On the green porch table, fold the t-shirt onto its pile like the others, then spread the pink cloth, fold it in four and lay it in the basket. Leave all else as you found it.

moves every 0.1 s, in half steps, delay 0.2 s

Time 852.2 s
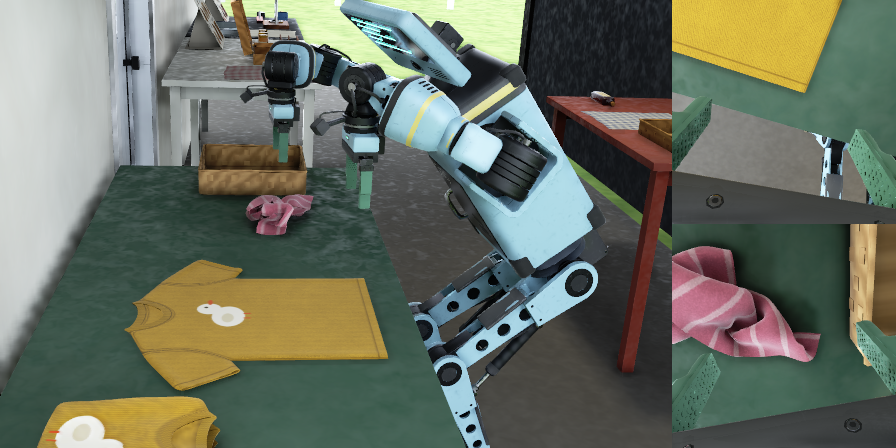C520 R473643759499600500481500598110e495599833 L517629639499600500482500598110e583604612

hold
L498494493499496502500
L494486482496490505500e498506499
L489480473495484506500e496506499
L488478467495480506500
L486472463495476509500
L485468459494474511500
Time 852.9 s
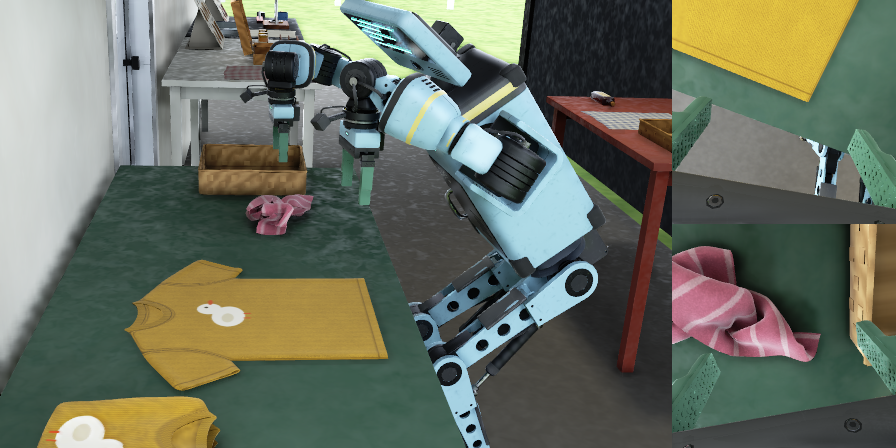C520 R473643759499600500481500598110e495599833 L515626635496600497473502596110e583605612

L483466455491474511500
L483466452491472511500
L483466452491470511500
L481464451491470511500
L484462450493470512500
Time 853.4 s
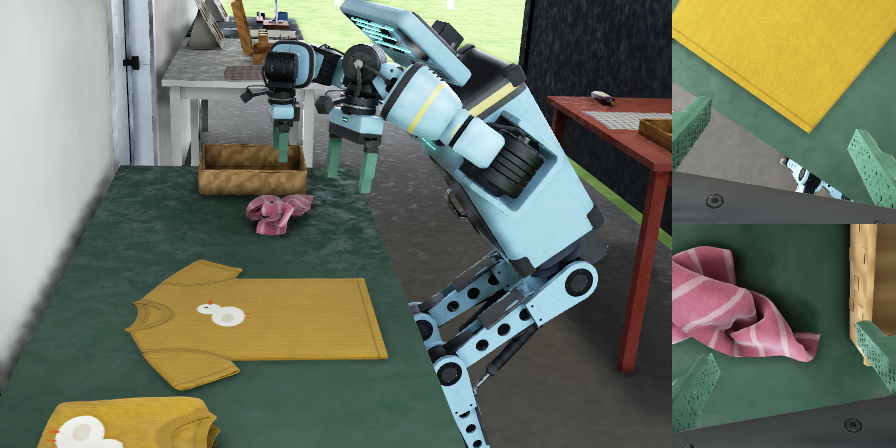C520 R473643759499600500481500598110e495599833 L511617623488599489449504586110e582603613

L484464450493472512500
L484466453491472511500
L483466455491472511500
L486468457491474511500
L488470461492478509500
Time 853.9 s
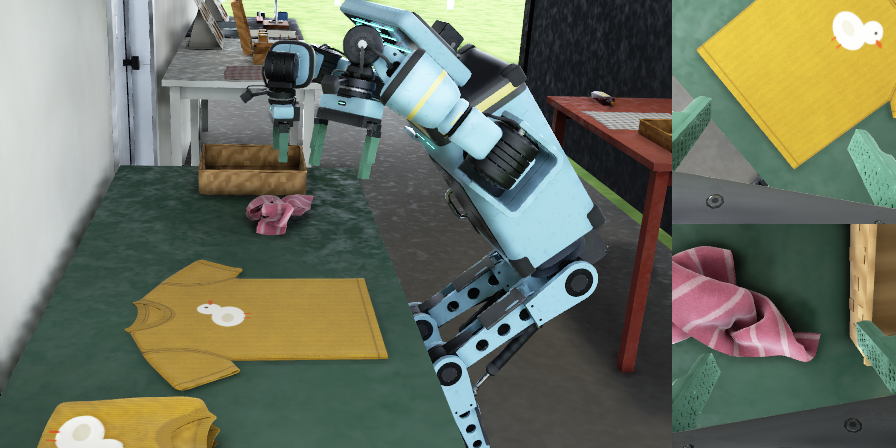C520 R473643759499600500481500598110e495599833 L506607609483596478427503568110e579599614

L490474465494480508500
L489478470495482506500
L494486479496488505500
L496494492
hold
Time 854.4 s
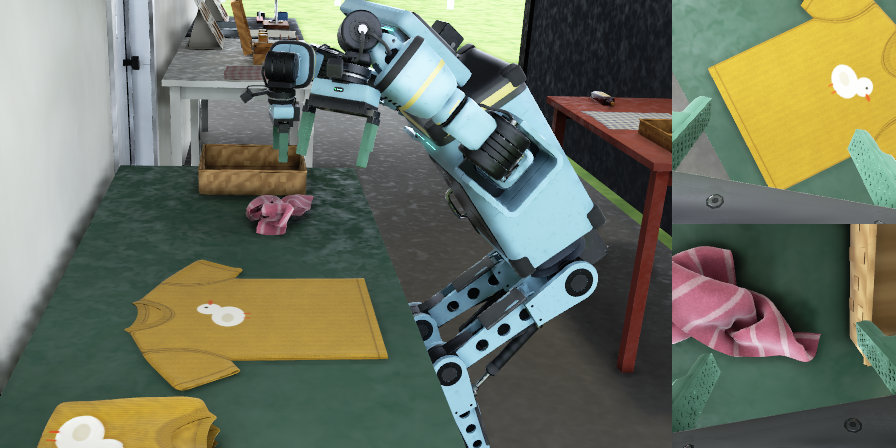C520 R473643759499600500481500598110e495599833 L503600600481593469415500553110e575595617

hold
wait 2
B500502499
B500505498
B500508498
B500510497
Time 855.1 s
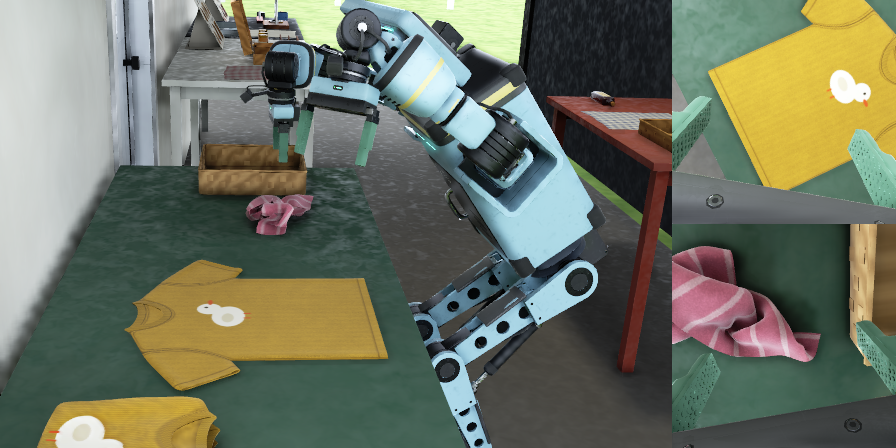C520 R473643759499600500481500598110e495599832 L502599599480593468415500552110e575595617

B500513496
B500515495
B501517495
B501519494
B500521493
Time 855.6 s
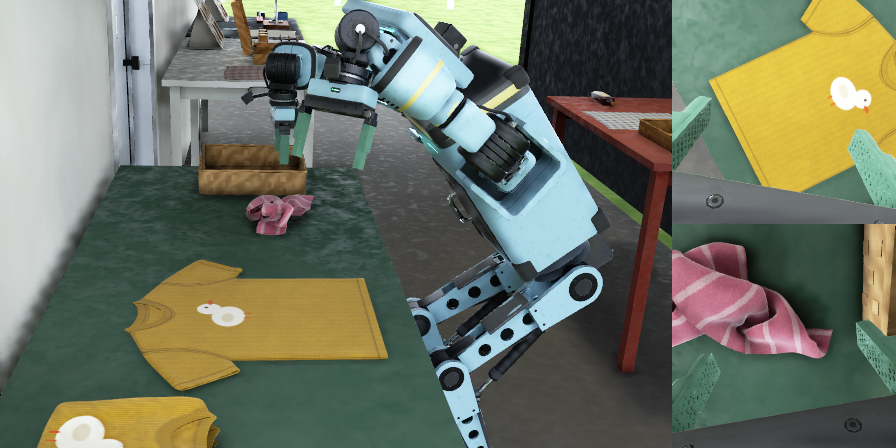C520 R474643754499600500483500598110e497599828 L501599594480593468415500553110e574595611

B500523492
B501525492
B501527492
B501529491
B501531490
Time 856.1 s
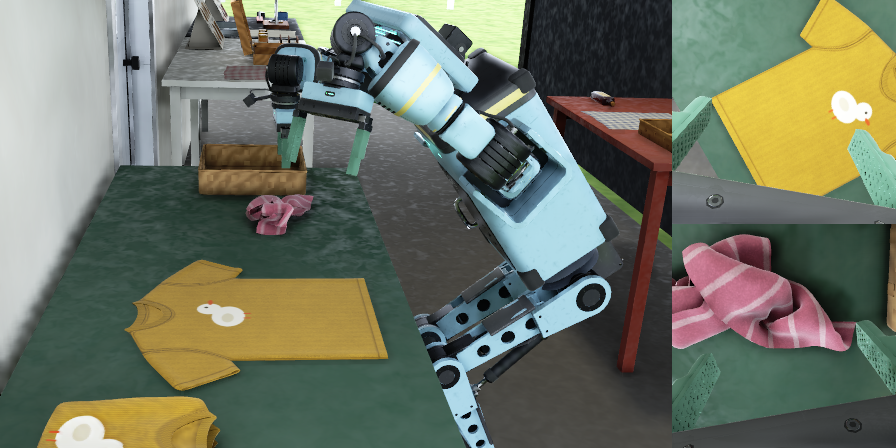C520 R476643746499600500485500599110e501599819 L499599585479593469417500556110e572595600

B500533489
B500534489
B501534489
B501535489
B501537488
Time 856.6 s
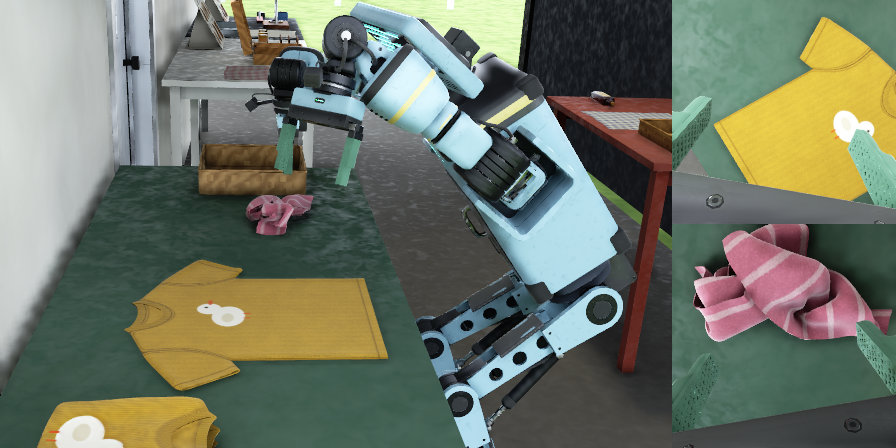C520 R479643733499600500489500599110e506599806 L495599572478593470419500559110e569595585

B501538488
B501539488
L500500500 B501539488
B501539487
B501540487
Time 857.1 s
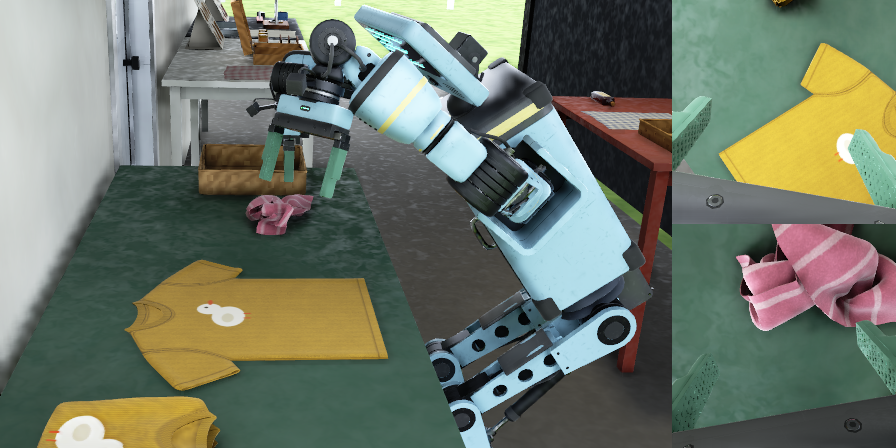C520 R481643719499600500494500600110e511599790 L489599557476593471422500563110e564595566

B501540487
B501540487
B501540487
B501540488
B501539488
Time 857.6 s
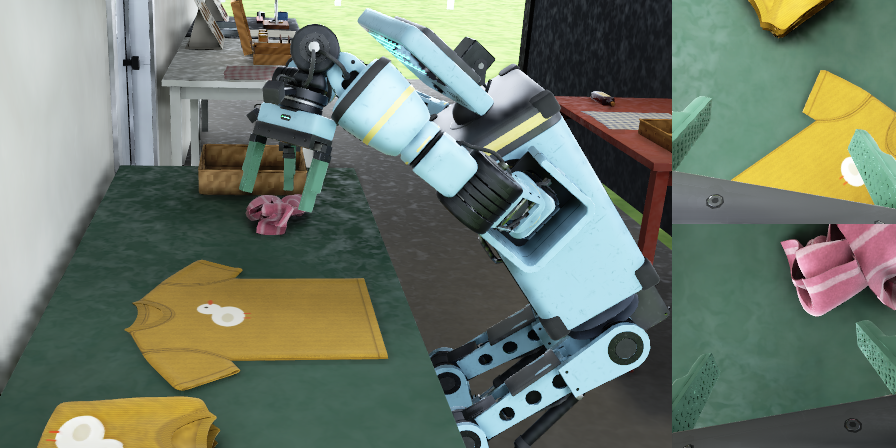C520 R482643703499600500499500600110e516599774 L483599541475593472425500566110e558595547

B501538488
B501537488
B501536488
B501535488
B501535489
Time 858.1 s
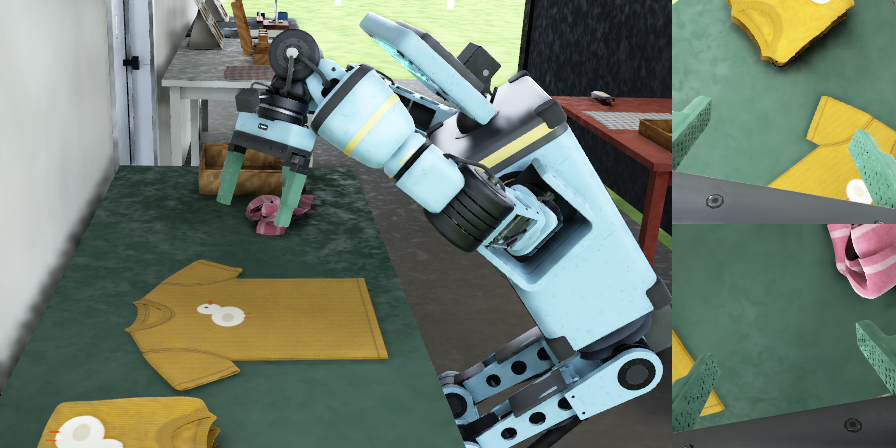C520 R483643688499600500503500600110e520599757 L476599526474593473428500570110e551595529

B501533490
B501531490
B501529490
B501528491
B500527492
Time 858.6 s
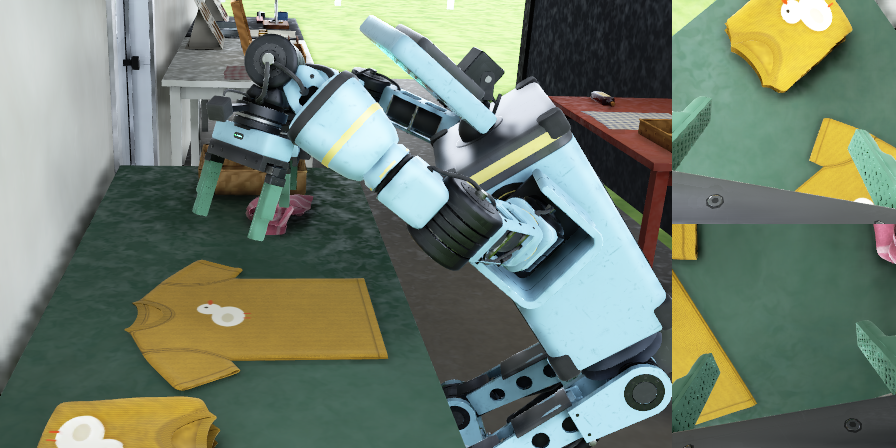C520 R483643675499600500508500600110e523599742 L469599514473593475431500573110e544595513

B500525493
B500522493
B501520493
B501518494
B500515495
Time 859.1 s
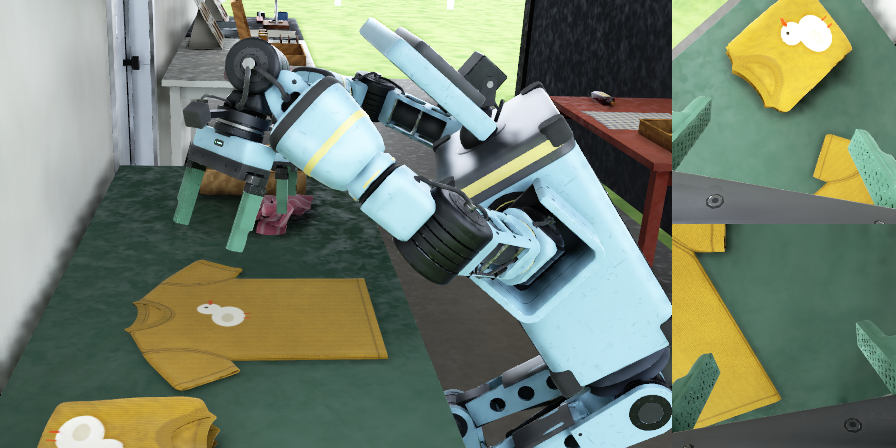C520 R482643666499600500510500599110e525599731 L464599504472593475434500575110e539595501

B500513496
B500511496
B500509497
B500506498
B500504499
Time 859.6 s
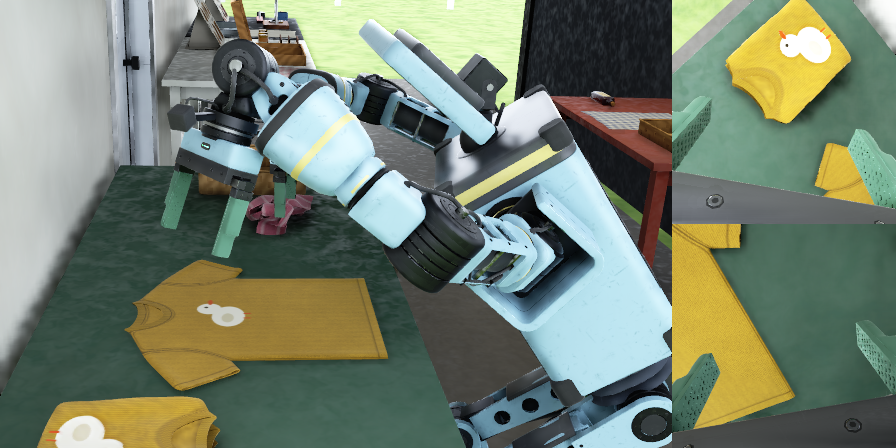C520 R482643661499600500512500599110e525599724 L461599500472593476435500576110e535595494

hold
hold
hold
R508500494500498500496 L491502524500504500496
R516500487500498500489 L481506549500508500489
R521502484500498500500 L473510571501510498500
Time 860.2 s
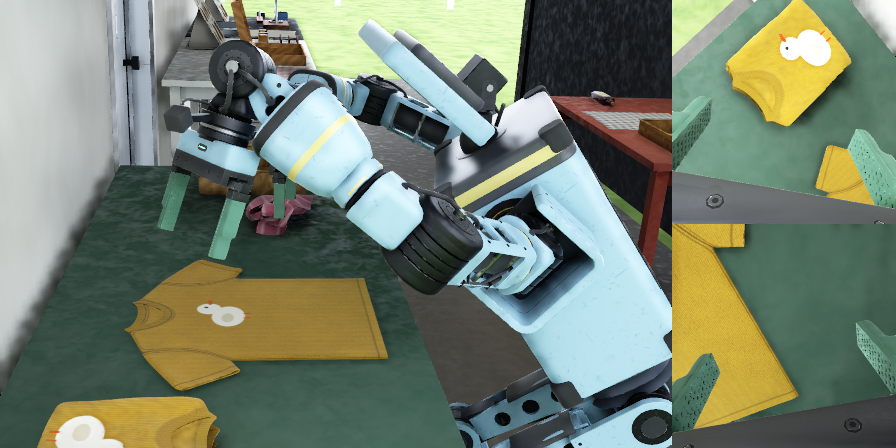C520 R482643660499600500513500599110e526599723 L460599499471593476435500576110e535595493

R525502482500496500493 L468514583501512498493
R531502479500496500500 L466520591501512498500
R532502477500496500494 L464522594501514498494e465490536
R530504476500496500500 L465526596501514498500e467490537
R529506477498494499494 L466528594501514498494
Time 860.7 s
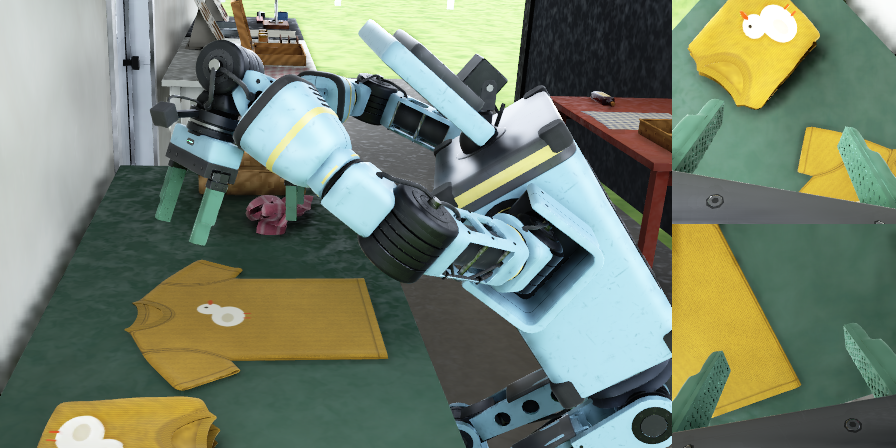C520 R488643655499600500510500600092e525598722 L453603518470593479443500582092e527594499

R529508477 L466532591501514498500
R528508479501496498495 L467534590501514498495
R528508479501496498500 L469536588501512498500
R528510479500496500495 L470538587501512498495e466502547
R527512480500496500500 L471540585501512498500
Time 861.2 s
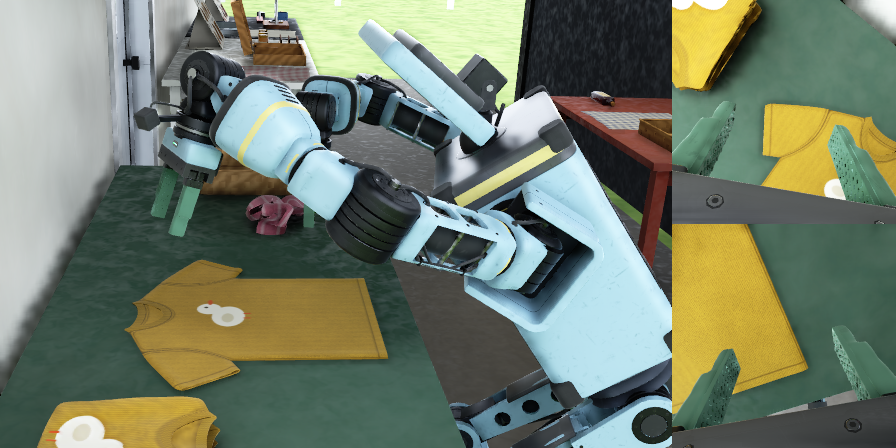C520 R496645649500600500505500600075e524598720 L444611544470594484454500589075e517593511

R527512480500496500496e496498492 L473542584501512498496
R527512480498494499500e498494490 L474546582501512498500
R527512480e498496493 L475546581503512497500
R525512482500496500500e495502491 L476548579503512497500
R522514482500496500495 L476548579501512498495
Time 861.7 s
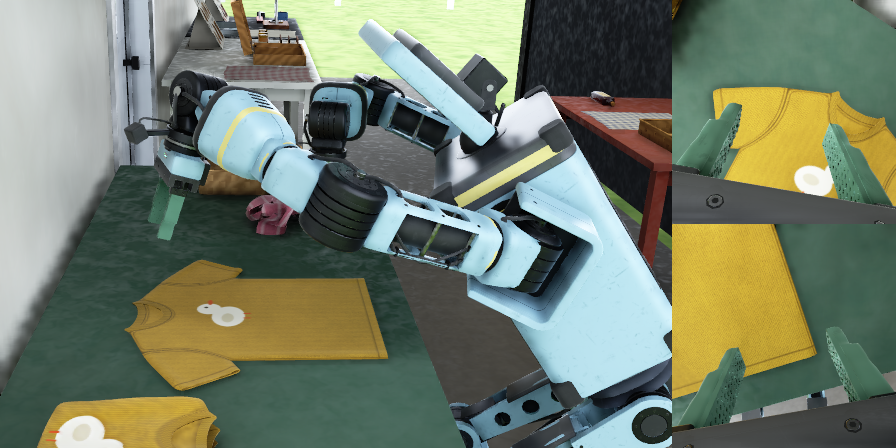C520 R504648643500600500501500600066e523598718 L437622567470595488464501593066e507595525

R522516482500496500500 L478550577501512498500
R522516482500496500500 L480552577501512498500
R522516482500496500500 L481552573501510498500
R521518484500496500500 L483552571501510498500e483522558
R521520484500496500500 L484554573501510498500e485522563
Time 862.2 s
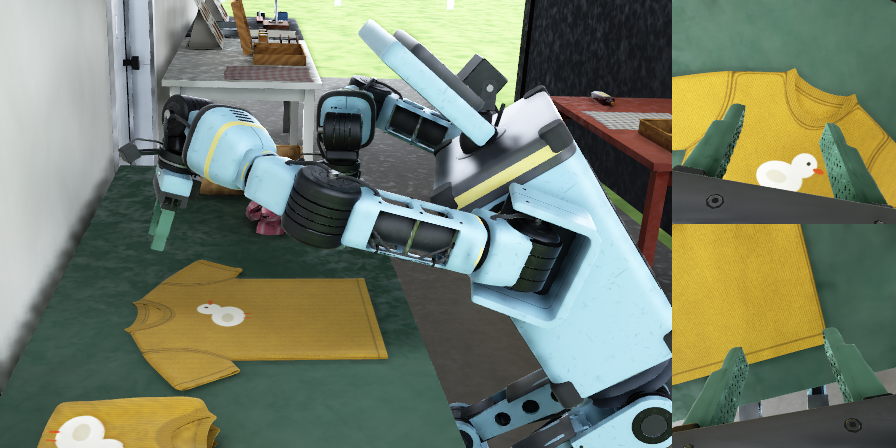C520 R510652638500600500497500600061e522599715 L431636589472596493475500597061e500601540

R521520484500496500500 L484556573500510497500e489524566
R520528485498496499500 L485562568500510497500e492532566
R520534485 L486564564501510498500e492536563
R519540487500498500500 L489566558501508498500e496534561
R515540489500496500500 L491568552500508497500
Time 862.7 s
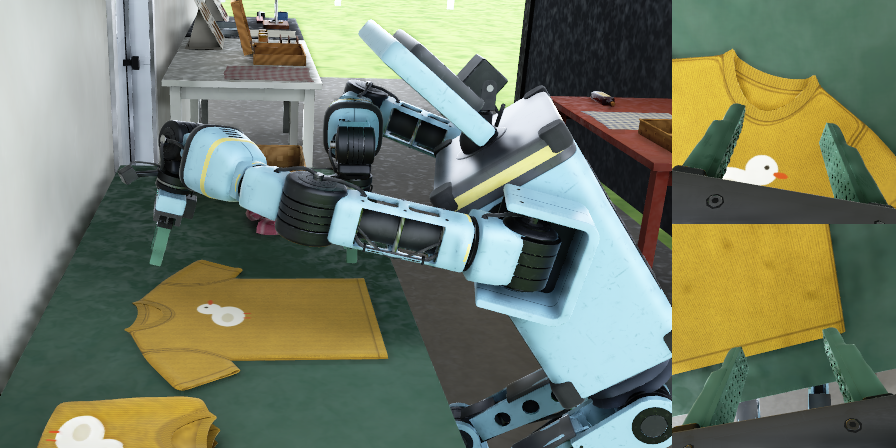C520 R516658634500600500494500600061e520601711 L426651608474596495484500599061e497608558

R512536492 L492556545501506498500
R511530493500498500500 L493548533501504498500
R505516494 L496524517
hold
R500500500
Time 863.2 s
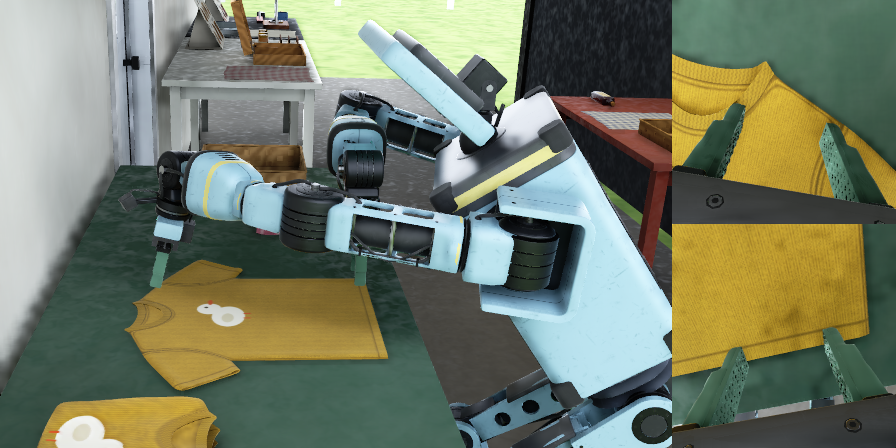C520 R520668631500600500491500600061e517606708 L424668622476597498490500600061e497617574

hold
R499502502 L500502500
R502512501 L500510503
R506522502 L499518504500502500500
R503526503 L499524504
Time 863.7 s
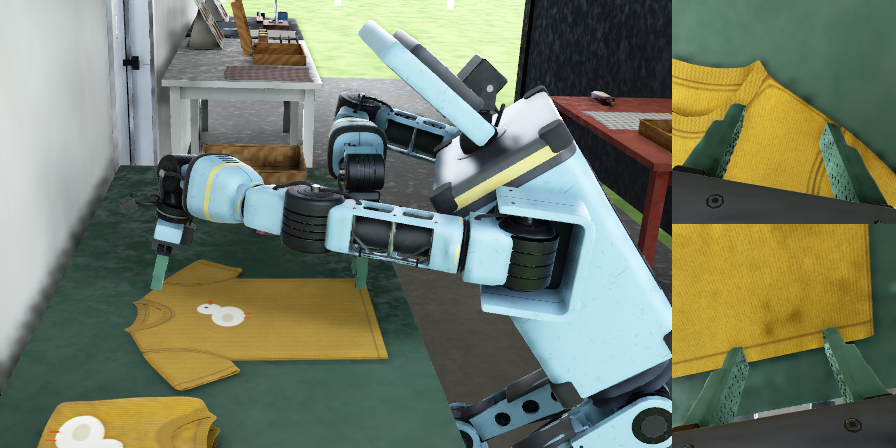C520 R520669631500600500491500600061e517606708 L424669622476597498491500600061e497618575

R502524501 L500524503
R500520500e498506496 L499522502
R500518500e499500494 L500516500
R500512500e500500497 L500512500
R500510500500500500497e498508499 L500508500500500500497
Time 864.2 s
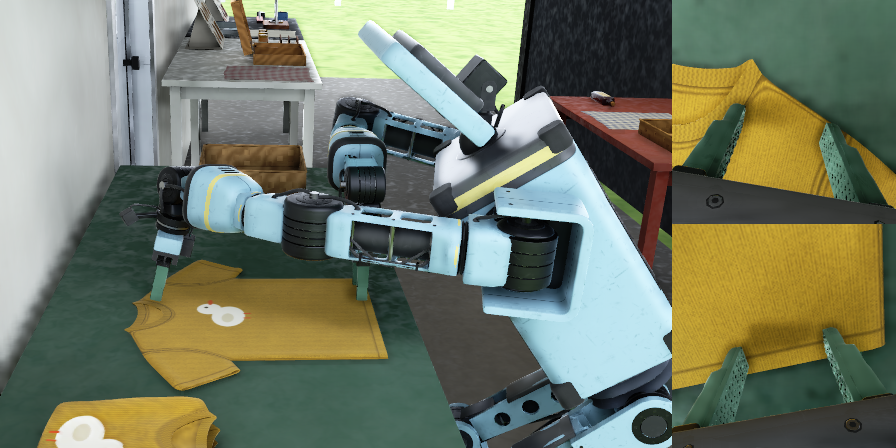C520 R521675631500600500491500600061e516609708 L424675623476597498491500600061e497621576

R500508500500500500496e498508499 L502512501
R500508500500500500510 L500510500
R499510502500500500503
hold
hold
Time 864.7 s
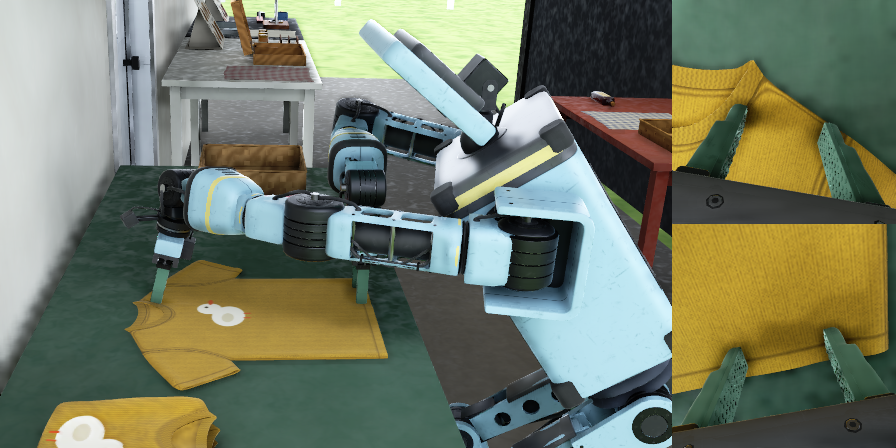C520 R521676631500600500491500600068e516610707 L424676623475597498492500600058e497622576

L500510500498500499503
hold
hold
L500510500501500498497
hold
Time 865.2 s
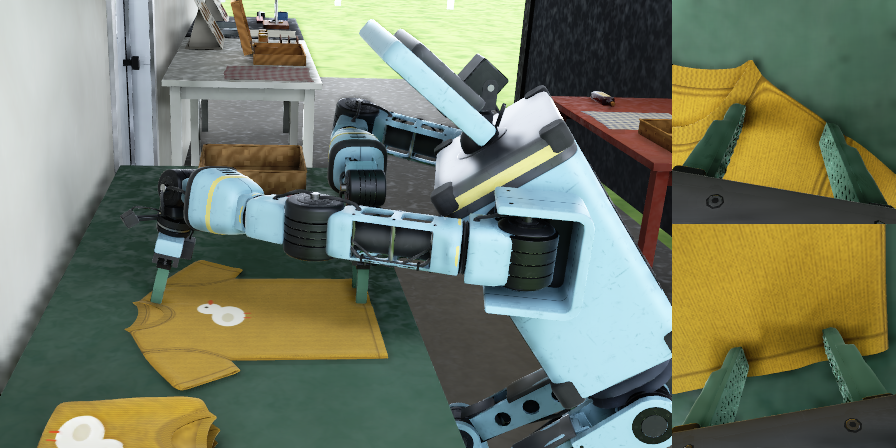C520 R521676631500600500491500600061e516610707 L424676623475597498492500600061e497622576

hold
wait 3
L500510500500500500503
hold
hold
R500508500501500498490 L500510500500500497490
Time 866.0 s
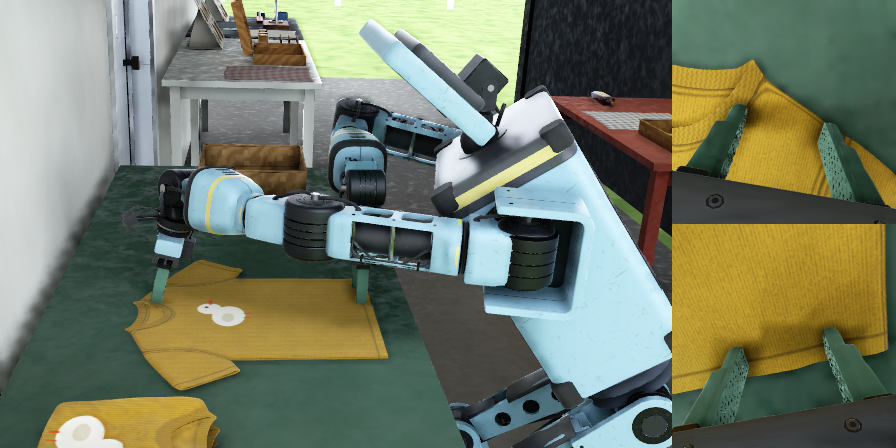C520 R521676631500600500491500600061e516610707 L424676623475597498492500600059e497622576

hold
hold
L498510499500500500500
R500510503500500500490 L498510499500500500490
R500510503500500500490 L500510500500500500490
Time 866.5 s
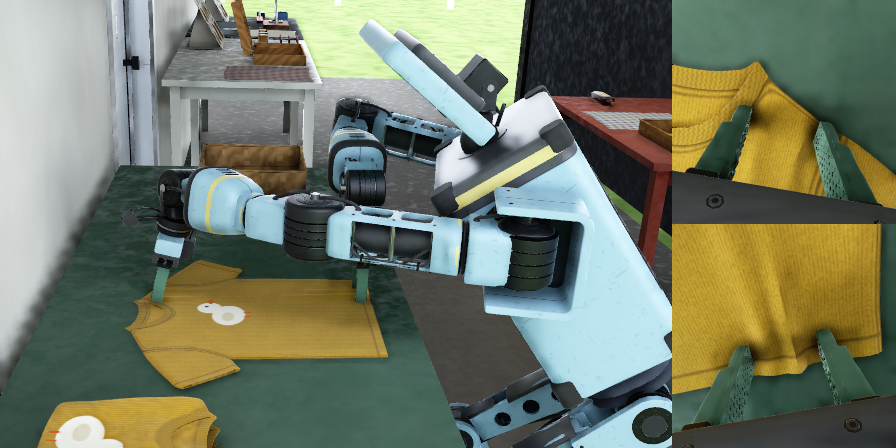C520 R521676631500600500491500600051e516610707 L424676623476597498492500600051e497622576

L500510500
hold
R499508502501500498492 L500510500500500497493
hold
L500510500500500500500
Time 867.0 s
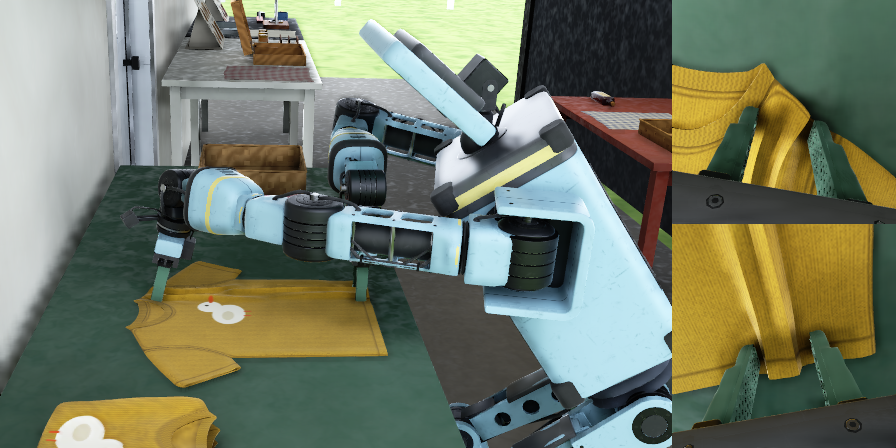C520 R521676631500600500491500600041e516610707 L424676623475597498492500600041e497622576

hold
R499510502500500500492 L500510500500500500490
L500510500500500497490
L498510499500500497503
hold
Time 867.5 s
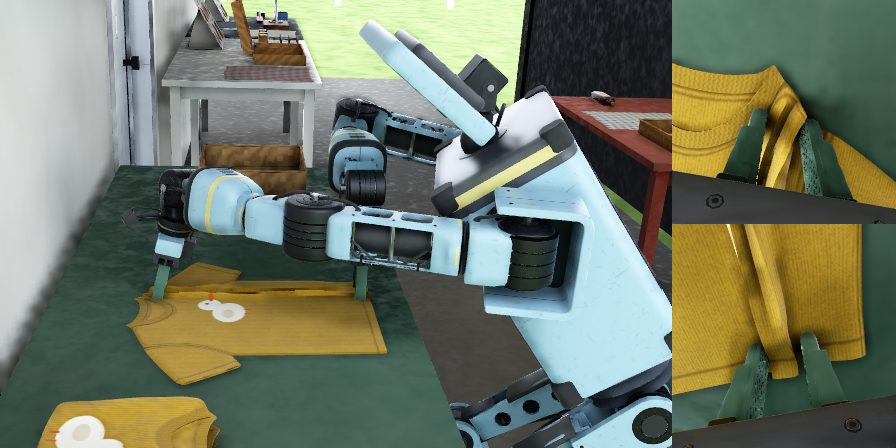C520 R520676631500600500491500600026e516610707 L424676623475597498492500600025e497622576

R502508501501500498491 L498510499500500500490
L500510500500500500490
hold
hold
R499510502500500500492 L500510500500500500492
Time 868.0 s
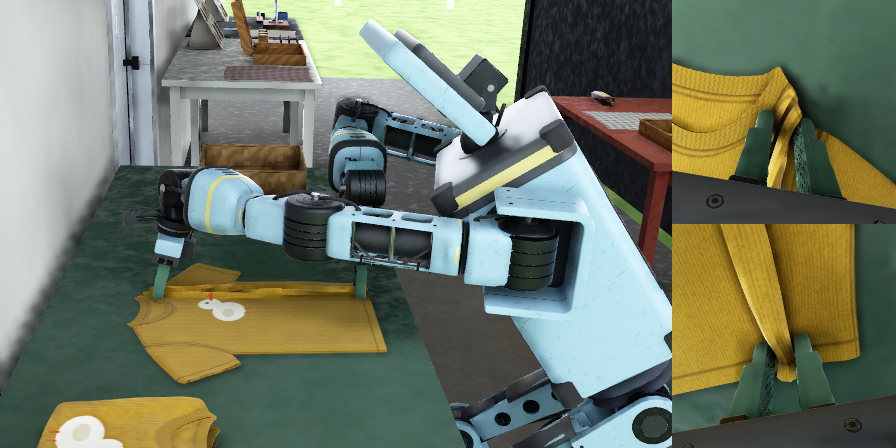C520 R521676631500600500491500600018e516610707 L424676623476597498492500600018e497622576

hold
hold
hold
R500510503501500498495 L498510499500500497495
R500510503501500498495 L498510499500500497495
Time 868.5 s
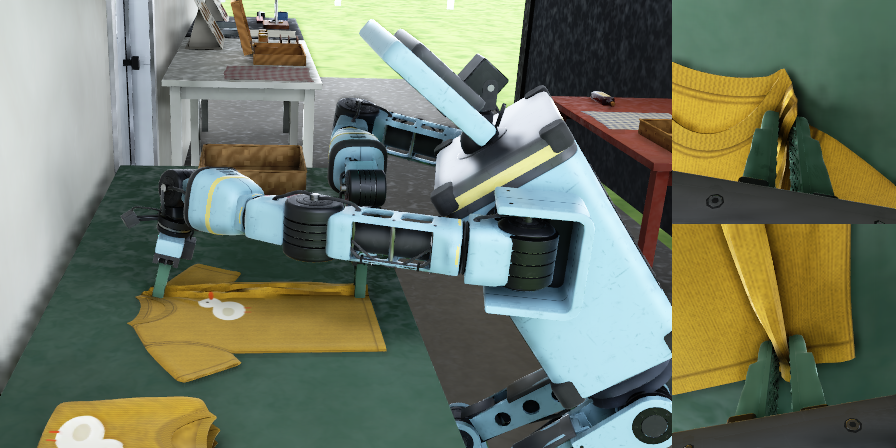C520 R521676631499600500491500600010e516610707 L424676623475597498492500600011e497622576

hold
L499510502500500500500
hold
R500510503501500498490 L498510499500500500490
hold
hold
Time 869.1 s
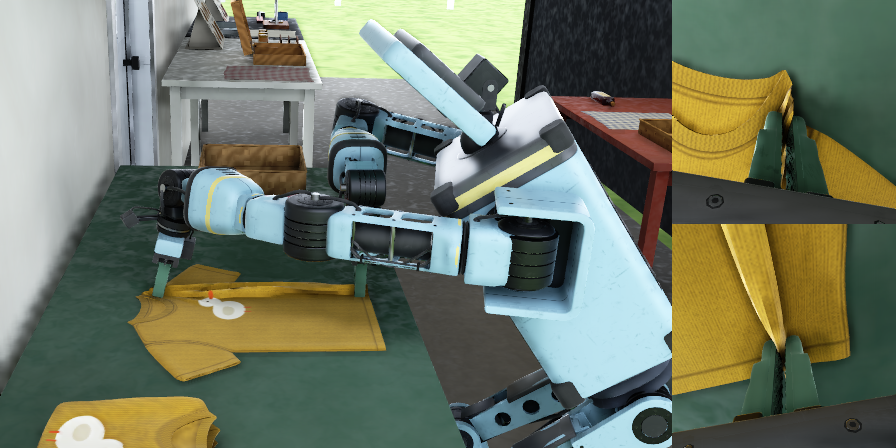C520 R521676631500600500491500600005e516610707 L424676623476597498491500600006e497622576

hold
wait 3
R498490509503496500535 L497492495503496500534
R494468516506492499508 L495470488506492499507
R488446521507488501500 L492448481507488501500
R487434525509486502481 L493434476509486502478
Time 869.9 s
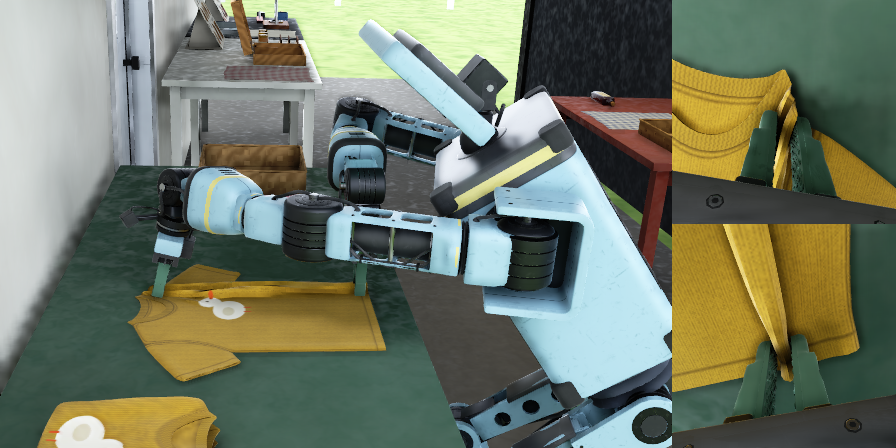C520 R520675632500600501489499599021e516609708 L423674622476597499490499599020e497622575

R483426530510484503500 L495428475510484500500e499458473
R478424533512482502500 L490426471512482502500
R472426537512480502500 L489426470512480502500
R468428539513480503500 L489430470513480500500
R463428542515478504500e521460512 L489428470514478501500
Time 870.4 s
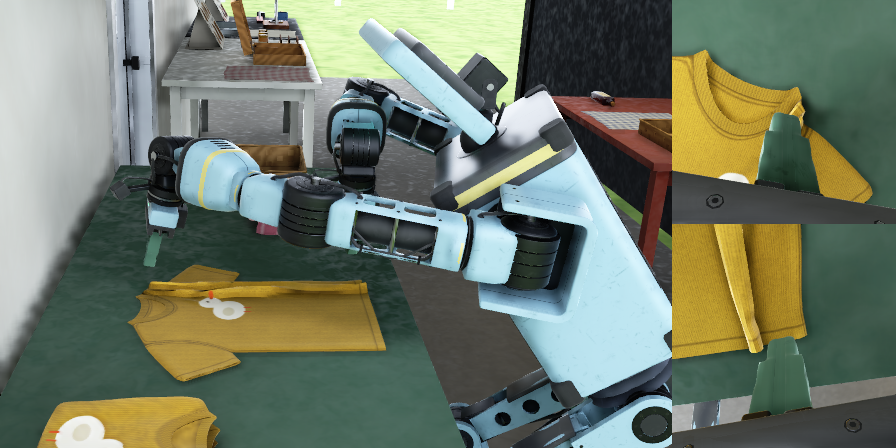C520 R515656640497599510475490596000e520599711 L421656615474597504475489596000e497613568

R460432542515476504500e521462509 L490432468515478504500
R458432541513476506500 L490432468515476504500
R454432540514476509500 L489432470515476504500
R450436542514476509500 L490436471515476504500
R447440542514476509500 L491440470515478504500
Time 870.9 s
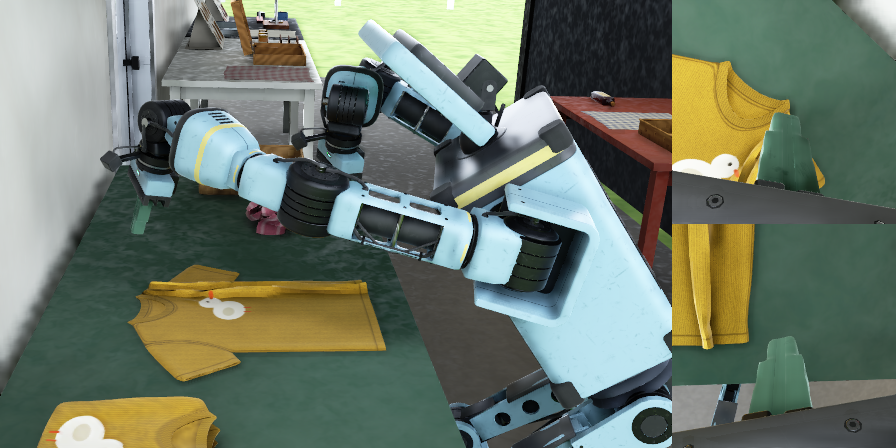C520 R505636651489597521456477586000e526589715 L418636607470595511456476586000e497605561

R444440542514476509500 L493440471513478506500e508472475
R443442541514476509500 L493442474513476506500e511470478
R440444538512474510500 L495444475515476507500
R437446539511474512500 L493448474515476507500
R434448536511474512500e513484506 L493448476514478509500
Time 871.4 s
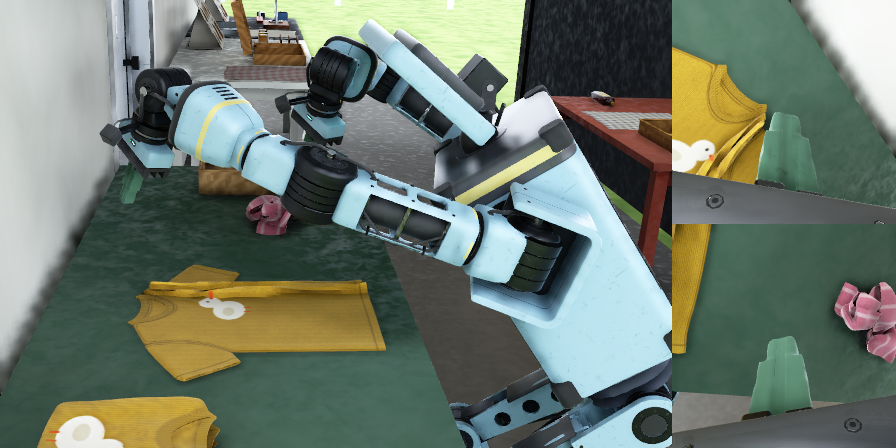C520 R490620663476593528440463571000e530584718 L416620599463591517440462570000e499597555

R432450535513474513500e513482503 L497450479514478509500
R431452534511474515500 L498452480514476509500
R428454534510474513500 L500454482512476510500
R425456531509474515500 L500456484512478510500
R423458530509474515500 L500456484511478512500
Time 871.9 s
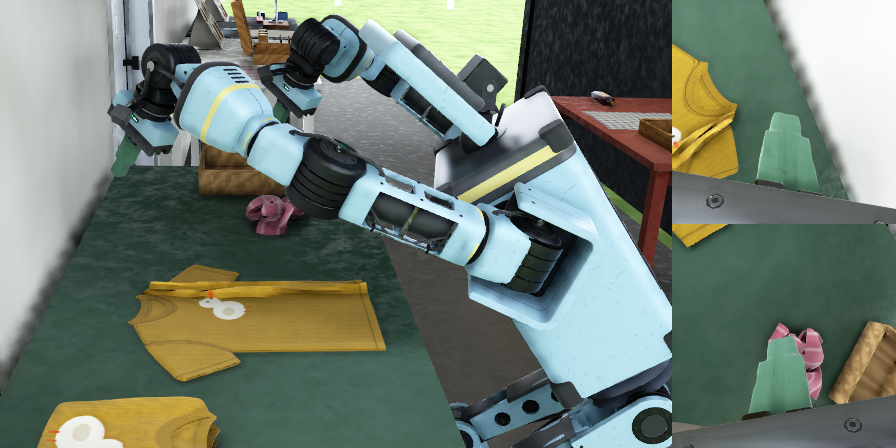C520 R471606672458586530430449550000e533581719 L415606593451585519430449550000e502592548

R423462527509474515500 L499462486511478512500
R420466525506472515500e498500499 L498464490513478513500
R417470522504472517500 L499470494511478515500
R417470522506474518500 L501472496510478513500
R421476518504476517500 L500476497508480512500e511486486
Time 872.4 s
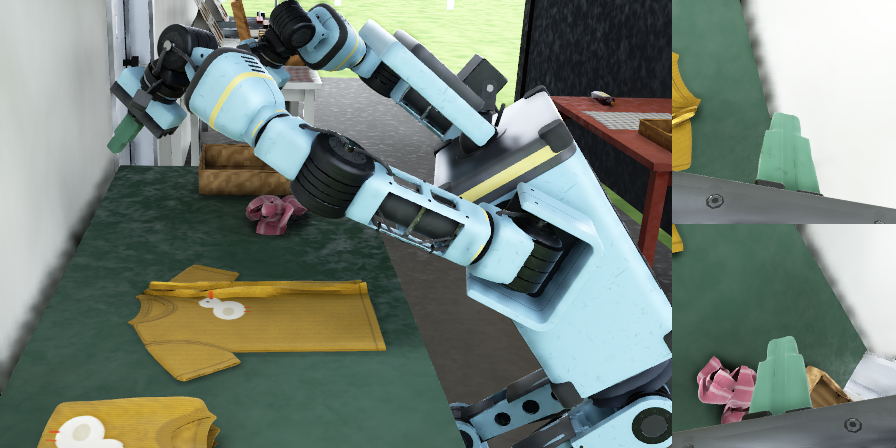C520 R450595680441578523428437528000e532581719 L415595590438577517428436528000e504589541

R426482514503476515500 L501480496508482512500
R437486510503480513500 L503484497507484511500
R451490506502484510500 L501488498504488508500
R471494504501490506500 L500494500502494507500
hold
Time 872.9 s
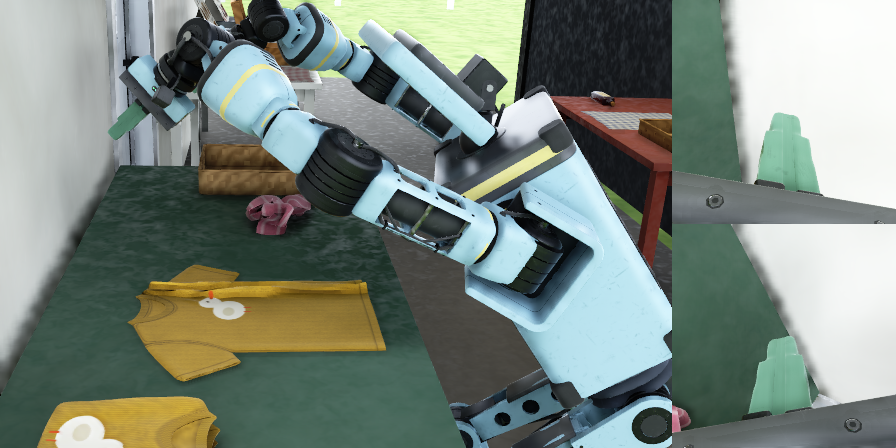C520 R431589685428568512432427511000e529585717 L415589589428568511433427510000e506587537

L500500500500500500500
hold
hold
R525510495500508497510 L499508502498506496510
R550518489499516492508e516488516 L499518502495512491508
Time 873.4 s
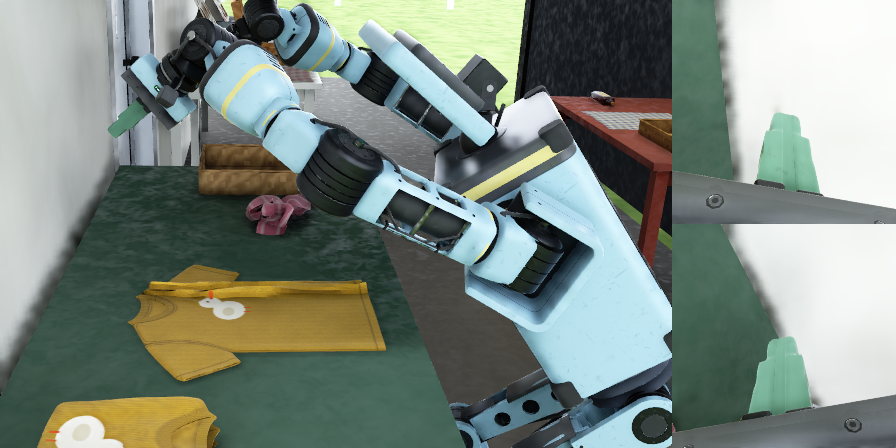C520 R428588685427567510433426509000e528585716 L415588589426567510434425509000e507587536

R570522485497522487500 L499526502493518486500
R581528481496524483504 L499528504491520485505
R589536477494528482500 L499536507489522485500
R593540475492530481505e511488506 L500542513489526485505
R594542471492532481500 L500542513489526485500
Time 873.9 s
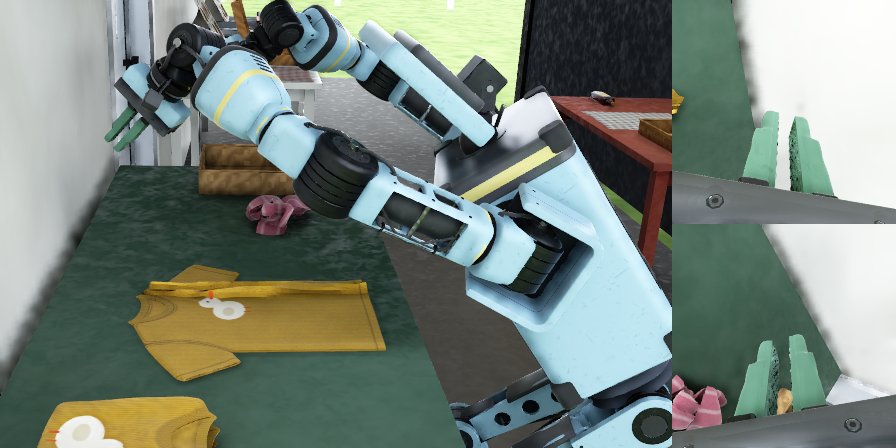C520 R445594682436574520429433522011e531583719 L415594590435575515429434523011e505588539

R594544468492532481505 L501544511487526484505
R592548464491530482500 L501548514486526486500
R586550465490530484506e495502496 L500548516486526489506
R584550461488530483500e494502492 L502550517485526490500
R582552457487530484507e490506490 L503550518483526489508
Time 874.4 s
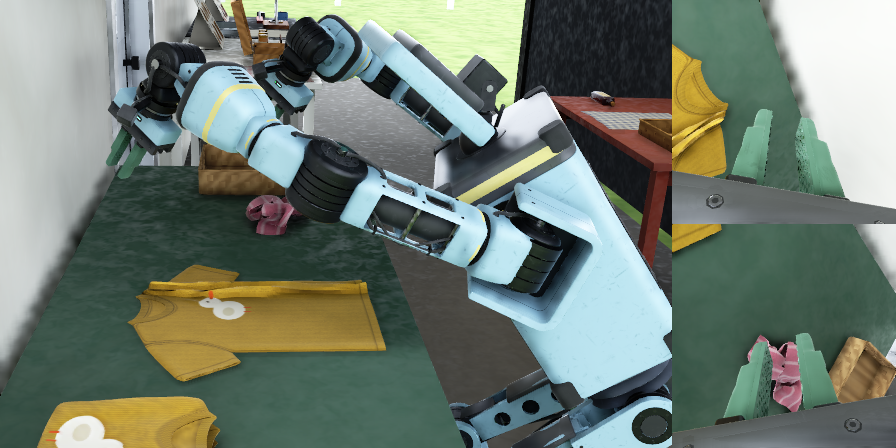C520 R469606673456585530430447547027e532582720 L415607593450585519430448548026e502592545

R582558454487532484500e486512489 L504556524483528489500
R581560452486532483507e485514487 L506558531482528490506
R579562448484532484500e485514487 L509560533481530492500
R575564447483532486503 L511562537481530492503
R569566448483532489500 L511564537482530493500
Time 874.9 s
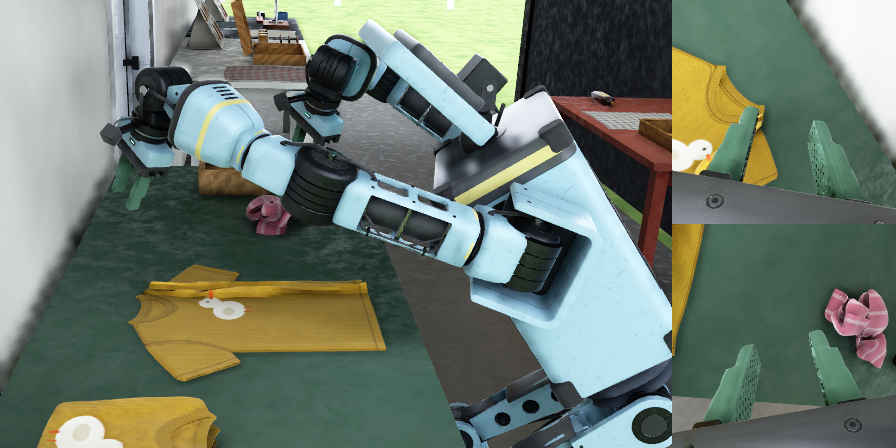C520 R492621662477593529441463572041e530584718 L416622600464592516441464573041e500597554

R562568447482530490500 L509570539482528493500
R557570446482530490500 L509572536483528496500
R550572448482530493500e483524486 L511572537481528498500
R546578447482530493500 L512574539481528498500
R542578449482528493500 L513576541484528497500e499528533
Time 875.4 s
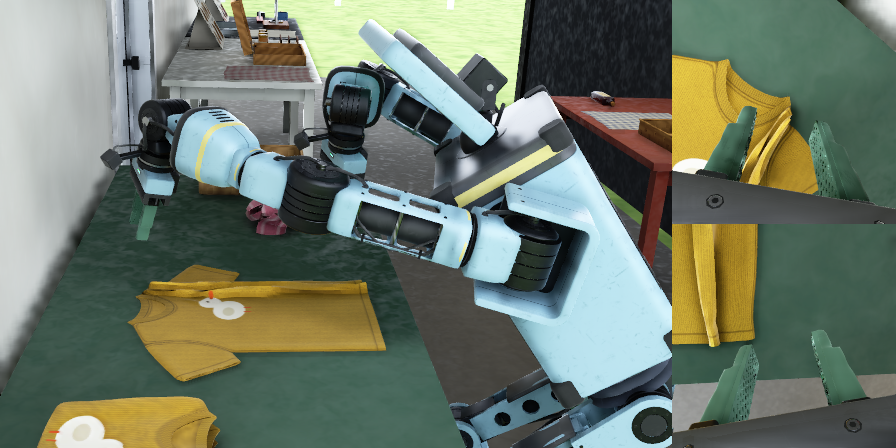C520 R509640647492598518463481591044e525590714 L419640610472596509463481591044e498604563

R537578452483526496500 L512578539484526497500
R530574455484524497500 L514574537484524497500
R523564462487520497500 L512562533488520498500
R517550470488516498500 L508550525491516498500
R508528484493510499500 L505528512494510501500
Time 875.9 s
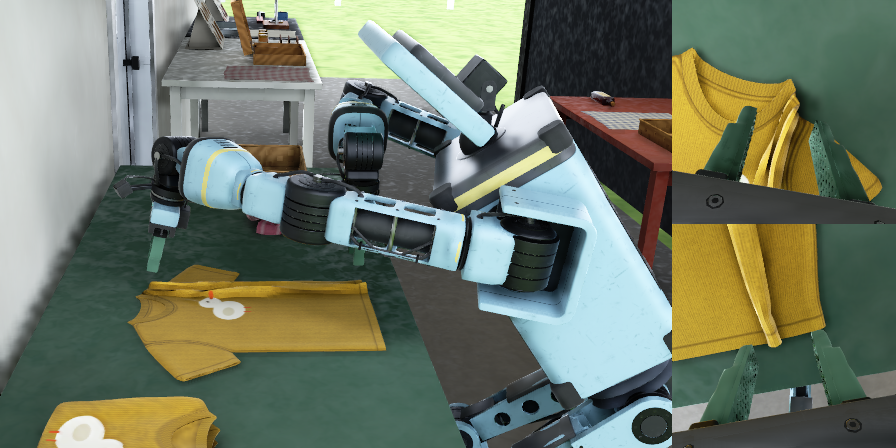C520 R519661634499600504486496599044e519600710 L423661621476597500486497599044e497613573

R502508494
hold
hold
R499516504 L500514503
R498532509500498500500e499512504 L502530501500498500500
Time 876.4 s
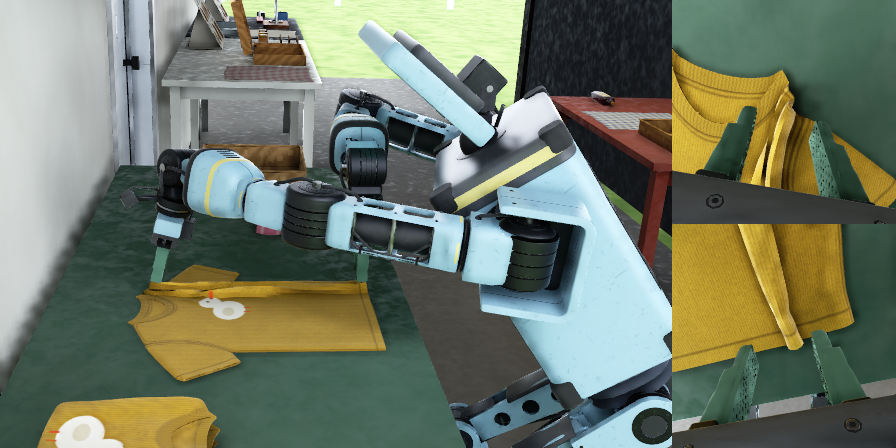C520 R521666631500600500492500600044e517605708 L424666623475597498492500600044e497617576

R498536509 L500536500
R498530506 L500530500
R500526503 L502524501
R500522500 L500520500
R500516500 L498516499
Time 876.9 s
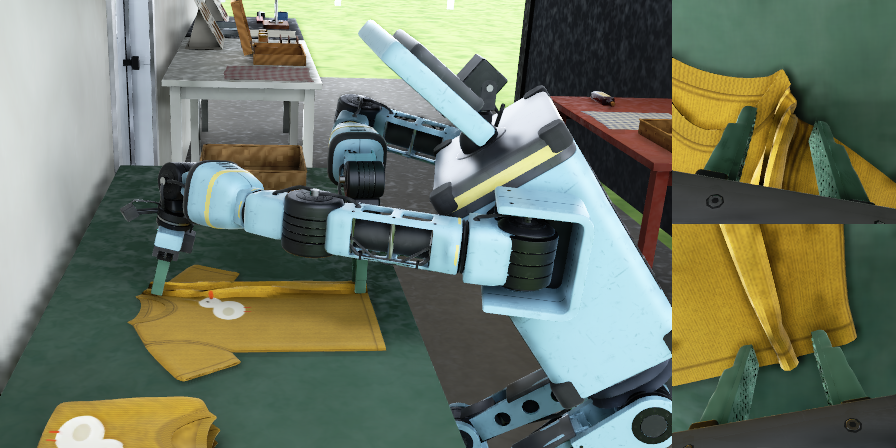C520 R520673633500600500491500600044e517608709 L424673623476597498492500600044e497620576

R500512500 L500512500
R500508500 L500508500
R500508500 L500510500
hold
hold
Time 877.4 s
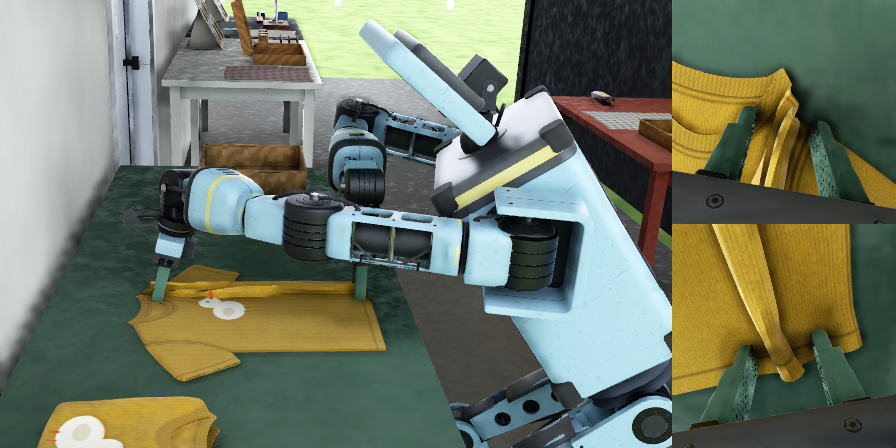C520 R520676633500600500491500600044e517610709 L424676623475597498492500600044e497622576

R500508500500500500490 L500510500500500497490
R500508500500500500490 L500510500500500497490
hold
hold
R499508502501500498490 L500510500500500500492
R499508502501500498490
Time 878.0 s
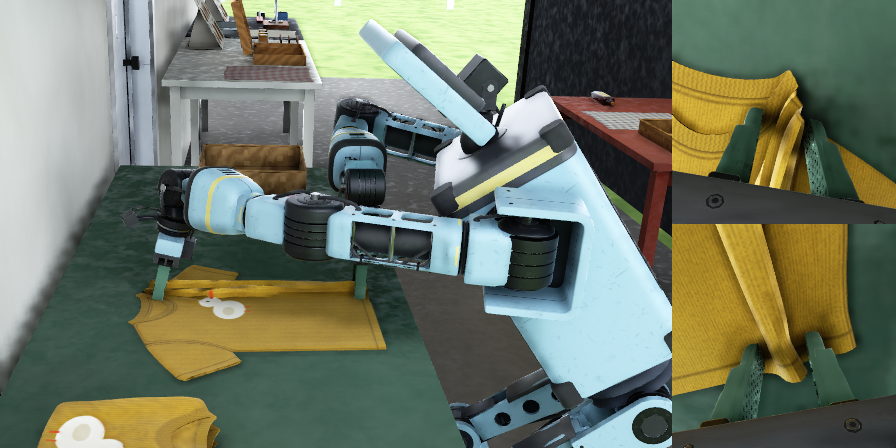C520 R520676633499600500491500600034e517610709 L424676623476597498492500600034e497622576

R500508500500500500503
hold
R499508502500500500490 L500510500501500498490
R499508502501500498490 L500510500501500498490
L500510500500500500503
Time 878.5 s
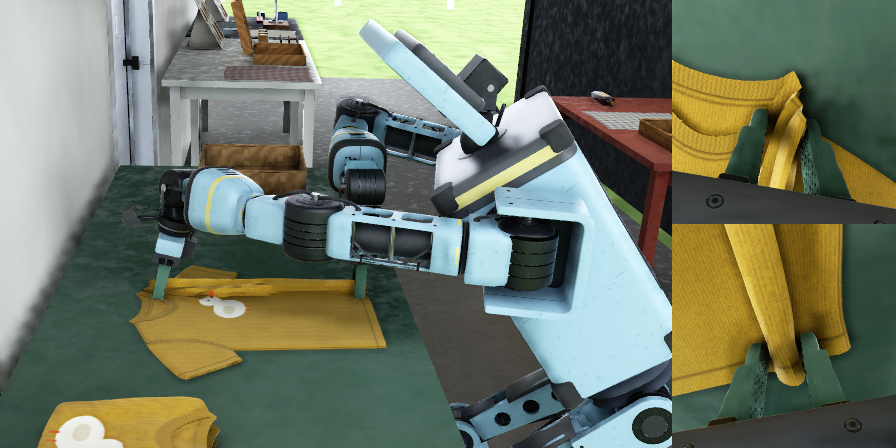C520 R520676632499600500491500600027e517610709 L424676623475597498492500600026e497622576

R500508500500500500503
R500508500500500500493 L498510499498500499490
L498510499500500497490
L500510500
hold
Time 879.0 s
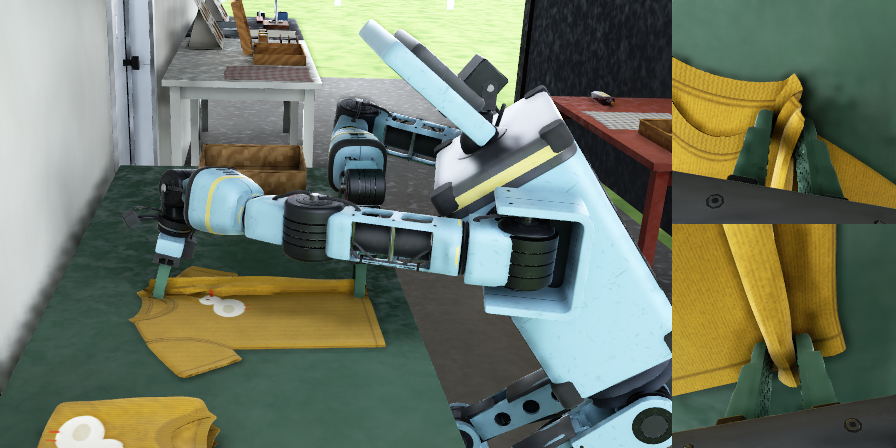C520 R520676632499600500491500600019e517610709 L424676623475597498492500600014e497622576

R499508502498500499494 L500510500500500500495
R499508502498500499494 L500510500500500500495
hold
hold
hold
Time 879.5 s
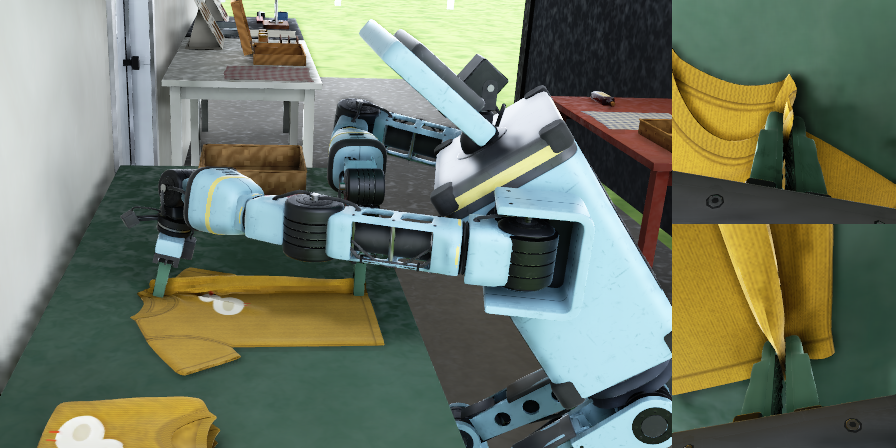C520 R520676632500600499491501600005e517610709 L424676623475597498491500600004e497622576

R500508503501500498490 L500510500501500498490
hold
hold
hold
hold
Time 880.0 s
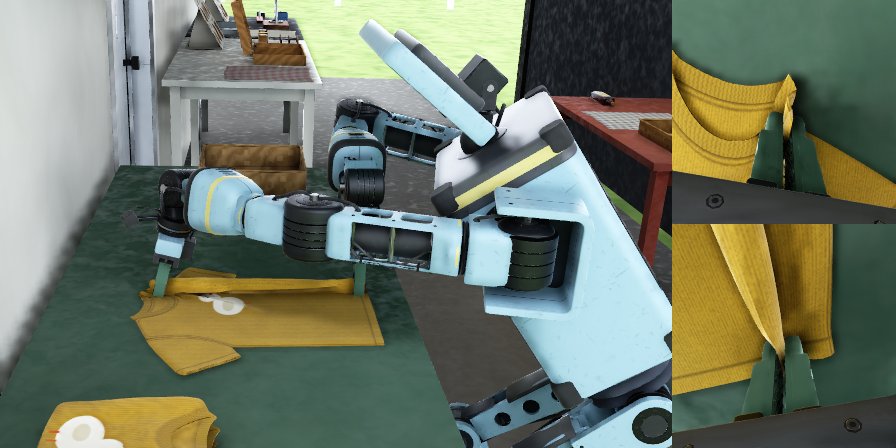C520 R520676632500600500491500600005e517610709 L424676623476597498492500600004e497622575

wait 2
R498490506503498500500 L498490496501496498500
R495468512506494499500 L496470492503494500500
R491448514507490501500 L495450488507492501500
R490434518509490502500e512454505 L496436483509488502500e496462476
R487428523510488503500e515450504 L494430479510486500500
R483426527512484502500e516452508 L492426478512486502500
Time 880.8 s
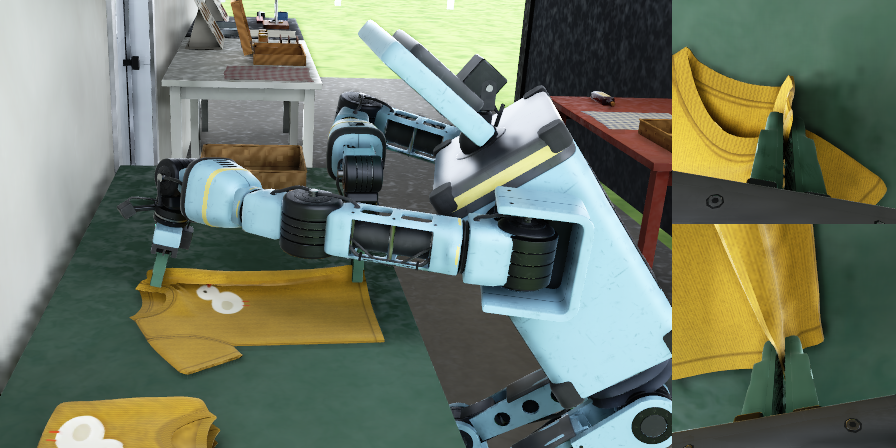C520 R519668635500600504486496599005e518607710 L423668621476597501487496599004e497619573

R477428531513482500500 L491428477513484500500
R476432529512484502500 L489432475512482502500
R485458519509490502500 L494462485507488501500
L497486495
hold
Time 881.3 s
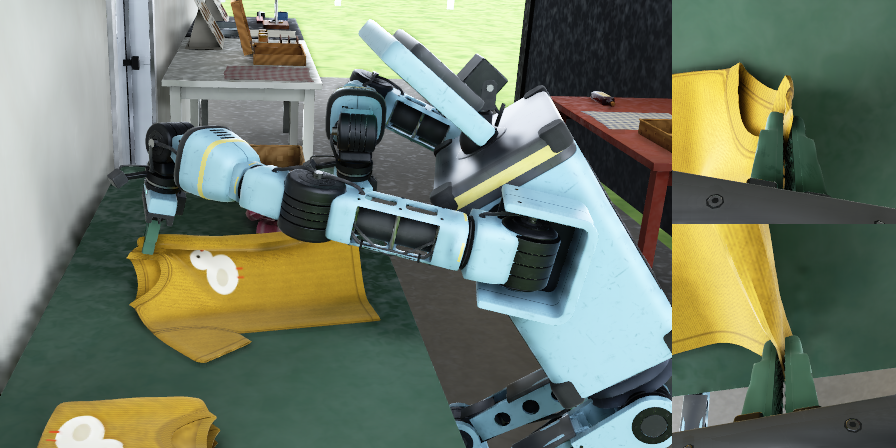C520 R514649642496599513473486595004e522595712 L421649615474596507473486595004e497610567

L499502502
hold
hold
hold
hold
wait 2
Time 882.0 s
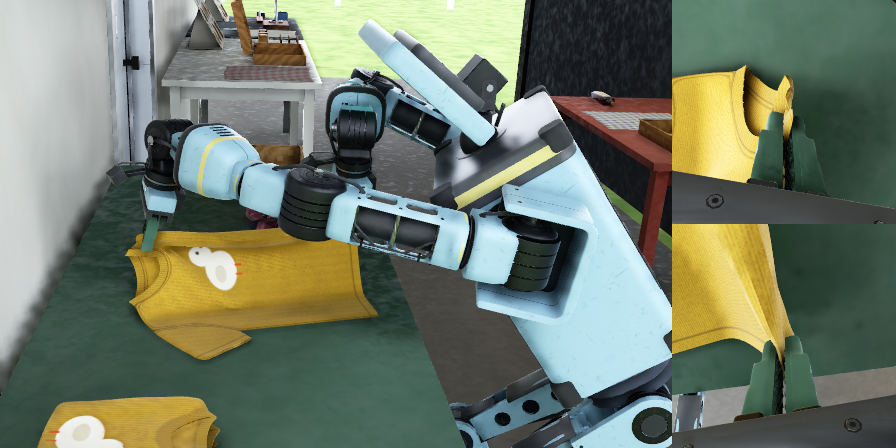C520 R513649643496599515472485595004e522594712 L421649615474596507472485595004e497609567

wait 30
R486470517506490502500 L495470488507490501500
R469442534512482505500 L490442474512482502500
R463432539513478506500 L490430468513478503500
R460434539513478506500 L489434473515478504500
R455436538513478506500 L487438471515478504500
R453440539513476506500e518472507 L490440471515478504500
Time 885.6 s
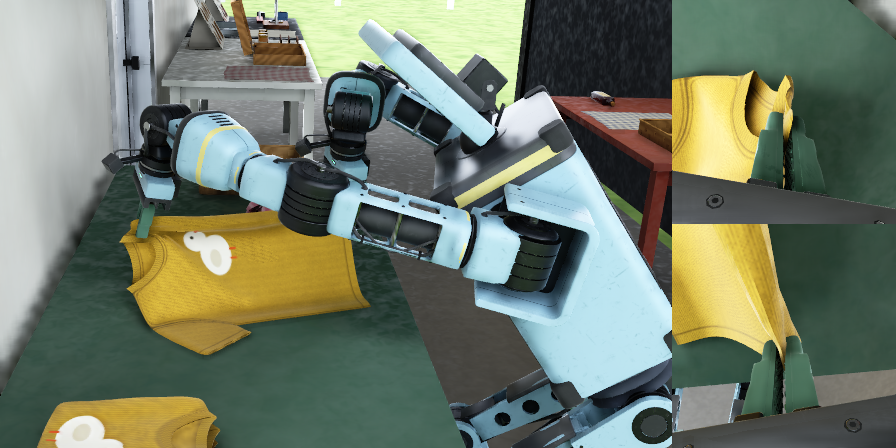C520 R508639648491598520462478590004e525590713 L419639611472595511462479590004e497605564

R451442540514476509500 L492440472515478504500
R450442539514476509500 L492442472515478504500
R445446538514476509500 L493446474513478506500
R443448538512476510500 L492448472515478507500e509472471
R441450537512474510500 L493450474515478507500e507476472
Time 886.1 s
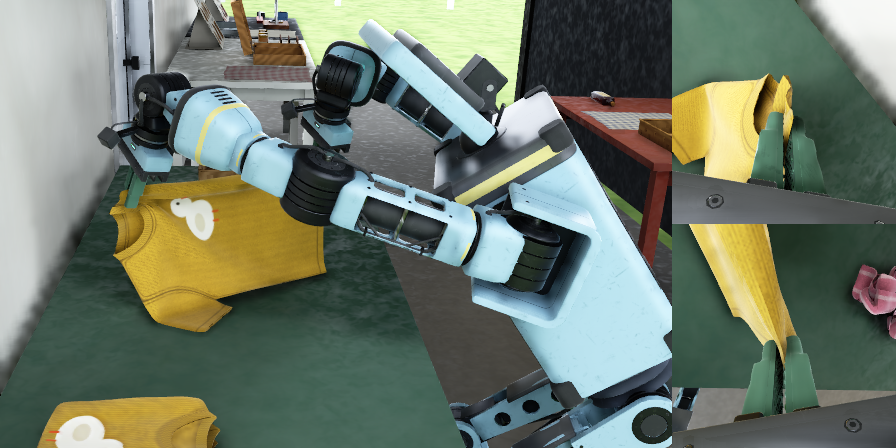C520 R495622659480594528446465577004e529584716 L416623603465592518446465577004e499598558

R439450536511474512500 L495450475515476507500e506484474
R436454533511474512500 L497454479512476507500e510482475
R434458533511474512500 L498456480512478507500
R432458532510476513500 L500458482512478510500
R431458531508476512500 L500458482512478510500
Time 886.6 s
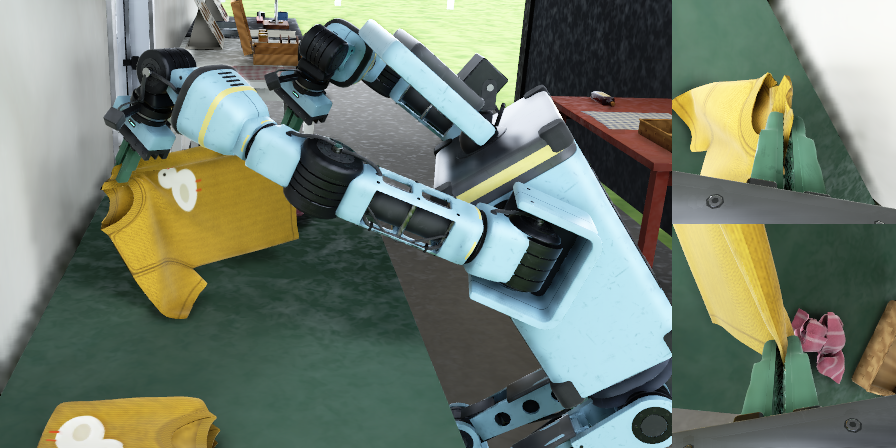C520 R479609669464588532434452558004e532581718 L415609596455587521434452558004e501593551

R429460530507474514500e506494505 L500460482512478510500
R425464529509472515500 L500462484512478510500
R424468526509472515500 L499468486510478510500
R424474523506474515500 L498472490510478510500
R420474522504474514500 L498474493511478512500
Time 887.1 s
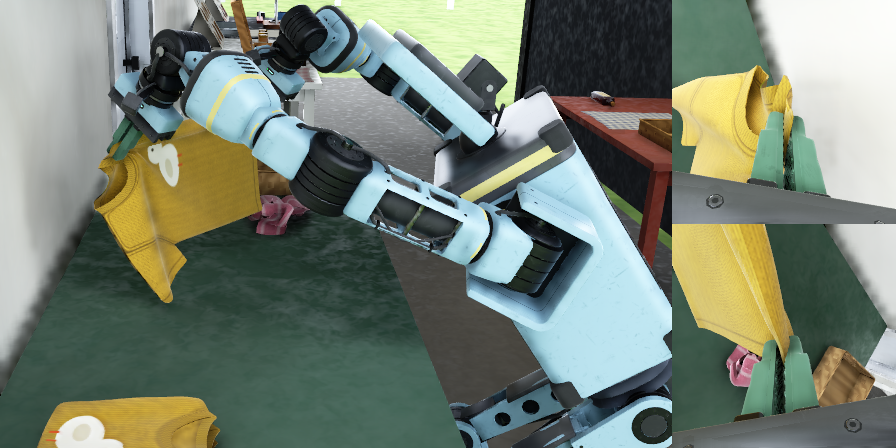C520 R459597677447580528429440537004e533580719 L415598591443580520429440537004e504589543

R421476520504474514500 L502476494510478513500
R425480516503476515500e492506494 L502480494508480512500
R429482514503478515500 L504482495507482511500
R440486510503480513500 L503486497505484509500
R452492507502484510500 L501490498504488508500
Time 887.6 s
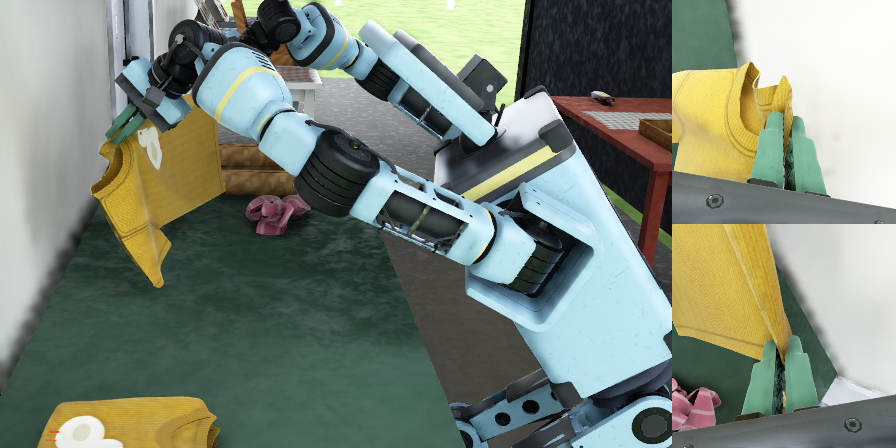C520 R438591683433572517430431518004e530583718 L415591589431571514431430517004e506588538

R472496503501490506500 L501496498502492504500
L501498498
R498500499
hold
hold
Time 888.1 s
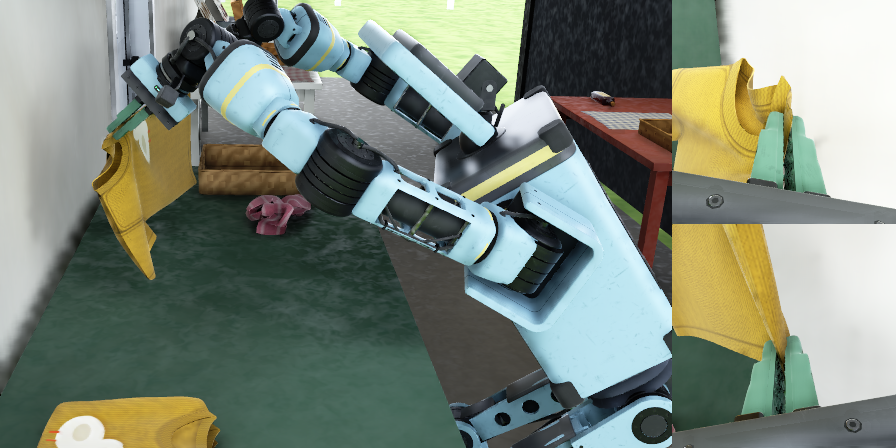C520 R428588685426567510434426508004e528585716 L415589589426567509434426509004e507587537

hold
hold
hold
hold
hold
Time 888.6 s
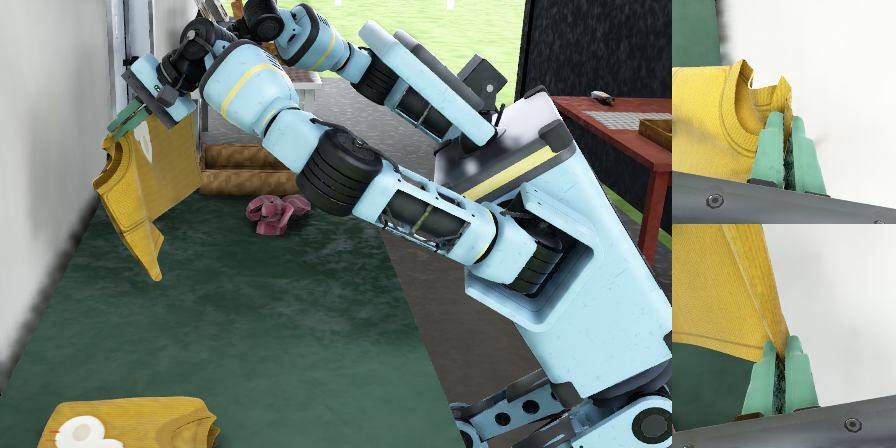C520 R428588685426567510434426509004e528585716 L415589589426567510434426509004e507587537

hold
hold
hold
hold
hold
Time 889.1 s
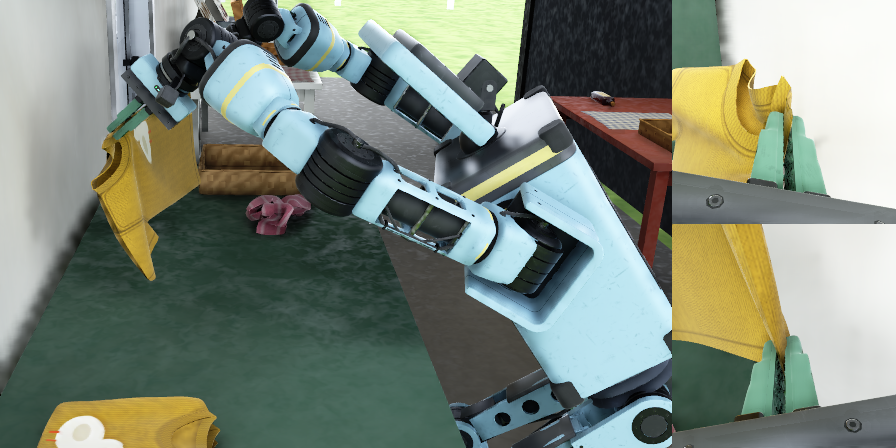C520 R428588685426567510434426509004e528585716 L415589589426567510434426509004e506587537

hold
hold
hold
hold
hold
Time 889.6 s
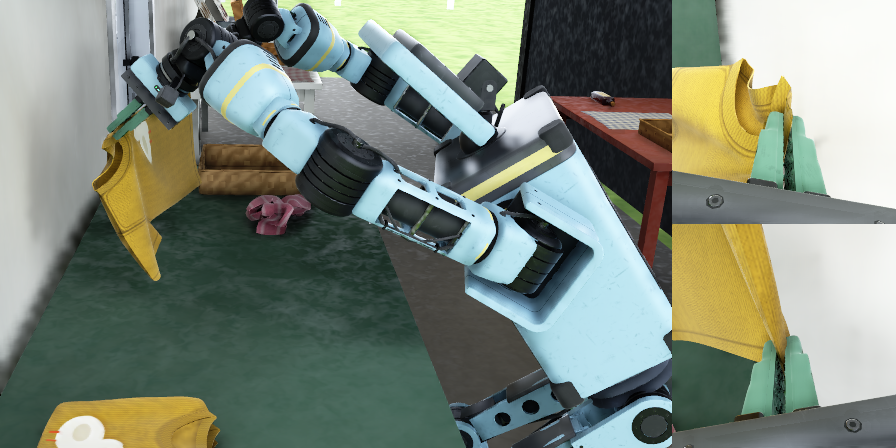C520 R428588685426567510434426509004e528585716 L415589589426567510434426509004e506587537

hold
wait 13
R511512499 L510512498
R523526498500500497500 L521526497500500497500
R530538499 L531536494
R535544495501500496500 L538542495501500496500e510508459
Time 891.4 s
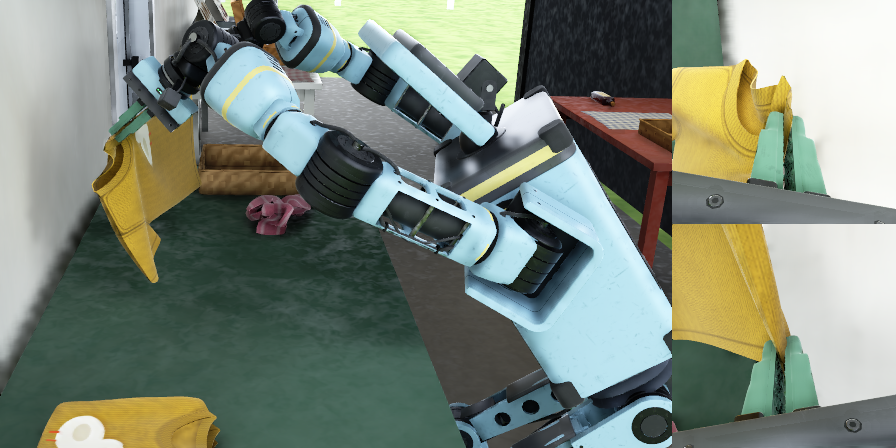C520 R430590685426567510434426509004e528586717 L417591589427567509433426509004e507587536

R542548496499500494500 L542548493499500494500e512512458
R546548494499500494500 L546548494499500494500e510516459
R548548495499500494500 L549548494e510520459
R551548495 L549548494499500494500e513516462
R552546494501500496500 L550548492
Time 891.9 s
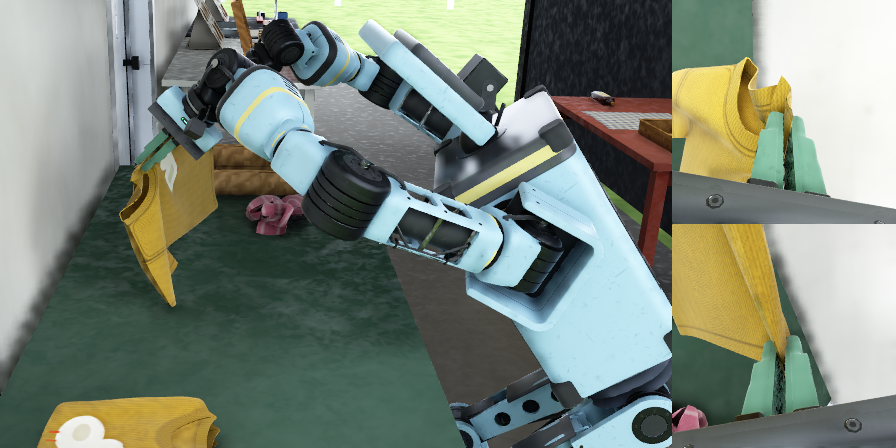C520 R440602683429570509431428509004e532590727 L428602587429570509431428509004e509591525

R552544494499500494500 L552544494499500494500
R552546494499500494500 L552546494
R551546495499500494500e518510525 L552546494499500494500
R551546495501500493500e518506522 L550546492499498492500
R550546492499498492500 L550546492499498492500
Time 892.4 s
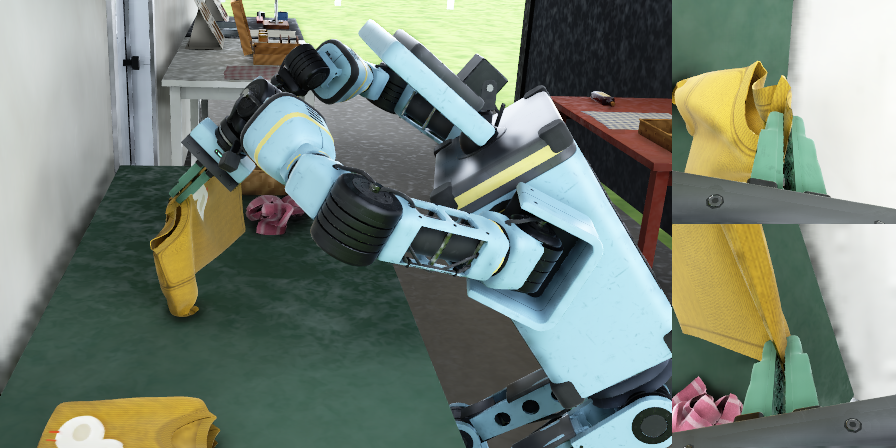C520 R455615682432573509428431510004e537594735 L442615586432572509428431510004e513596515

R550548492499498489500 L552548494499500489500
R551550495499500486500 L552550494499500486500e511510480
R552548494498500483500 L552548494498500483500e510506485
R552548494498500483500 L552548494498500483500
R553550495498500483500 L552550494498500483500
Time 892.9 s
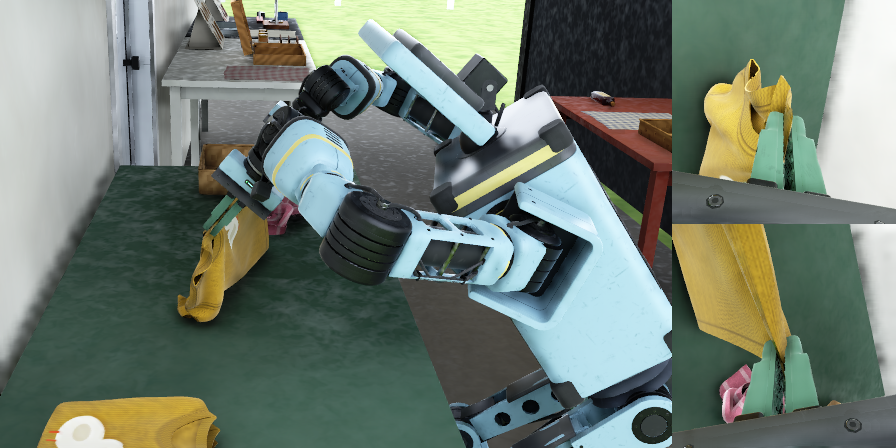C520 R469628680439579508422438510004e540597741 L456628584439579508422439511004e516600508

R552550494498500483500 L553548492498500483500
R553548492498500480500 L553548492497500482500
R555548493498500480500e505508507 L553548492497500482500
R555546493498500483500 L552546494498500483500e507510488
R555546493498500483500 L555546493498500483500e508506491
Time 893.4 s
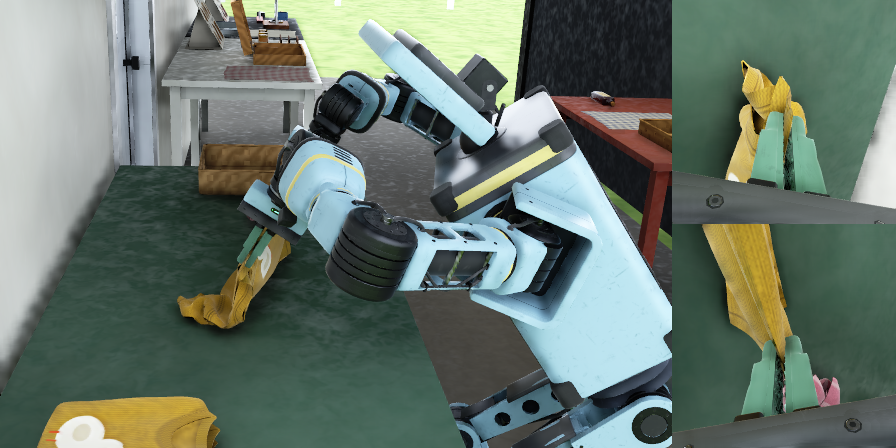C520 R483642678453588506413452511004e542602744 L471642582452588506413452512004e517604505

R555546493498500483500 L556546492498500483500
R553548495498500483500 L555548493498500483500
R553548495497500485500 L553546495498500483500
R552548494499500486500 L552546494499498486500
R550548492499500489500 L550548492498500490500
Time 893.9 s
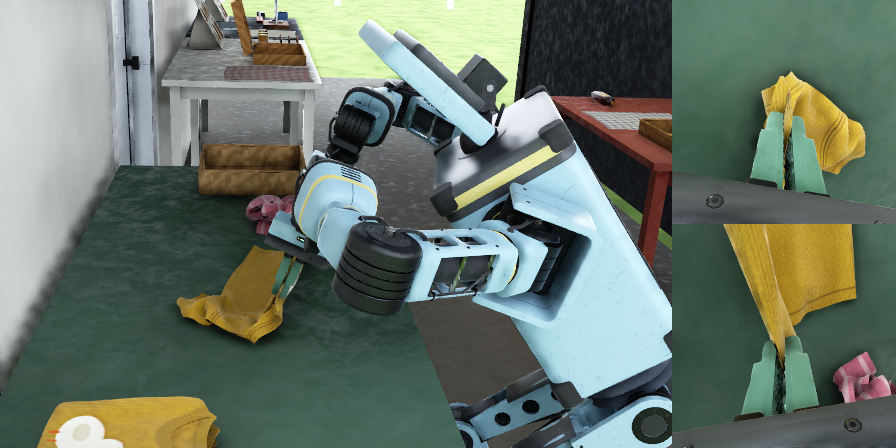C520 R498655676466594505407466512004e543605746 L485655580466594505407466513004e519607502

R546546494 L545548493498500493500
R534536497500500497500 L535538495
R523526498500500497500 L524526499500500497500e499532494
R520522498501500496500e500504500 L517520498e494568501
R517520498e500502500 L517520496500500497500e496584502
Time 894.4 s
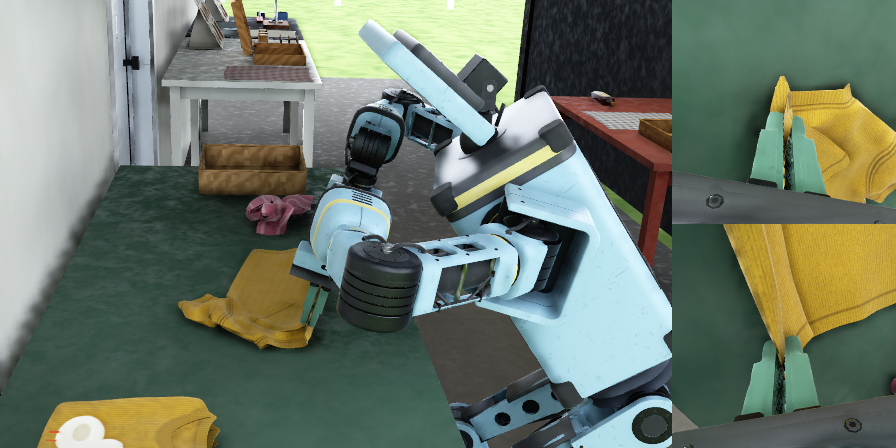C520 R510666674472596504405472513004e543611747 L497666578472596503405472513004e520613499

R518522497 L519522495e500584503
R523526498498500499500 L521526497e505582507
R517520498 L517522498e505560507
Le503526503
R503502500 L501502498
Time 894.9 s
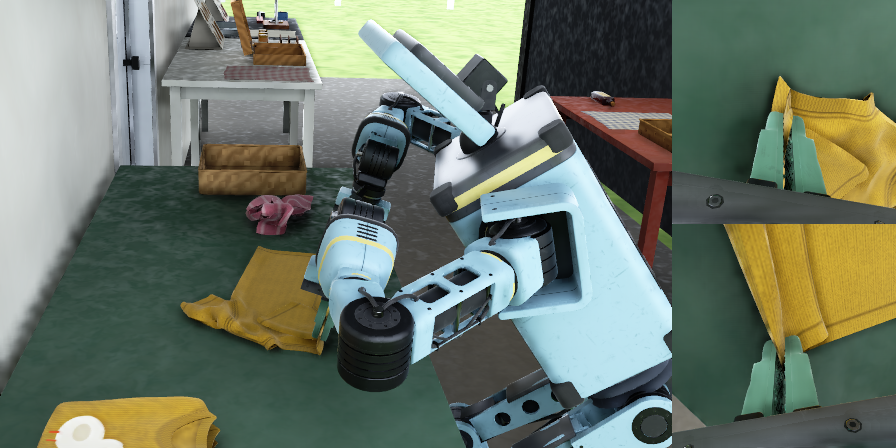C520 R515672674474596503404473513004e543613748 L502672577474596504404474513004e520633500

R500500500
hold
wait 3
R500500500501500498516 L500500500498500499516
hold
hold
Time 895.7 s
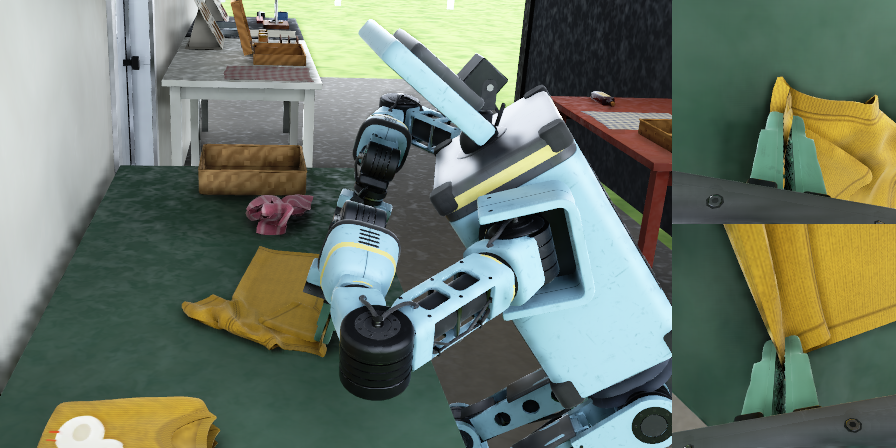C520 R515673674474596503404474513004e543614748 L503673577474596504404474513004e521636500

hold
R500500500500500500524 L500500500500500500525
L500498500
R500496500500500500535 L500496500500500500536
R500492500 L500492500
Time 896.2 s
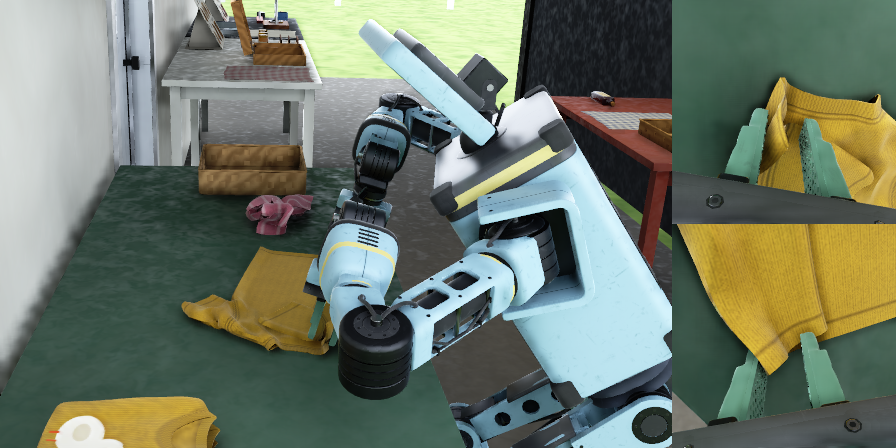C520 R515673674474597504404474513035e543613747 L503673577474597503404474513034e520636500

R500486500500500500521 L500488500500500500521
R500476500 L500476500e495498503
R500466500 L500466500e491500508
R497450500 L496452502e487492510
R492438501500500500490 L493438502500500500490e483476514
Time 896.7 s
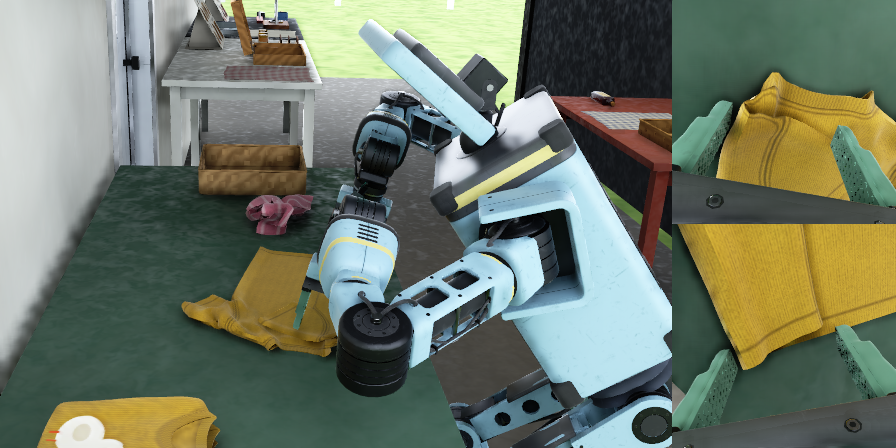C520 R515670674474597504404474512080e543612747 L503670577474597503404474513080e520636501

R485428503 L485428503e483452512
R480426502 L479426503e486436507
R486450501 L485450503e493454502
L494482501
hold
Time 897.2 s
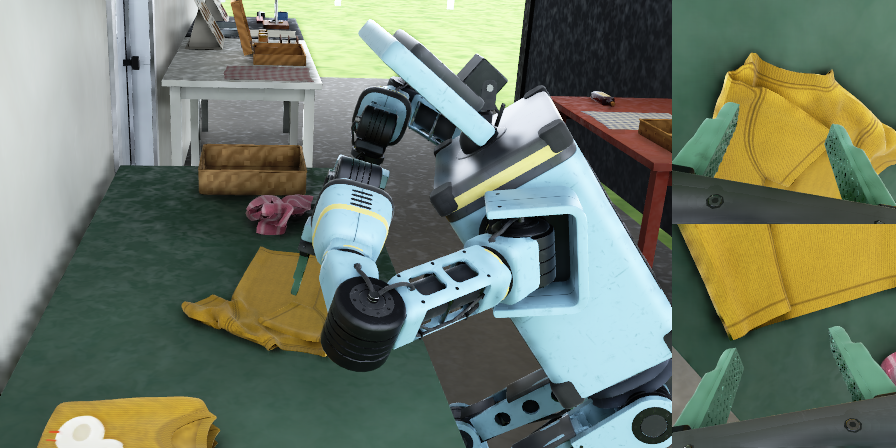C520 R512653674474597504404474513070e545603747 L500653578474597503404474513070e516626503

hold
R500500500
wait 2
B496500500
B485500500
B471500500
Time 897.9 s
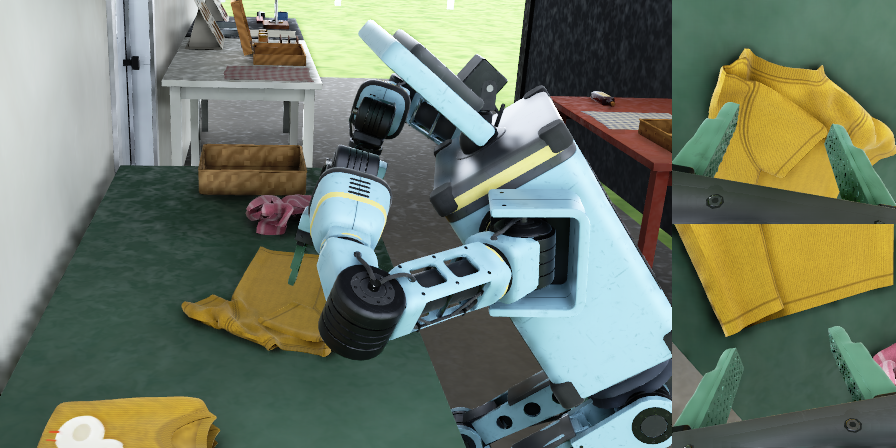C520 R512650674474597504404474512070e545602747 L499650578474597503404474513070e515624504

R507496498499500502500 L508496499502500501500 B463500500
B467500500
B481500500
R493504502
hold
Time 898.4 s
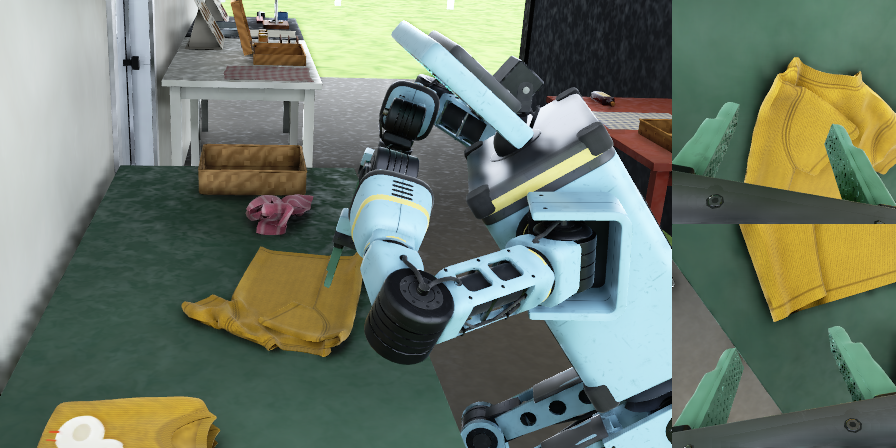C520 R528650672473596503404473513070e559602745 L515650576474596503404473513070e530624502

hold
hold
hold
hold
R480502502500500497497 L476502514500500497497e491486511
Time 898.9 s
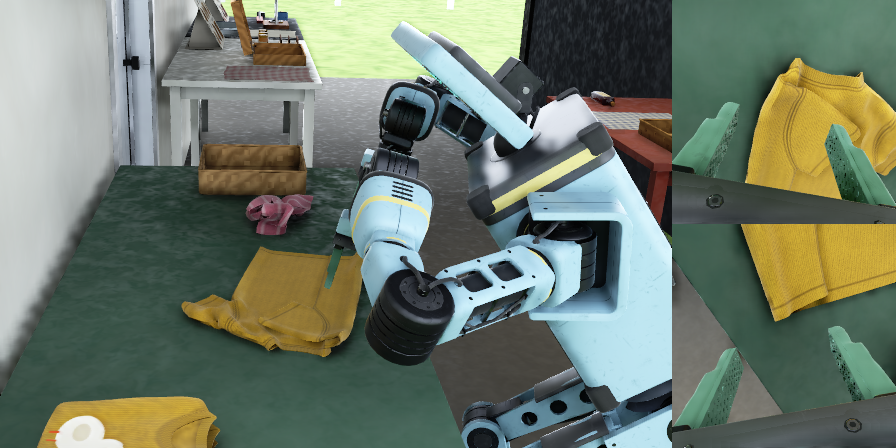C520 R527650672474596503404474513070e560602745 L514650576474597503404474513070e531624501

R463502504 L451502527e483468520
R448504506499500494496 L431502539499500494496e475460534
R440504507499500492491 L422502544499500492491e466474547
R432506506499500492500 L412504547499500492500e461492556
R428510505499500492495 L408508549499500492494e459504565
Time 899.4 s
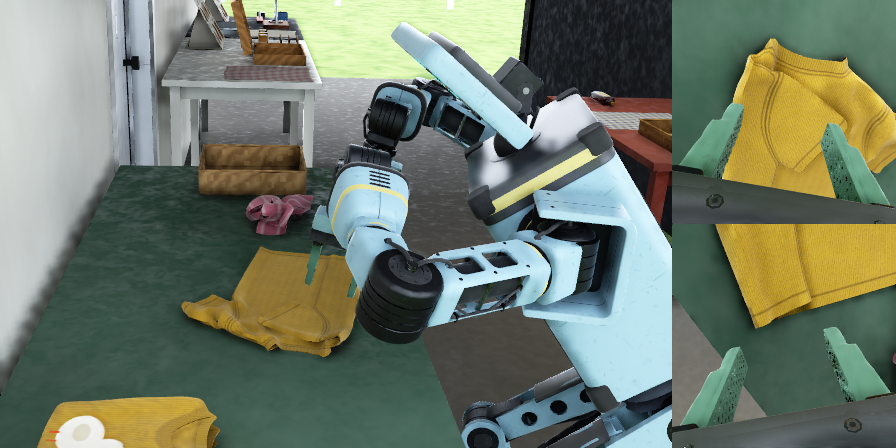C520 R518651673478597503403477513058e559603744 L503651582478598503403478513058e527619506

R425512506499500492500 L407508547499500492500e462502568
R427514507499500492494 L408510546499500492495
R427514507498500490500 L409512544499500492500
R427518507498500490495 L409514541499500492495
R427522507499500492500 L411520538500500490500
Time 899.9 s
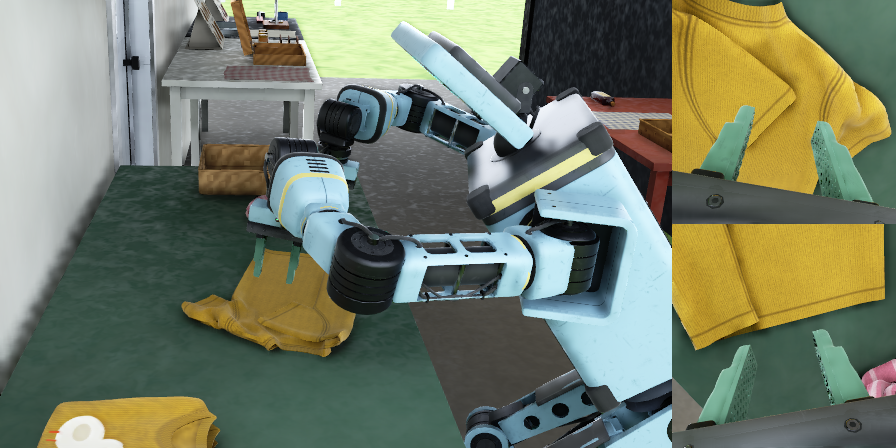C520 R498654675487599502402487513047e551606737 L478653595487599501402487513047e517618524

R430526507499500492495e468510460 L415528537500500490495
R435532506499500492500 L423536530501500493500
R444538505499500494497 L432542526499500494497
R451540503499500494500 L441542521499500494500
R456536506499500494500 L451540519499500494500
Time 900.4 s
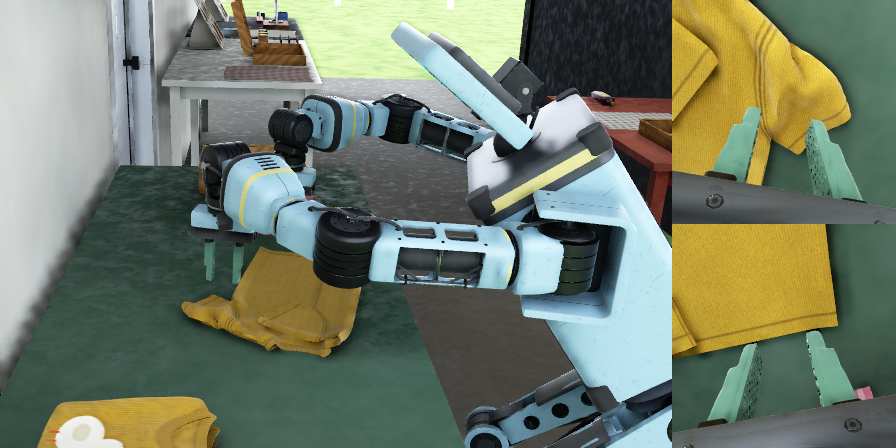C520 R479661677497600501401497513034e541610727 L456660605496600501401496513034e511619548

R472524503 L468528510
R490510500500500500500 L488514505
L497504500500500500500
hold
hold
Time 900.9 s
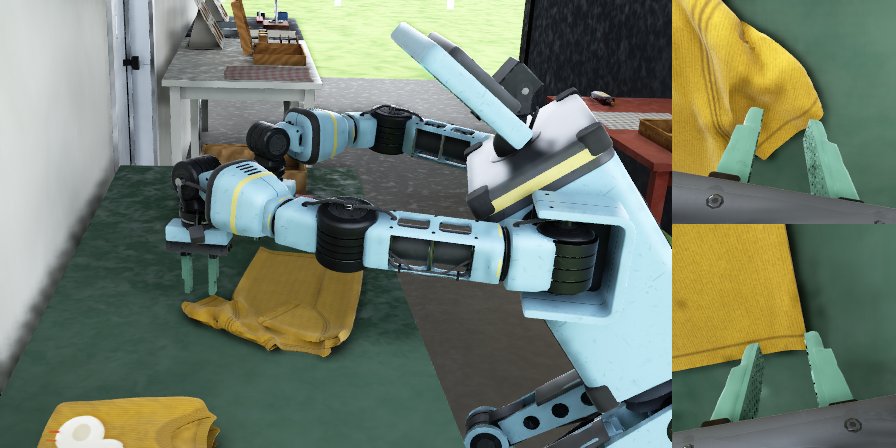C520 R472667678500600500401500513034e536615720 L447667608500600500401500513034e511620566

L502500501
hold
R500504500 L500504500
R502516501 L500518500
R503528500 L500530500
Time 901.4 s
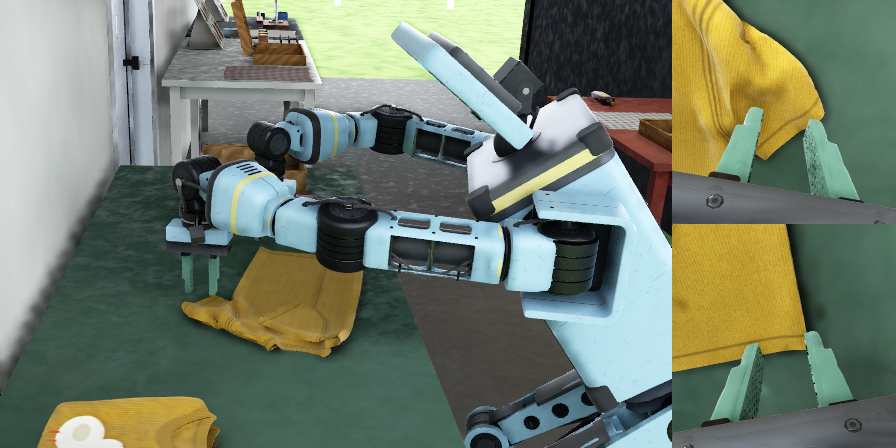C520 R472667677500600500401500513034e536615720 L447667608500600500401500513034e511621566

R503530500 L498532499
R503528500 L500528497
R502522501 L501524498
R502518501 L500520500e500502497
R500514500 L500514500
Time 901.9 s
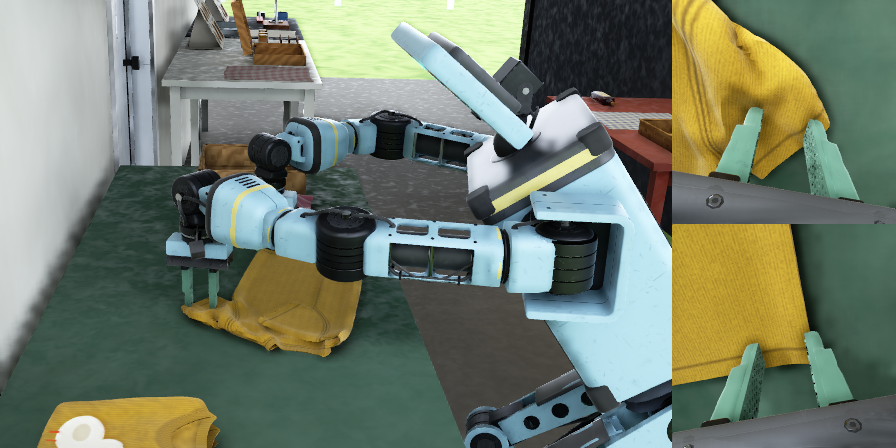C520 R472674677500600500401500513034e537618720 L447674608500600500401500513034e511624565

R500510500e500500500 L500508500
R500510500e498498499 L500510500
L500512500
R500510500
R500510500501500498490 L500512500500500497490
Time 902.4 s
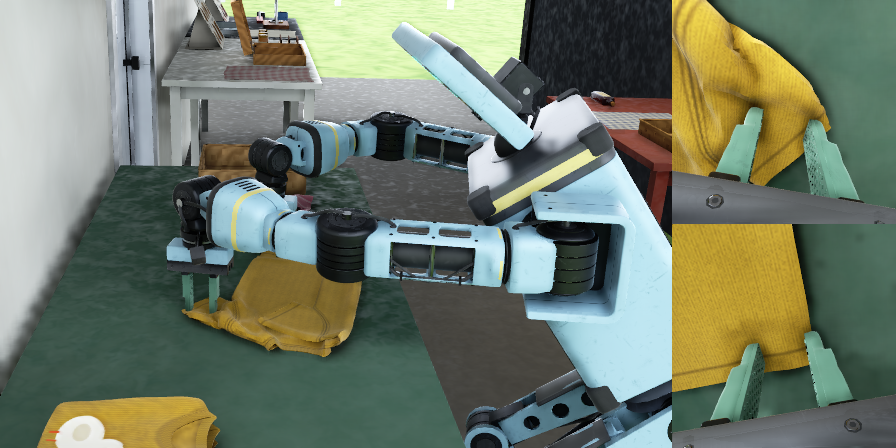C520 R472676678499600500401499513033e537619721 L447676608499600500401499513034e511625564

R500510500501500498490 L500512500500500497490
R500510500500500500490
hold
R499510502500500500492 L500512500498500499491
hold
hold
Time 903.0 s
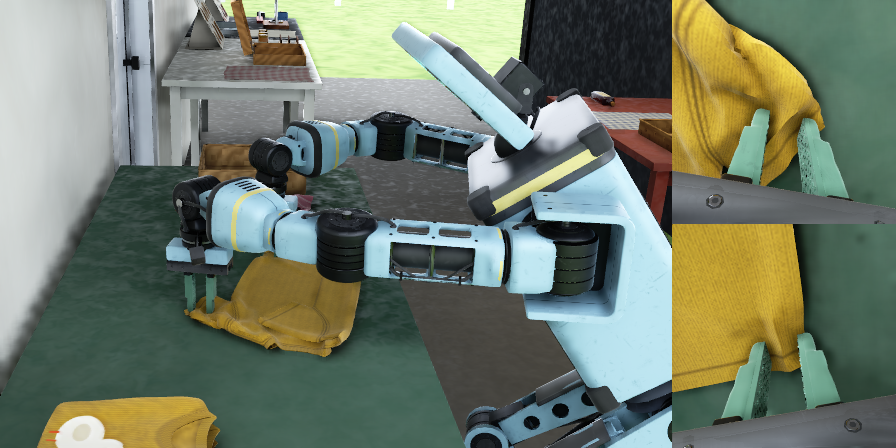C520 R473676677500600500401500513023e537619721 L447676608499600500401499513024e511625565

hold
R499510502500500500492 L503512500500500497492
R499510502500500500492 L503512500500500497492
R499510502501500498495 L501512498
hold
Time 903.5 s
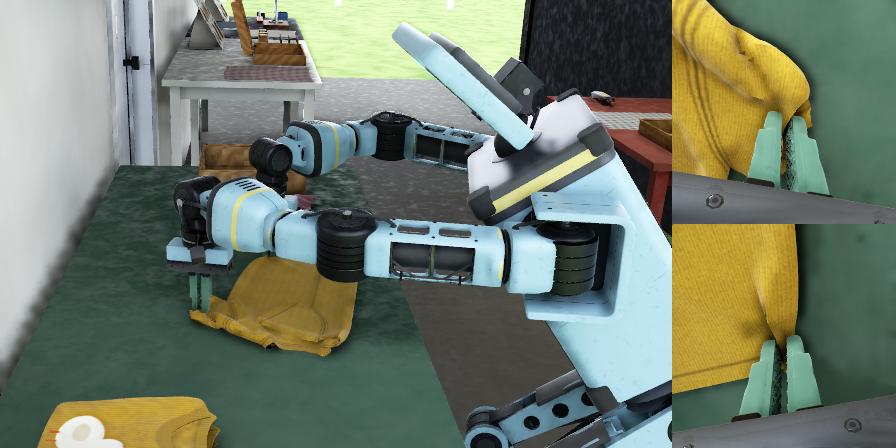C520 R473676677499600500401499513007e537619721 L447676608499600500401499513006e511625565

hold
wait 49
R500506500500500503500 L501498498502500501500
R500500500501500506500 L504482498502500504500
R502492501501500508500 L507466498501500508495
R503484500501500511500 L510454500501500511500
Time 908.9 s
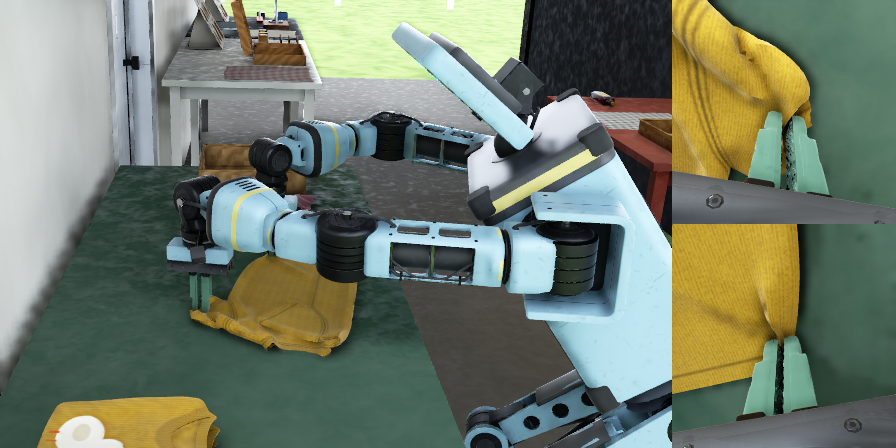C520 R473676677499600500401499513003e537619721 L447676608499600500401499513005e511625564

R504482498501500514500 L513450500503500513500
R506482499501500514500 L517450498501500514500
R506484499503500515500 L525452498500500516500
R507486501502500517500 L533454498502500517500
R510488500502500517500 L538458498502500517500
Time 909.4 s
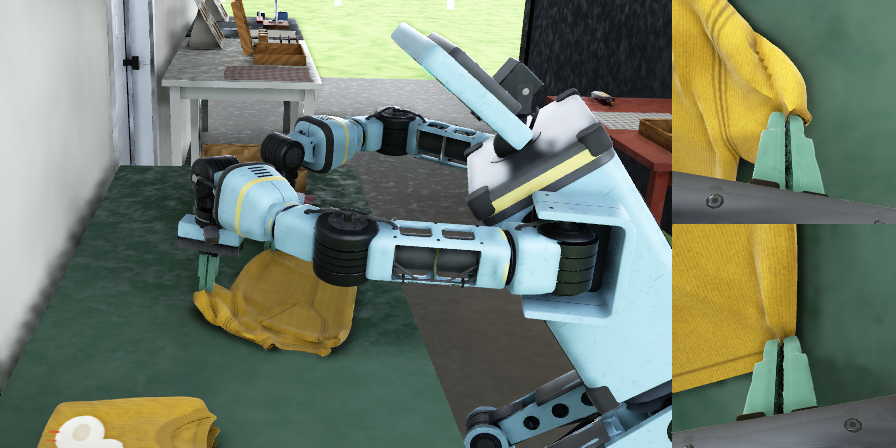C520 R473672677488599501402488513003e540617725 L450664607488599502402488513002e510621552

R511488499503500518500 L543464499502500517500e511482449
R511490499503500518500 L545472498502500517500
R511492499503500518500 L545480496503500518500
R511494499503500518500 L549488494503500518500
R510494498502500520500 L552490494502500517500
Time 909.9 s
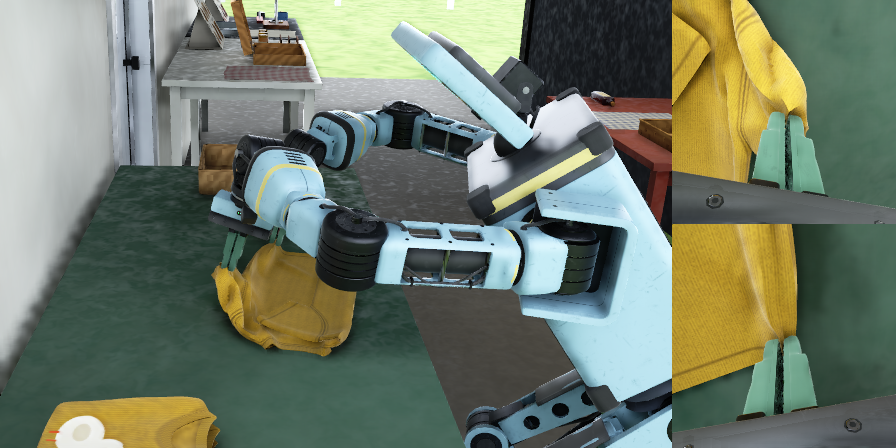C520 R476669677472596504405472513003e544614732 L461653607471596503405471512002e513616538

R511494499502500520500 L552492496502500517500
R510496500502500520500e516496518 L554494498503500518500
R510500500502500517500e514496514 L552502496503500518500e510498472
R511502499502500517500 L551512495500500518500
R508504499503500518500 L549520497500502518500e505528488
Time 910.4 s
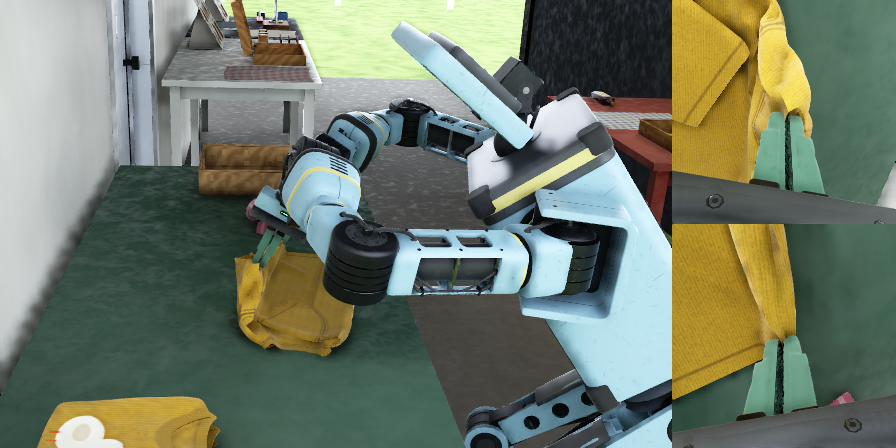C520 R479667677455589506412454512003e548614737 L475651605455589506412455511002e515617528

R510506500503500518500 L548528498502502517500e500582500
R508506499503500515500 L543530499501500514500e501608508
R507506501503500515500 L539532496501498514500e505604512
R507506501501500514500 L537534496500498516500e511590509
R507508501501500514500 L534540497501500514500e516576508
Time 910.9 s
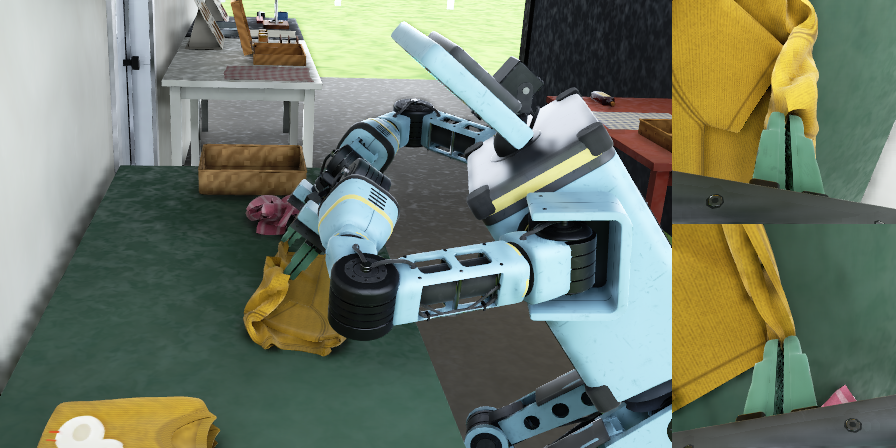C520 R482668677441580508420441511003e551615740 L488656604441581508420441511002e517631525

R504508498503500513500 L530542499501500511500e517564504
R504508498502500510500 L527542499500500510500e519556502
R504506498501500508500 L521536499501500508500e518544500
R504506501501500506500 L516530500501500506500e515534497
R502504501500500503500 L508518499500500503500
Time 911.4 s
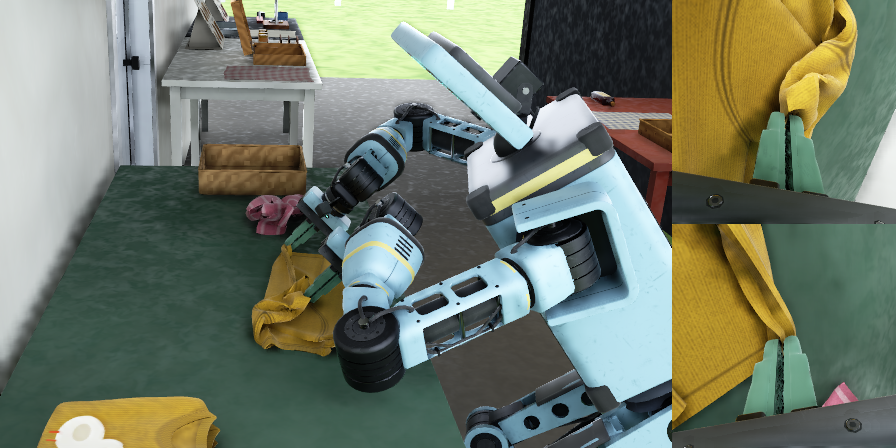C520 R483670676432573509428431509003e552618741 L497666604432573509428431509002e521651527

hold
hold
R500500500
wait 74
R511498499 L510500498495504496500
R523498498500500500511 L518498497489508491512
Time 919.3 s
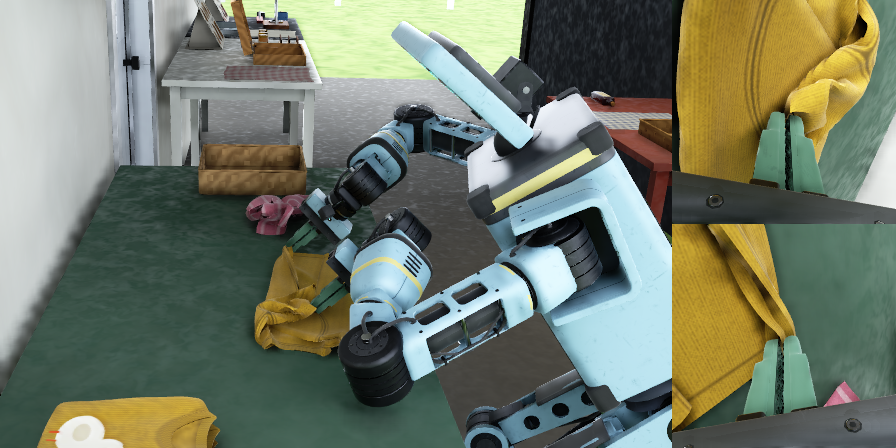C520 R484671676430571509430429509003e552619741 L499670603430571509430430509002e523656526

R523498498 L518496500488512493500
R517498498500500500518 L514496499488514493520
R517494496 L514492496486516491500
R521488497500500500508 L515488497485518490509
R527480496499500494500 L518480500484520484500
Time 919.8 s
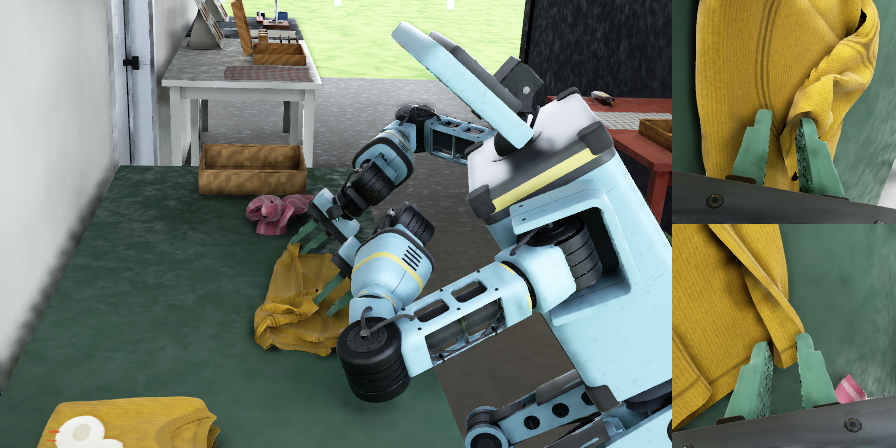C520 R488670676430571509430429509028e554619742 L503670603435575508427435521027e522654527

R529472496499500486508 L520470498482520480508e480456509
R531456497496500476500 L517452498482520478500e474434510
R528440497495500468506 L513436500485520474506e475418508
R525428498495500465500 L506426499487518471500e480408502
R519428495495500465500e502448488 L500428500490516471500e488410498
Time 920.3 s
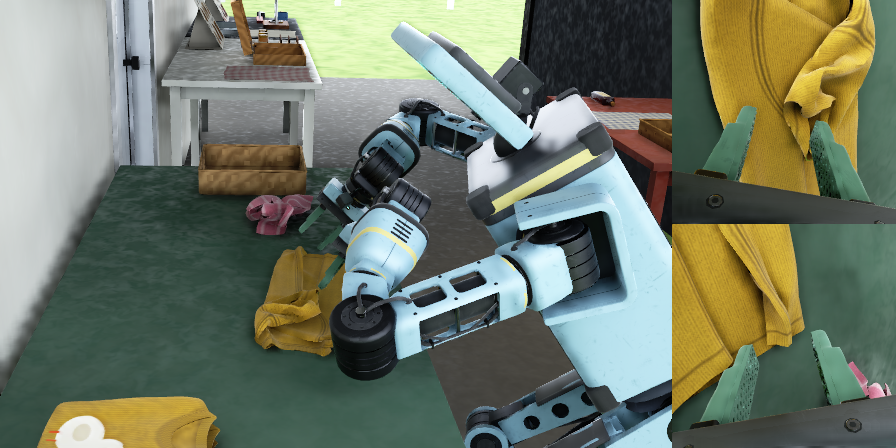C520 R496664675437577508423437510044e555614743 L507663602448585507424451544044e518644529

R511454496498500477500 L500454500495510481500e496444499
R504484498 L500484500e500478497
Le500498500
hold
R500502500498500499497
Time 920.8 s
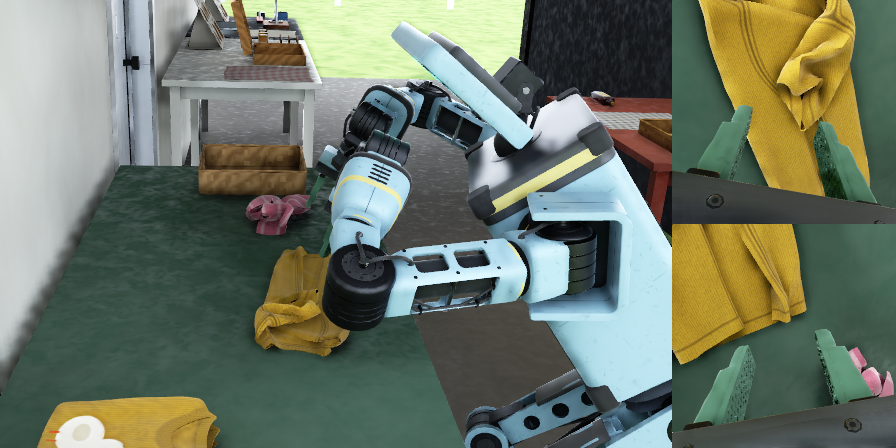C520 R500650674457590506411456511050e556604741 L508649602466594505423469556050e515627529

R494506501499500494497 L496506502499494494500
R489514501499500489495 L489512504500488490500e500490500
R482520500498500483500 L483516504502484488500e501482498
R479522501497500482496 L482516506501480486500e500480497
R479524501497500479500 L481520508501476483500e498484506
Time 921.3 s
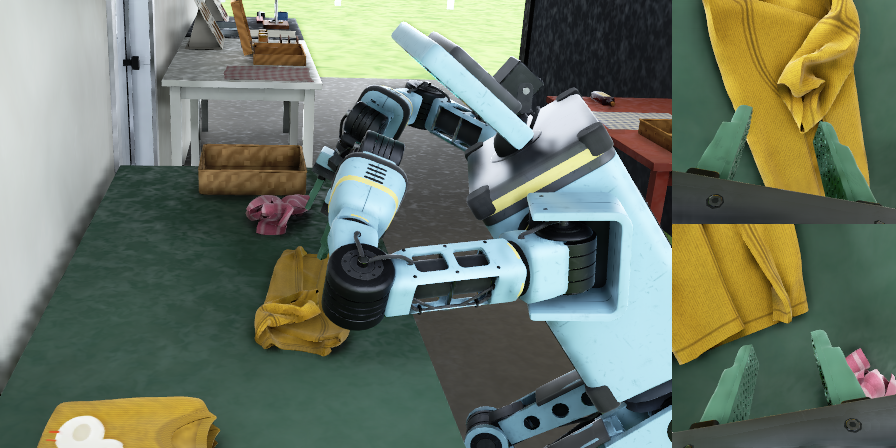C520 R499651675461592505409460512044e555605741 L507650603470595503419472552050e515626529

R479526501496500476496 L480522509502474481500e499482502
R479528501498500475500 L477522509502474481500e499480504
R477526502498500475497 L478520508502474481500e498482509
R477524502496500476500 L480518509504476483500e498484509
R479522501497500479497 L481518508503478484500e499486504
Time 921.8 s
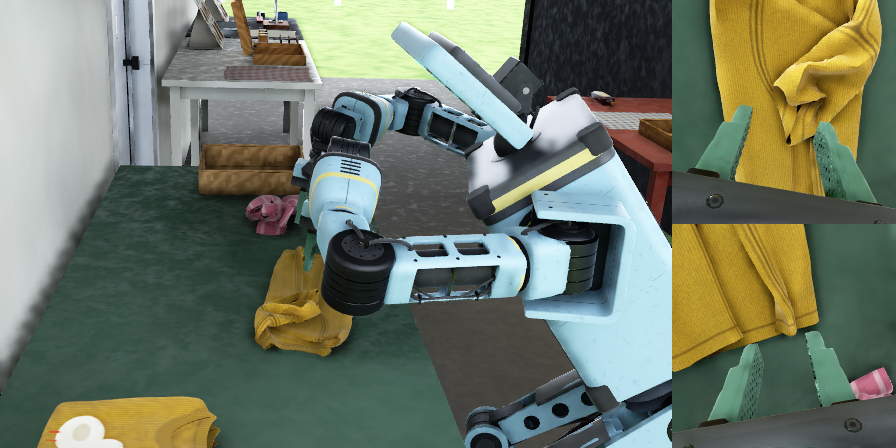C520 R493658675481598503403481513036e549608736 L501655605485599500406486532050e514621530

R483518499498500483500 L485514506502482488500e498492509
R489514501499500489500 L489512504500486490500e497504510
R494506501499500494500 L495506503e498504506
R497502500 L499502502501498498500
hold
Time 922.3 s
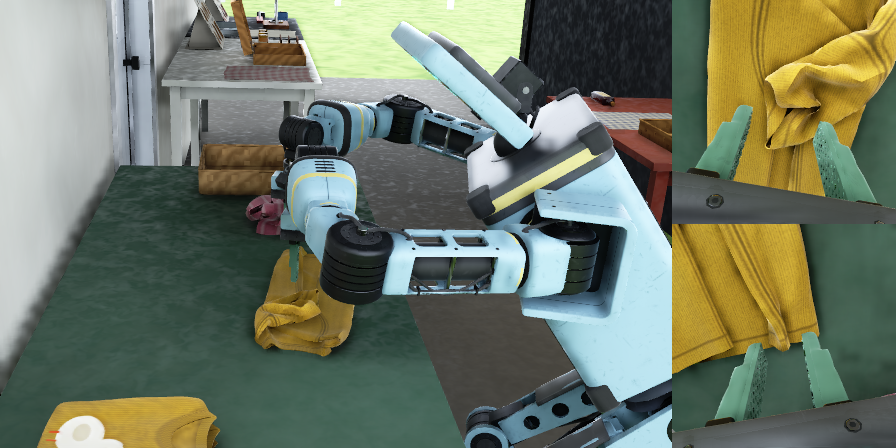C520 R488663675499600500401499513030e543611729 L497660607499600500401499514050e514618533

L500500500
R500502500 L501502498500500500486
R503512503 L506514487
R505522504 L510526475
R503528503 L510534475
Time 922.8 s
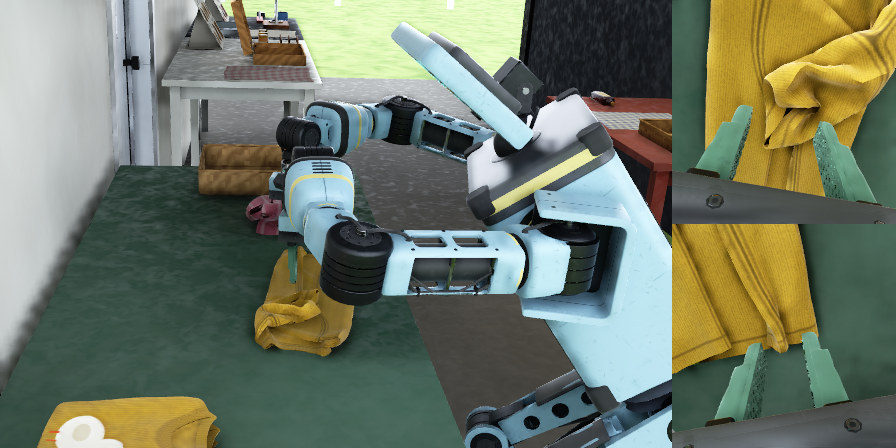C520 R487664675500600500401500513030e543611729 L497660607500600500401500513048e514619532

R502530501 L508536484
R502528501 L505536491
R500526500 L501532498
R500520500 L500526500
R500516500 L500520500
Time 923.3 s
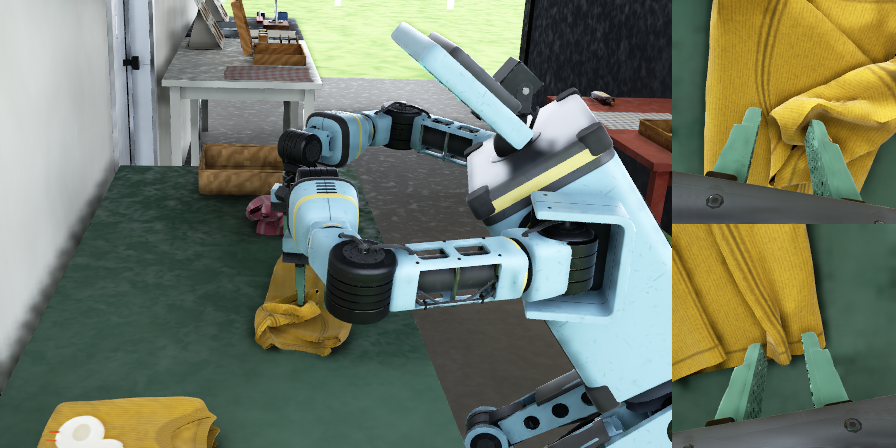C520 R488671676500600500401500513030e543615730 L499669602500600500401500513036e516624527

R500512500 L500512500
R500508500500500500497 L500508500
hold
hold
R500500500500500500490 L500500500500500500487
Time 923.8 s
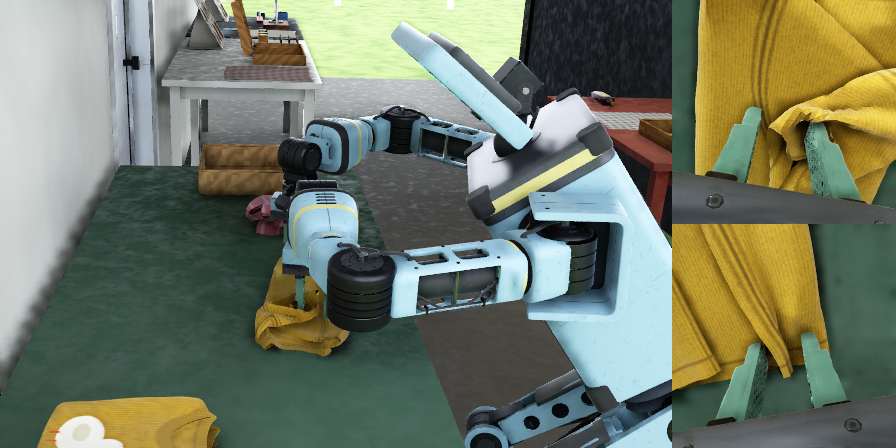C520 R488675675500600500401500513027e543617730 L499674602500600500401500513036e516626527

R500500500500500500490
hold
hold
R500500500500500500493 L500500500500500500490
hold
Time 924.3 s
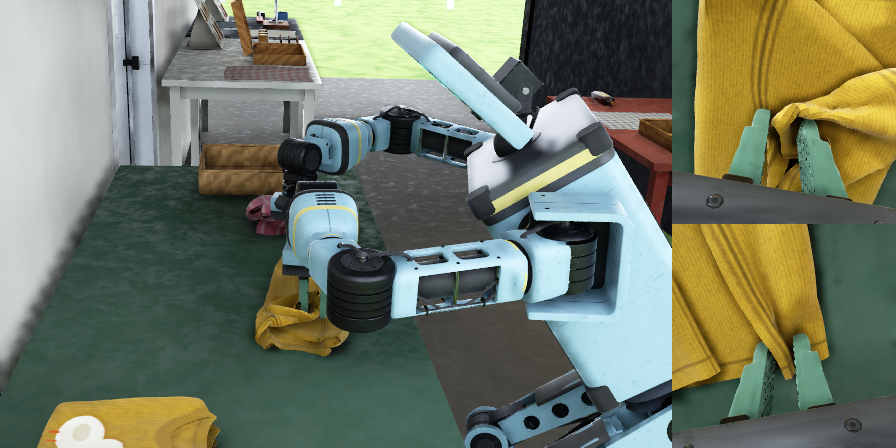C520 R488675675500600500401500513017e543617730 L499674602500600500401500513023e516627527

hold
hold
R500500500500500500495 L500500500500500500493
R500500500500500500495 L500500500500500500493
L500500500500500500495
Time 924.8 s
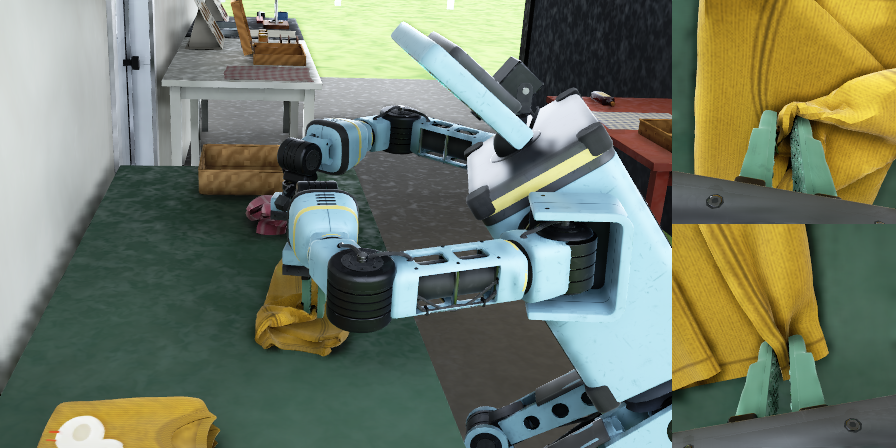C520 R488675675500600500401500513004e543617730 L499674602500600500401500513007e516627527

hold
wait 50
R504498498 L506492499500502500500
R508496499500500500512 L513482497500504500500
R514496499e506492508 L519480495500506500500
R517500498500500500514e506492508 L525484495500508500500e504486493
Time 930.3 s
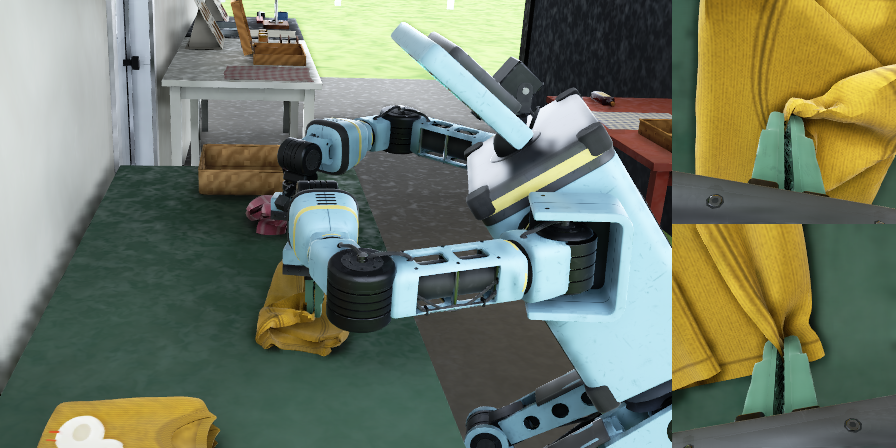C520 R488675675500600500401500513003e543617730 L499673602500600500401500513003e516626527

R521500497 L527490496500510500500
R527500496 L525494495500510500500
R531502497 L525502495498510499500
R532502495 L522506495498508499500
R532500495 L517508496500506500500
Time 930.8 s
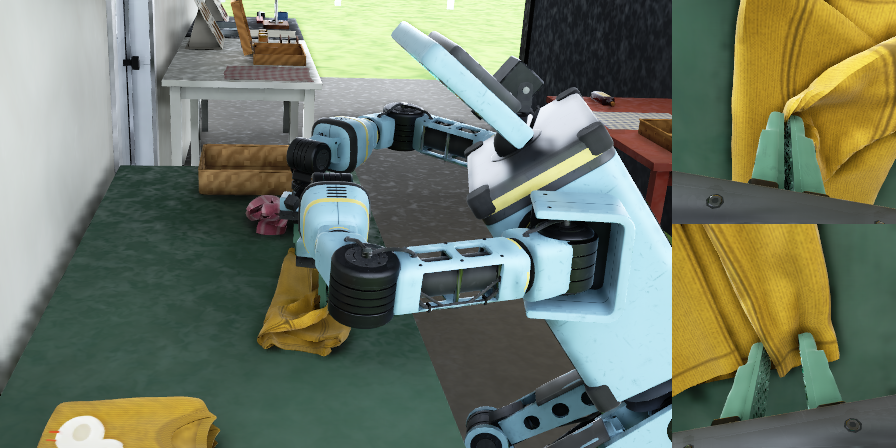C520 R494674675500600500401500513024e545616733 L506669600500600500402500521003e517624524

R532500495 L511508499500506500500
R529494496 L507506501
R525486498 L503504500
R517470498 L501502498
R511458499e506472502
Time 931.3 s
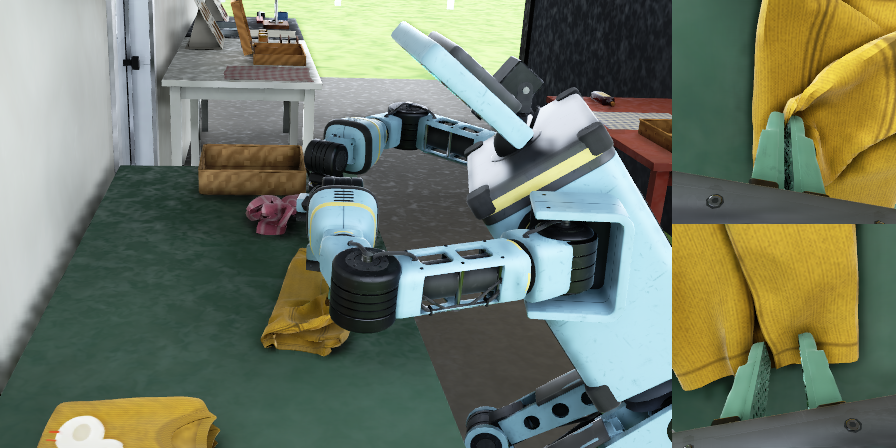C520 R502674674499600500401499513024e548616736 L510671600500600500404500527003e517625523

R507470498e503480500
Re502496501
hold
hold
R500500500
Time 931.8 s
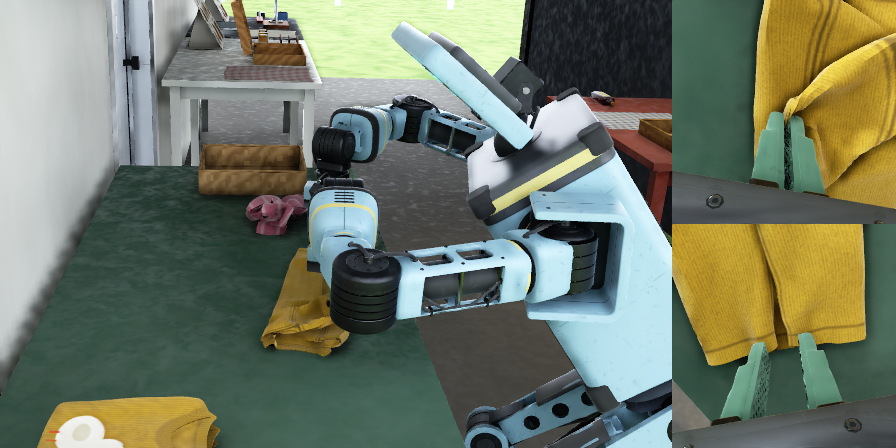C520 R505667673500600500401500513024e549612737 L510672600500600500404500527003e517625523

hold
R494502501
R482510500
R476518501
R479522501
R487522500
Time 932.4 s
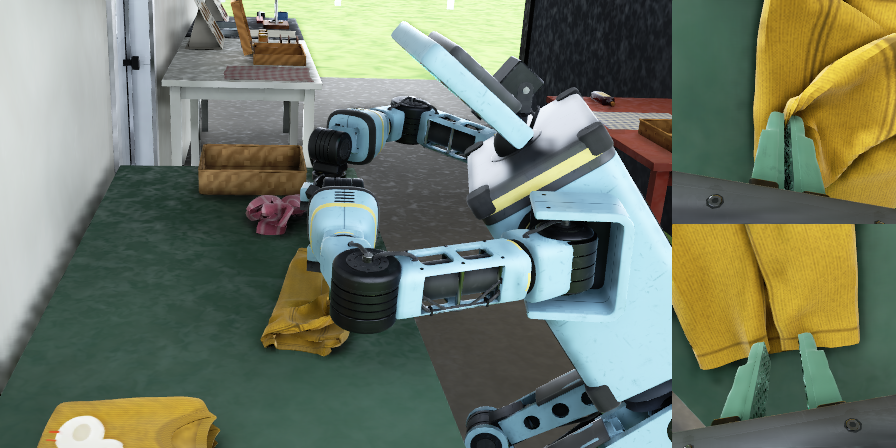C520 R503669673500600500401500513024e548613736 L510671600500600500404500527003e517625523

R494522501
R499518502
R500514500
R500512500
R500508500
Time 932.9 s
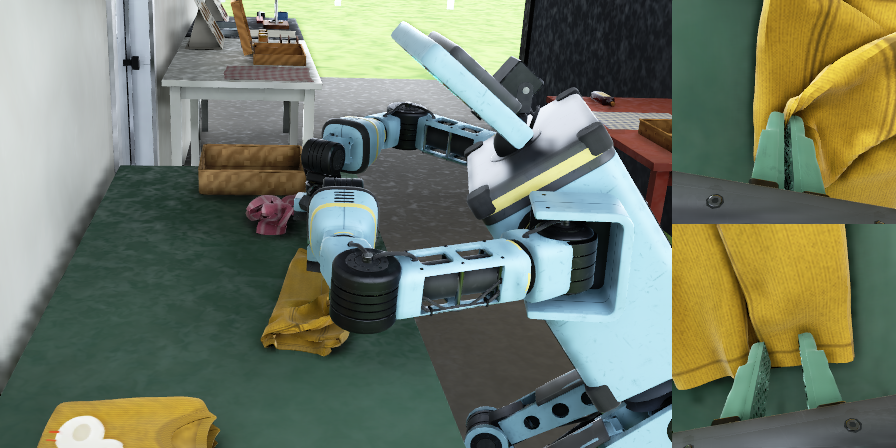C520 R500674673500600500401500513024e547616735 L510671600500600500404500527003e517625523

R500504500
R500502500500500500490
R500502500500500500490
hold
hold
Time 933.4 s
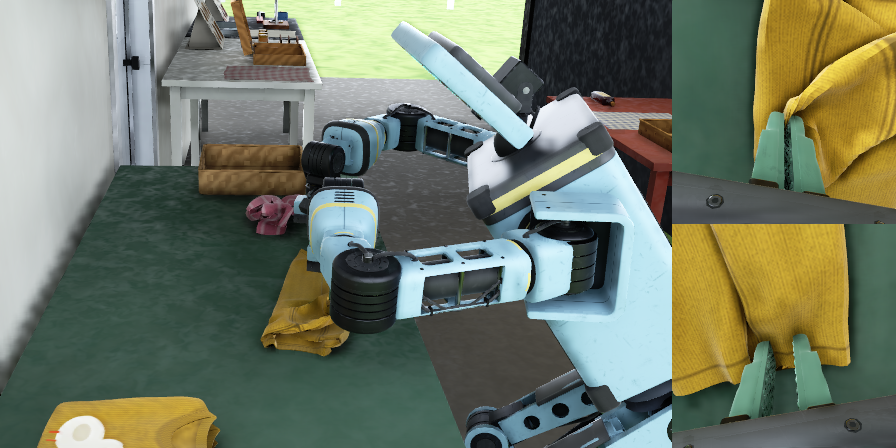C520 R500675673499600500401499513015e547617735 L510671600500600500404500527003e517625523

R500502500498500499495
hold
R501502498501500498496
hold
R502502501500500500500
R502502501500500500495
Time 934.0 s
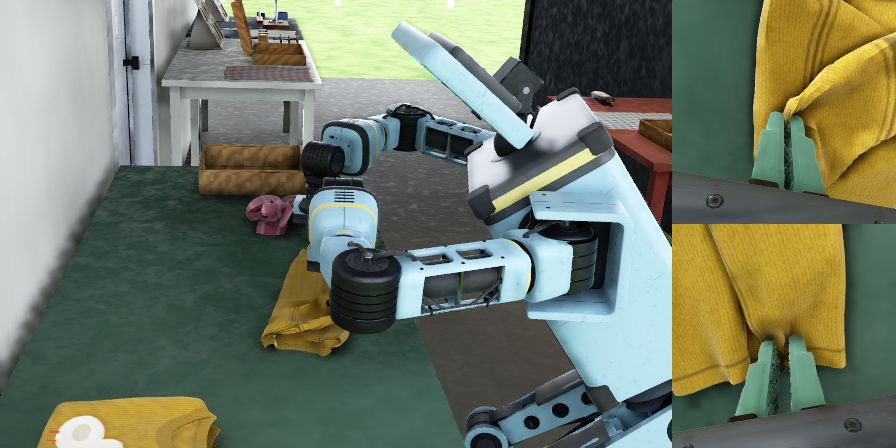C520 R500675673500600500401500513010e547617735 L510671600500600500404500527003e517625523

R500502500500500500495
R500502500500500500495
hold
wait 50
R497494500 L494484501500498500500
R494484501 L487466503
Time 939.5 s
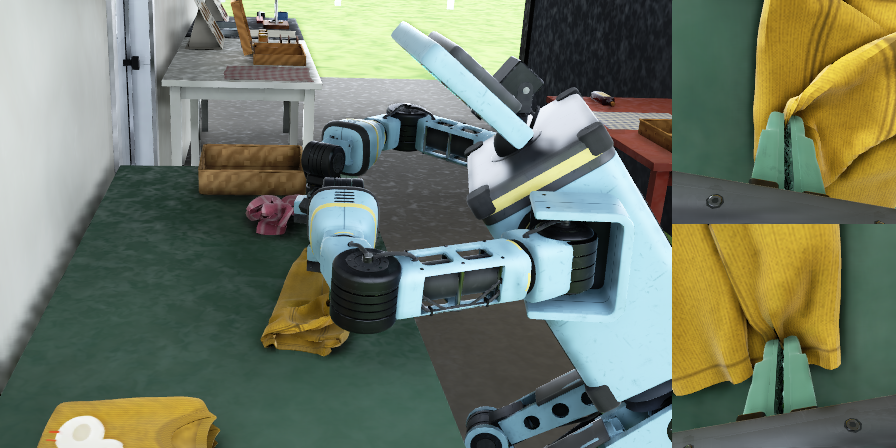C520 R500675673500600500401500513003e547617735 L510671600500600500404500527003e517625523

R492476501e500482497 L480454502500496500500
R487472503 L475452502500494500500
R483472502 L466450503500492500500
R479474501 L461452504500492500500e497460513
R473476504 L452454505502490501500e500446513
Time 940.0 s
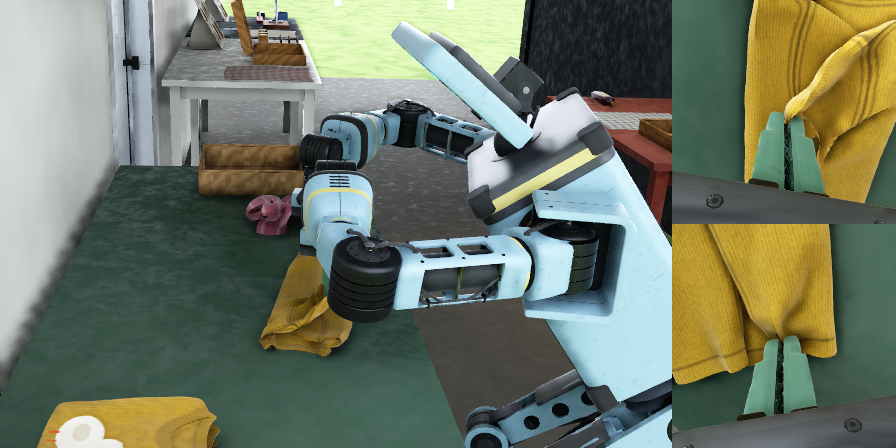C520 R499671674500600500401500513002e546614734 L506662600500600500403500523003e517621525

R471478504 L444456505502488501500e498460519
R466484503 L440466507500490500500e495480522
R463490504 L438480506500494500500e491488529
R464498506 L435490506
R464502506 L435496506
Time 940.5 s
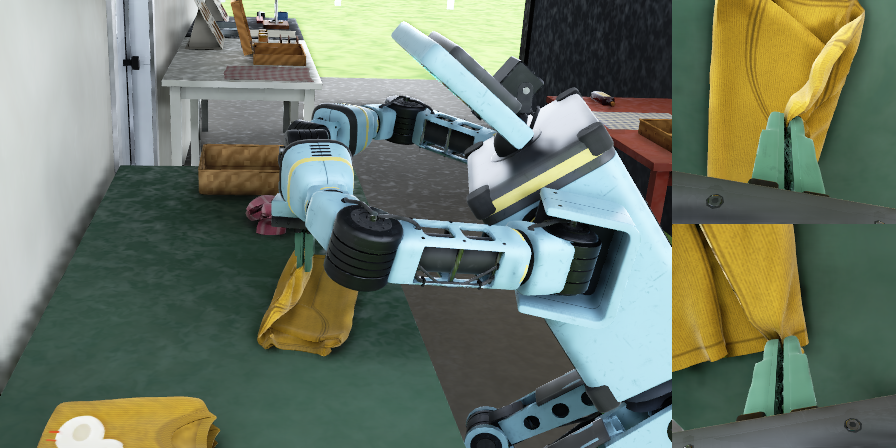C520 R491665674500600500401500513002e544612731 L492651602500600500401500514003e516611529

R462506505 L437500507
R465510505 L441502506
R471512504 L451500506
R476510504 L462500505
R486506501 L477500502
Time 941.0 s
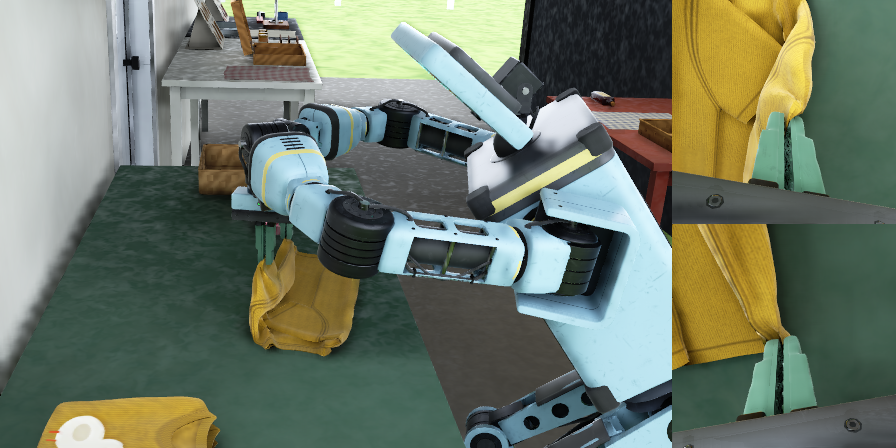C520 R481665676500600500401500513002e540613726 L475649603501600500401501513003e513611538

hold
R500500500
hold
hold
hold
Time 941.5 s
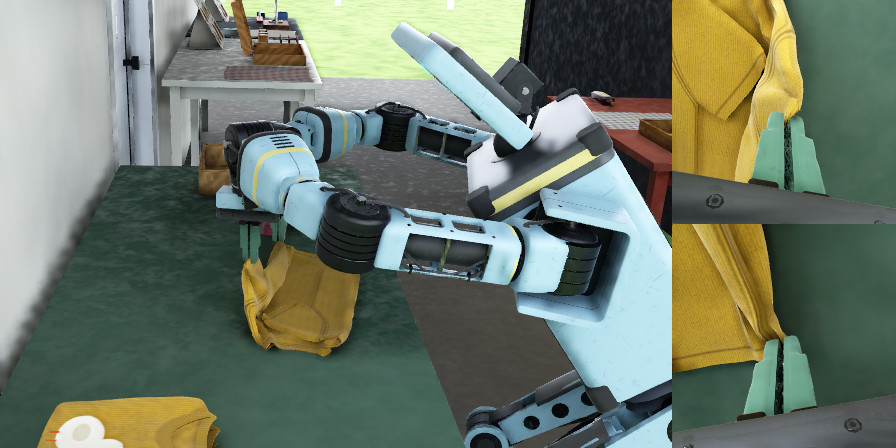C520 R478667676500600500401500513002e539614724 L470649604500600500401500513003e512611542

hold
R503494500 L503484497
R506488499e503488503 L505470497
R508484499e503486503 L507464495
R508484499e502488501 L508466494
R507484498 L508468494e508472494
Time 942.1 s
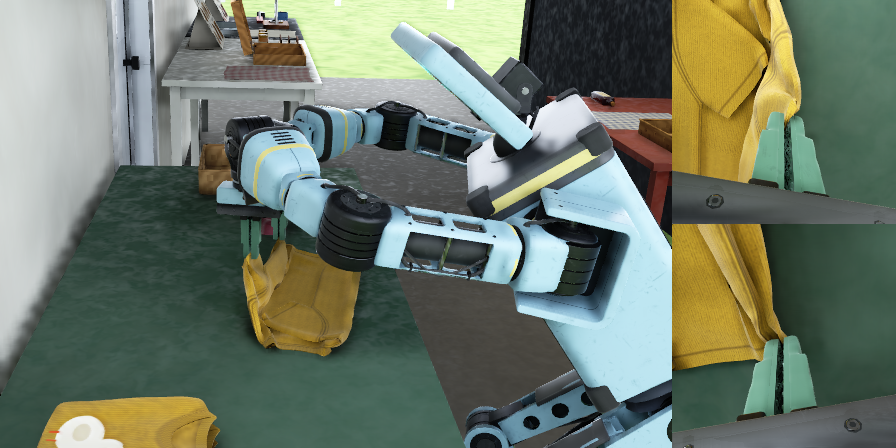C520 R478666676500600500401500513002e539613724 L470646604500600500401500513003e513609541

R507484498 L507468495e511462493
L503480497e508474496
hold
hold
hold
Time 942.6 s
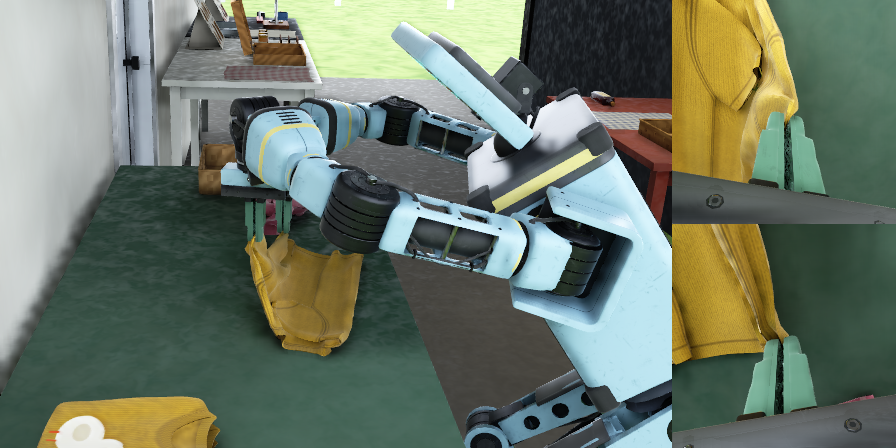C520 R480662676500600500401500513002e540611725 L472638602500600500401500513003e515602540

hold
hold
R500500500
hold
R496504502 L492508501
R489514501 L480522502
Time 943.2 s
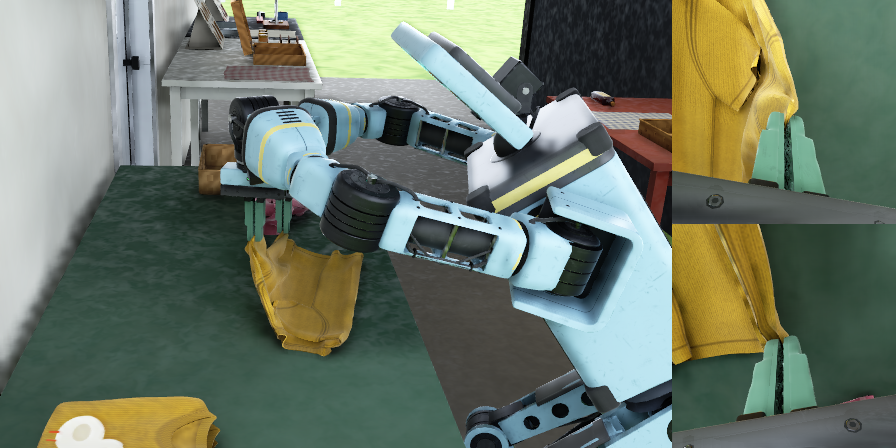C520 R480662676500600500401500513002e540611725 L472638602500600500401500513003e515602541

R486522501 L475534502
R485524503 L476540504
R487520503 L481540505
R492518501 L486538504
R494514501 L494530501
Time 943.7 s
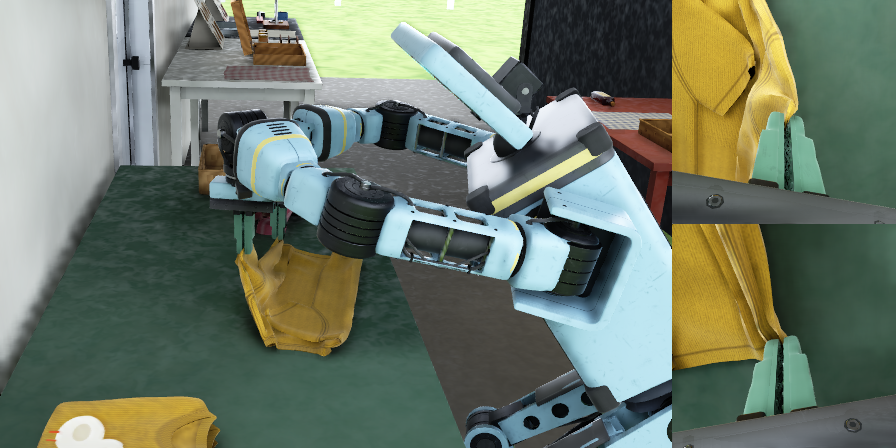C520 R477666676500600500401500513002e539613723 L467646603500600500401500513003e513605543

R498506499 L504522498
R507500498500500503500 L520514498502500504500
R517496498501500506500 L538510498502500507500
R518496500501500508500 L549510497501500508500e510498456
R518496497501500508500 L548512498501498508500e511494462
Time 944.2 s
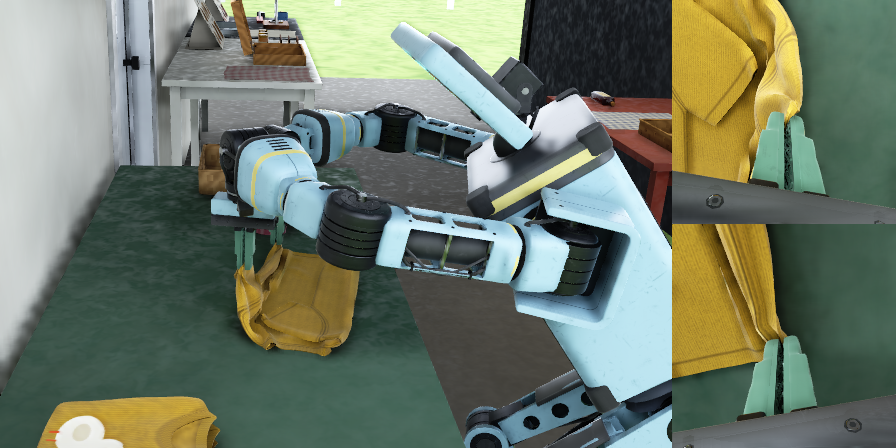C520 R477669676499600500401499513002e538615723 L468652603498600501401498513003e513609541

R517500498501500508500 L544514497501498508500e508504468
R517504498502500510500 L539518496501500508500e507504472
R517508498501500511500 L538522498501500508500e509508471
R515508497501500511500 L538522498501500511500e508508475
R513508500501500511500 L535522498501500511500
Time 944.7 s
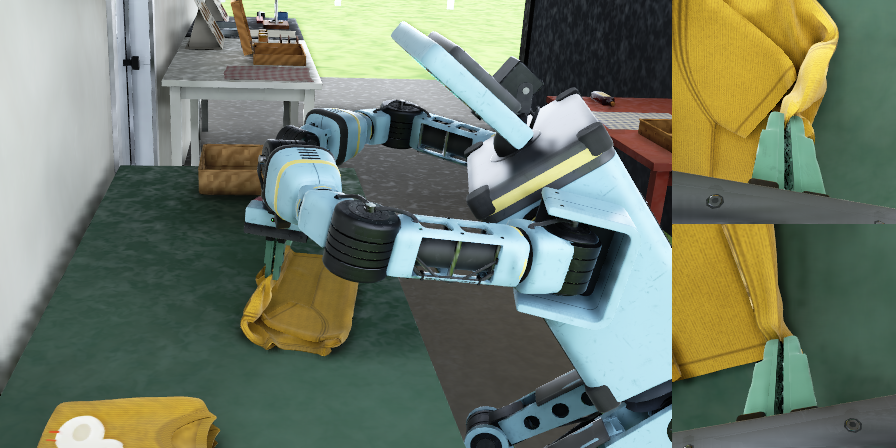C520 R482669676489599502401489513002e542614729 L481657602489599501401489513003e515610531

R514508499501500511500 L533526498502500510500
R514510499502500510500 L533528498501500511500
R513510497501500511500 L531528497501500511500
R511508499501500511500 L528528497501500511500
R510508500501500511500 L527530499501500511500e500536490
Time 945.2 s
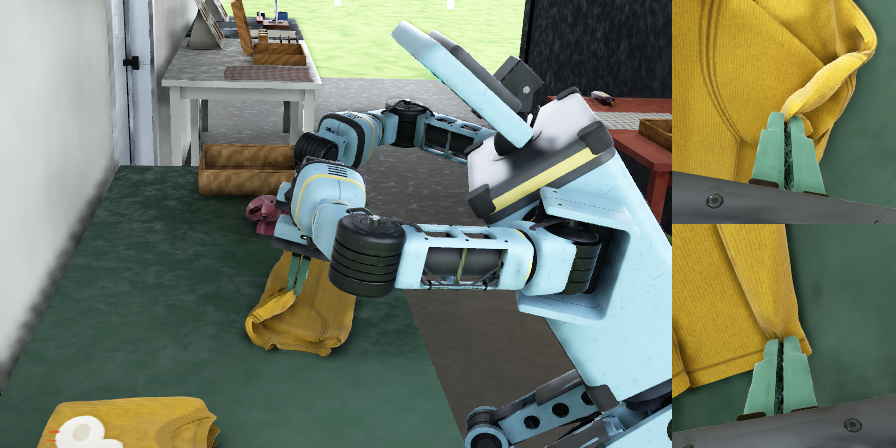C520 R486671675479598503403479512002e546614733 L490663602479598503403478512003e517612525

R507508498501500511500e508496509 L523528501500502510500e497576497
R507506498501500508500 L516522500501502508500e499608504
R504502498 L508514499501500506500e502586507
L503508497e503538500
hold
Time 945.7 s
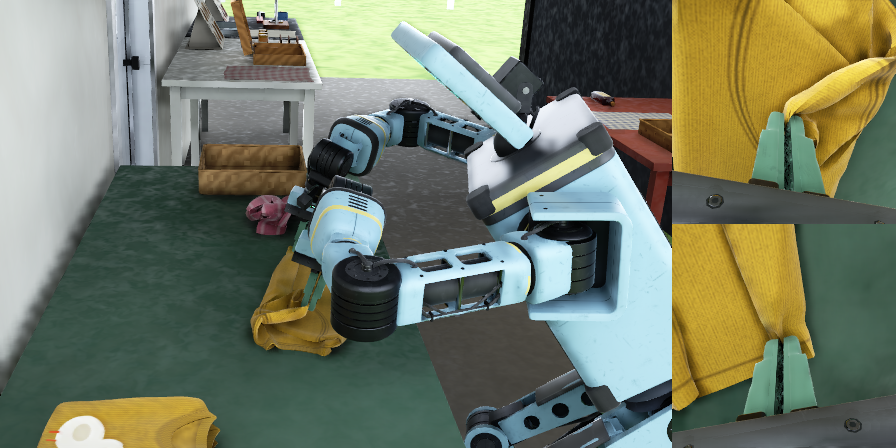C520 R488673675470595504406469512002e548614736 L496670601470595504406470513003e517628523

hold
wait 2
R503504500 L504506501
R506508499502500501509 L508512499500502500511
R506506499 L508512499499504502500
R506502499500500500516 L507506498499506502512
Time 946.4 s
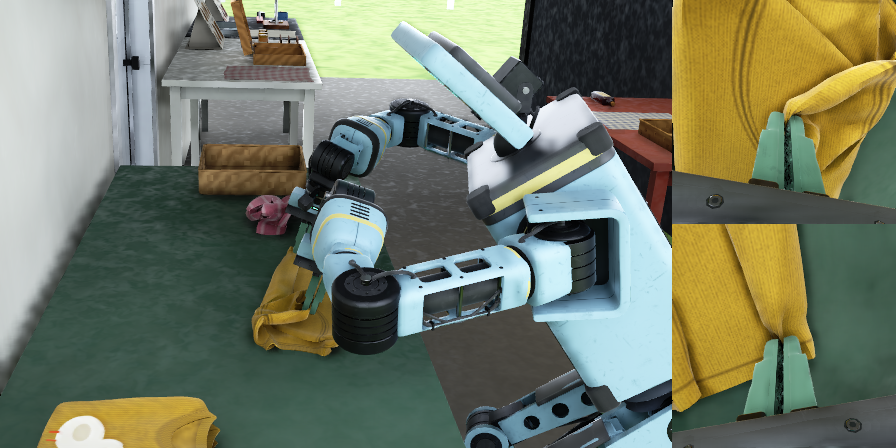C520 R489673675470595504406469512002e548614737 L497671601470595504406469513004e518633523

R508498499 L511504499497508500500
R511496499500500500504 L514500499497508500505
R511490499500500497500 L517496498497508497500
R508482499499500494504 L517490498497508495505
R506470499497500487500 L511478499497504487500
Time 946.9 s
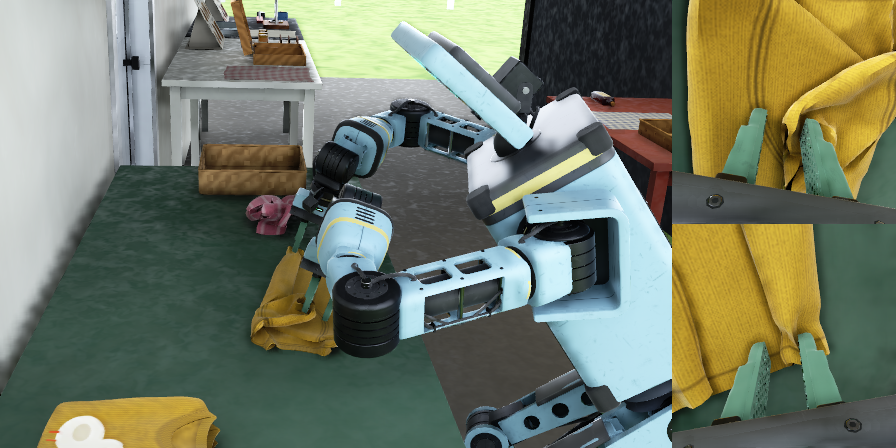C520 R491673675470595504406469512024e549615737 L500672601469595504407469520028e518634522

R503460500497500482500 L506466499498500480510
R501448498496500476500 L493454502498496475500e490466515
R501444498498500475500 L483450502498494475500e490448515
R500462500498500483500 L486466501500496484500e495460509
R501488498499500494503
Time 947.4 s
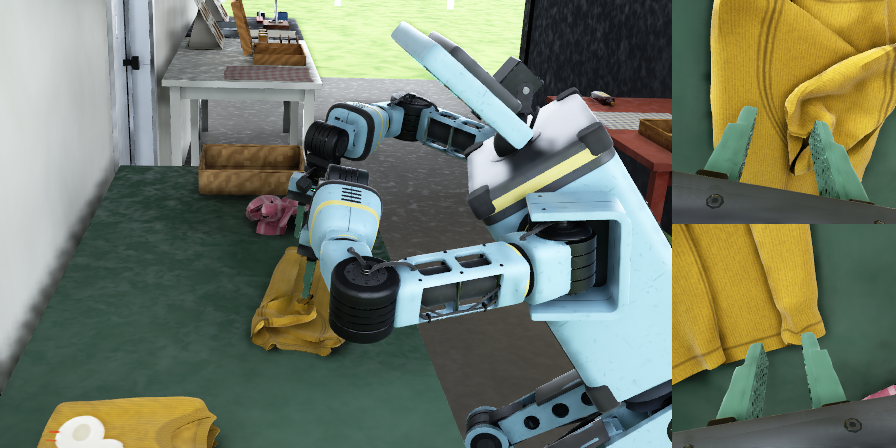C520 R492663674485599502402485513028e548611735 L501664601485599502403485521043e517629524

R500500500 L500500500
hold
hold
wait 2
L472504521497512487487
L448508540497520479477e480480556
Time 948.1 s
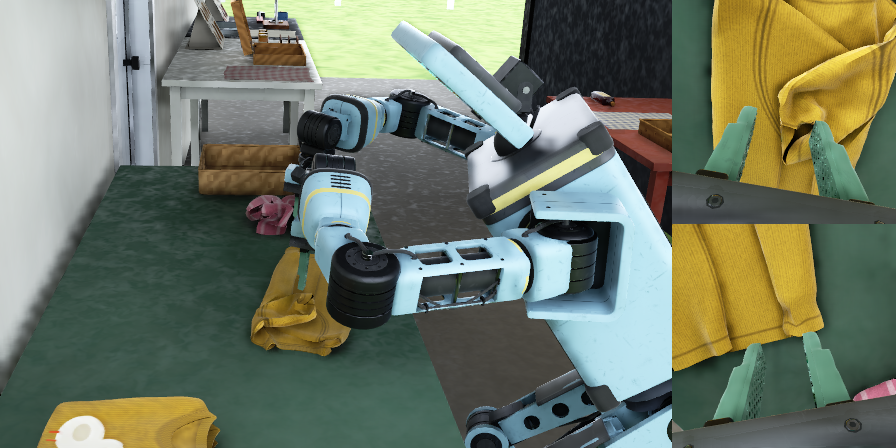C520 R492660674490599501401490513031e547608733 L500661601490599502403490520043e516624525

L449520543497516485500e481480557
L465526533
L482536519
L491542508
L497540503
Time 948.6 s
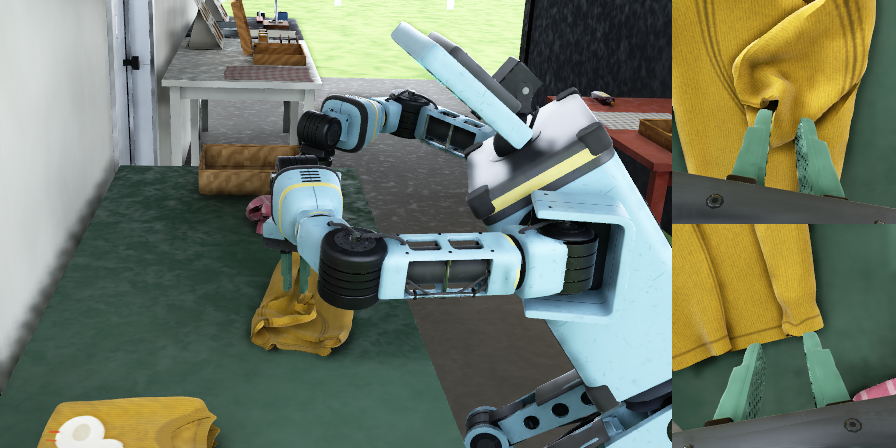C520 R492660674490599501401490513031e547609733 L490666610500600500405500530020e513622536

L499532502
L502522501
L500516500
L500508500500500500497
L500502500500500500509
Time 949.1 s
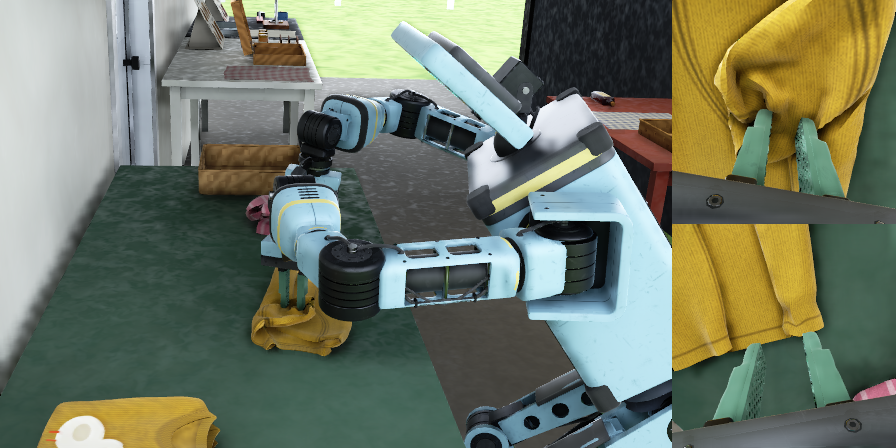C520 R492660674490599501401490513031e547609733 L489674610500600500405500530020e513627537

L500488500
L500468500500500500507
L500440497e499464502
L499424494
L499446494
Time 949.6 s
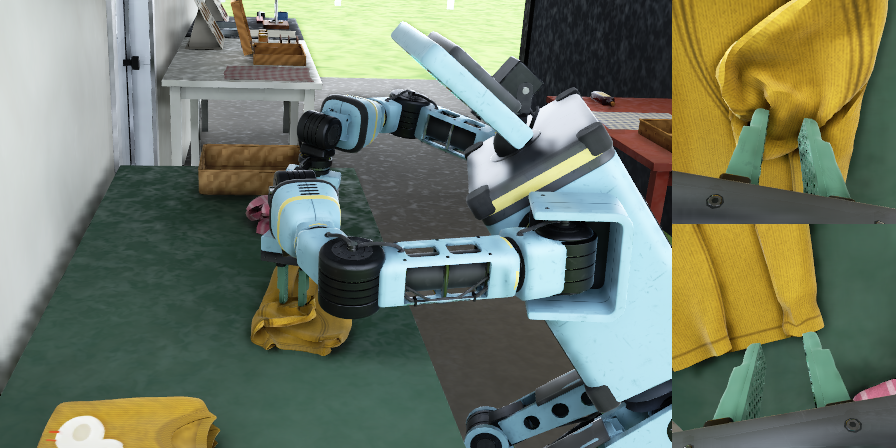C520 R492660674490599501401490513031e547609733 L489670610500600500405500530025e513626537

hold
L498500499
hold
hold
B500503500
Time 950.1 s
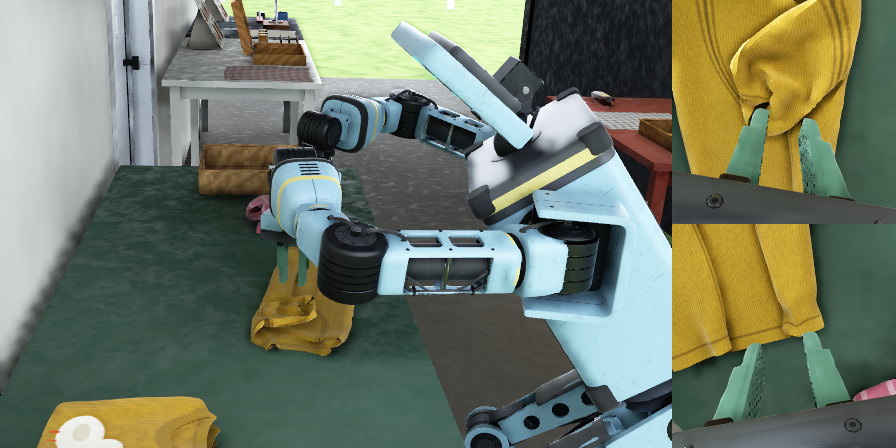C520 R492660674490599501401490513031e547609733 L489661609500600500405500530025e513620537

B500509500
B500517500
B500523500
B500527500
B500531500
B500533500
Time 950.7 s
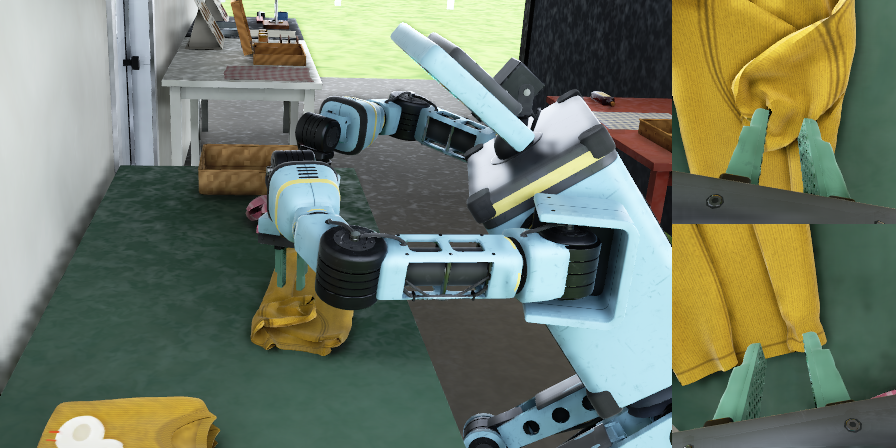C520 R492660668490599501401490513031e546609727 L488661603500600500405500530025e512620530

B500534500
B500533501
B500531501
B500528500
B500524500
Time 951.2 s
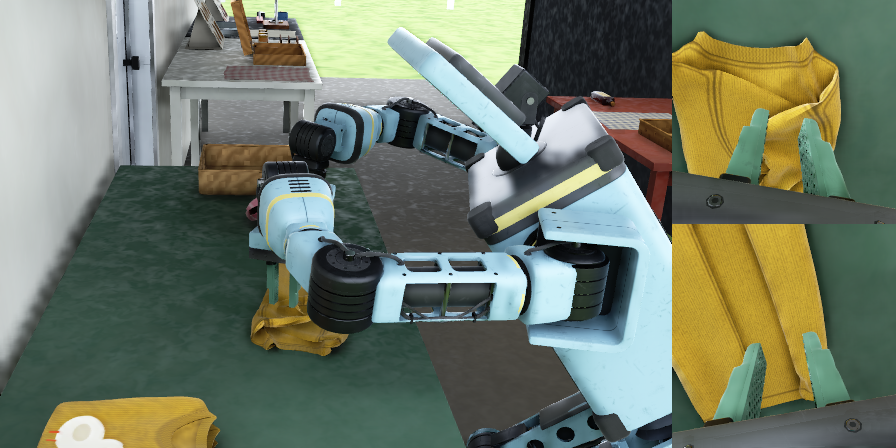C520 R489660650490599501401490513031e543608709 L486661585500600500405500530025e510620513

B500519500
B500512500
B500505500
hold
hold
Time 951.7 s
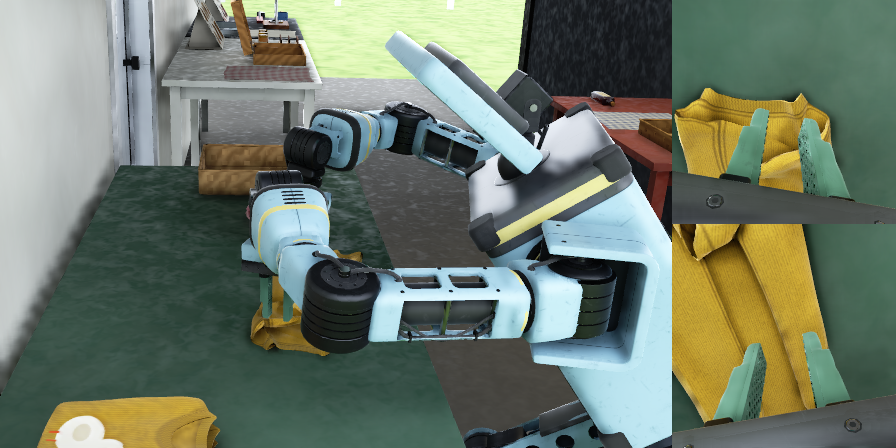C520 R488660638490599502401490513031e542608697 L484661573500600500405500530025e508620501

hold
hold
R496496492501492498500 L507498501500508500500
R490492484503482497500 L516494503499516502500
R485490477504474498500 L522492502497524500500
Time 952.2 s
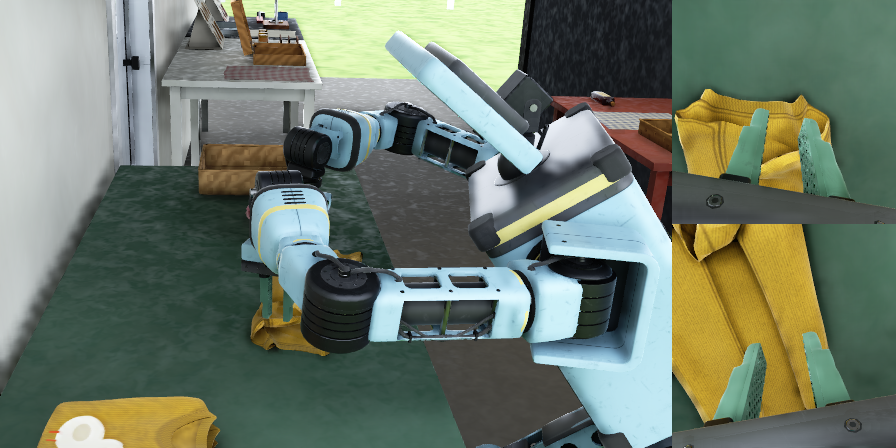C520 R488660638490599501401490513031e542608697 L484661573500600500405500530025e508620501

R486492473505470497500 L526490503497528500500
R484492469505466497500 L529492503497530500500
R484492466504466495497 L529492503497532503503e501482498
R484492463504466495500 L527494504497534503500e501480498
R484494463504464495500 L527494504499532502500e501488498
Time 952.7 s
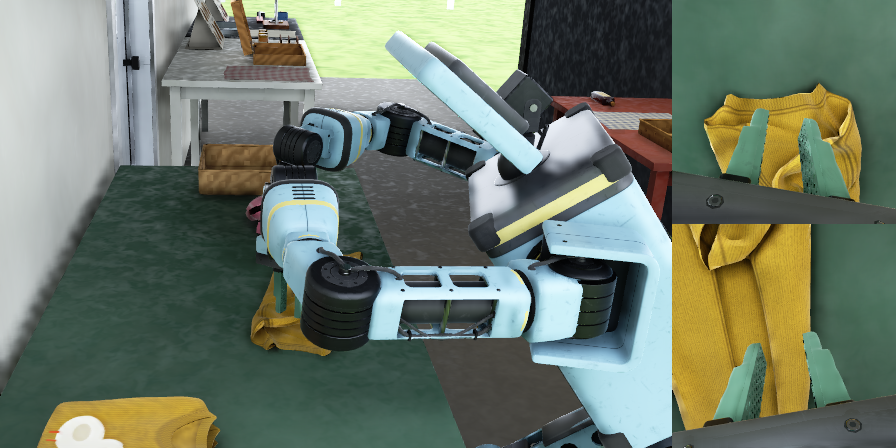C520 R484657632492600503401492488031e537608690 L490659574499600498414500550025e508620501

R484496463503464497500 L526498503497532500500
R485498462503466497500 L524498502496532502500
R488498461503466497500 L523498503497530503500
R489498460501466498500e485496462 L522498502499530502500e501488498
R490500458500466497500e485496462 L520498501499530502500e503482497
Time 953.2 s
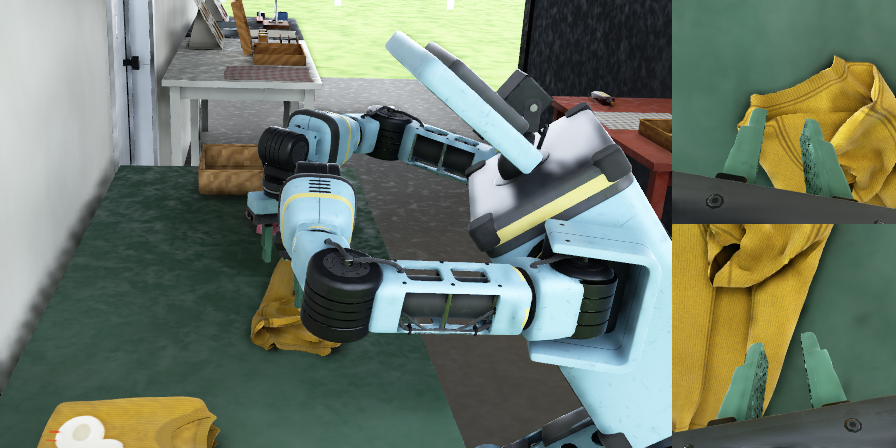C520 R480656622495600504410497456028e531607679 L497658575495600496433500574028e508617501

R490500458500468497500 L519500502497530503500
R490502458500468497500 L516502503497528503500
R492504457498468496500 L516504503497528503500
R493506455498468493500 L514506501497530503500
R494510454498468493500 L514510501499530504500
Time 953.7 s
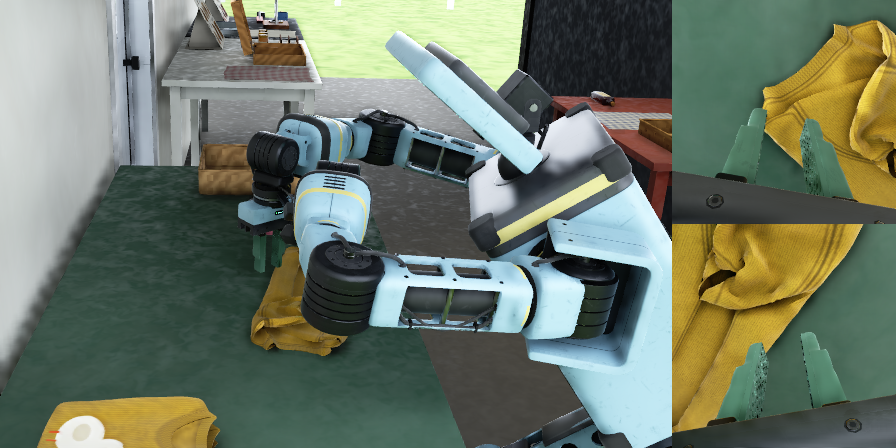C520 R477656611497600504429500430028e527607669 L503658575491600496457500590028e509614501

R495514452498466493500 L513512503500530503500
R497516453496466492500 L512514502500530503500
R498518452495466491500 L512518502499530504500
R499520450495466491500e495514449 L510520503499530504500
R499522450495468491500e498512446 L509520502500528503500
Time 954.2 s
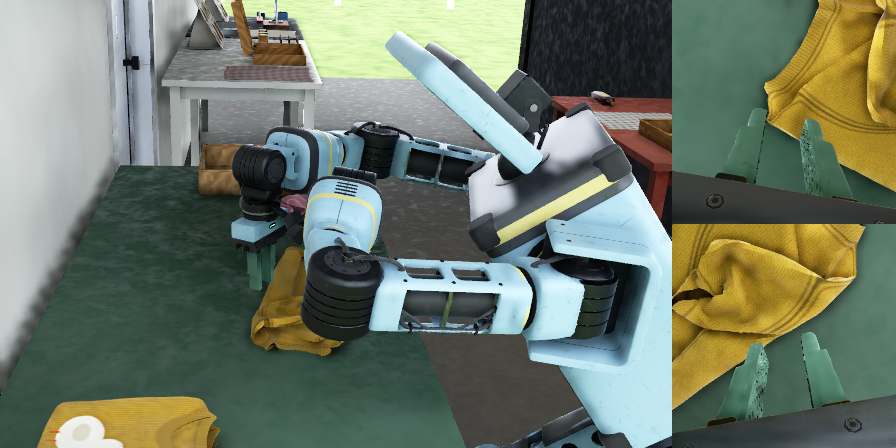C520 R475659598503600501454503411028e523611656 L507661576487599498484500599028e508616500

R500520456495470491500e499510448 L507518501500524503500
R501518462494474492500e500514456 L504516501500520503500
R501514470495480493500 L504514501500516503500
R500508484 L502508501502510501500
hold
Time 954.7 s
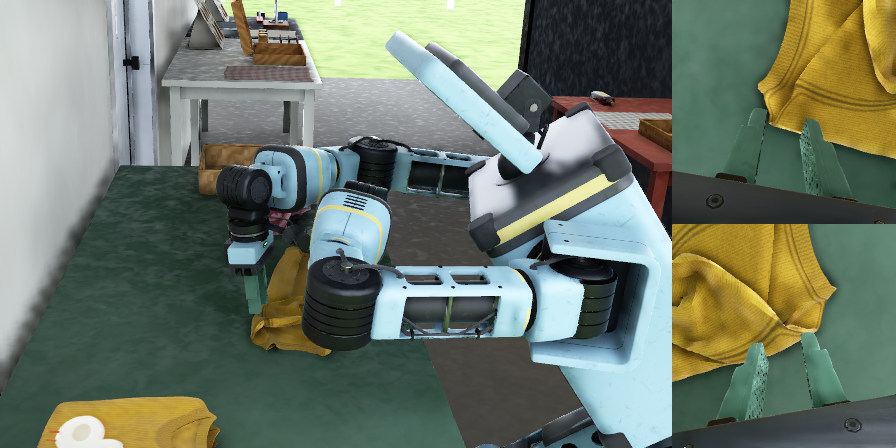C520 R475664585512599498482500402028e522615641 L509666576483599501509500600028e509619499

L500500500500500500500
hold
hold
hold
R501514498 L499514502500500497500
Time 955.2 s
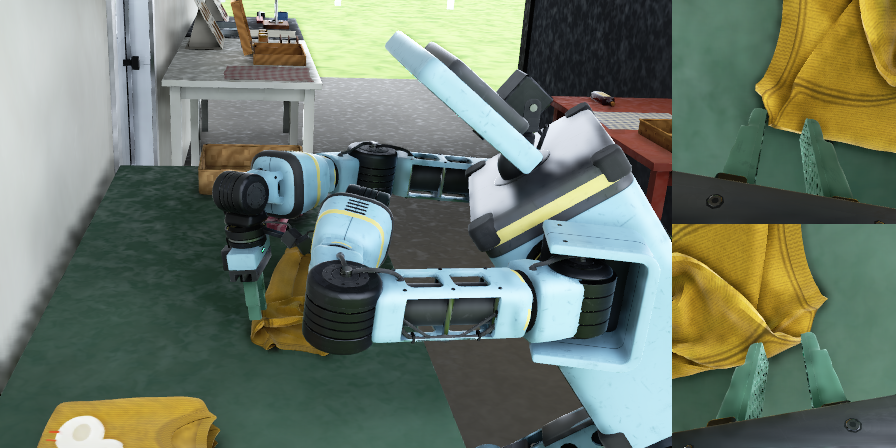C520 R475665583514599498487500401028e522616639 L509667576483598502513500599028e509620498

R501530496500500503500 L496526505
R502536494 L496532505498500496500
R501532496 L497528503498500496500
R501528498 L499522502
R500522500 L499518502
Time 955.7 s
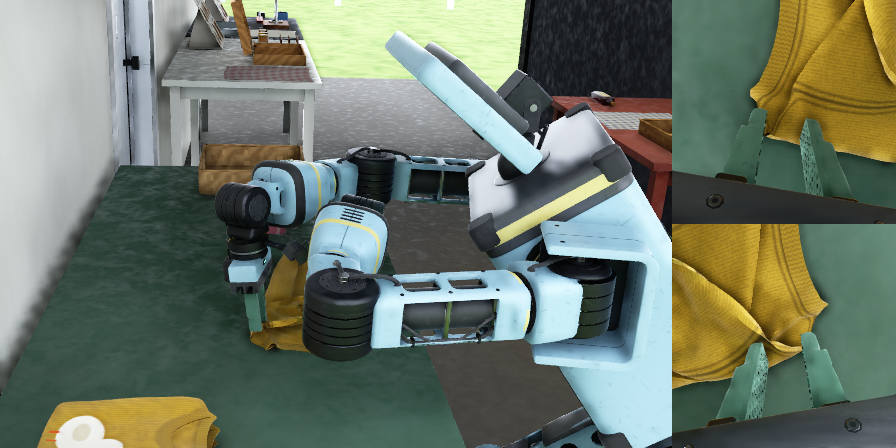C520 R476671582513599498486500401028e522618639 L508672577485599501513500599028e508623499

R500516500 L500516500501500498497
R500512500 L500512500e501500496
R500510500 L498508499
R500508500 L498508499
hold
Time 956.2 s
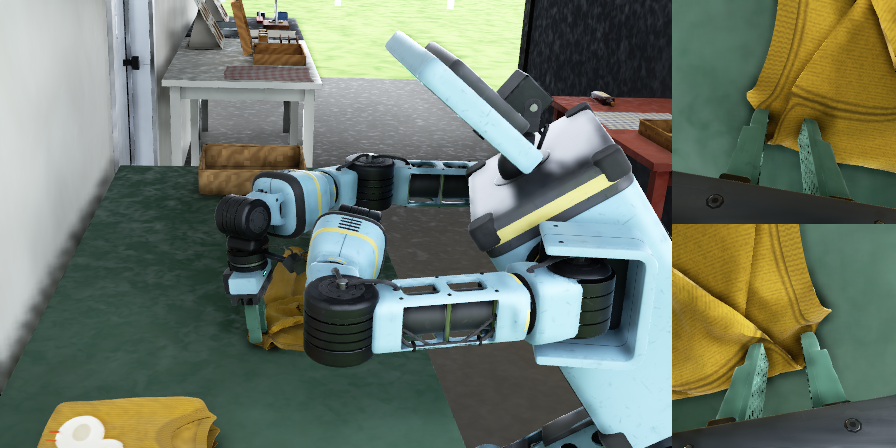C520 R476676582512599498486500401028e522621639 L508676577486599502513499599026e509625499

R500508500500500500492 L498508499499500502492
hold
L500508497
L500508497498500499500
hold
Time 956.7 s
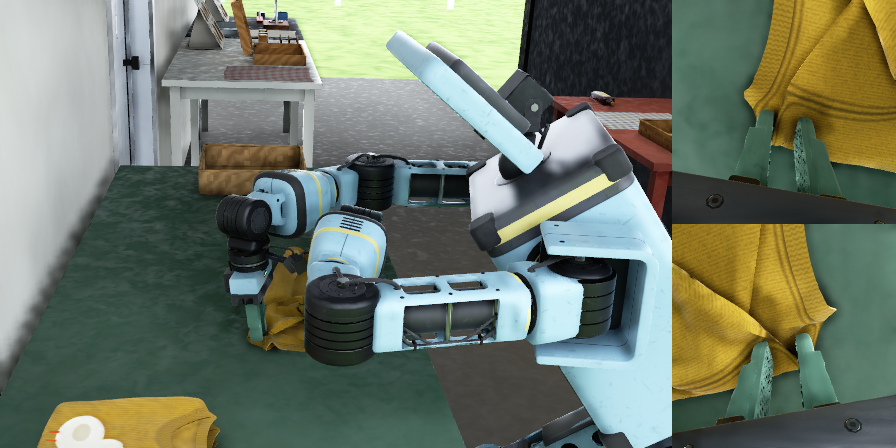C520 R476676583512599499486500401020e522621639 L508676578486599503513499599018e509625499

R500508497
L500508497498500499503
hold
hold
R500508497498498499497 L498508499497500500497
R500508497498498499490
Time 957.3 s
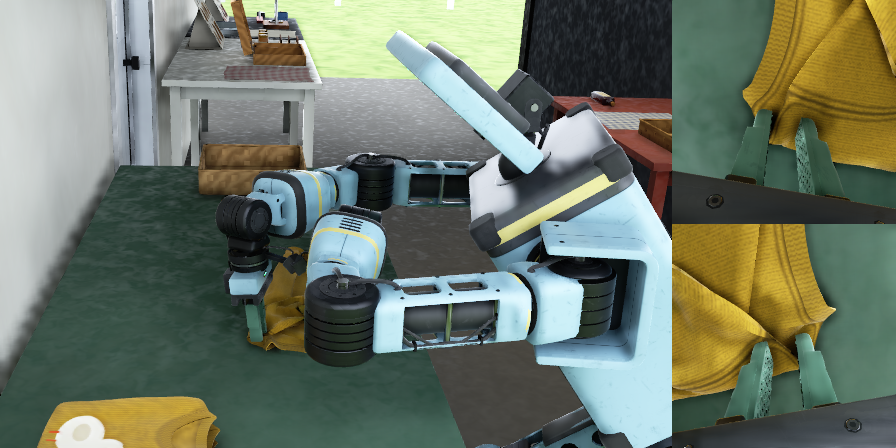C520 R476676582512599499486501401021e522621639 L508676577486599503513499599021e509625499

L500508497
R500508497498500499509
hold
hold
hold
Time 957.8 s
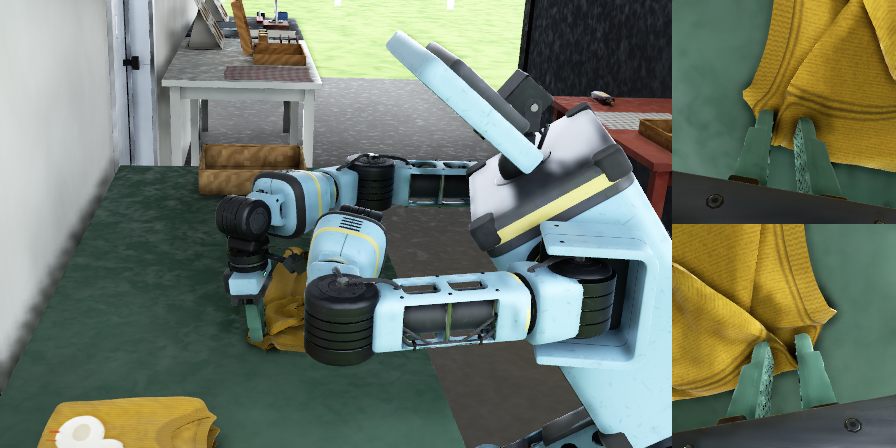C520 R476676582512599499487500401020e522622639 L508676577486599502513499599018e509625499

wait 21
R500508500500500500500
hold
hold
hold
hold
hold
hold
hold
hold
hold
hold
hold
hold
R500508500498500499490 L500508497498500499491
R500508500498500499490 L500508497498500499491
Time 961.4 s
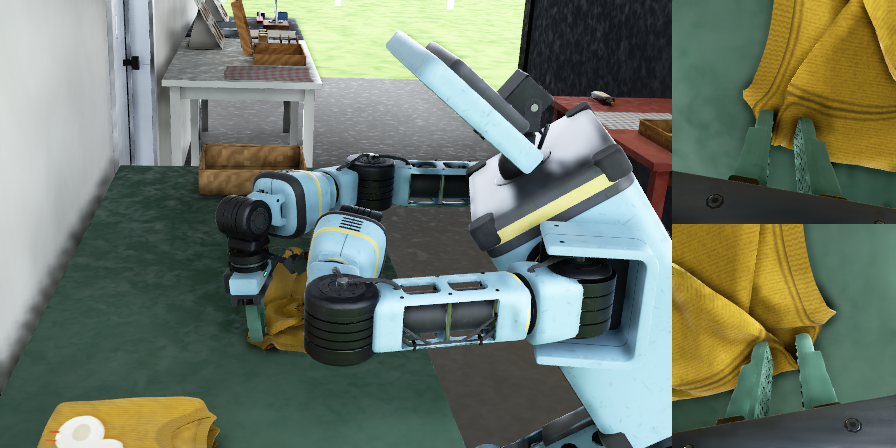C520 R476676582512599499487500401020e522621639 L508676577486599502513499599018e509625499

R500508500500500500494
hold
R500508500498500499508
hold
hold
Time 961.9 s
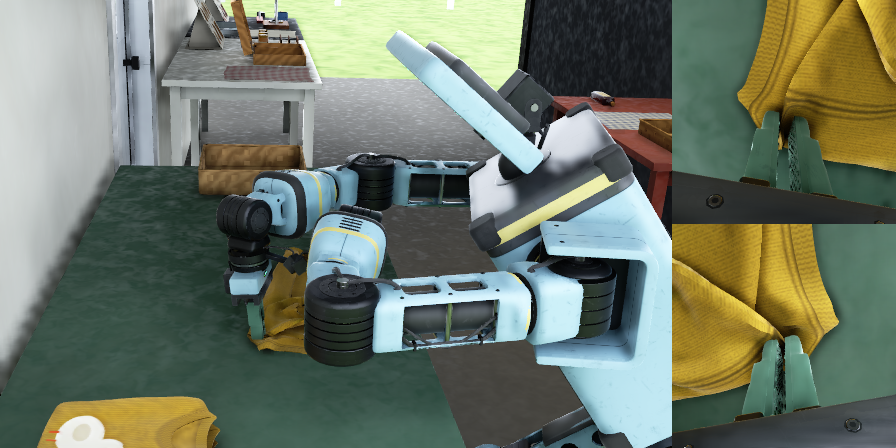C520 R476676582512599499487500401004e522621639 L508676577486599503513499599010e509625499

R500508500 L500508497497500500503
hold
hold
L498508499500500500497
hold
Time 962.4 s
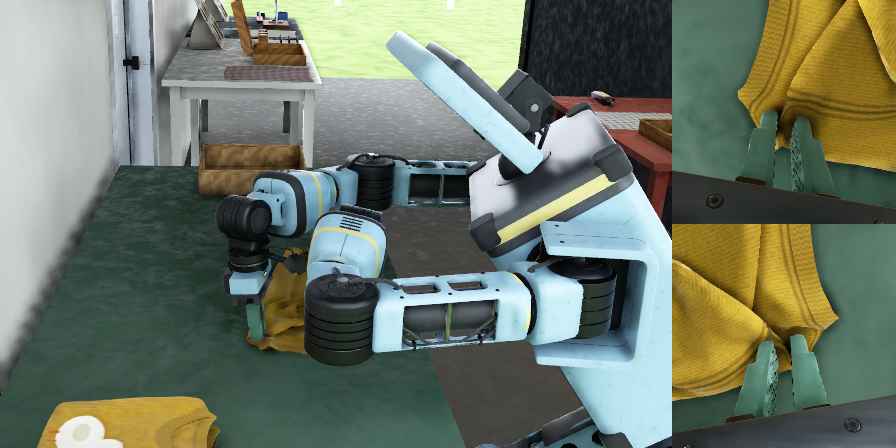C520 R476676582512599498487500401012e522622639 L508676577486599502513500599013e509625499

hold
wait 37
R500508500501500498494 L498508499498500499495
R500508500501500498494 L498508499498500499495
hold
hold
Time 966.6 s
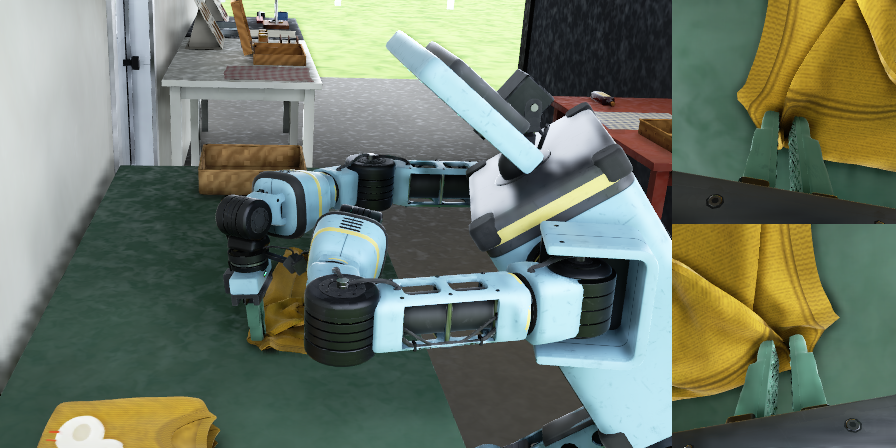C520 R476676582512599499487500401005e522622639 L508676577486599503513499599008e509625499

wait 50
R500496500 L500494500
R500480503 L502480501
R499464507500502500495 L501464506
R499452507e502472507 L504452508
R498448509e503466505 L502446510
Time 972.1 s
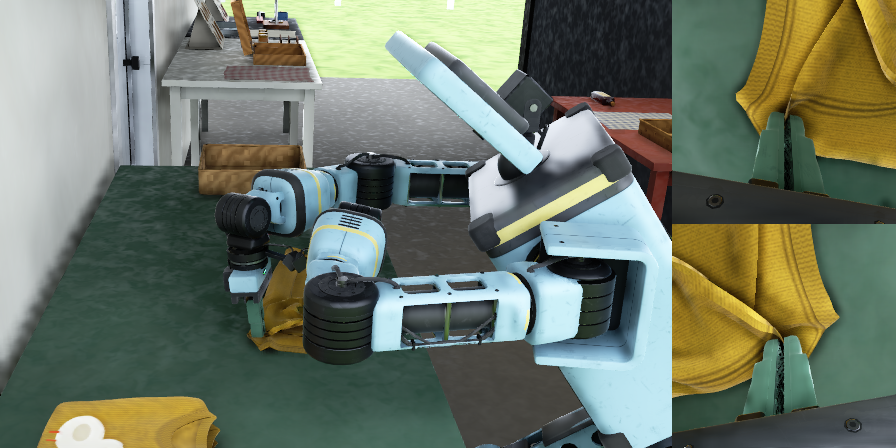C520 R475674582512599499487500401003e522621639 L508674577486599502513500599003e508624499

R498444512 L502444510
R500444513497498500500 L504444514497500500500
R500444513494498501500 L506446515496500502500
R500444516494500501500 L503444515495500503500e501450524
R500446516493502499500 L503444515493500502500
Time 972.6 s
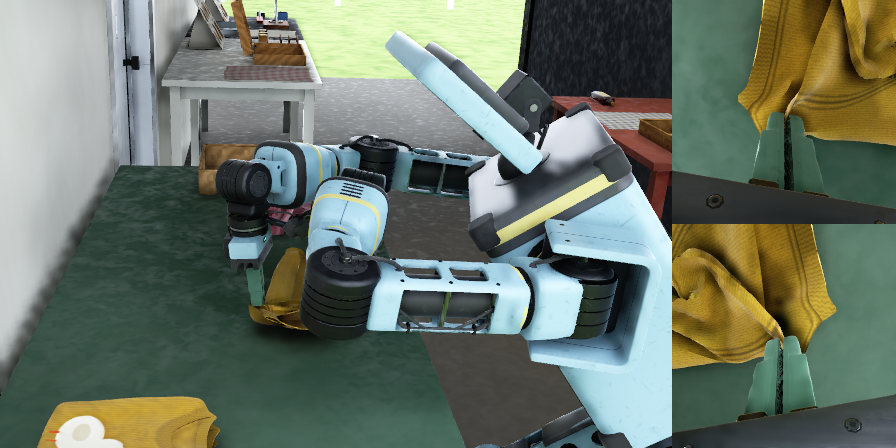C520 R475660585512599498487499401002e523613641 L509660580486599501513501599003e508616503

R500450516492500501500 L503448515492500504500e508436528
R500454516492500501500 L503454515492500504500e514428524
R501460514492500501500 L504460514492500504500e515436523
R501470511494500501500 L504470511495500503500e511460522
R501484506497500500500 L501484506e505482512
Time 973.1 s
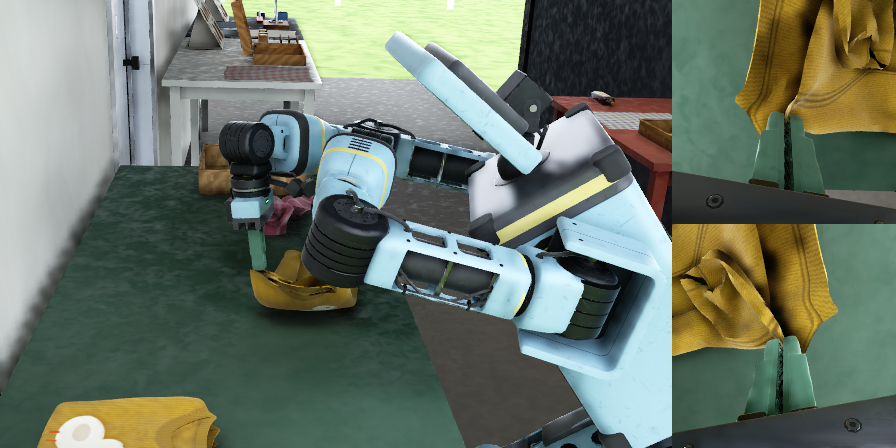C520 R475645589511599491487493401002e523607647 L510645584483598495513507599003e510600511

hold
hold
L500500500
hold
hold
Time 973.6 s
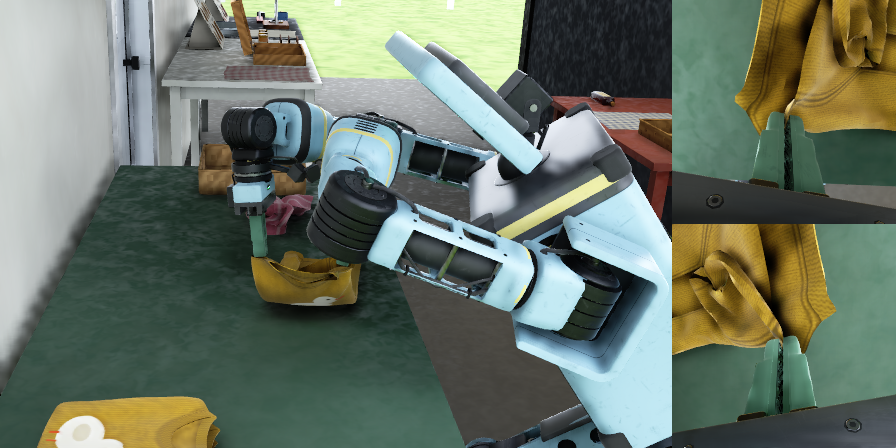C520 R476641591511599488487490401002e524605649 L511641586481598493513510599003e511595513

hold
B500498500
B500494500
B500489500
L500500503497500500500 B500483500
B500478500
B500474500
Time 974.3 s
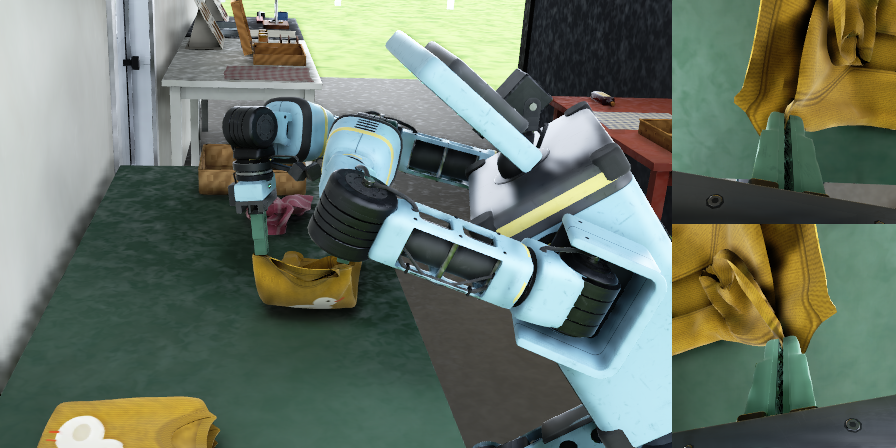C520 R476641594511599488487490401002e524605652 L511641589481598493513510599003e511595516

B501470500
B501467500
B500465500
B500464500
B500465500
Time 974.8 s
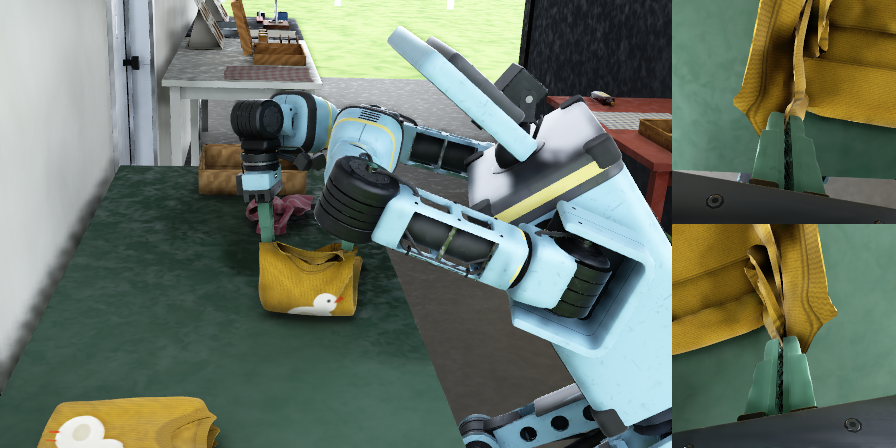C520 R478641610511599488487490401002e526605666 L513641605481598492513511599003e513594531

B501466500
B501468500
B500471501
R500500500 B500475501
B500479500
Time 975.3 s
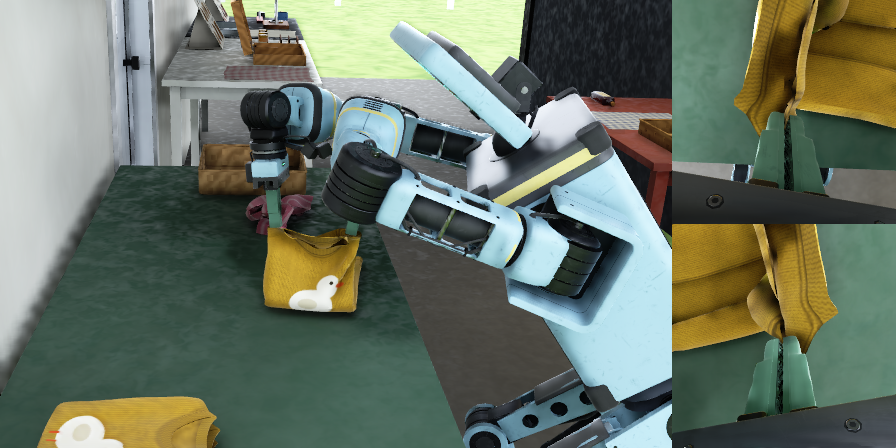C520 R480641629511599488487490401002e528605685 L515641624481598492513511599003e515594550

B500484499
B500489500
hold
hold
hold
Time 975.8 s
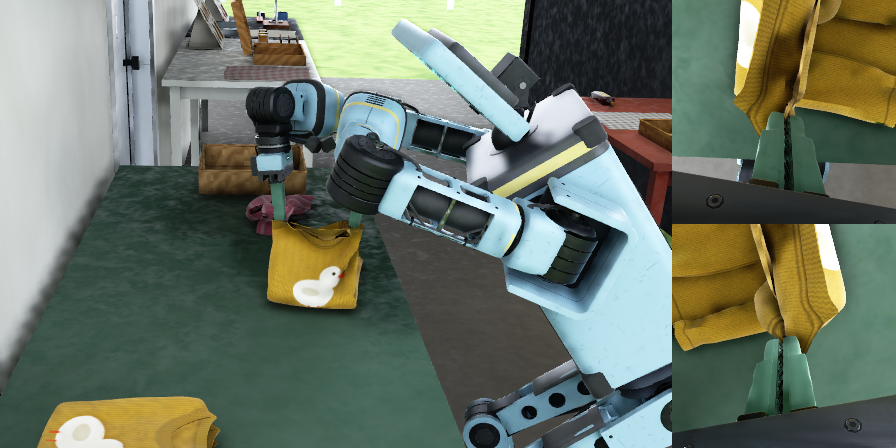C520 R481641638511599488487490401002e529605696 L516641633481598491513511599003e517594560

hold
hold
hold
hold
R501508508494500501500 L501508508496500502500
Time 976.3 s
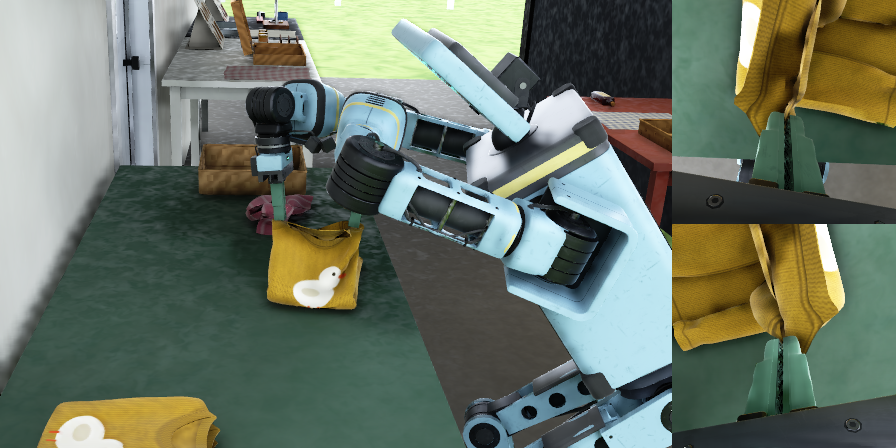C520 R481641638511599488487490401002e529605696 L516641632481598492513511599003e517594560

R502516517492500501500 L502516517492500501500
R502522525486500501500 L502522525486500501500
R503526528483500502500 L503524528483500502500
R503530531483500502500 L505528532483500502500e507488563
R505530532482500503500 L505530535483500502500e513480565
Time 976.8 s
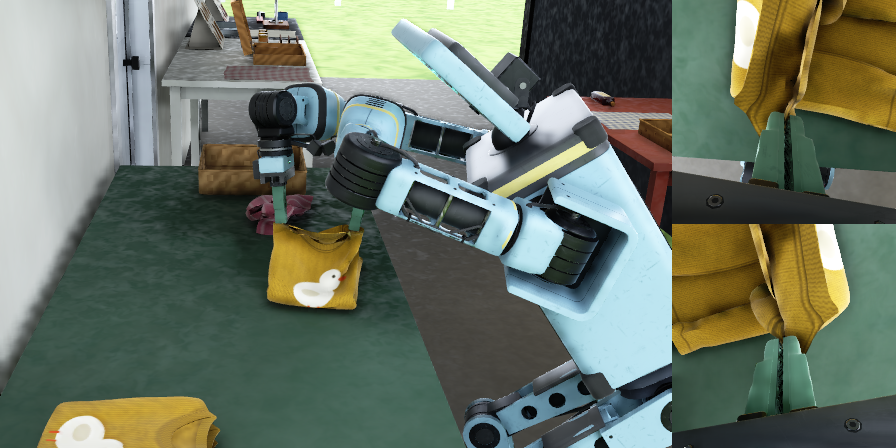C520 R481645641510598481487482402002e529608703 L517645636480597484513519597003e516595567

R505530532480500502500 L503528534482502503500e513488565
R503528531483500502500 L503526531485502503500
R501524524486500501500 L501522524487500503500
R500518518489500501500 L502518517489500501500
R501510511 L501510511
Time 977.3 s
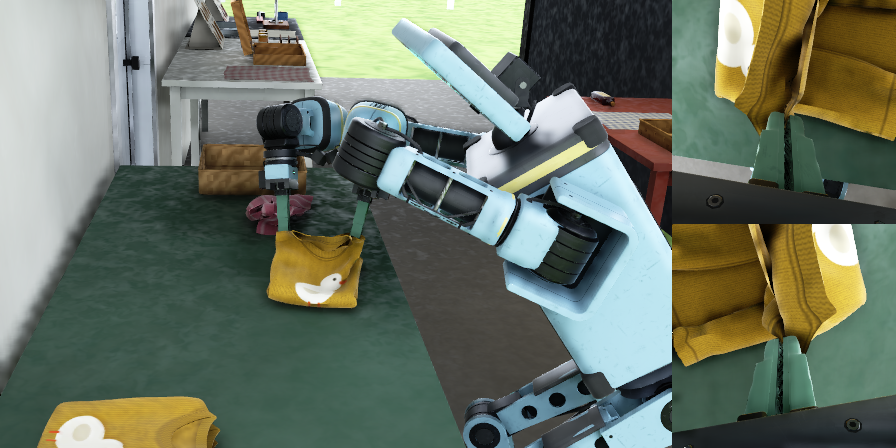C520 R482652650508594465488466407002e532618720 L518652645478593469513534593003e519593584

hold
hold
L501500498
R500500500
hold
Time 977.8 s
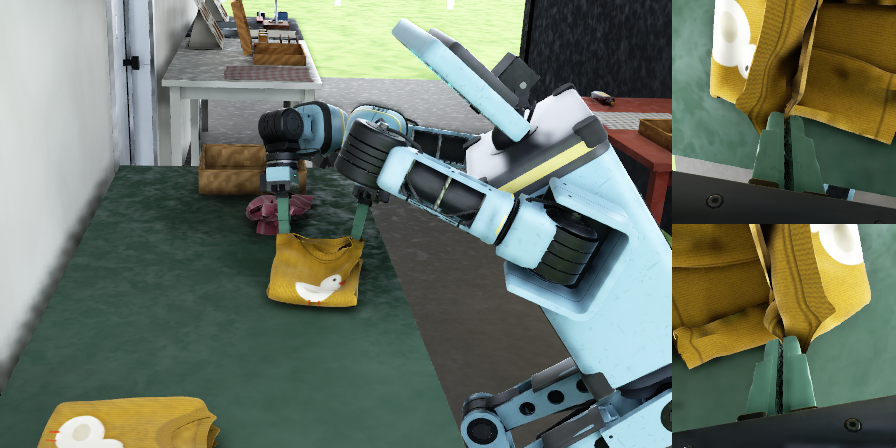C520 R483654652507592462488463408002e534621724 L518654647478591466513537592003e520594590

hold
R500500497 L500500497 B500499500
R499500494 L498500493 B500497500
R498500490 L498500490 B500495500
R499500486 L499500489 B500494500
R498500483 L498500483 B500492500
R497500479 L497500479 B500490500
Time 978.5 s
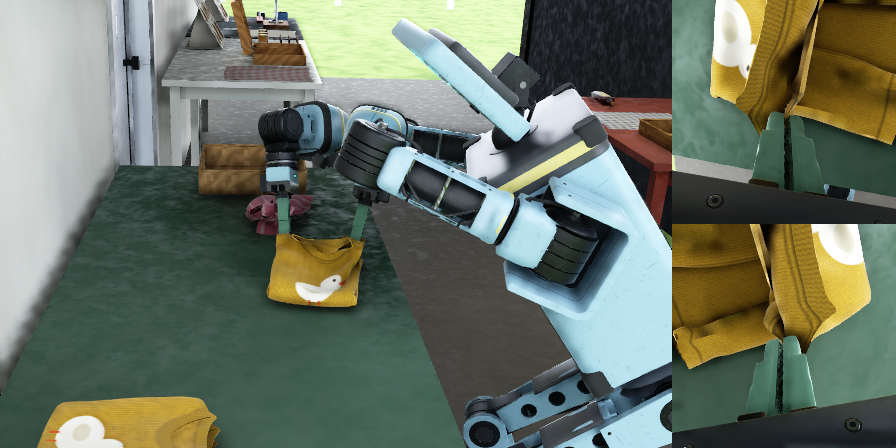C520 R482654652507592462488463408002e534621724 L518654647478591466513537592003e520594589

R498500477 L497500479 B500488500
R498500475 L496500476 B500487500
R496500473e492492478 L497500472 B500486500
R496500471499500502500 L497500469 B500485500
R497500469 L497500469 B500485500
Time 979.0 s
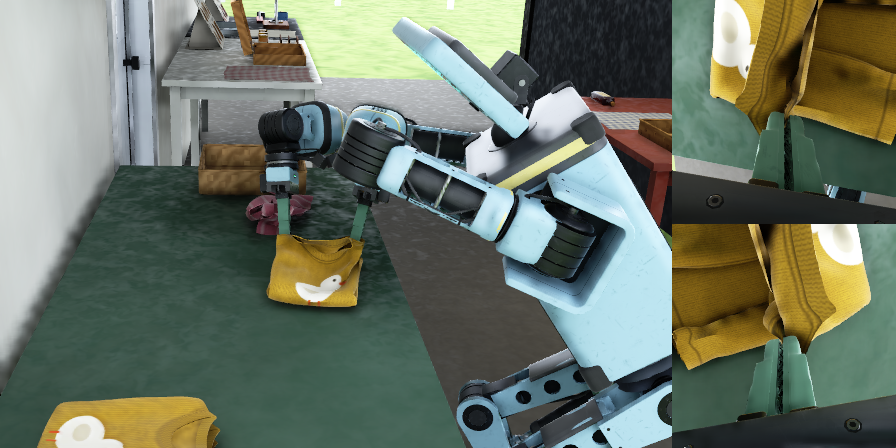C520 R483654652507592462488463408002e533621725 L518654647478591466513537592003e519594589

R497500469 L497500469e500490472 B500484500
R495500468 L497500469e500492472 B500484500
R495498468 L497498469 B500484500
R497498469 L496500471 B500485500
R496500471 L496500471 B500485500
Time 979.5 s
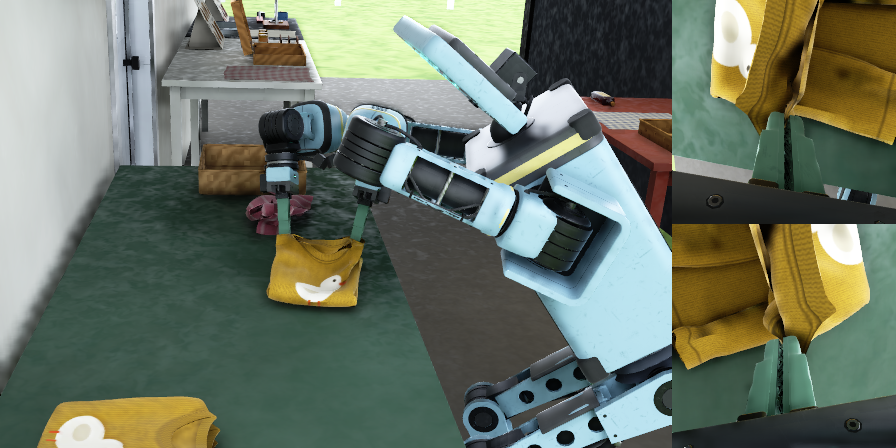C520 R483654652507592462488463408002e532620727 L518654647478591466513537592003e519593589

R496500473 L496500471 B500486500
R498500475 L498500475 B500487500
R496500476 L498500477 B500488500
R497500479 L498500480 B500490500
R498500483 L498500483 B500492500
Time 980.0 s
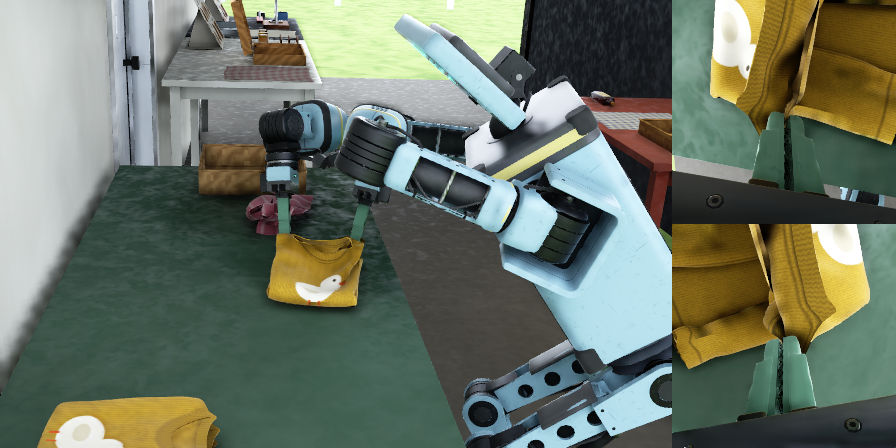C520 R483654652507592462488462408002e531619727 L518654647478591466513537592003e520593589

R499500486 L499500486 B500493500
R498500490 L499500489 B500495500
R499500494 B500497500
hold
hold
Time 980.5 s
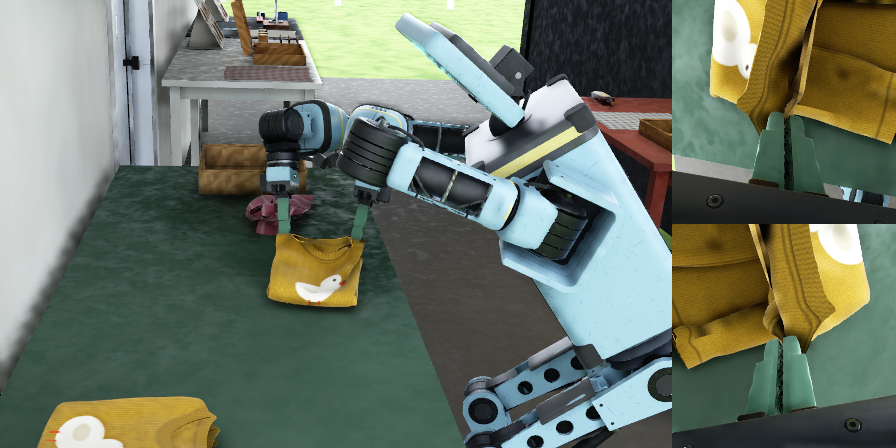C520 R482654652507592462488462408002e531619727 L518654647478591466513537592003e520593589

hold
hold
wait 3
Le494516498
Le490530497
Le488536498
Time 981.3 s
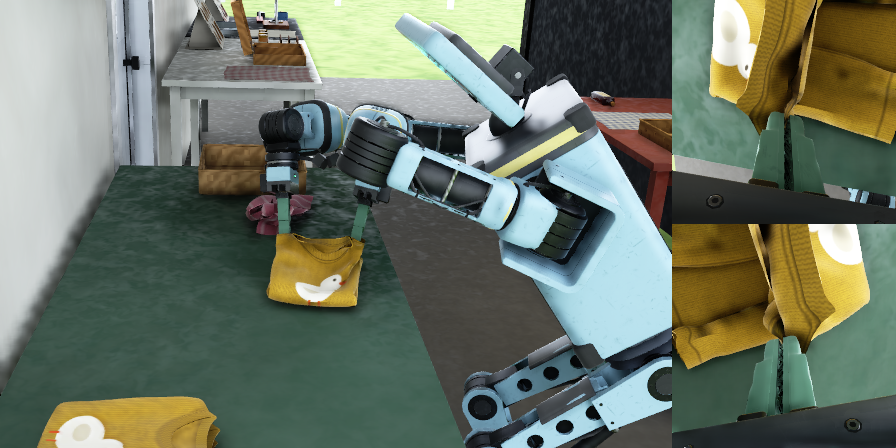C520 R483654652507592462488462408002e531619727 L518654647478591466513537592003e520593590

R500502503497500500500 L500504503497500500500
R502508510493500502500 L500510510493500502500
R503518518489500501500 L502516517487500503500e501492543
R501522524484500500500 L502522523483500502500e504486555
R502524525480500502500 L500526526483500502500
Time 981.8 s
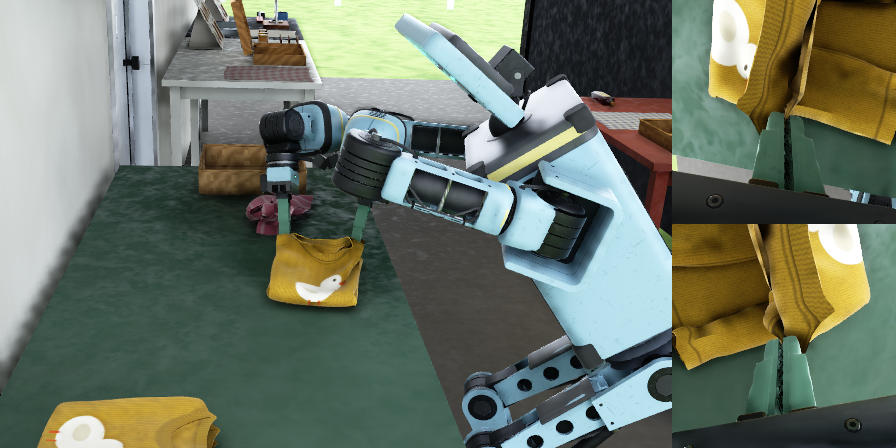C520 R483655652506591460488460409002e531621730 L518655648477590464512539591003e518599591

R502528525479500503500 L501528527480500502500
R501530527479500503500 L503530528479500503500
R501528527477500502500 L503530528479500503500
R503528528477500502500 L502530525479500503500
R502528525480500502500 L504528524479500503500
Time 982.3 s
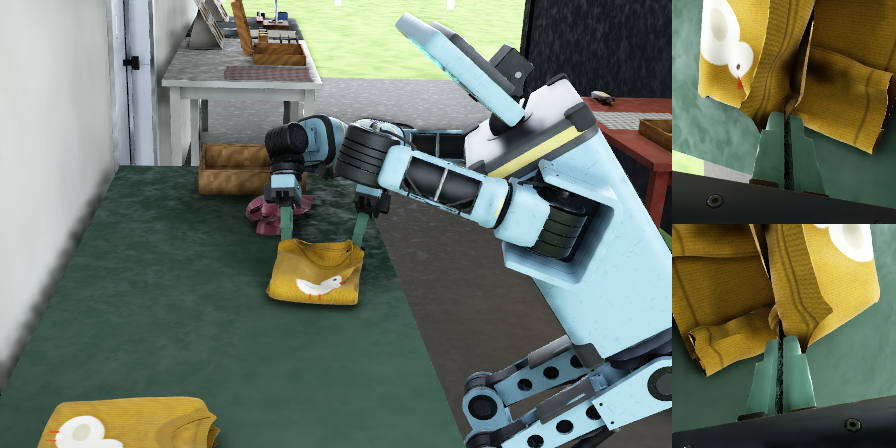C520 R483662659504583445489445417002e535631743 L518662655476582449511555583003e519600608

R502526520483500502500 L503524521482500503500
R500522516483500502500 L503520515486500501500
R501514511489500501500 L502514510489500501500
R501506506
hold
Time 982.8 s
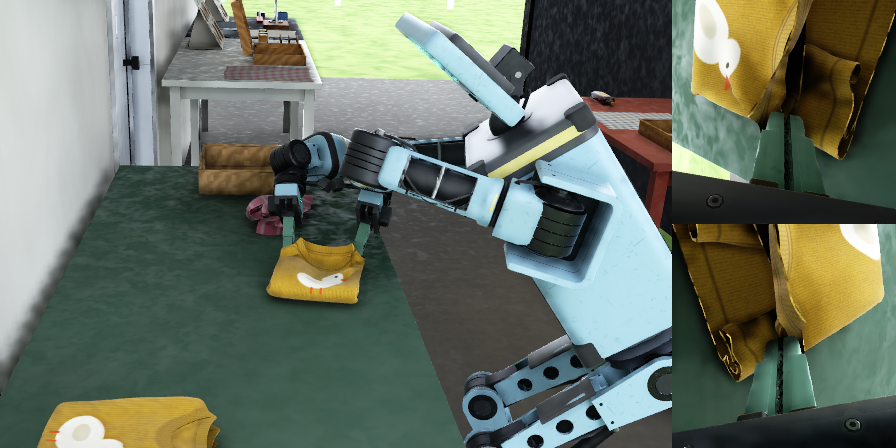C520 R484669665503572430490431428002e540642753 L519670661474571435509569572003e522606624

hold
hold
hold
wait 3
R500502503 L499504504504500498500
R502506507499500502511 L501506508508500499510
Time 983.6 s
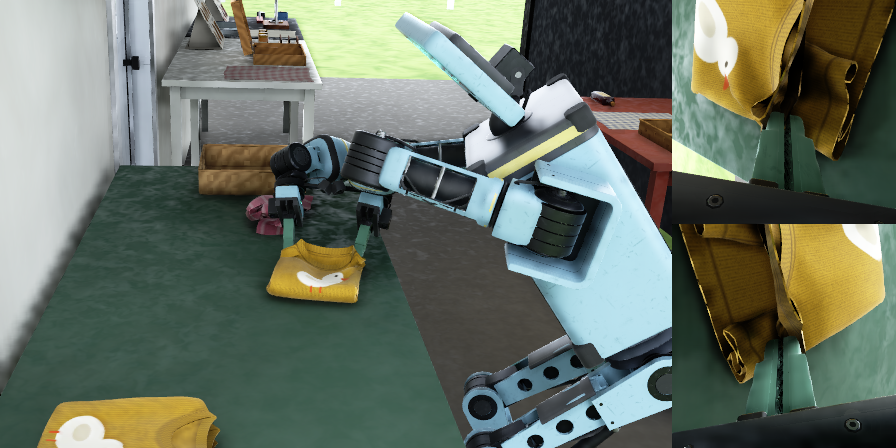C520 R484670666503571429490430430002e541643754 L519670661473569433509571570003e523607626

R502506510 L501506508508500499500e503488497
R501504511500500500500 L502504510508500499500
R503500513504500498500 L501500514511500499500e504480498
R503496518508500496500 L502496520514500499500e504480498
R504490524513500497500 L502490525515500497500e504480495
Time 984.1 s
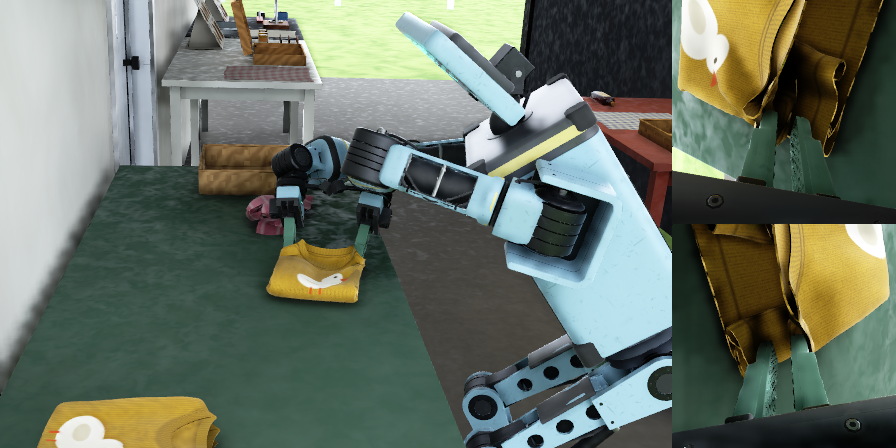C520 R484671668502571429491430430013e542644755 L520671663474574438510566575013e523606625

R503486528517500498505 L506486528518500497505e505476497
R503478531523500498500 L503478531523500498500e503474487
R505470532525500498506e489448501 L503470531525500498506e499478479
R504458527527500496500 L502460525527500496500
R502446517527500496507 L502448517529500496506
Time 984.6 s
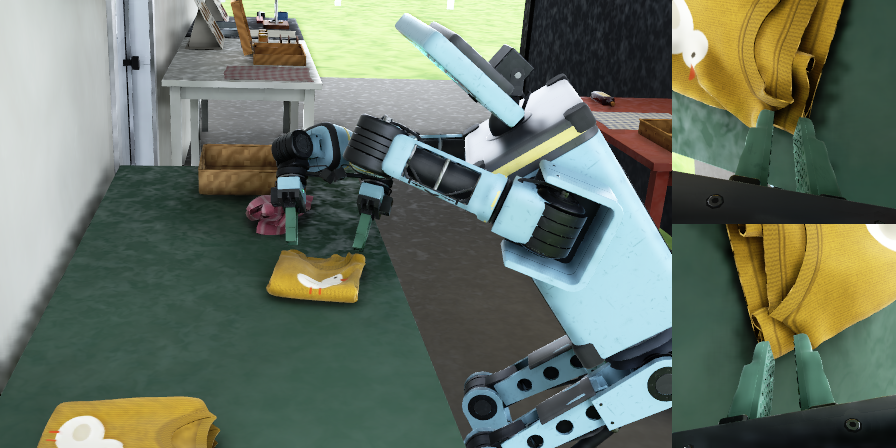C520 R485667676504581441489442419023e541638757 L520667671476585453511551585023e524600624

R500438500529500496500 L500438503529500496500
R499438489529500496500 L499440492528500497500
R499460492520500498500 L499462489517500498500
R500486497 L498486496507500498500
L500500503
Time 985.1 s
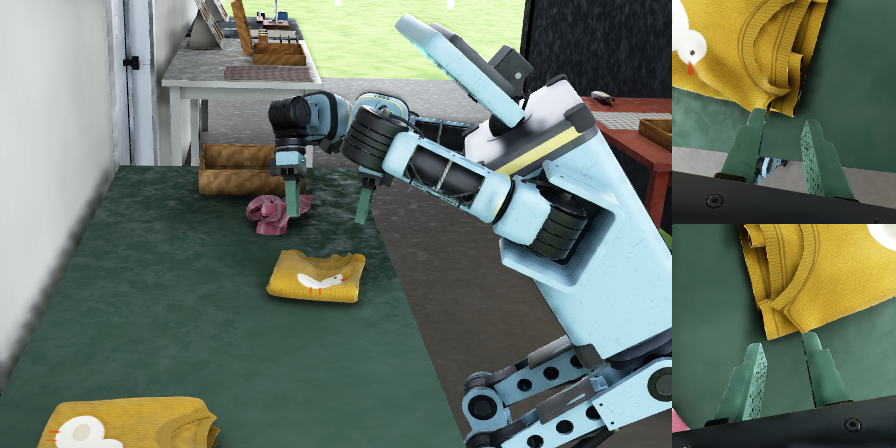C520 R485652677507593463487465407030e536622750 L521653672479595476513527595030e522593611

hold
hold
hold
hold
R498502499
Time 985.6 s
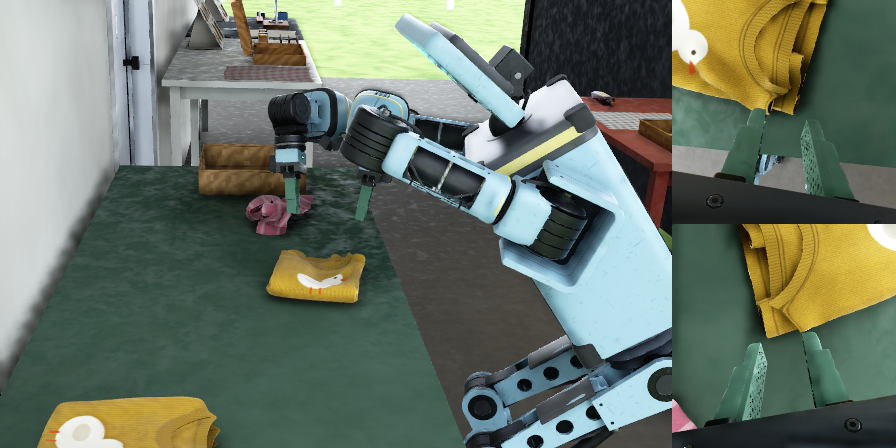C520 R485652677507593465487466407030e536620748 L521652672480595477513526596030e522593609

hold
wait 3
B500503500
B500509500
B500515500
B500521500
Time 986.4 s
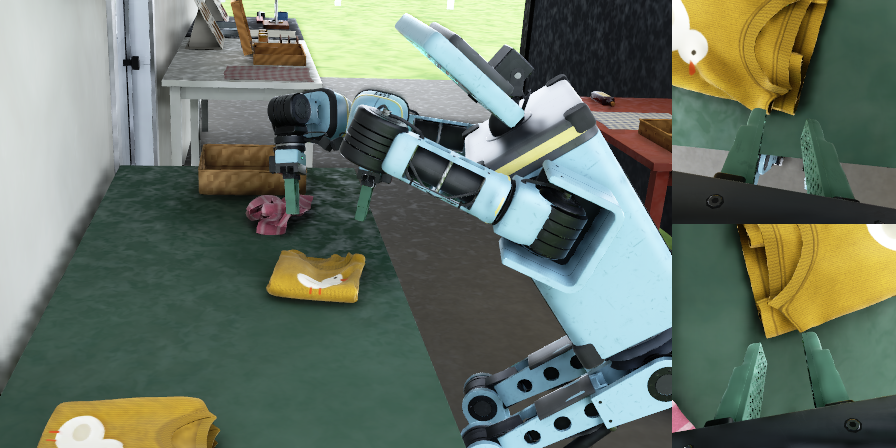C520 R485652677507593464487466407030e536620747 L521652672480595477513526596030e522593608

B500526500
B500530500
B500533500
B500534500
B500535500
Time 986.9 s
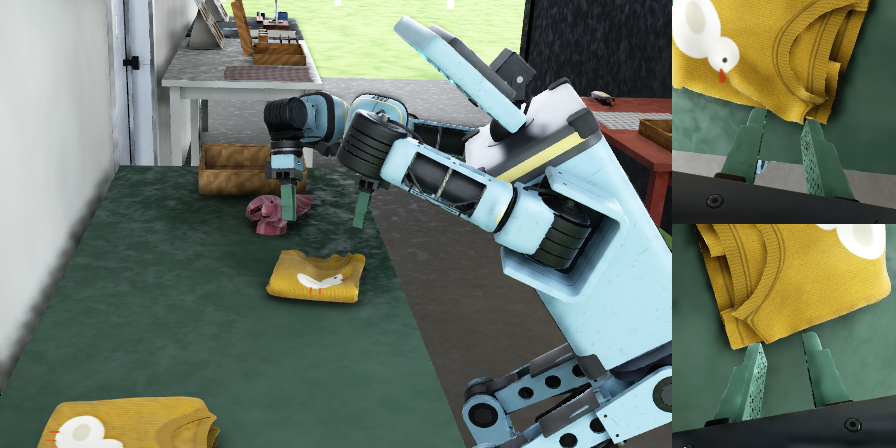C520 R484652665507593465487466407030e534620735 L519652660480595477513526596030e520593596

B500534500
B500532500
B500529500
B500526500
B500521500
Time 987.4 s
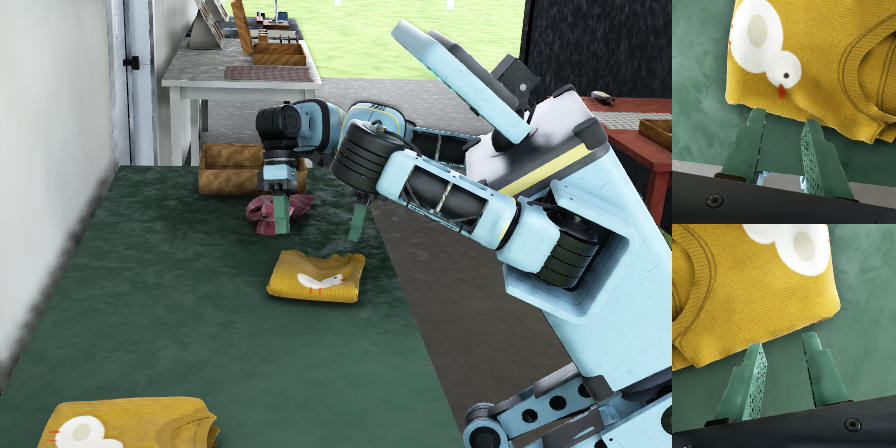C520 R481652646507593465487466407030e532620717 L517652641480595477513526596030e518593578

B500515500
B500509500
hold
hold
L500502500500500500503
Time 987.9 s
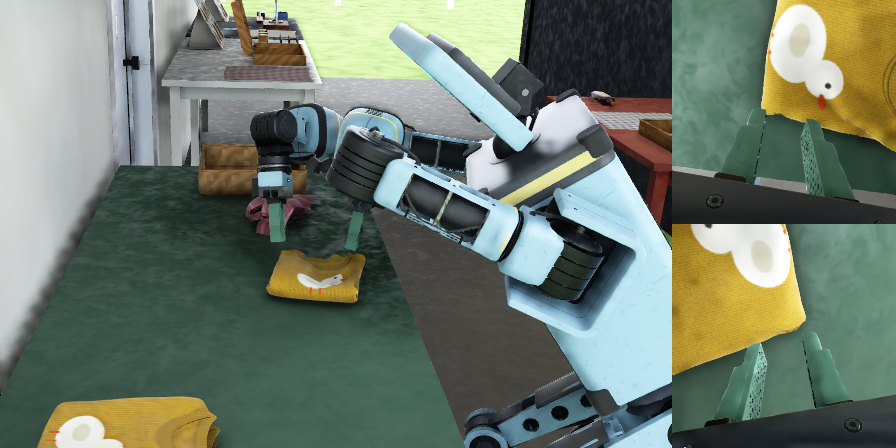C520 R480652636507593465487466407030e531620707 L515652631480595477513526596030e517593567

R501506496508500499500 L498506496506500499500
R502512488517500498503 L498512490513500497500
R501516483523500498500 L497518485519500495500
R502520481527500496503 L496522483522500495504
R504524480531500494500 L497524482525500495500
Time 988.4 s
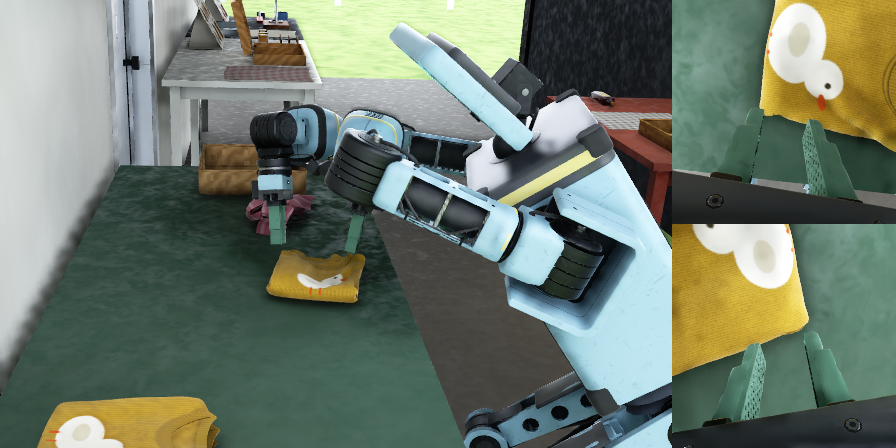C520 R480653635508595470487471405033e530619704 L515654631481596481513521597033e516594564

R504522480532500495500 L495524481525500495500
R502520481531500497500 L495524481525500495500
R504518483529500496504 L496522483525500495503
R504516485524500496500 L496518486519500495500
R503512487520498498500 L498512490515500497500
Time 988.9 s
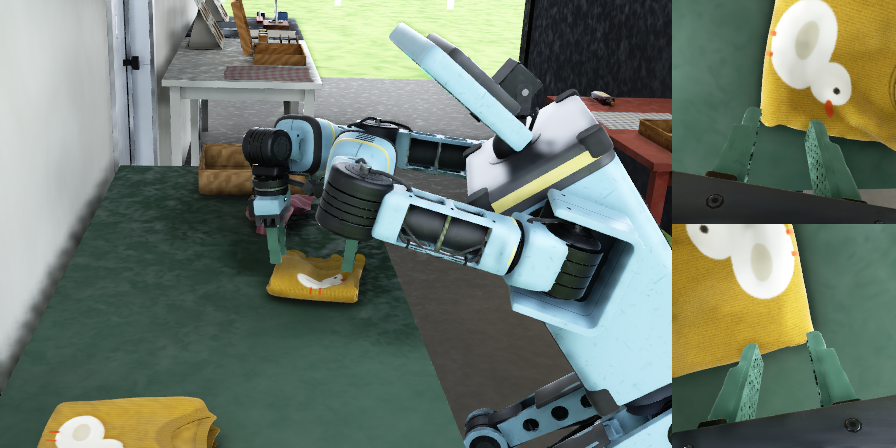C520 R481659630512599497486499401036e526616687 L514660625486599504514498599037e513602547

L499506494
R500502497503500500500
hold
hold
hold
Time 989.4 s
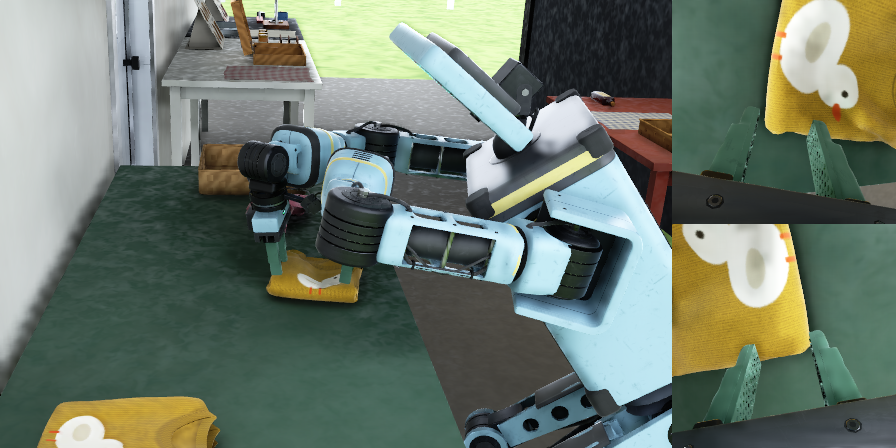C520 R481662627514598512487514402040e526615677 L514663623488598515514486598040e513607538

L500500500
hold
L498502499
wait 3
R502520501499500502504 L499518504498500499504
R503540500496500502500e499514517 L499536507497500497500e496510515
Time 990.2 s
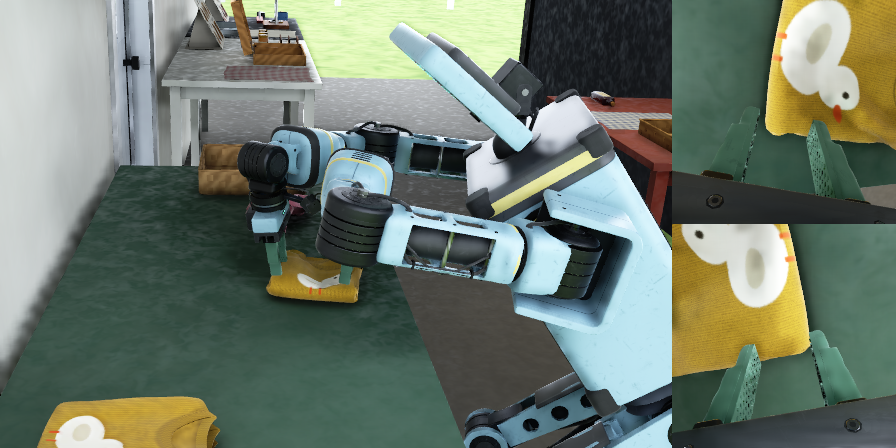C520 R481662627514598512487514402040e526615677 L513663623488598515514487598040e513607538

R501546498496500502500 L499542507494500498500
R501538498497500503500 L499536504
R501534498 L499532502
R500528500499500502500 L500526500
R500522500 L500520500
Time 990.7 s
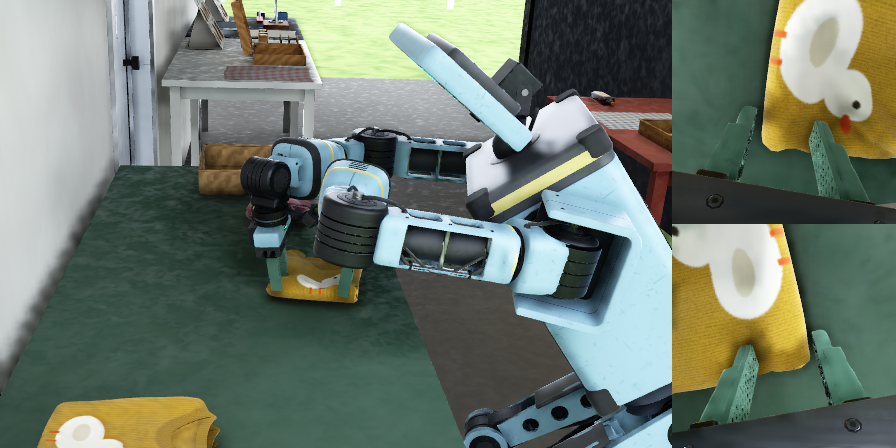C520 R482670627512599510487511402044e526619680 L513671624489599512514489598044e512610541

R500516500 L500514500
R500512500 L500510500
R500510500 L500508500498500499500
hold
hold
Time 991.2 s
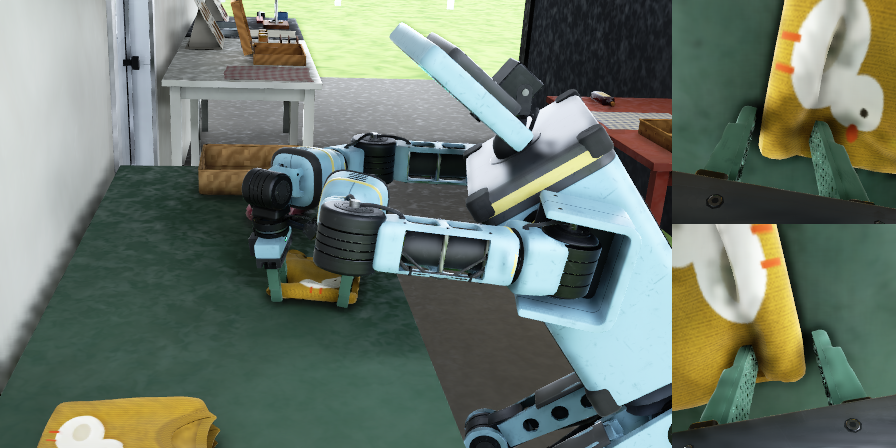C520 R482675627511599509487511401044e526622681 L513675624489599512514489598044e511613541

R500508500498500499491 L500506500500500500492
hold
hold
hold
R501508498498500499490 L500508497497500500490
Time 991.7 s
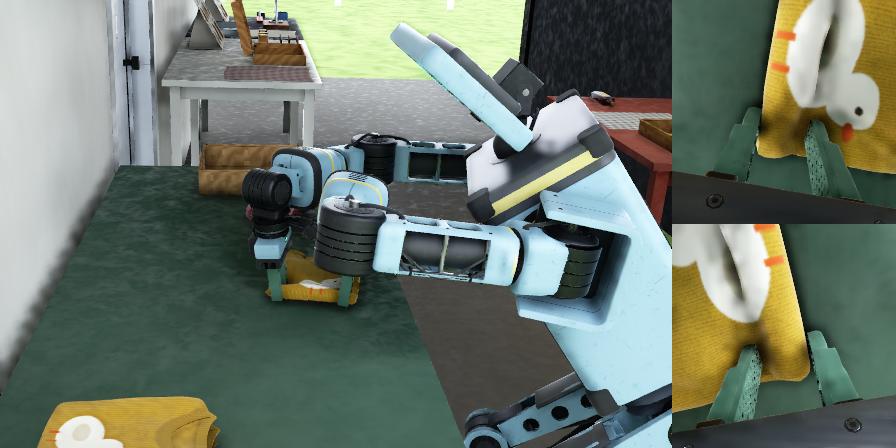C520 R482675627511599509486511402036e526622680 L513675625489599513514489598036e511613541

R501508498498500499490 L500508497497500500490
R500510497498500499490 L498508496498500499490
R500510497498500499490 L498508496498500499490
hold
hold
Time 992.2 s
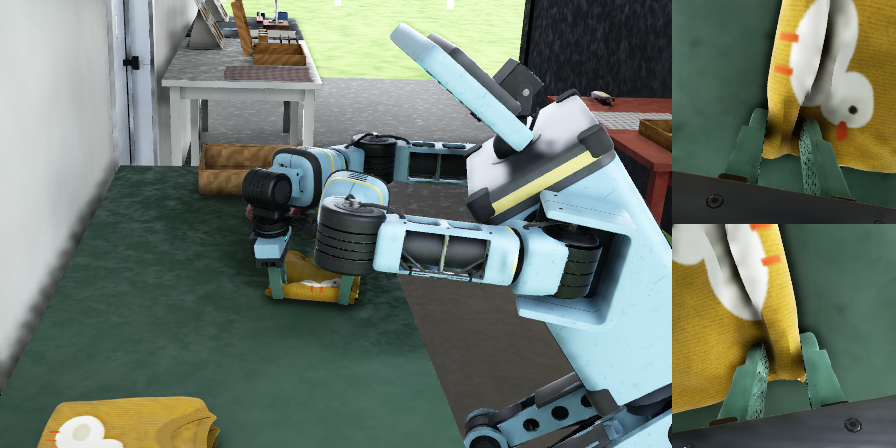C520 R482675627512599509486511402025e526622680 L513675625489599513514489598024e511613541

R500510497497498500491 L500508497497500500491
R500510497497498500491 L500508497497500500491
R500512500500500500494 L498510499498500499494
R500512500500500500494 L498510499498500499494
R501512498498500499495
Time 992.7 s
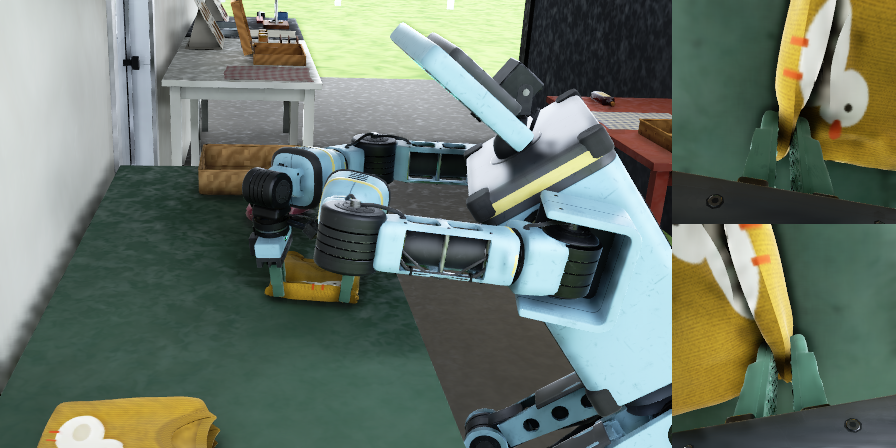C520 R482675627511599509487510401012e526622681 L513675624489599512514489598011e511613541

R500512500498500499495
hold
hold
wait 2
R500496500500496497500 L498494499498498499500
R500478503500494497500 L499476502498494499500
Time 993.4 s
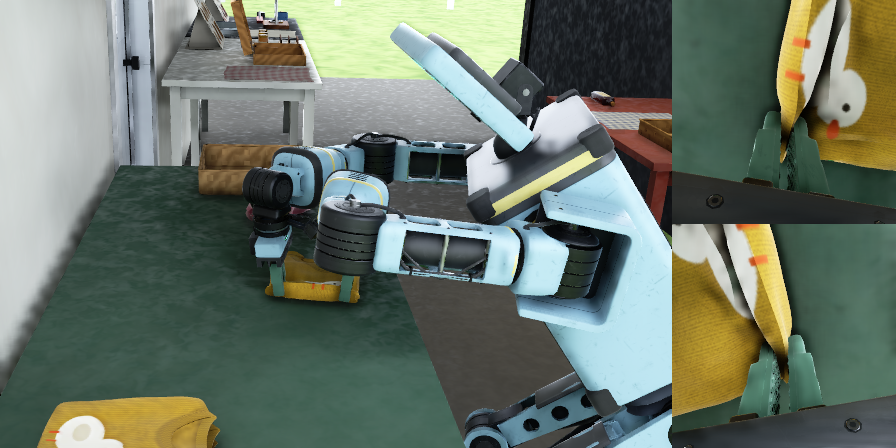C520 R482675627511599509487510401008e526622681 L513675625489599512513489598007e511613541

R499462504500494500500 L501458506500492500500
R499446507500492500500 L501444508500492500500e504464508
R501438511500494500500 L501438511e507460511
R501436514 L501436514499498502500
R500436516e507462511 L500438518497500500500
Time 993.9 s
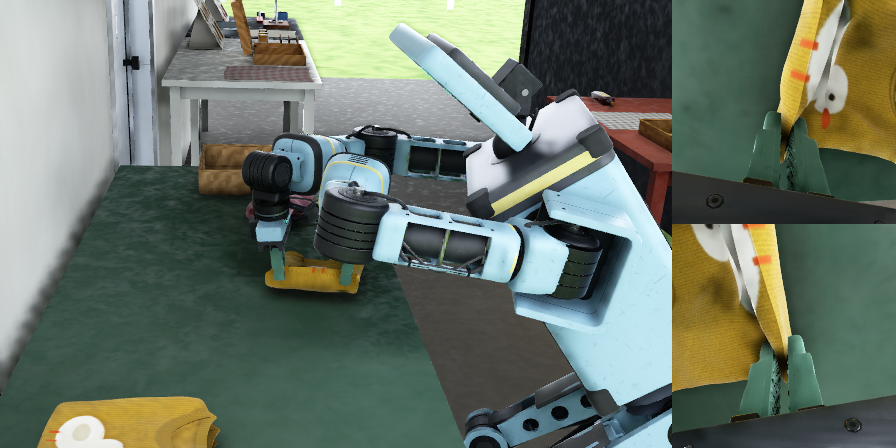C520 R482665628511599509492510401008e526618681 L513665626489599512508489599007e512608542

R499436520497502500500e509452518 L498436522497502500500
R498436524497504500500e510450519 L498436522497504500500e503482513
R500436526497506500500e512456517 L499436520497506500500e508468525
R498436524496506499500e513452516 L499438514496506499500e512460523
R497436523494508501500e514454511 L498436509496508502500e512464517
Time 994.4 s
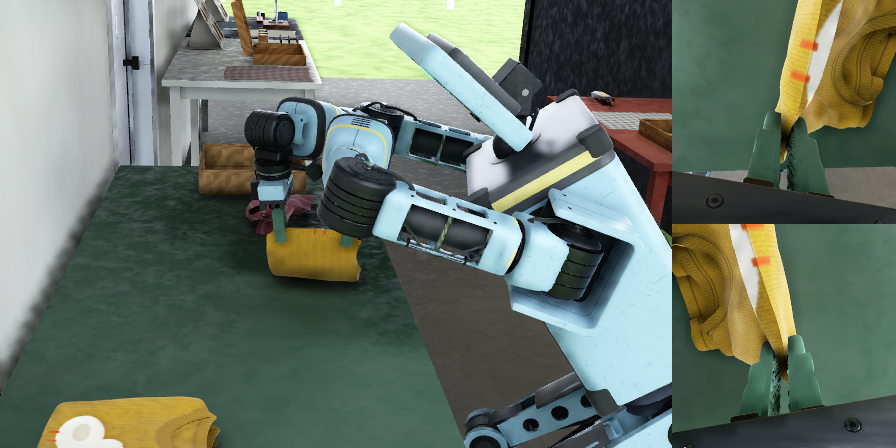C520 R482648634511599508491509401008e527607685 L513648631489599510510491599007e513599548

R494432523493514502500e514462511 L494434501494514501500e511466515
R491430524492520501500e511468509 L490430497492520501500
R488430524490524502500 L485428493490526502500
R488434521489528504500 L482434490487528503500
R490444515489530504500 L480444489489530504500
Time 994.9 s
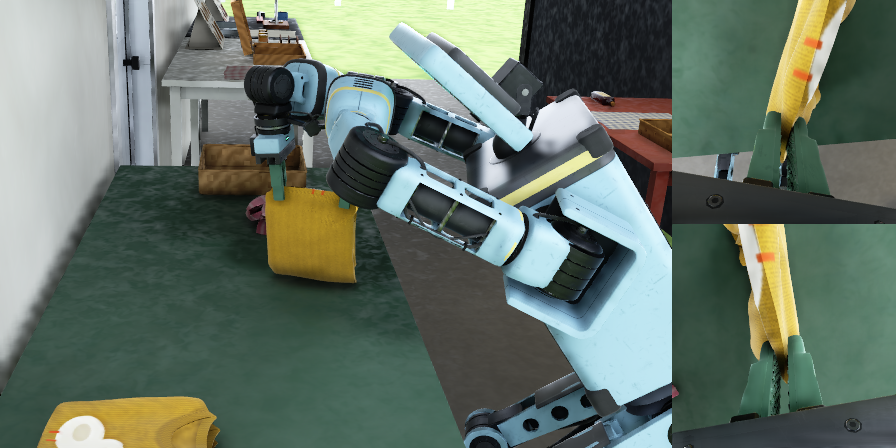C520 R481629640511599500478502403008e531595689 L511629632489599505523498597007e517589553

R494456511490530502500 L479456491492530504500
R495466506493528502500 L479466488492528504500
R496472502495528503500 L480472483492528504500
R499476502495528503500 L480476481495528503500
R502478501495530503500e512482517 L479478478497528503500
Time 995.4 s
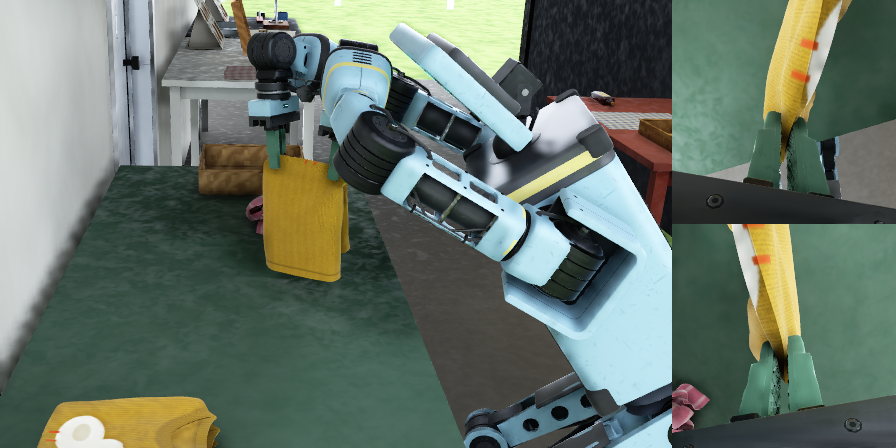C520 R479616643506599489453493412008e533590691 L506616629486599499548507587007e519584555

R502480501495530503500 L479480475496530505500
R502480501496530505500 L480482473495530503500
R500482503496532505500 L480482473495530503500
R500484503496532505500 L479484475496530505500e503496477
R503486503496530505500 L479486475496530505500
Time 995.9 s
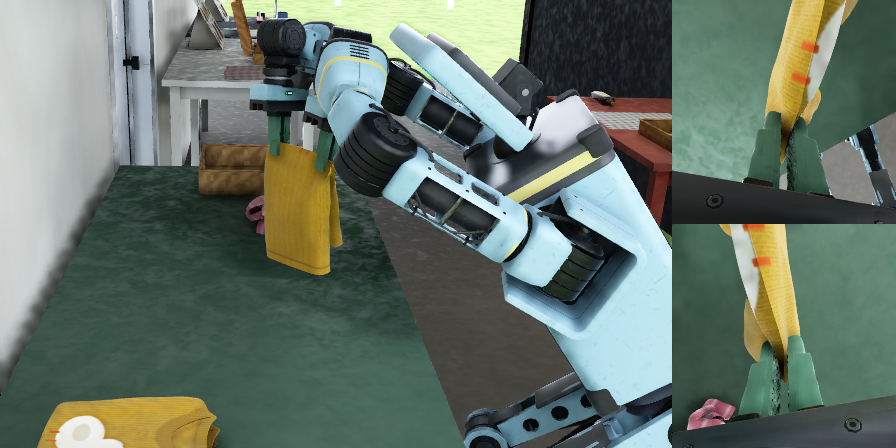C520 R479610644498599484430487429008e536586695 L500610622483598500570513571007e519584551

R503488503496530505500 L479488475496530505500
R503490503496530505500 L480490481496530505500
R503490503496528505500 L479492485496530505500
R503490503498528506500 L479492491496528507500
R503492503498528506500 L479492493496528507500
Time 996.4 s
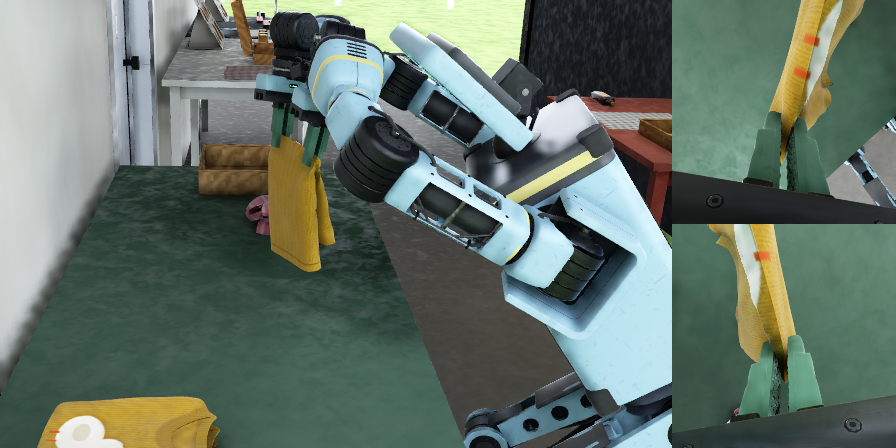C520 R480607644489598482414481452008e539584701 L494607616478598502586518548007e520584546

R506494502498528506500 L479492493496528507500
R506494502496528507500 L480494496498528506500
R507494504498528509500 L480494496499528507500
R510494503498528509500 L480494499498528509500
R512494502500528510500 L480496499500528510500e502500488
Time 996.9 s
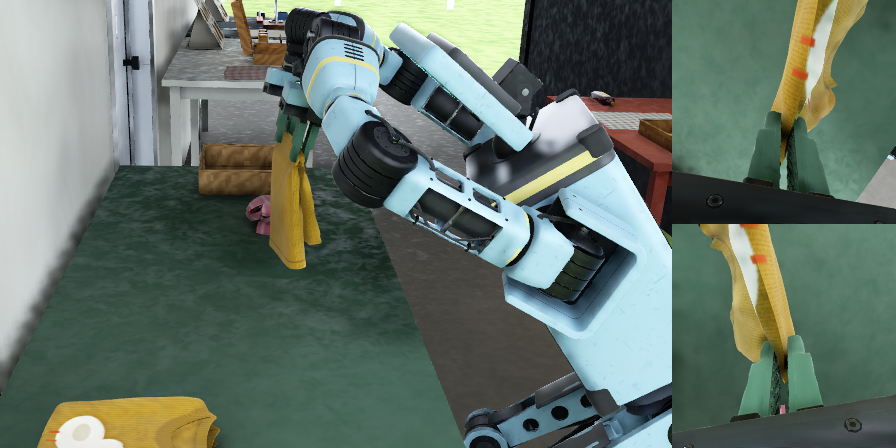C520 R481605645478596483406475477008e541582705 L489605615473596506594525523007e519585544

R510496503500530510500e510494513 L480496499500528510500
R512496505501528508500e504502511 L484496497500526510500
R512496505501524508500e504500508 L486498499500524510500
R510498503499522507500 L486500499499522507500
R507498501499518507500 L490498500501516506500
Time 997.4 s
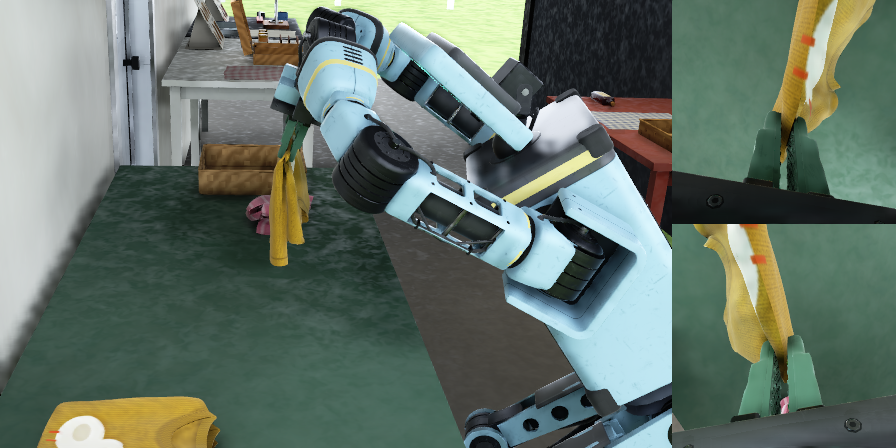C520 R484604646466594490406466502007e544581709 L484604615467593513594534498007e519586541

R504500501 L493498499501508506500
R502500501
L500500500
hold
hold
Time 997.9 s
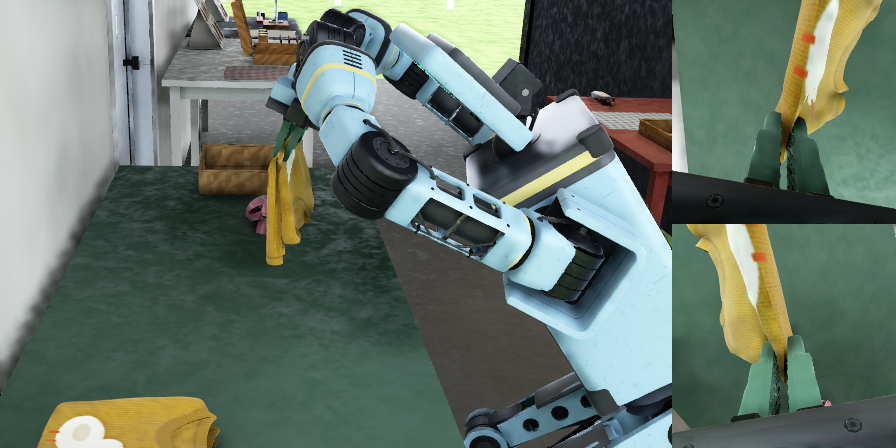C520 R486604646462592494408462511007e545580711 L482604615464592516592538489007e519588539

hold
hold
hold
hold
hold
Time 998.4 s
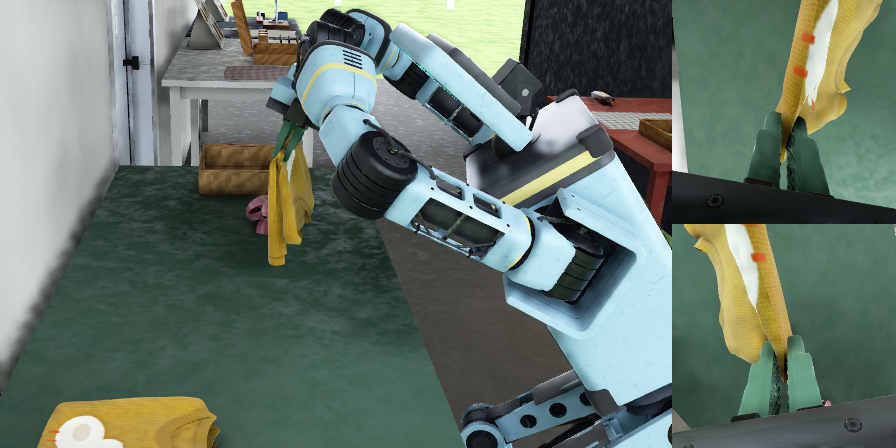C520 R486604646462592494408462511007e545580711 L482604615464592516592538489007e519588539

hold
hold
B500501500
B500504501
B501508502
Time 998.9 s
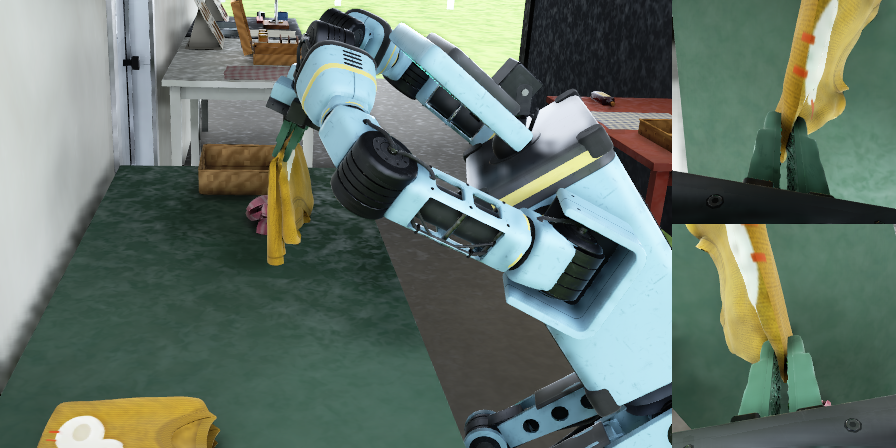C520 R486604646462592494408463511007e545580710 L482604615464592516592538489007e519588539

B501512503
B502516504
L500500497 B502519505
B502523507
B502527508
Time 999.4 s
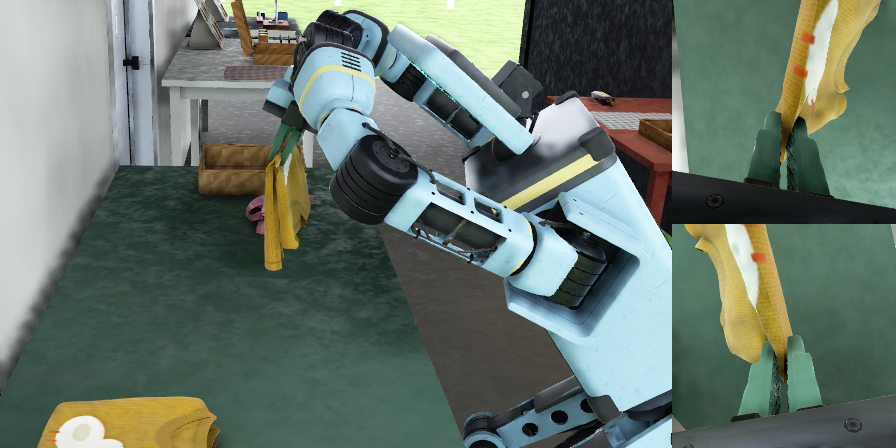C520 R484604639462592493408462510007e543580705 L480604607464592516592538490007e518588533

B503530508
B503532508
B503534509
B503535510
B503536510
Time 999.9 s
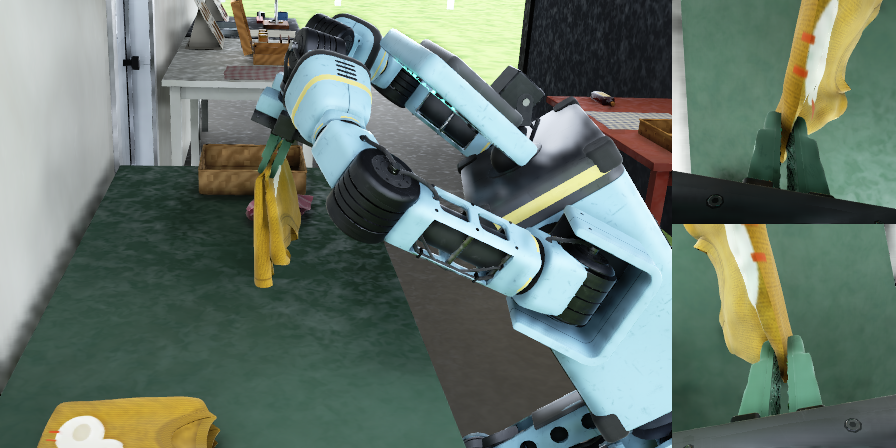C520 R480604619462592492408463507007e538580688 L477604587463592515592538493007e518588515

B503538510
B504538510
B504537511
B503536510
B503535510
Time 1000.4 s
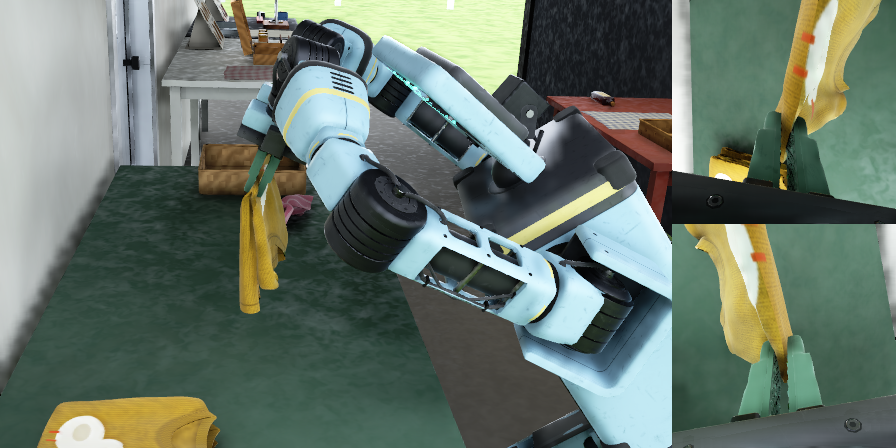C520 R476604593462592491407462503007e531580665 L474604562463592514592538497007e517588491

B503533509
B503531509
B502528508
B502525507
B502522506
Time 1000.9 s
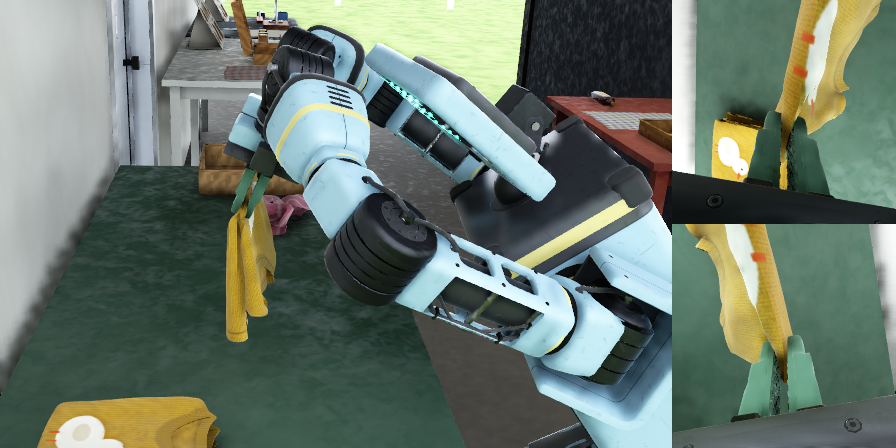C520 R472604570463592489407463500007e525580643 L472604538462592512593538500007e518588469

B502519505
B502514504
B501510502
B500506501
hold
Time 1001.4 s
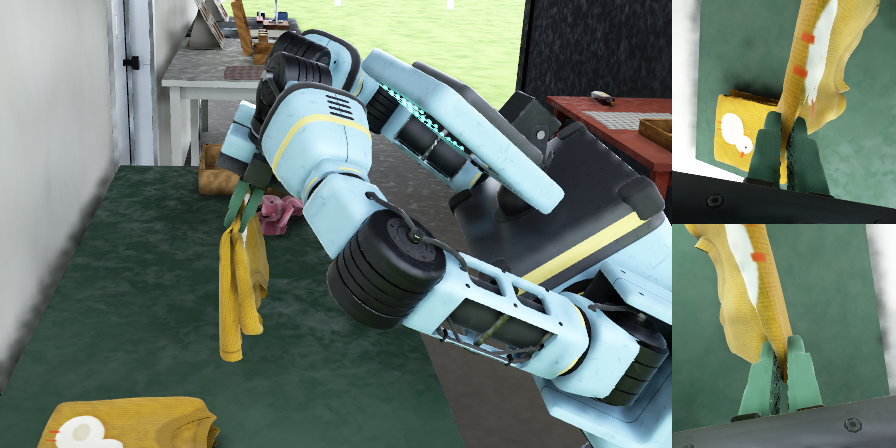C520 R471604556463592489407463498007e522580629 L471604525462592512593538502007e519588456

hold
B500501501
B501503501
B501504501
B500505501
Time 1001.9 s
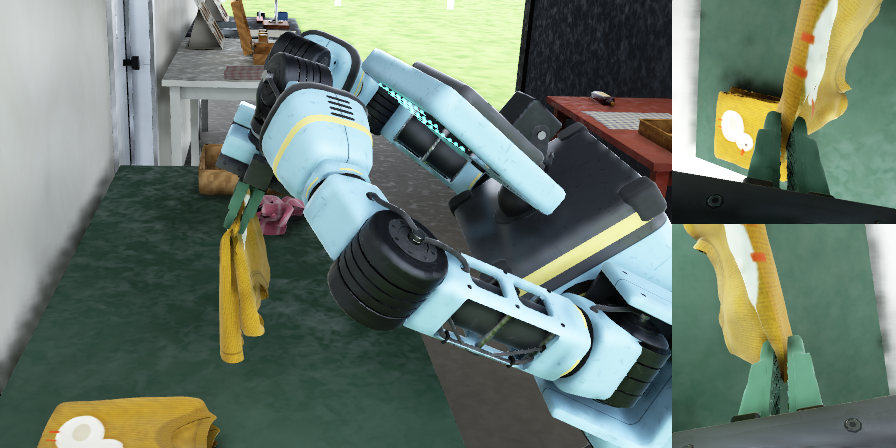C520 R471604555463592488407463498007e522580628 L472604524462592511593538502007e519588454

B500505501
B501506502
B501507502
B501507502
B501508502
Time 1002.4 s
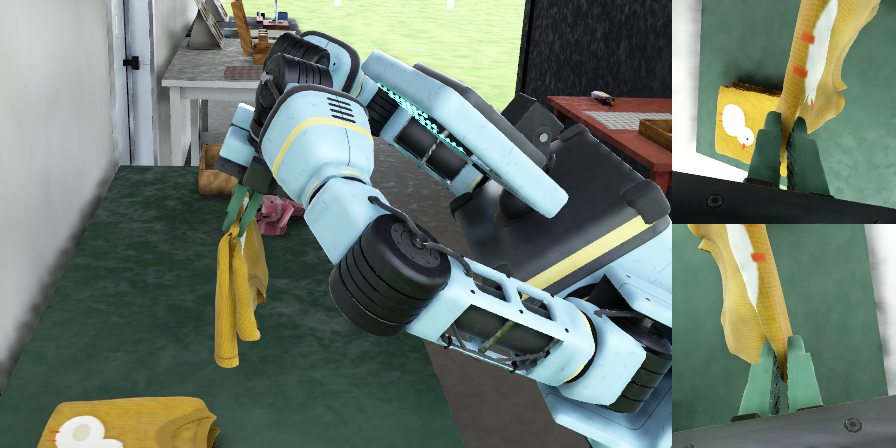C520 R471603552463592488407462497007e521580625 L471604520462592511592538503007e519588451

B501509502
B501509502
B501509503
B500510503
B500510503
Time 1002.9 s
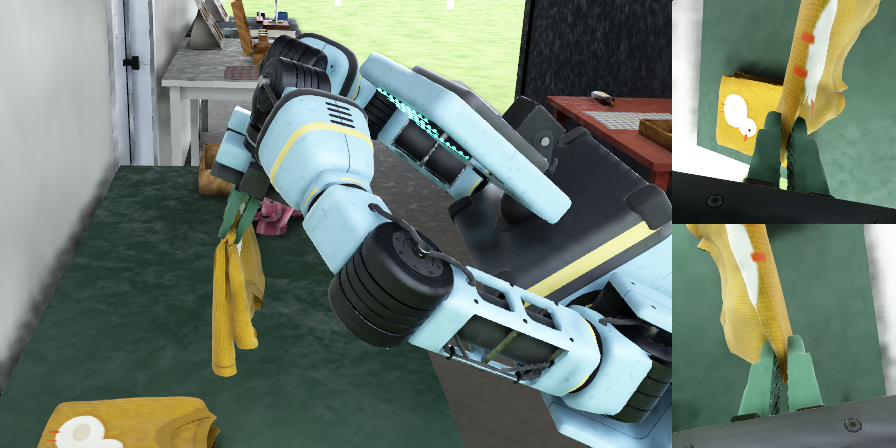C520 R470604546463592488407463497007e520580619 L471604514462592511592538503007e519588445

B501511503
B502511503
B501511503
B501510503
B501510503
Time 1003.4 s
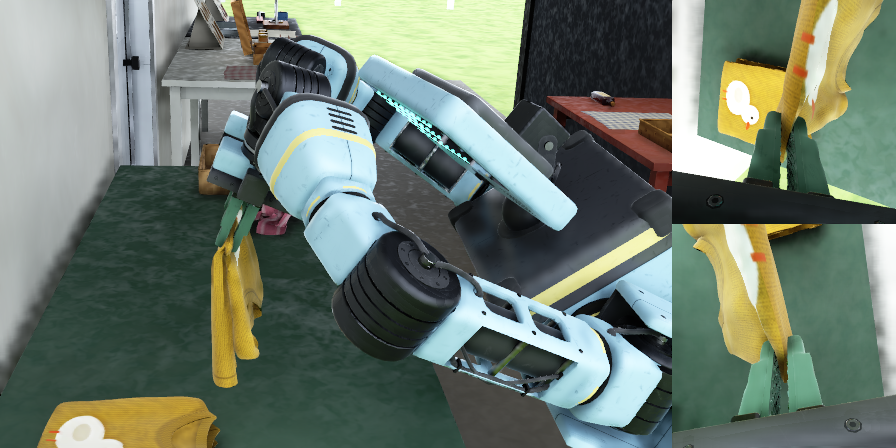C520 R470604538463592487407463496007e518580612 L471604507462592510592538504007e520588439

B501510503
B501510503
B501510502
B501510502
B501509502
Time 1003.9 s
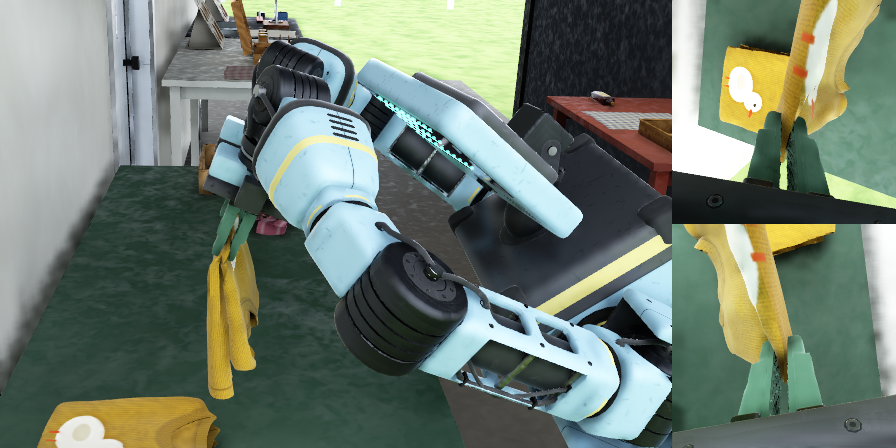C520 R469604531463592487407463495007e517580606 L471604500462592510592538505007e521588432

B501508503
B501507502
B500507502
B500506502
B500505502
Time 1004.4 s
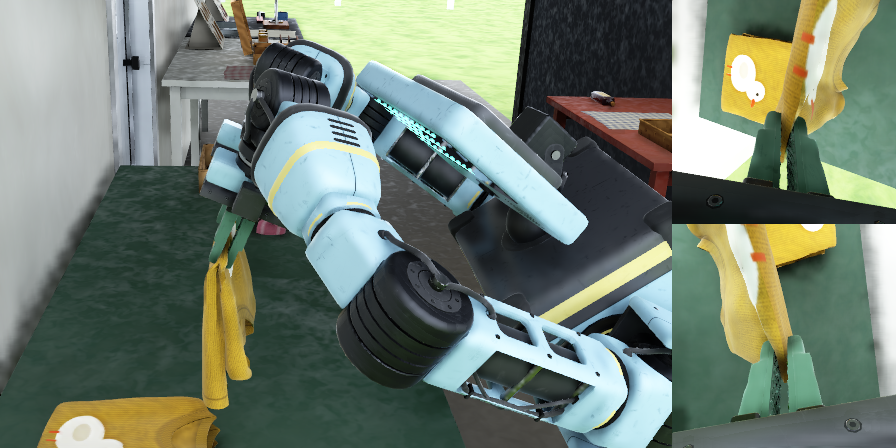C520 R469604525464592487407463494007e516580600 L471604494462592510592538506007e521588426

B501505501
B501504501
B500503500
hold
hold
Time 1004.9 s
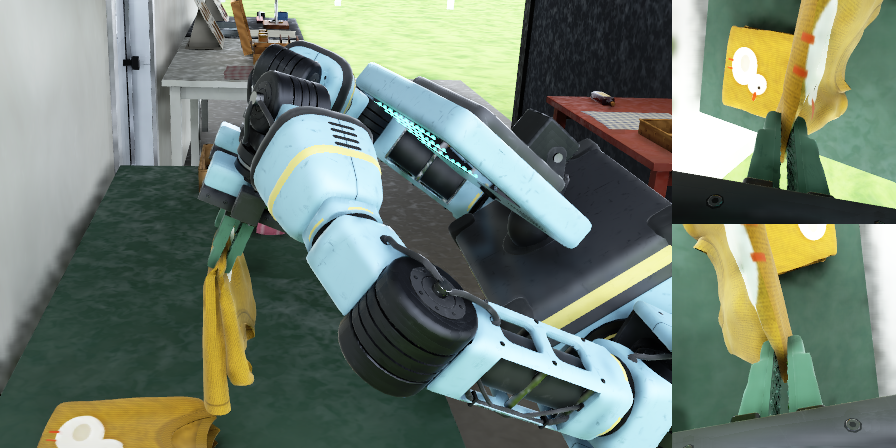C520 R469604522464592487408463493007e516580597 L471604490462592509592538507007e522588423

hold
hold
hold
hold
hold
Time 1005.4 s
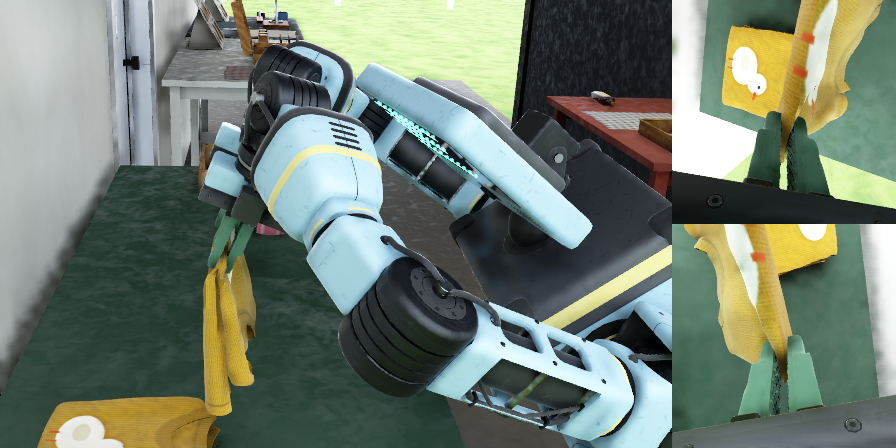C520 R469604522464592487408463493007e516580597 L471604491462592509592538506007e522588423

R500500500 L500500500
hold
hold
hold
hold
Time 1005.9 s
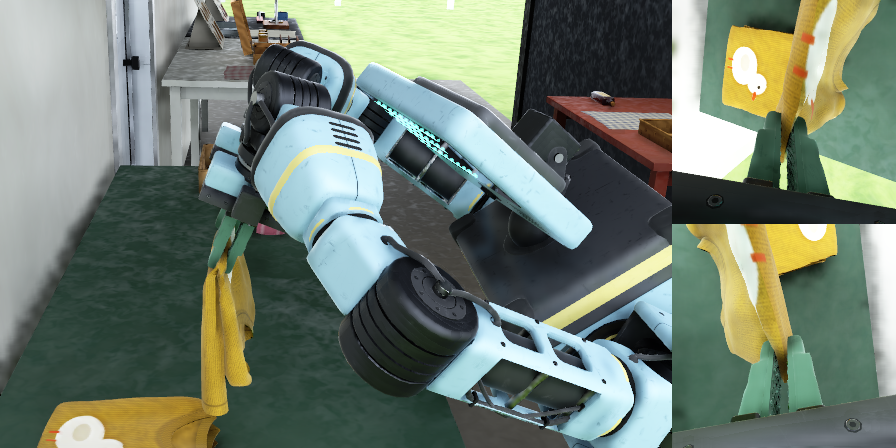C520 R469604522464592487408463494007e516580597 L471604491462592509592538507007e522588423

hold
hold
hold
hold
R500500500 L500500500
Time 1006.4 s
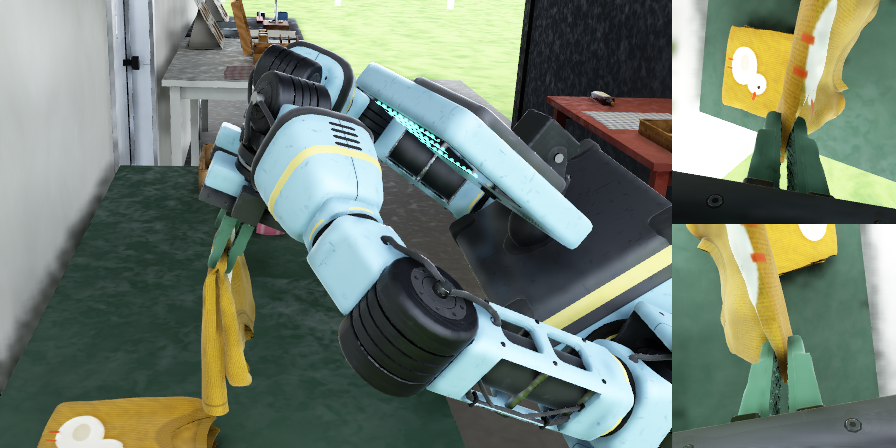C520 R469604522464592487408463494007e516580596 L471604491462592509592538506007e522588423

hold
hold
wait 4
R500502487 L503502487
R500504474 L503504474500498500500
R501508464500498500500 L502508463
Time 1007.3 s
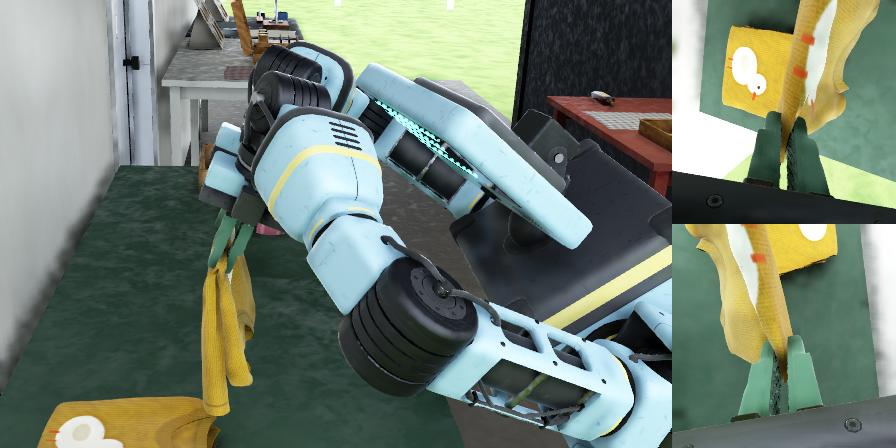C520 R469604522464592487408463494007e516580596 L471604491462592509592538506007e522588423

R501510462 L502512457
R497516459 L502516457
R497520459502500501500 L502520457
R496526463 L499524460500498500500
R495528468 L497526466
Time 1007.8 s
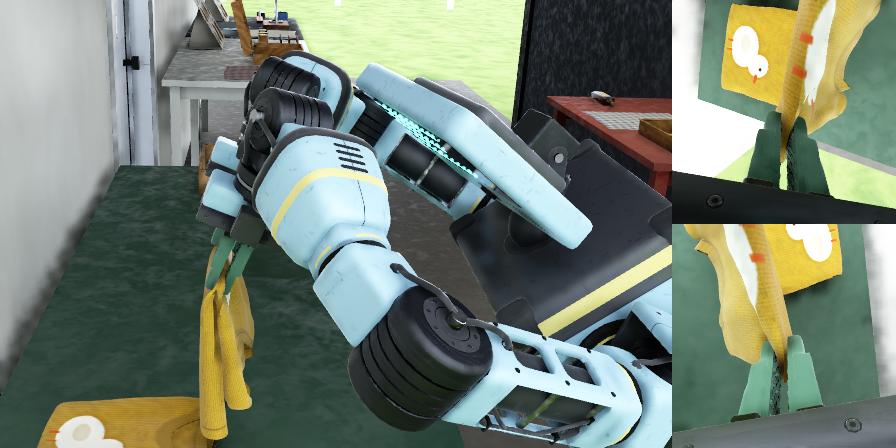C520 R469607511464592486407463493007e514580589 L472607480462592509592538507007e524591415

R495526475e495504481 L494526472
R495522481 L497522479
R498512490 L497514487
hold
R500500503
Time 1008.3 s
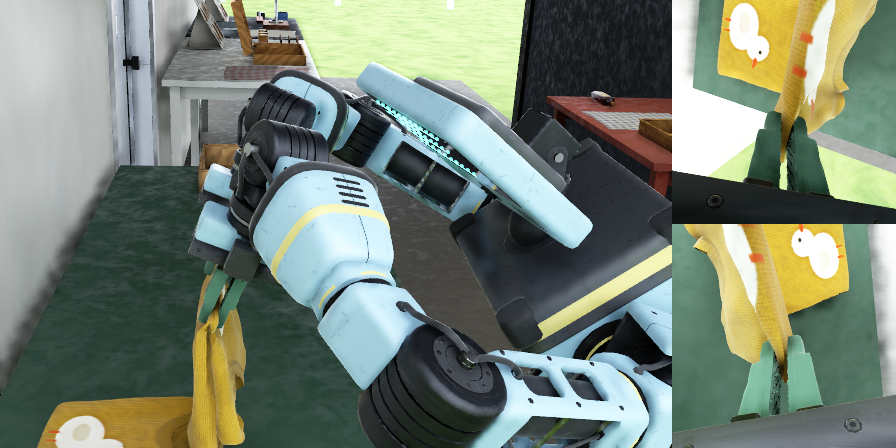C520 R468613504464592487408463492007e512582582 L471613473462592509592538508007e526596407

hold
R500500500
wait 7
R493510502 L494510501
R486522501 L486522501
R477530502 L477532499e495508503
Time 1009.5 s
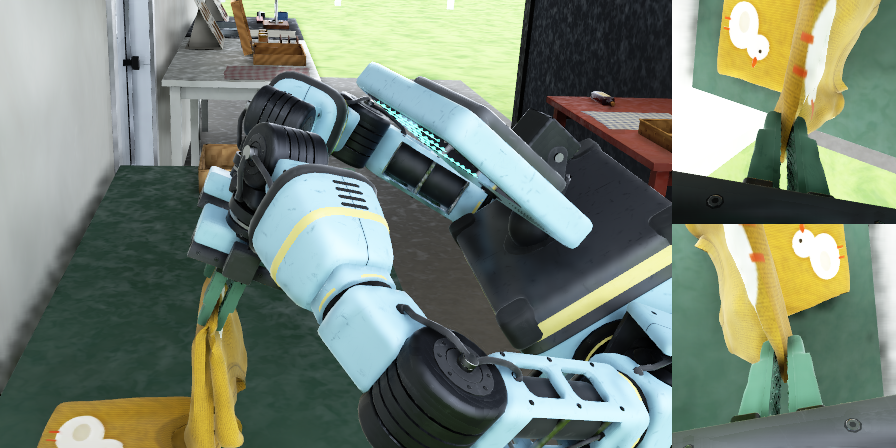C520 R468614504464592487408462492007e512583582 L470614472462592509592538508007e526597407

R472534500 L471534497
R467536499 L467532496
R461534497 L463534495
R457534496500500503500 L460534495499500502500
R457534496e493516486 L457536493
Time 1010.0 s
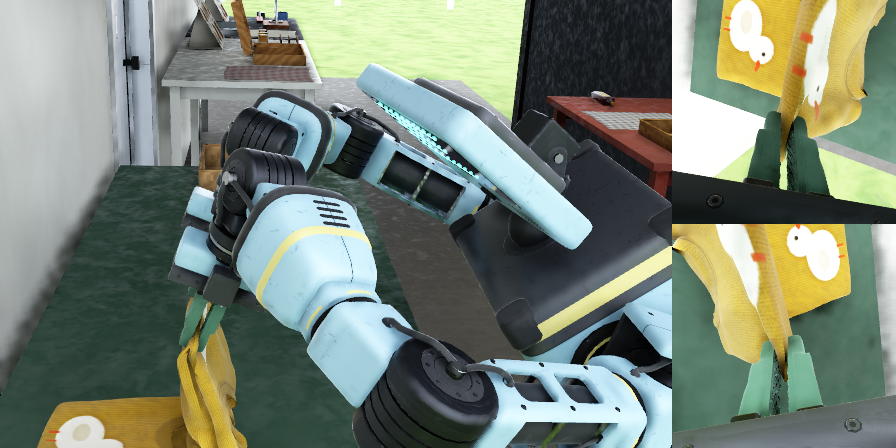C520 R462622504464592487408463492007e509588581 L464621472462592509592538508007e524600408

R457534496500500503500 L455534494500500503500
R458534497499500504500 L458534494500500503500
R458536497 L458534494499500504500
R458536497500500503500 L458536494499500504500
R458534497500500503500 L458536494
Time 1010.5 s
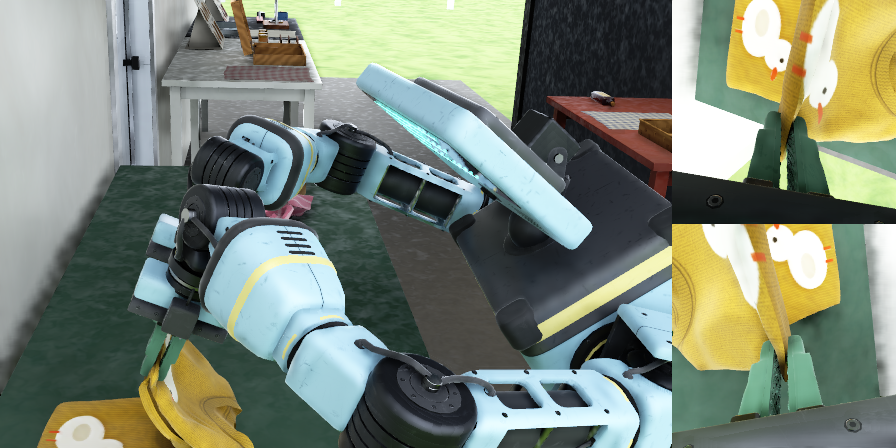C520 R450631502462592486408461492007e506593577 L453631471461591509592539508007e521606410

R458536497499500504500 L461538494500500503500
R460536495499500504500 L461538494499500504500
R458536497 L460538495499500504500e494510511
R460536498502500504500 L460536495499500504500e490512515
R460536498501500506500 L460536495e488520518
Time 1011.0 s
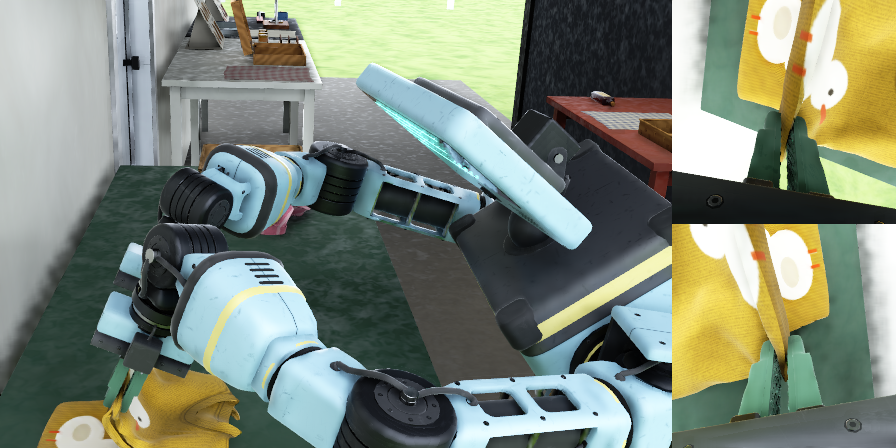C520 R439641501460591486409459492007e504601572 L442641470458590509591541508007e518611413

R460540498e498524475 L460540495500500503500e486522520
R460536498 L461534494e492514516
R464532496500502503500 L465534495
R468534497 L468536495
R473530498500500503500 L473530496499500502500
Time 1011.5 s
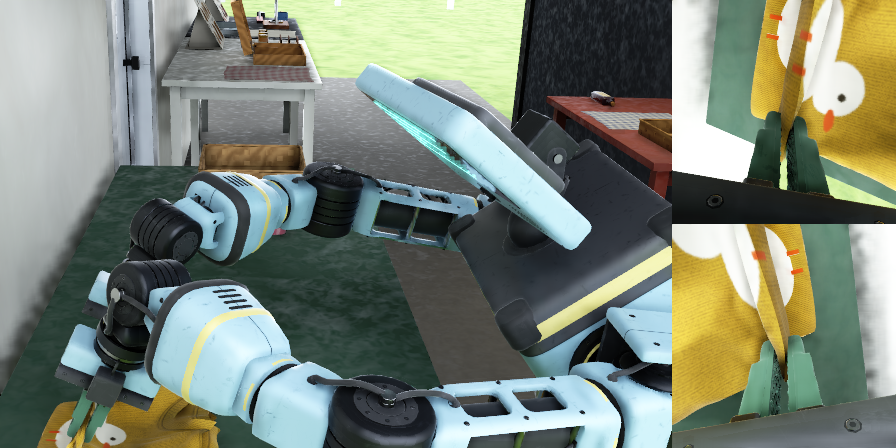C520 R428651501459590486410457492007e503607565 L431651469456589509590543508007e516615418

R480524499 L481524498
R489514501 L490512497
hold
hold
L497506497
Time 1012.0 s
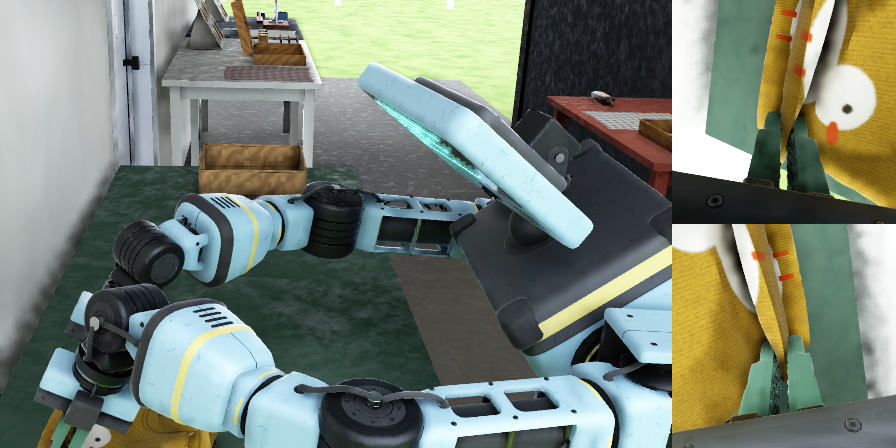C520 R423657500458589486410456492007e504612559 L425657469456589509590544507007e514619422

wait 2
R494500501500500503500 L496500499499498502500
R492494501499500504514 L494494498499498504515
R487492500501500506500 L490492497501500506500
R484492500501500506528 L486490499501500506523
R484490497499500507500 L483490499499500507500
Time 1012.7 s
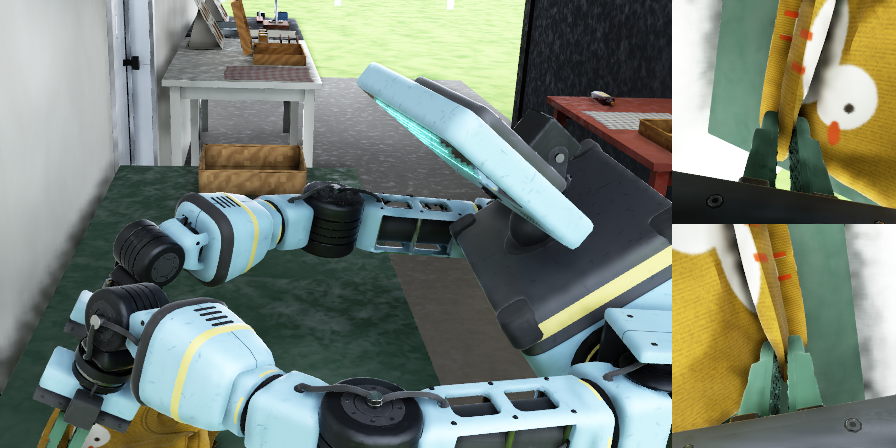C520 R422657500457589485411455492012e503612559 L425657468454589508589545508017e514619422

R484488497498500509509 L483488499498500509508
R483488496500500510500 L483490499498500509500
R483488499500500510500 L484488500498500509500
R489480501499500507500 L490480497499500507500
R496466507499500504500 L498464493501500506500
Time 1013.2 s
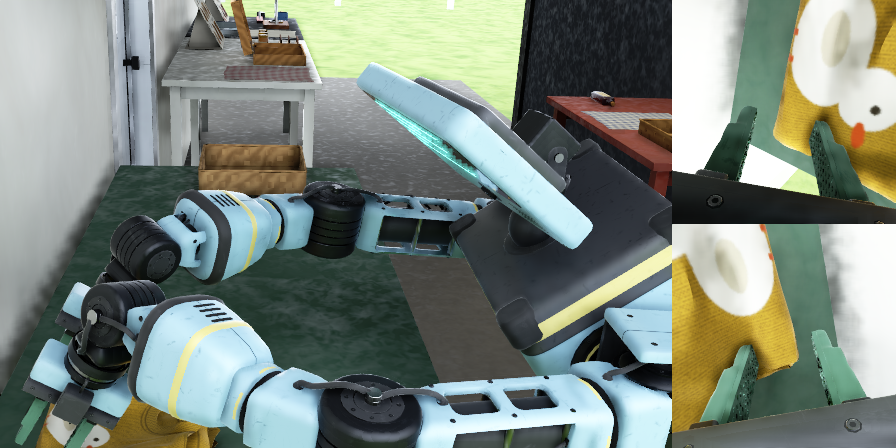C520 R418654500450586485414449492044e504612557 L421654468449585508586551508044e513618423

R516444518500500500500 L518442484500500500500
R537430531501500493500 L542428478501500493500
R555428540502500481500e505446551 L561428473502500481500e520456467
R565436543503500471500 L574438470503500471500e519456474
R571444540501500467500 L578446471504500467500e517462483
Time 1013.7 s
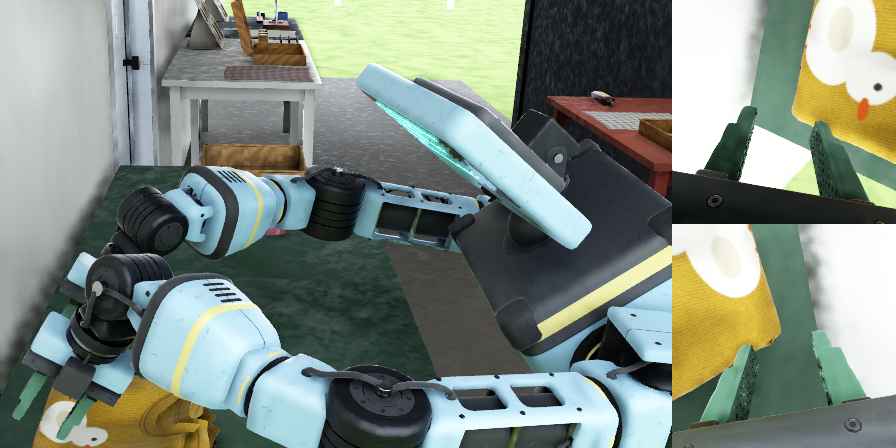C520 R420642504449585485415448492044e504605564 L423642465447585507585552508044e515613419

R570454534501500467500 L576454477504502467500
R561466527503500471500 L562464484503502471500
R544474516502500478500 L543472492502500478500
R525488508501500486500 L524488496500500487500
hold
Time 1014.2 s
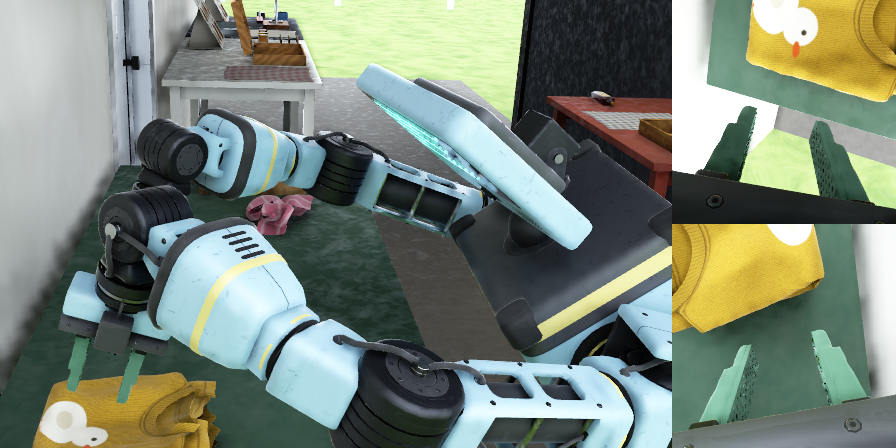C520 R438628514473595487404472492044e506595573 L443627458471595510596528508044e520604414

hold
hold
hold
hold
hold
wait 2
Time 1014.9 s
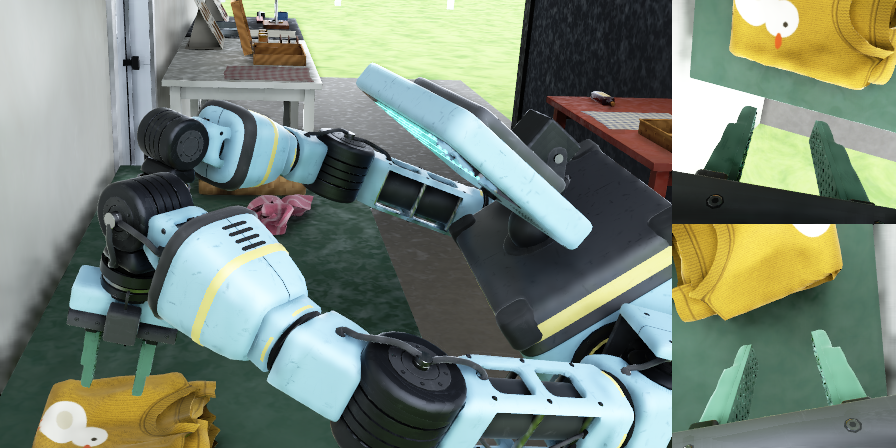C520 R441626515479597488403478492044e506595572 L446626457477597510597523508044e520603415

hold
B500499500
B500497500
L500500503 B500495500
L500500503 B500494500
B500493500
B499491500
B499489500
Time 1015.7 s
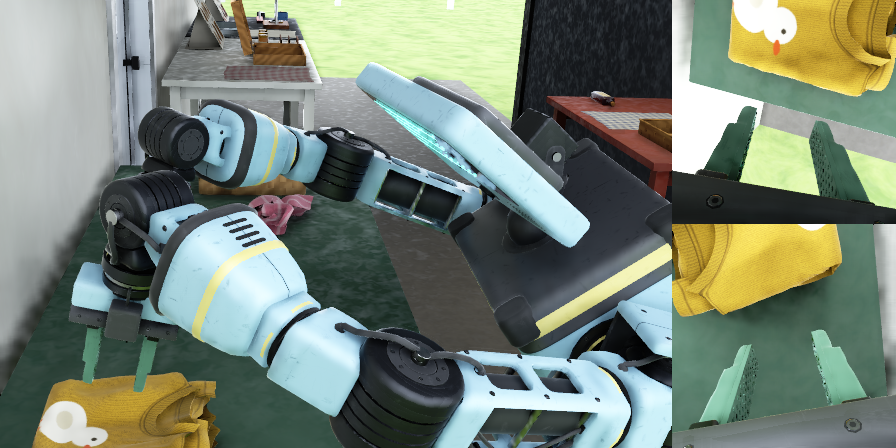C520 R441626517479597488403478492044e506595574 L446626460477597510597523508044e520603417

B500488500
B500487500
B500486500
B499484500
B499482500
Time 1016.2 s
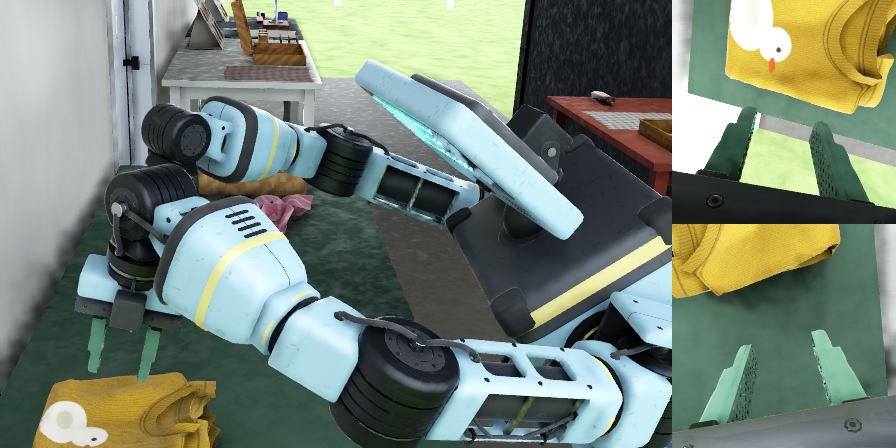C520 R440626523479597488403478492044e506595580 L445626466477597510597522508044e519603422

B499481500
B500480500
B500479501
B499478501
B499476500
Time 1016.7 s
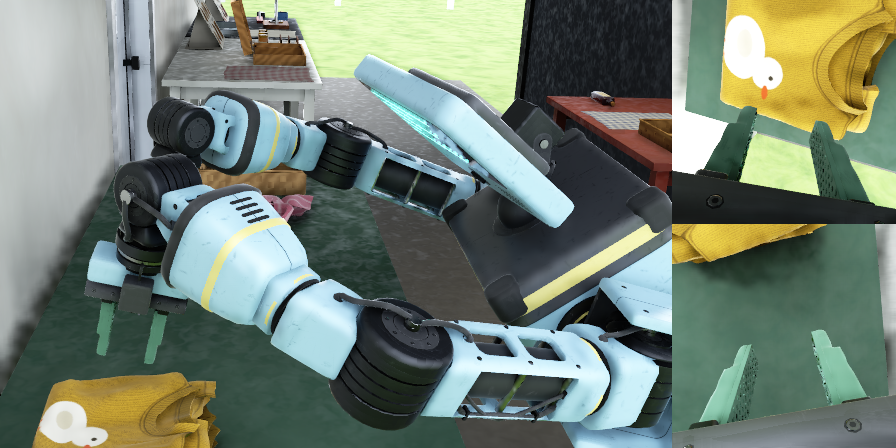C520 R440626533479597488403478492044e506595590 L445626476477597510597523508044e519603432

B499474500
B499473500
B499473500
B499472500
B499471500
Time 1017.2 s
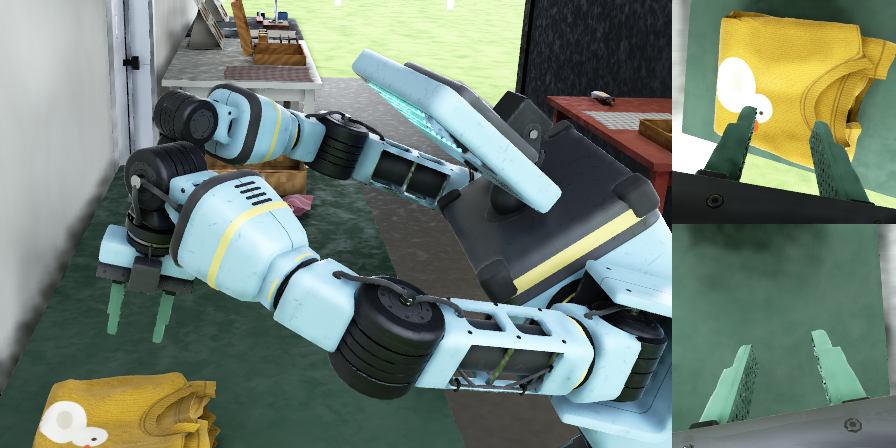C520 R440626547479597488403478492044e505595603 L445626490477597510597523508044e519603446

B499469500
B499468500
B499467501
B499467501
B499466500
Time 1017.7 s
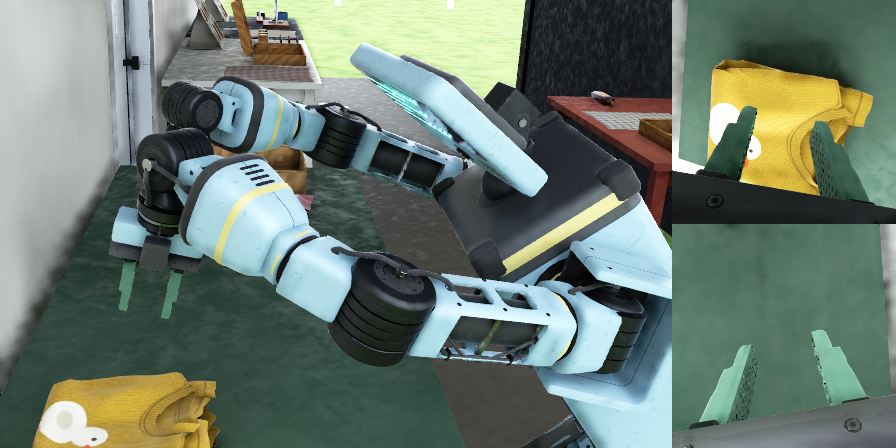C520 R439626563479597488403478492044e505595620 L444626506477597510597523508044e518603462

B499465500
B499464500
B499463500
B498462500
B498463501
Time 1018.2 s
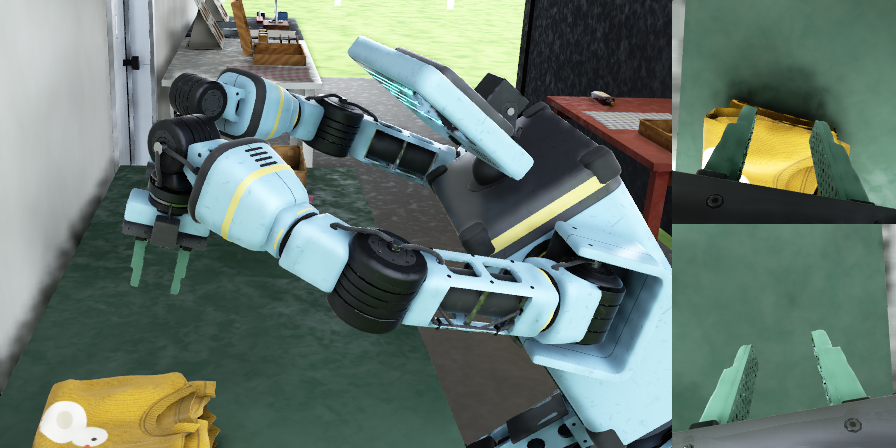C520 R439626582479597488403478492044e504595638 L444626525477597510597523508044e518603481

B499462501
B499461500
B499460500
B499461500
B499461500
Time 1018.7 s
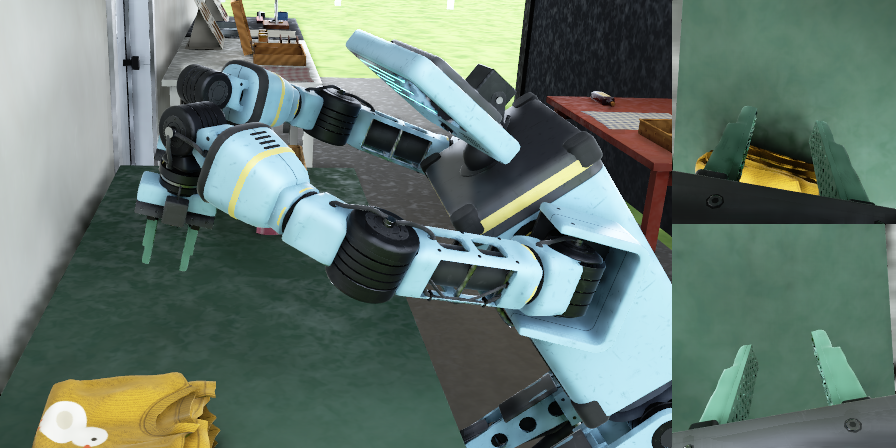C520 R438626603479597488403478491044e503595659 L443626546477597510597522509044e518603502

B498460500
B498459501
B499459501
B499459500
B499459500
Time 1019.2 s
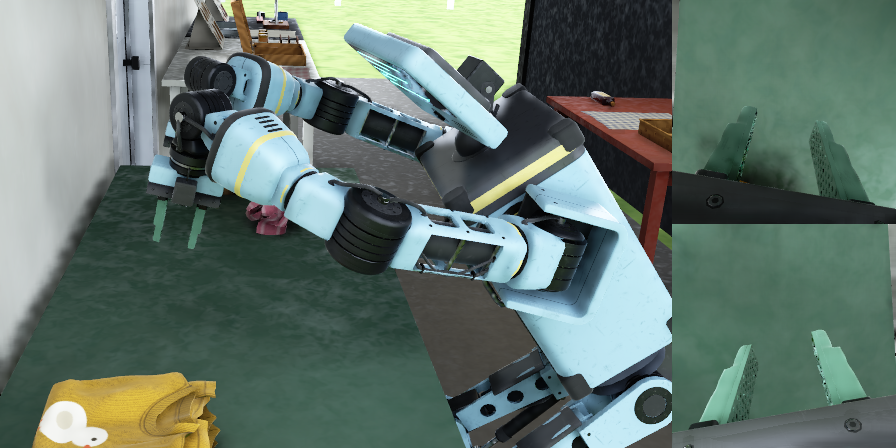C520 R438626625479597488403478491044e503595681 L443626568477597510597523509044e517603523

B498459500
B498459500
B499459500
B499459501
B499460501
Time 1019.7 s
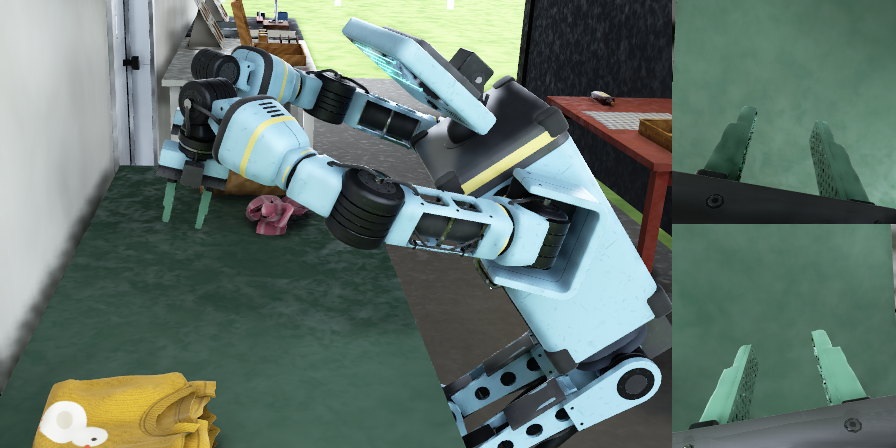C520 R437626648479597488403478491044e502595704 L442626591477597510597523509044e516603546

B498460500
B498460500
B499460500
B499461500
B499461500
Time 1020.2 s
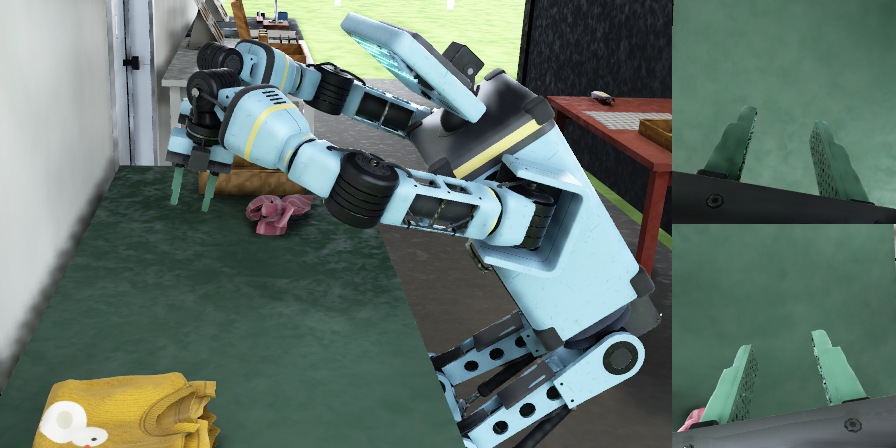C520 R436626669479597488403478491044e501595726 L442626612477597510597523509044e516603568

B499462500
B499463501
B498463501
B498463500
B499464500
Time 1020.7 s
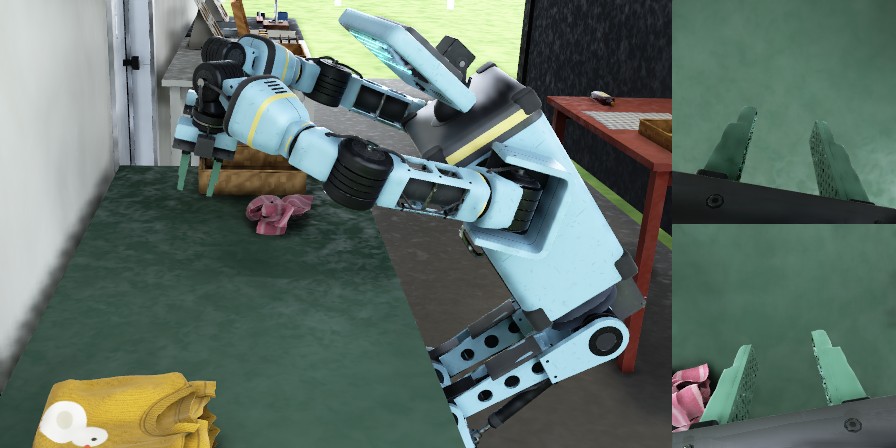C520 R435626690479597488403478491044e500595747 L441626633477597510597523509044e515603589

B499465500
B499467500
B499468500
B499468500
B499469500
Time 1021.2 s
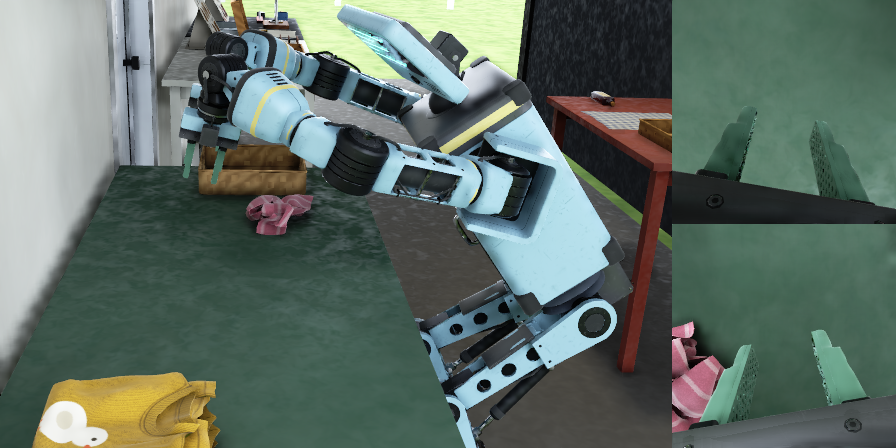C520 R435626709479597488403478491044e499595766 L440626652477597510597523509044e514603608

B499470501
B499471501
B499472500
B499473500
B499474500
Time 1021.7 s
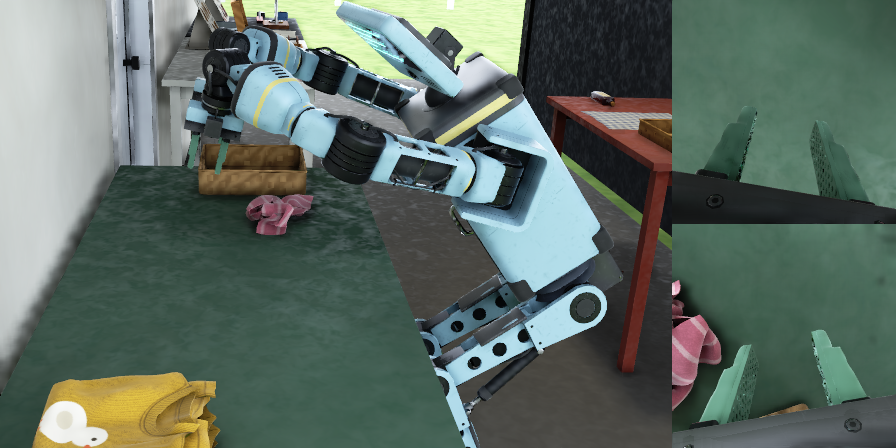C520 R434626726479597488403478491044e499595783 L440626669477597510597523509044e514603625

B499475500
B499477500
B500478500
B500479500
B499481500
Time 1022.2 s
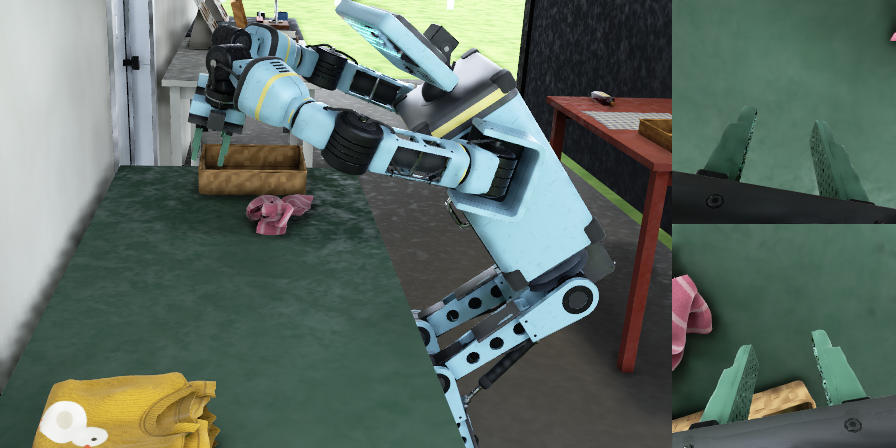C520 R434626739479597487403478491044e498595797 L439626682477597510597523509044e513603639

B499482500
B499483500
B500485501
B500486501
B500488500
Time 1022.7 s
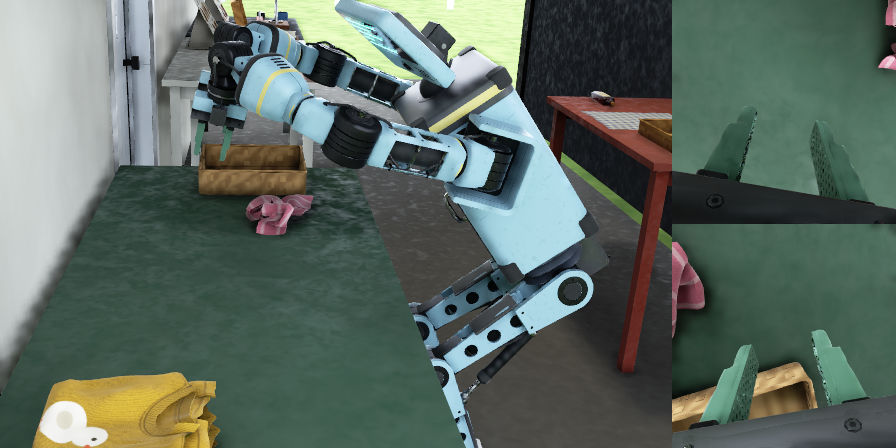C520 R433626750479597487403478491044e498595807 L439626692477597510597523509044e513603650

B499489500
B499490500
B500492500
B500494500
B500495500
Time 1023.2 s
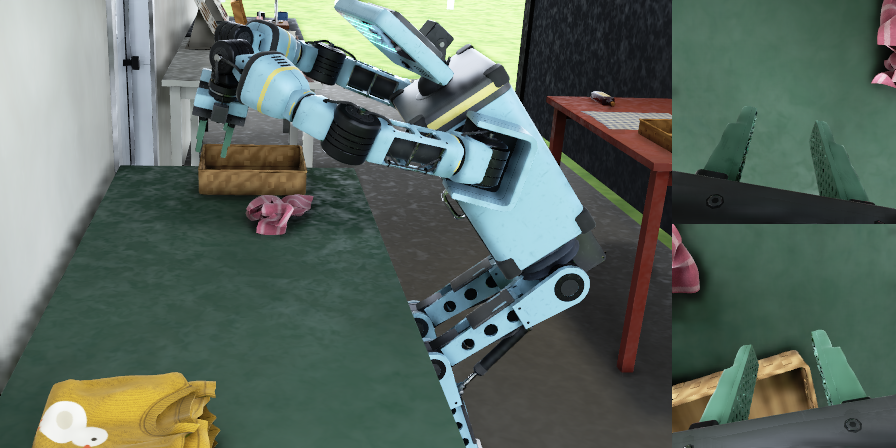C520 R433626756479597487403478491044e497595814 L439626698477597510597523509044e513603656

B500496500
hold
hold
hold
R513504503501504498500 L504506501500506503500
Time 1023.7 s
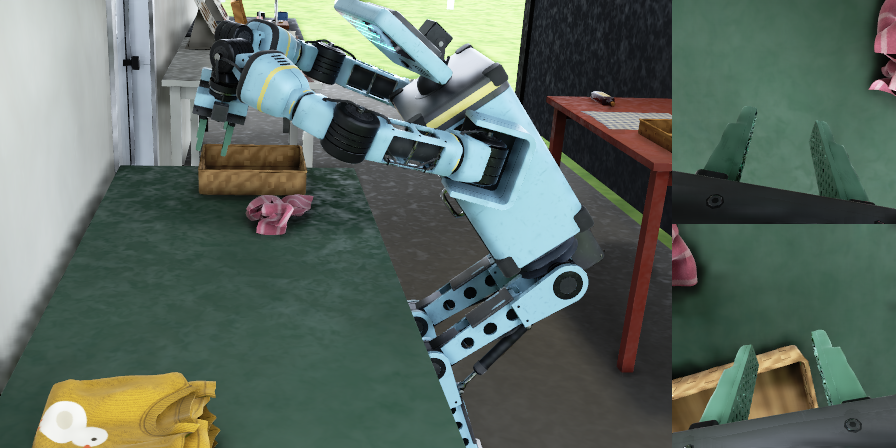C520 R433626758479597487403478491044e497595816 L438626701477597510597523509044e513603659

R526510509500510497500 L510512503502514507500
R535514511501514496500 L515516504504520508500
R544518510502514494497 L519520505502526510500
R548520511501516493500 L521524507504530511500
R551520514501520493500 L521524507505530512500
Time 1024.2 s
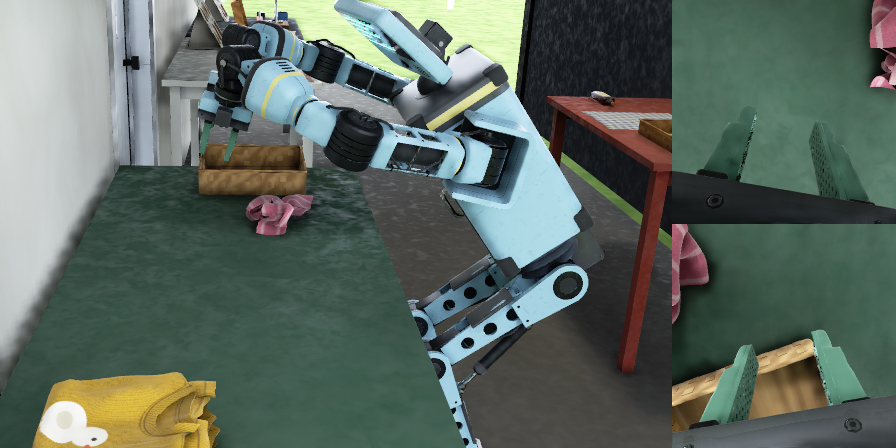C520 R439628759480598490402480498042e497595821 L441629701473595514596527498044e514605654

R554520513501520493500e504498537 L522526508505530512500
R554520513501518493500e506494536 L523524506504532514500
R554520513501520493500 L523524506504534514500
R554522513502520491500 L522524508505534512497
R554522513502520491500 L522526508505532512497
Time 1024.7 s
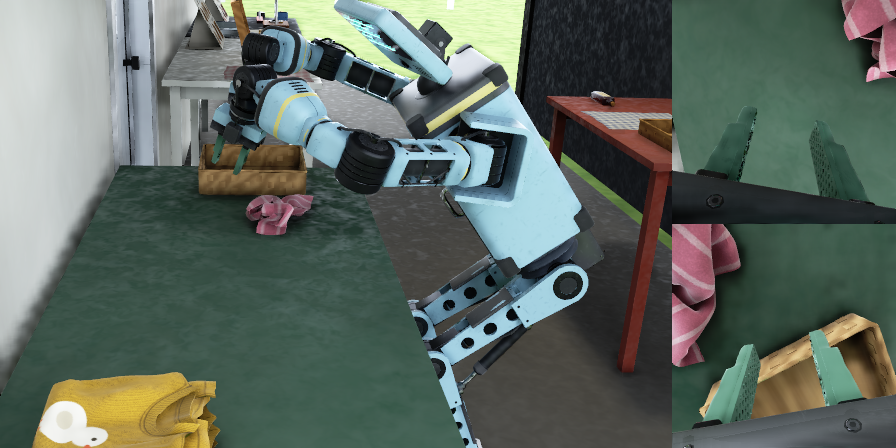C520 R453634763485599493402486515041e498595832 L447635703467591526587540472044e520613644

R554520513501518493497 L522526508504532514500
R554520513501518493500 L525524508504532514500e523520475
R554520513502520491500 L525524508505534512500e527520473
R554522513502520491500 L525524508505534512500
R554522513501520493500e506498521 L523524506505532512500
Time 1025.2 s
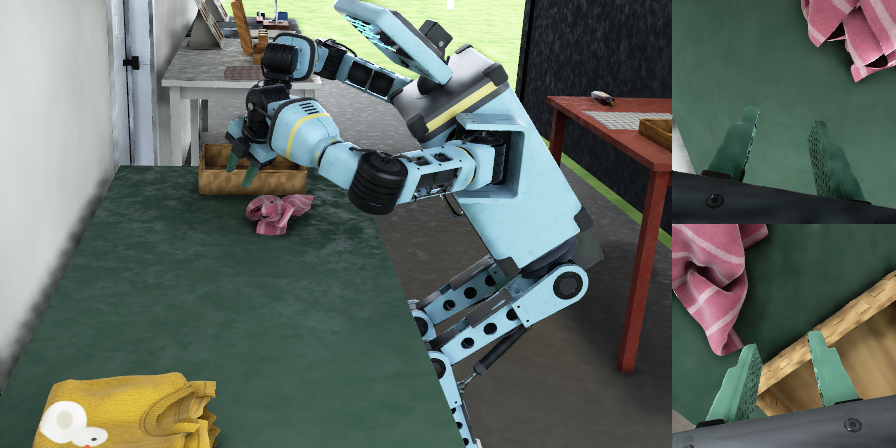C520 R468640766490599497406492533038e499596839 L453642705467585541569551449041e526621636

R554520513502518494500e508494519 L525524508504532514500
R555518512502518494500 L525524508504532514500
R551518511501518493500 L523522506504528511500
R545518511501516493500 L522522505505526509500
R539514509501514493500 L519518505504522508500
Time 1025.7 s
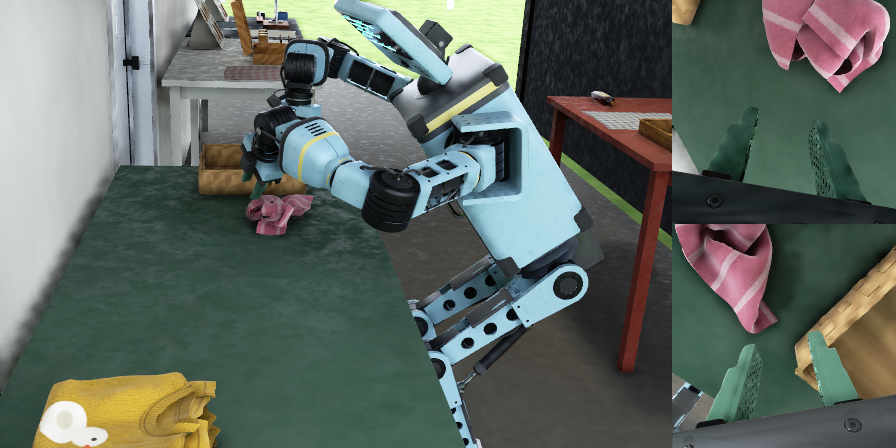C520 R483646770496600499413497550038e500596845 L460649707471579554544561434041e532627631

R531512507501510496500 L515514504502516507500
R516506503501506498500 L507508501502510504500
hold
R500500500 L500500500500500500500
hold
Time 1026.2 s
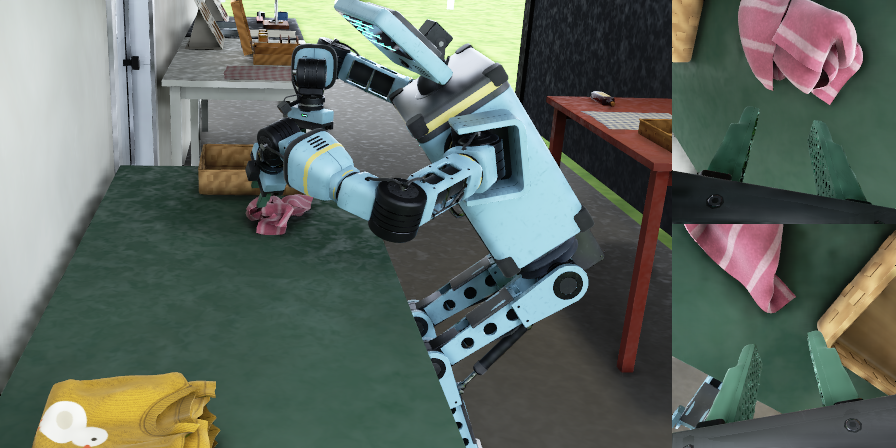C520 R491649771500600500419499558038e501597848 L464652708475576560529565430041e536631628

hold
hold
hold
R499500502
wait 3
R500500500498492499497 L500500503
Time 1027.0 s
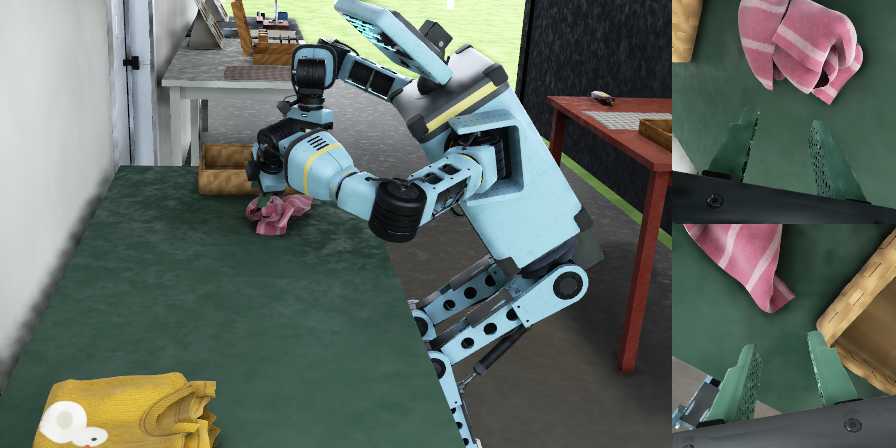C520 R491649772500600500419500558038e501597848 L464652708475576560529565430041e536631628

R500502500498482499496 L499502504502500501497
R498502499498474499500 L499504504504500501500
R498502499498470499500e498504499 L500504503506500502500
R498504499501466498500 L501504506506500502500
R498504499501464498500 L501504506506500502500
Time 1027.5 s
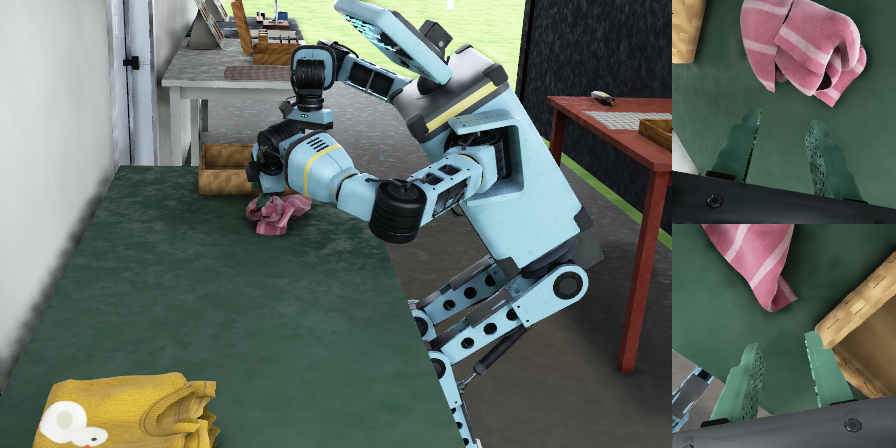C520 R491649771501600499411501545034e501598848 L464653709475575561529566431038e536632628

R497504497498464499497 L499504507506500502500
R497506497498464499500 L499506507506500502496
R498506499500464497500 L499506507506500502500
R500506497500464497500e497506495 L499506504505500504500
R500506497500466500500 L499506504503500503500
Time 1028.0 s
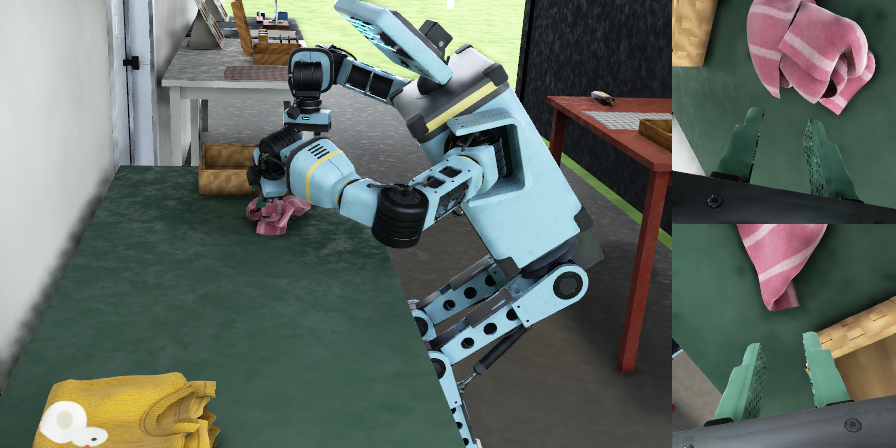C520 R490650771502600500401502513031e499601848 L464654711473571565527571435034e537634628

R498506499500466500500 L499506507504500501500
R500508500500466497500 L499506507506500502500
R498508499500466497497 L499506507506500502497
R498508499501468498500 L499506507
R500508500500468500500e498504499 L499506507503500503500
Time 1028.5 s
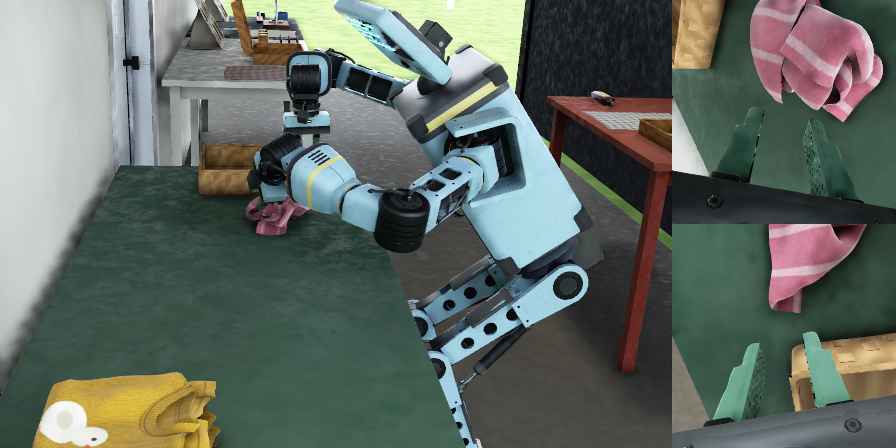C520 R490652771504600501402504480031e498603847 L464656712471567568526574438033e538636627

R499508502500468500500e498504499 L498506506503500503500
R499508502501470498500e497508495 L498506506504500501500
R498510499501470498500e497508497 L498506509504500501500
R498510499501470498500e497508495 L499506507504500501497
R499510502501468498500e497508495 L499506507503500503497
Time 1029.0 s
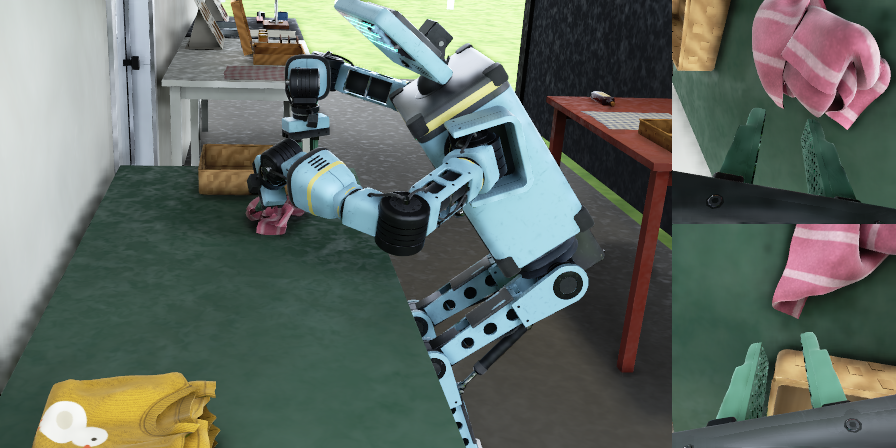C520 R489654771504600503413505452028e498605845 L463657714471564571525577441031e538638628

R499510502501468498497e497508495 L498508506503500503500
R498510499500468500500e497506497 L496506507504500501500
R500512500501466498500 L496508507
R499514502501464498500 L496508507503500503500
R499514502501466498500 L496508507503500503500
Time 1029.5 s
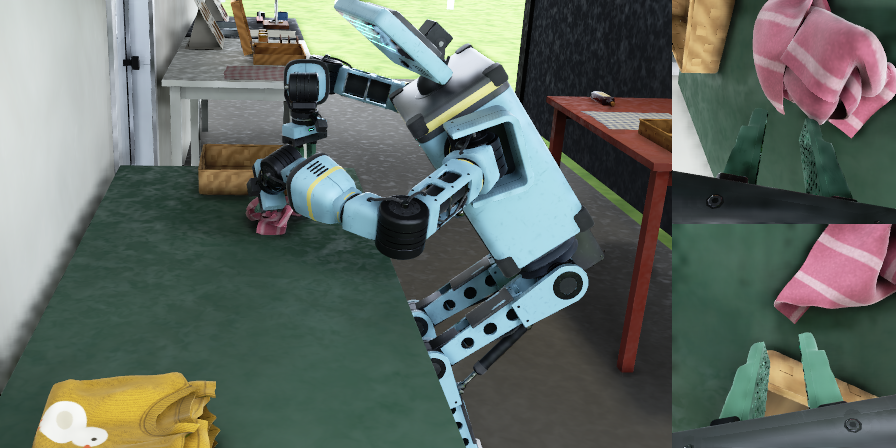C520 R489657771504600505431507428025e497608844 L463659716470561573524579443028e538639628

R499514502501466498500 L498508506
R498512499501464498500 L496508507503500500500
R498514499503464500500 L496510507504500501500
R499516502503464500500 L496510507
R499514502501466498500e498506499 L496508507502500501500
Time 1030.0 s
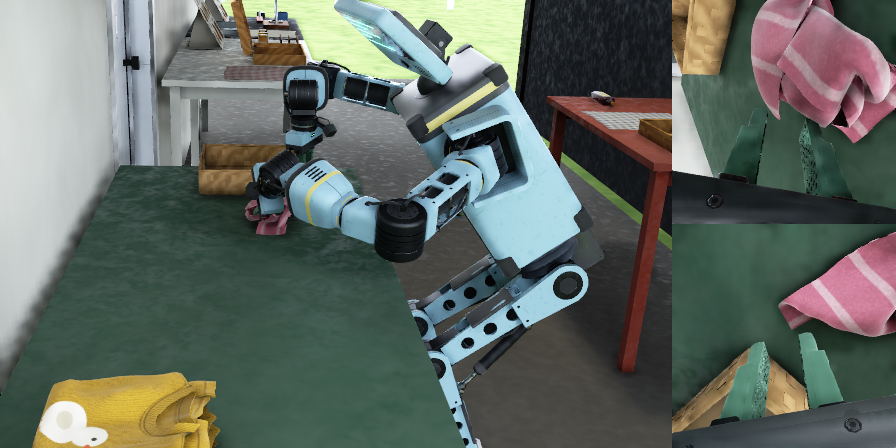C520 R489661771504600508460509409025e496611843 L462662718469559575523581445028e538641629

R499514502500470500500e498502499 L496506507502500501500e496496502
R500512500500474500500e498502499 L496506505e500496500
R500508500500478500500 L497504503502500501500
hold
hold
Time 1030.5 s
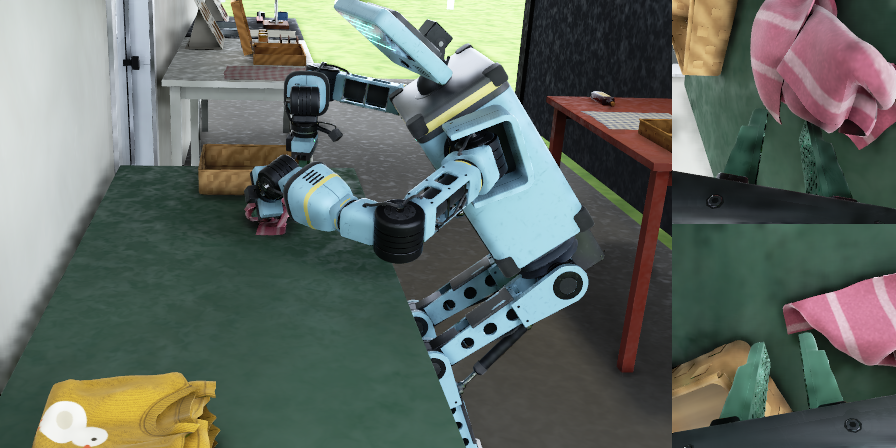C520 R488664771501599510487510401025e495612842 L461664720469558576522582447028e537642629

R500500500500500500500
L500500500
R500502500
R497514500 L499504504
R496528502 L495508509
R497534503 L494510513
R499534502 L494510513
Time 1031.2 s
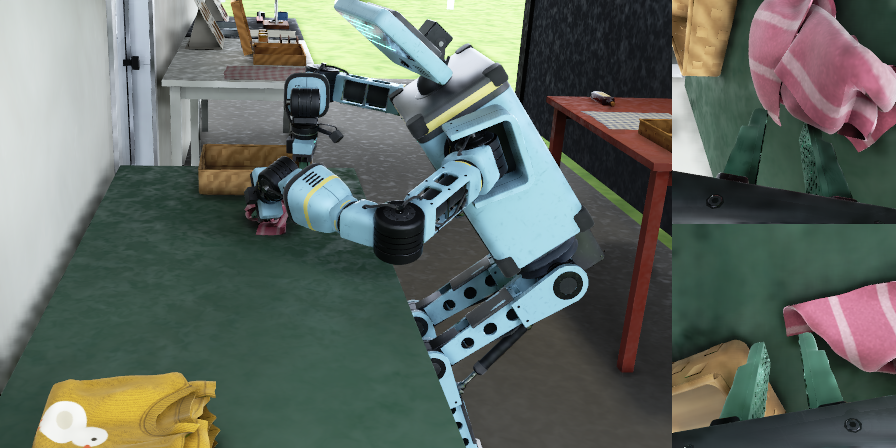C520 R488666771501599510491510401025e495614842 L461664720469557576522582447028e537643630

R498530496 L494510513
R498522493 L494510513
R498518493 L495510512
R501516493 L497508510500500500497
R501512496 L496506507
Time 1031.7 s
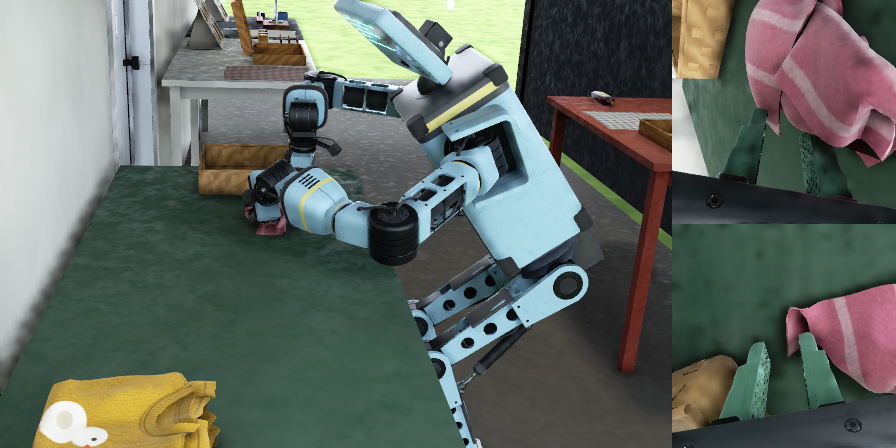C520 R488674771501599510490510401025e495618842 L459667724469557576522582447028e535645632

R501512498 L498506506500498500496
R501514498
L499502502500500500503
R500514500503500500500
R500514500503500500494 L498500499500500500490
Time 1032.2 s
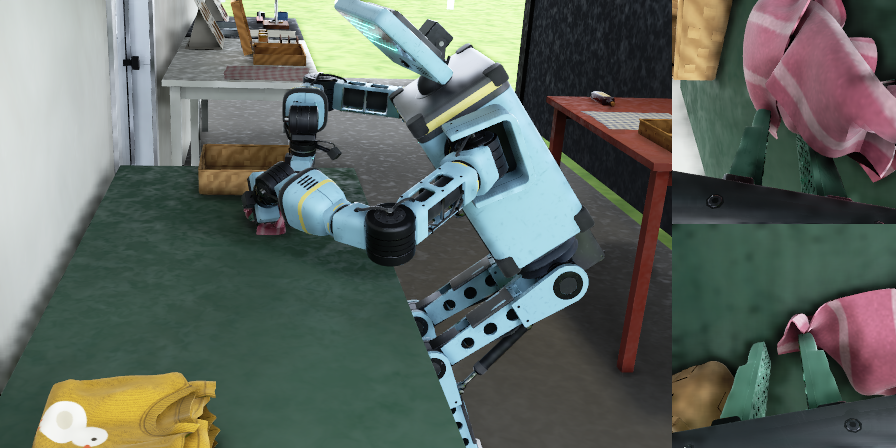C520 R487676770501600509490510401024e494620841 L459668726468557576522582447023e534645633

L498500499500500500490
L498500499500500500490
hold
hold
hold
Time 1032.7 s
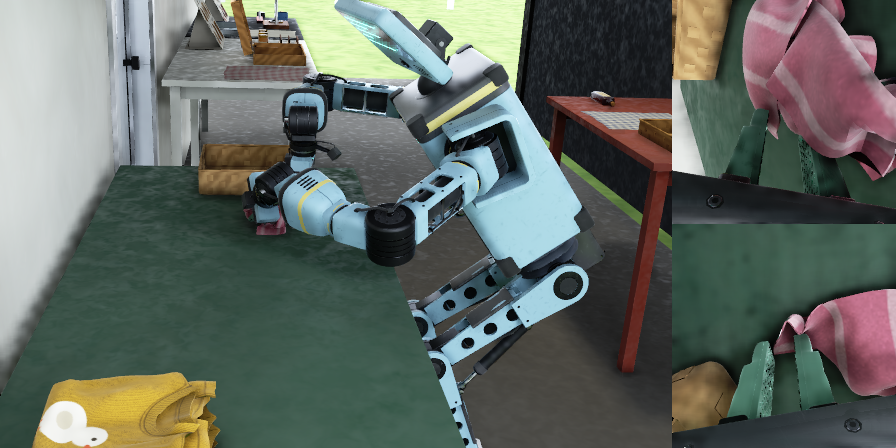C520 R487676769501600510490510401018e494620841 L458668726468557576522582447022e534645633

R502514504503500500492 L499500502500500500495
hold
R500514503503500500494
hold
R502512504503500500494 L500500500500500500495
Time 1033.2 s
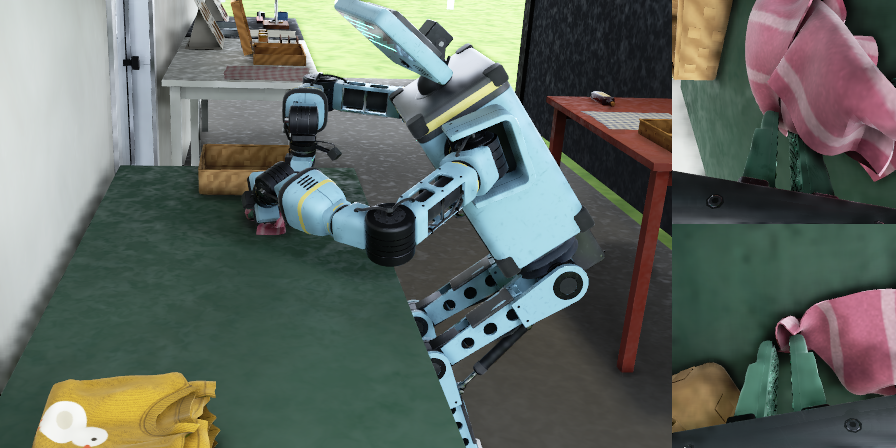C520 R487676769501600509490509401011e494620841 L458668726468557576522582447011e534645633

R500512503503500500494 L498502499500500500495
L498502499500500500495
R500512503
hold
hold
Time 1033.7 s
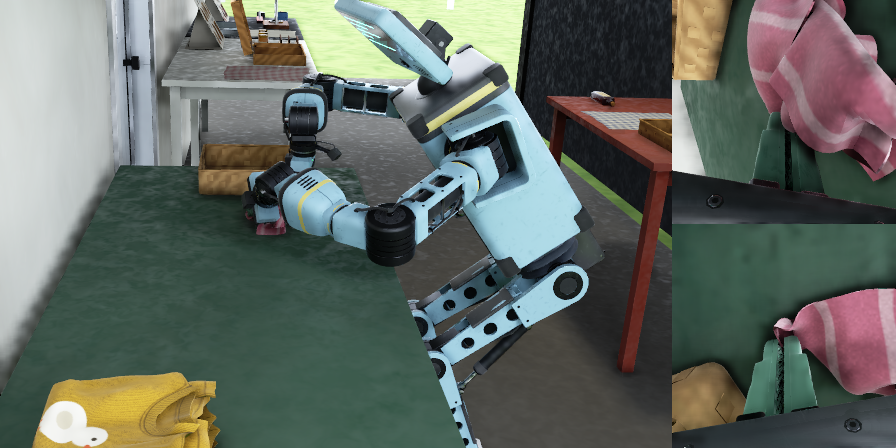C520 R488676769501599510490510401003e494620840 L458668726468557576522582447002e534645633

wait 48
R500494500500502500500 L501484496497498497500
R500474497498504499500e502480501 L505468491494496495500
R498452496497506500500 L509454486491494495500
R498438493496510502500 L513448485490490497500
R495434491494514501500 L511444480491488495500
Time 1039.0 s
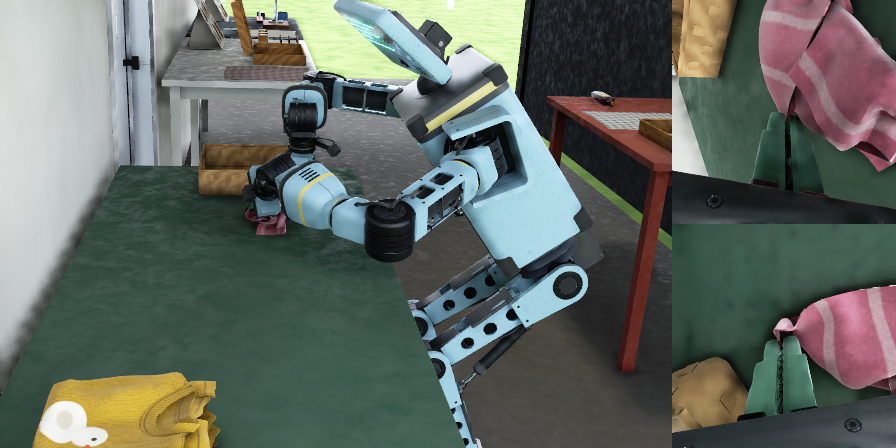C520 R487672769501600510488510401002e494618840 L459664725468560573525580445002e533643633

R492432491494516501500 L508442478491488495500e502456488
R489434491494516501500 L505442475491486495500
R490434490493518502500e506464499 L504442473492484494500e501478496
R488438490492524504500e510464500 L502446473494482495500e506466492
R483442489491528505500e507468498 L500450472494480495500
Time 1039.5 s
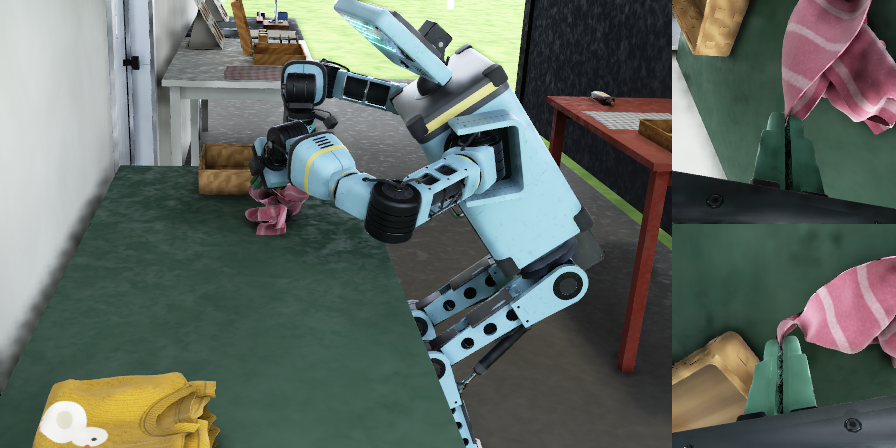C520 R486654766501600504475504403002e495610840 L461648719462567563535574442002e534632630

R478444489491530505500e507472501 L498448467495478496500
R476444488491532505500 L497450466495478496500
R473444488489532507500 L497450466495478496500
R472448490488534508500 L495454468497476497500
R470448489488534508500 L494454469497474497500
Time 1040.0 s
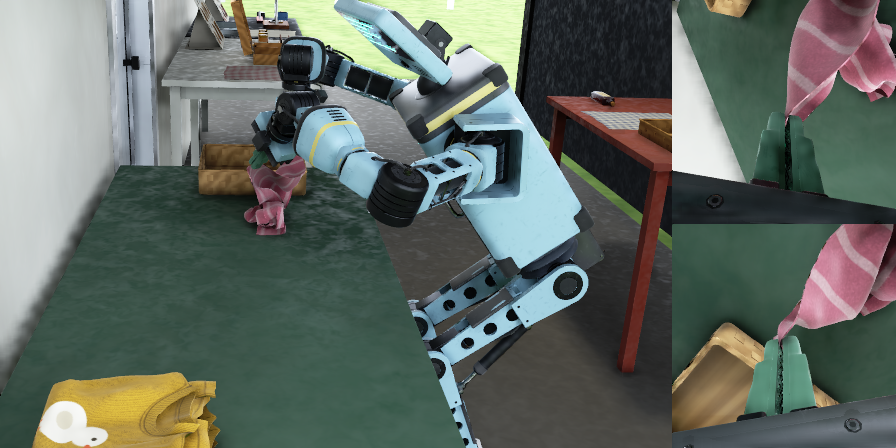C520 R480638763497600496449494414002e497601840 L461634710453572552548570447002e535623628

R469450487490532510500 L496454471497476497500
R466450488490530510500 L494454472497476497500
R468450489490530510500e509472492 L492456475498478496500
R466452488490528512500e510468490 L489456478500478497500
R463452488491528514500 L487458479498478499500
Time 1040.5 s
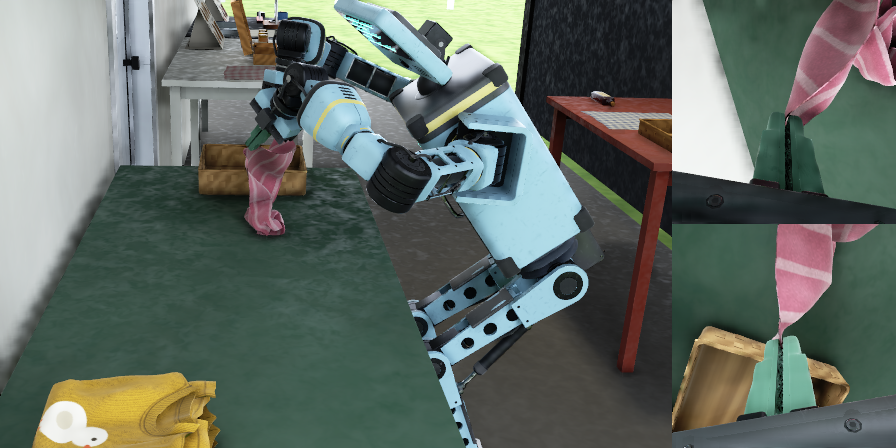C520 R472624760486598488426481435002e499595838 L460621702445574538561567458002e535616628

R461452488490528515500 L482460478498478499500
R457454486490528515500 L479460478498478499500
R456454487492526516500 L477458478500478500500
R453454487492526519500 L475460480500478500500
R452456489493528521500 L472462480500478500500
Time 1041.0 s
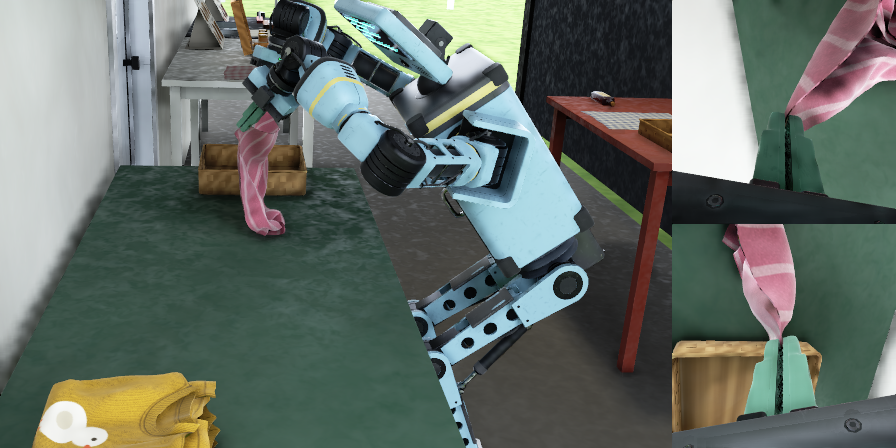C520 R461611757469594485416466459002e501587834 L455609696439575526569566471002e533609632

R452458489495528519500 L473460483499478502500e488468521
R451458491495526519500e512474466 L471462484500476503500e488468521
R451458491496526520500e514474465 L470462486500478503500
R451460491498528519500e513478456 L468462489500478503500
R450464492498526519500 L468464489501478506500
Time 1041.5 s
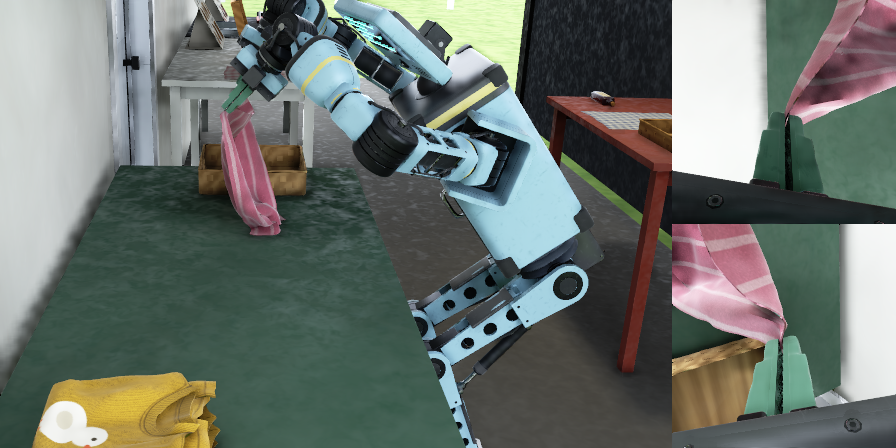C520 R448599754450586490416449483002e504581826 L448599691435575513573567486002e529602637

R450466492499524517500 L466466490501480506500
R454470493500524516500 L471470491501482506500
R460474495500520516500 L474474491499482504500
R468478497500516513500 L479480493499486504500
R483488499 L488488498
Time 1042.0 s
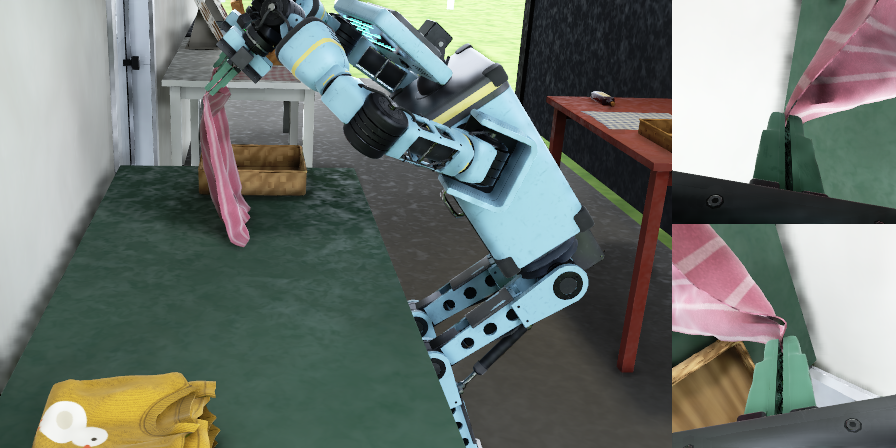C520 R435589752437577503423436503002e507577812 L439590688430572500572570500002e524595645

R496496499500502503500 L496496499
hold
hold
hold
hold
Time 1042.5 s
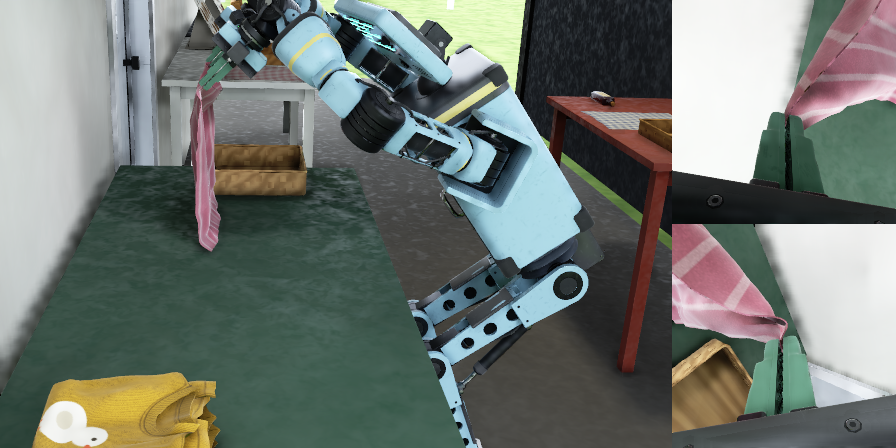C520 R432587752433574506426433507002e508577807 L437587688429571497571571503002e523593648

hold
hold
hold
hold
hold
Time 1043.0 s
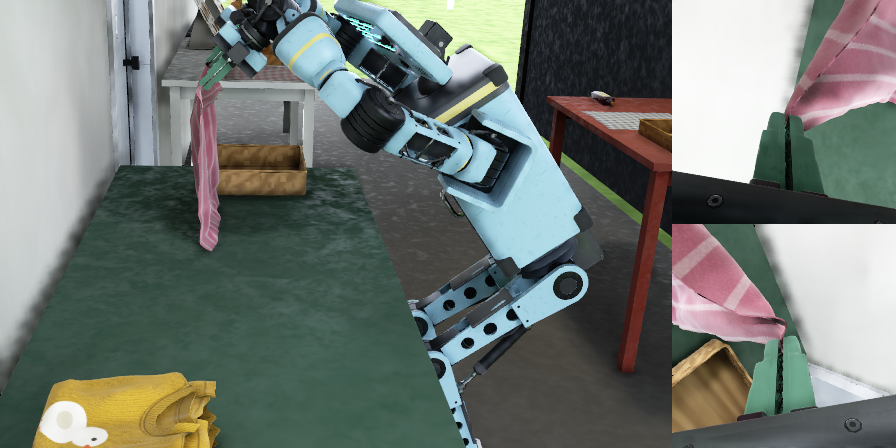C520 R432587752433574506426433507002e508577807 L437587688429571497571571503002e523593648

hold
hold
hold
hold
hold
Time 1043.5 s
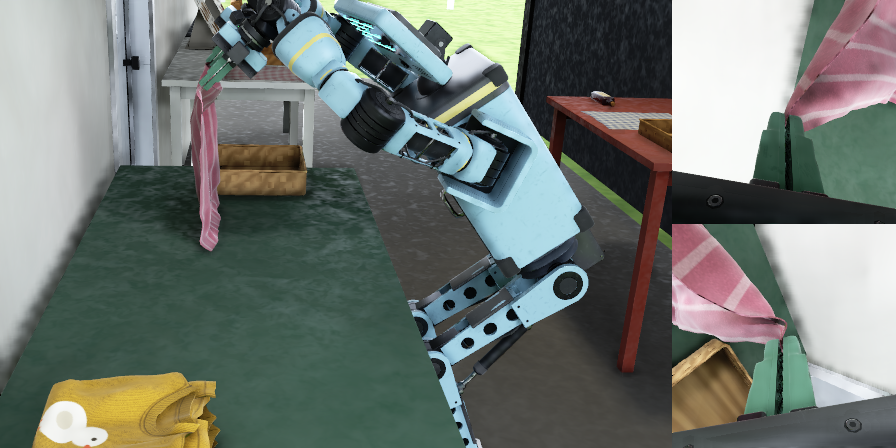C520 R432587752433574506426433507002e508577807 L437588688429571497571571503002e523593648

hold
hold
hold
hold
hold
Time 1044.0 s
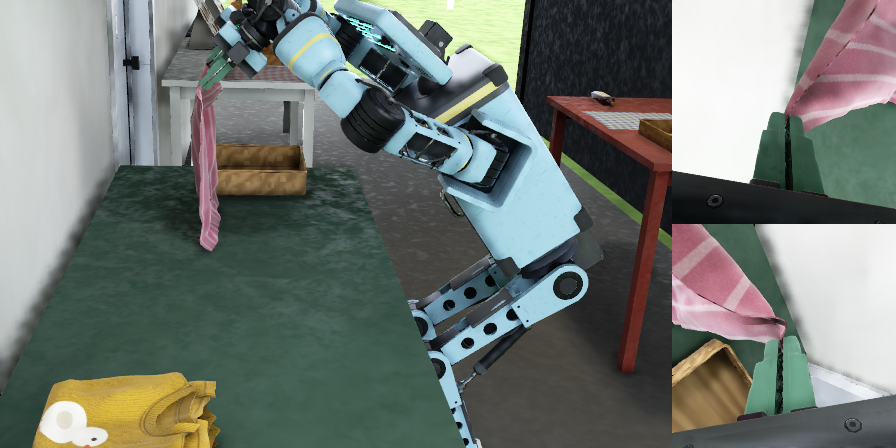C520 R432587752433574506426433507002e508577807 L437587688429571497571571503002e523593648

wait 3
R488492498500498503500 L490490490500498503500
R480482496501496508500 L481482482501496506500
R477478497500494510500 L479478478
R478478498501494508500 L479478478499496504500
R477478499501494508500e498506490 L479478478501496506500
R480480496500494510500 L480482481501496506500
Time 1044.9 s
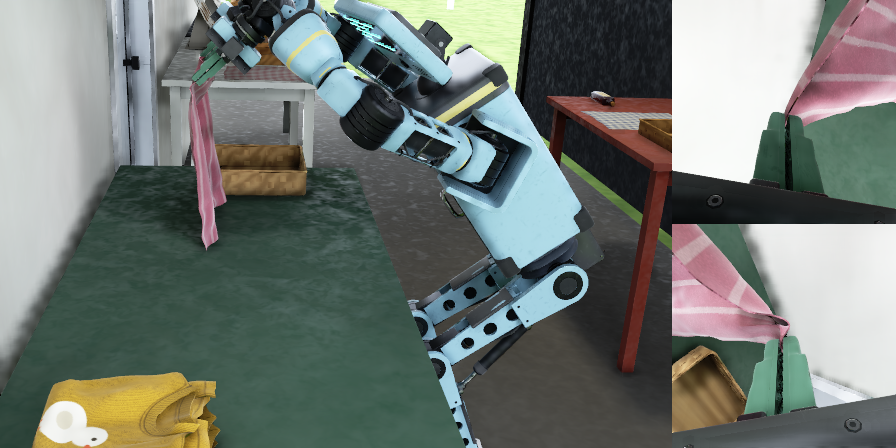C520 R427584751429571504429429504002e508577806 L433584684428569496569572505002e523592649

R486490499 L487488487
hold
R500500500502500501500
hold
hold
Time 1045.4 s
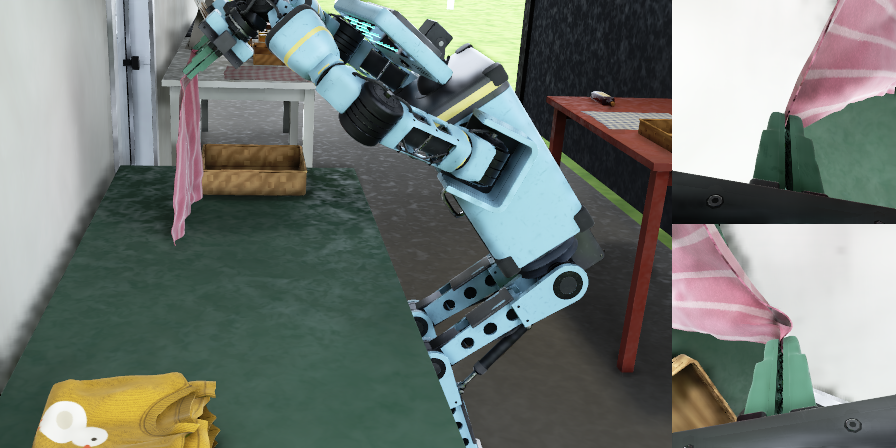C520 R424580751426567502433426502002e508578804 L430580681426567494567574506002e522591651

hold
hold
hold
hold
hold
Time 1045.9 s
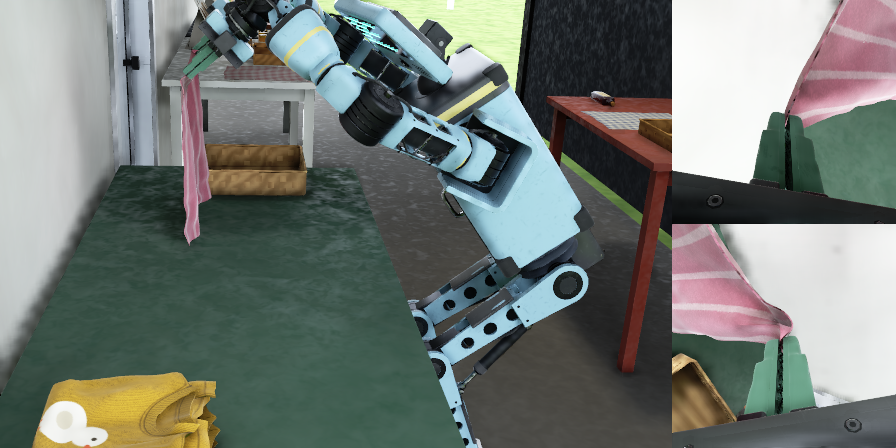C520 R424580751426567502433425501002e508578804 L430580681426567494567574506002e522591651

hold
hold
hold
hold
hold
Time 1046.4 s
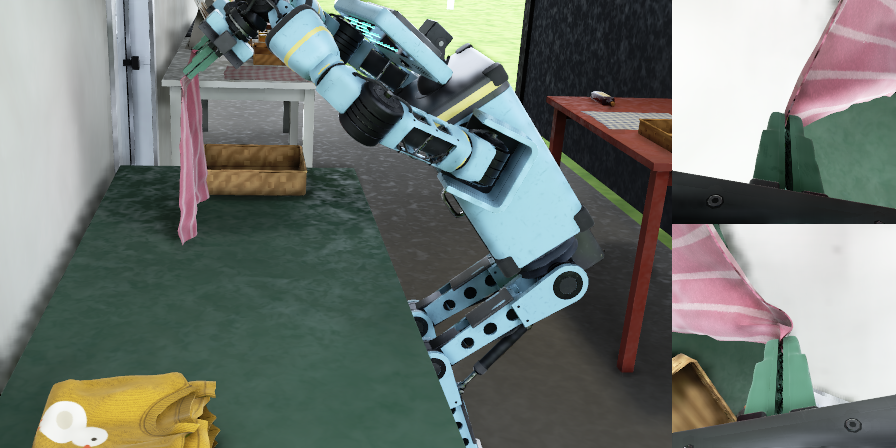C520 R424580751426567502433425502002e508578804 L430580681426567494567574506002e522591651

hold
hold
hold
hold
hold
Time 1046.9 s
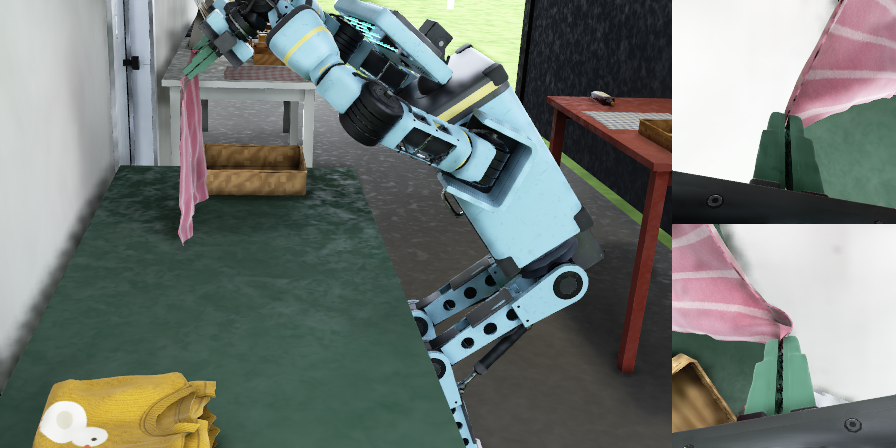C520 R424580751426567502433425502002e508578804 L430580681426567494567574506002e522591651

hold
hold
hold
hold
hold
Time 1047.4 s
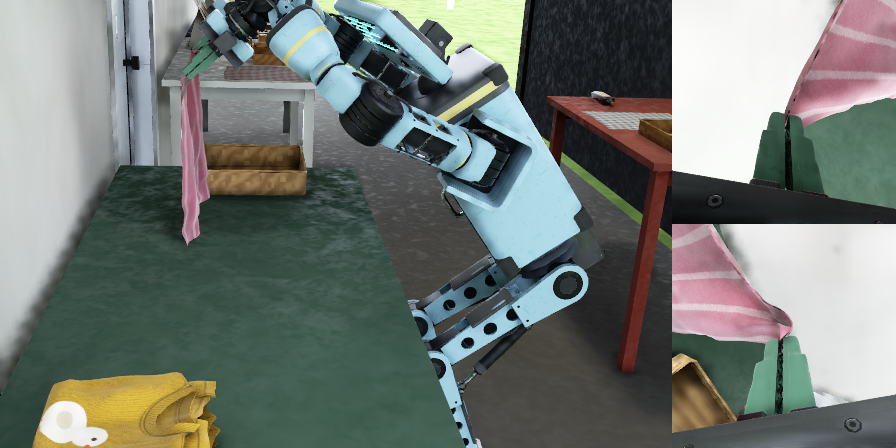C520 R424580751426567502433426502002e508578804 L430580681426567494567574506002e522591651

hold
hold
hold
hold
hold
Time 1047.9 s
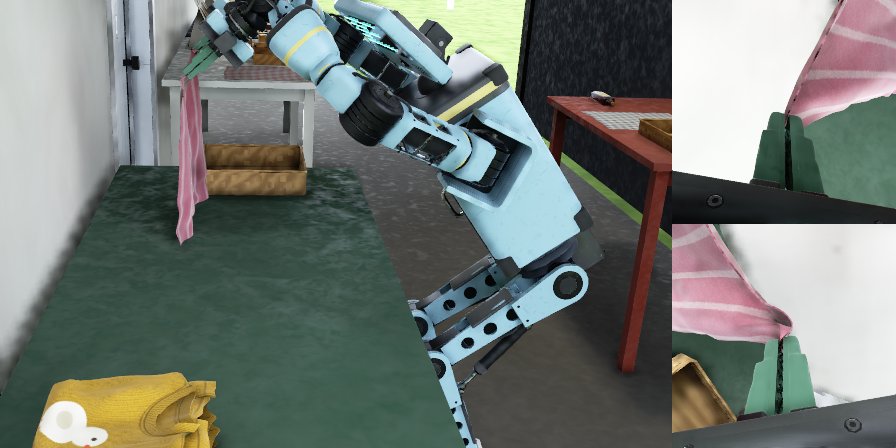C520 R424580751426567502433426502002e508578804 L430580681426567494567574506002e522591651

hold
hold
hold
hold
hold
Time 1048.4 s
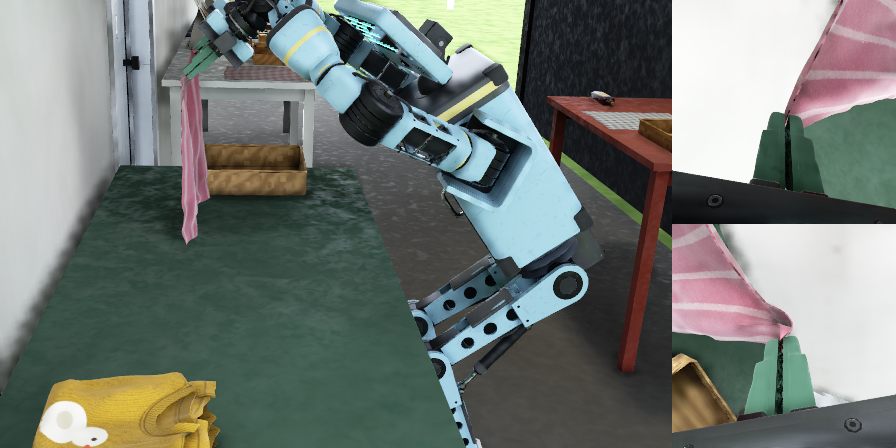C520 R424580751426567502433426502002e508578804 L430580681426567494567574506002e522591651

hold
hold
hold
hold
hold
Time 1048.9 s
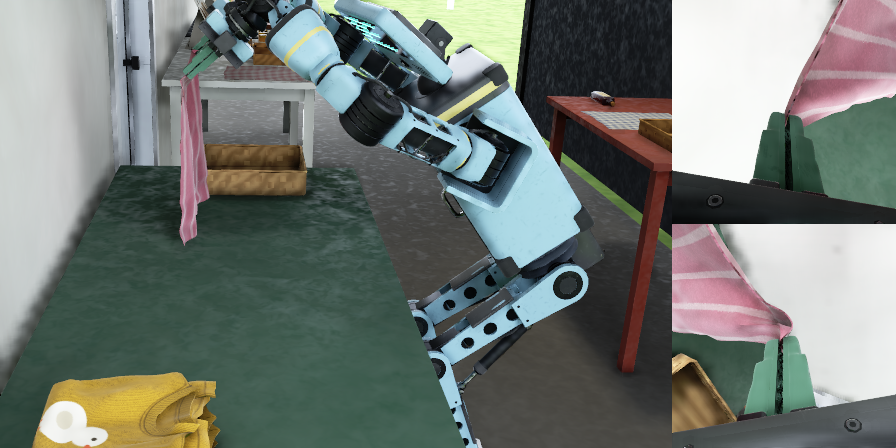C520 R424580751426567502433426502002e508578804 L430580681426567494567574506002e522591651

hold
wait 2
B500503500
B500508500
B500512500
B500517500
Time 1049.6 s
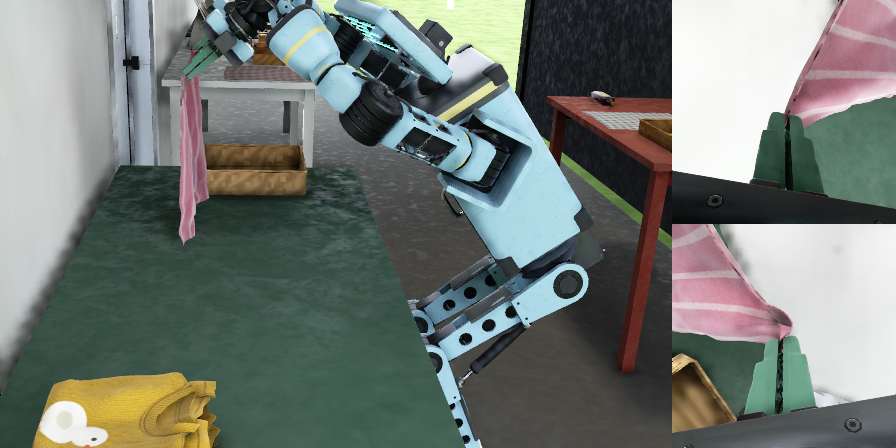C520 R424580751426567502433426502002e508578804 L430580680426567494567574506002e522591650

B500521501
B500524501
B500528500
B500531500
B500533501
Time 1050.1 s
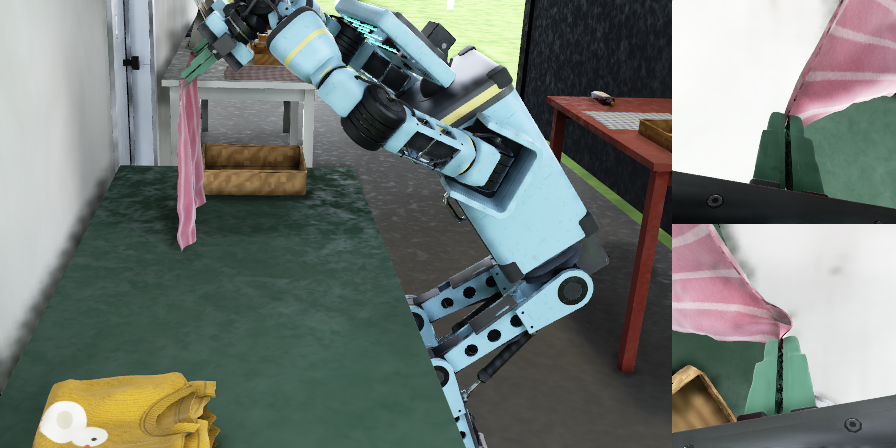C520 R425580740426567502433426501002e508578794 L431580670426567494567574506002e523591640

B500534501
B500536500
B500537500
B500537501
B500537501
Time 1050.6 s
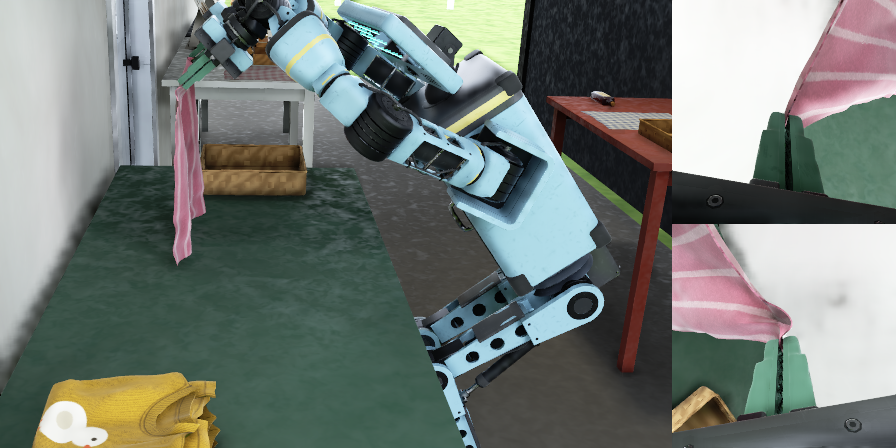C520 R426580722426567502433426501002e510578776 L432580652426567494567574506002e525591622

B500537501
B500536500
B500533500
B500530501
B500528501
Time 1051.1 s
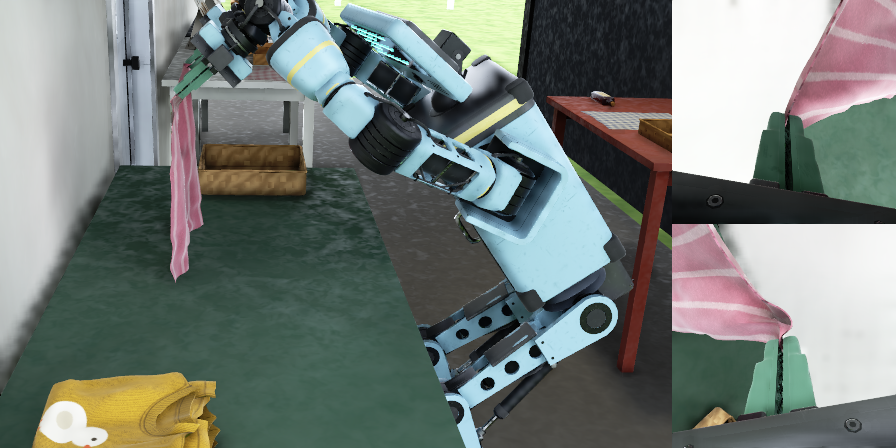C520 R428580701426567502433425501002e511578755 L434580631426567494567574506002e526591602

B500525500
B500521500
B500517501
B500513500
B500508500
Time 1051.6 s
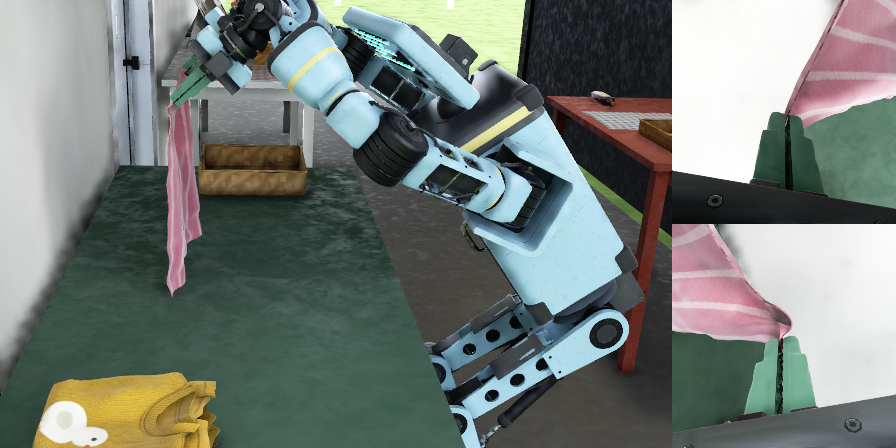C520 R429580686426567502433425501002e512578740 L435581616426567494567574507002e528591587

B500504500
hold
hold
hold
L500500500
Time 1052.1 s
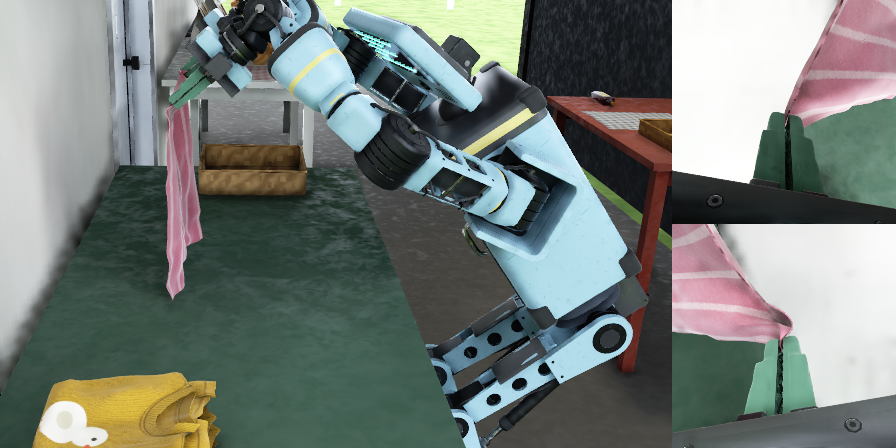C520 R429580682426567502433425501002e512578736 L436580612426567494567574507002e528591583

hold
hold
hold
hold
hold
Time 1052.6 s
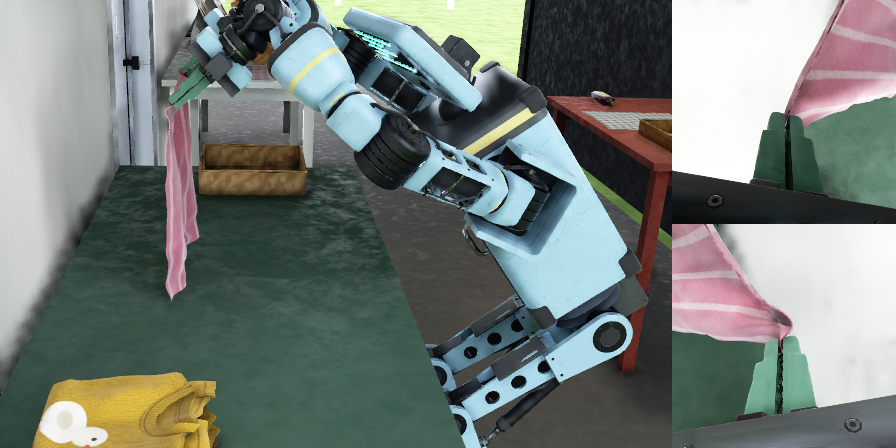C520 R429580682426567502433426501002e512578736 L436580612426567494567574507002e528591583

hold
hold
hold
hold
R497500510 L497500510
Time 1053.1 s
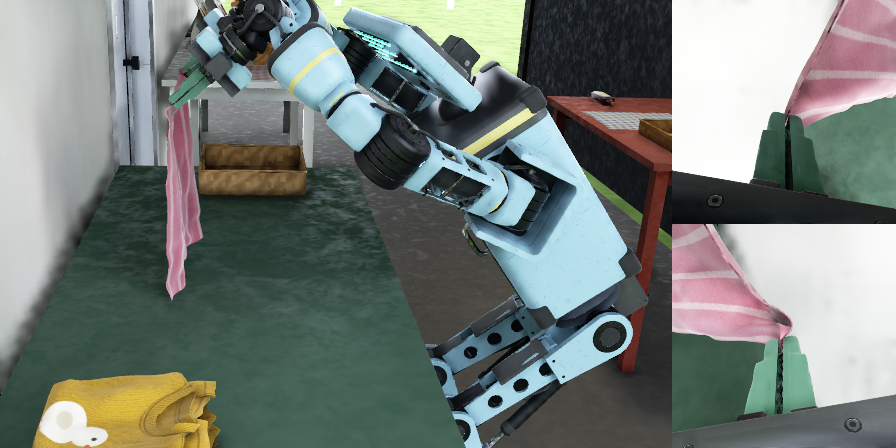C520 R429580682426567502433426501002e512578736 L436580612426567494567574507002e528591583

R494502523 L492502522
R490504534 L489502532
R489504538500498500500 L488502539
R488502542 L488502542
R487502544 L487504544
R486502545 L486504545500502500500
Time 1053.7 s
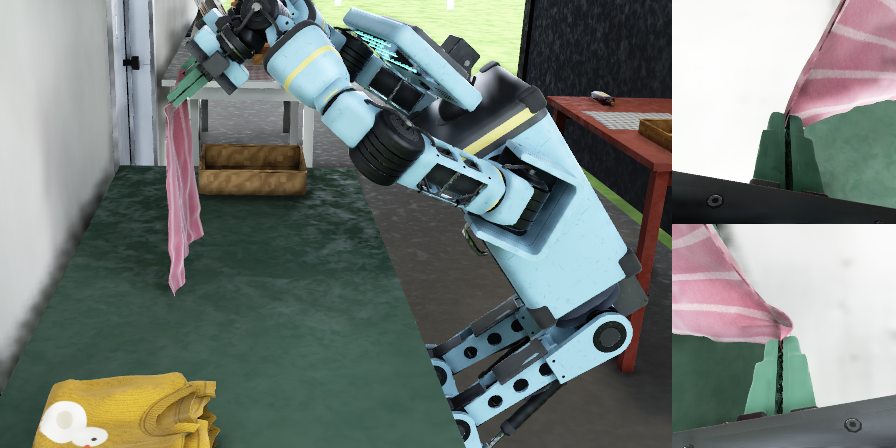C520 R427581689425567501433425501002e511578743 L434581618426567494567574507002e526590587

R487504547500498500500 L486504545
R487504547 L486502545
R487504547498498499500 L486502545
R488502542e500500534 L486502543
R488502539 L487502538
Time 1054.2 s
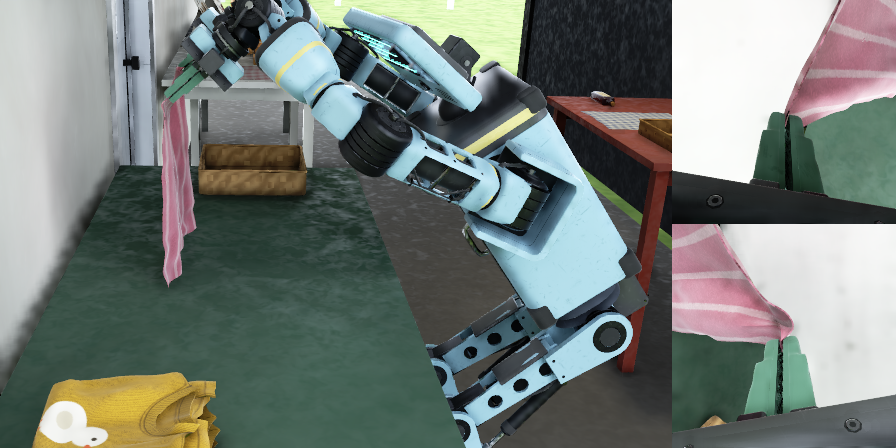C520 R424582701425567500433425500002e509580754 L430582631426567494567574506002e521589596

R492502532 L490502531
R492504525 L492502525
R496500515 L496502515
hold
hold
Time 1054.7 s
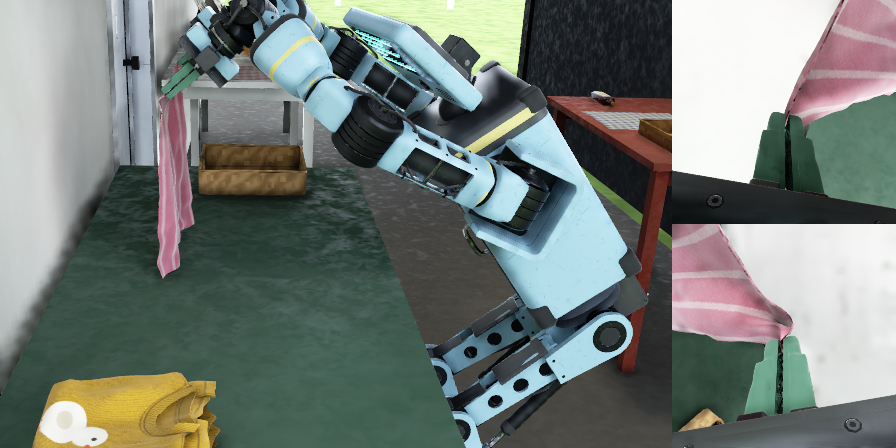C520 R421582711426567499433426500002e509581762 L427582640426567494567574506002e519588604

hold
hold
hold
hold
hold
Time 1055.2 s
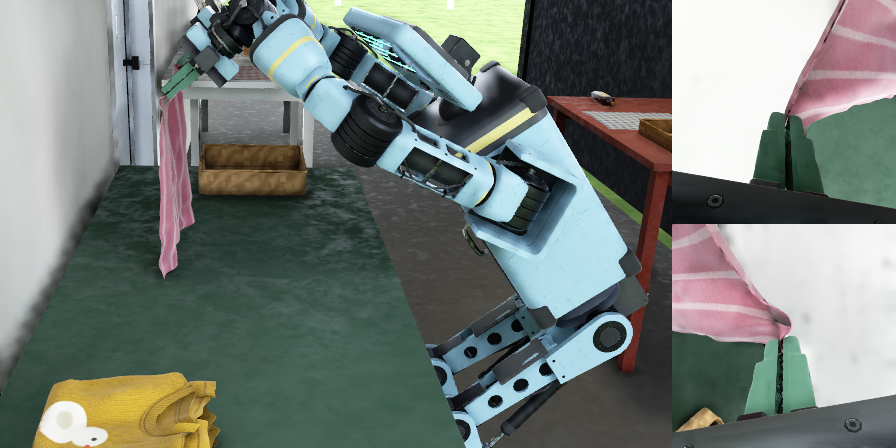C520 R421582712426567499433426500002e509581762 L427582641426567494567574506002e518588604

hold
hold
hold
hold
hold
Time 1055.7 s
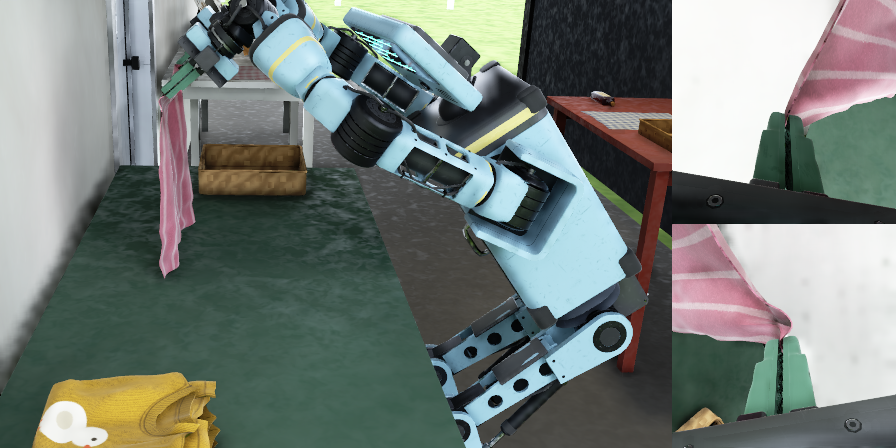C520 R421582712426567500433426500002e509581762 L427582641426567494567574506002e518588604

hold
hold
hold
hold
hold
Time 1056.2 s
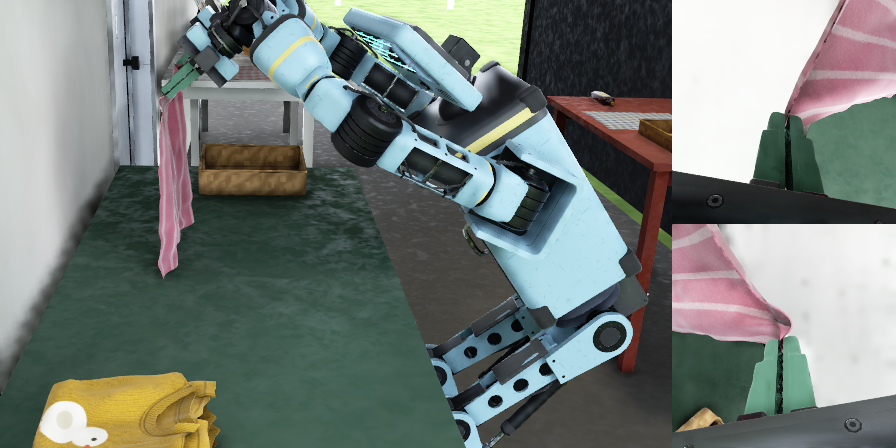C520 R421582711426567500433426500002e509581762 L427582641426567494567574506002e518588604

hold
R500514500 L500512500
R500528500 L501526498e501510483
R502536501 L503538500e502514476
R509538502501498498500 L510538500498502499500
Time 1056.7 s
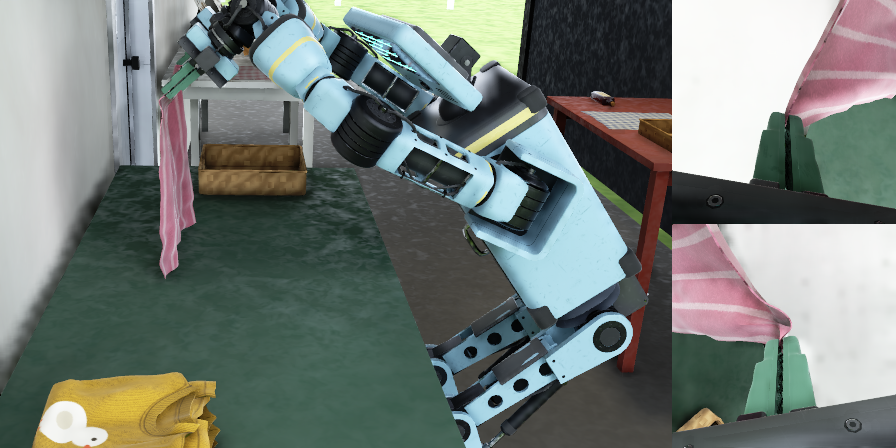C520 R421583711426567499433426500002e508581763 L427583641426567494567574506002e518589604

R524540502501498496500 L524538502500500497500
R539540503499498494500 L537538502501500493500
R543536504499496494500 L543536504501500493500
R543536504501496493500e506508536 L544536503501500493500
R543536504499498492500e507502529 L542538503501500493500
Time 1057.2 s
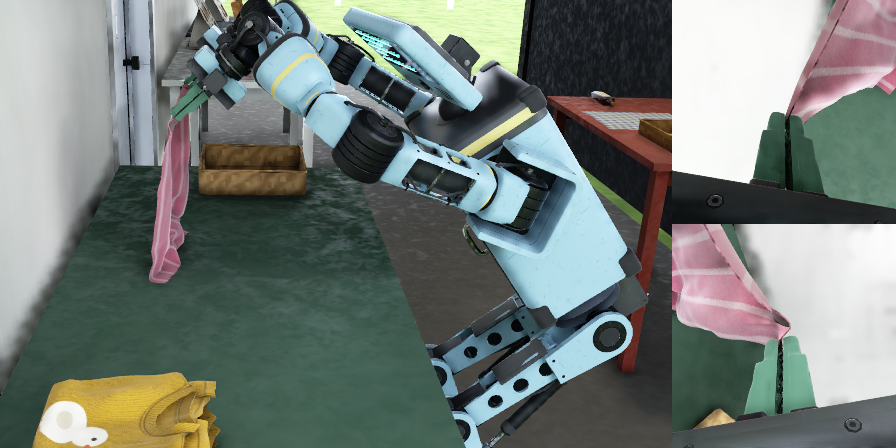C520 R426594712427569499431427499002e508585771 L432594642427568494568573505002e519593596

R544536503499498492500 L542536503502500491500
R542536503501498493500 L543534504502500491500
R542536503501498493500 L543536504501500493500
R542536503501500493500 L542538503501500493500
R542536503501500493500 L542538503501500493500
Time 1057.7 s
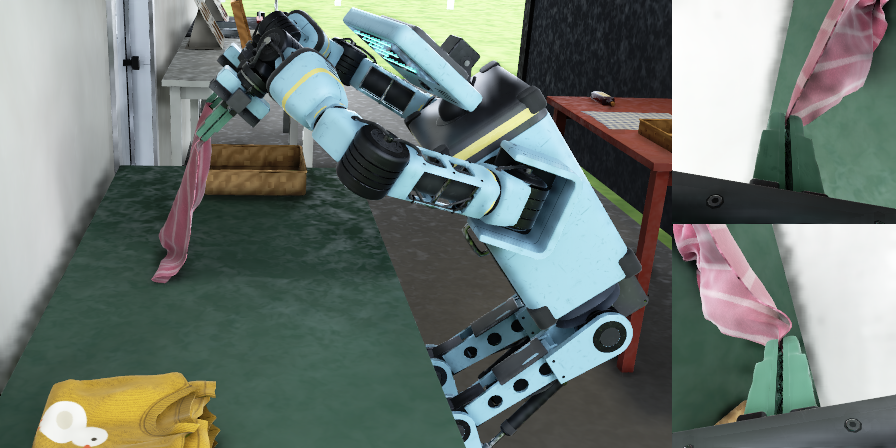C520 R438604713432573497427432497002e509588780 L443604642432573495573568506002e521598589

R540538502501498493500 L540538505501500493500e508506484
R539538503501498493500 L539536503501500493500
R539540503501498493500 L539536503501500493500
R539538503501498493500 L539540503501500493500
R539540503501498493500 L539540503501500493500
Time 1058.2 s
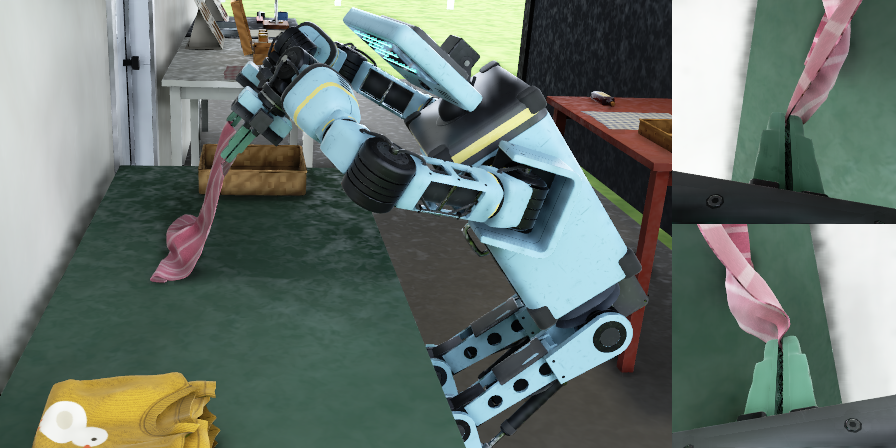C520 R449614714436577497423436496002e510591786 L455614643436577495577564506002e524601583

R539540503501498493500e504508517 L539540503501500493500
R539540503499498492500e504508514 L539540503501500493500
R540538502501498493500e503510513 L539540503501500493500
R539538503501498493500e503512515 L539538503501498493500
R539538503501500493500 L539538503499500492500
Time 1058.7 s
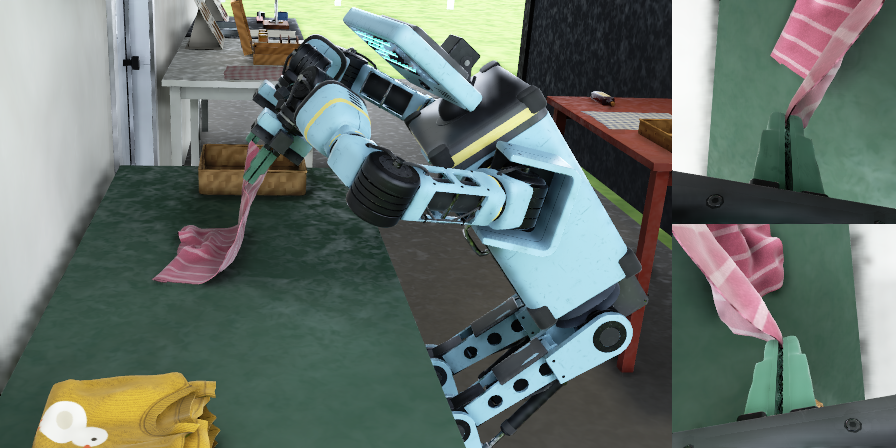C520 R460625715441581496419441494002e511594791 L465625644441581496580559506002e525606579

R539540503501500493500 L539540503499500492500
R539540503501500493500 L539538503501500493500
R539538503501500493500 L539538503501500493500
R539538503501500493500 L539540503501500493500
R539540503501500493500 L539540503501500493500
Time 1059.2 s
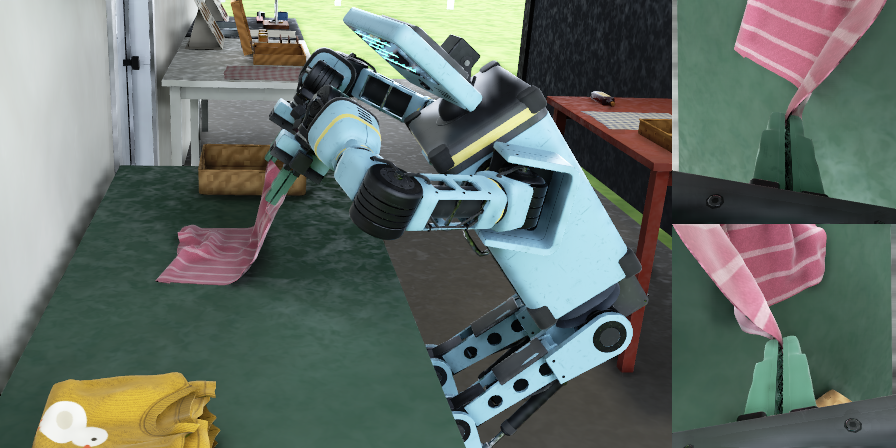C520 R470635716447584496416446493002e511598794 L476635645446584496584554506002e527610576

R539540503501500493500 L539540503501500493500
R539540503501500493500e501508506 L539538503501500493500
R539540503501500493500 L539540503501500493500
R540538502501500493500 L539540503501500493500
R540540502501500493500 L539540503501500493500e504510495
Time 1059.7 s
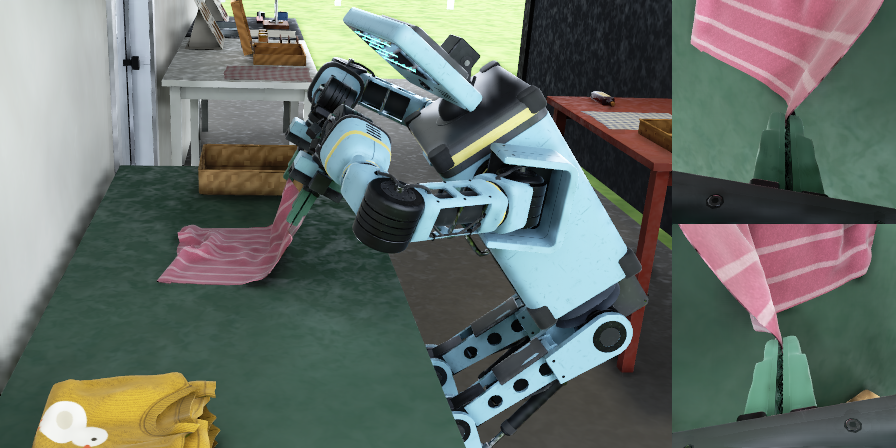C520 R481646716452588496413452493002e511602796 L487646646452587496587548507002e528615574

R539540503501500493500 L539538503501500493500
R539538503500500490500 L539538503500500490500
R539538503500500490500 L539538503500500490500
R540540502500500490500 L542540503500500490500
R540540502502500491500 L542540503500500490500
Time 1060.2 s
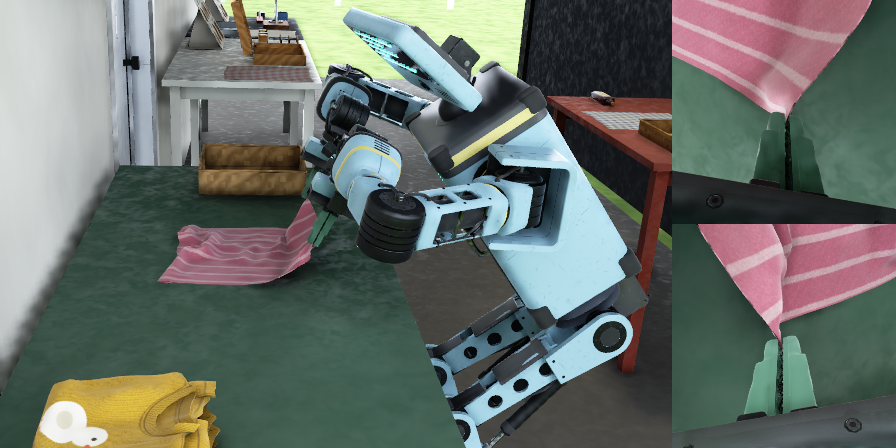C520 R492657717458591497410458493002e510606796 L497657647458591497590542507002e528619572

R539538503501500493500e495510496 L539538503500500490500
R536536504501500493500 L534536502501500493500
R532534503499500494500 L532534503502500494500
R526530500499500494500 L526530503501500496500
R520524501 L517526504499500494500
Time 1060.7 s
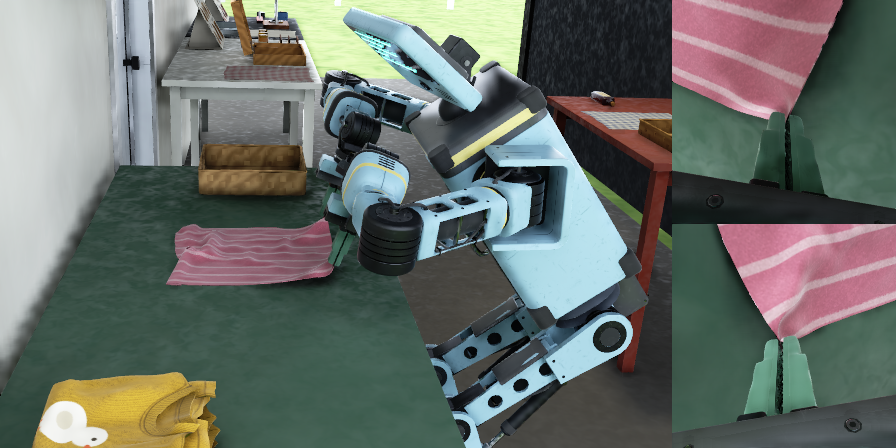C520 R502668718465594497407465493002e509610795 L508668647465594497593535507002e529625572

R512514502 L507514504
hold
hold
hold
hold
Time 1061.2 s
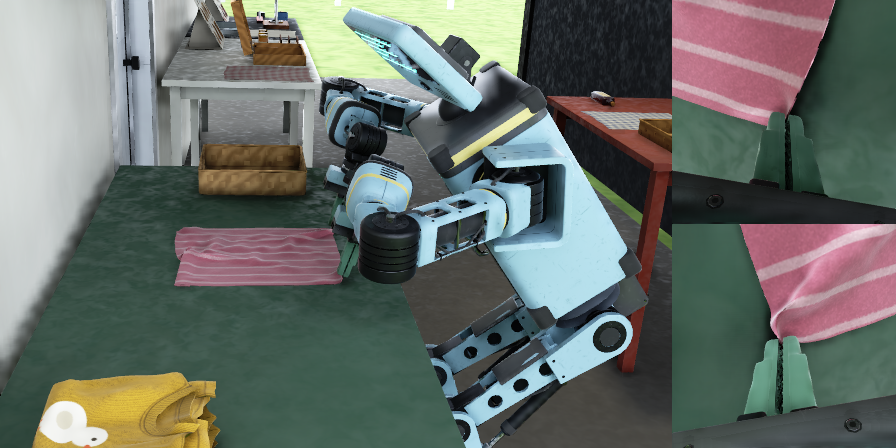C520 R507673718468595497406467493002e508613795 L512673648468595497595532507002e528628572

B499500500
B490500500
B476500500
B464500500
B462500500
B472500500
L496502499500500500500 B488500500
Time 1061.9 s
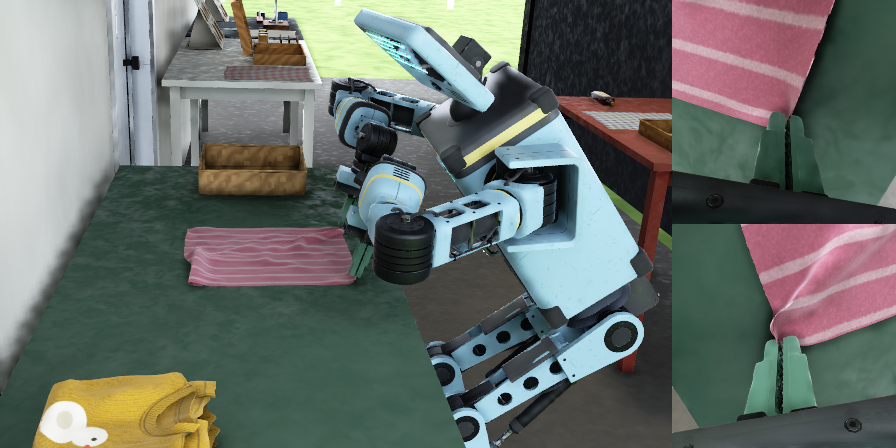C520 R516673719468595497406468493002e517613796 L521673649468595498595532507002e537628573

hold
hold
hold
hold
hold
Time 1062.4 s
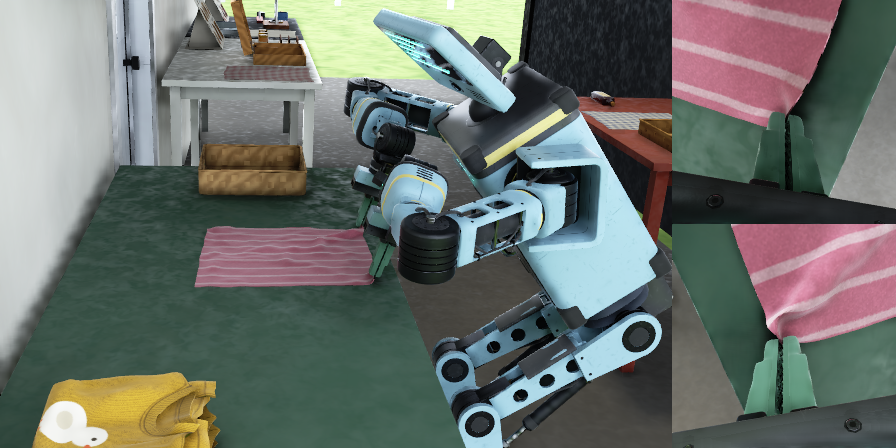C520 R523673720468595497406468493002e524613796 L528673649468595497594532507002e545628574

hold
R500504500 L500504500
R500506500501500498507 L500506500500500500510
L500504500500500497507
R503500500500500497508 L503500500500500497503
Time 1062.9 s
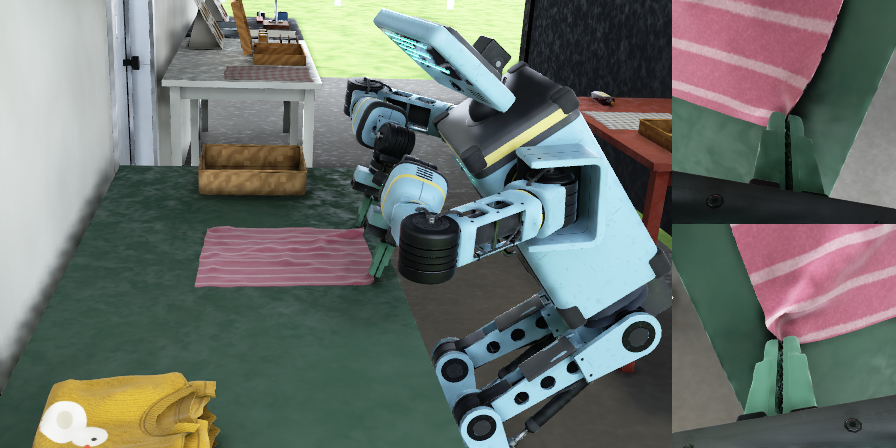C520 R523673720468595497406467493002e524613796 L528673649468595498594532507002e545628574

R504498501501500496500 L504498501501500496500
R507498501499500494500 L507498501501500496503
R510498500501500493500 L510498500501500493500
R514496501502500491500 L514496501499500492500
R517492501500500490500 L517492501501500493500
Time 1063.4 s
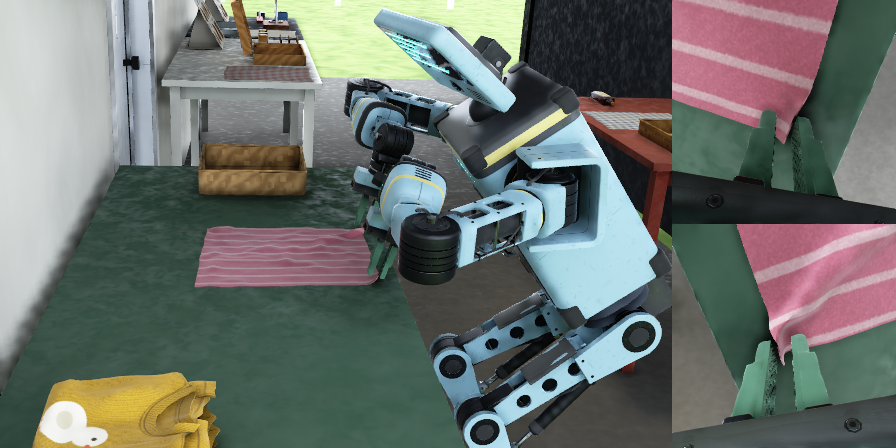C520 R524673720471596498405471493014e524614796 L529673649471596498595529507014e545628574

R520490501500500490504 L519490502502500491504
R520488501499500492500 L522486502500500490500
R517482501501500493504 L519482502500500490503
R514474501502500491500 L513474503500500490500
R507466501500500490505 L506468499500500490506
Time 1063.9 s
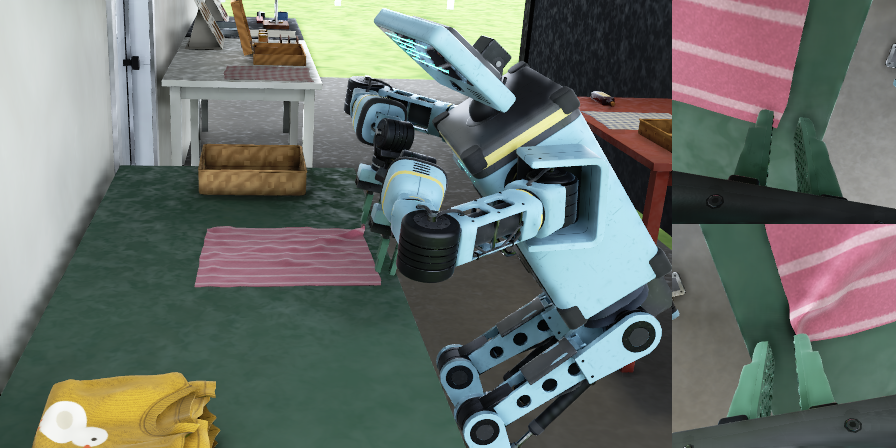C520 R529671720479598498403479492018e524613796 L534671650479598498597522507018e544627574

R496462502500500490500 L497462497502500491500
R483458504500500490508 L487458494502500491507
R473456504502500488500 L476456491500500490500
R465456505502500488507e508480506 L468456489500500487508e504464498
R452464505500500490500e505486504 L455462489502500488500e503468500
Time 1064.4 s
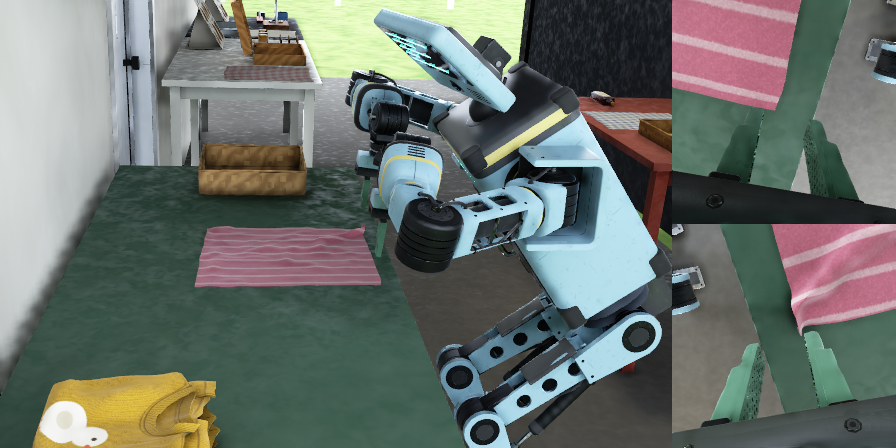C520 R529662721487599499401487492035e526608798 L534662649487599499599513507034e544622574

R443474503500500490507e501496498 L445474491502500491506e499482504
R432482501502500491500e495502491 L435482491501500493500e496480507
R425486500501500493505e491502485 L426486489501500493505e493478512
R424490497 L422488490499500494500e486488517
R423494496501500498500 L421494492500500497503e482496522
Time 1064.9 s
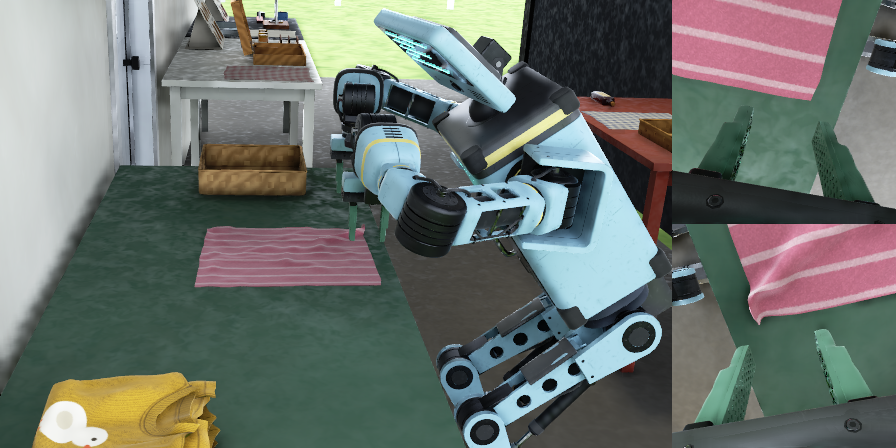C520 R515653721498600500400498492049e526606798 L521653647497600500600503507048e544615574

R421500495 L423498493
R425504493500500500504 L427504494
R430510494 L430510497
R435512493 L434512498
R447514495 L446514500
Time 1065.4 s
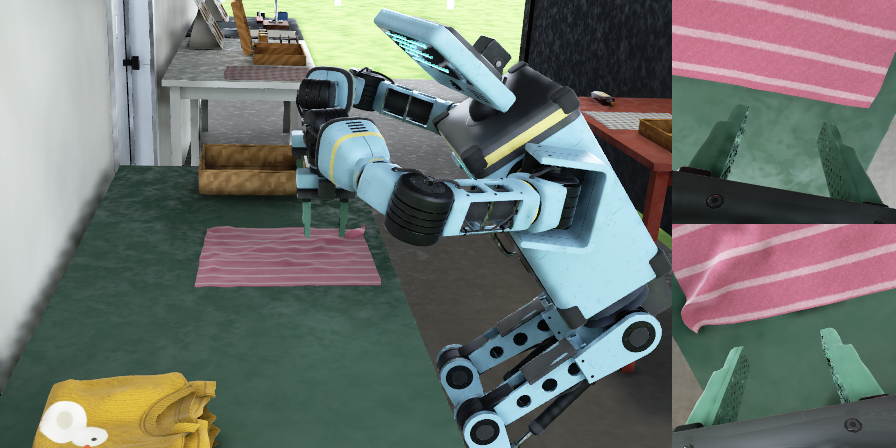C520 R494652720501600500400501492058e523607791 L500651645500600500600499507056e540614580

R460512495 L457512501
R477508497 L476508501
hold
hold
hold
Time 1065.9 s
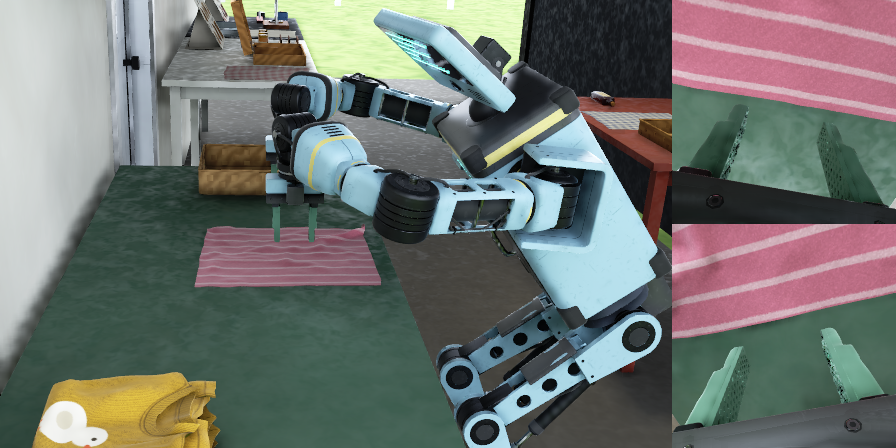C520 R481655719501600500400501492058e520610785 L487654645500600500600500507056e535616586

R498530490e497508495 L496530502
R494560485e493522489 L492562504e497524500
R494572485e491530492 L491572505e497526503
R496564489 L492562504
R501554493 L497554503
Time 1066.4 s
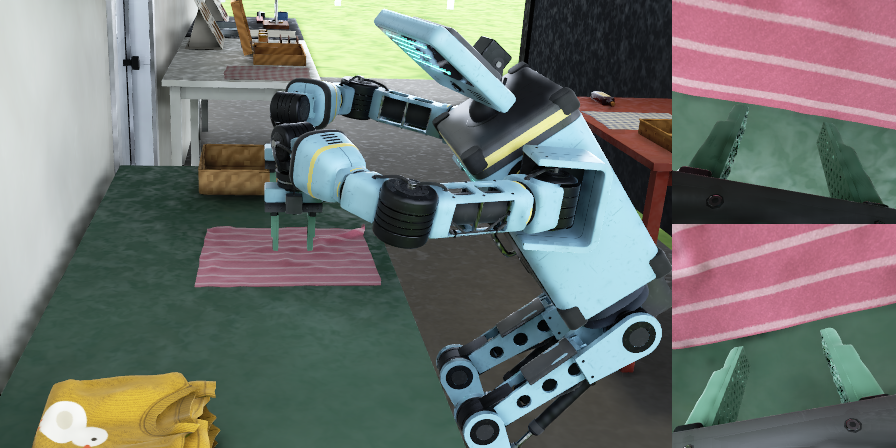C520 R481661717500600500400500492058e519612784 L486661645500600500600500508056e535619586

R500544497 L499544502
R500534500 L500534500
R500524500 L500524500
R500516500 L500516500
R500512500 L500512500
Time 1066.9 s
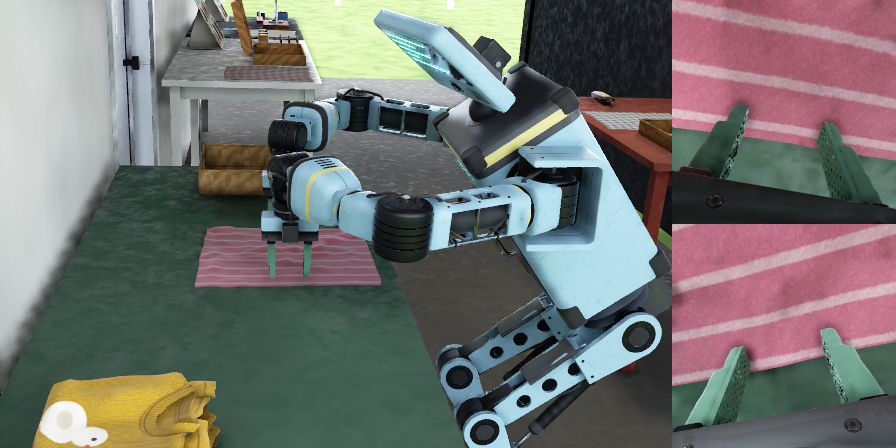C520 R480675716500600500400500492058e518619783 L485675646500600500600500507056e535625587

hold
hold
R500508500501500498490 L500506500500500497490
R500508500501500498490 L500506500500500497490
hold
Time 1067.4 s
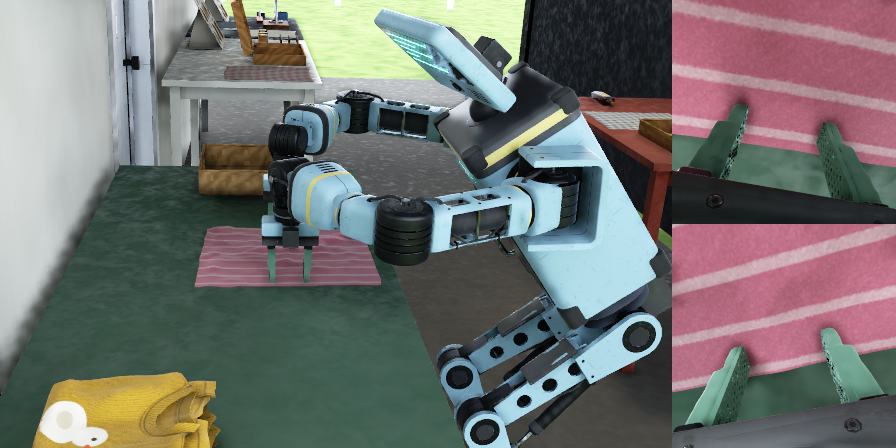C520 R480676716500600500400500492058e518620783 L485676646499600500600501507056e535626586

L501506498500500500503
R500508500498500499491 L501506498500500500494
L500506500
hold
hold
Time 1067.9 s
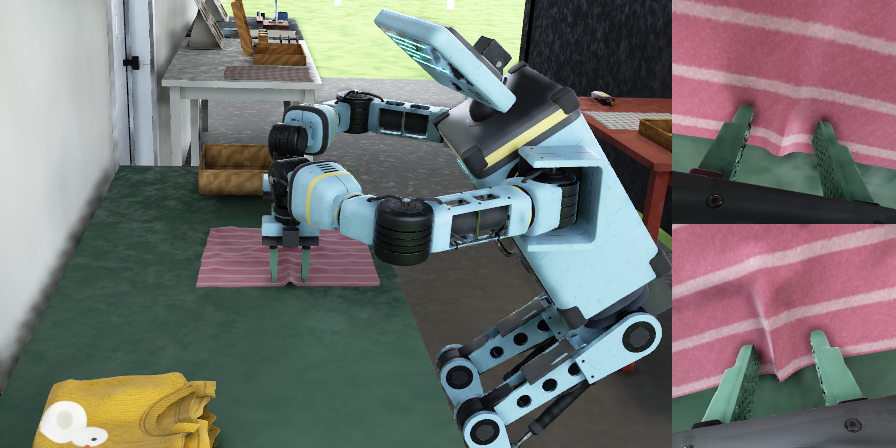C520 R480676715500600500400500492040e518620783 L485676646499600500600501507042e535626586

R500508500501500498492 L500506500501500498490
L500506500501500498490
L500506500500500500503
hold
hold
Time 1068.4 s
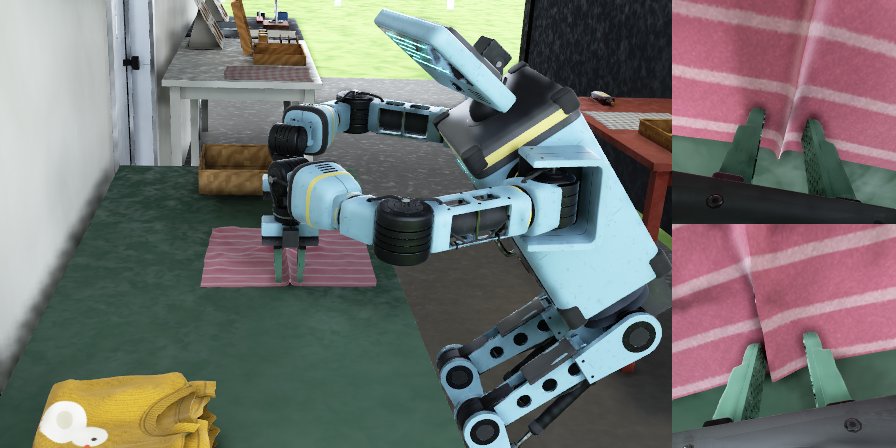C520 R480676715500600500400500492032e517620783 L485676646500600500600500507034e535626586

R502508501500500500492 L500506500500500497490
L500506500500500497490
R499508502
hold
hold
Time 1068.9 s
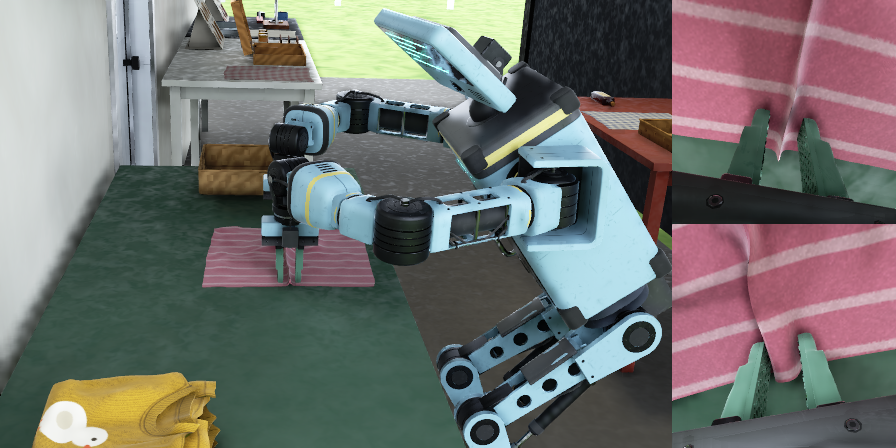C520 R480676715499600500400499492024e518620783 L485676646500600500600500507024e535626587

R499508502501500498492 L500506500500500500491
hold
hold
hold
R500508500498500499492 L498506499501500498492
R500508500498500499492 L498506499501500498492
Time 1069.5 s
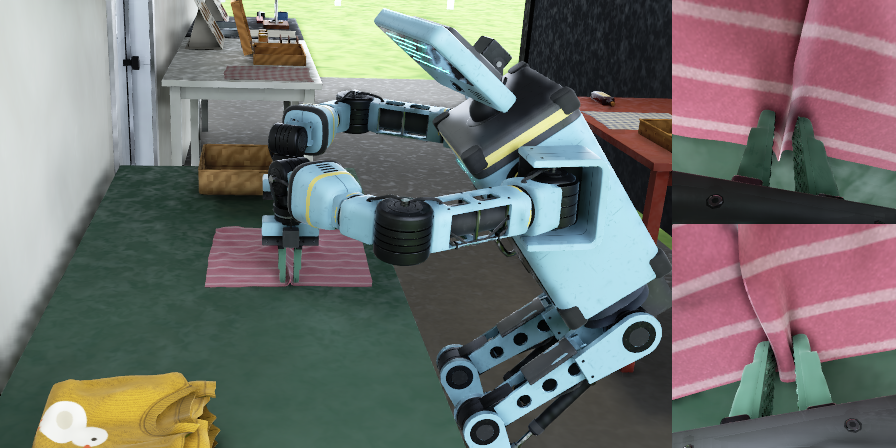C520 R480676715500600500400500492016e517620783 L485676646499600500600501507016e535626587

R502508501500500500494 L501506498500498500495
R502508501500500500494
R499508502501500498495
R499508502501500498495 L498506499
R500508500501500498495
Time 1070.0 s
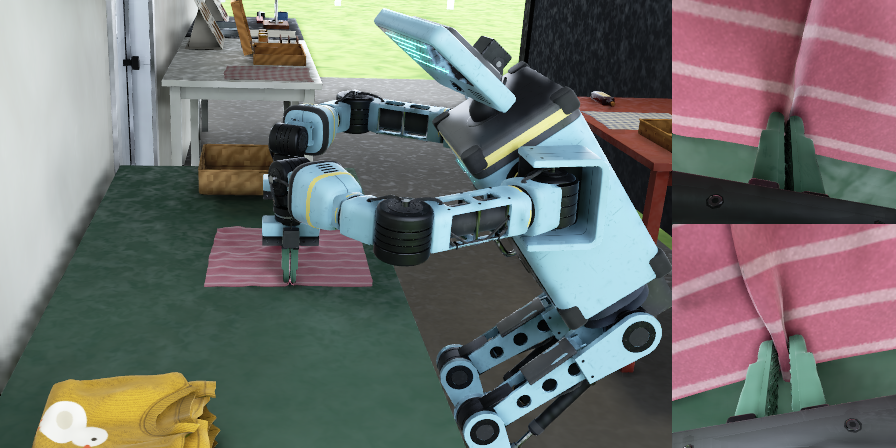C520 R480676715499600500400499492011e518620783 L485676646499600500600501508002e535626586

hold
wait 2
R499504502 L498502499
R499500502 L498498499
R500494500 L500492500
R502486501 L500486500
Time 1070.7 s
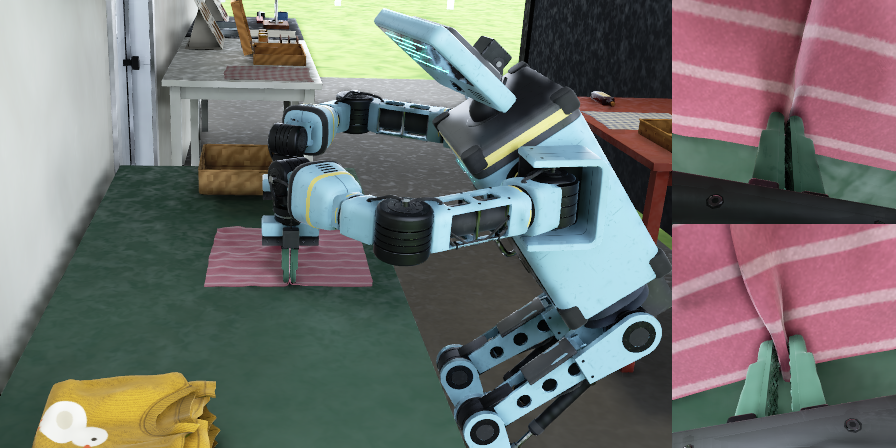C520 R480676715500600500400500492010e517620783 L485676646500600500600500508002e535626586

R500478500 L500478500
R500474500e503480503 L500474500
R500472500499500502500 L500472500
R500470500 L500470500
R500464500500500503500 L500464500500500503500
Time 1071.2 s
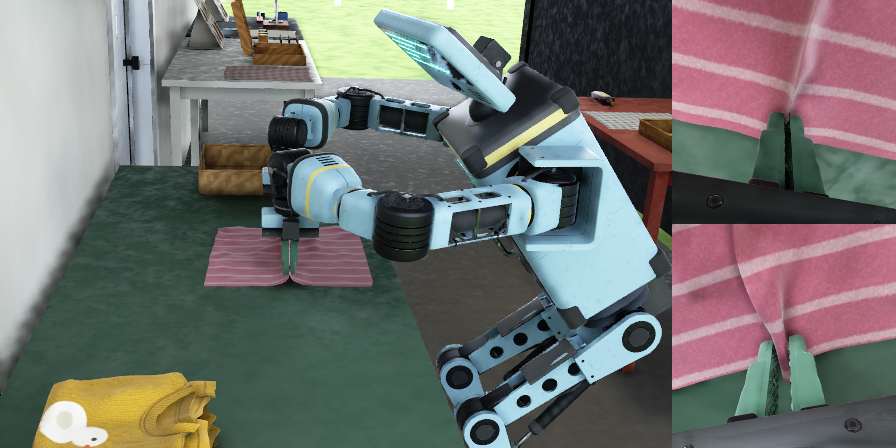C520 R480671716500600500400500492010e518617783 L485671646500600500600500508002e535624587

R497458500499500504500 L498458499499500504500e501472498
R499452502499500504500 L498452499499500504500
R499448502501500506500 L497448500499500507500
R496446499499500507500 L497446500499500507500
R496448499499500507500e506470499 L496448499499500507500e502484501
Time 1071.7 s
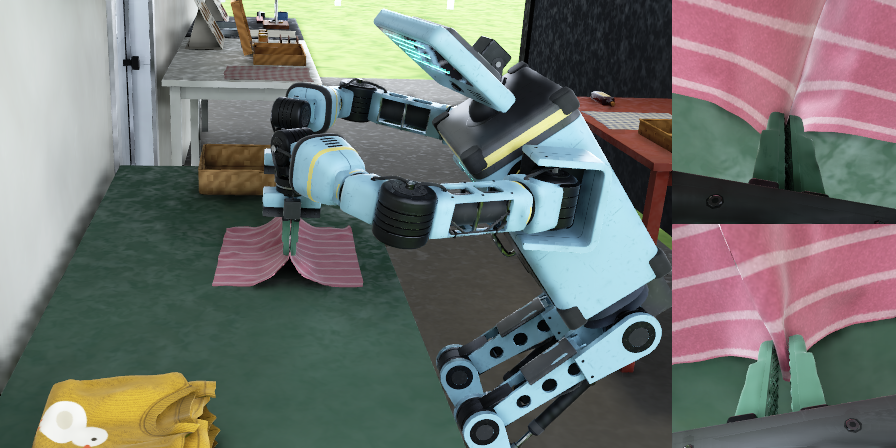C520 R480660716496600500400496492010e518612784 L485660645496600500600504508002e535618586

R492448501501500508500e506468502 L490448500501500508500e502474501
R487448500500500510500e504472495 L488448498498500509500e503468503
R486448499500500510500e505474497 L486448499498500512500e502470504
R486448499500500510500 L484450500498500512500e500476503
R483452499498500512500 L483450499498500512500e502472507
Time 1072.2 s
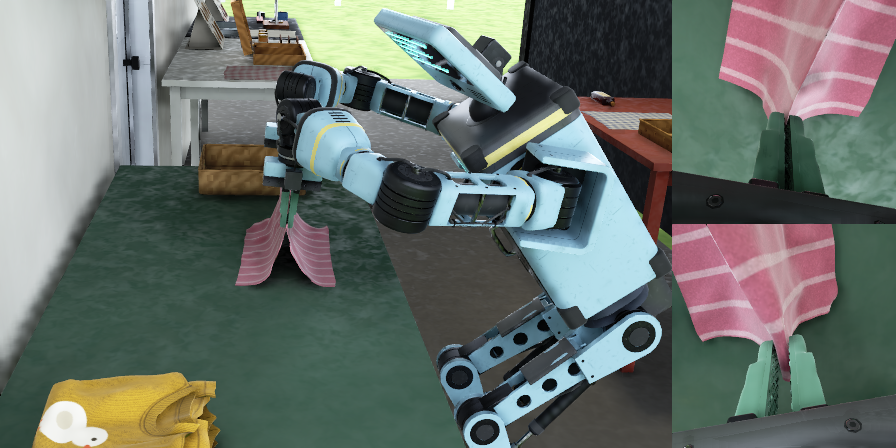C520 R478646716488599499401488492010e520605783 L483645645488599499599512508002e536611587

R477452497498500512500 L478452498498500512500
R470454499500500513500 L471454497500500513500
R466456498499500514500 L464456496500500513500
R460460498499500514500 L460460495499500514500
R456464497499500514500 L457466496499500514500
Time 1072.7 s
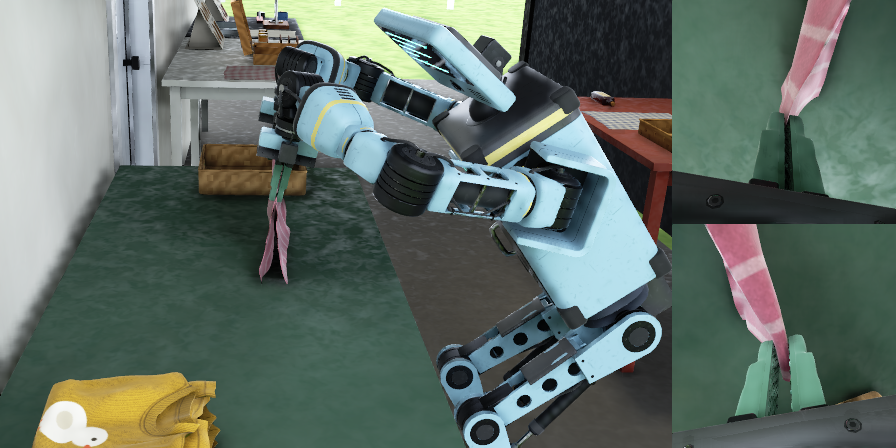C520 R471632715477597498403477492010e521598781 L476632645477597498597523508002e536604589

R457472496500500513500 L457472496499500514500
R458480497500500513500 L457480496499500514500
R461488497500500510500 L461486497498500512500
R468492497498500509500 L468492497498500509500
R483496499 L483496499501500506500
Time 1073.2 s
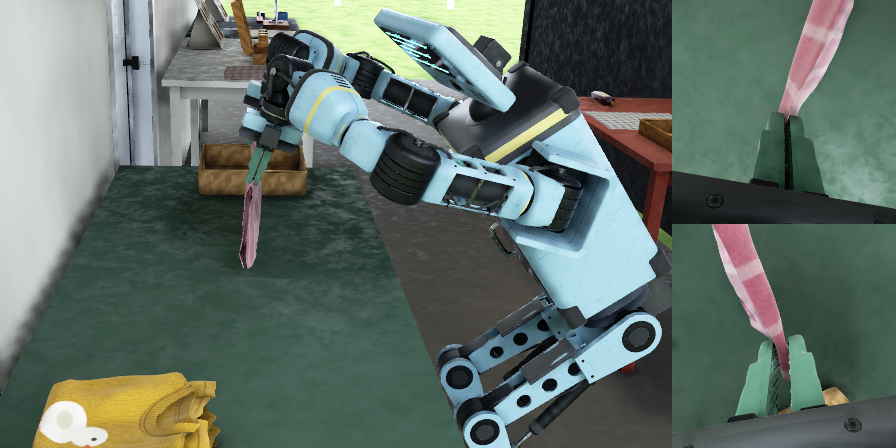C520 R460624714466594498406465492010e521595777 L465624644465594497594535507002e535601593

hold
R500500500 L500500500
hold
hold
hold
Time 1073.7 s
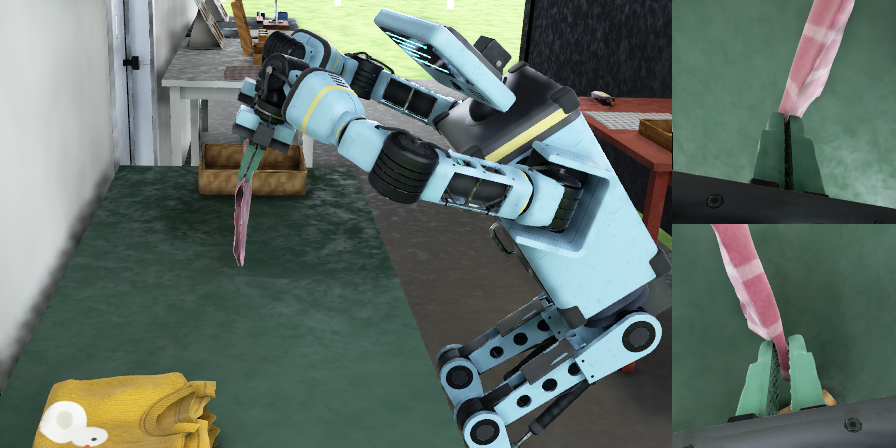C520 R457624714463593497408463493010e520595776 L462624643463593497592538508002e534601595

hold
hold
hold
hold
hold
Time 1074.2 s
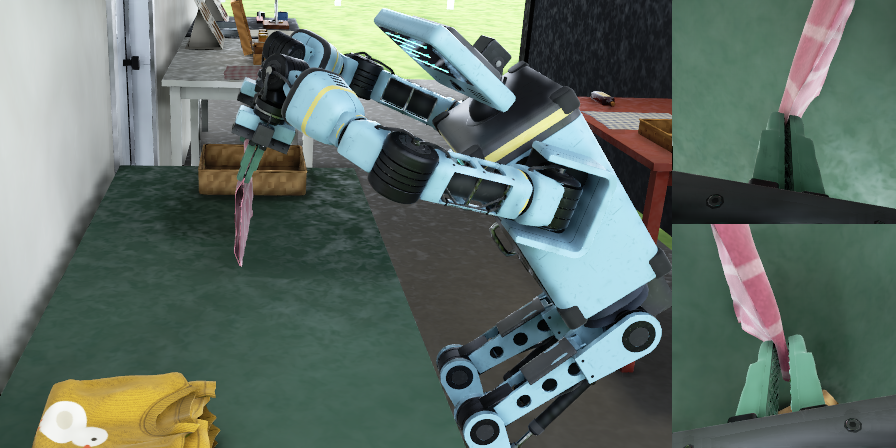C520 R457624714463593497408463493010e520596776 L462624643463593497592537508002e534601595

hold
hold
hold
hold
hold
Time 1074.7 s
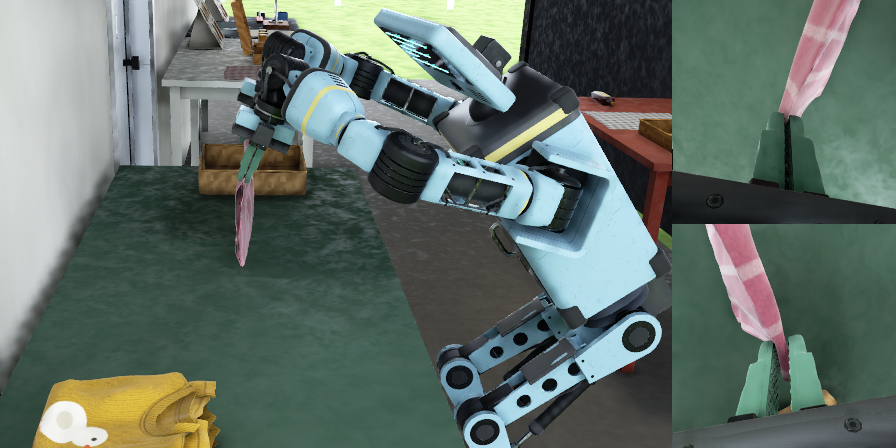C520 R457624714463593497407463493010e520596776 L462624643463593497592537508002e534601595

hold
hold
hold
hold
hold
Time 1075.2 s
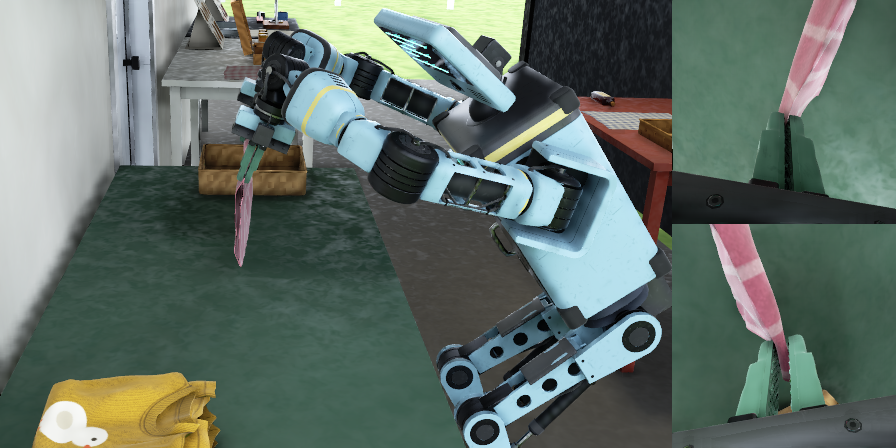C520 R457624714463593497408463493010e520596776 L462624643463593497592537508002e534601595

hold
hold
hold
R503512500e502498504 L503512500499500502500
R506526499500500503500 L506524499
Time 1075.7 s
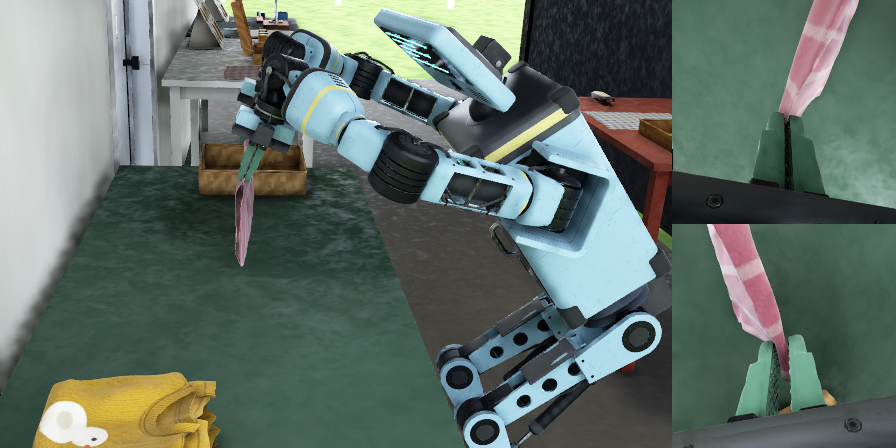C520 R457624714463593497408463493010e520596776 L462624643463593497592537508002e534601595

R510534500 L510534500500500503500e505514481
R519536502500500503500 L517536501499500504500e512512473
R527536502499500504500 L527536502499500504500
R536536504499500504500 L534536502500500503500
R539534503499500504500 L539534503502500504500
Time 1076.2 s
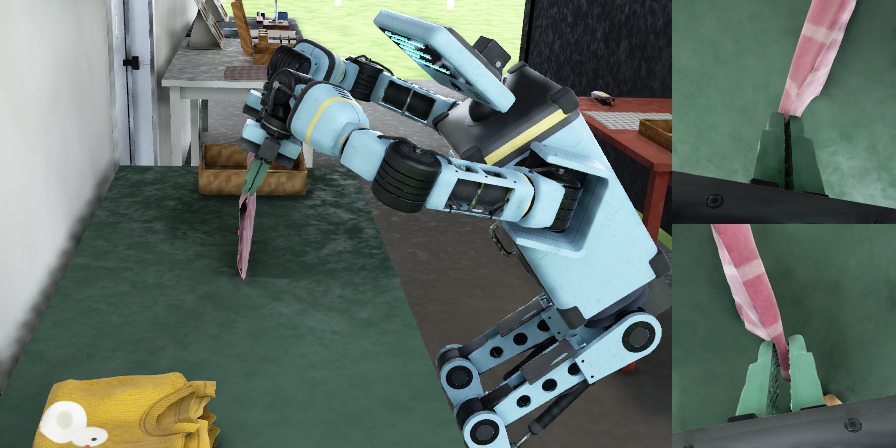C520 R460631714460592497409460493010e521598779 L465631644460592496591540507002e535603591

R539534503500500503500 L542534503499500504500
R539532503500500503500 L540532502499500504500
R542532503 L539534503
R540534505e508506522 L539534503
R539534503 L539532503
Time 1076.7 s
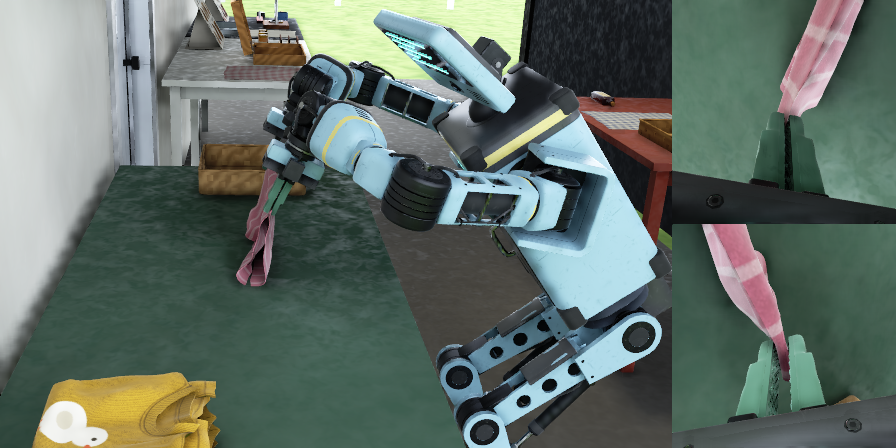C520 R470641715457590497410456493010e522602787 L476641644456590496590544507002e539609583

R539534503 L540534505
R540536502 L539536503
R539534503 L539534503
R539534503 L539536503
R539536503 L539536503
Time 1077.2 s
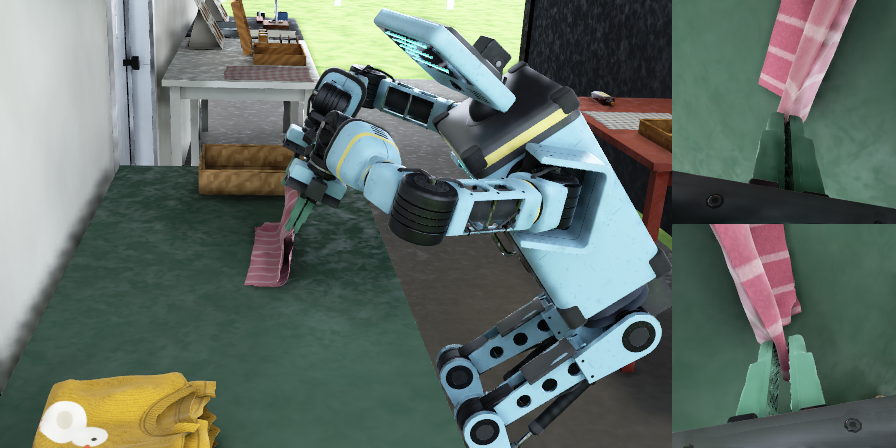C520 R481650716457590496410457493010e524605792 L486650645456590497590544507002e542613578

R540536505 L540536505
R540534505 L539534503e508508491
R540534502 L539534503
R539536503e502508504 L540534502498500499500
R539538503501500498500 L540536502
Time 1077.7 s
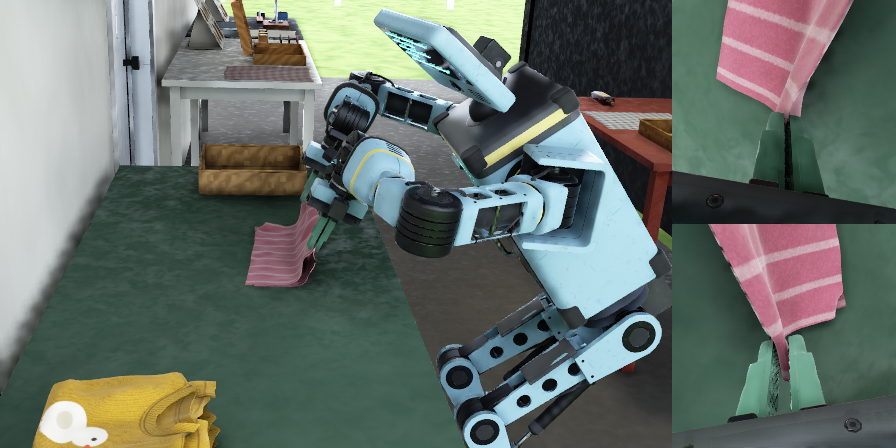C520 R492660717457590496410457493010e525609795 L497660646456590497590544507002e544617575

R539536503 L539536503500500497500
R542534503500500497500 L539534503
R539528503500500497500 L539528503
R539524503 L539524503
R534518502 L534518502
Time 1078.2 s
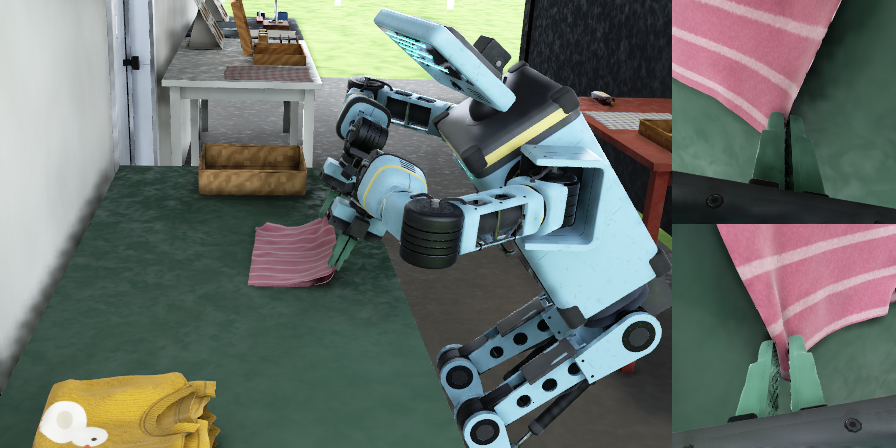C520 R503669718458591497410458493010e524613797 L508669647458591496590542507002e545621573

R527512502 L527512502
R514506501 L514506501
hold
hold
R500500500
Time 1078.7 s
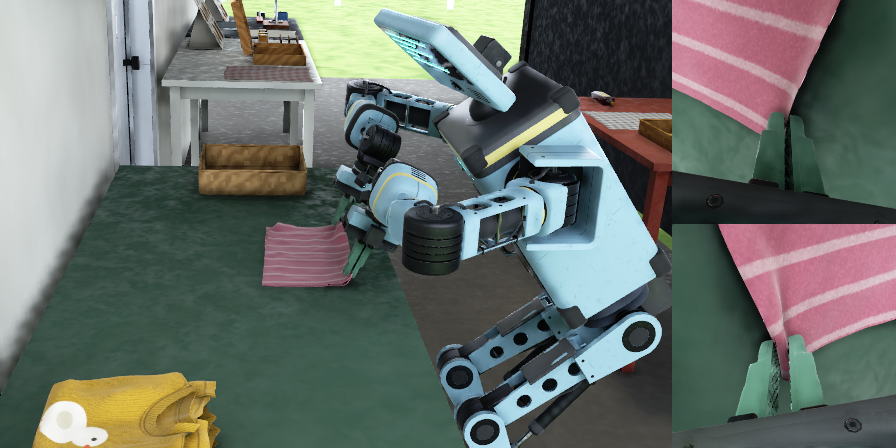C520 R510673718458591497409458493010e524615797 L515673647458591496590542507002e546624572

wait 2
R500502500 L500504500
R500506500500500500510 L500506500500500500510
R500504500501500498505 L502504501500500497507
R503500500500500497505 L503500500501500496509
R506498499500500497500 L504498501501500496500
R509496502501500496500 L507496501501500496500
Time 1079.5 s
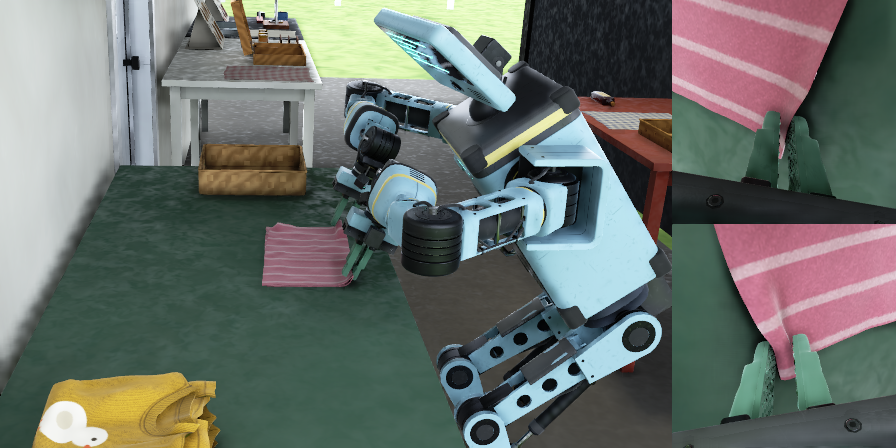C520 R510674718459591497409459493015e524616796 L515674648459591496591541507011e545625573

R513494500501500493500 L513494500499500494500
R517492501500500490500 L517492501501500493500
R520492501500500490500 L522492502502500491500
R522490502500500490503e503484500 L522490502500500490504
R522486502502500488500e502484501 L522484502500500487500
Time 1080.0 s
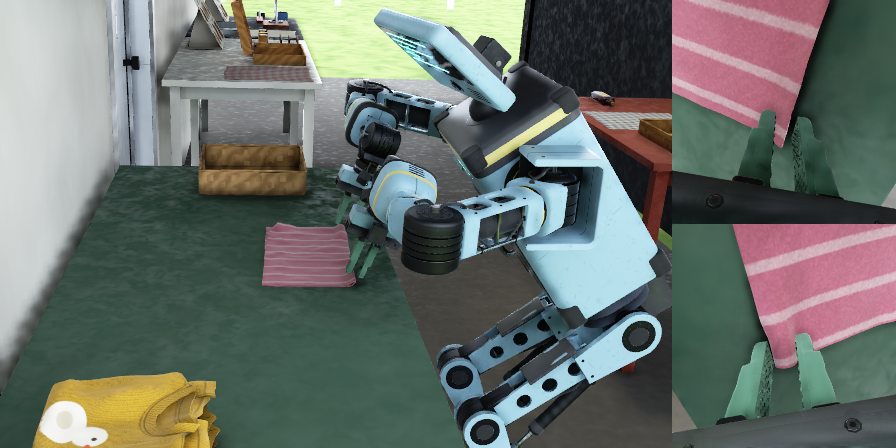C520 R513672719465594497407465493020e524615797 L518672648464593497593536507015e546624572

R520480501500500487503e502486501 L519480502500500487505e497482503
R516470500501500486500 L514470501501500486500e500476500
R507462501500498487500 L510462503503498487503
R497466503502494488500 L505468504502492488500
R486470504502488491506 L499472507499484492505
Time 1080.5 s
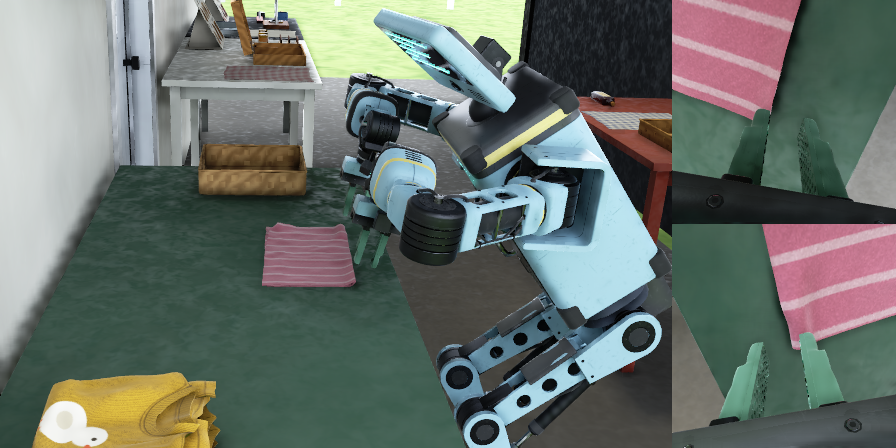C520 R518666719476597498403476492026e525611797 L523666648476597498597524508027e545620573

R476468504502482491500 L498474512500476490500
R472464503500478490504 L496470515500472490504
R469466500500474490500 L494470516502468491500
R464470499502472491504 L493472518503466490504
R460478495504470493500 L492480519504466493500
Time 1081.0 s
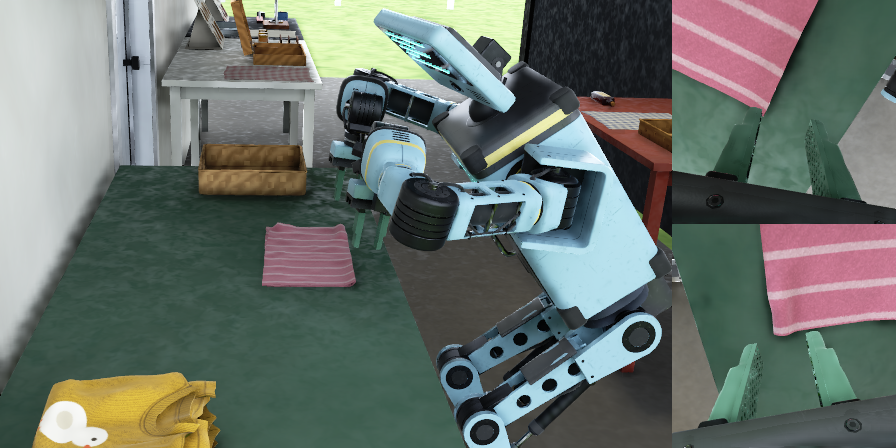C520 R513657720485599496404485477036e527608798 L523658651485599495595515527036e542615577

R458486491504470493503 L491488521505466497503
R457492486502468491500e486498473 L491492524507466498500
R454494480502466494503e484498469 L490494525508466499503
R449496476502464494500e482502462 L490496525508466499500e492492516
R449498474502464494500e479500457 L488496524507466498500e491492514
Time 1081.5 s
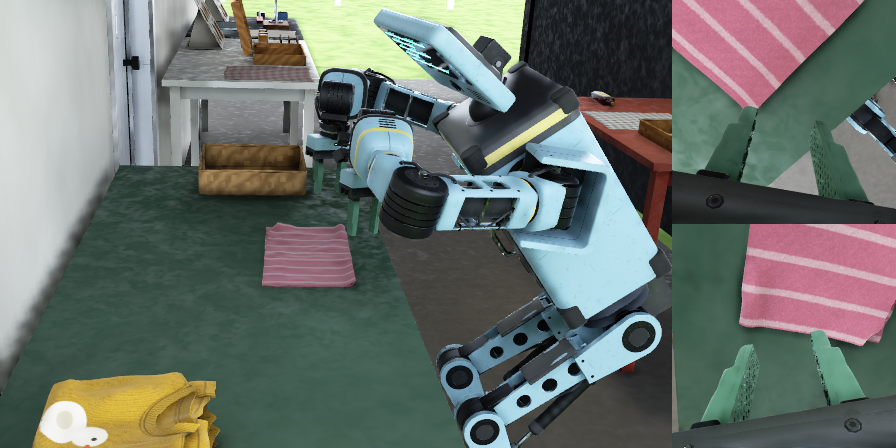C520 R502652717495600496414493450046e524608795 L521653657492600497582508557046e538612583

R450496469503462497500e480500452 L487494525508466499500e492492516
R453498466503462497505 L488498527508466499505
R456498466501462496500 L488498527506468499500
R458498466501462496500 L487498528506468499500
R465500464500464497500 L489500530503466500500
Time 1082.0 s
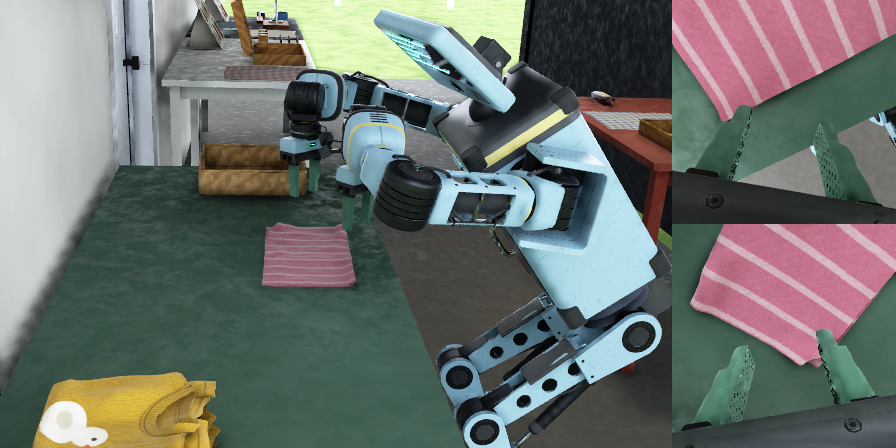C520 R489651709501600498436499423051e519608782 L518652664494600502559502581051e536611587

R469502462500466497504 L490502528503466500504
R473504460500464497500 L489502530502468501500
R479506454498464499500 L487504531502468501500
R482508449498464499500e496496442 L487506531500466503500
R482510446500464500500e498496436 L489506532500466503500
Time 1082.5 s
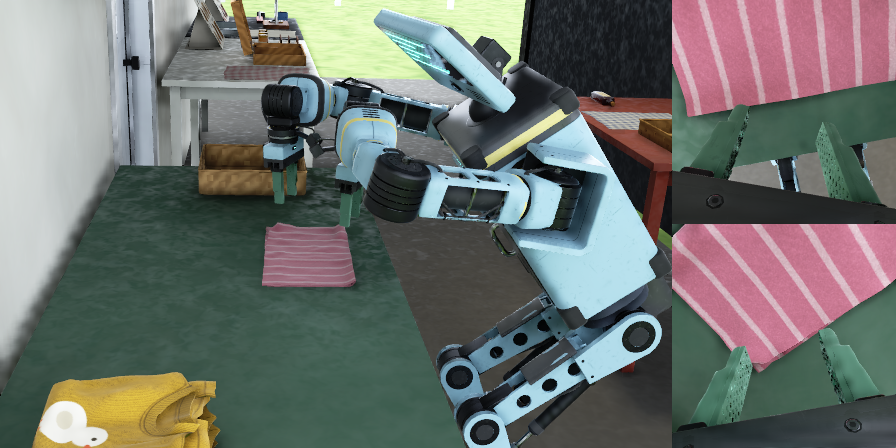C520 R480651699506600499467501406055e515610767 L515653672493600502531500595055e532610594

R486512445500466500500 L489508532500468503500
R492514447498470499503 L489510530500472503503
R494512454498474499500 L491508526500476503500
R496508463498478499500 L493506521500480503500
R498504480500488500500
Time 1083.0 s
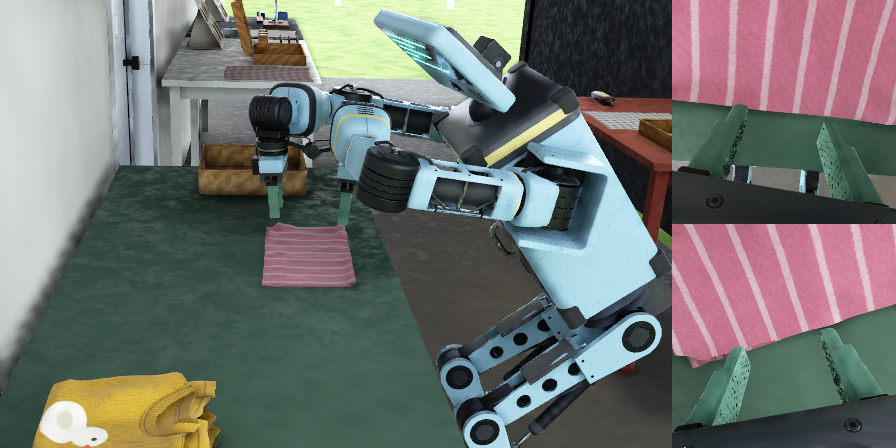C520 R476655684507600500497500400058e514610750 L512655681491600500502500600058e528609604

R499502494 L499500502
L500500500500500500500
hold
hold
hold
R500530500500500500503 L500530503500500500503e499506502
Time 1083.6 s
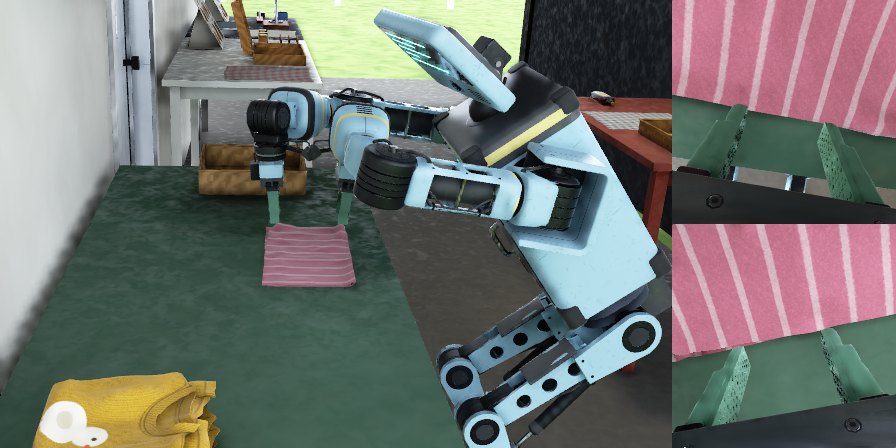C520 R476655681507600501505500400058e514611743 L511655682490599500495500600058e528608606

R500558500 L501558506
R500568500 L501566506
R500560500 L499560504
R500550500 L500552503
R500542500 L500542500
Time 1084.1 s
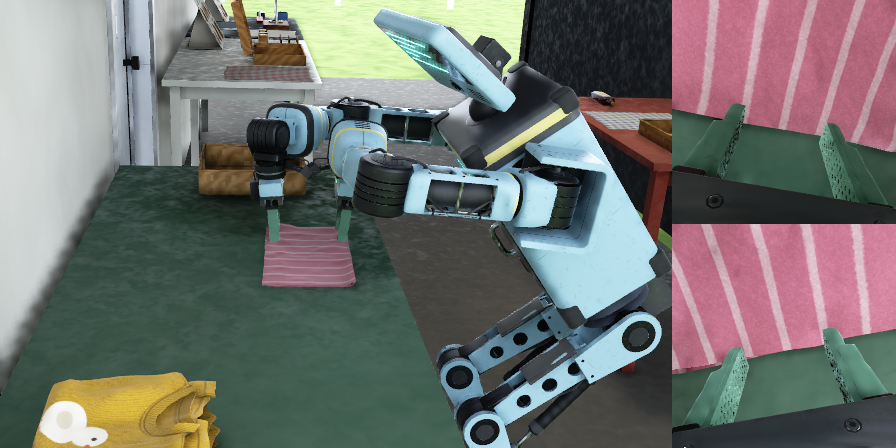C520 R476667681507600501505500400061e514617744 L511667683490599500495500600061e527613607

R500532500 L500530500
R500522500e500504503 L500522500
R500516500 L500516500
R500510500500500500497 L500510500
R500510500 L500506500500500500497
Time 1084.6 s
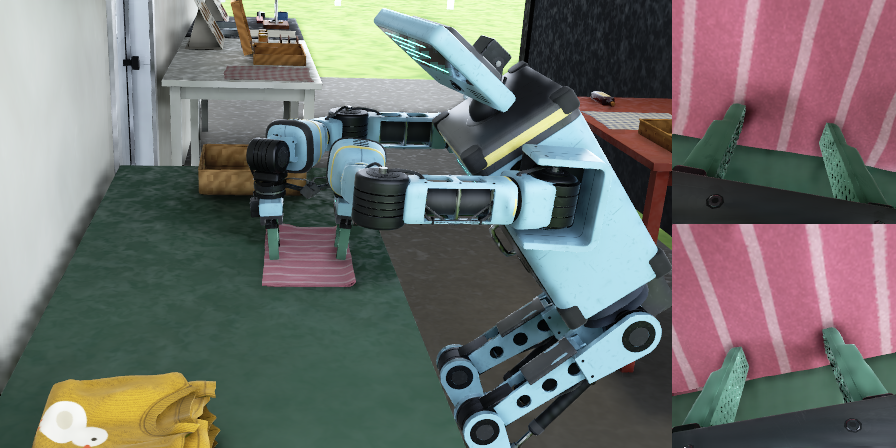C520 R476676680507600501505500400061e513622745 L511676684490599500495500600061e526619607

hold
R500510503500498500492 L500506500498500499491
hold
R499510502501500498500
L500506497500500500503
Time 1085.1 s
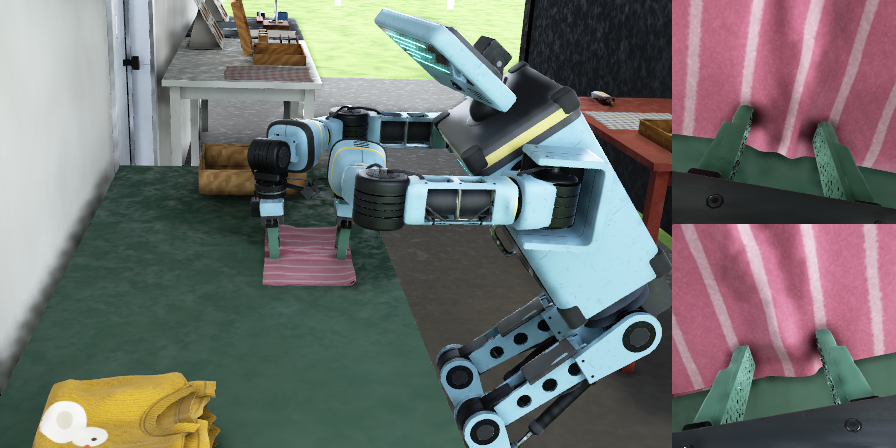C520 R476676680506600500506499400050e513622745 L511676684490599500495500600049e526619607

R500510500501500498491 L500506497500500500493
L498506499498500499490
hold
hold
R499510502501500498492 L498506499500500500491
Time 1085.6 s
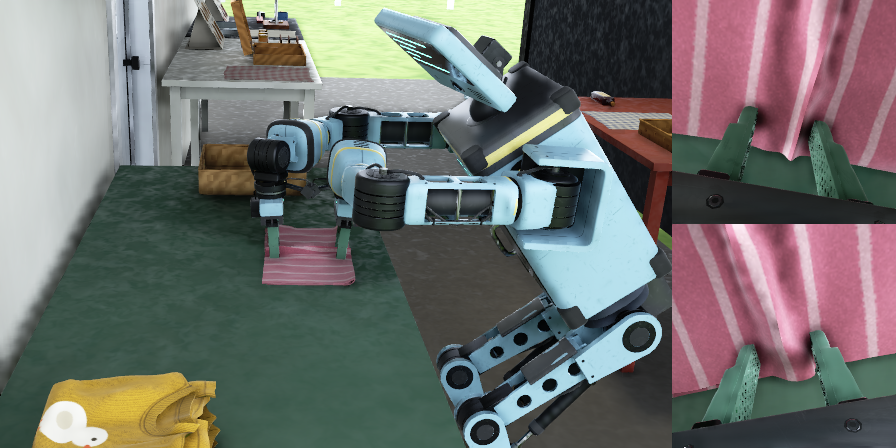C520 R476676680507600500505500400042e513622745 L511676684490599500495500600042e526619607

hold
hold
hold
R499510502500500500492 L501506498498500499493
hold
hold
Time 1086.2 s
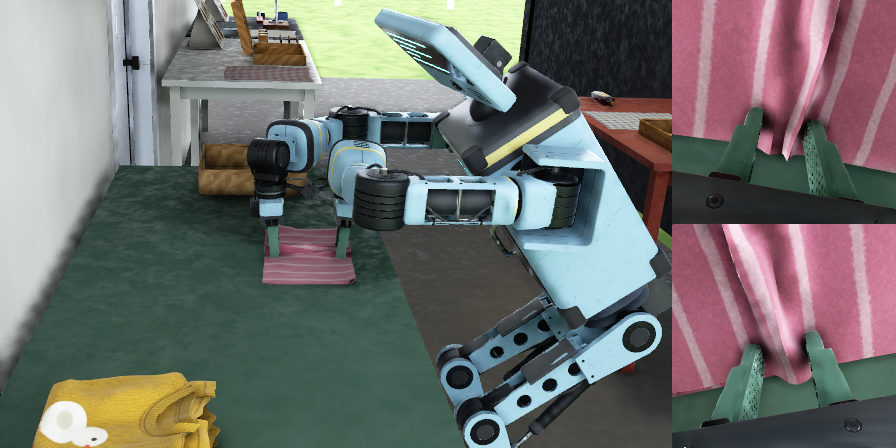C520 R476676680507600500505500400034e513622745 L511676684490599500495500600033e526619607

hold
R500510500501500498491 L498506499500500500490
L498506499500500500490
L500506500500500500503
hold
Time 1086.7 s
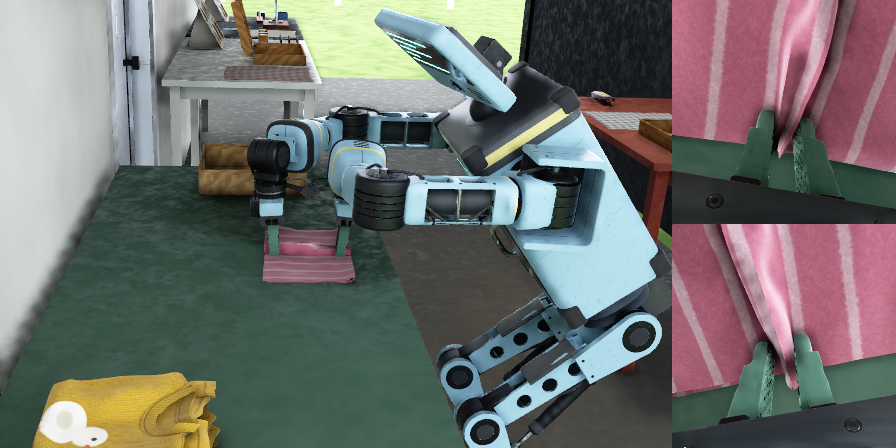C520 R476676680507600500505500400018e513622745 L511676684489599500495500600017e526619607

hold
R500510503500500500492 L498506499498500499490
L498506499498500499490
hold
R500510500501500498500 L501506498
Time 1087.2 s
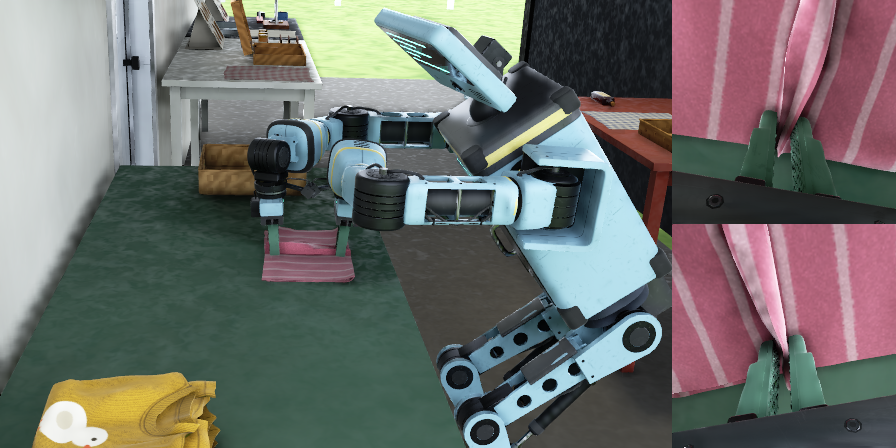C520 R476676680506600500505500400010e513622745 L511676684489599499495500600010e526619607

R500510500501500498495 L501506498500500500495
R500510500501500498495 L500506500500500500495
hold
hold
hold
R500510500500500500490
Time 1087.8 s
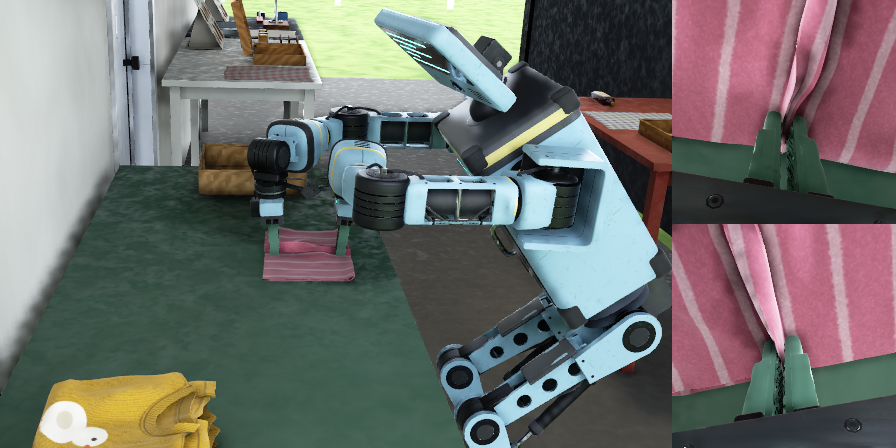C520 R476676681507600500505500400004e513622745 L511676684489599499495500600007e526619607

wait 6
R500506500 L501502498
R500502500 L501498498
R500496500 L500492500
R500488500 L500486500
R500478500 L500478500e501482498
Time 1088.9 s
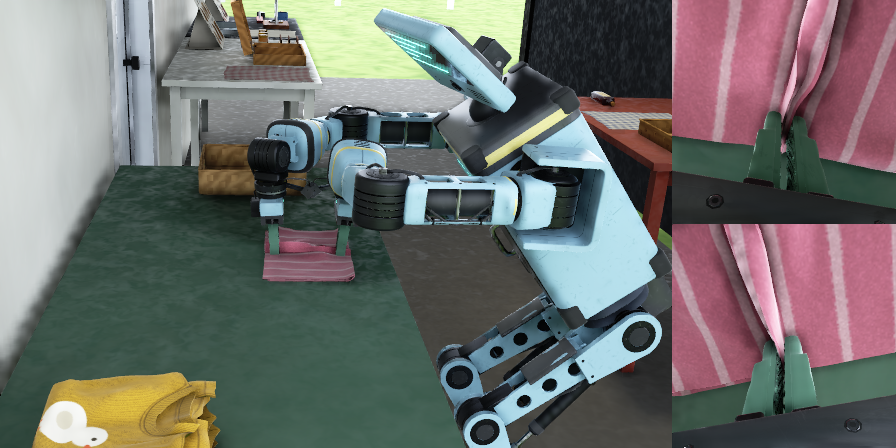C520 R476676681507600500505500400004e513622746 L511676684489599499495500600007e526619607

R498472499 L500472500e502478501
R500472500 L500472500
R500472500 L500472500
R500468500 L500468500
R498462499 L500462500
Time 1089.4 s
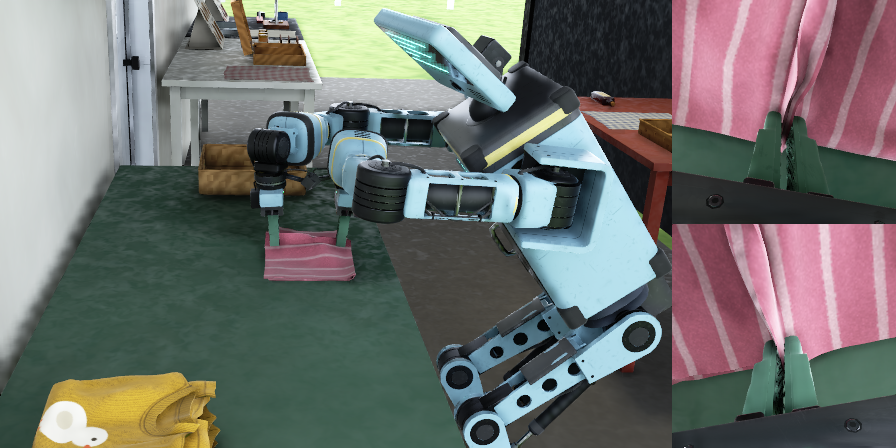C520 R476670680507600500505500400004e514619745 L511670684489599499495500600006e526615607

R498456499 L500458500
R500454500 L502454501
R500452500 L502452501
R499454502e505468494 L500452500
R499452502 L498452499
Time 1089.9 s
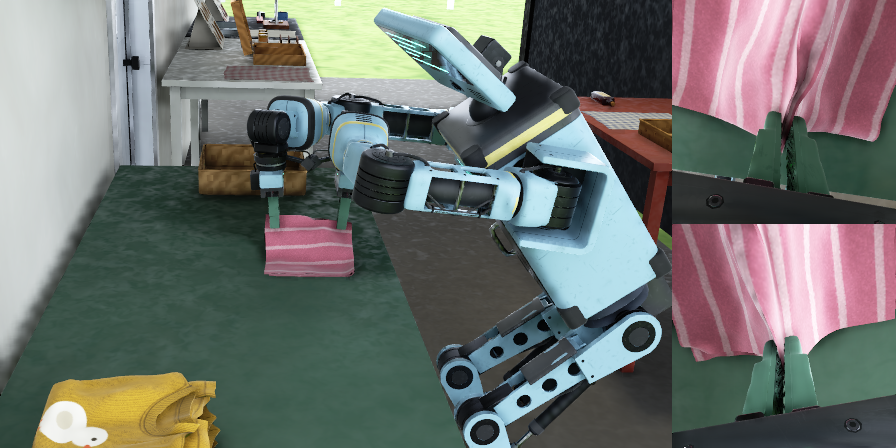C520 R476659680507600500505500400004e514614744 L511659684489599499495500600006e527610607

R499452502500502500500 L500452500501502498500
R497454503500504500500 L500454500501504498500e507470501
R497454503500506500500 L497454497498506499500e507468504
R498454506500506500500 L497454497498506499500e507474501
R498456506500506500500 L498456499500506500500e506482499
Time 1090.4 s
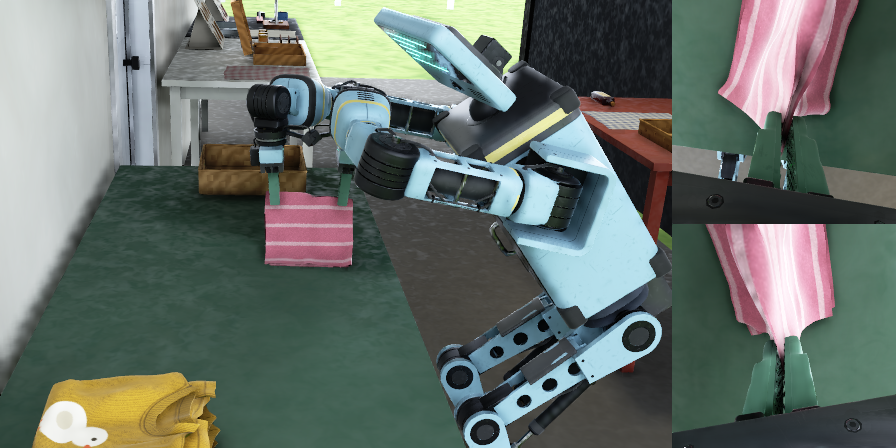C520 R475647681507600500504500400004e515606743 L511646684490599500497500600006e528603608

R497458510500512500500 L497458495500512500500
R497458513500516500500 L495460493500516500500
R496460520501522498500 L493460489500522500500
R497462523501528498500 L490460487500528500500
R495462525500532500500 L489462485500532500500
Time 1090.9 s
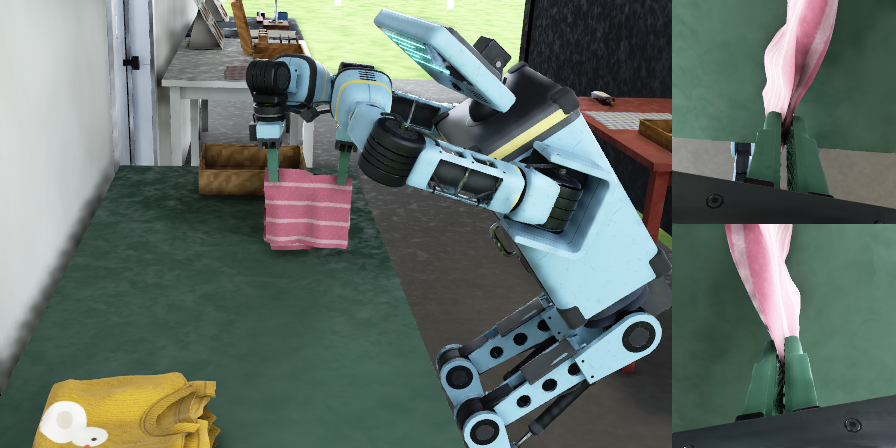C520 R475634683507600499494500400004e517600742 L510634682490599500506500600006e530598608

R494466526500534500500 L490466487500532500500e510480490
R496470527500534500500 L488470490500532500500e515472489
R497472526502532501500 L486474491500532500500e509480495
R495476525502530501500 L485478493500530500500e503492500
R495480522500528500500 L483478496500528500500
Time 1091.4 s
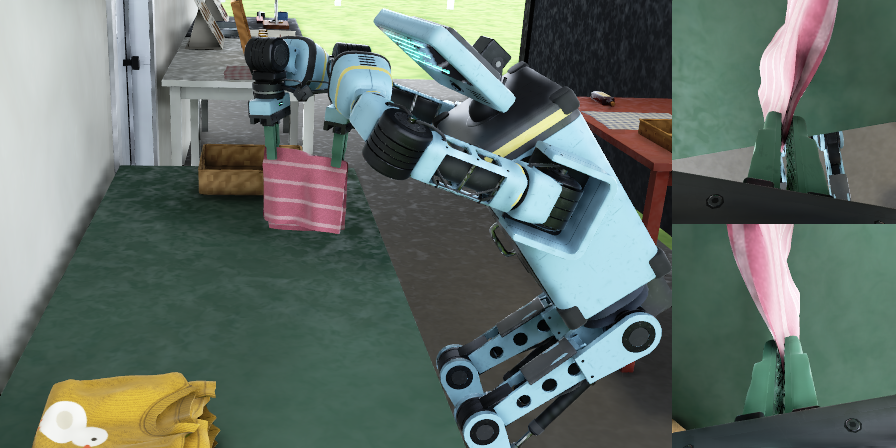C520 R474625690507600497465500406004e518596746 L507624679490599503534500594006e532593606

R497482523500528500500 L483482496500528500500
R498484524500528500500 L483484496500528500500
R501484524501528498500e505486519 L481484498501528498500
R501484524501528498500 L478484498501528498500
R501484521502528501500 L480486496500528500500
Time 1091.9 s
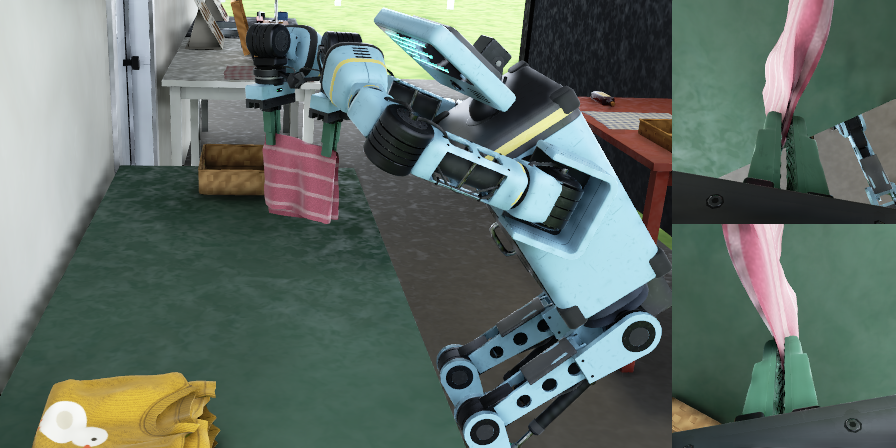C520 R473619696506600496441500419004e518593751 L502619678492599506558500581006e532592607

R501488521500528500500 L480488496500528500500e503488505
R502490523500528500500 L477490497500528500500e508478506
R502490523500526500500 L475488495502528501500e505484507
R503490521500526500500 L475490495500528503500
R502490520500528500500 L477492497499526502500
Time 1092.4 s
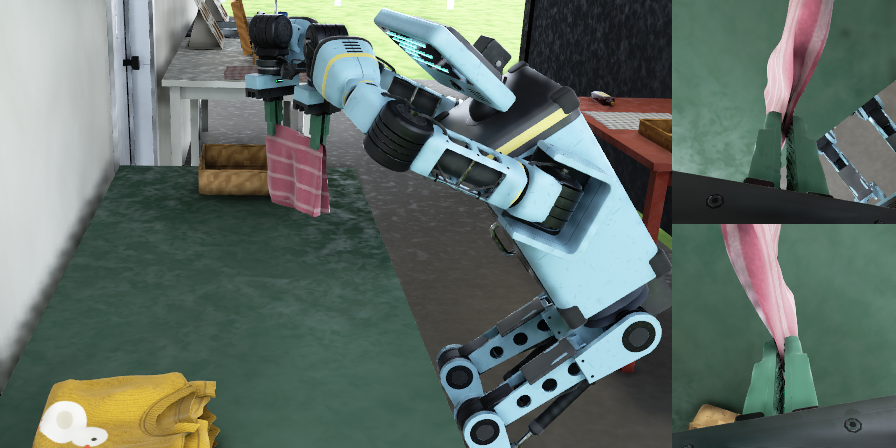C520 R473615703505600495422500437004e519590757 L496615677494600508578499563006e533590609

R501492521502528501500 L476494498499526502500
R501494521500528503500 L474494500499528502500
R501494521500528503500 L475494502499528502500
R501494524500528503500 L473494504499526504500
R501494521499526504500e510492532 L472494506499526504500
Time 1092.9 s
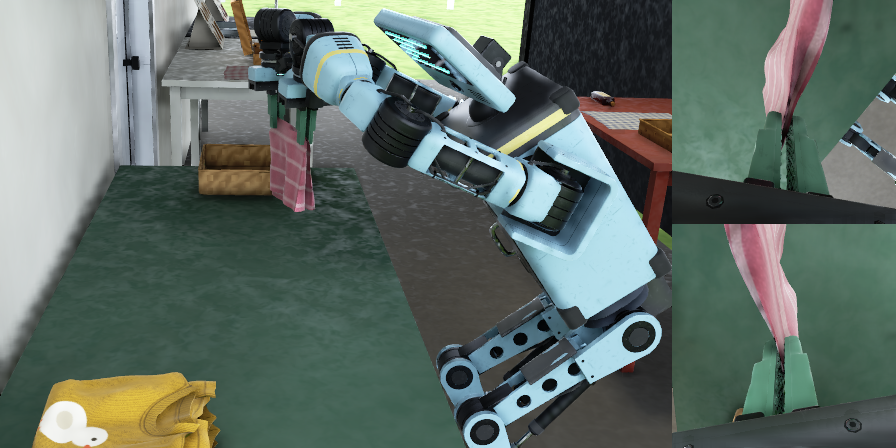C520 R474613708502600493409499459004e520590764 L490613676495599509591501541006e532590613

R501496521499526504500 L470496509497528503500
R502496520499526504500 L471498510496526505500
R500498518501526506500 L474498510498524506500
R501498514502522504500 L476498507499520504500
R501498511500516503500 L481498505500516503500
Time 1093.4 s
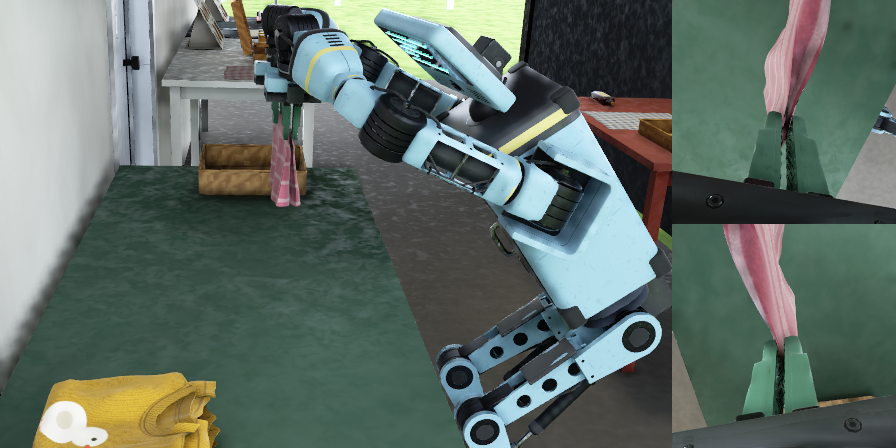C520 R475611713497600492402496483004e522588771 L482611679494599509599504516006e530590621

R501500508499508502500 L489500504
L497502500499502502500
hold
L498500496
hold
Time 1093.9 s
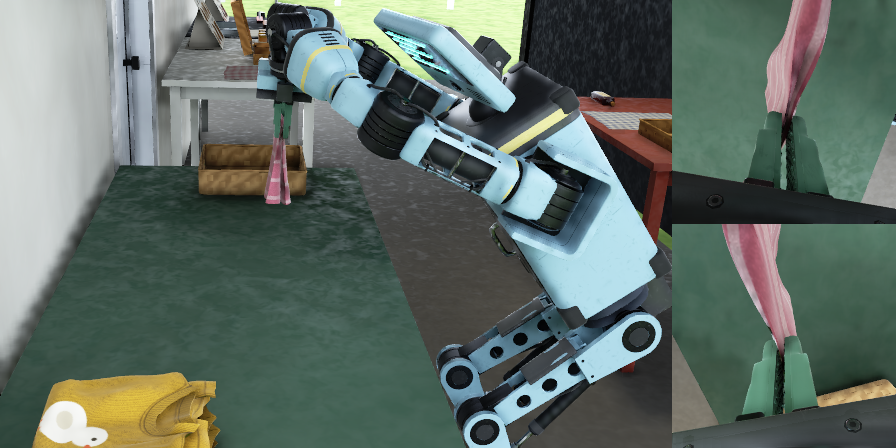C520 R475611716494599492400493495004e523588775 L478611681493599510600507504006e530590625

hold
hold
hold
hold
hold
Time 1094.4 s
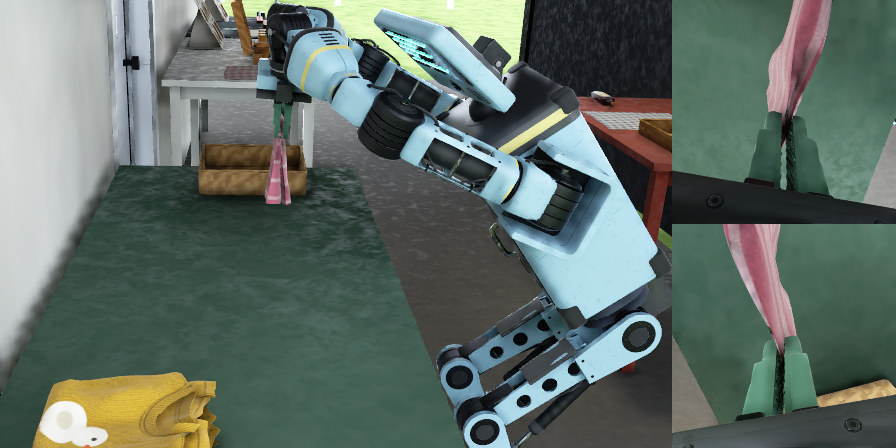C520 R475611715494599492400493495004e523588775 L478611681493599510600507504006e530590625

hold
hold
hold
hold
hold
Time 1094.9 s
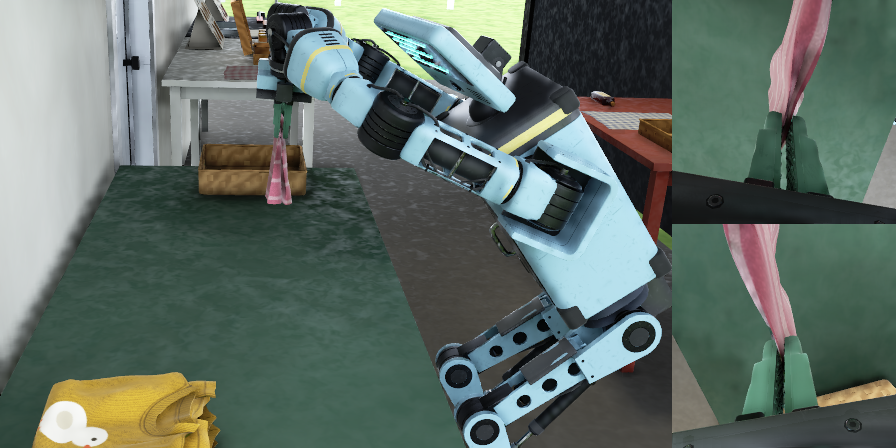C520 R475611715494599492400493495004e523588775 L478611681493599510600507504006e530590625

hold
hold
B501498499
B503494497
B505489494
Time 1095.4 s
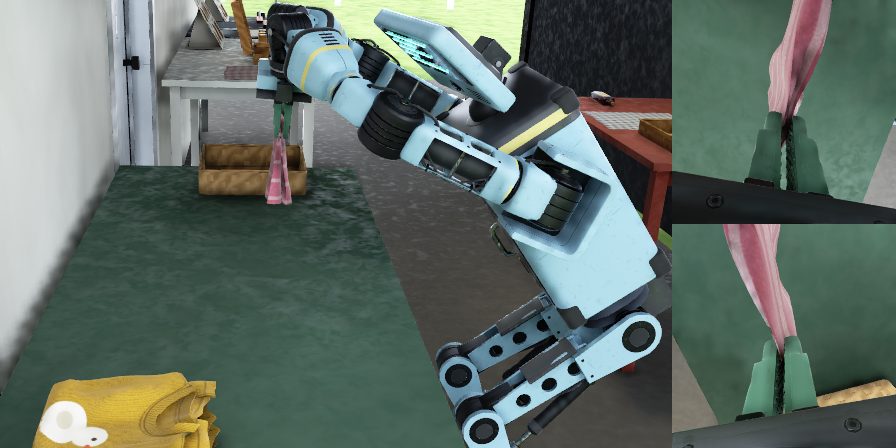C520 R475611715494599492400493495004e523588775 L478611681493599510600507504006e530590625

B506484492
B507481490
B509477488
B510474486
B511471485
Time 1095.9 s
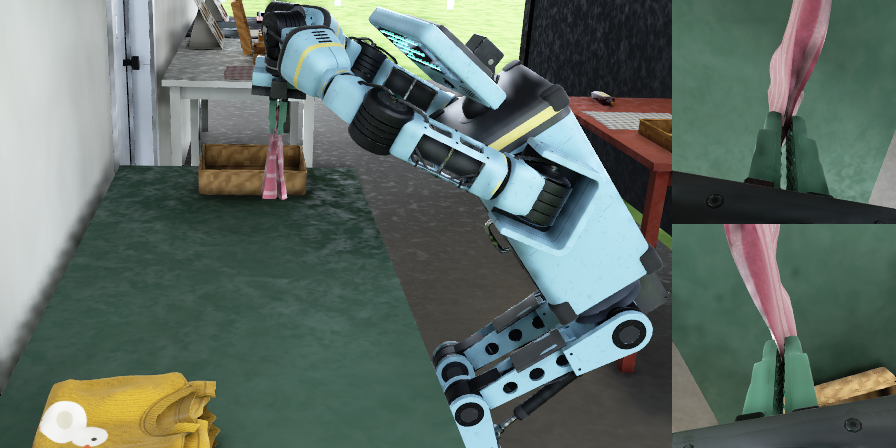C520 R473611725494599492400493498004e522588783 L474611690493599510600507502006e525590633

B512469484
B513467483
B514464482
B515463481
B515462480
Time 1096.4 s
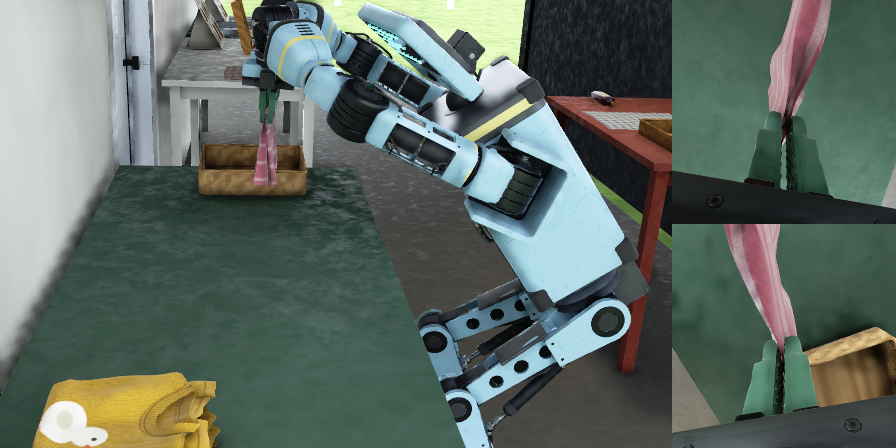C520 R468611750493599493400493504004e520588805 L467611715493599511600507496006e514590655

B515462480
B514462480
L501500498 B514463481
B514464481
B513466482
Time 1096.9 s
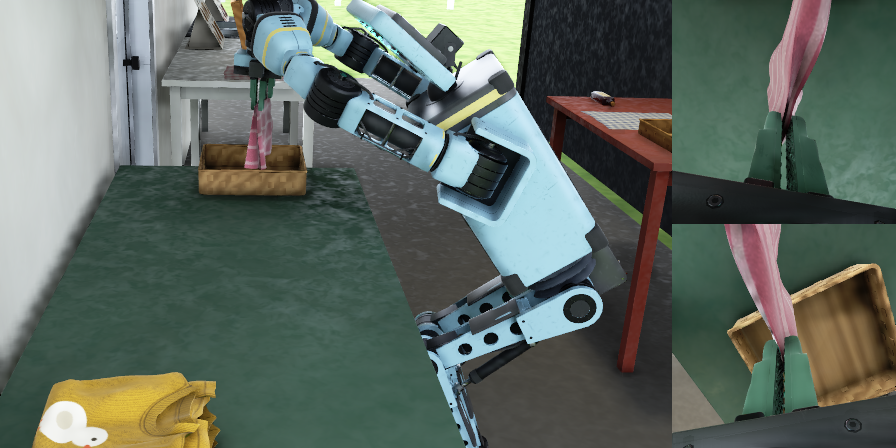C520 R463611782493599493401493511004e519588832 L460611747494599511599507488006e502590683

B512468483
B512470485
B511473486
B509476488
B508480489
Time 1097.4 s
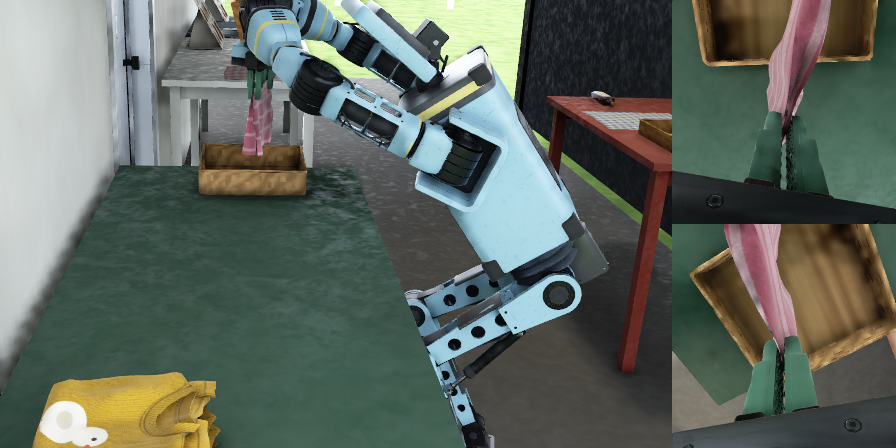C520 R461611810492599494402493518004e520588857 L456611776495599511598507482006e494590709

B507484491
B505488494
B503492496
hold
hold
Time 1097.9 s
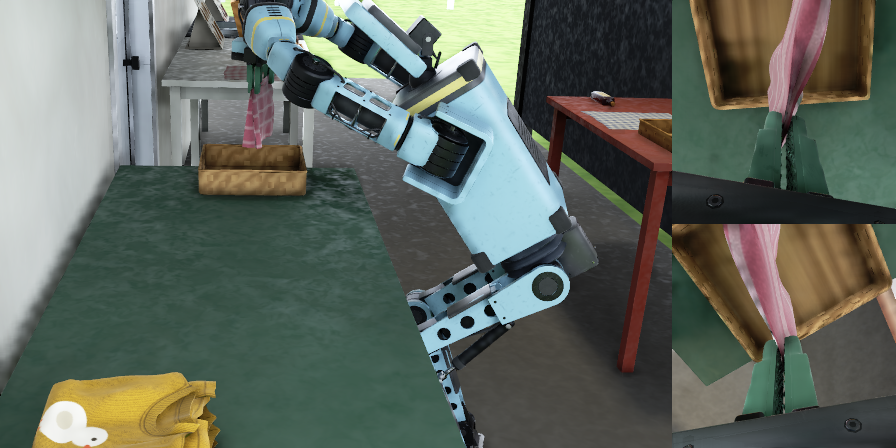C520 R460611826492599494403493521004e522588871 L454611792496599511597507478006e490590724

hold
hold
hold
hold
hold
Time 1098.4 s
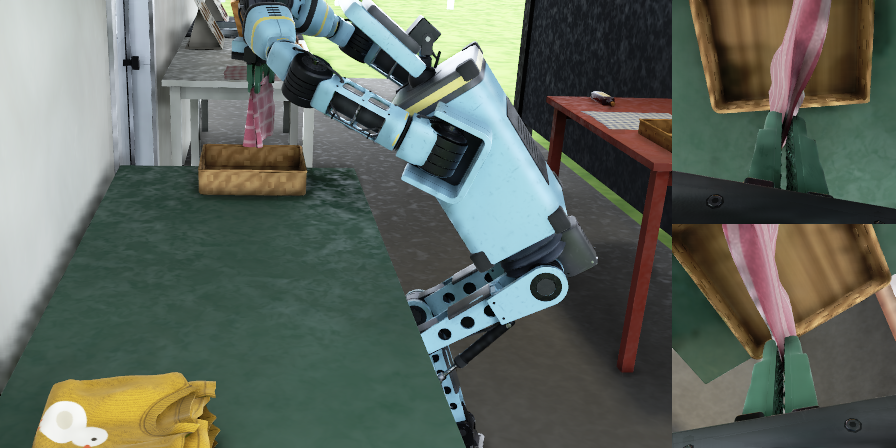C520 R460611827492599494403493522004e522588872 L454611793496599511597507478006e489590725

R500500500 L500500500500500500500
hold
R497500500 L498500499
R489502501500498500500 L491502498500496500500
R477504502500494503500 L486504499500494503500
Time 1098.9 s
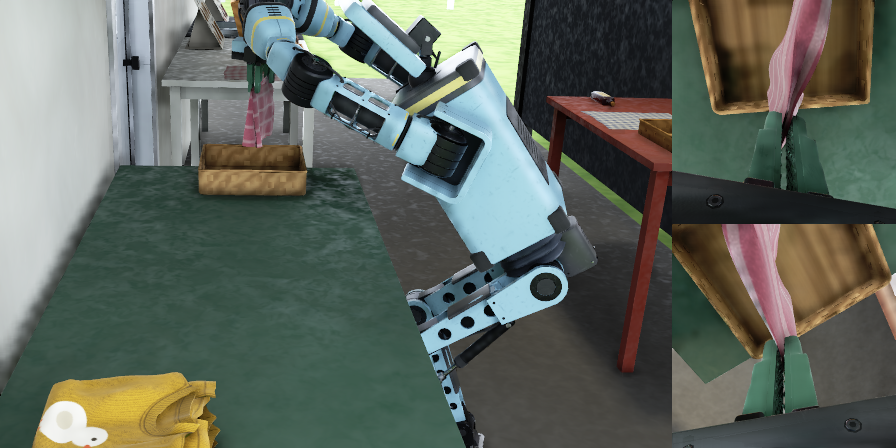C520 R460611827492599494403493522004e522588872 L454611793495599512597507478006e489590726

R469506503502492504500 L480506499500492503500
R463506504502490504500 L476506498499490504500
R459508503502490504500 L473508498499488504500
R458512504501490506500 L471512497499488504500
R458514504501490506500 L471514497499488504500
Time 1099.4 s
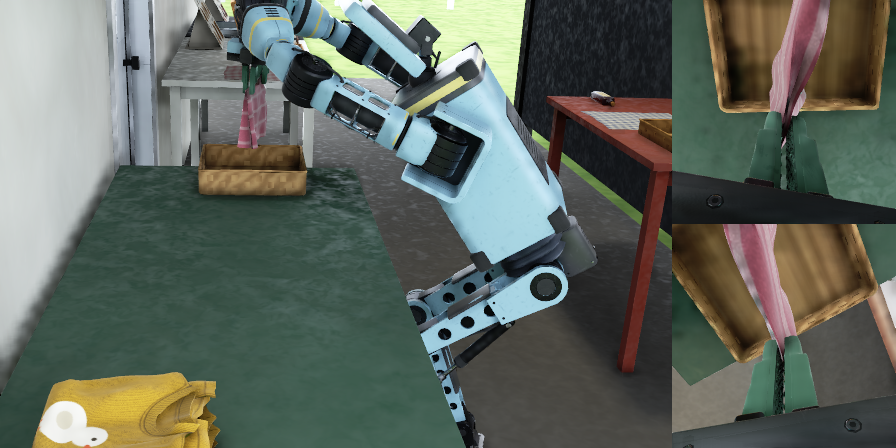C520 R454612828490599494402491516004e519589868 L450612793493599512598509483006e489590727

R458516504502490504500 L471514497501488506500
R461516504502490504500 L471516497501490506500
R462516502502490507500 L471516497499490504500
R461518504502490507500 L473518498499490504500
R458522504501490506500 L473522498499490504500
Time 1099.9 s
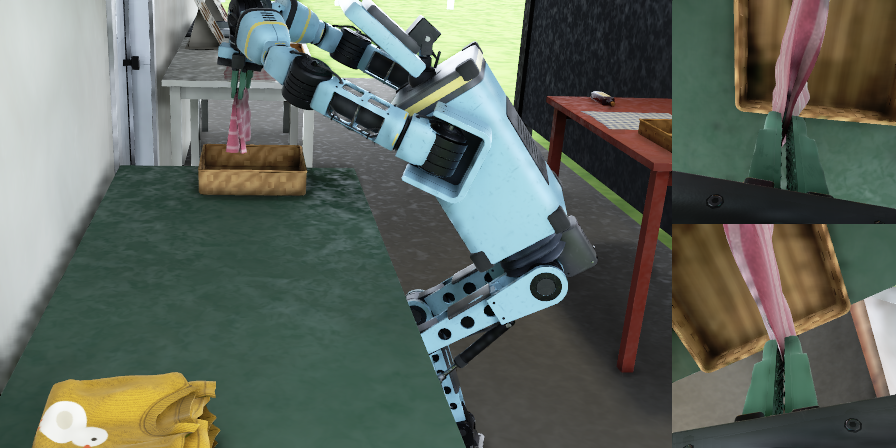C520 R443616828487599493401488506004e515591861 L442616793488599511599513494006e489592729

R459524503501490506500 L471526497499488504500
R460526501501490506500 L473526496499488504500
R466530503502492504500 L477528497499492504500
R472532503502494504500 L480532496499494504500
R479536503501498506500 L483536496498496506500
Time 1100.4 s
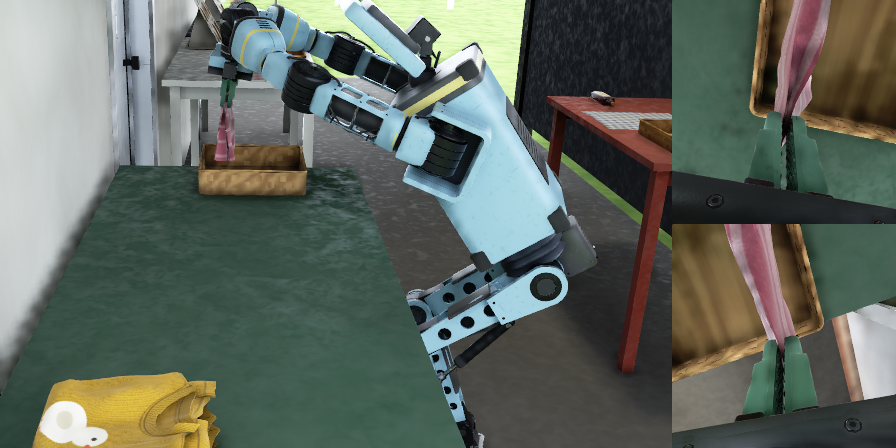C520 R432622828484598491401483497004e511595852 L435622793483598510599517503006e489595731

R486540504501500506500e499516523 L487538497e494514482
R495540503 L497540497499500504500
R503538503502500504500 L505540497
R515536504502500504500 L515538497500498503500
R526534506499500504500 L526534500499498504500
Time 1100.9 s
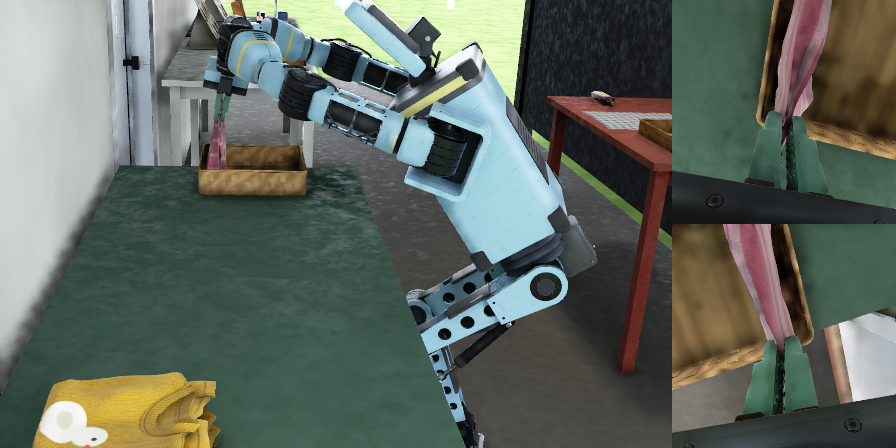C520 R428631828480598491402480495004e510600853 L431631793479597509598521505006e486599728

R531534507499500504500 L530530501
R531532507 L531530500499500502500
R530530504502500501500 L530532499499500502500
R530530504500500503500e521506543 L530530499497500503500
R531530507e521508541 L531528500e497506479
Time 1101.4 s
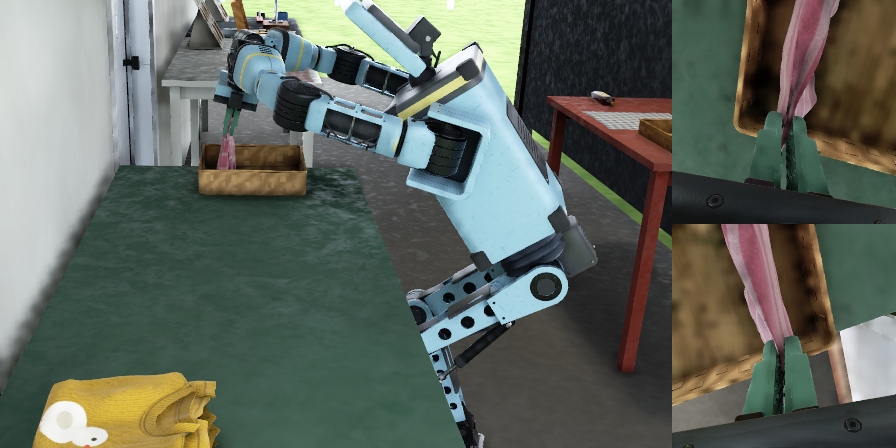C520 R434640829477597491403476495004e514605868 L438640794476597509597523505006e484604721

R531528507 L533528501499498502500
R532528505500500503500 L531528500
R532532505 L531534500
R532530505 L531530500499500502500
R531530507 L531530500
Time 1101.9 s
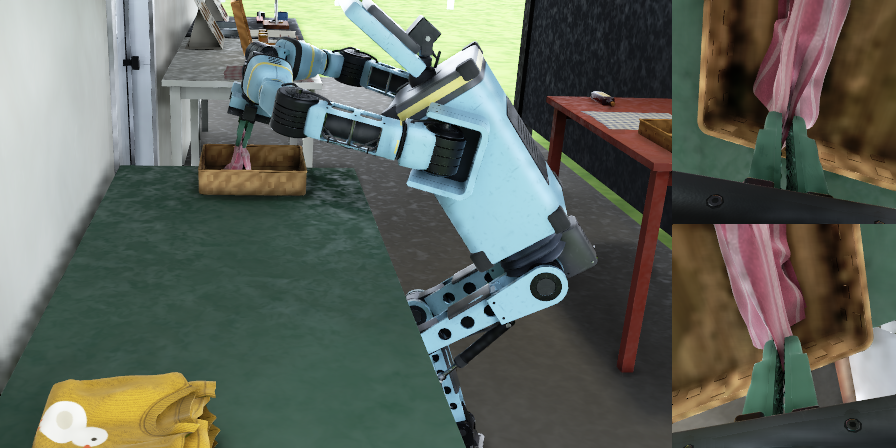C520 R442648829475596490403474495004e518608878 L446648794474596508597525506006e483607717

R530530504 L531532500
R530532504 L531532500
R529532506 L530532499
R529532506 L531532500
R532532505e518508522 L531532500
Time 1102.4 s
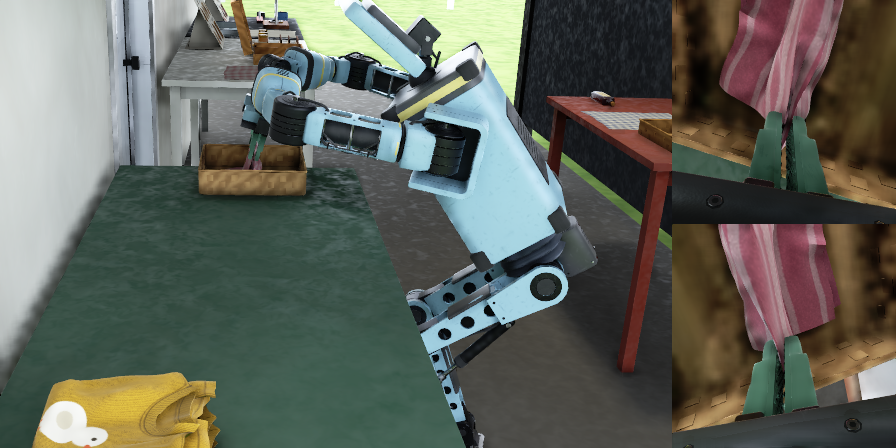C520 R451657830475596490404474495004e523612885 L454657795473596508596526505006e482611715

R532530505e516502518 L530530501
R532528505e516506518 L533530501
R532528505 L534528500
R532526505 L533526501
R529520506 L530520501
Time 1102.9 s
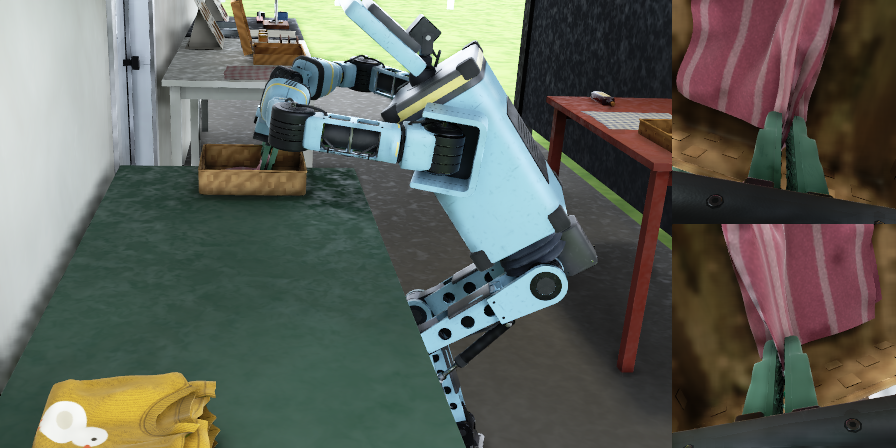C520 R459664831475596490404474495004e527614891 L462665796473596508596526505006e481614714

R527518504 L528518500e500498500
R520514504 L521514499e500496500
R510508503 L511506499e500500500
R503502503
hold
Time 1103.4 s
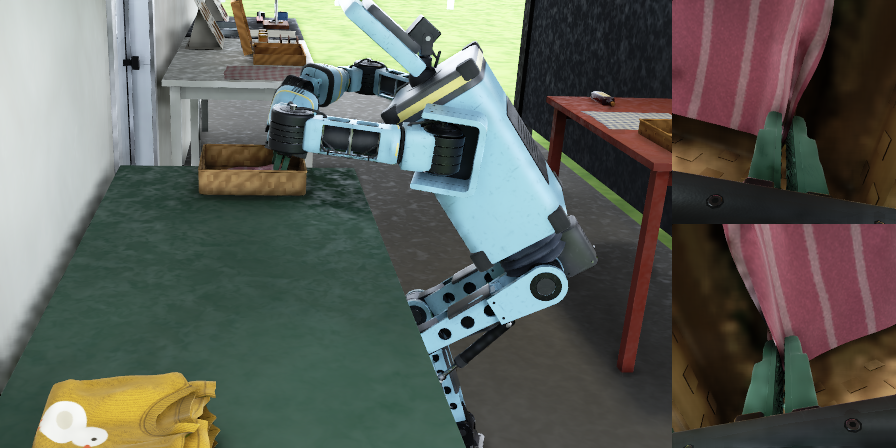C520 R466670831475596490404474495004e531617895 L469670796473596508596526505006e481616714

L503502497
R503500503 L504502498
R507502504501500498500 L507502498500500497500
R510502503503500497500 L511502499499500494500
R512502505502500494500 L514502499501500493500
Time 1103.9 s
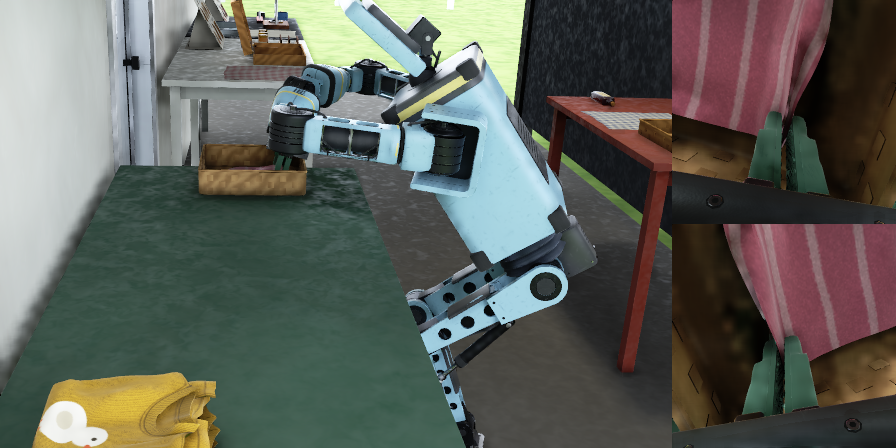C520 R467670831475596490404474495004e531617895 L470670796474596508596526505006e481616715

R510502503502500491510 L514502499501498493505
R506500502501500493507 L510502498501498493500
R504500501502500494513 L506502499499500494507
R506498499501498496500 L504500501499500494500
R508498499499498494500 L507498501499500494500
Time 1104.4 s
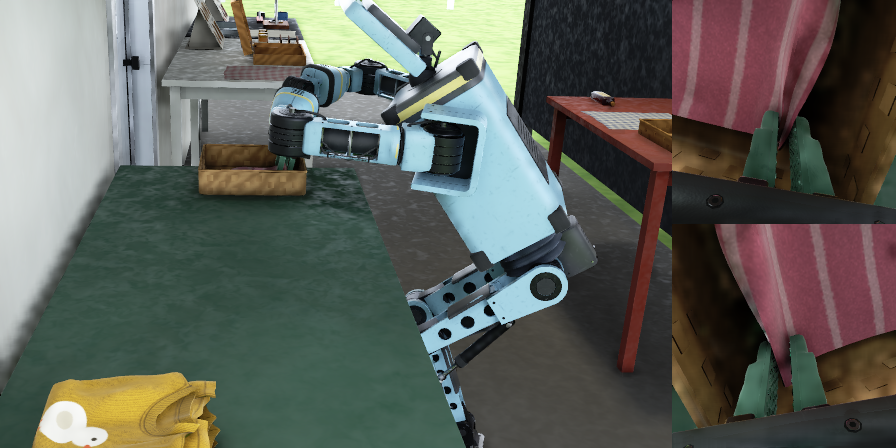C520 R469671832481598491402480495011e531617895 L473671796480598509598520506017e481617714

R510496500500500490500 L510496500502500491500
R510494500502500488500 L512494502502500488500
R510492500500500487500 L512492502501500486500
R512492502501500486500 L512490502501500486500
R510488500502500488500 L510488500502500488500
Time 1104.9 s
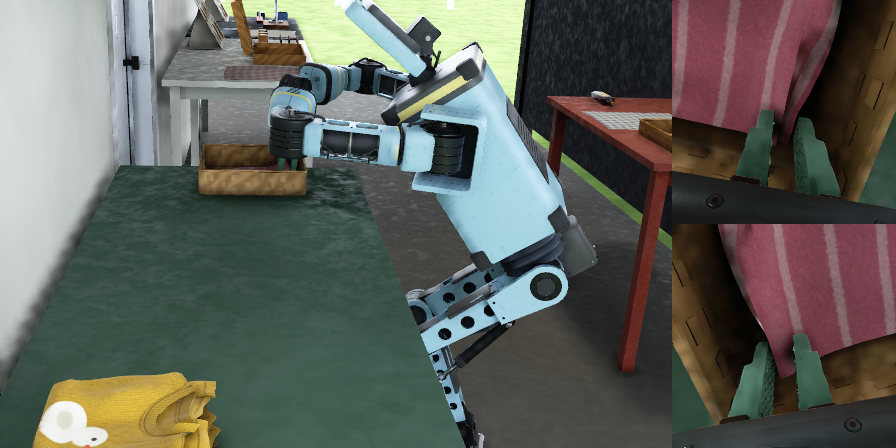C520 R472670832489599492401488494017e530617894 L475670797488599510599512506017e481618714

R508484499502500491500 L508486499500500490500
R506480499501500493500 L507480501501500493500
R503476500499500494500 L504474501501500496500
R502466501e501480498 L502466501
R500460500500500500504e501472496 L500460500498500499503
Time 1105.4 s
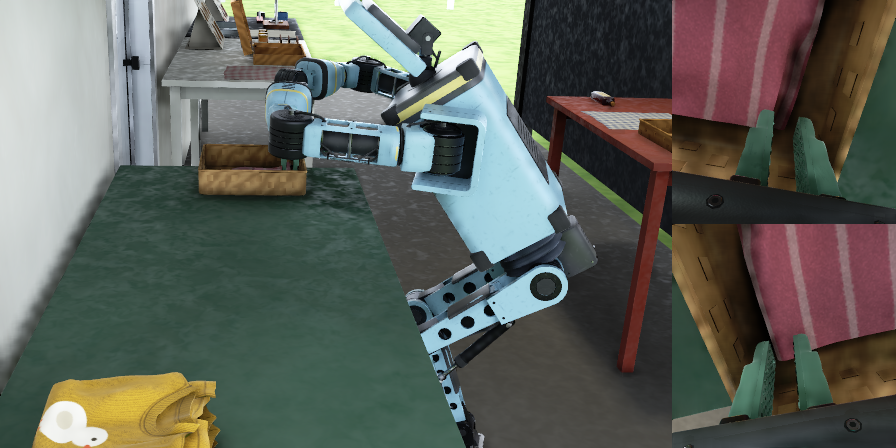C520 R474666832498600493400497494017e528615892 L477665797497599511600502506017e481618714

R500458503502500501500e503476500 L498460499497498500500
R499460504502498504508 L498460496495498503508e503470505
R496456507502496504500 L498456493492498504500
R492440509503496505516 L495440491493496505516
R495440512503498505500 L494442485493498505500
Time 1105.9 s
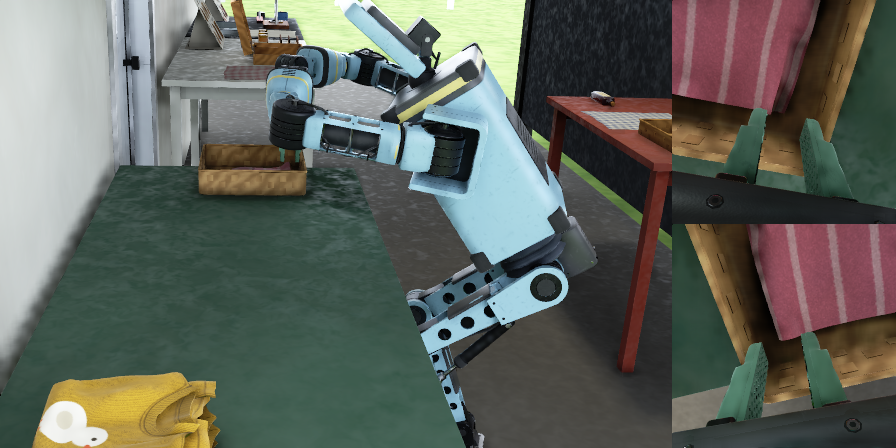C520 R474655833497600493400496493029e529609892 L477655796496600508600503507028e482613715

R493438512504500508524 L492438481494500508525
R487436515502502510500 L491436480494500511500
R486436517505502509528 L489436475494498511528
R486438520505500509500e508466494 L490438471494498508500e514448486
R488440521506500508520 L493440468492500506520e521436484
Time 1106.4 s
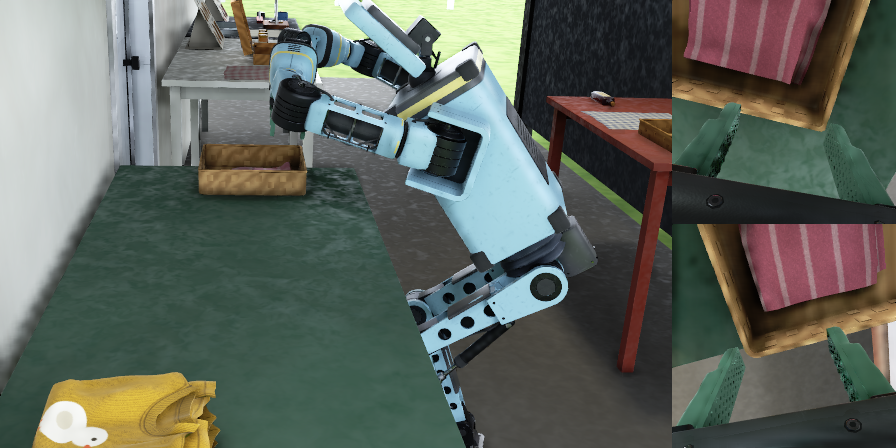C520 R471638836490599496401489492074e530602891 L475638791489599502599511508074e484602715

R489444522508502506500 L493444468491500505500e520446488
R489452522508502506510 L494450469492498504509e515464491
R489460522509500505500 L494460472493498502500e510476490
R492470516507500504500 L496470476493500502500
R495484509 L499484486
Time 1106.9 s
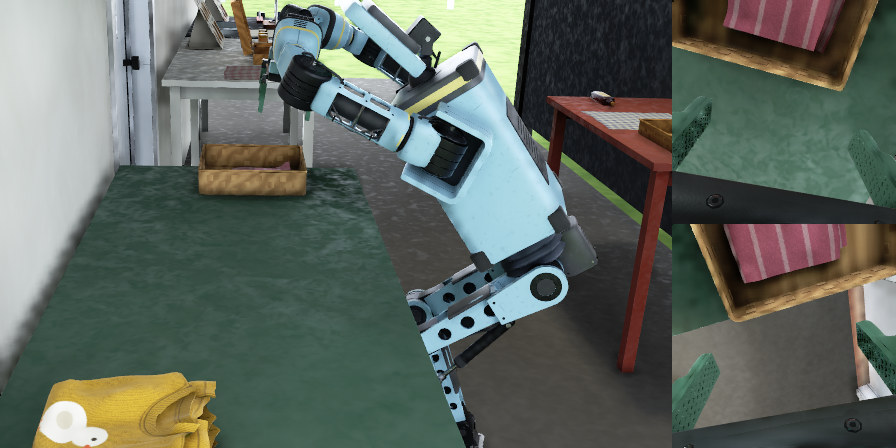C520 R468623842483598503402483492110e532594889 L473623783484599494598517508109e488589712

hold
hold
hold
hold
hold
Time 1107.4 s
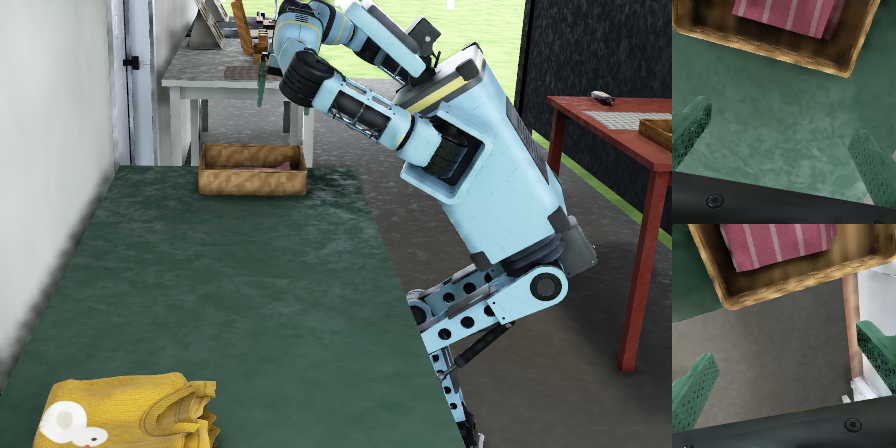C520 R467620844482598506402482492110e532592888 L473620781483598492598517508109e489587711

hold
hold
hold
hold
hold
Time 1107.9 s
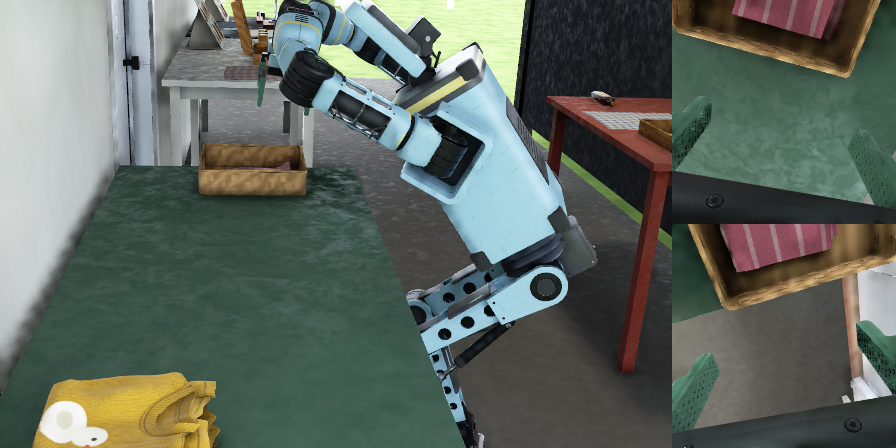C520 R467620844482598506402482492110e532592888 L473620781483598492598517508109e489587711

done
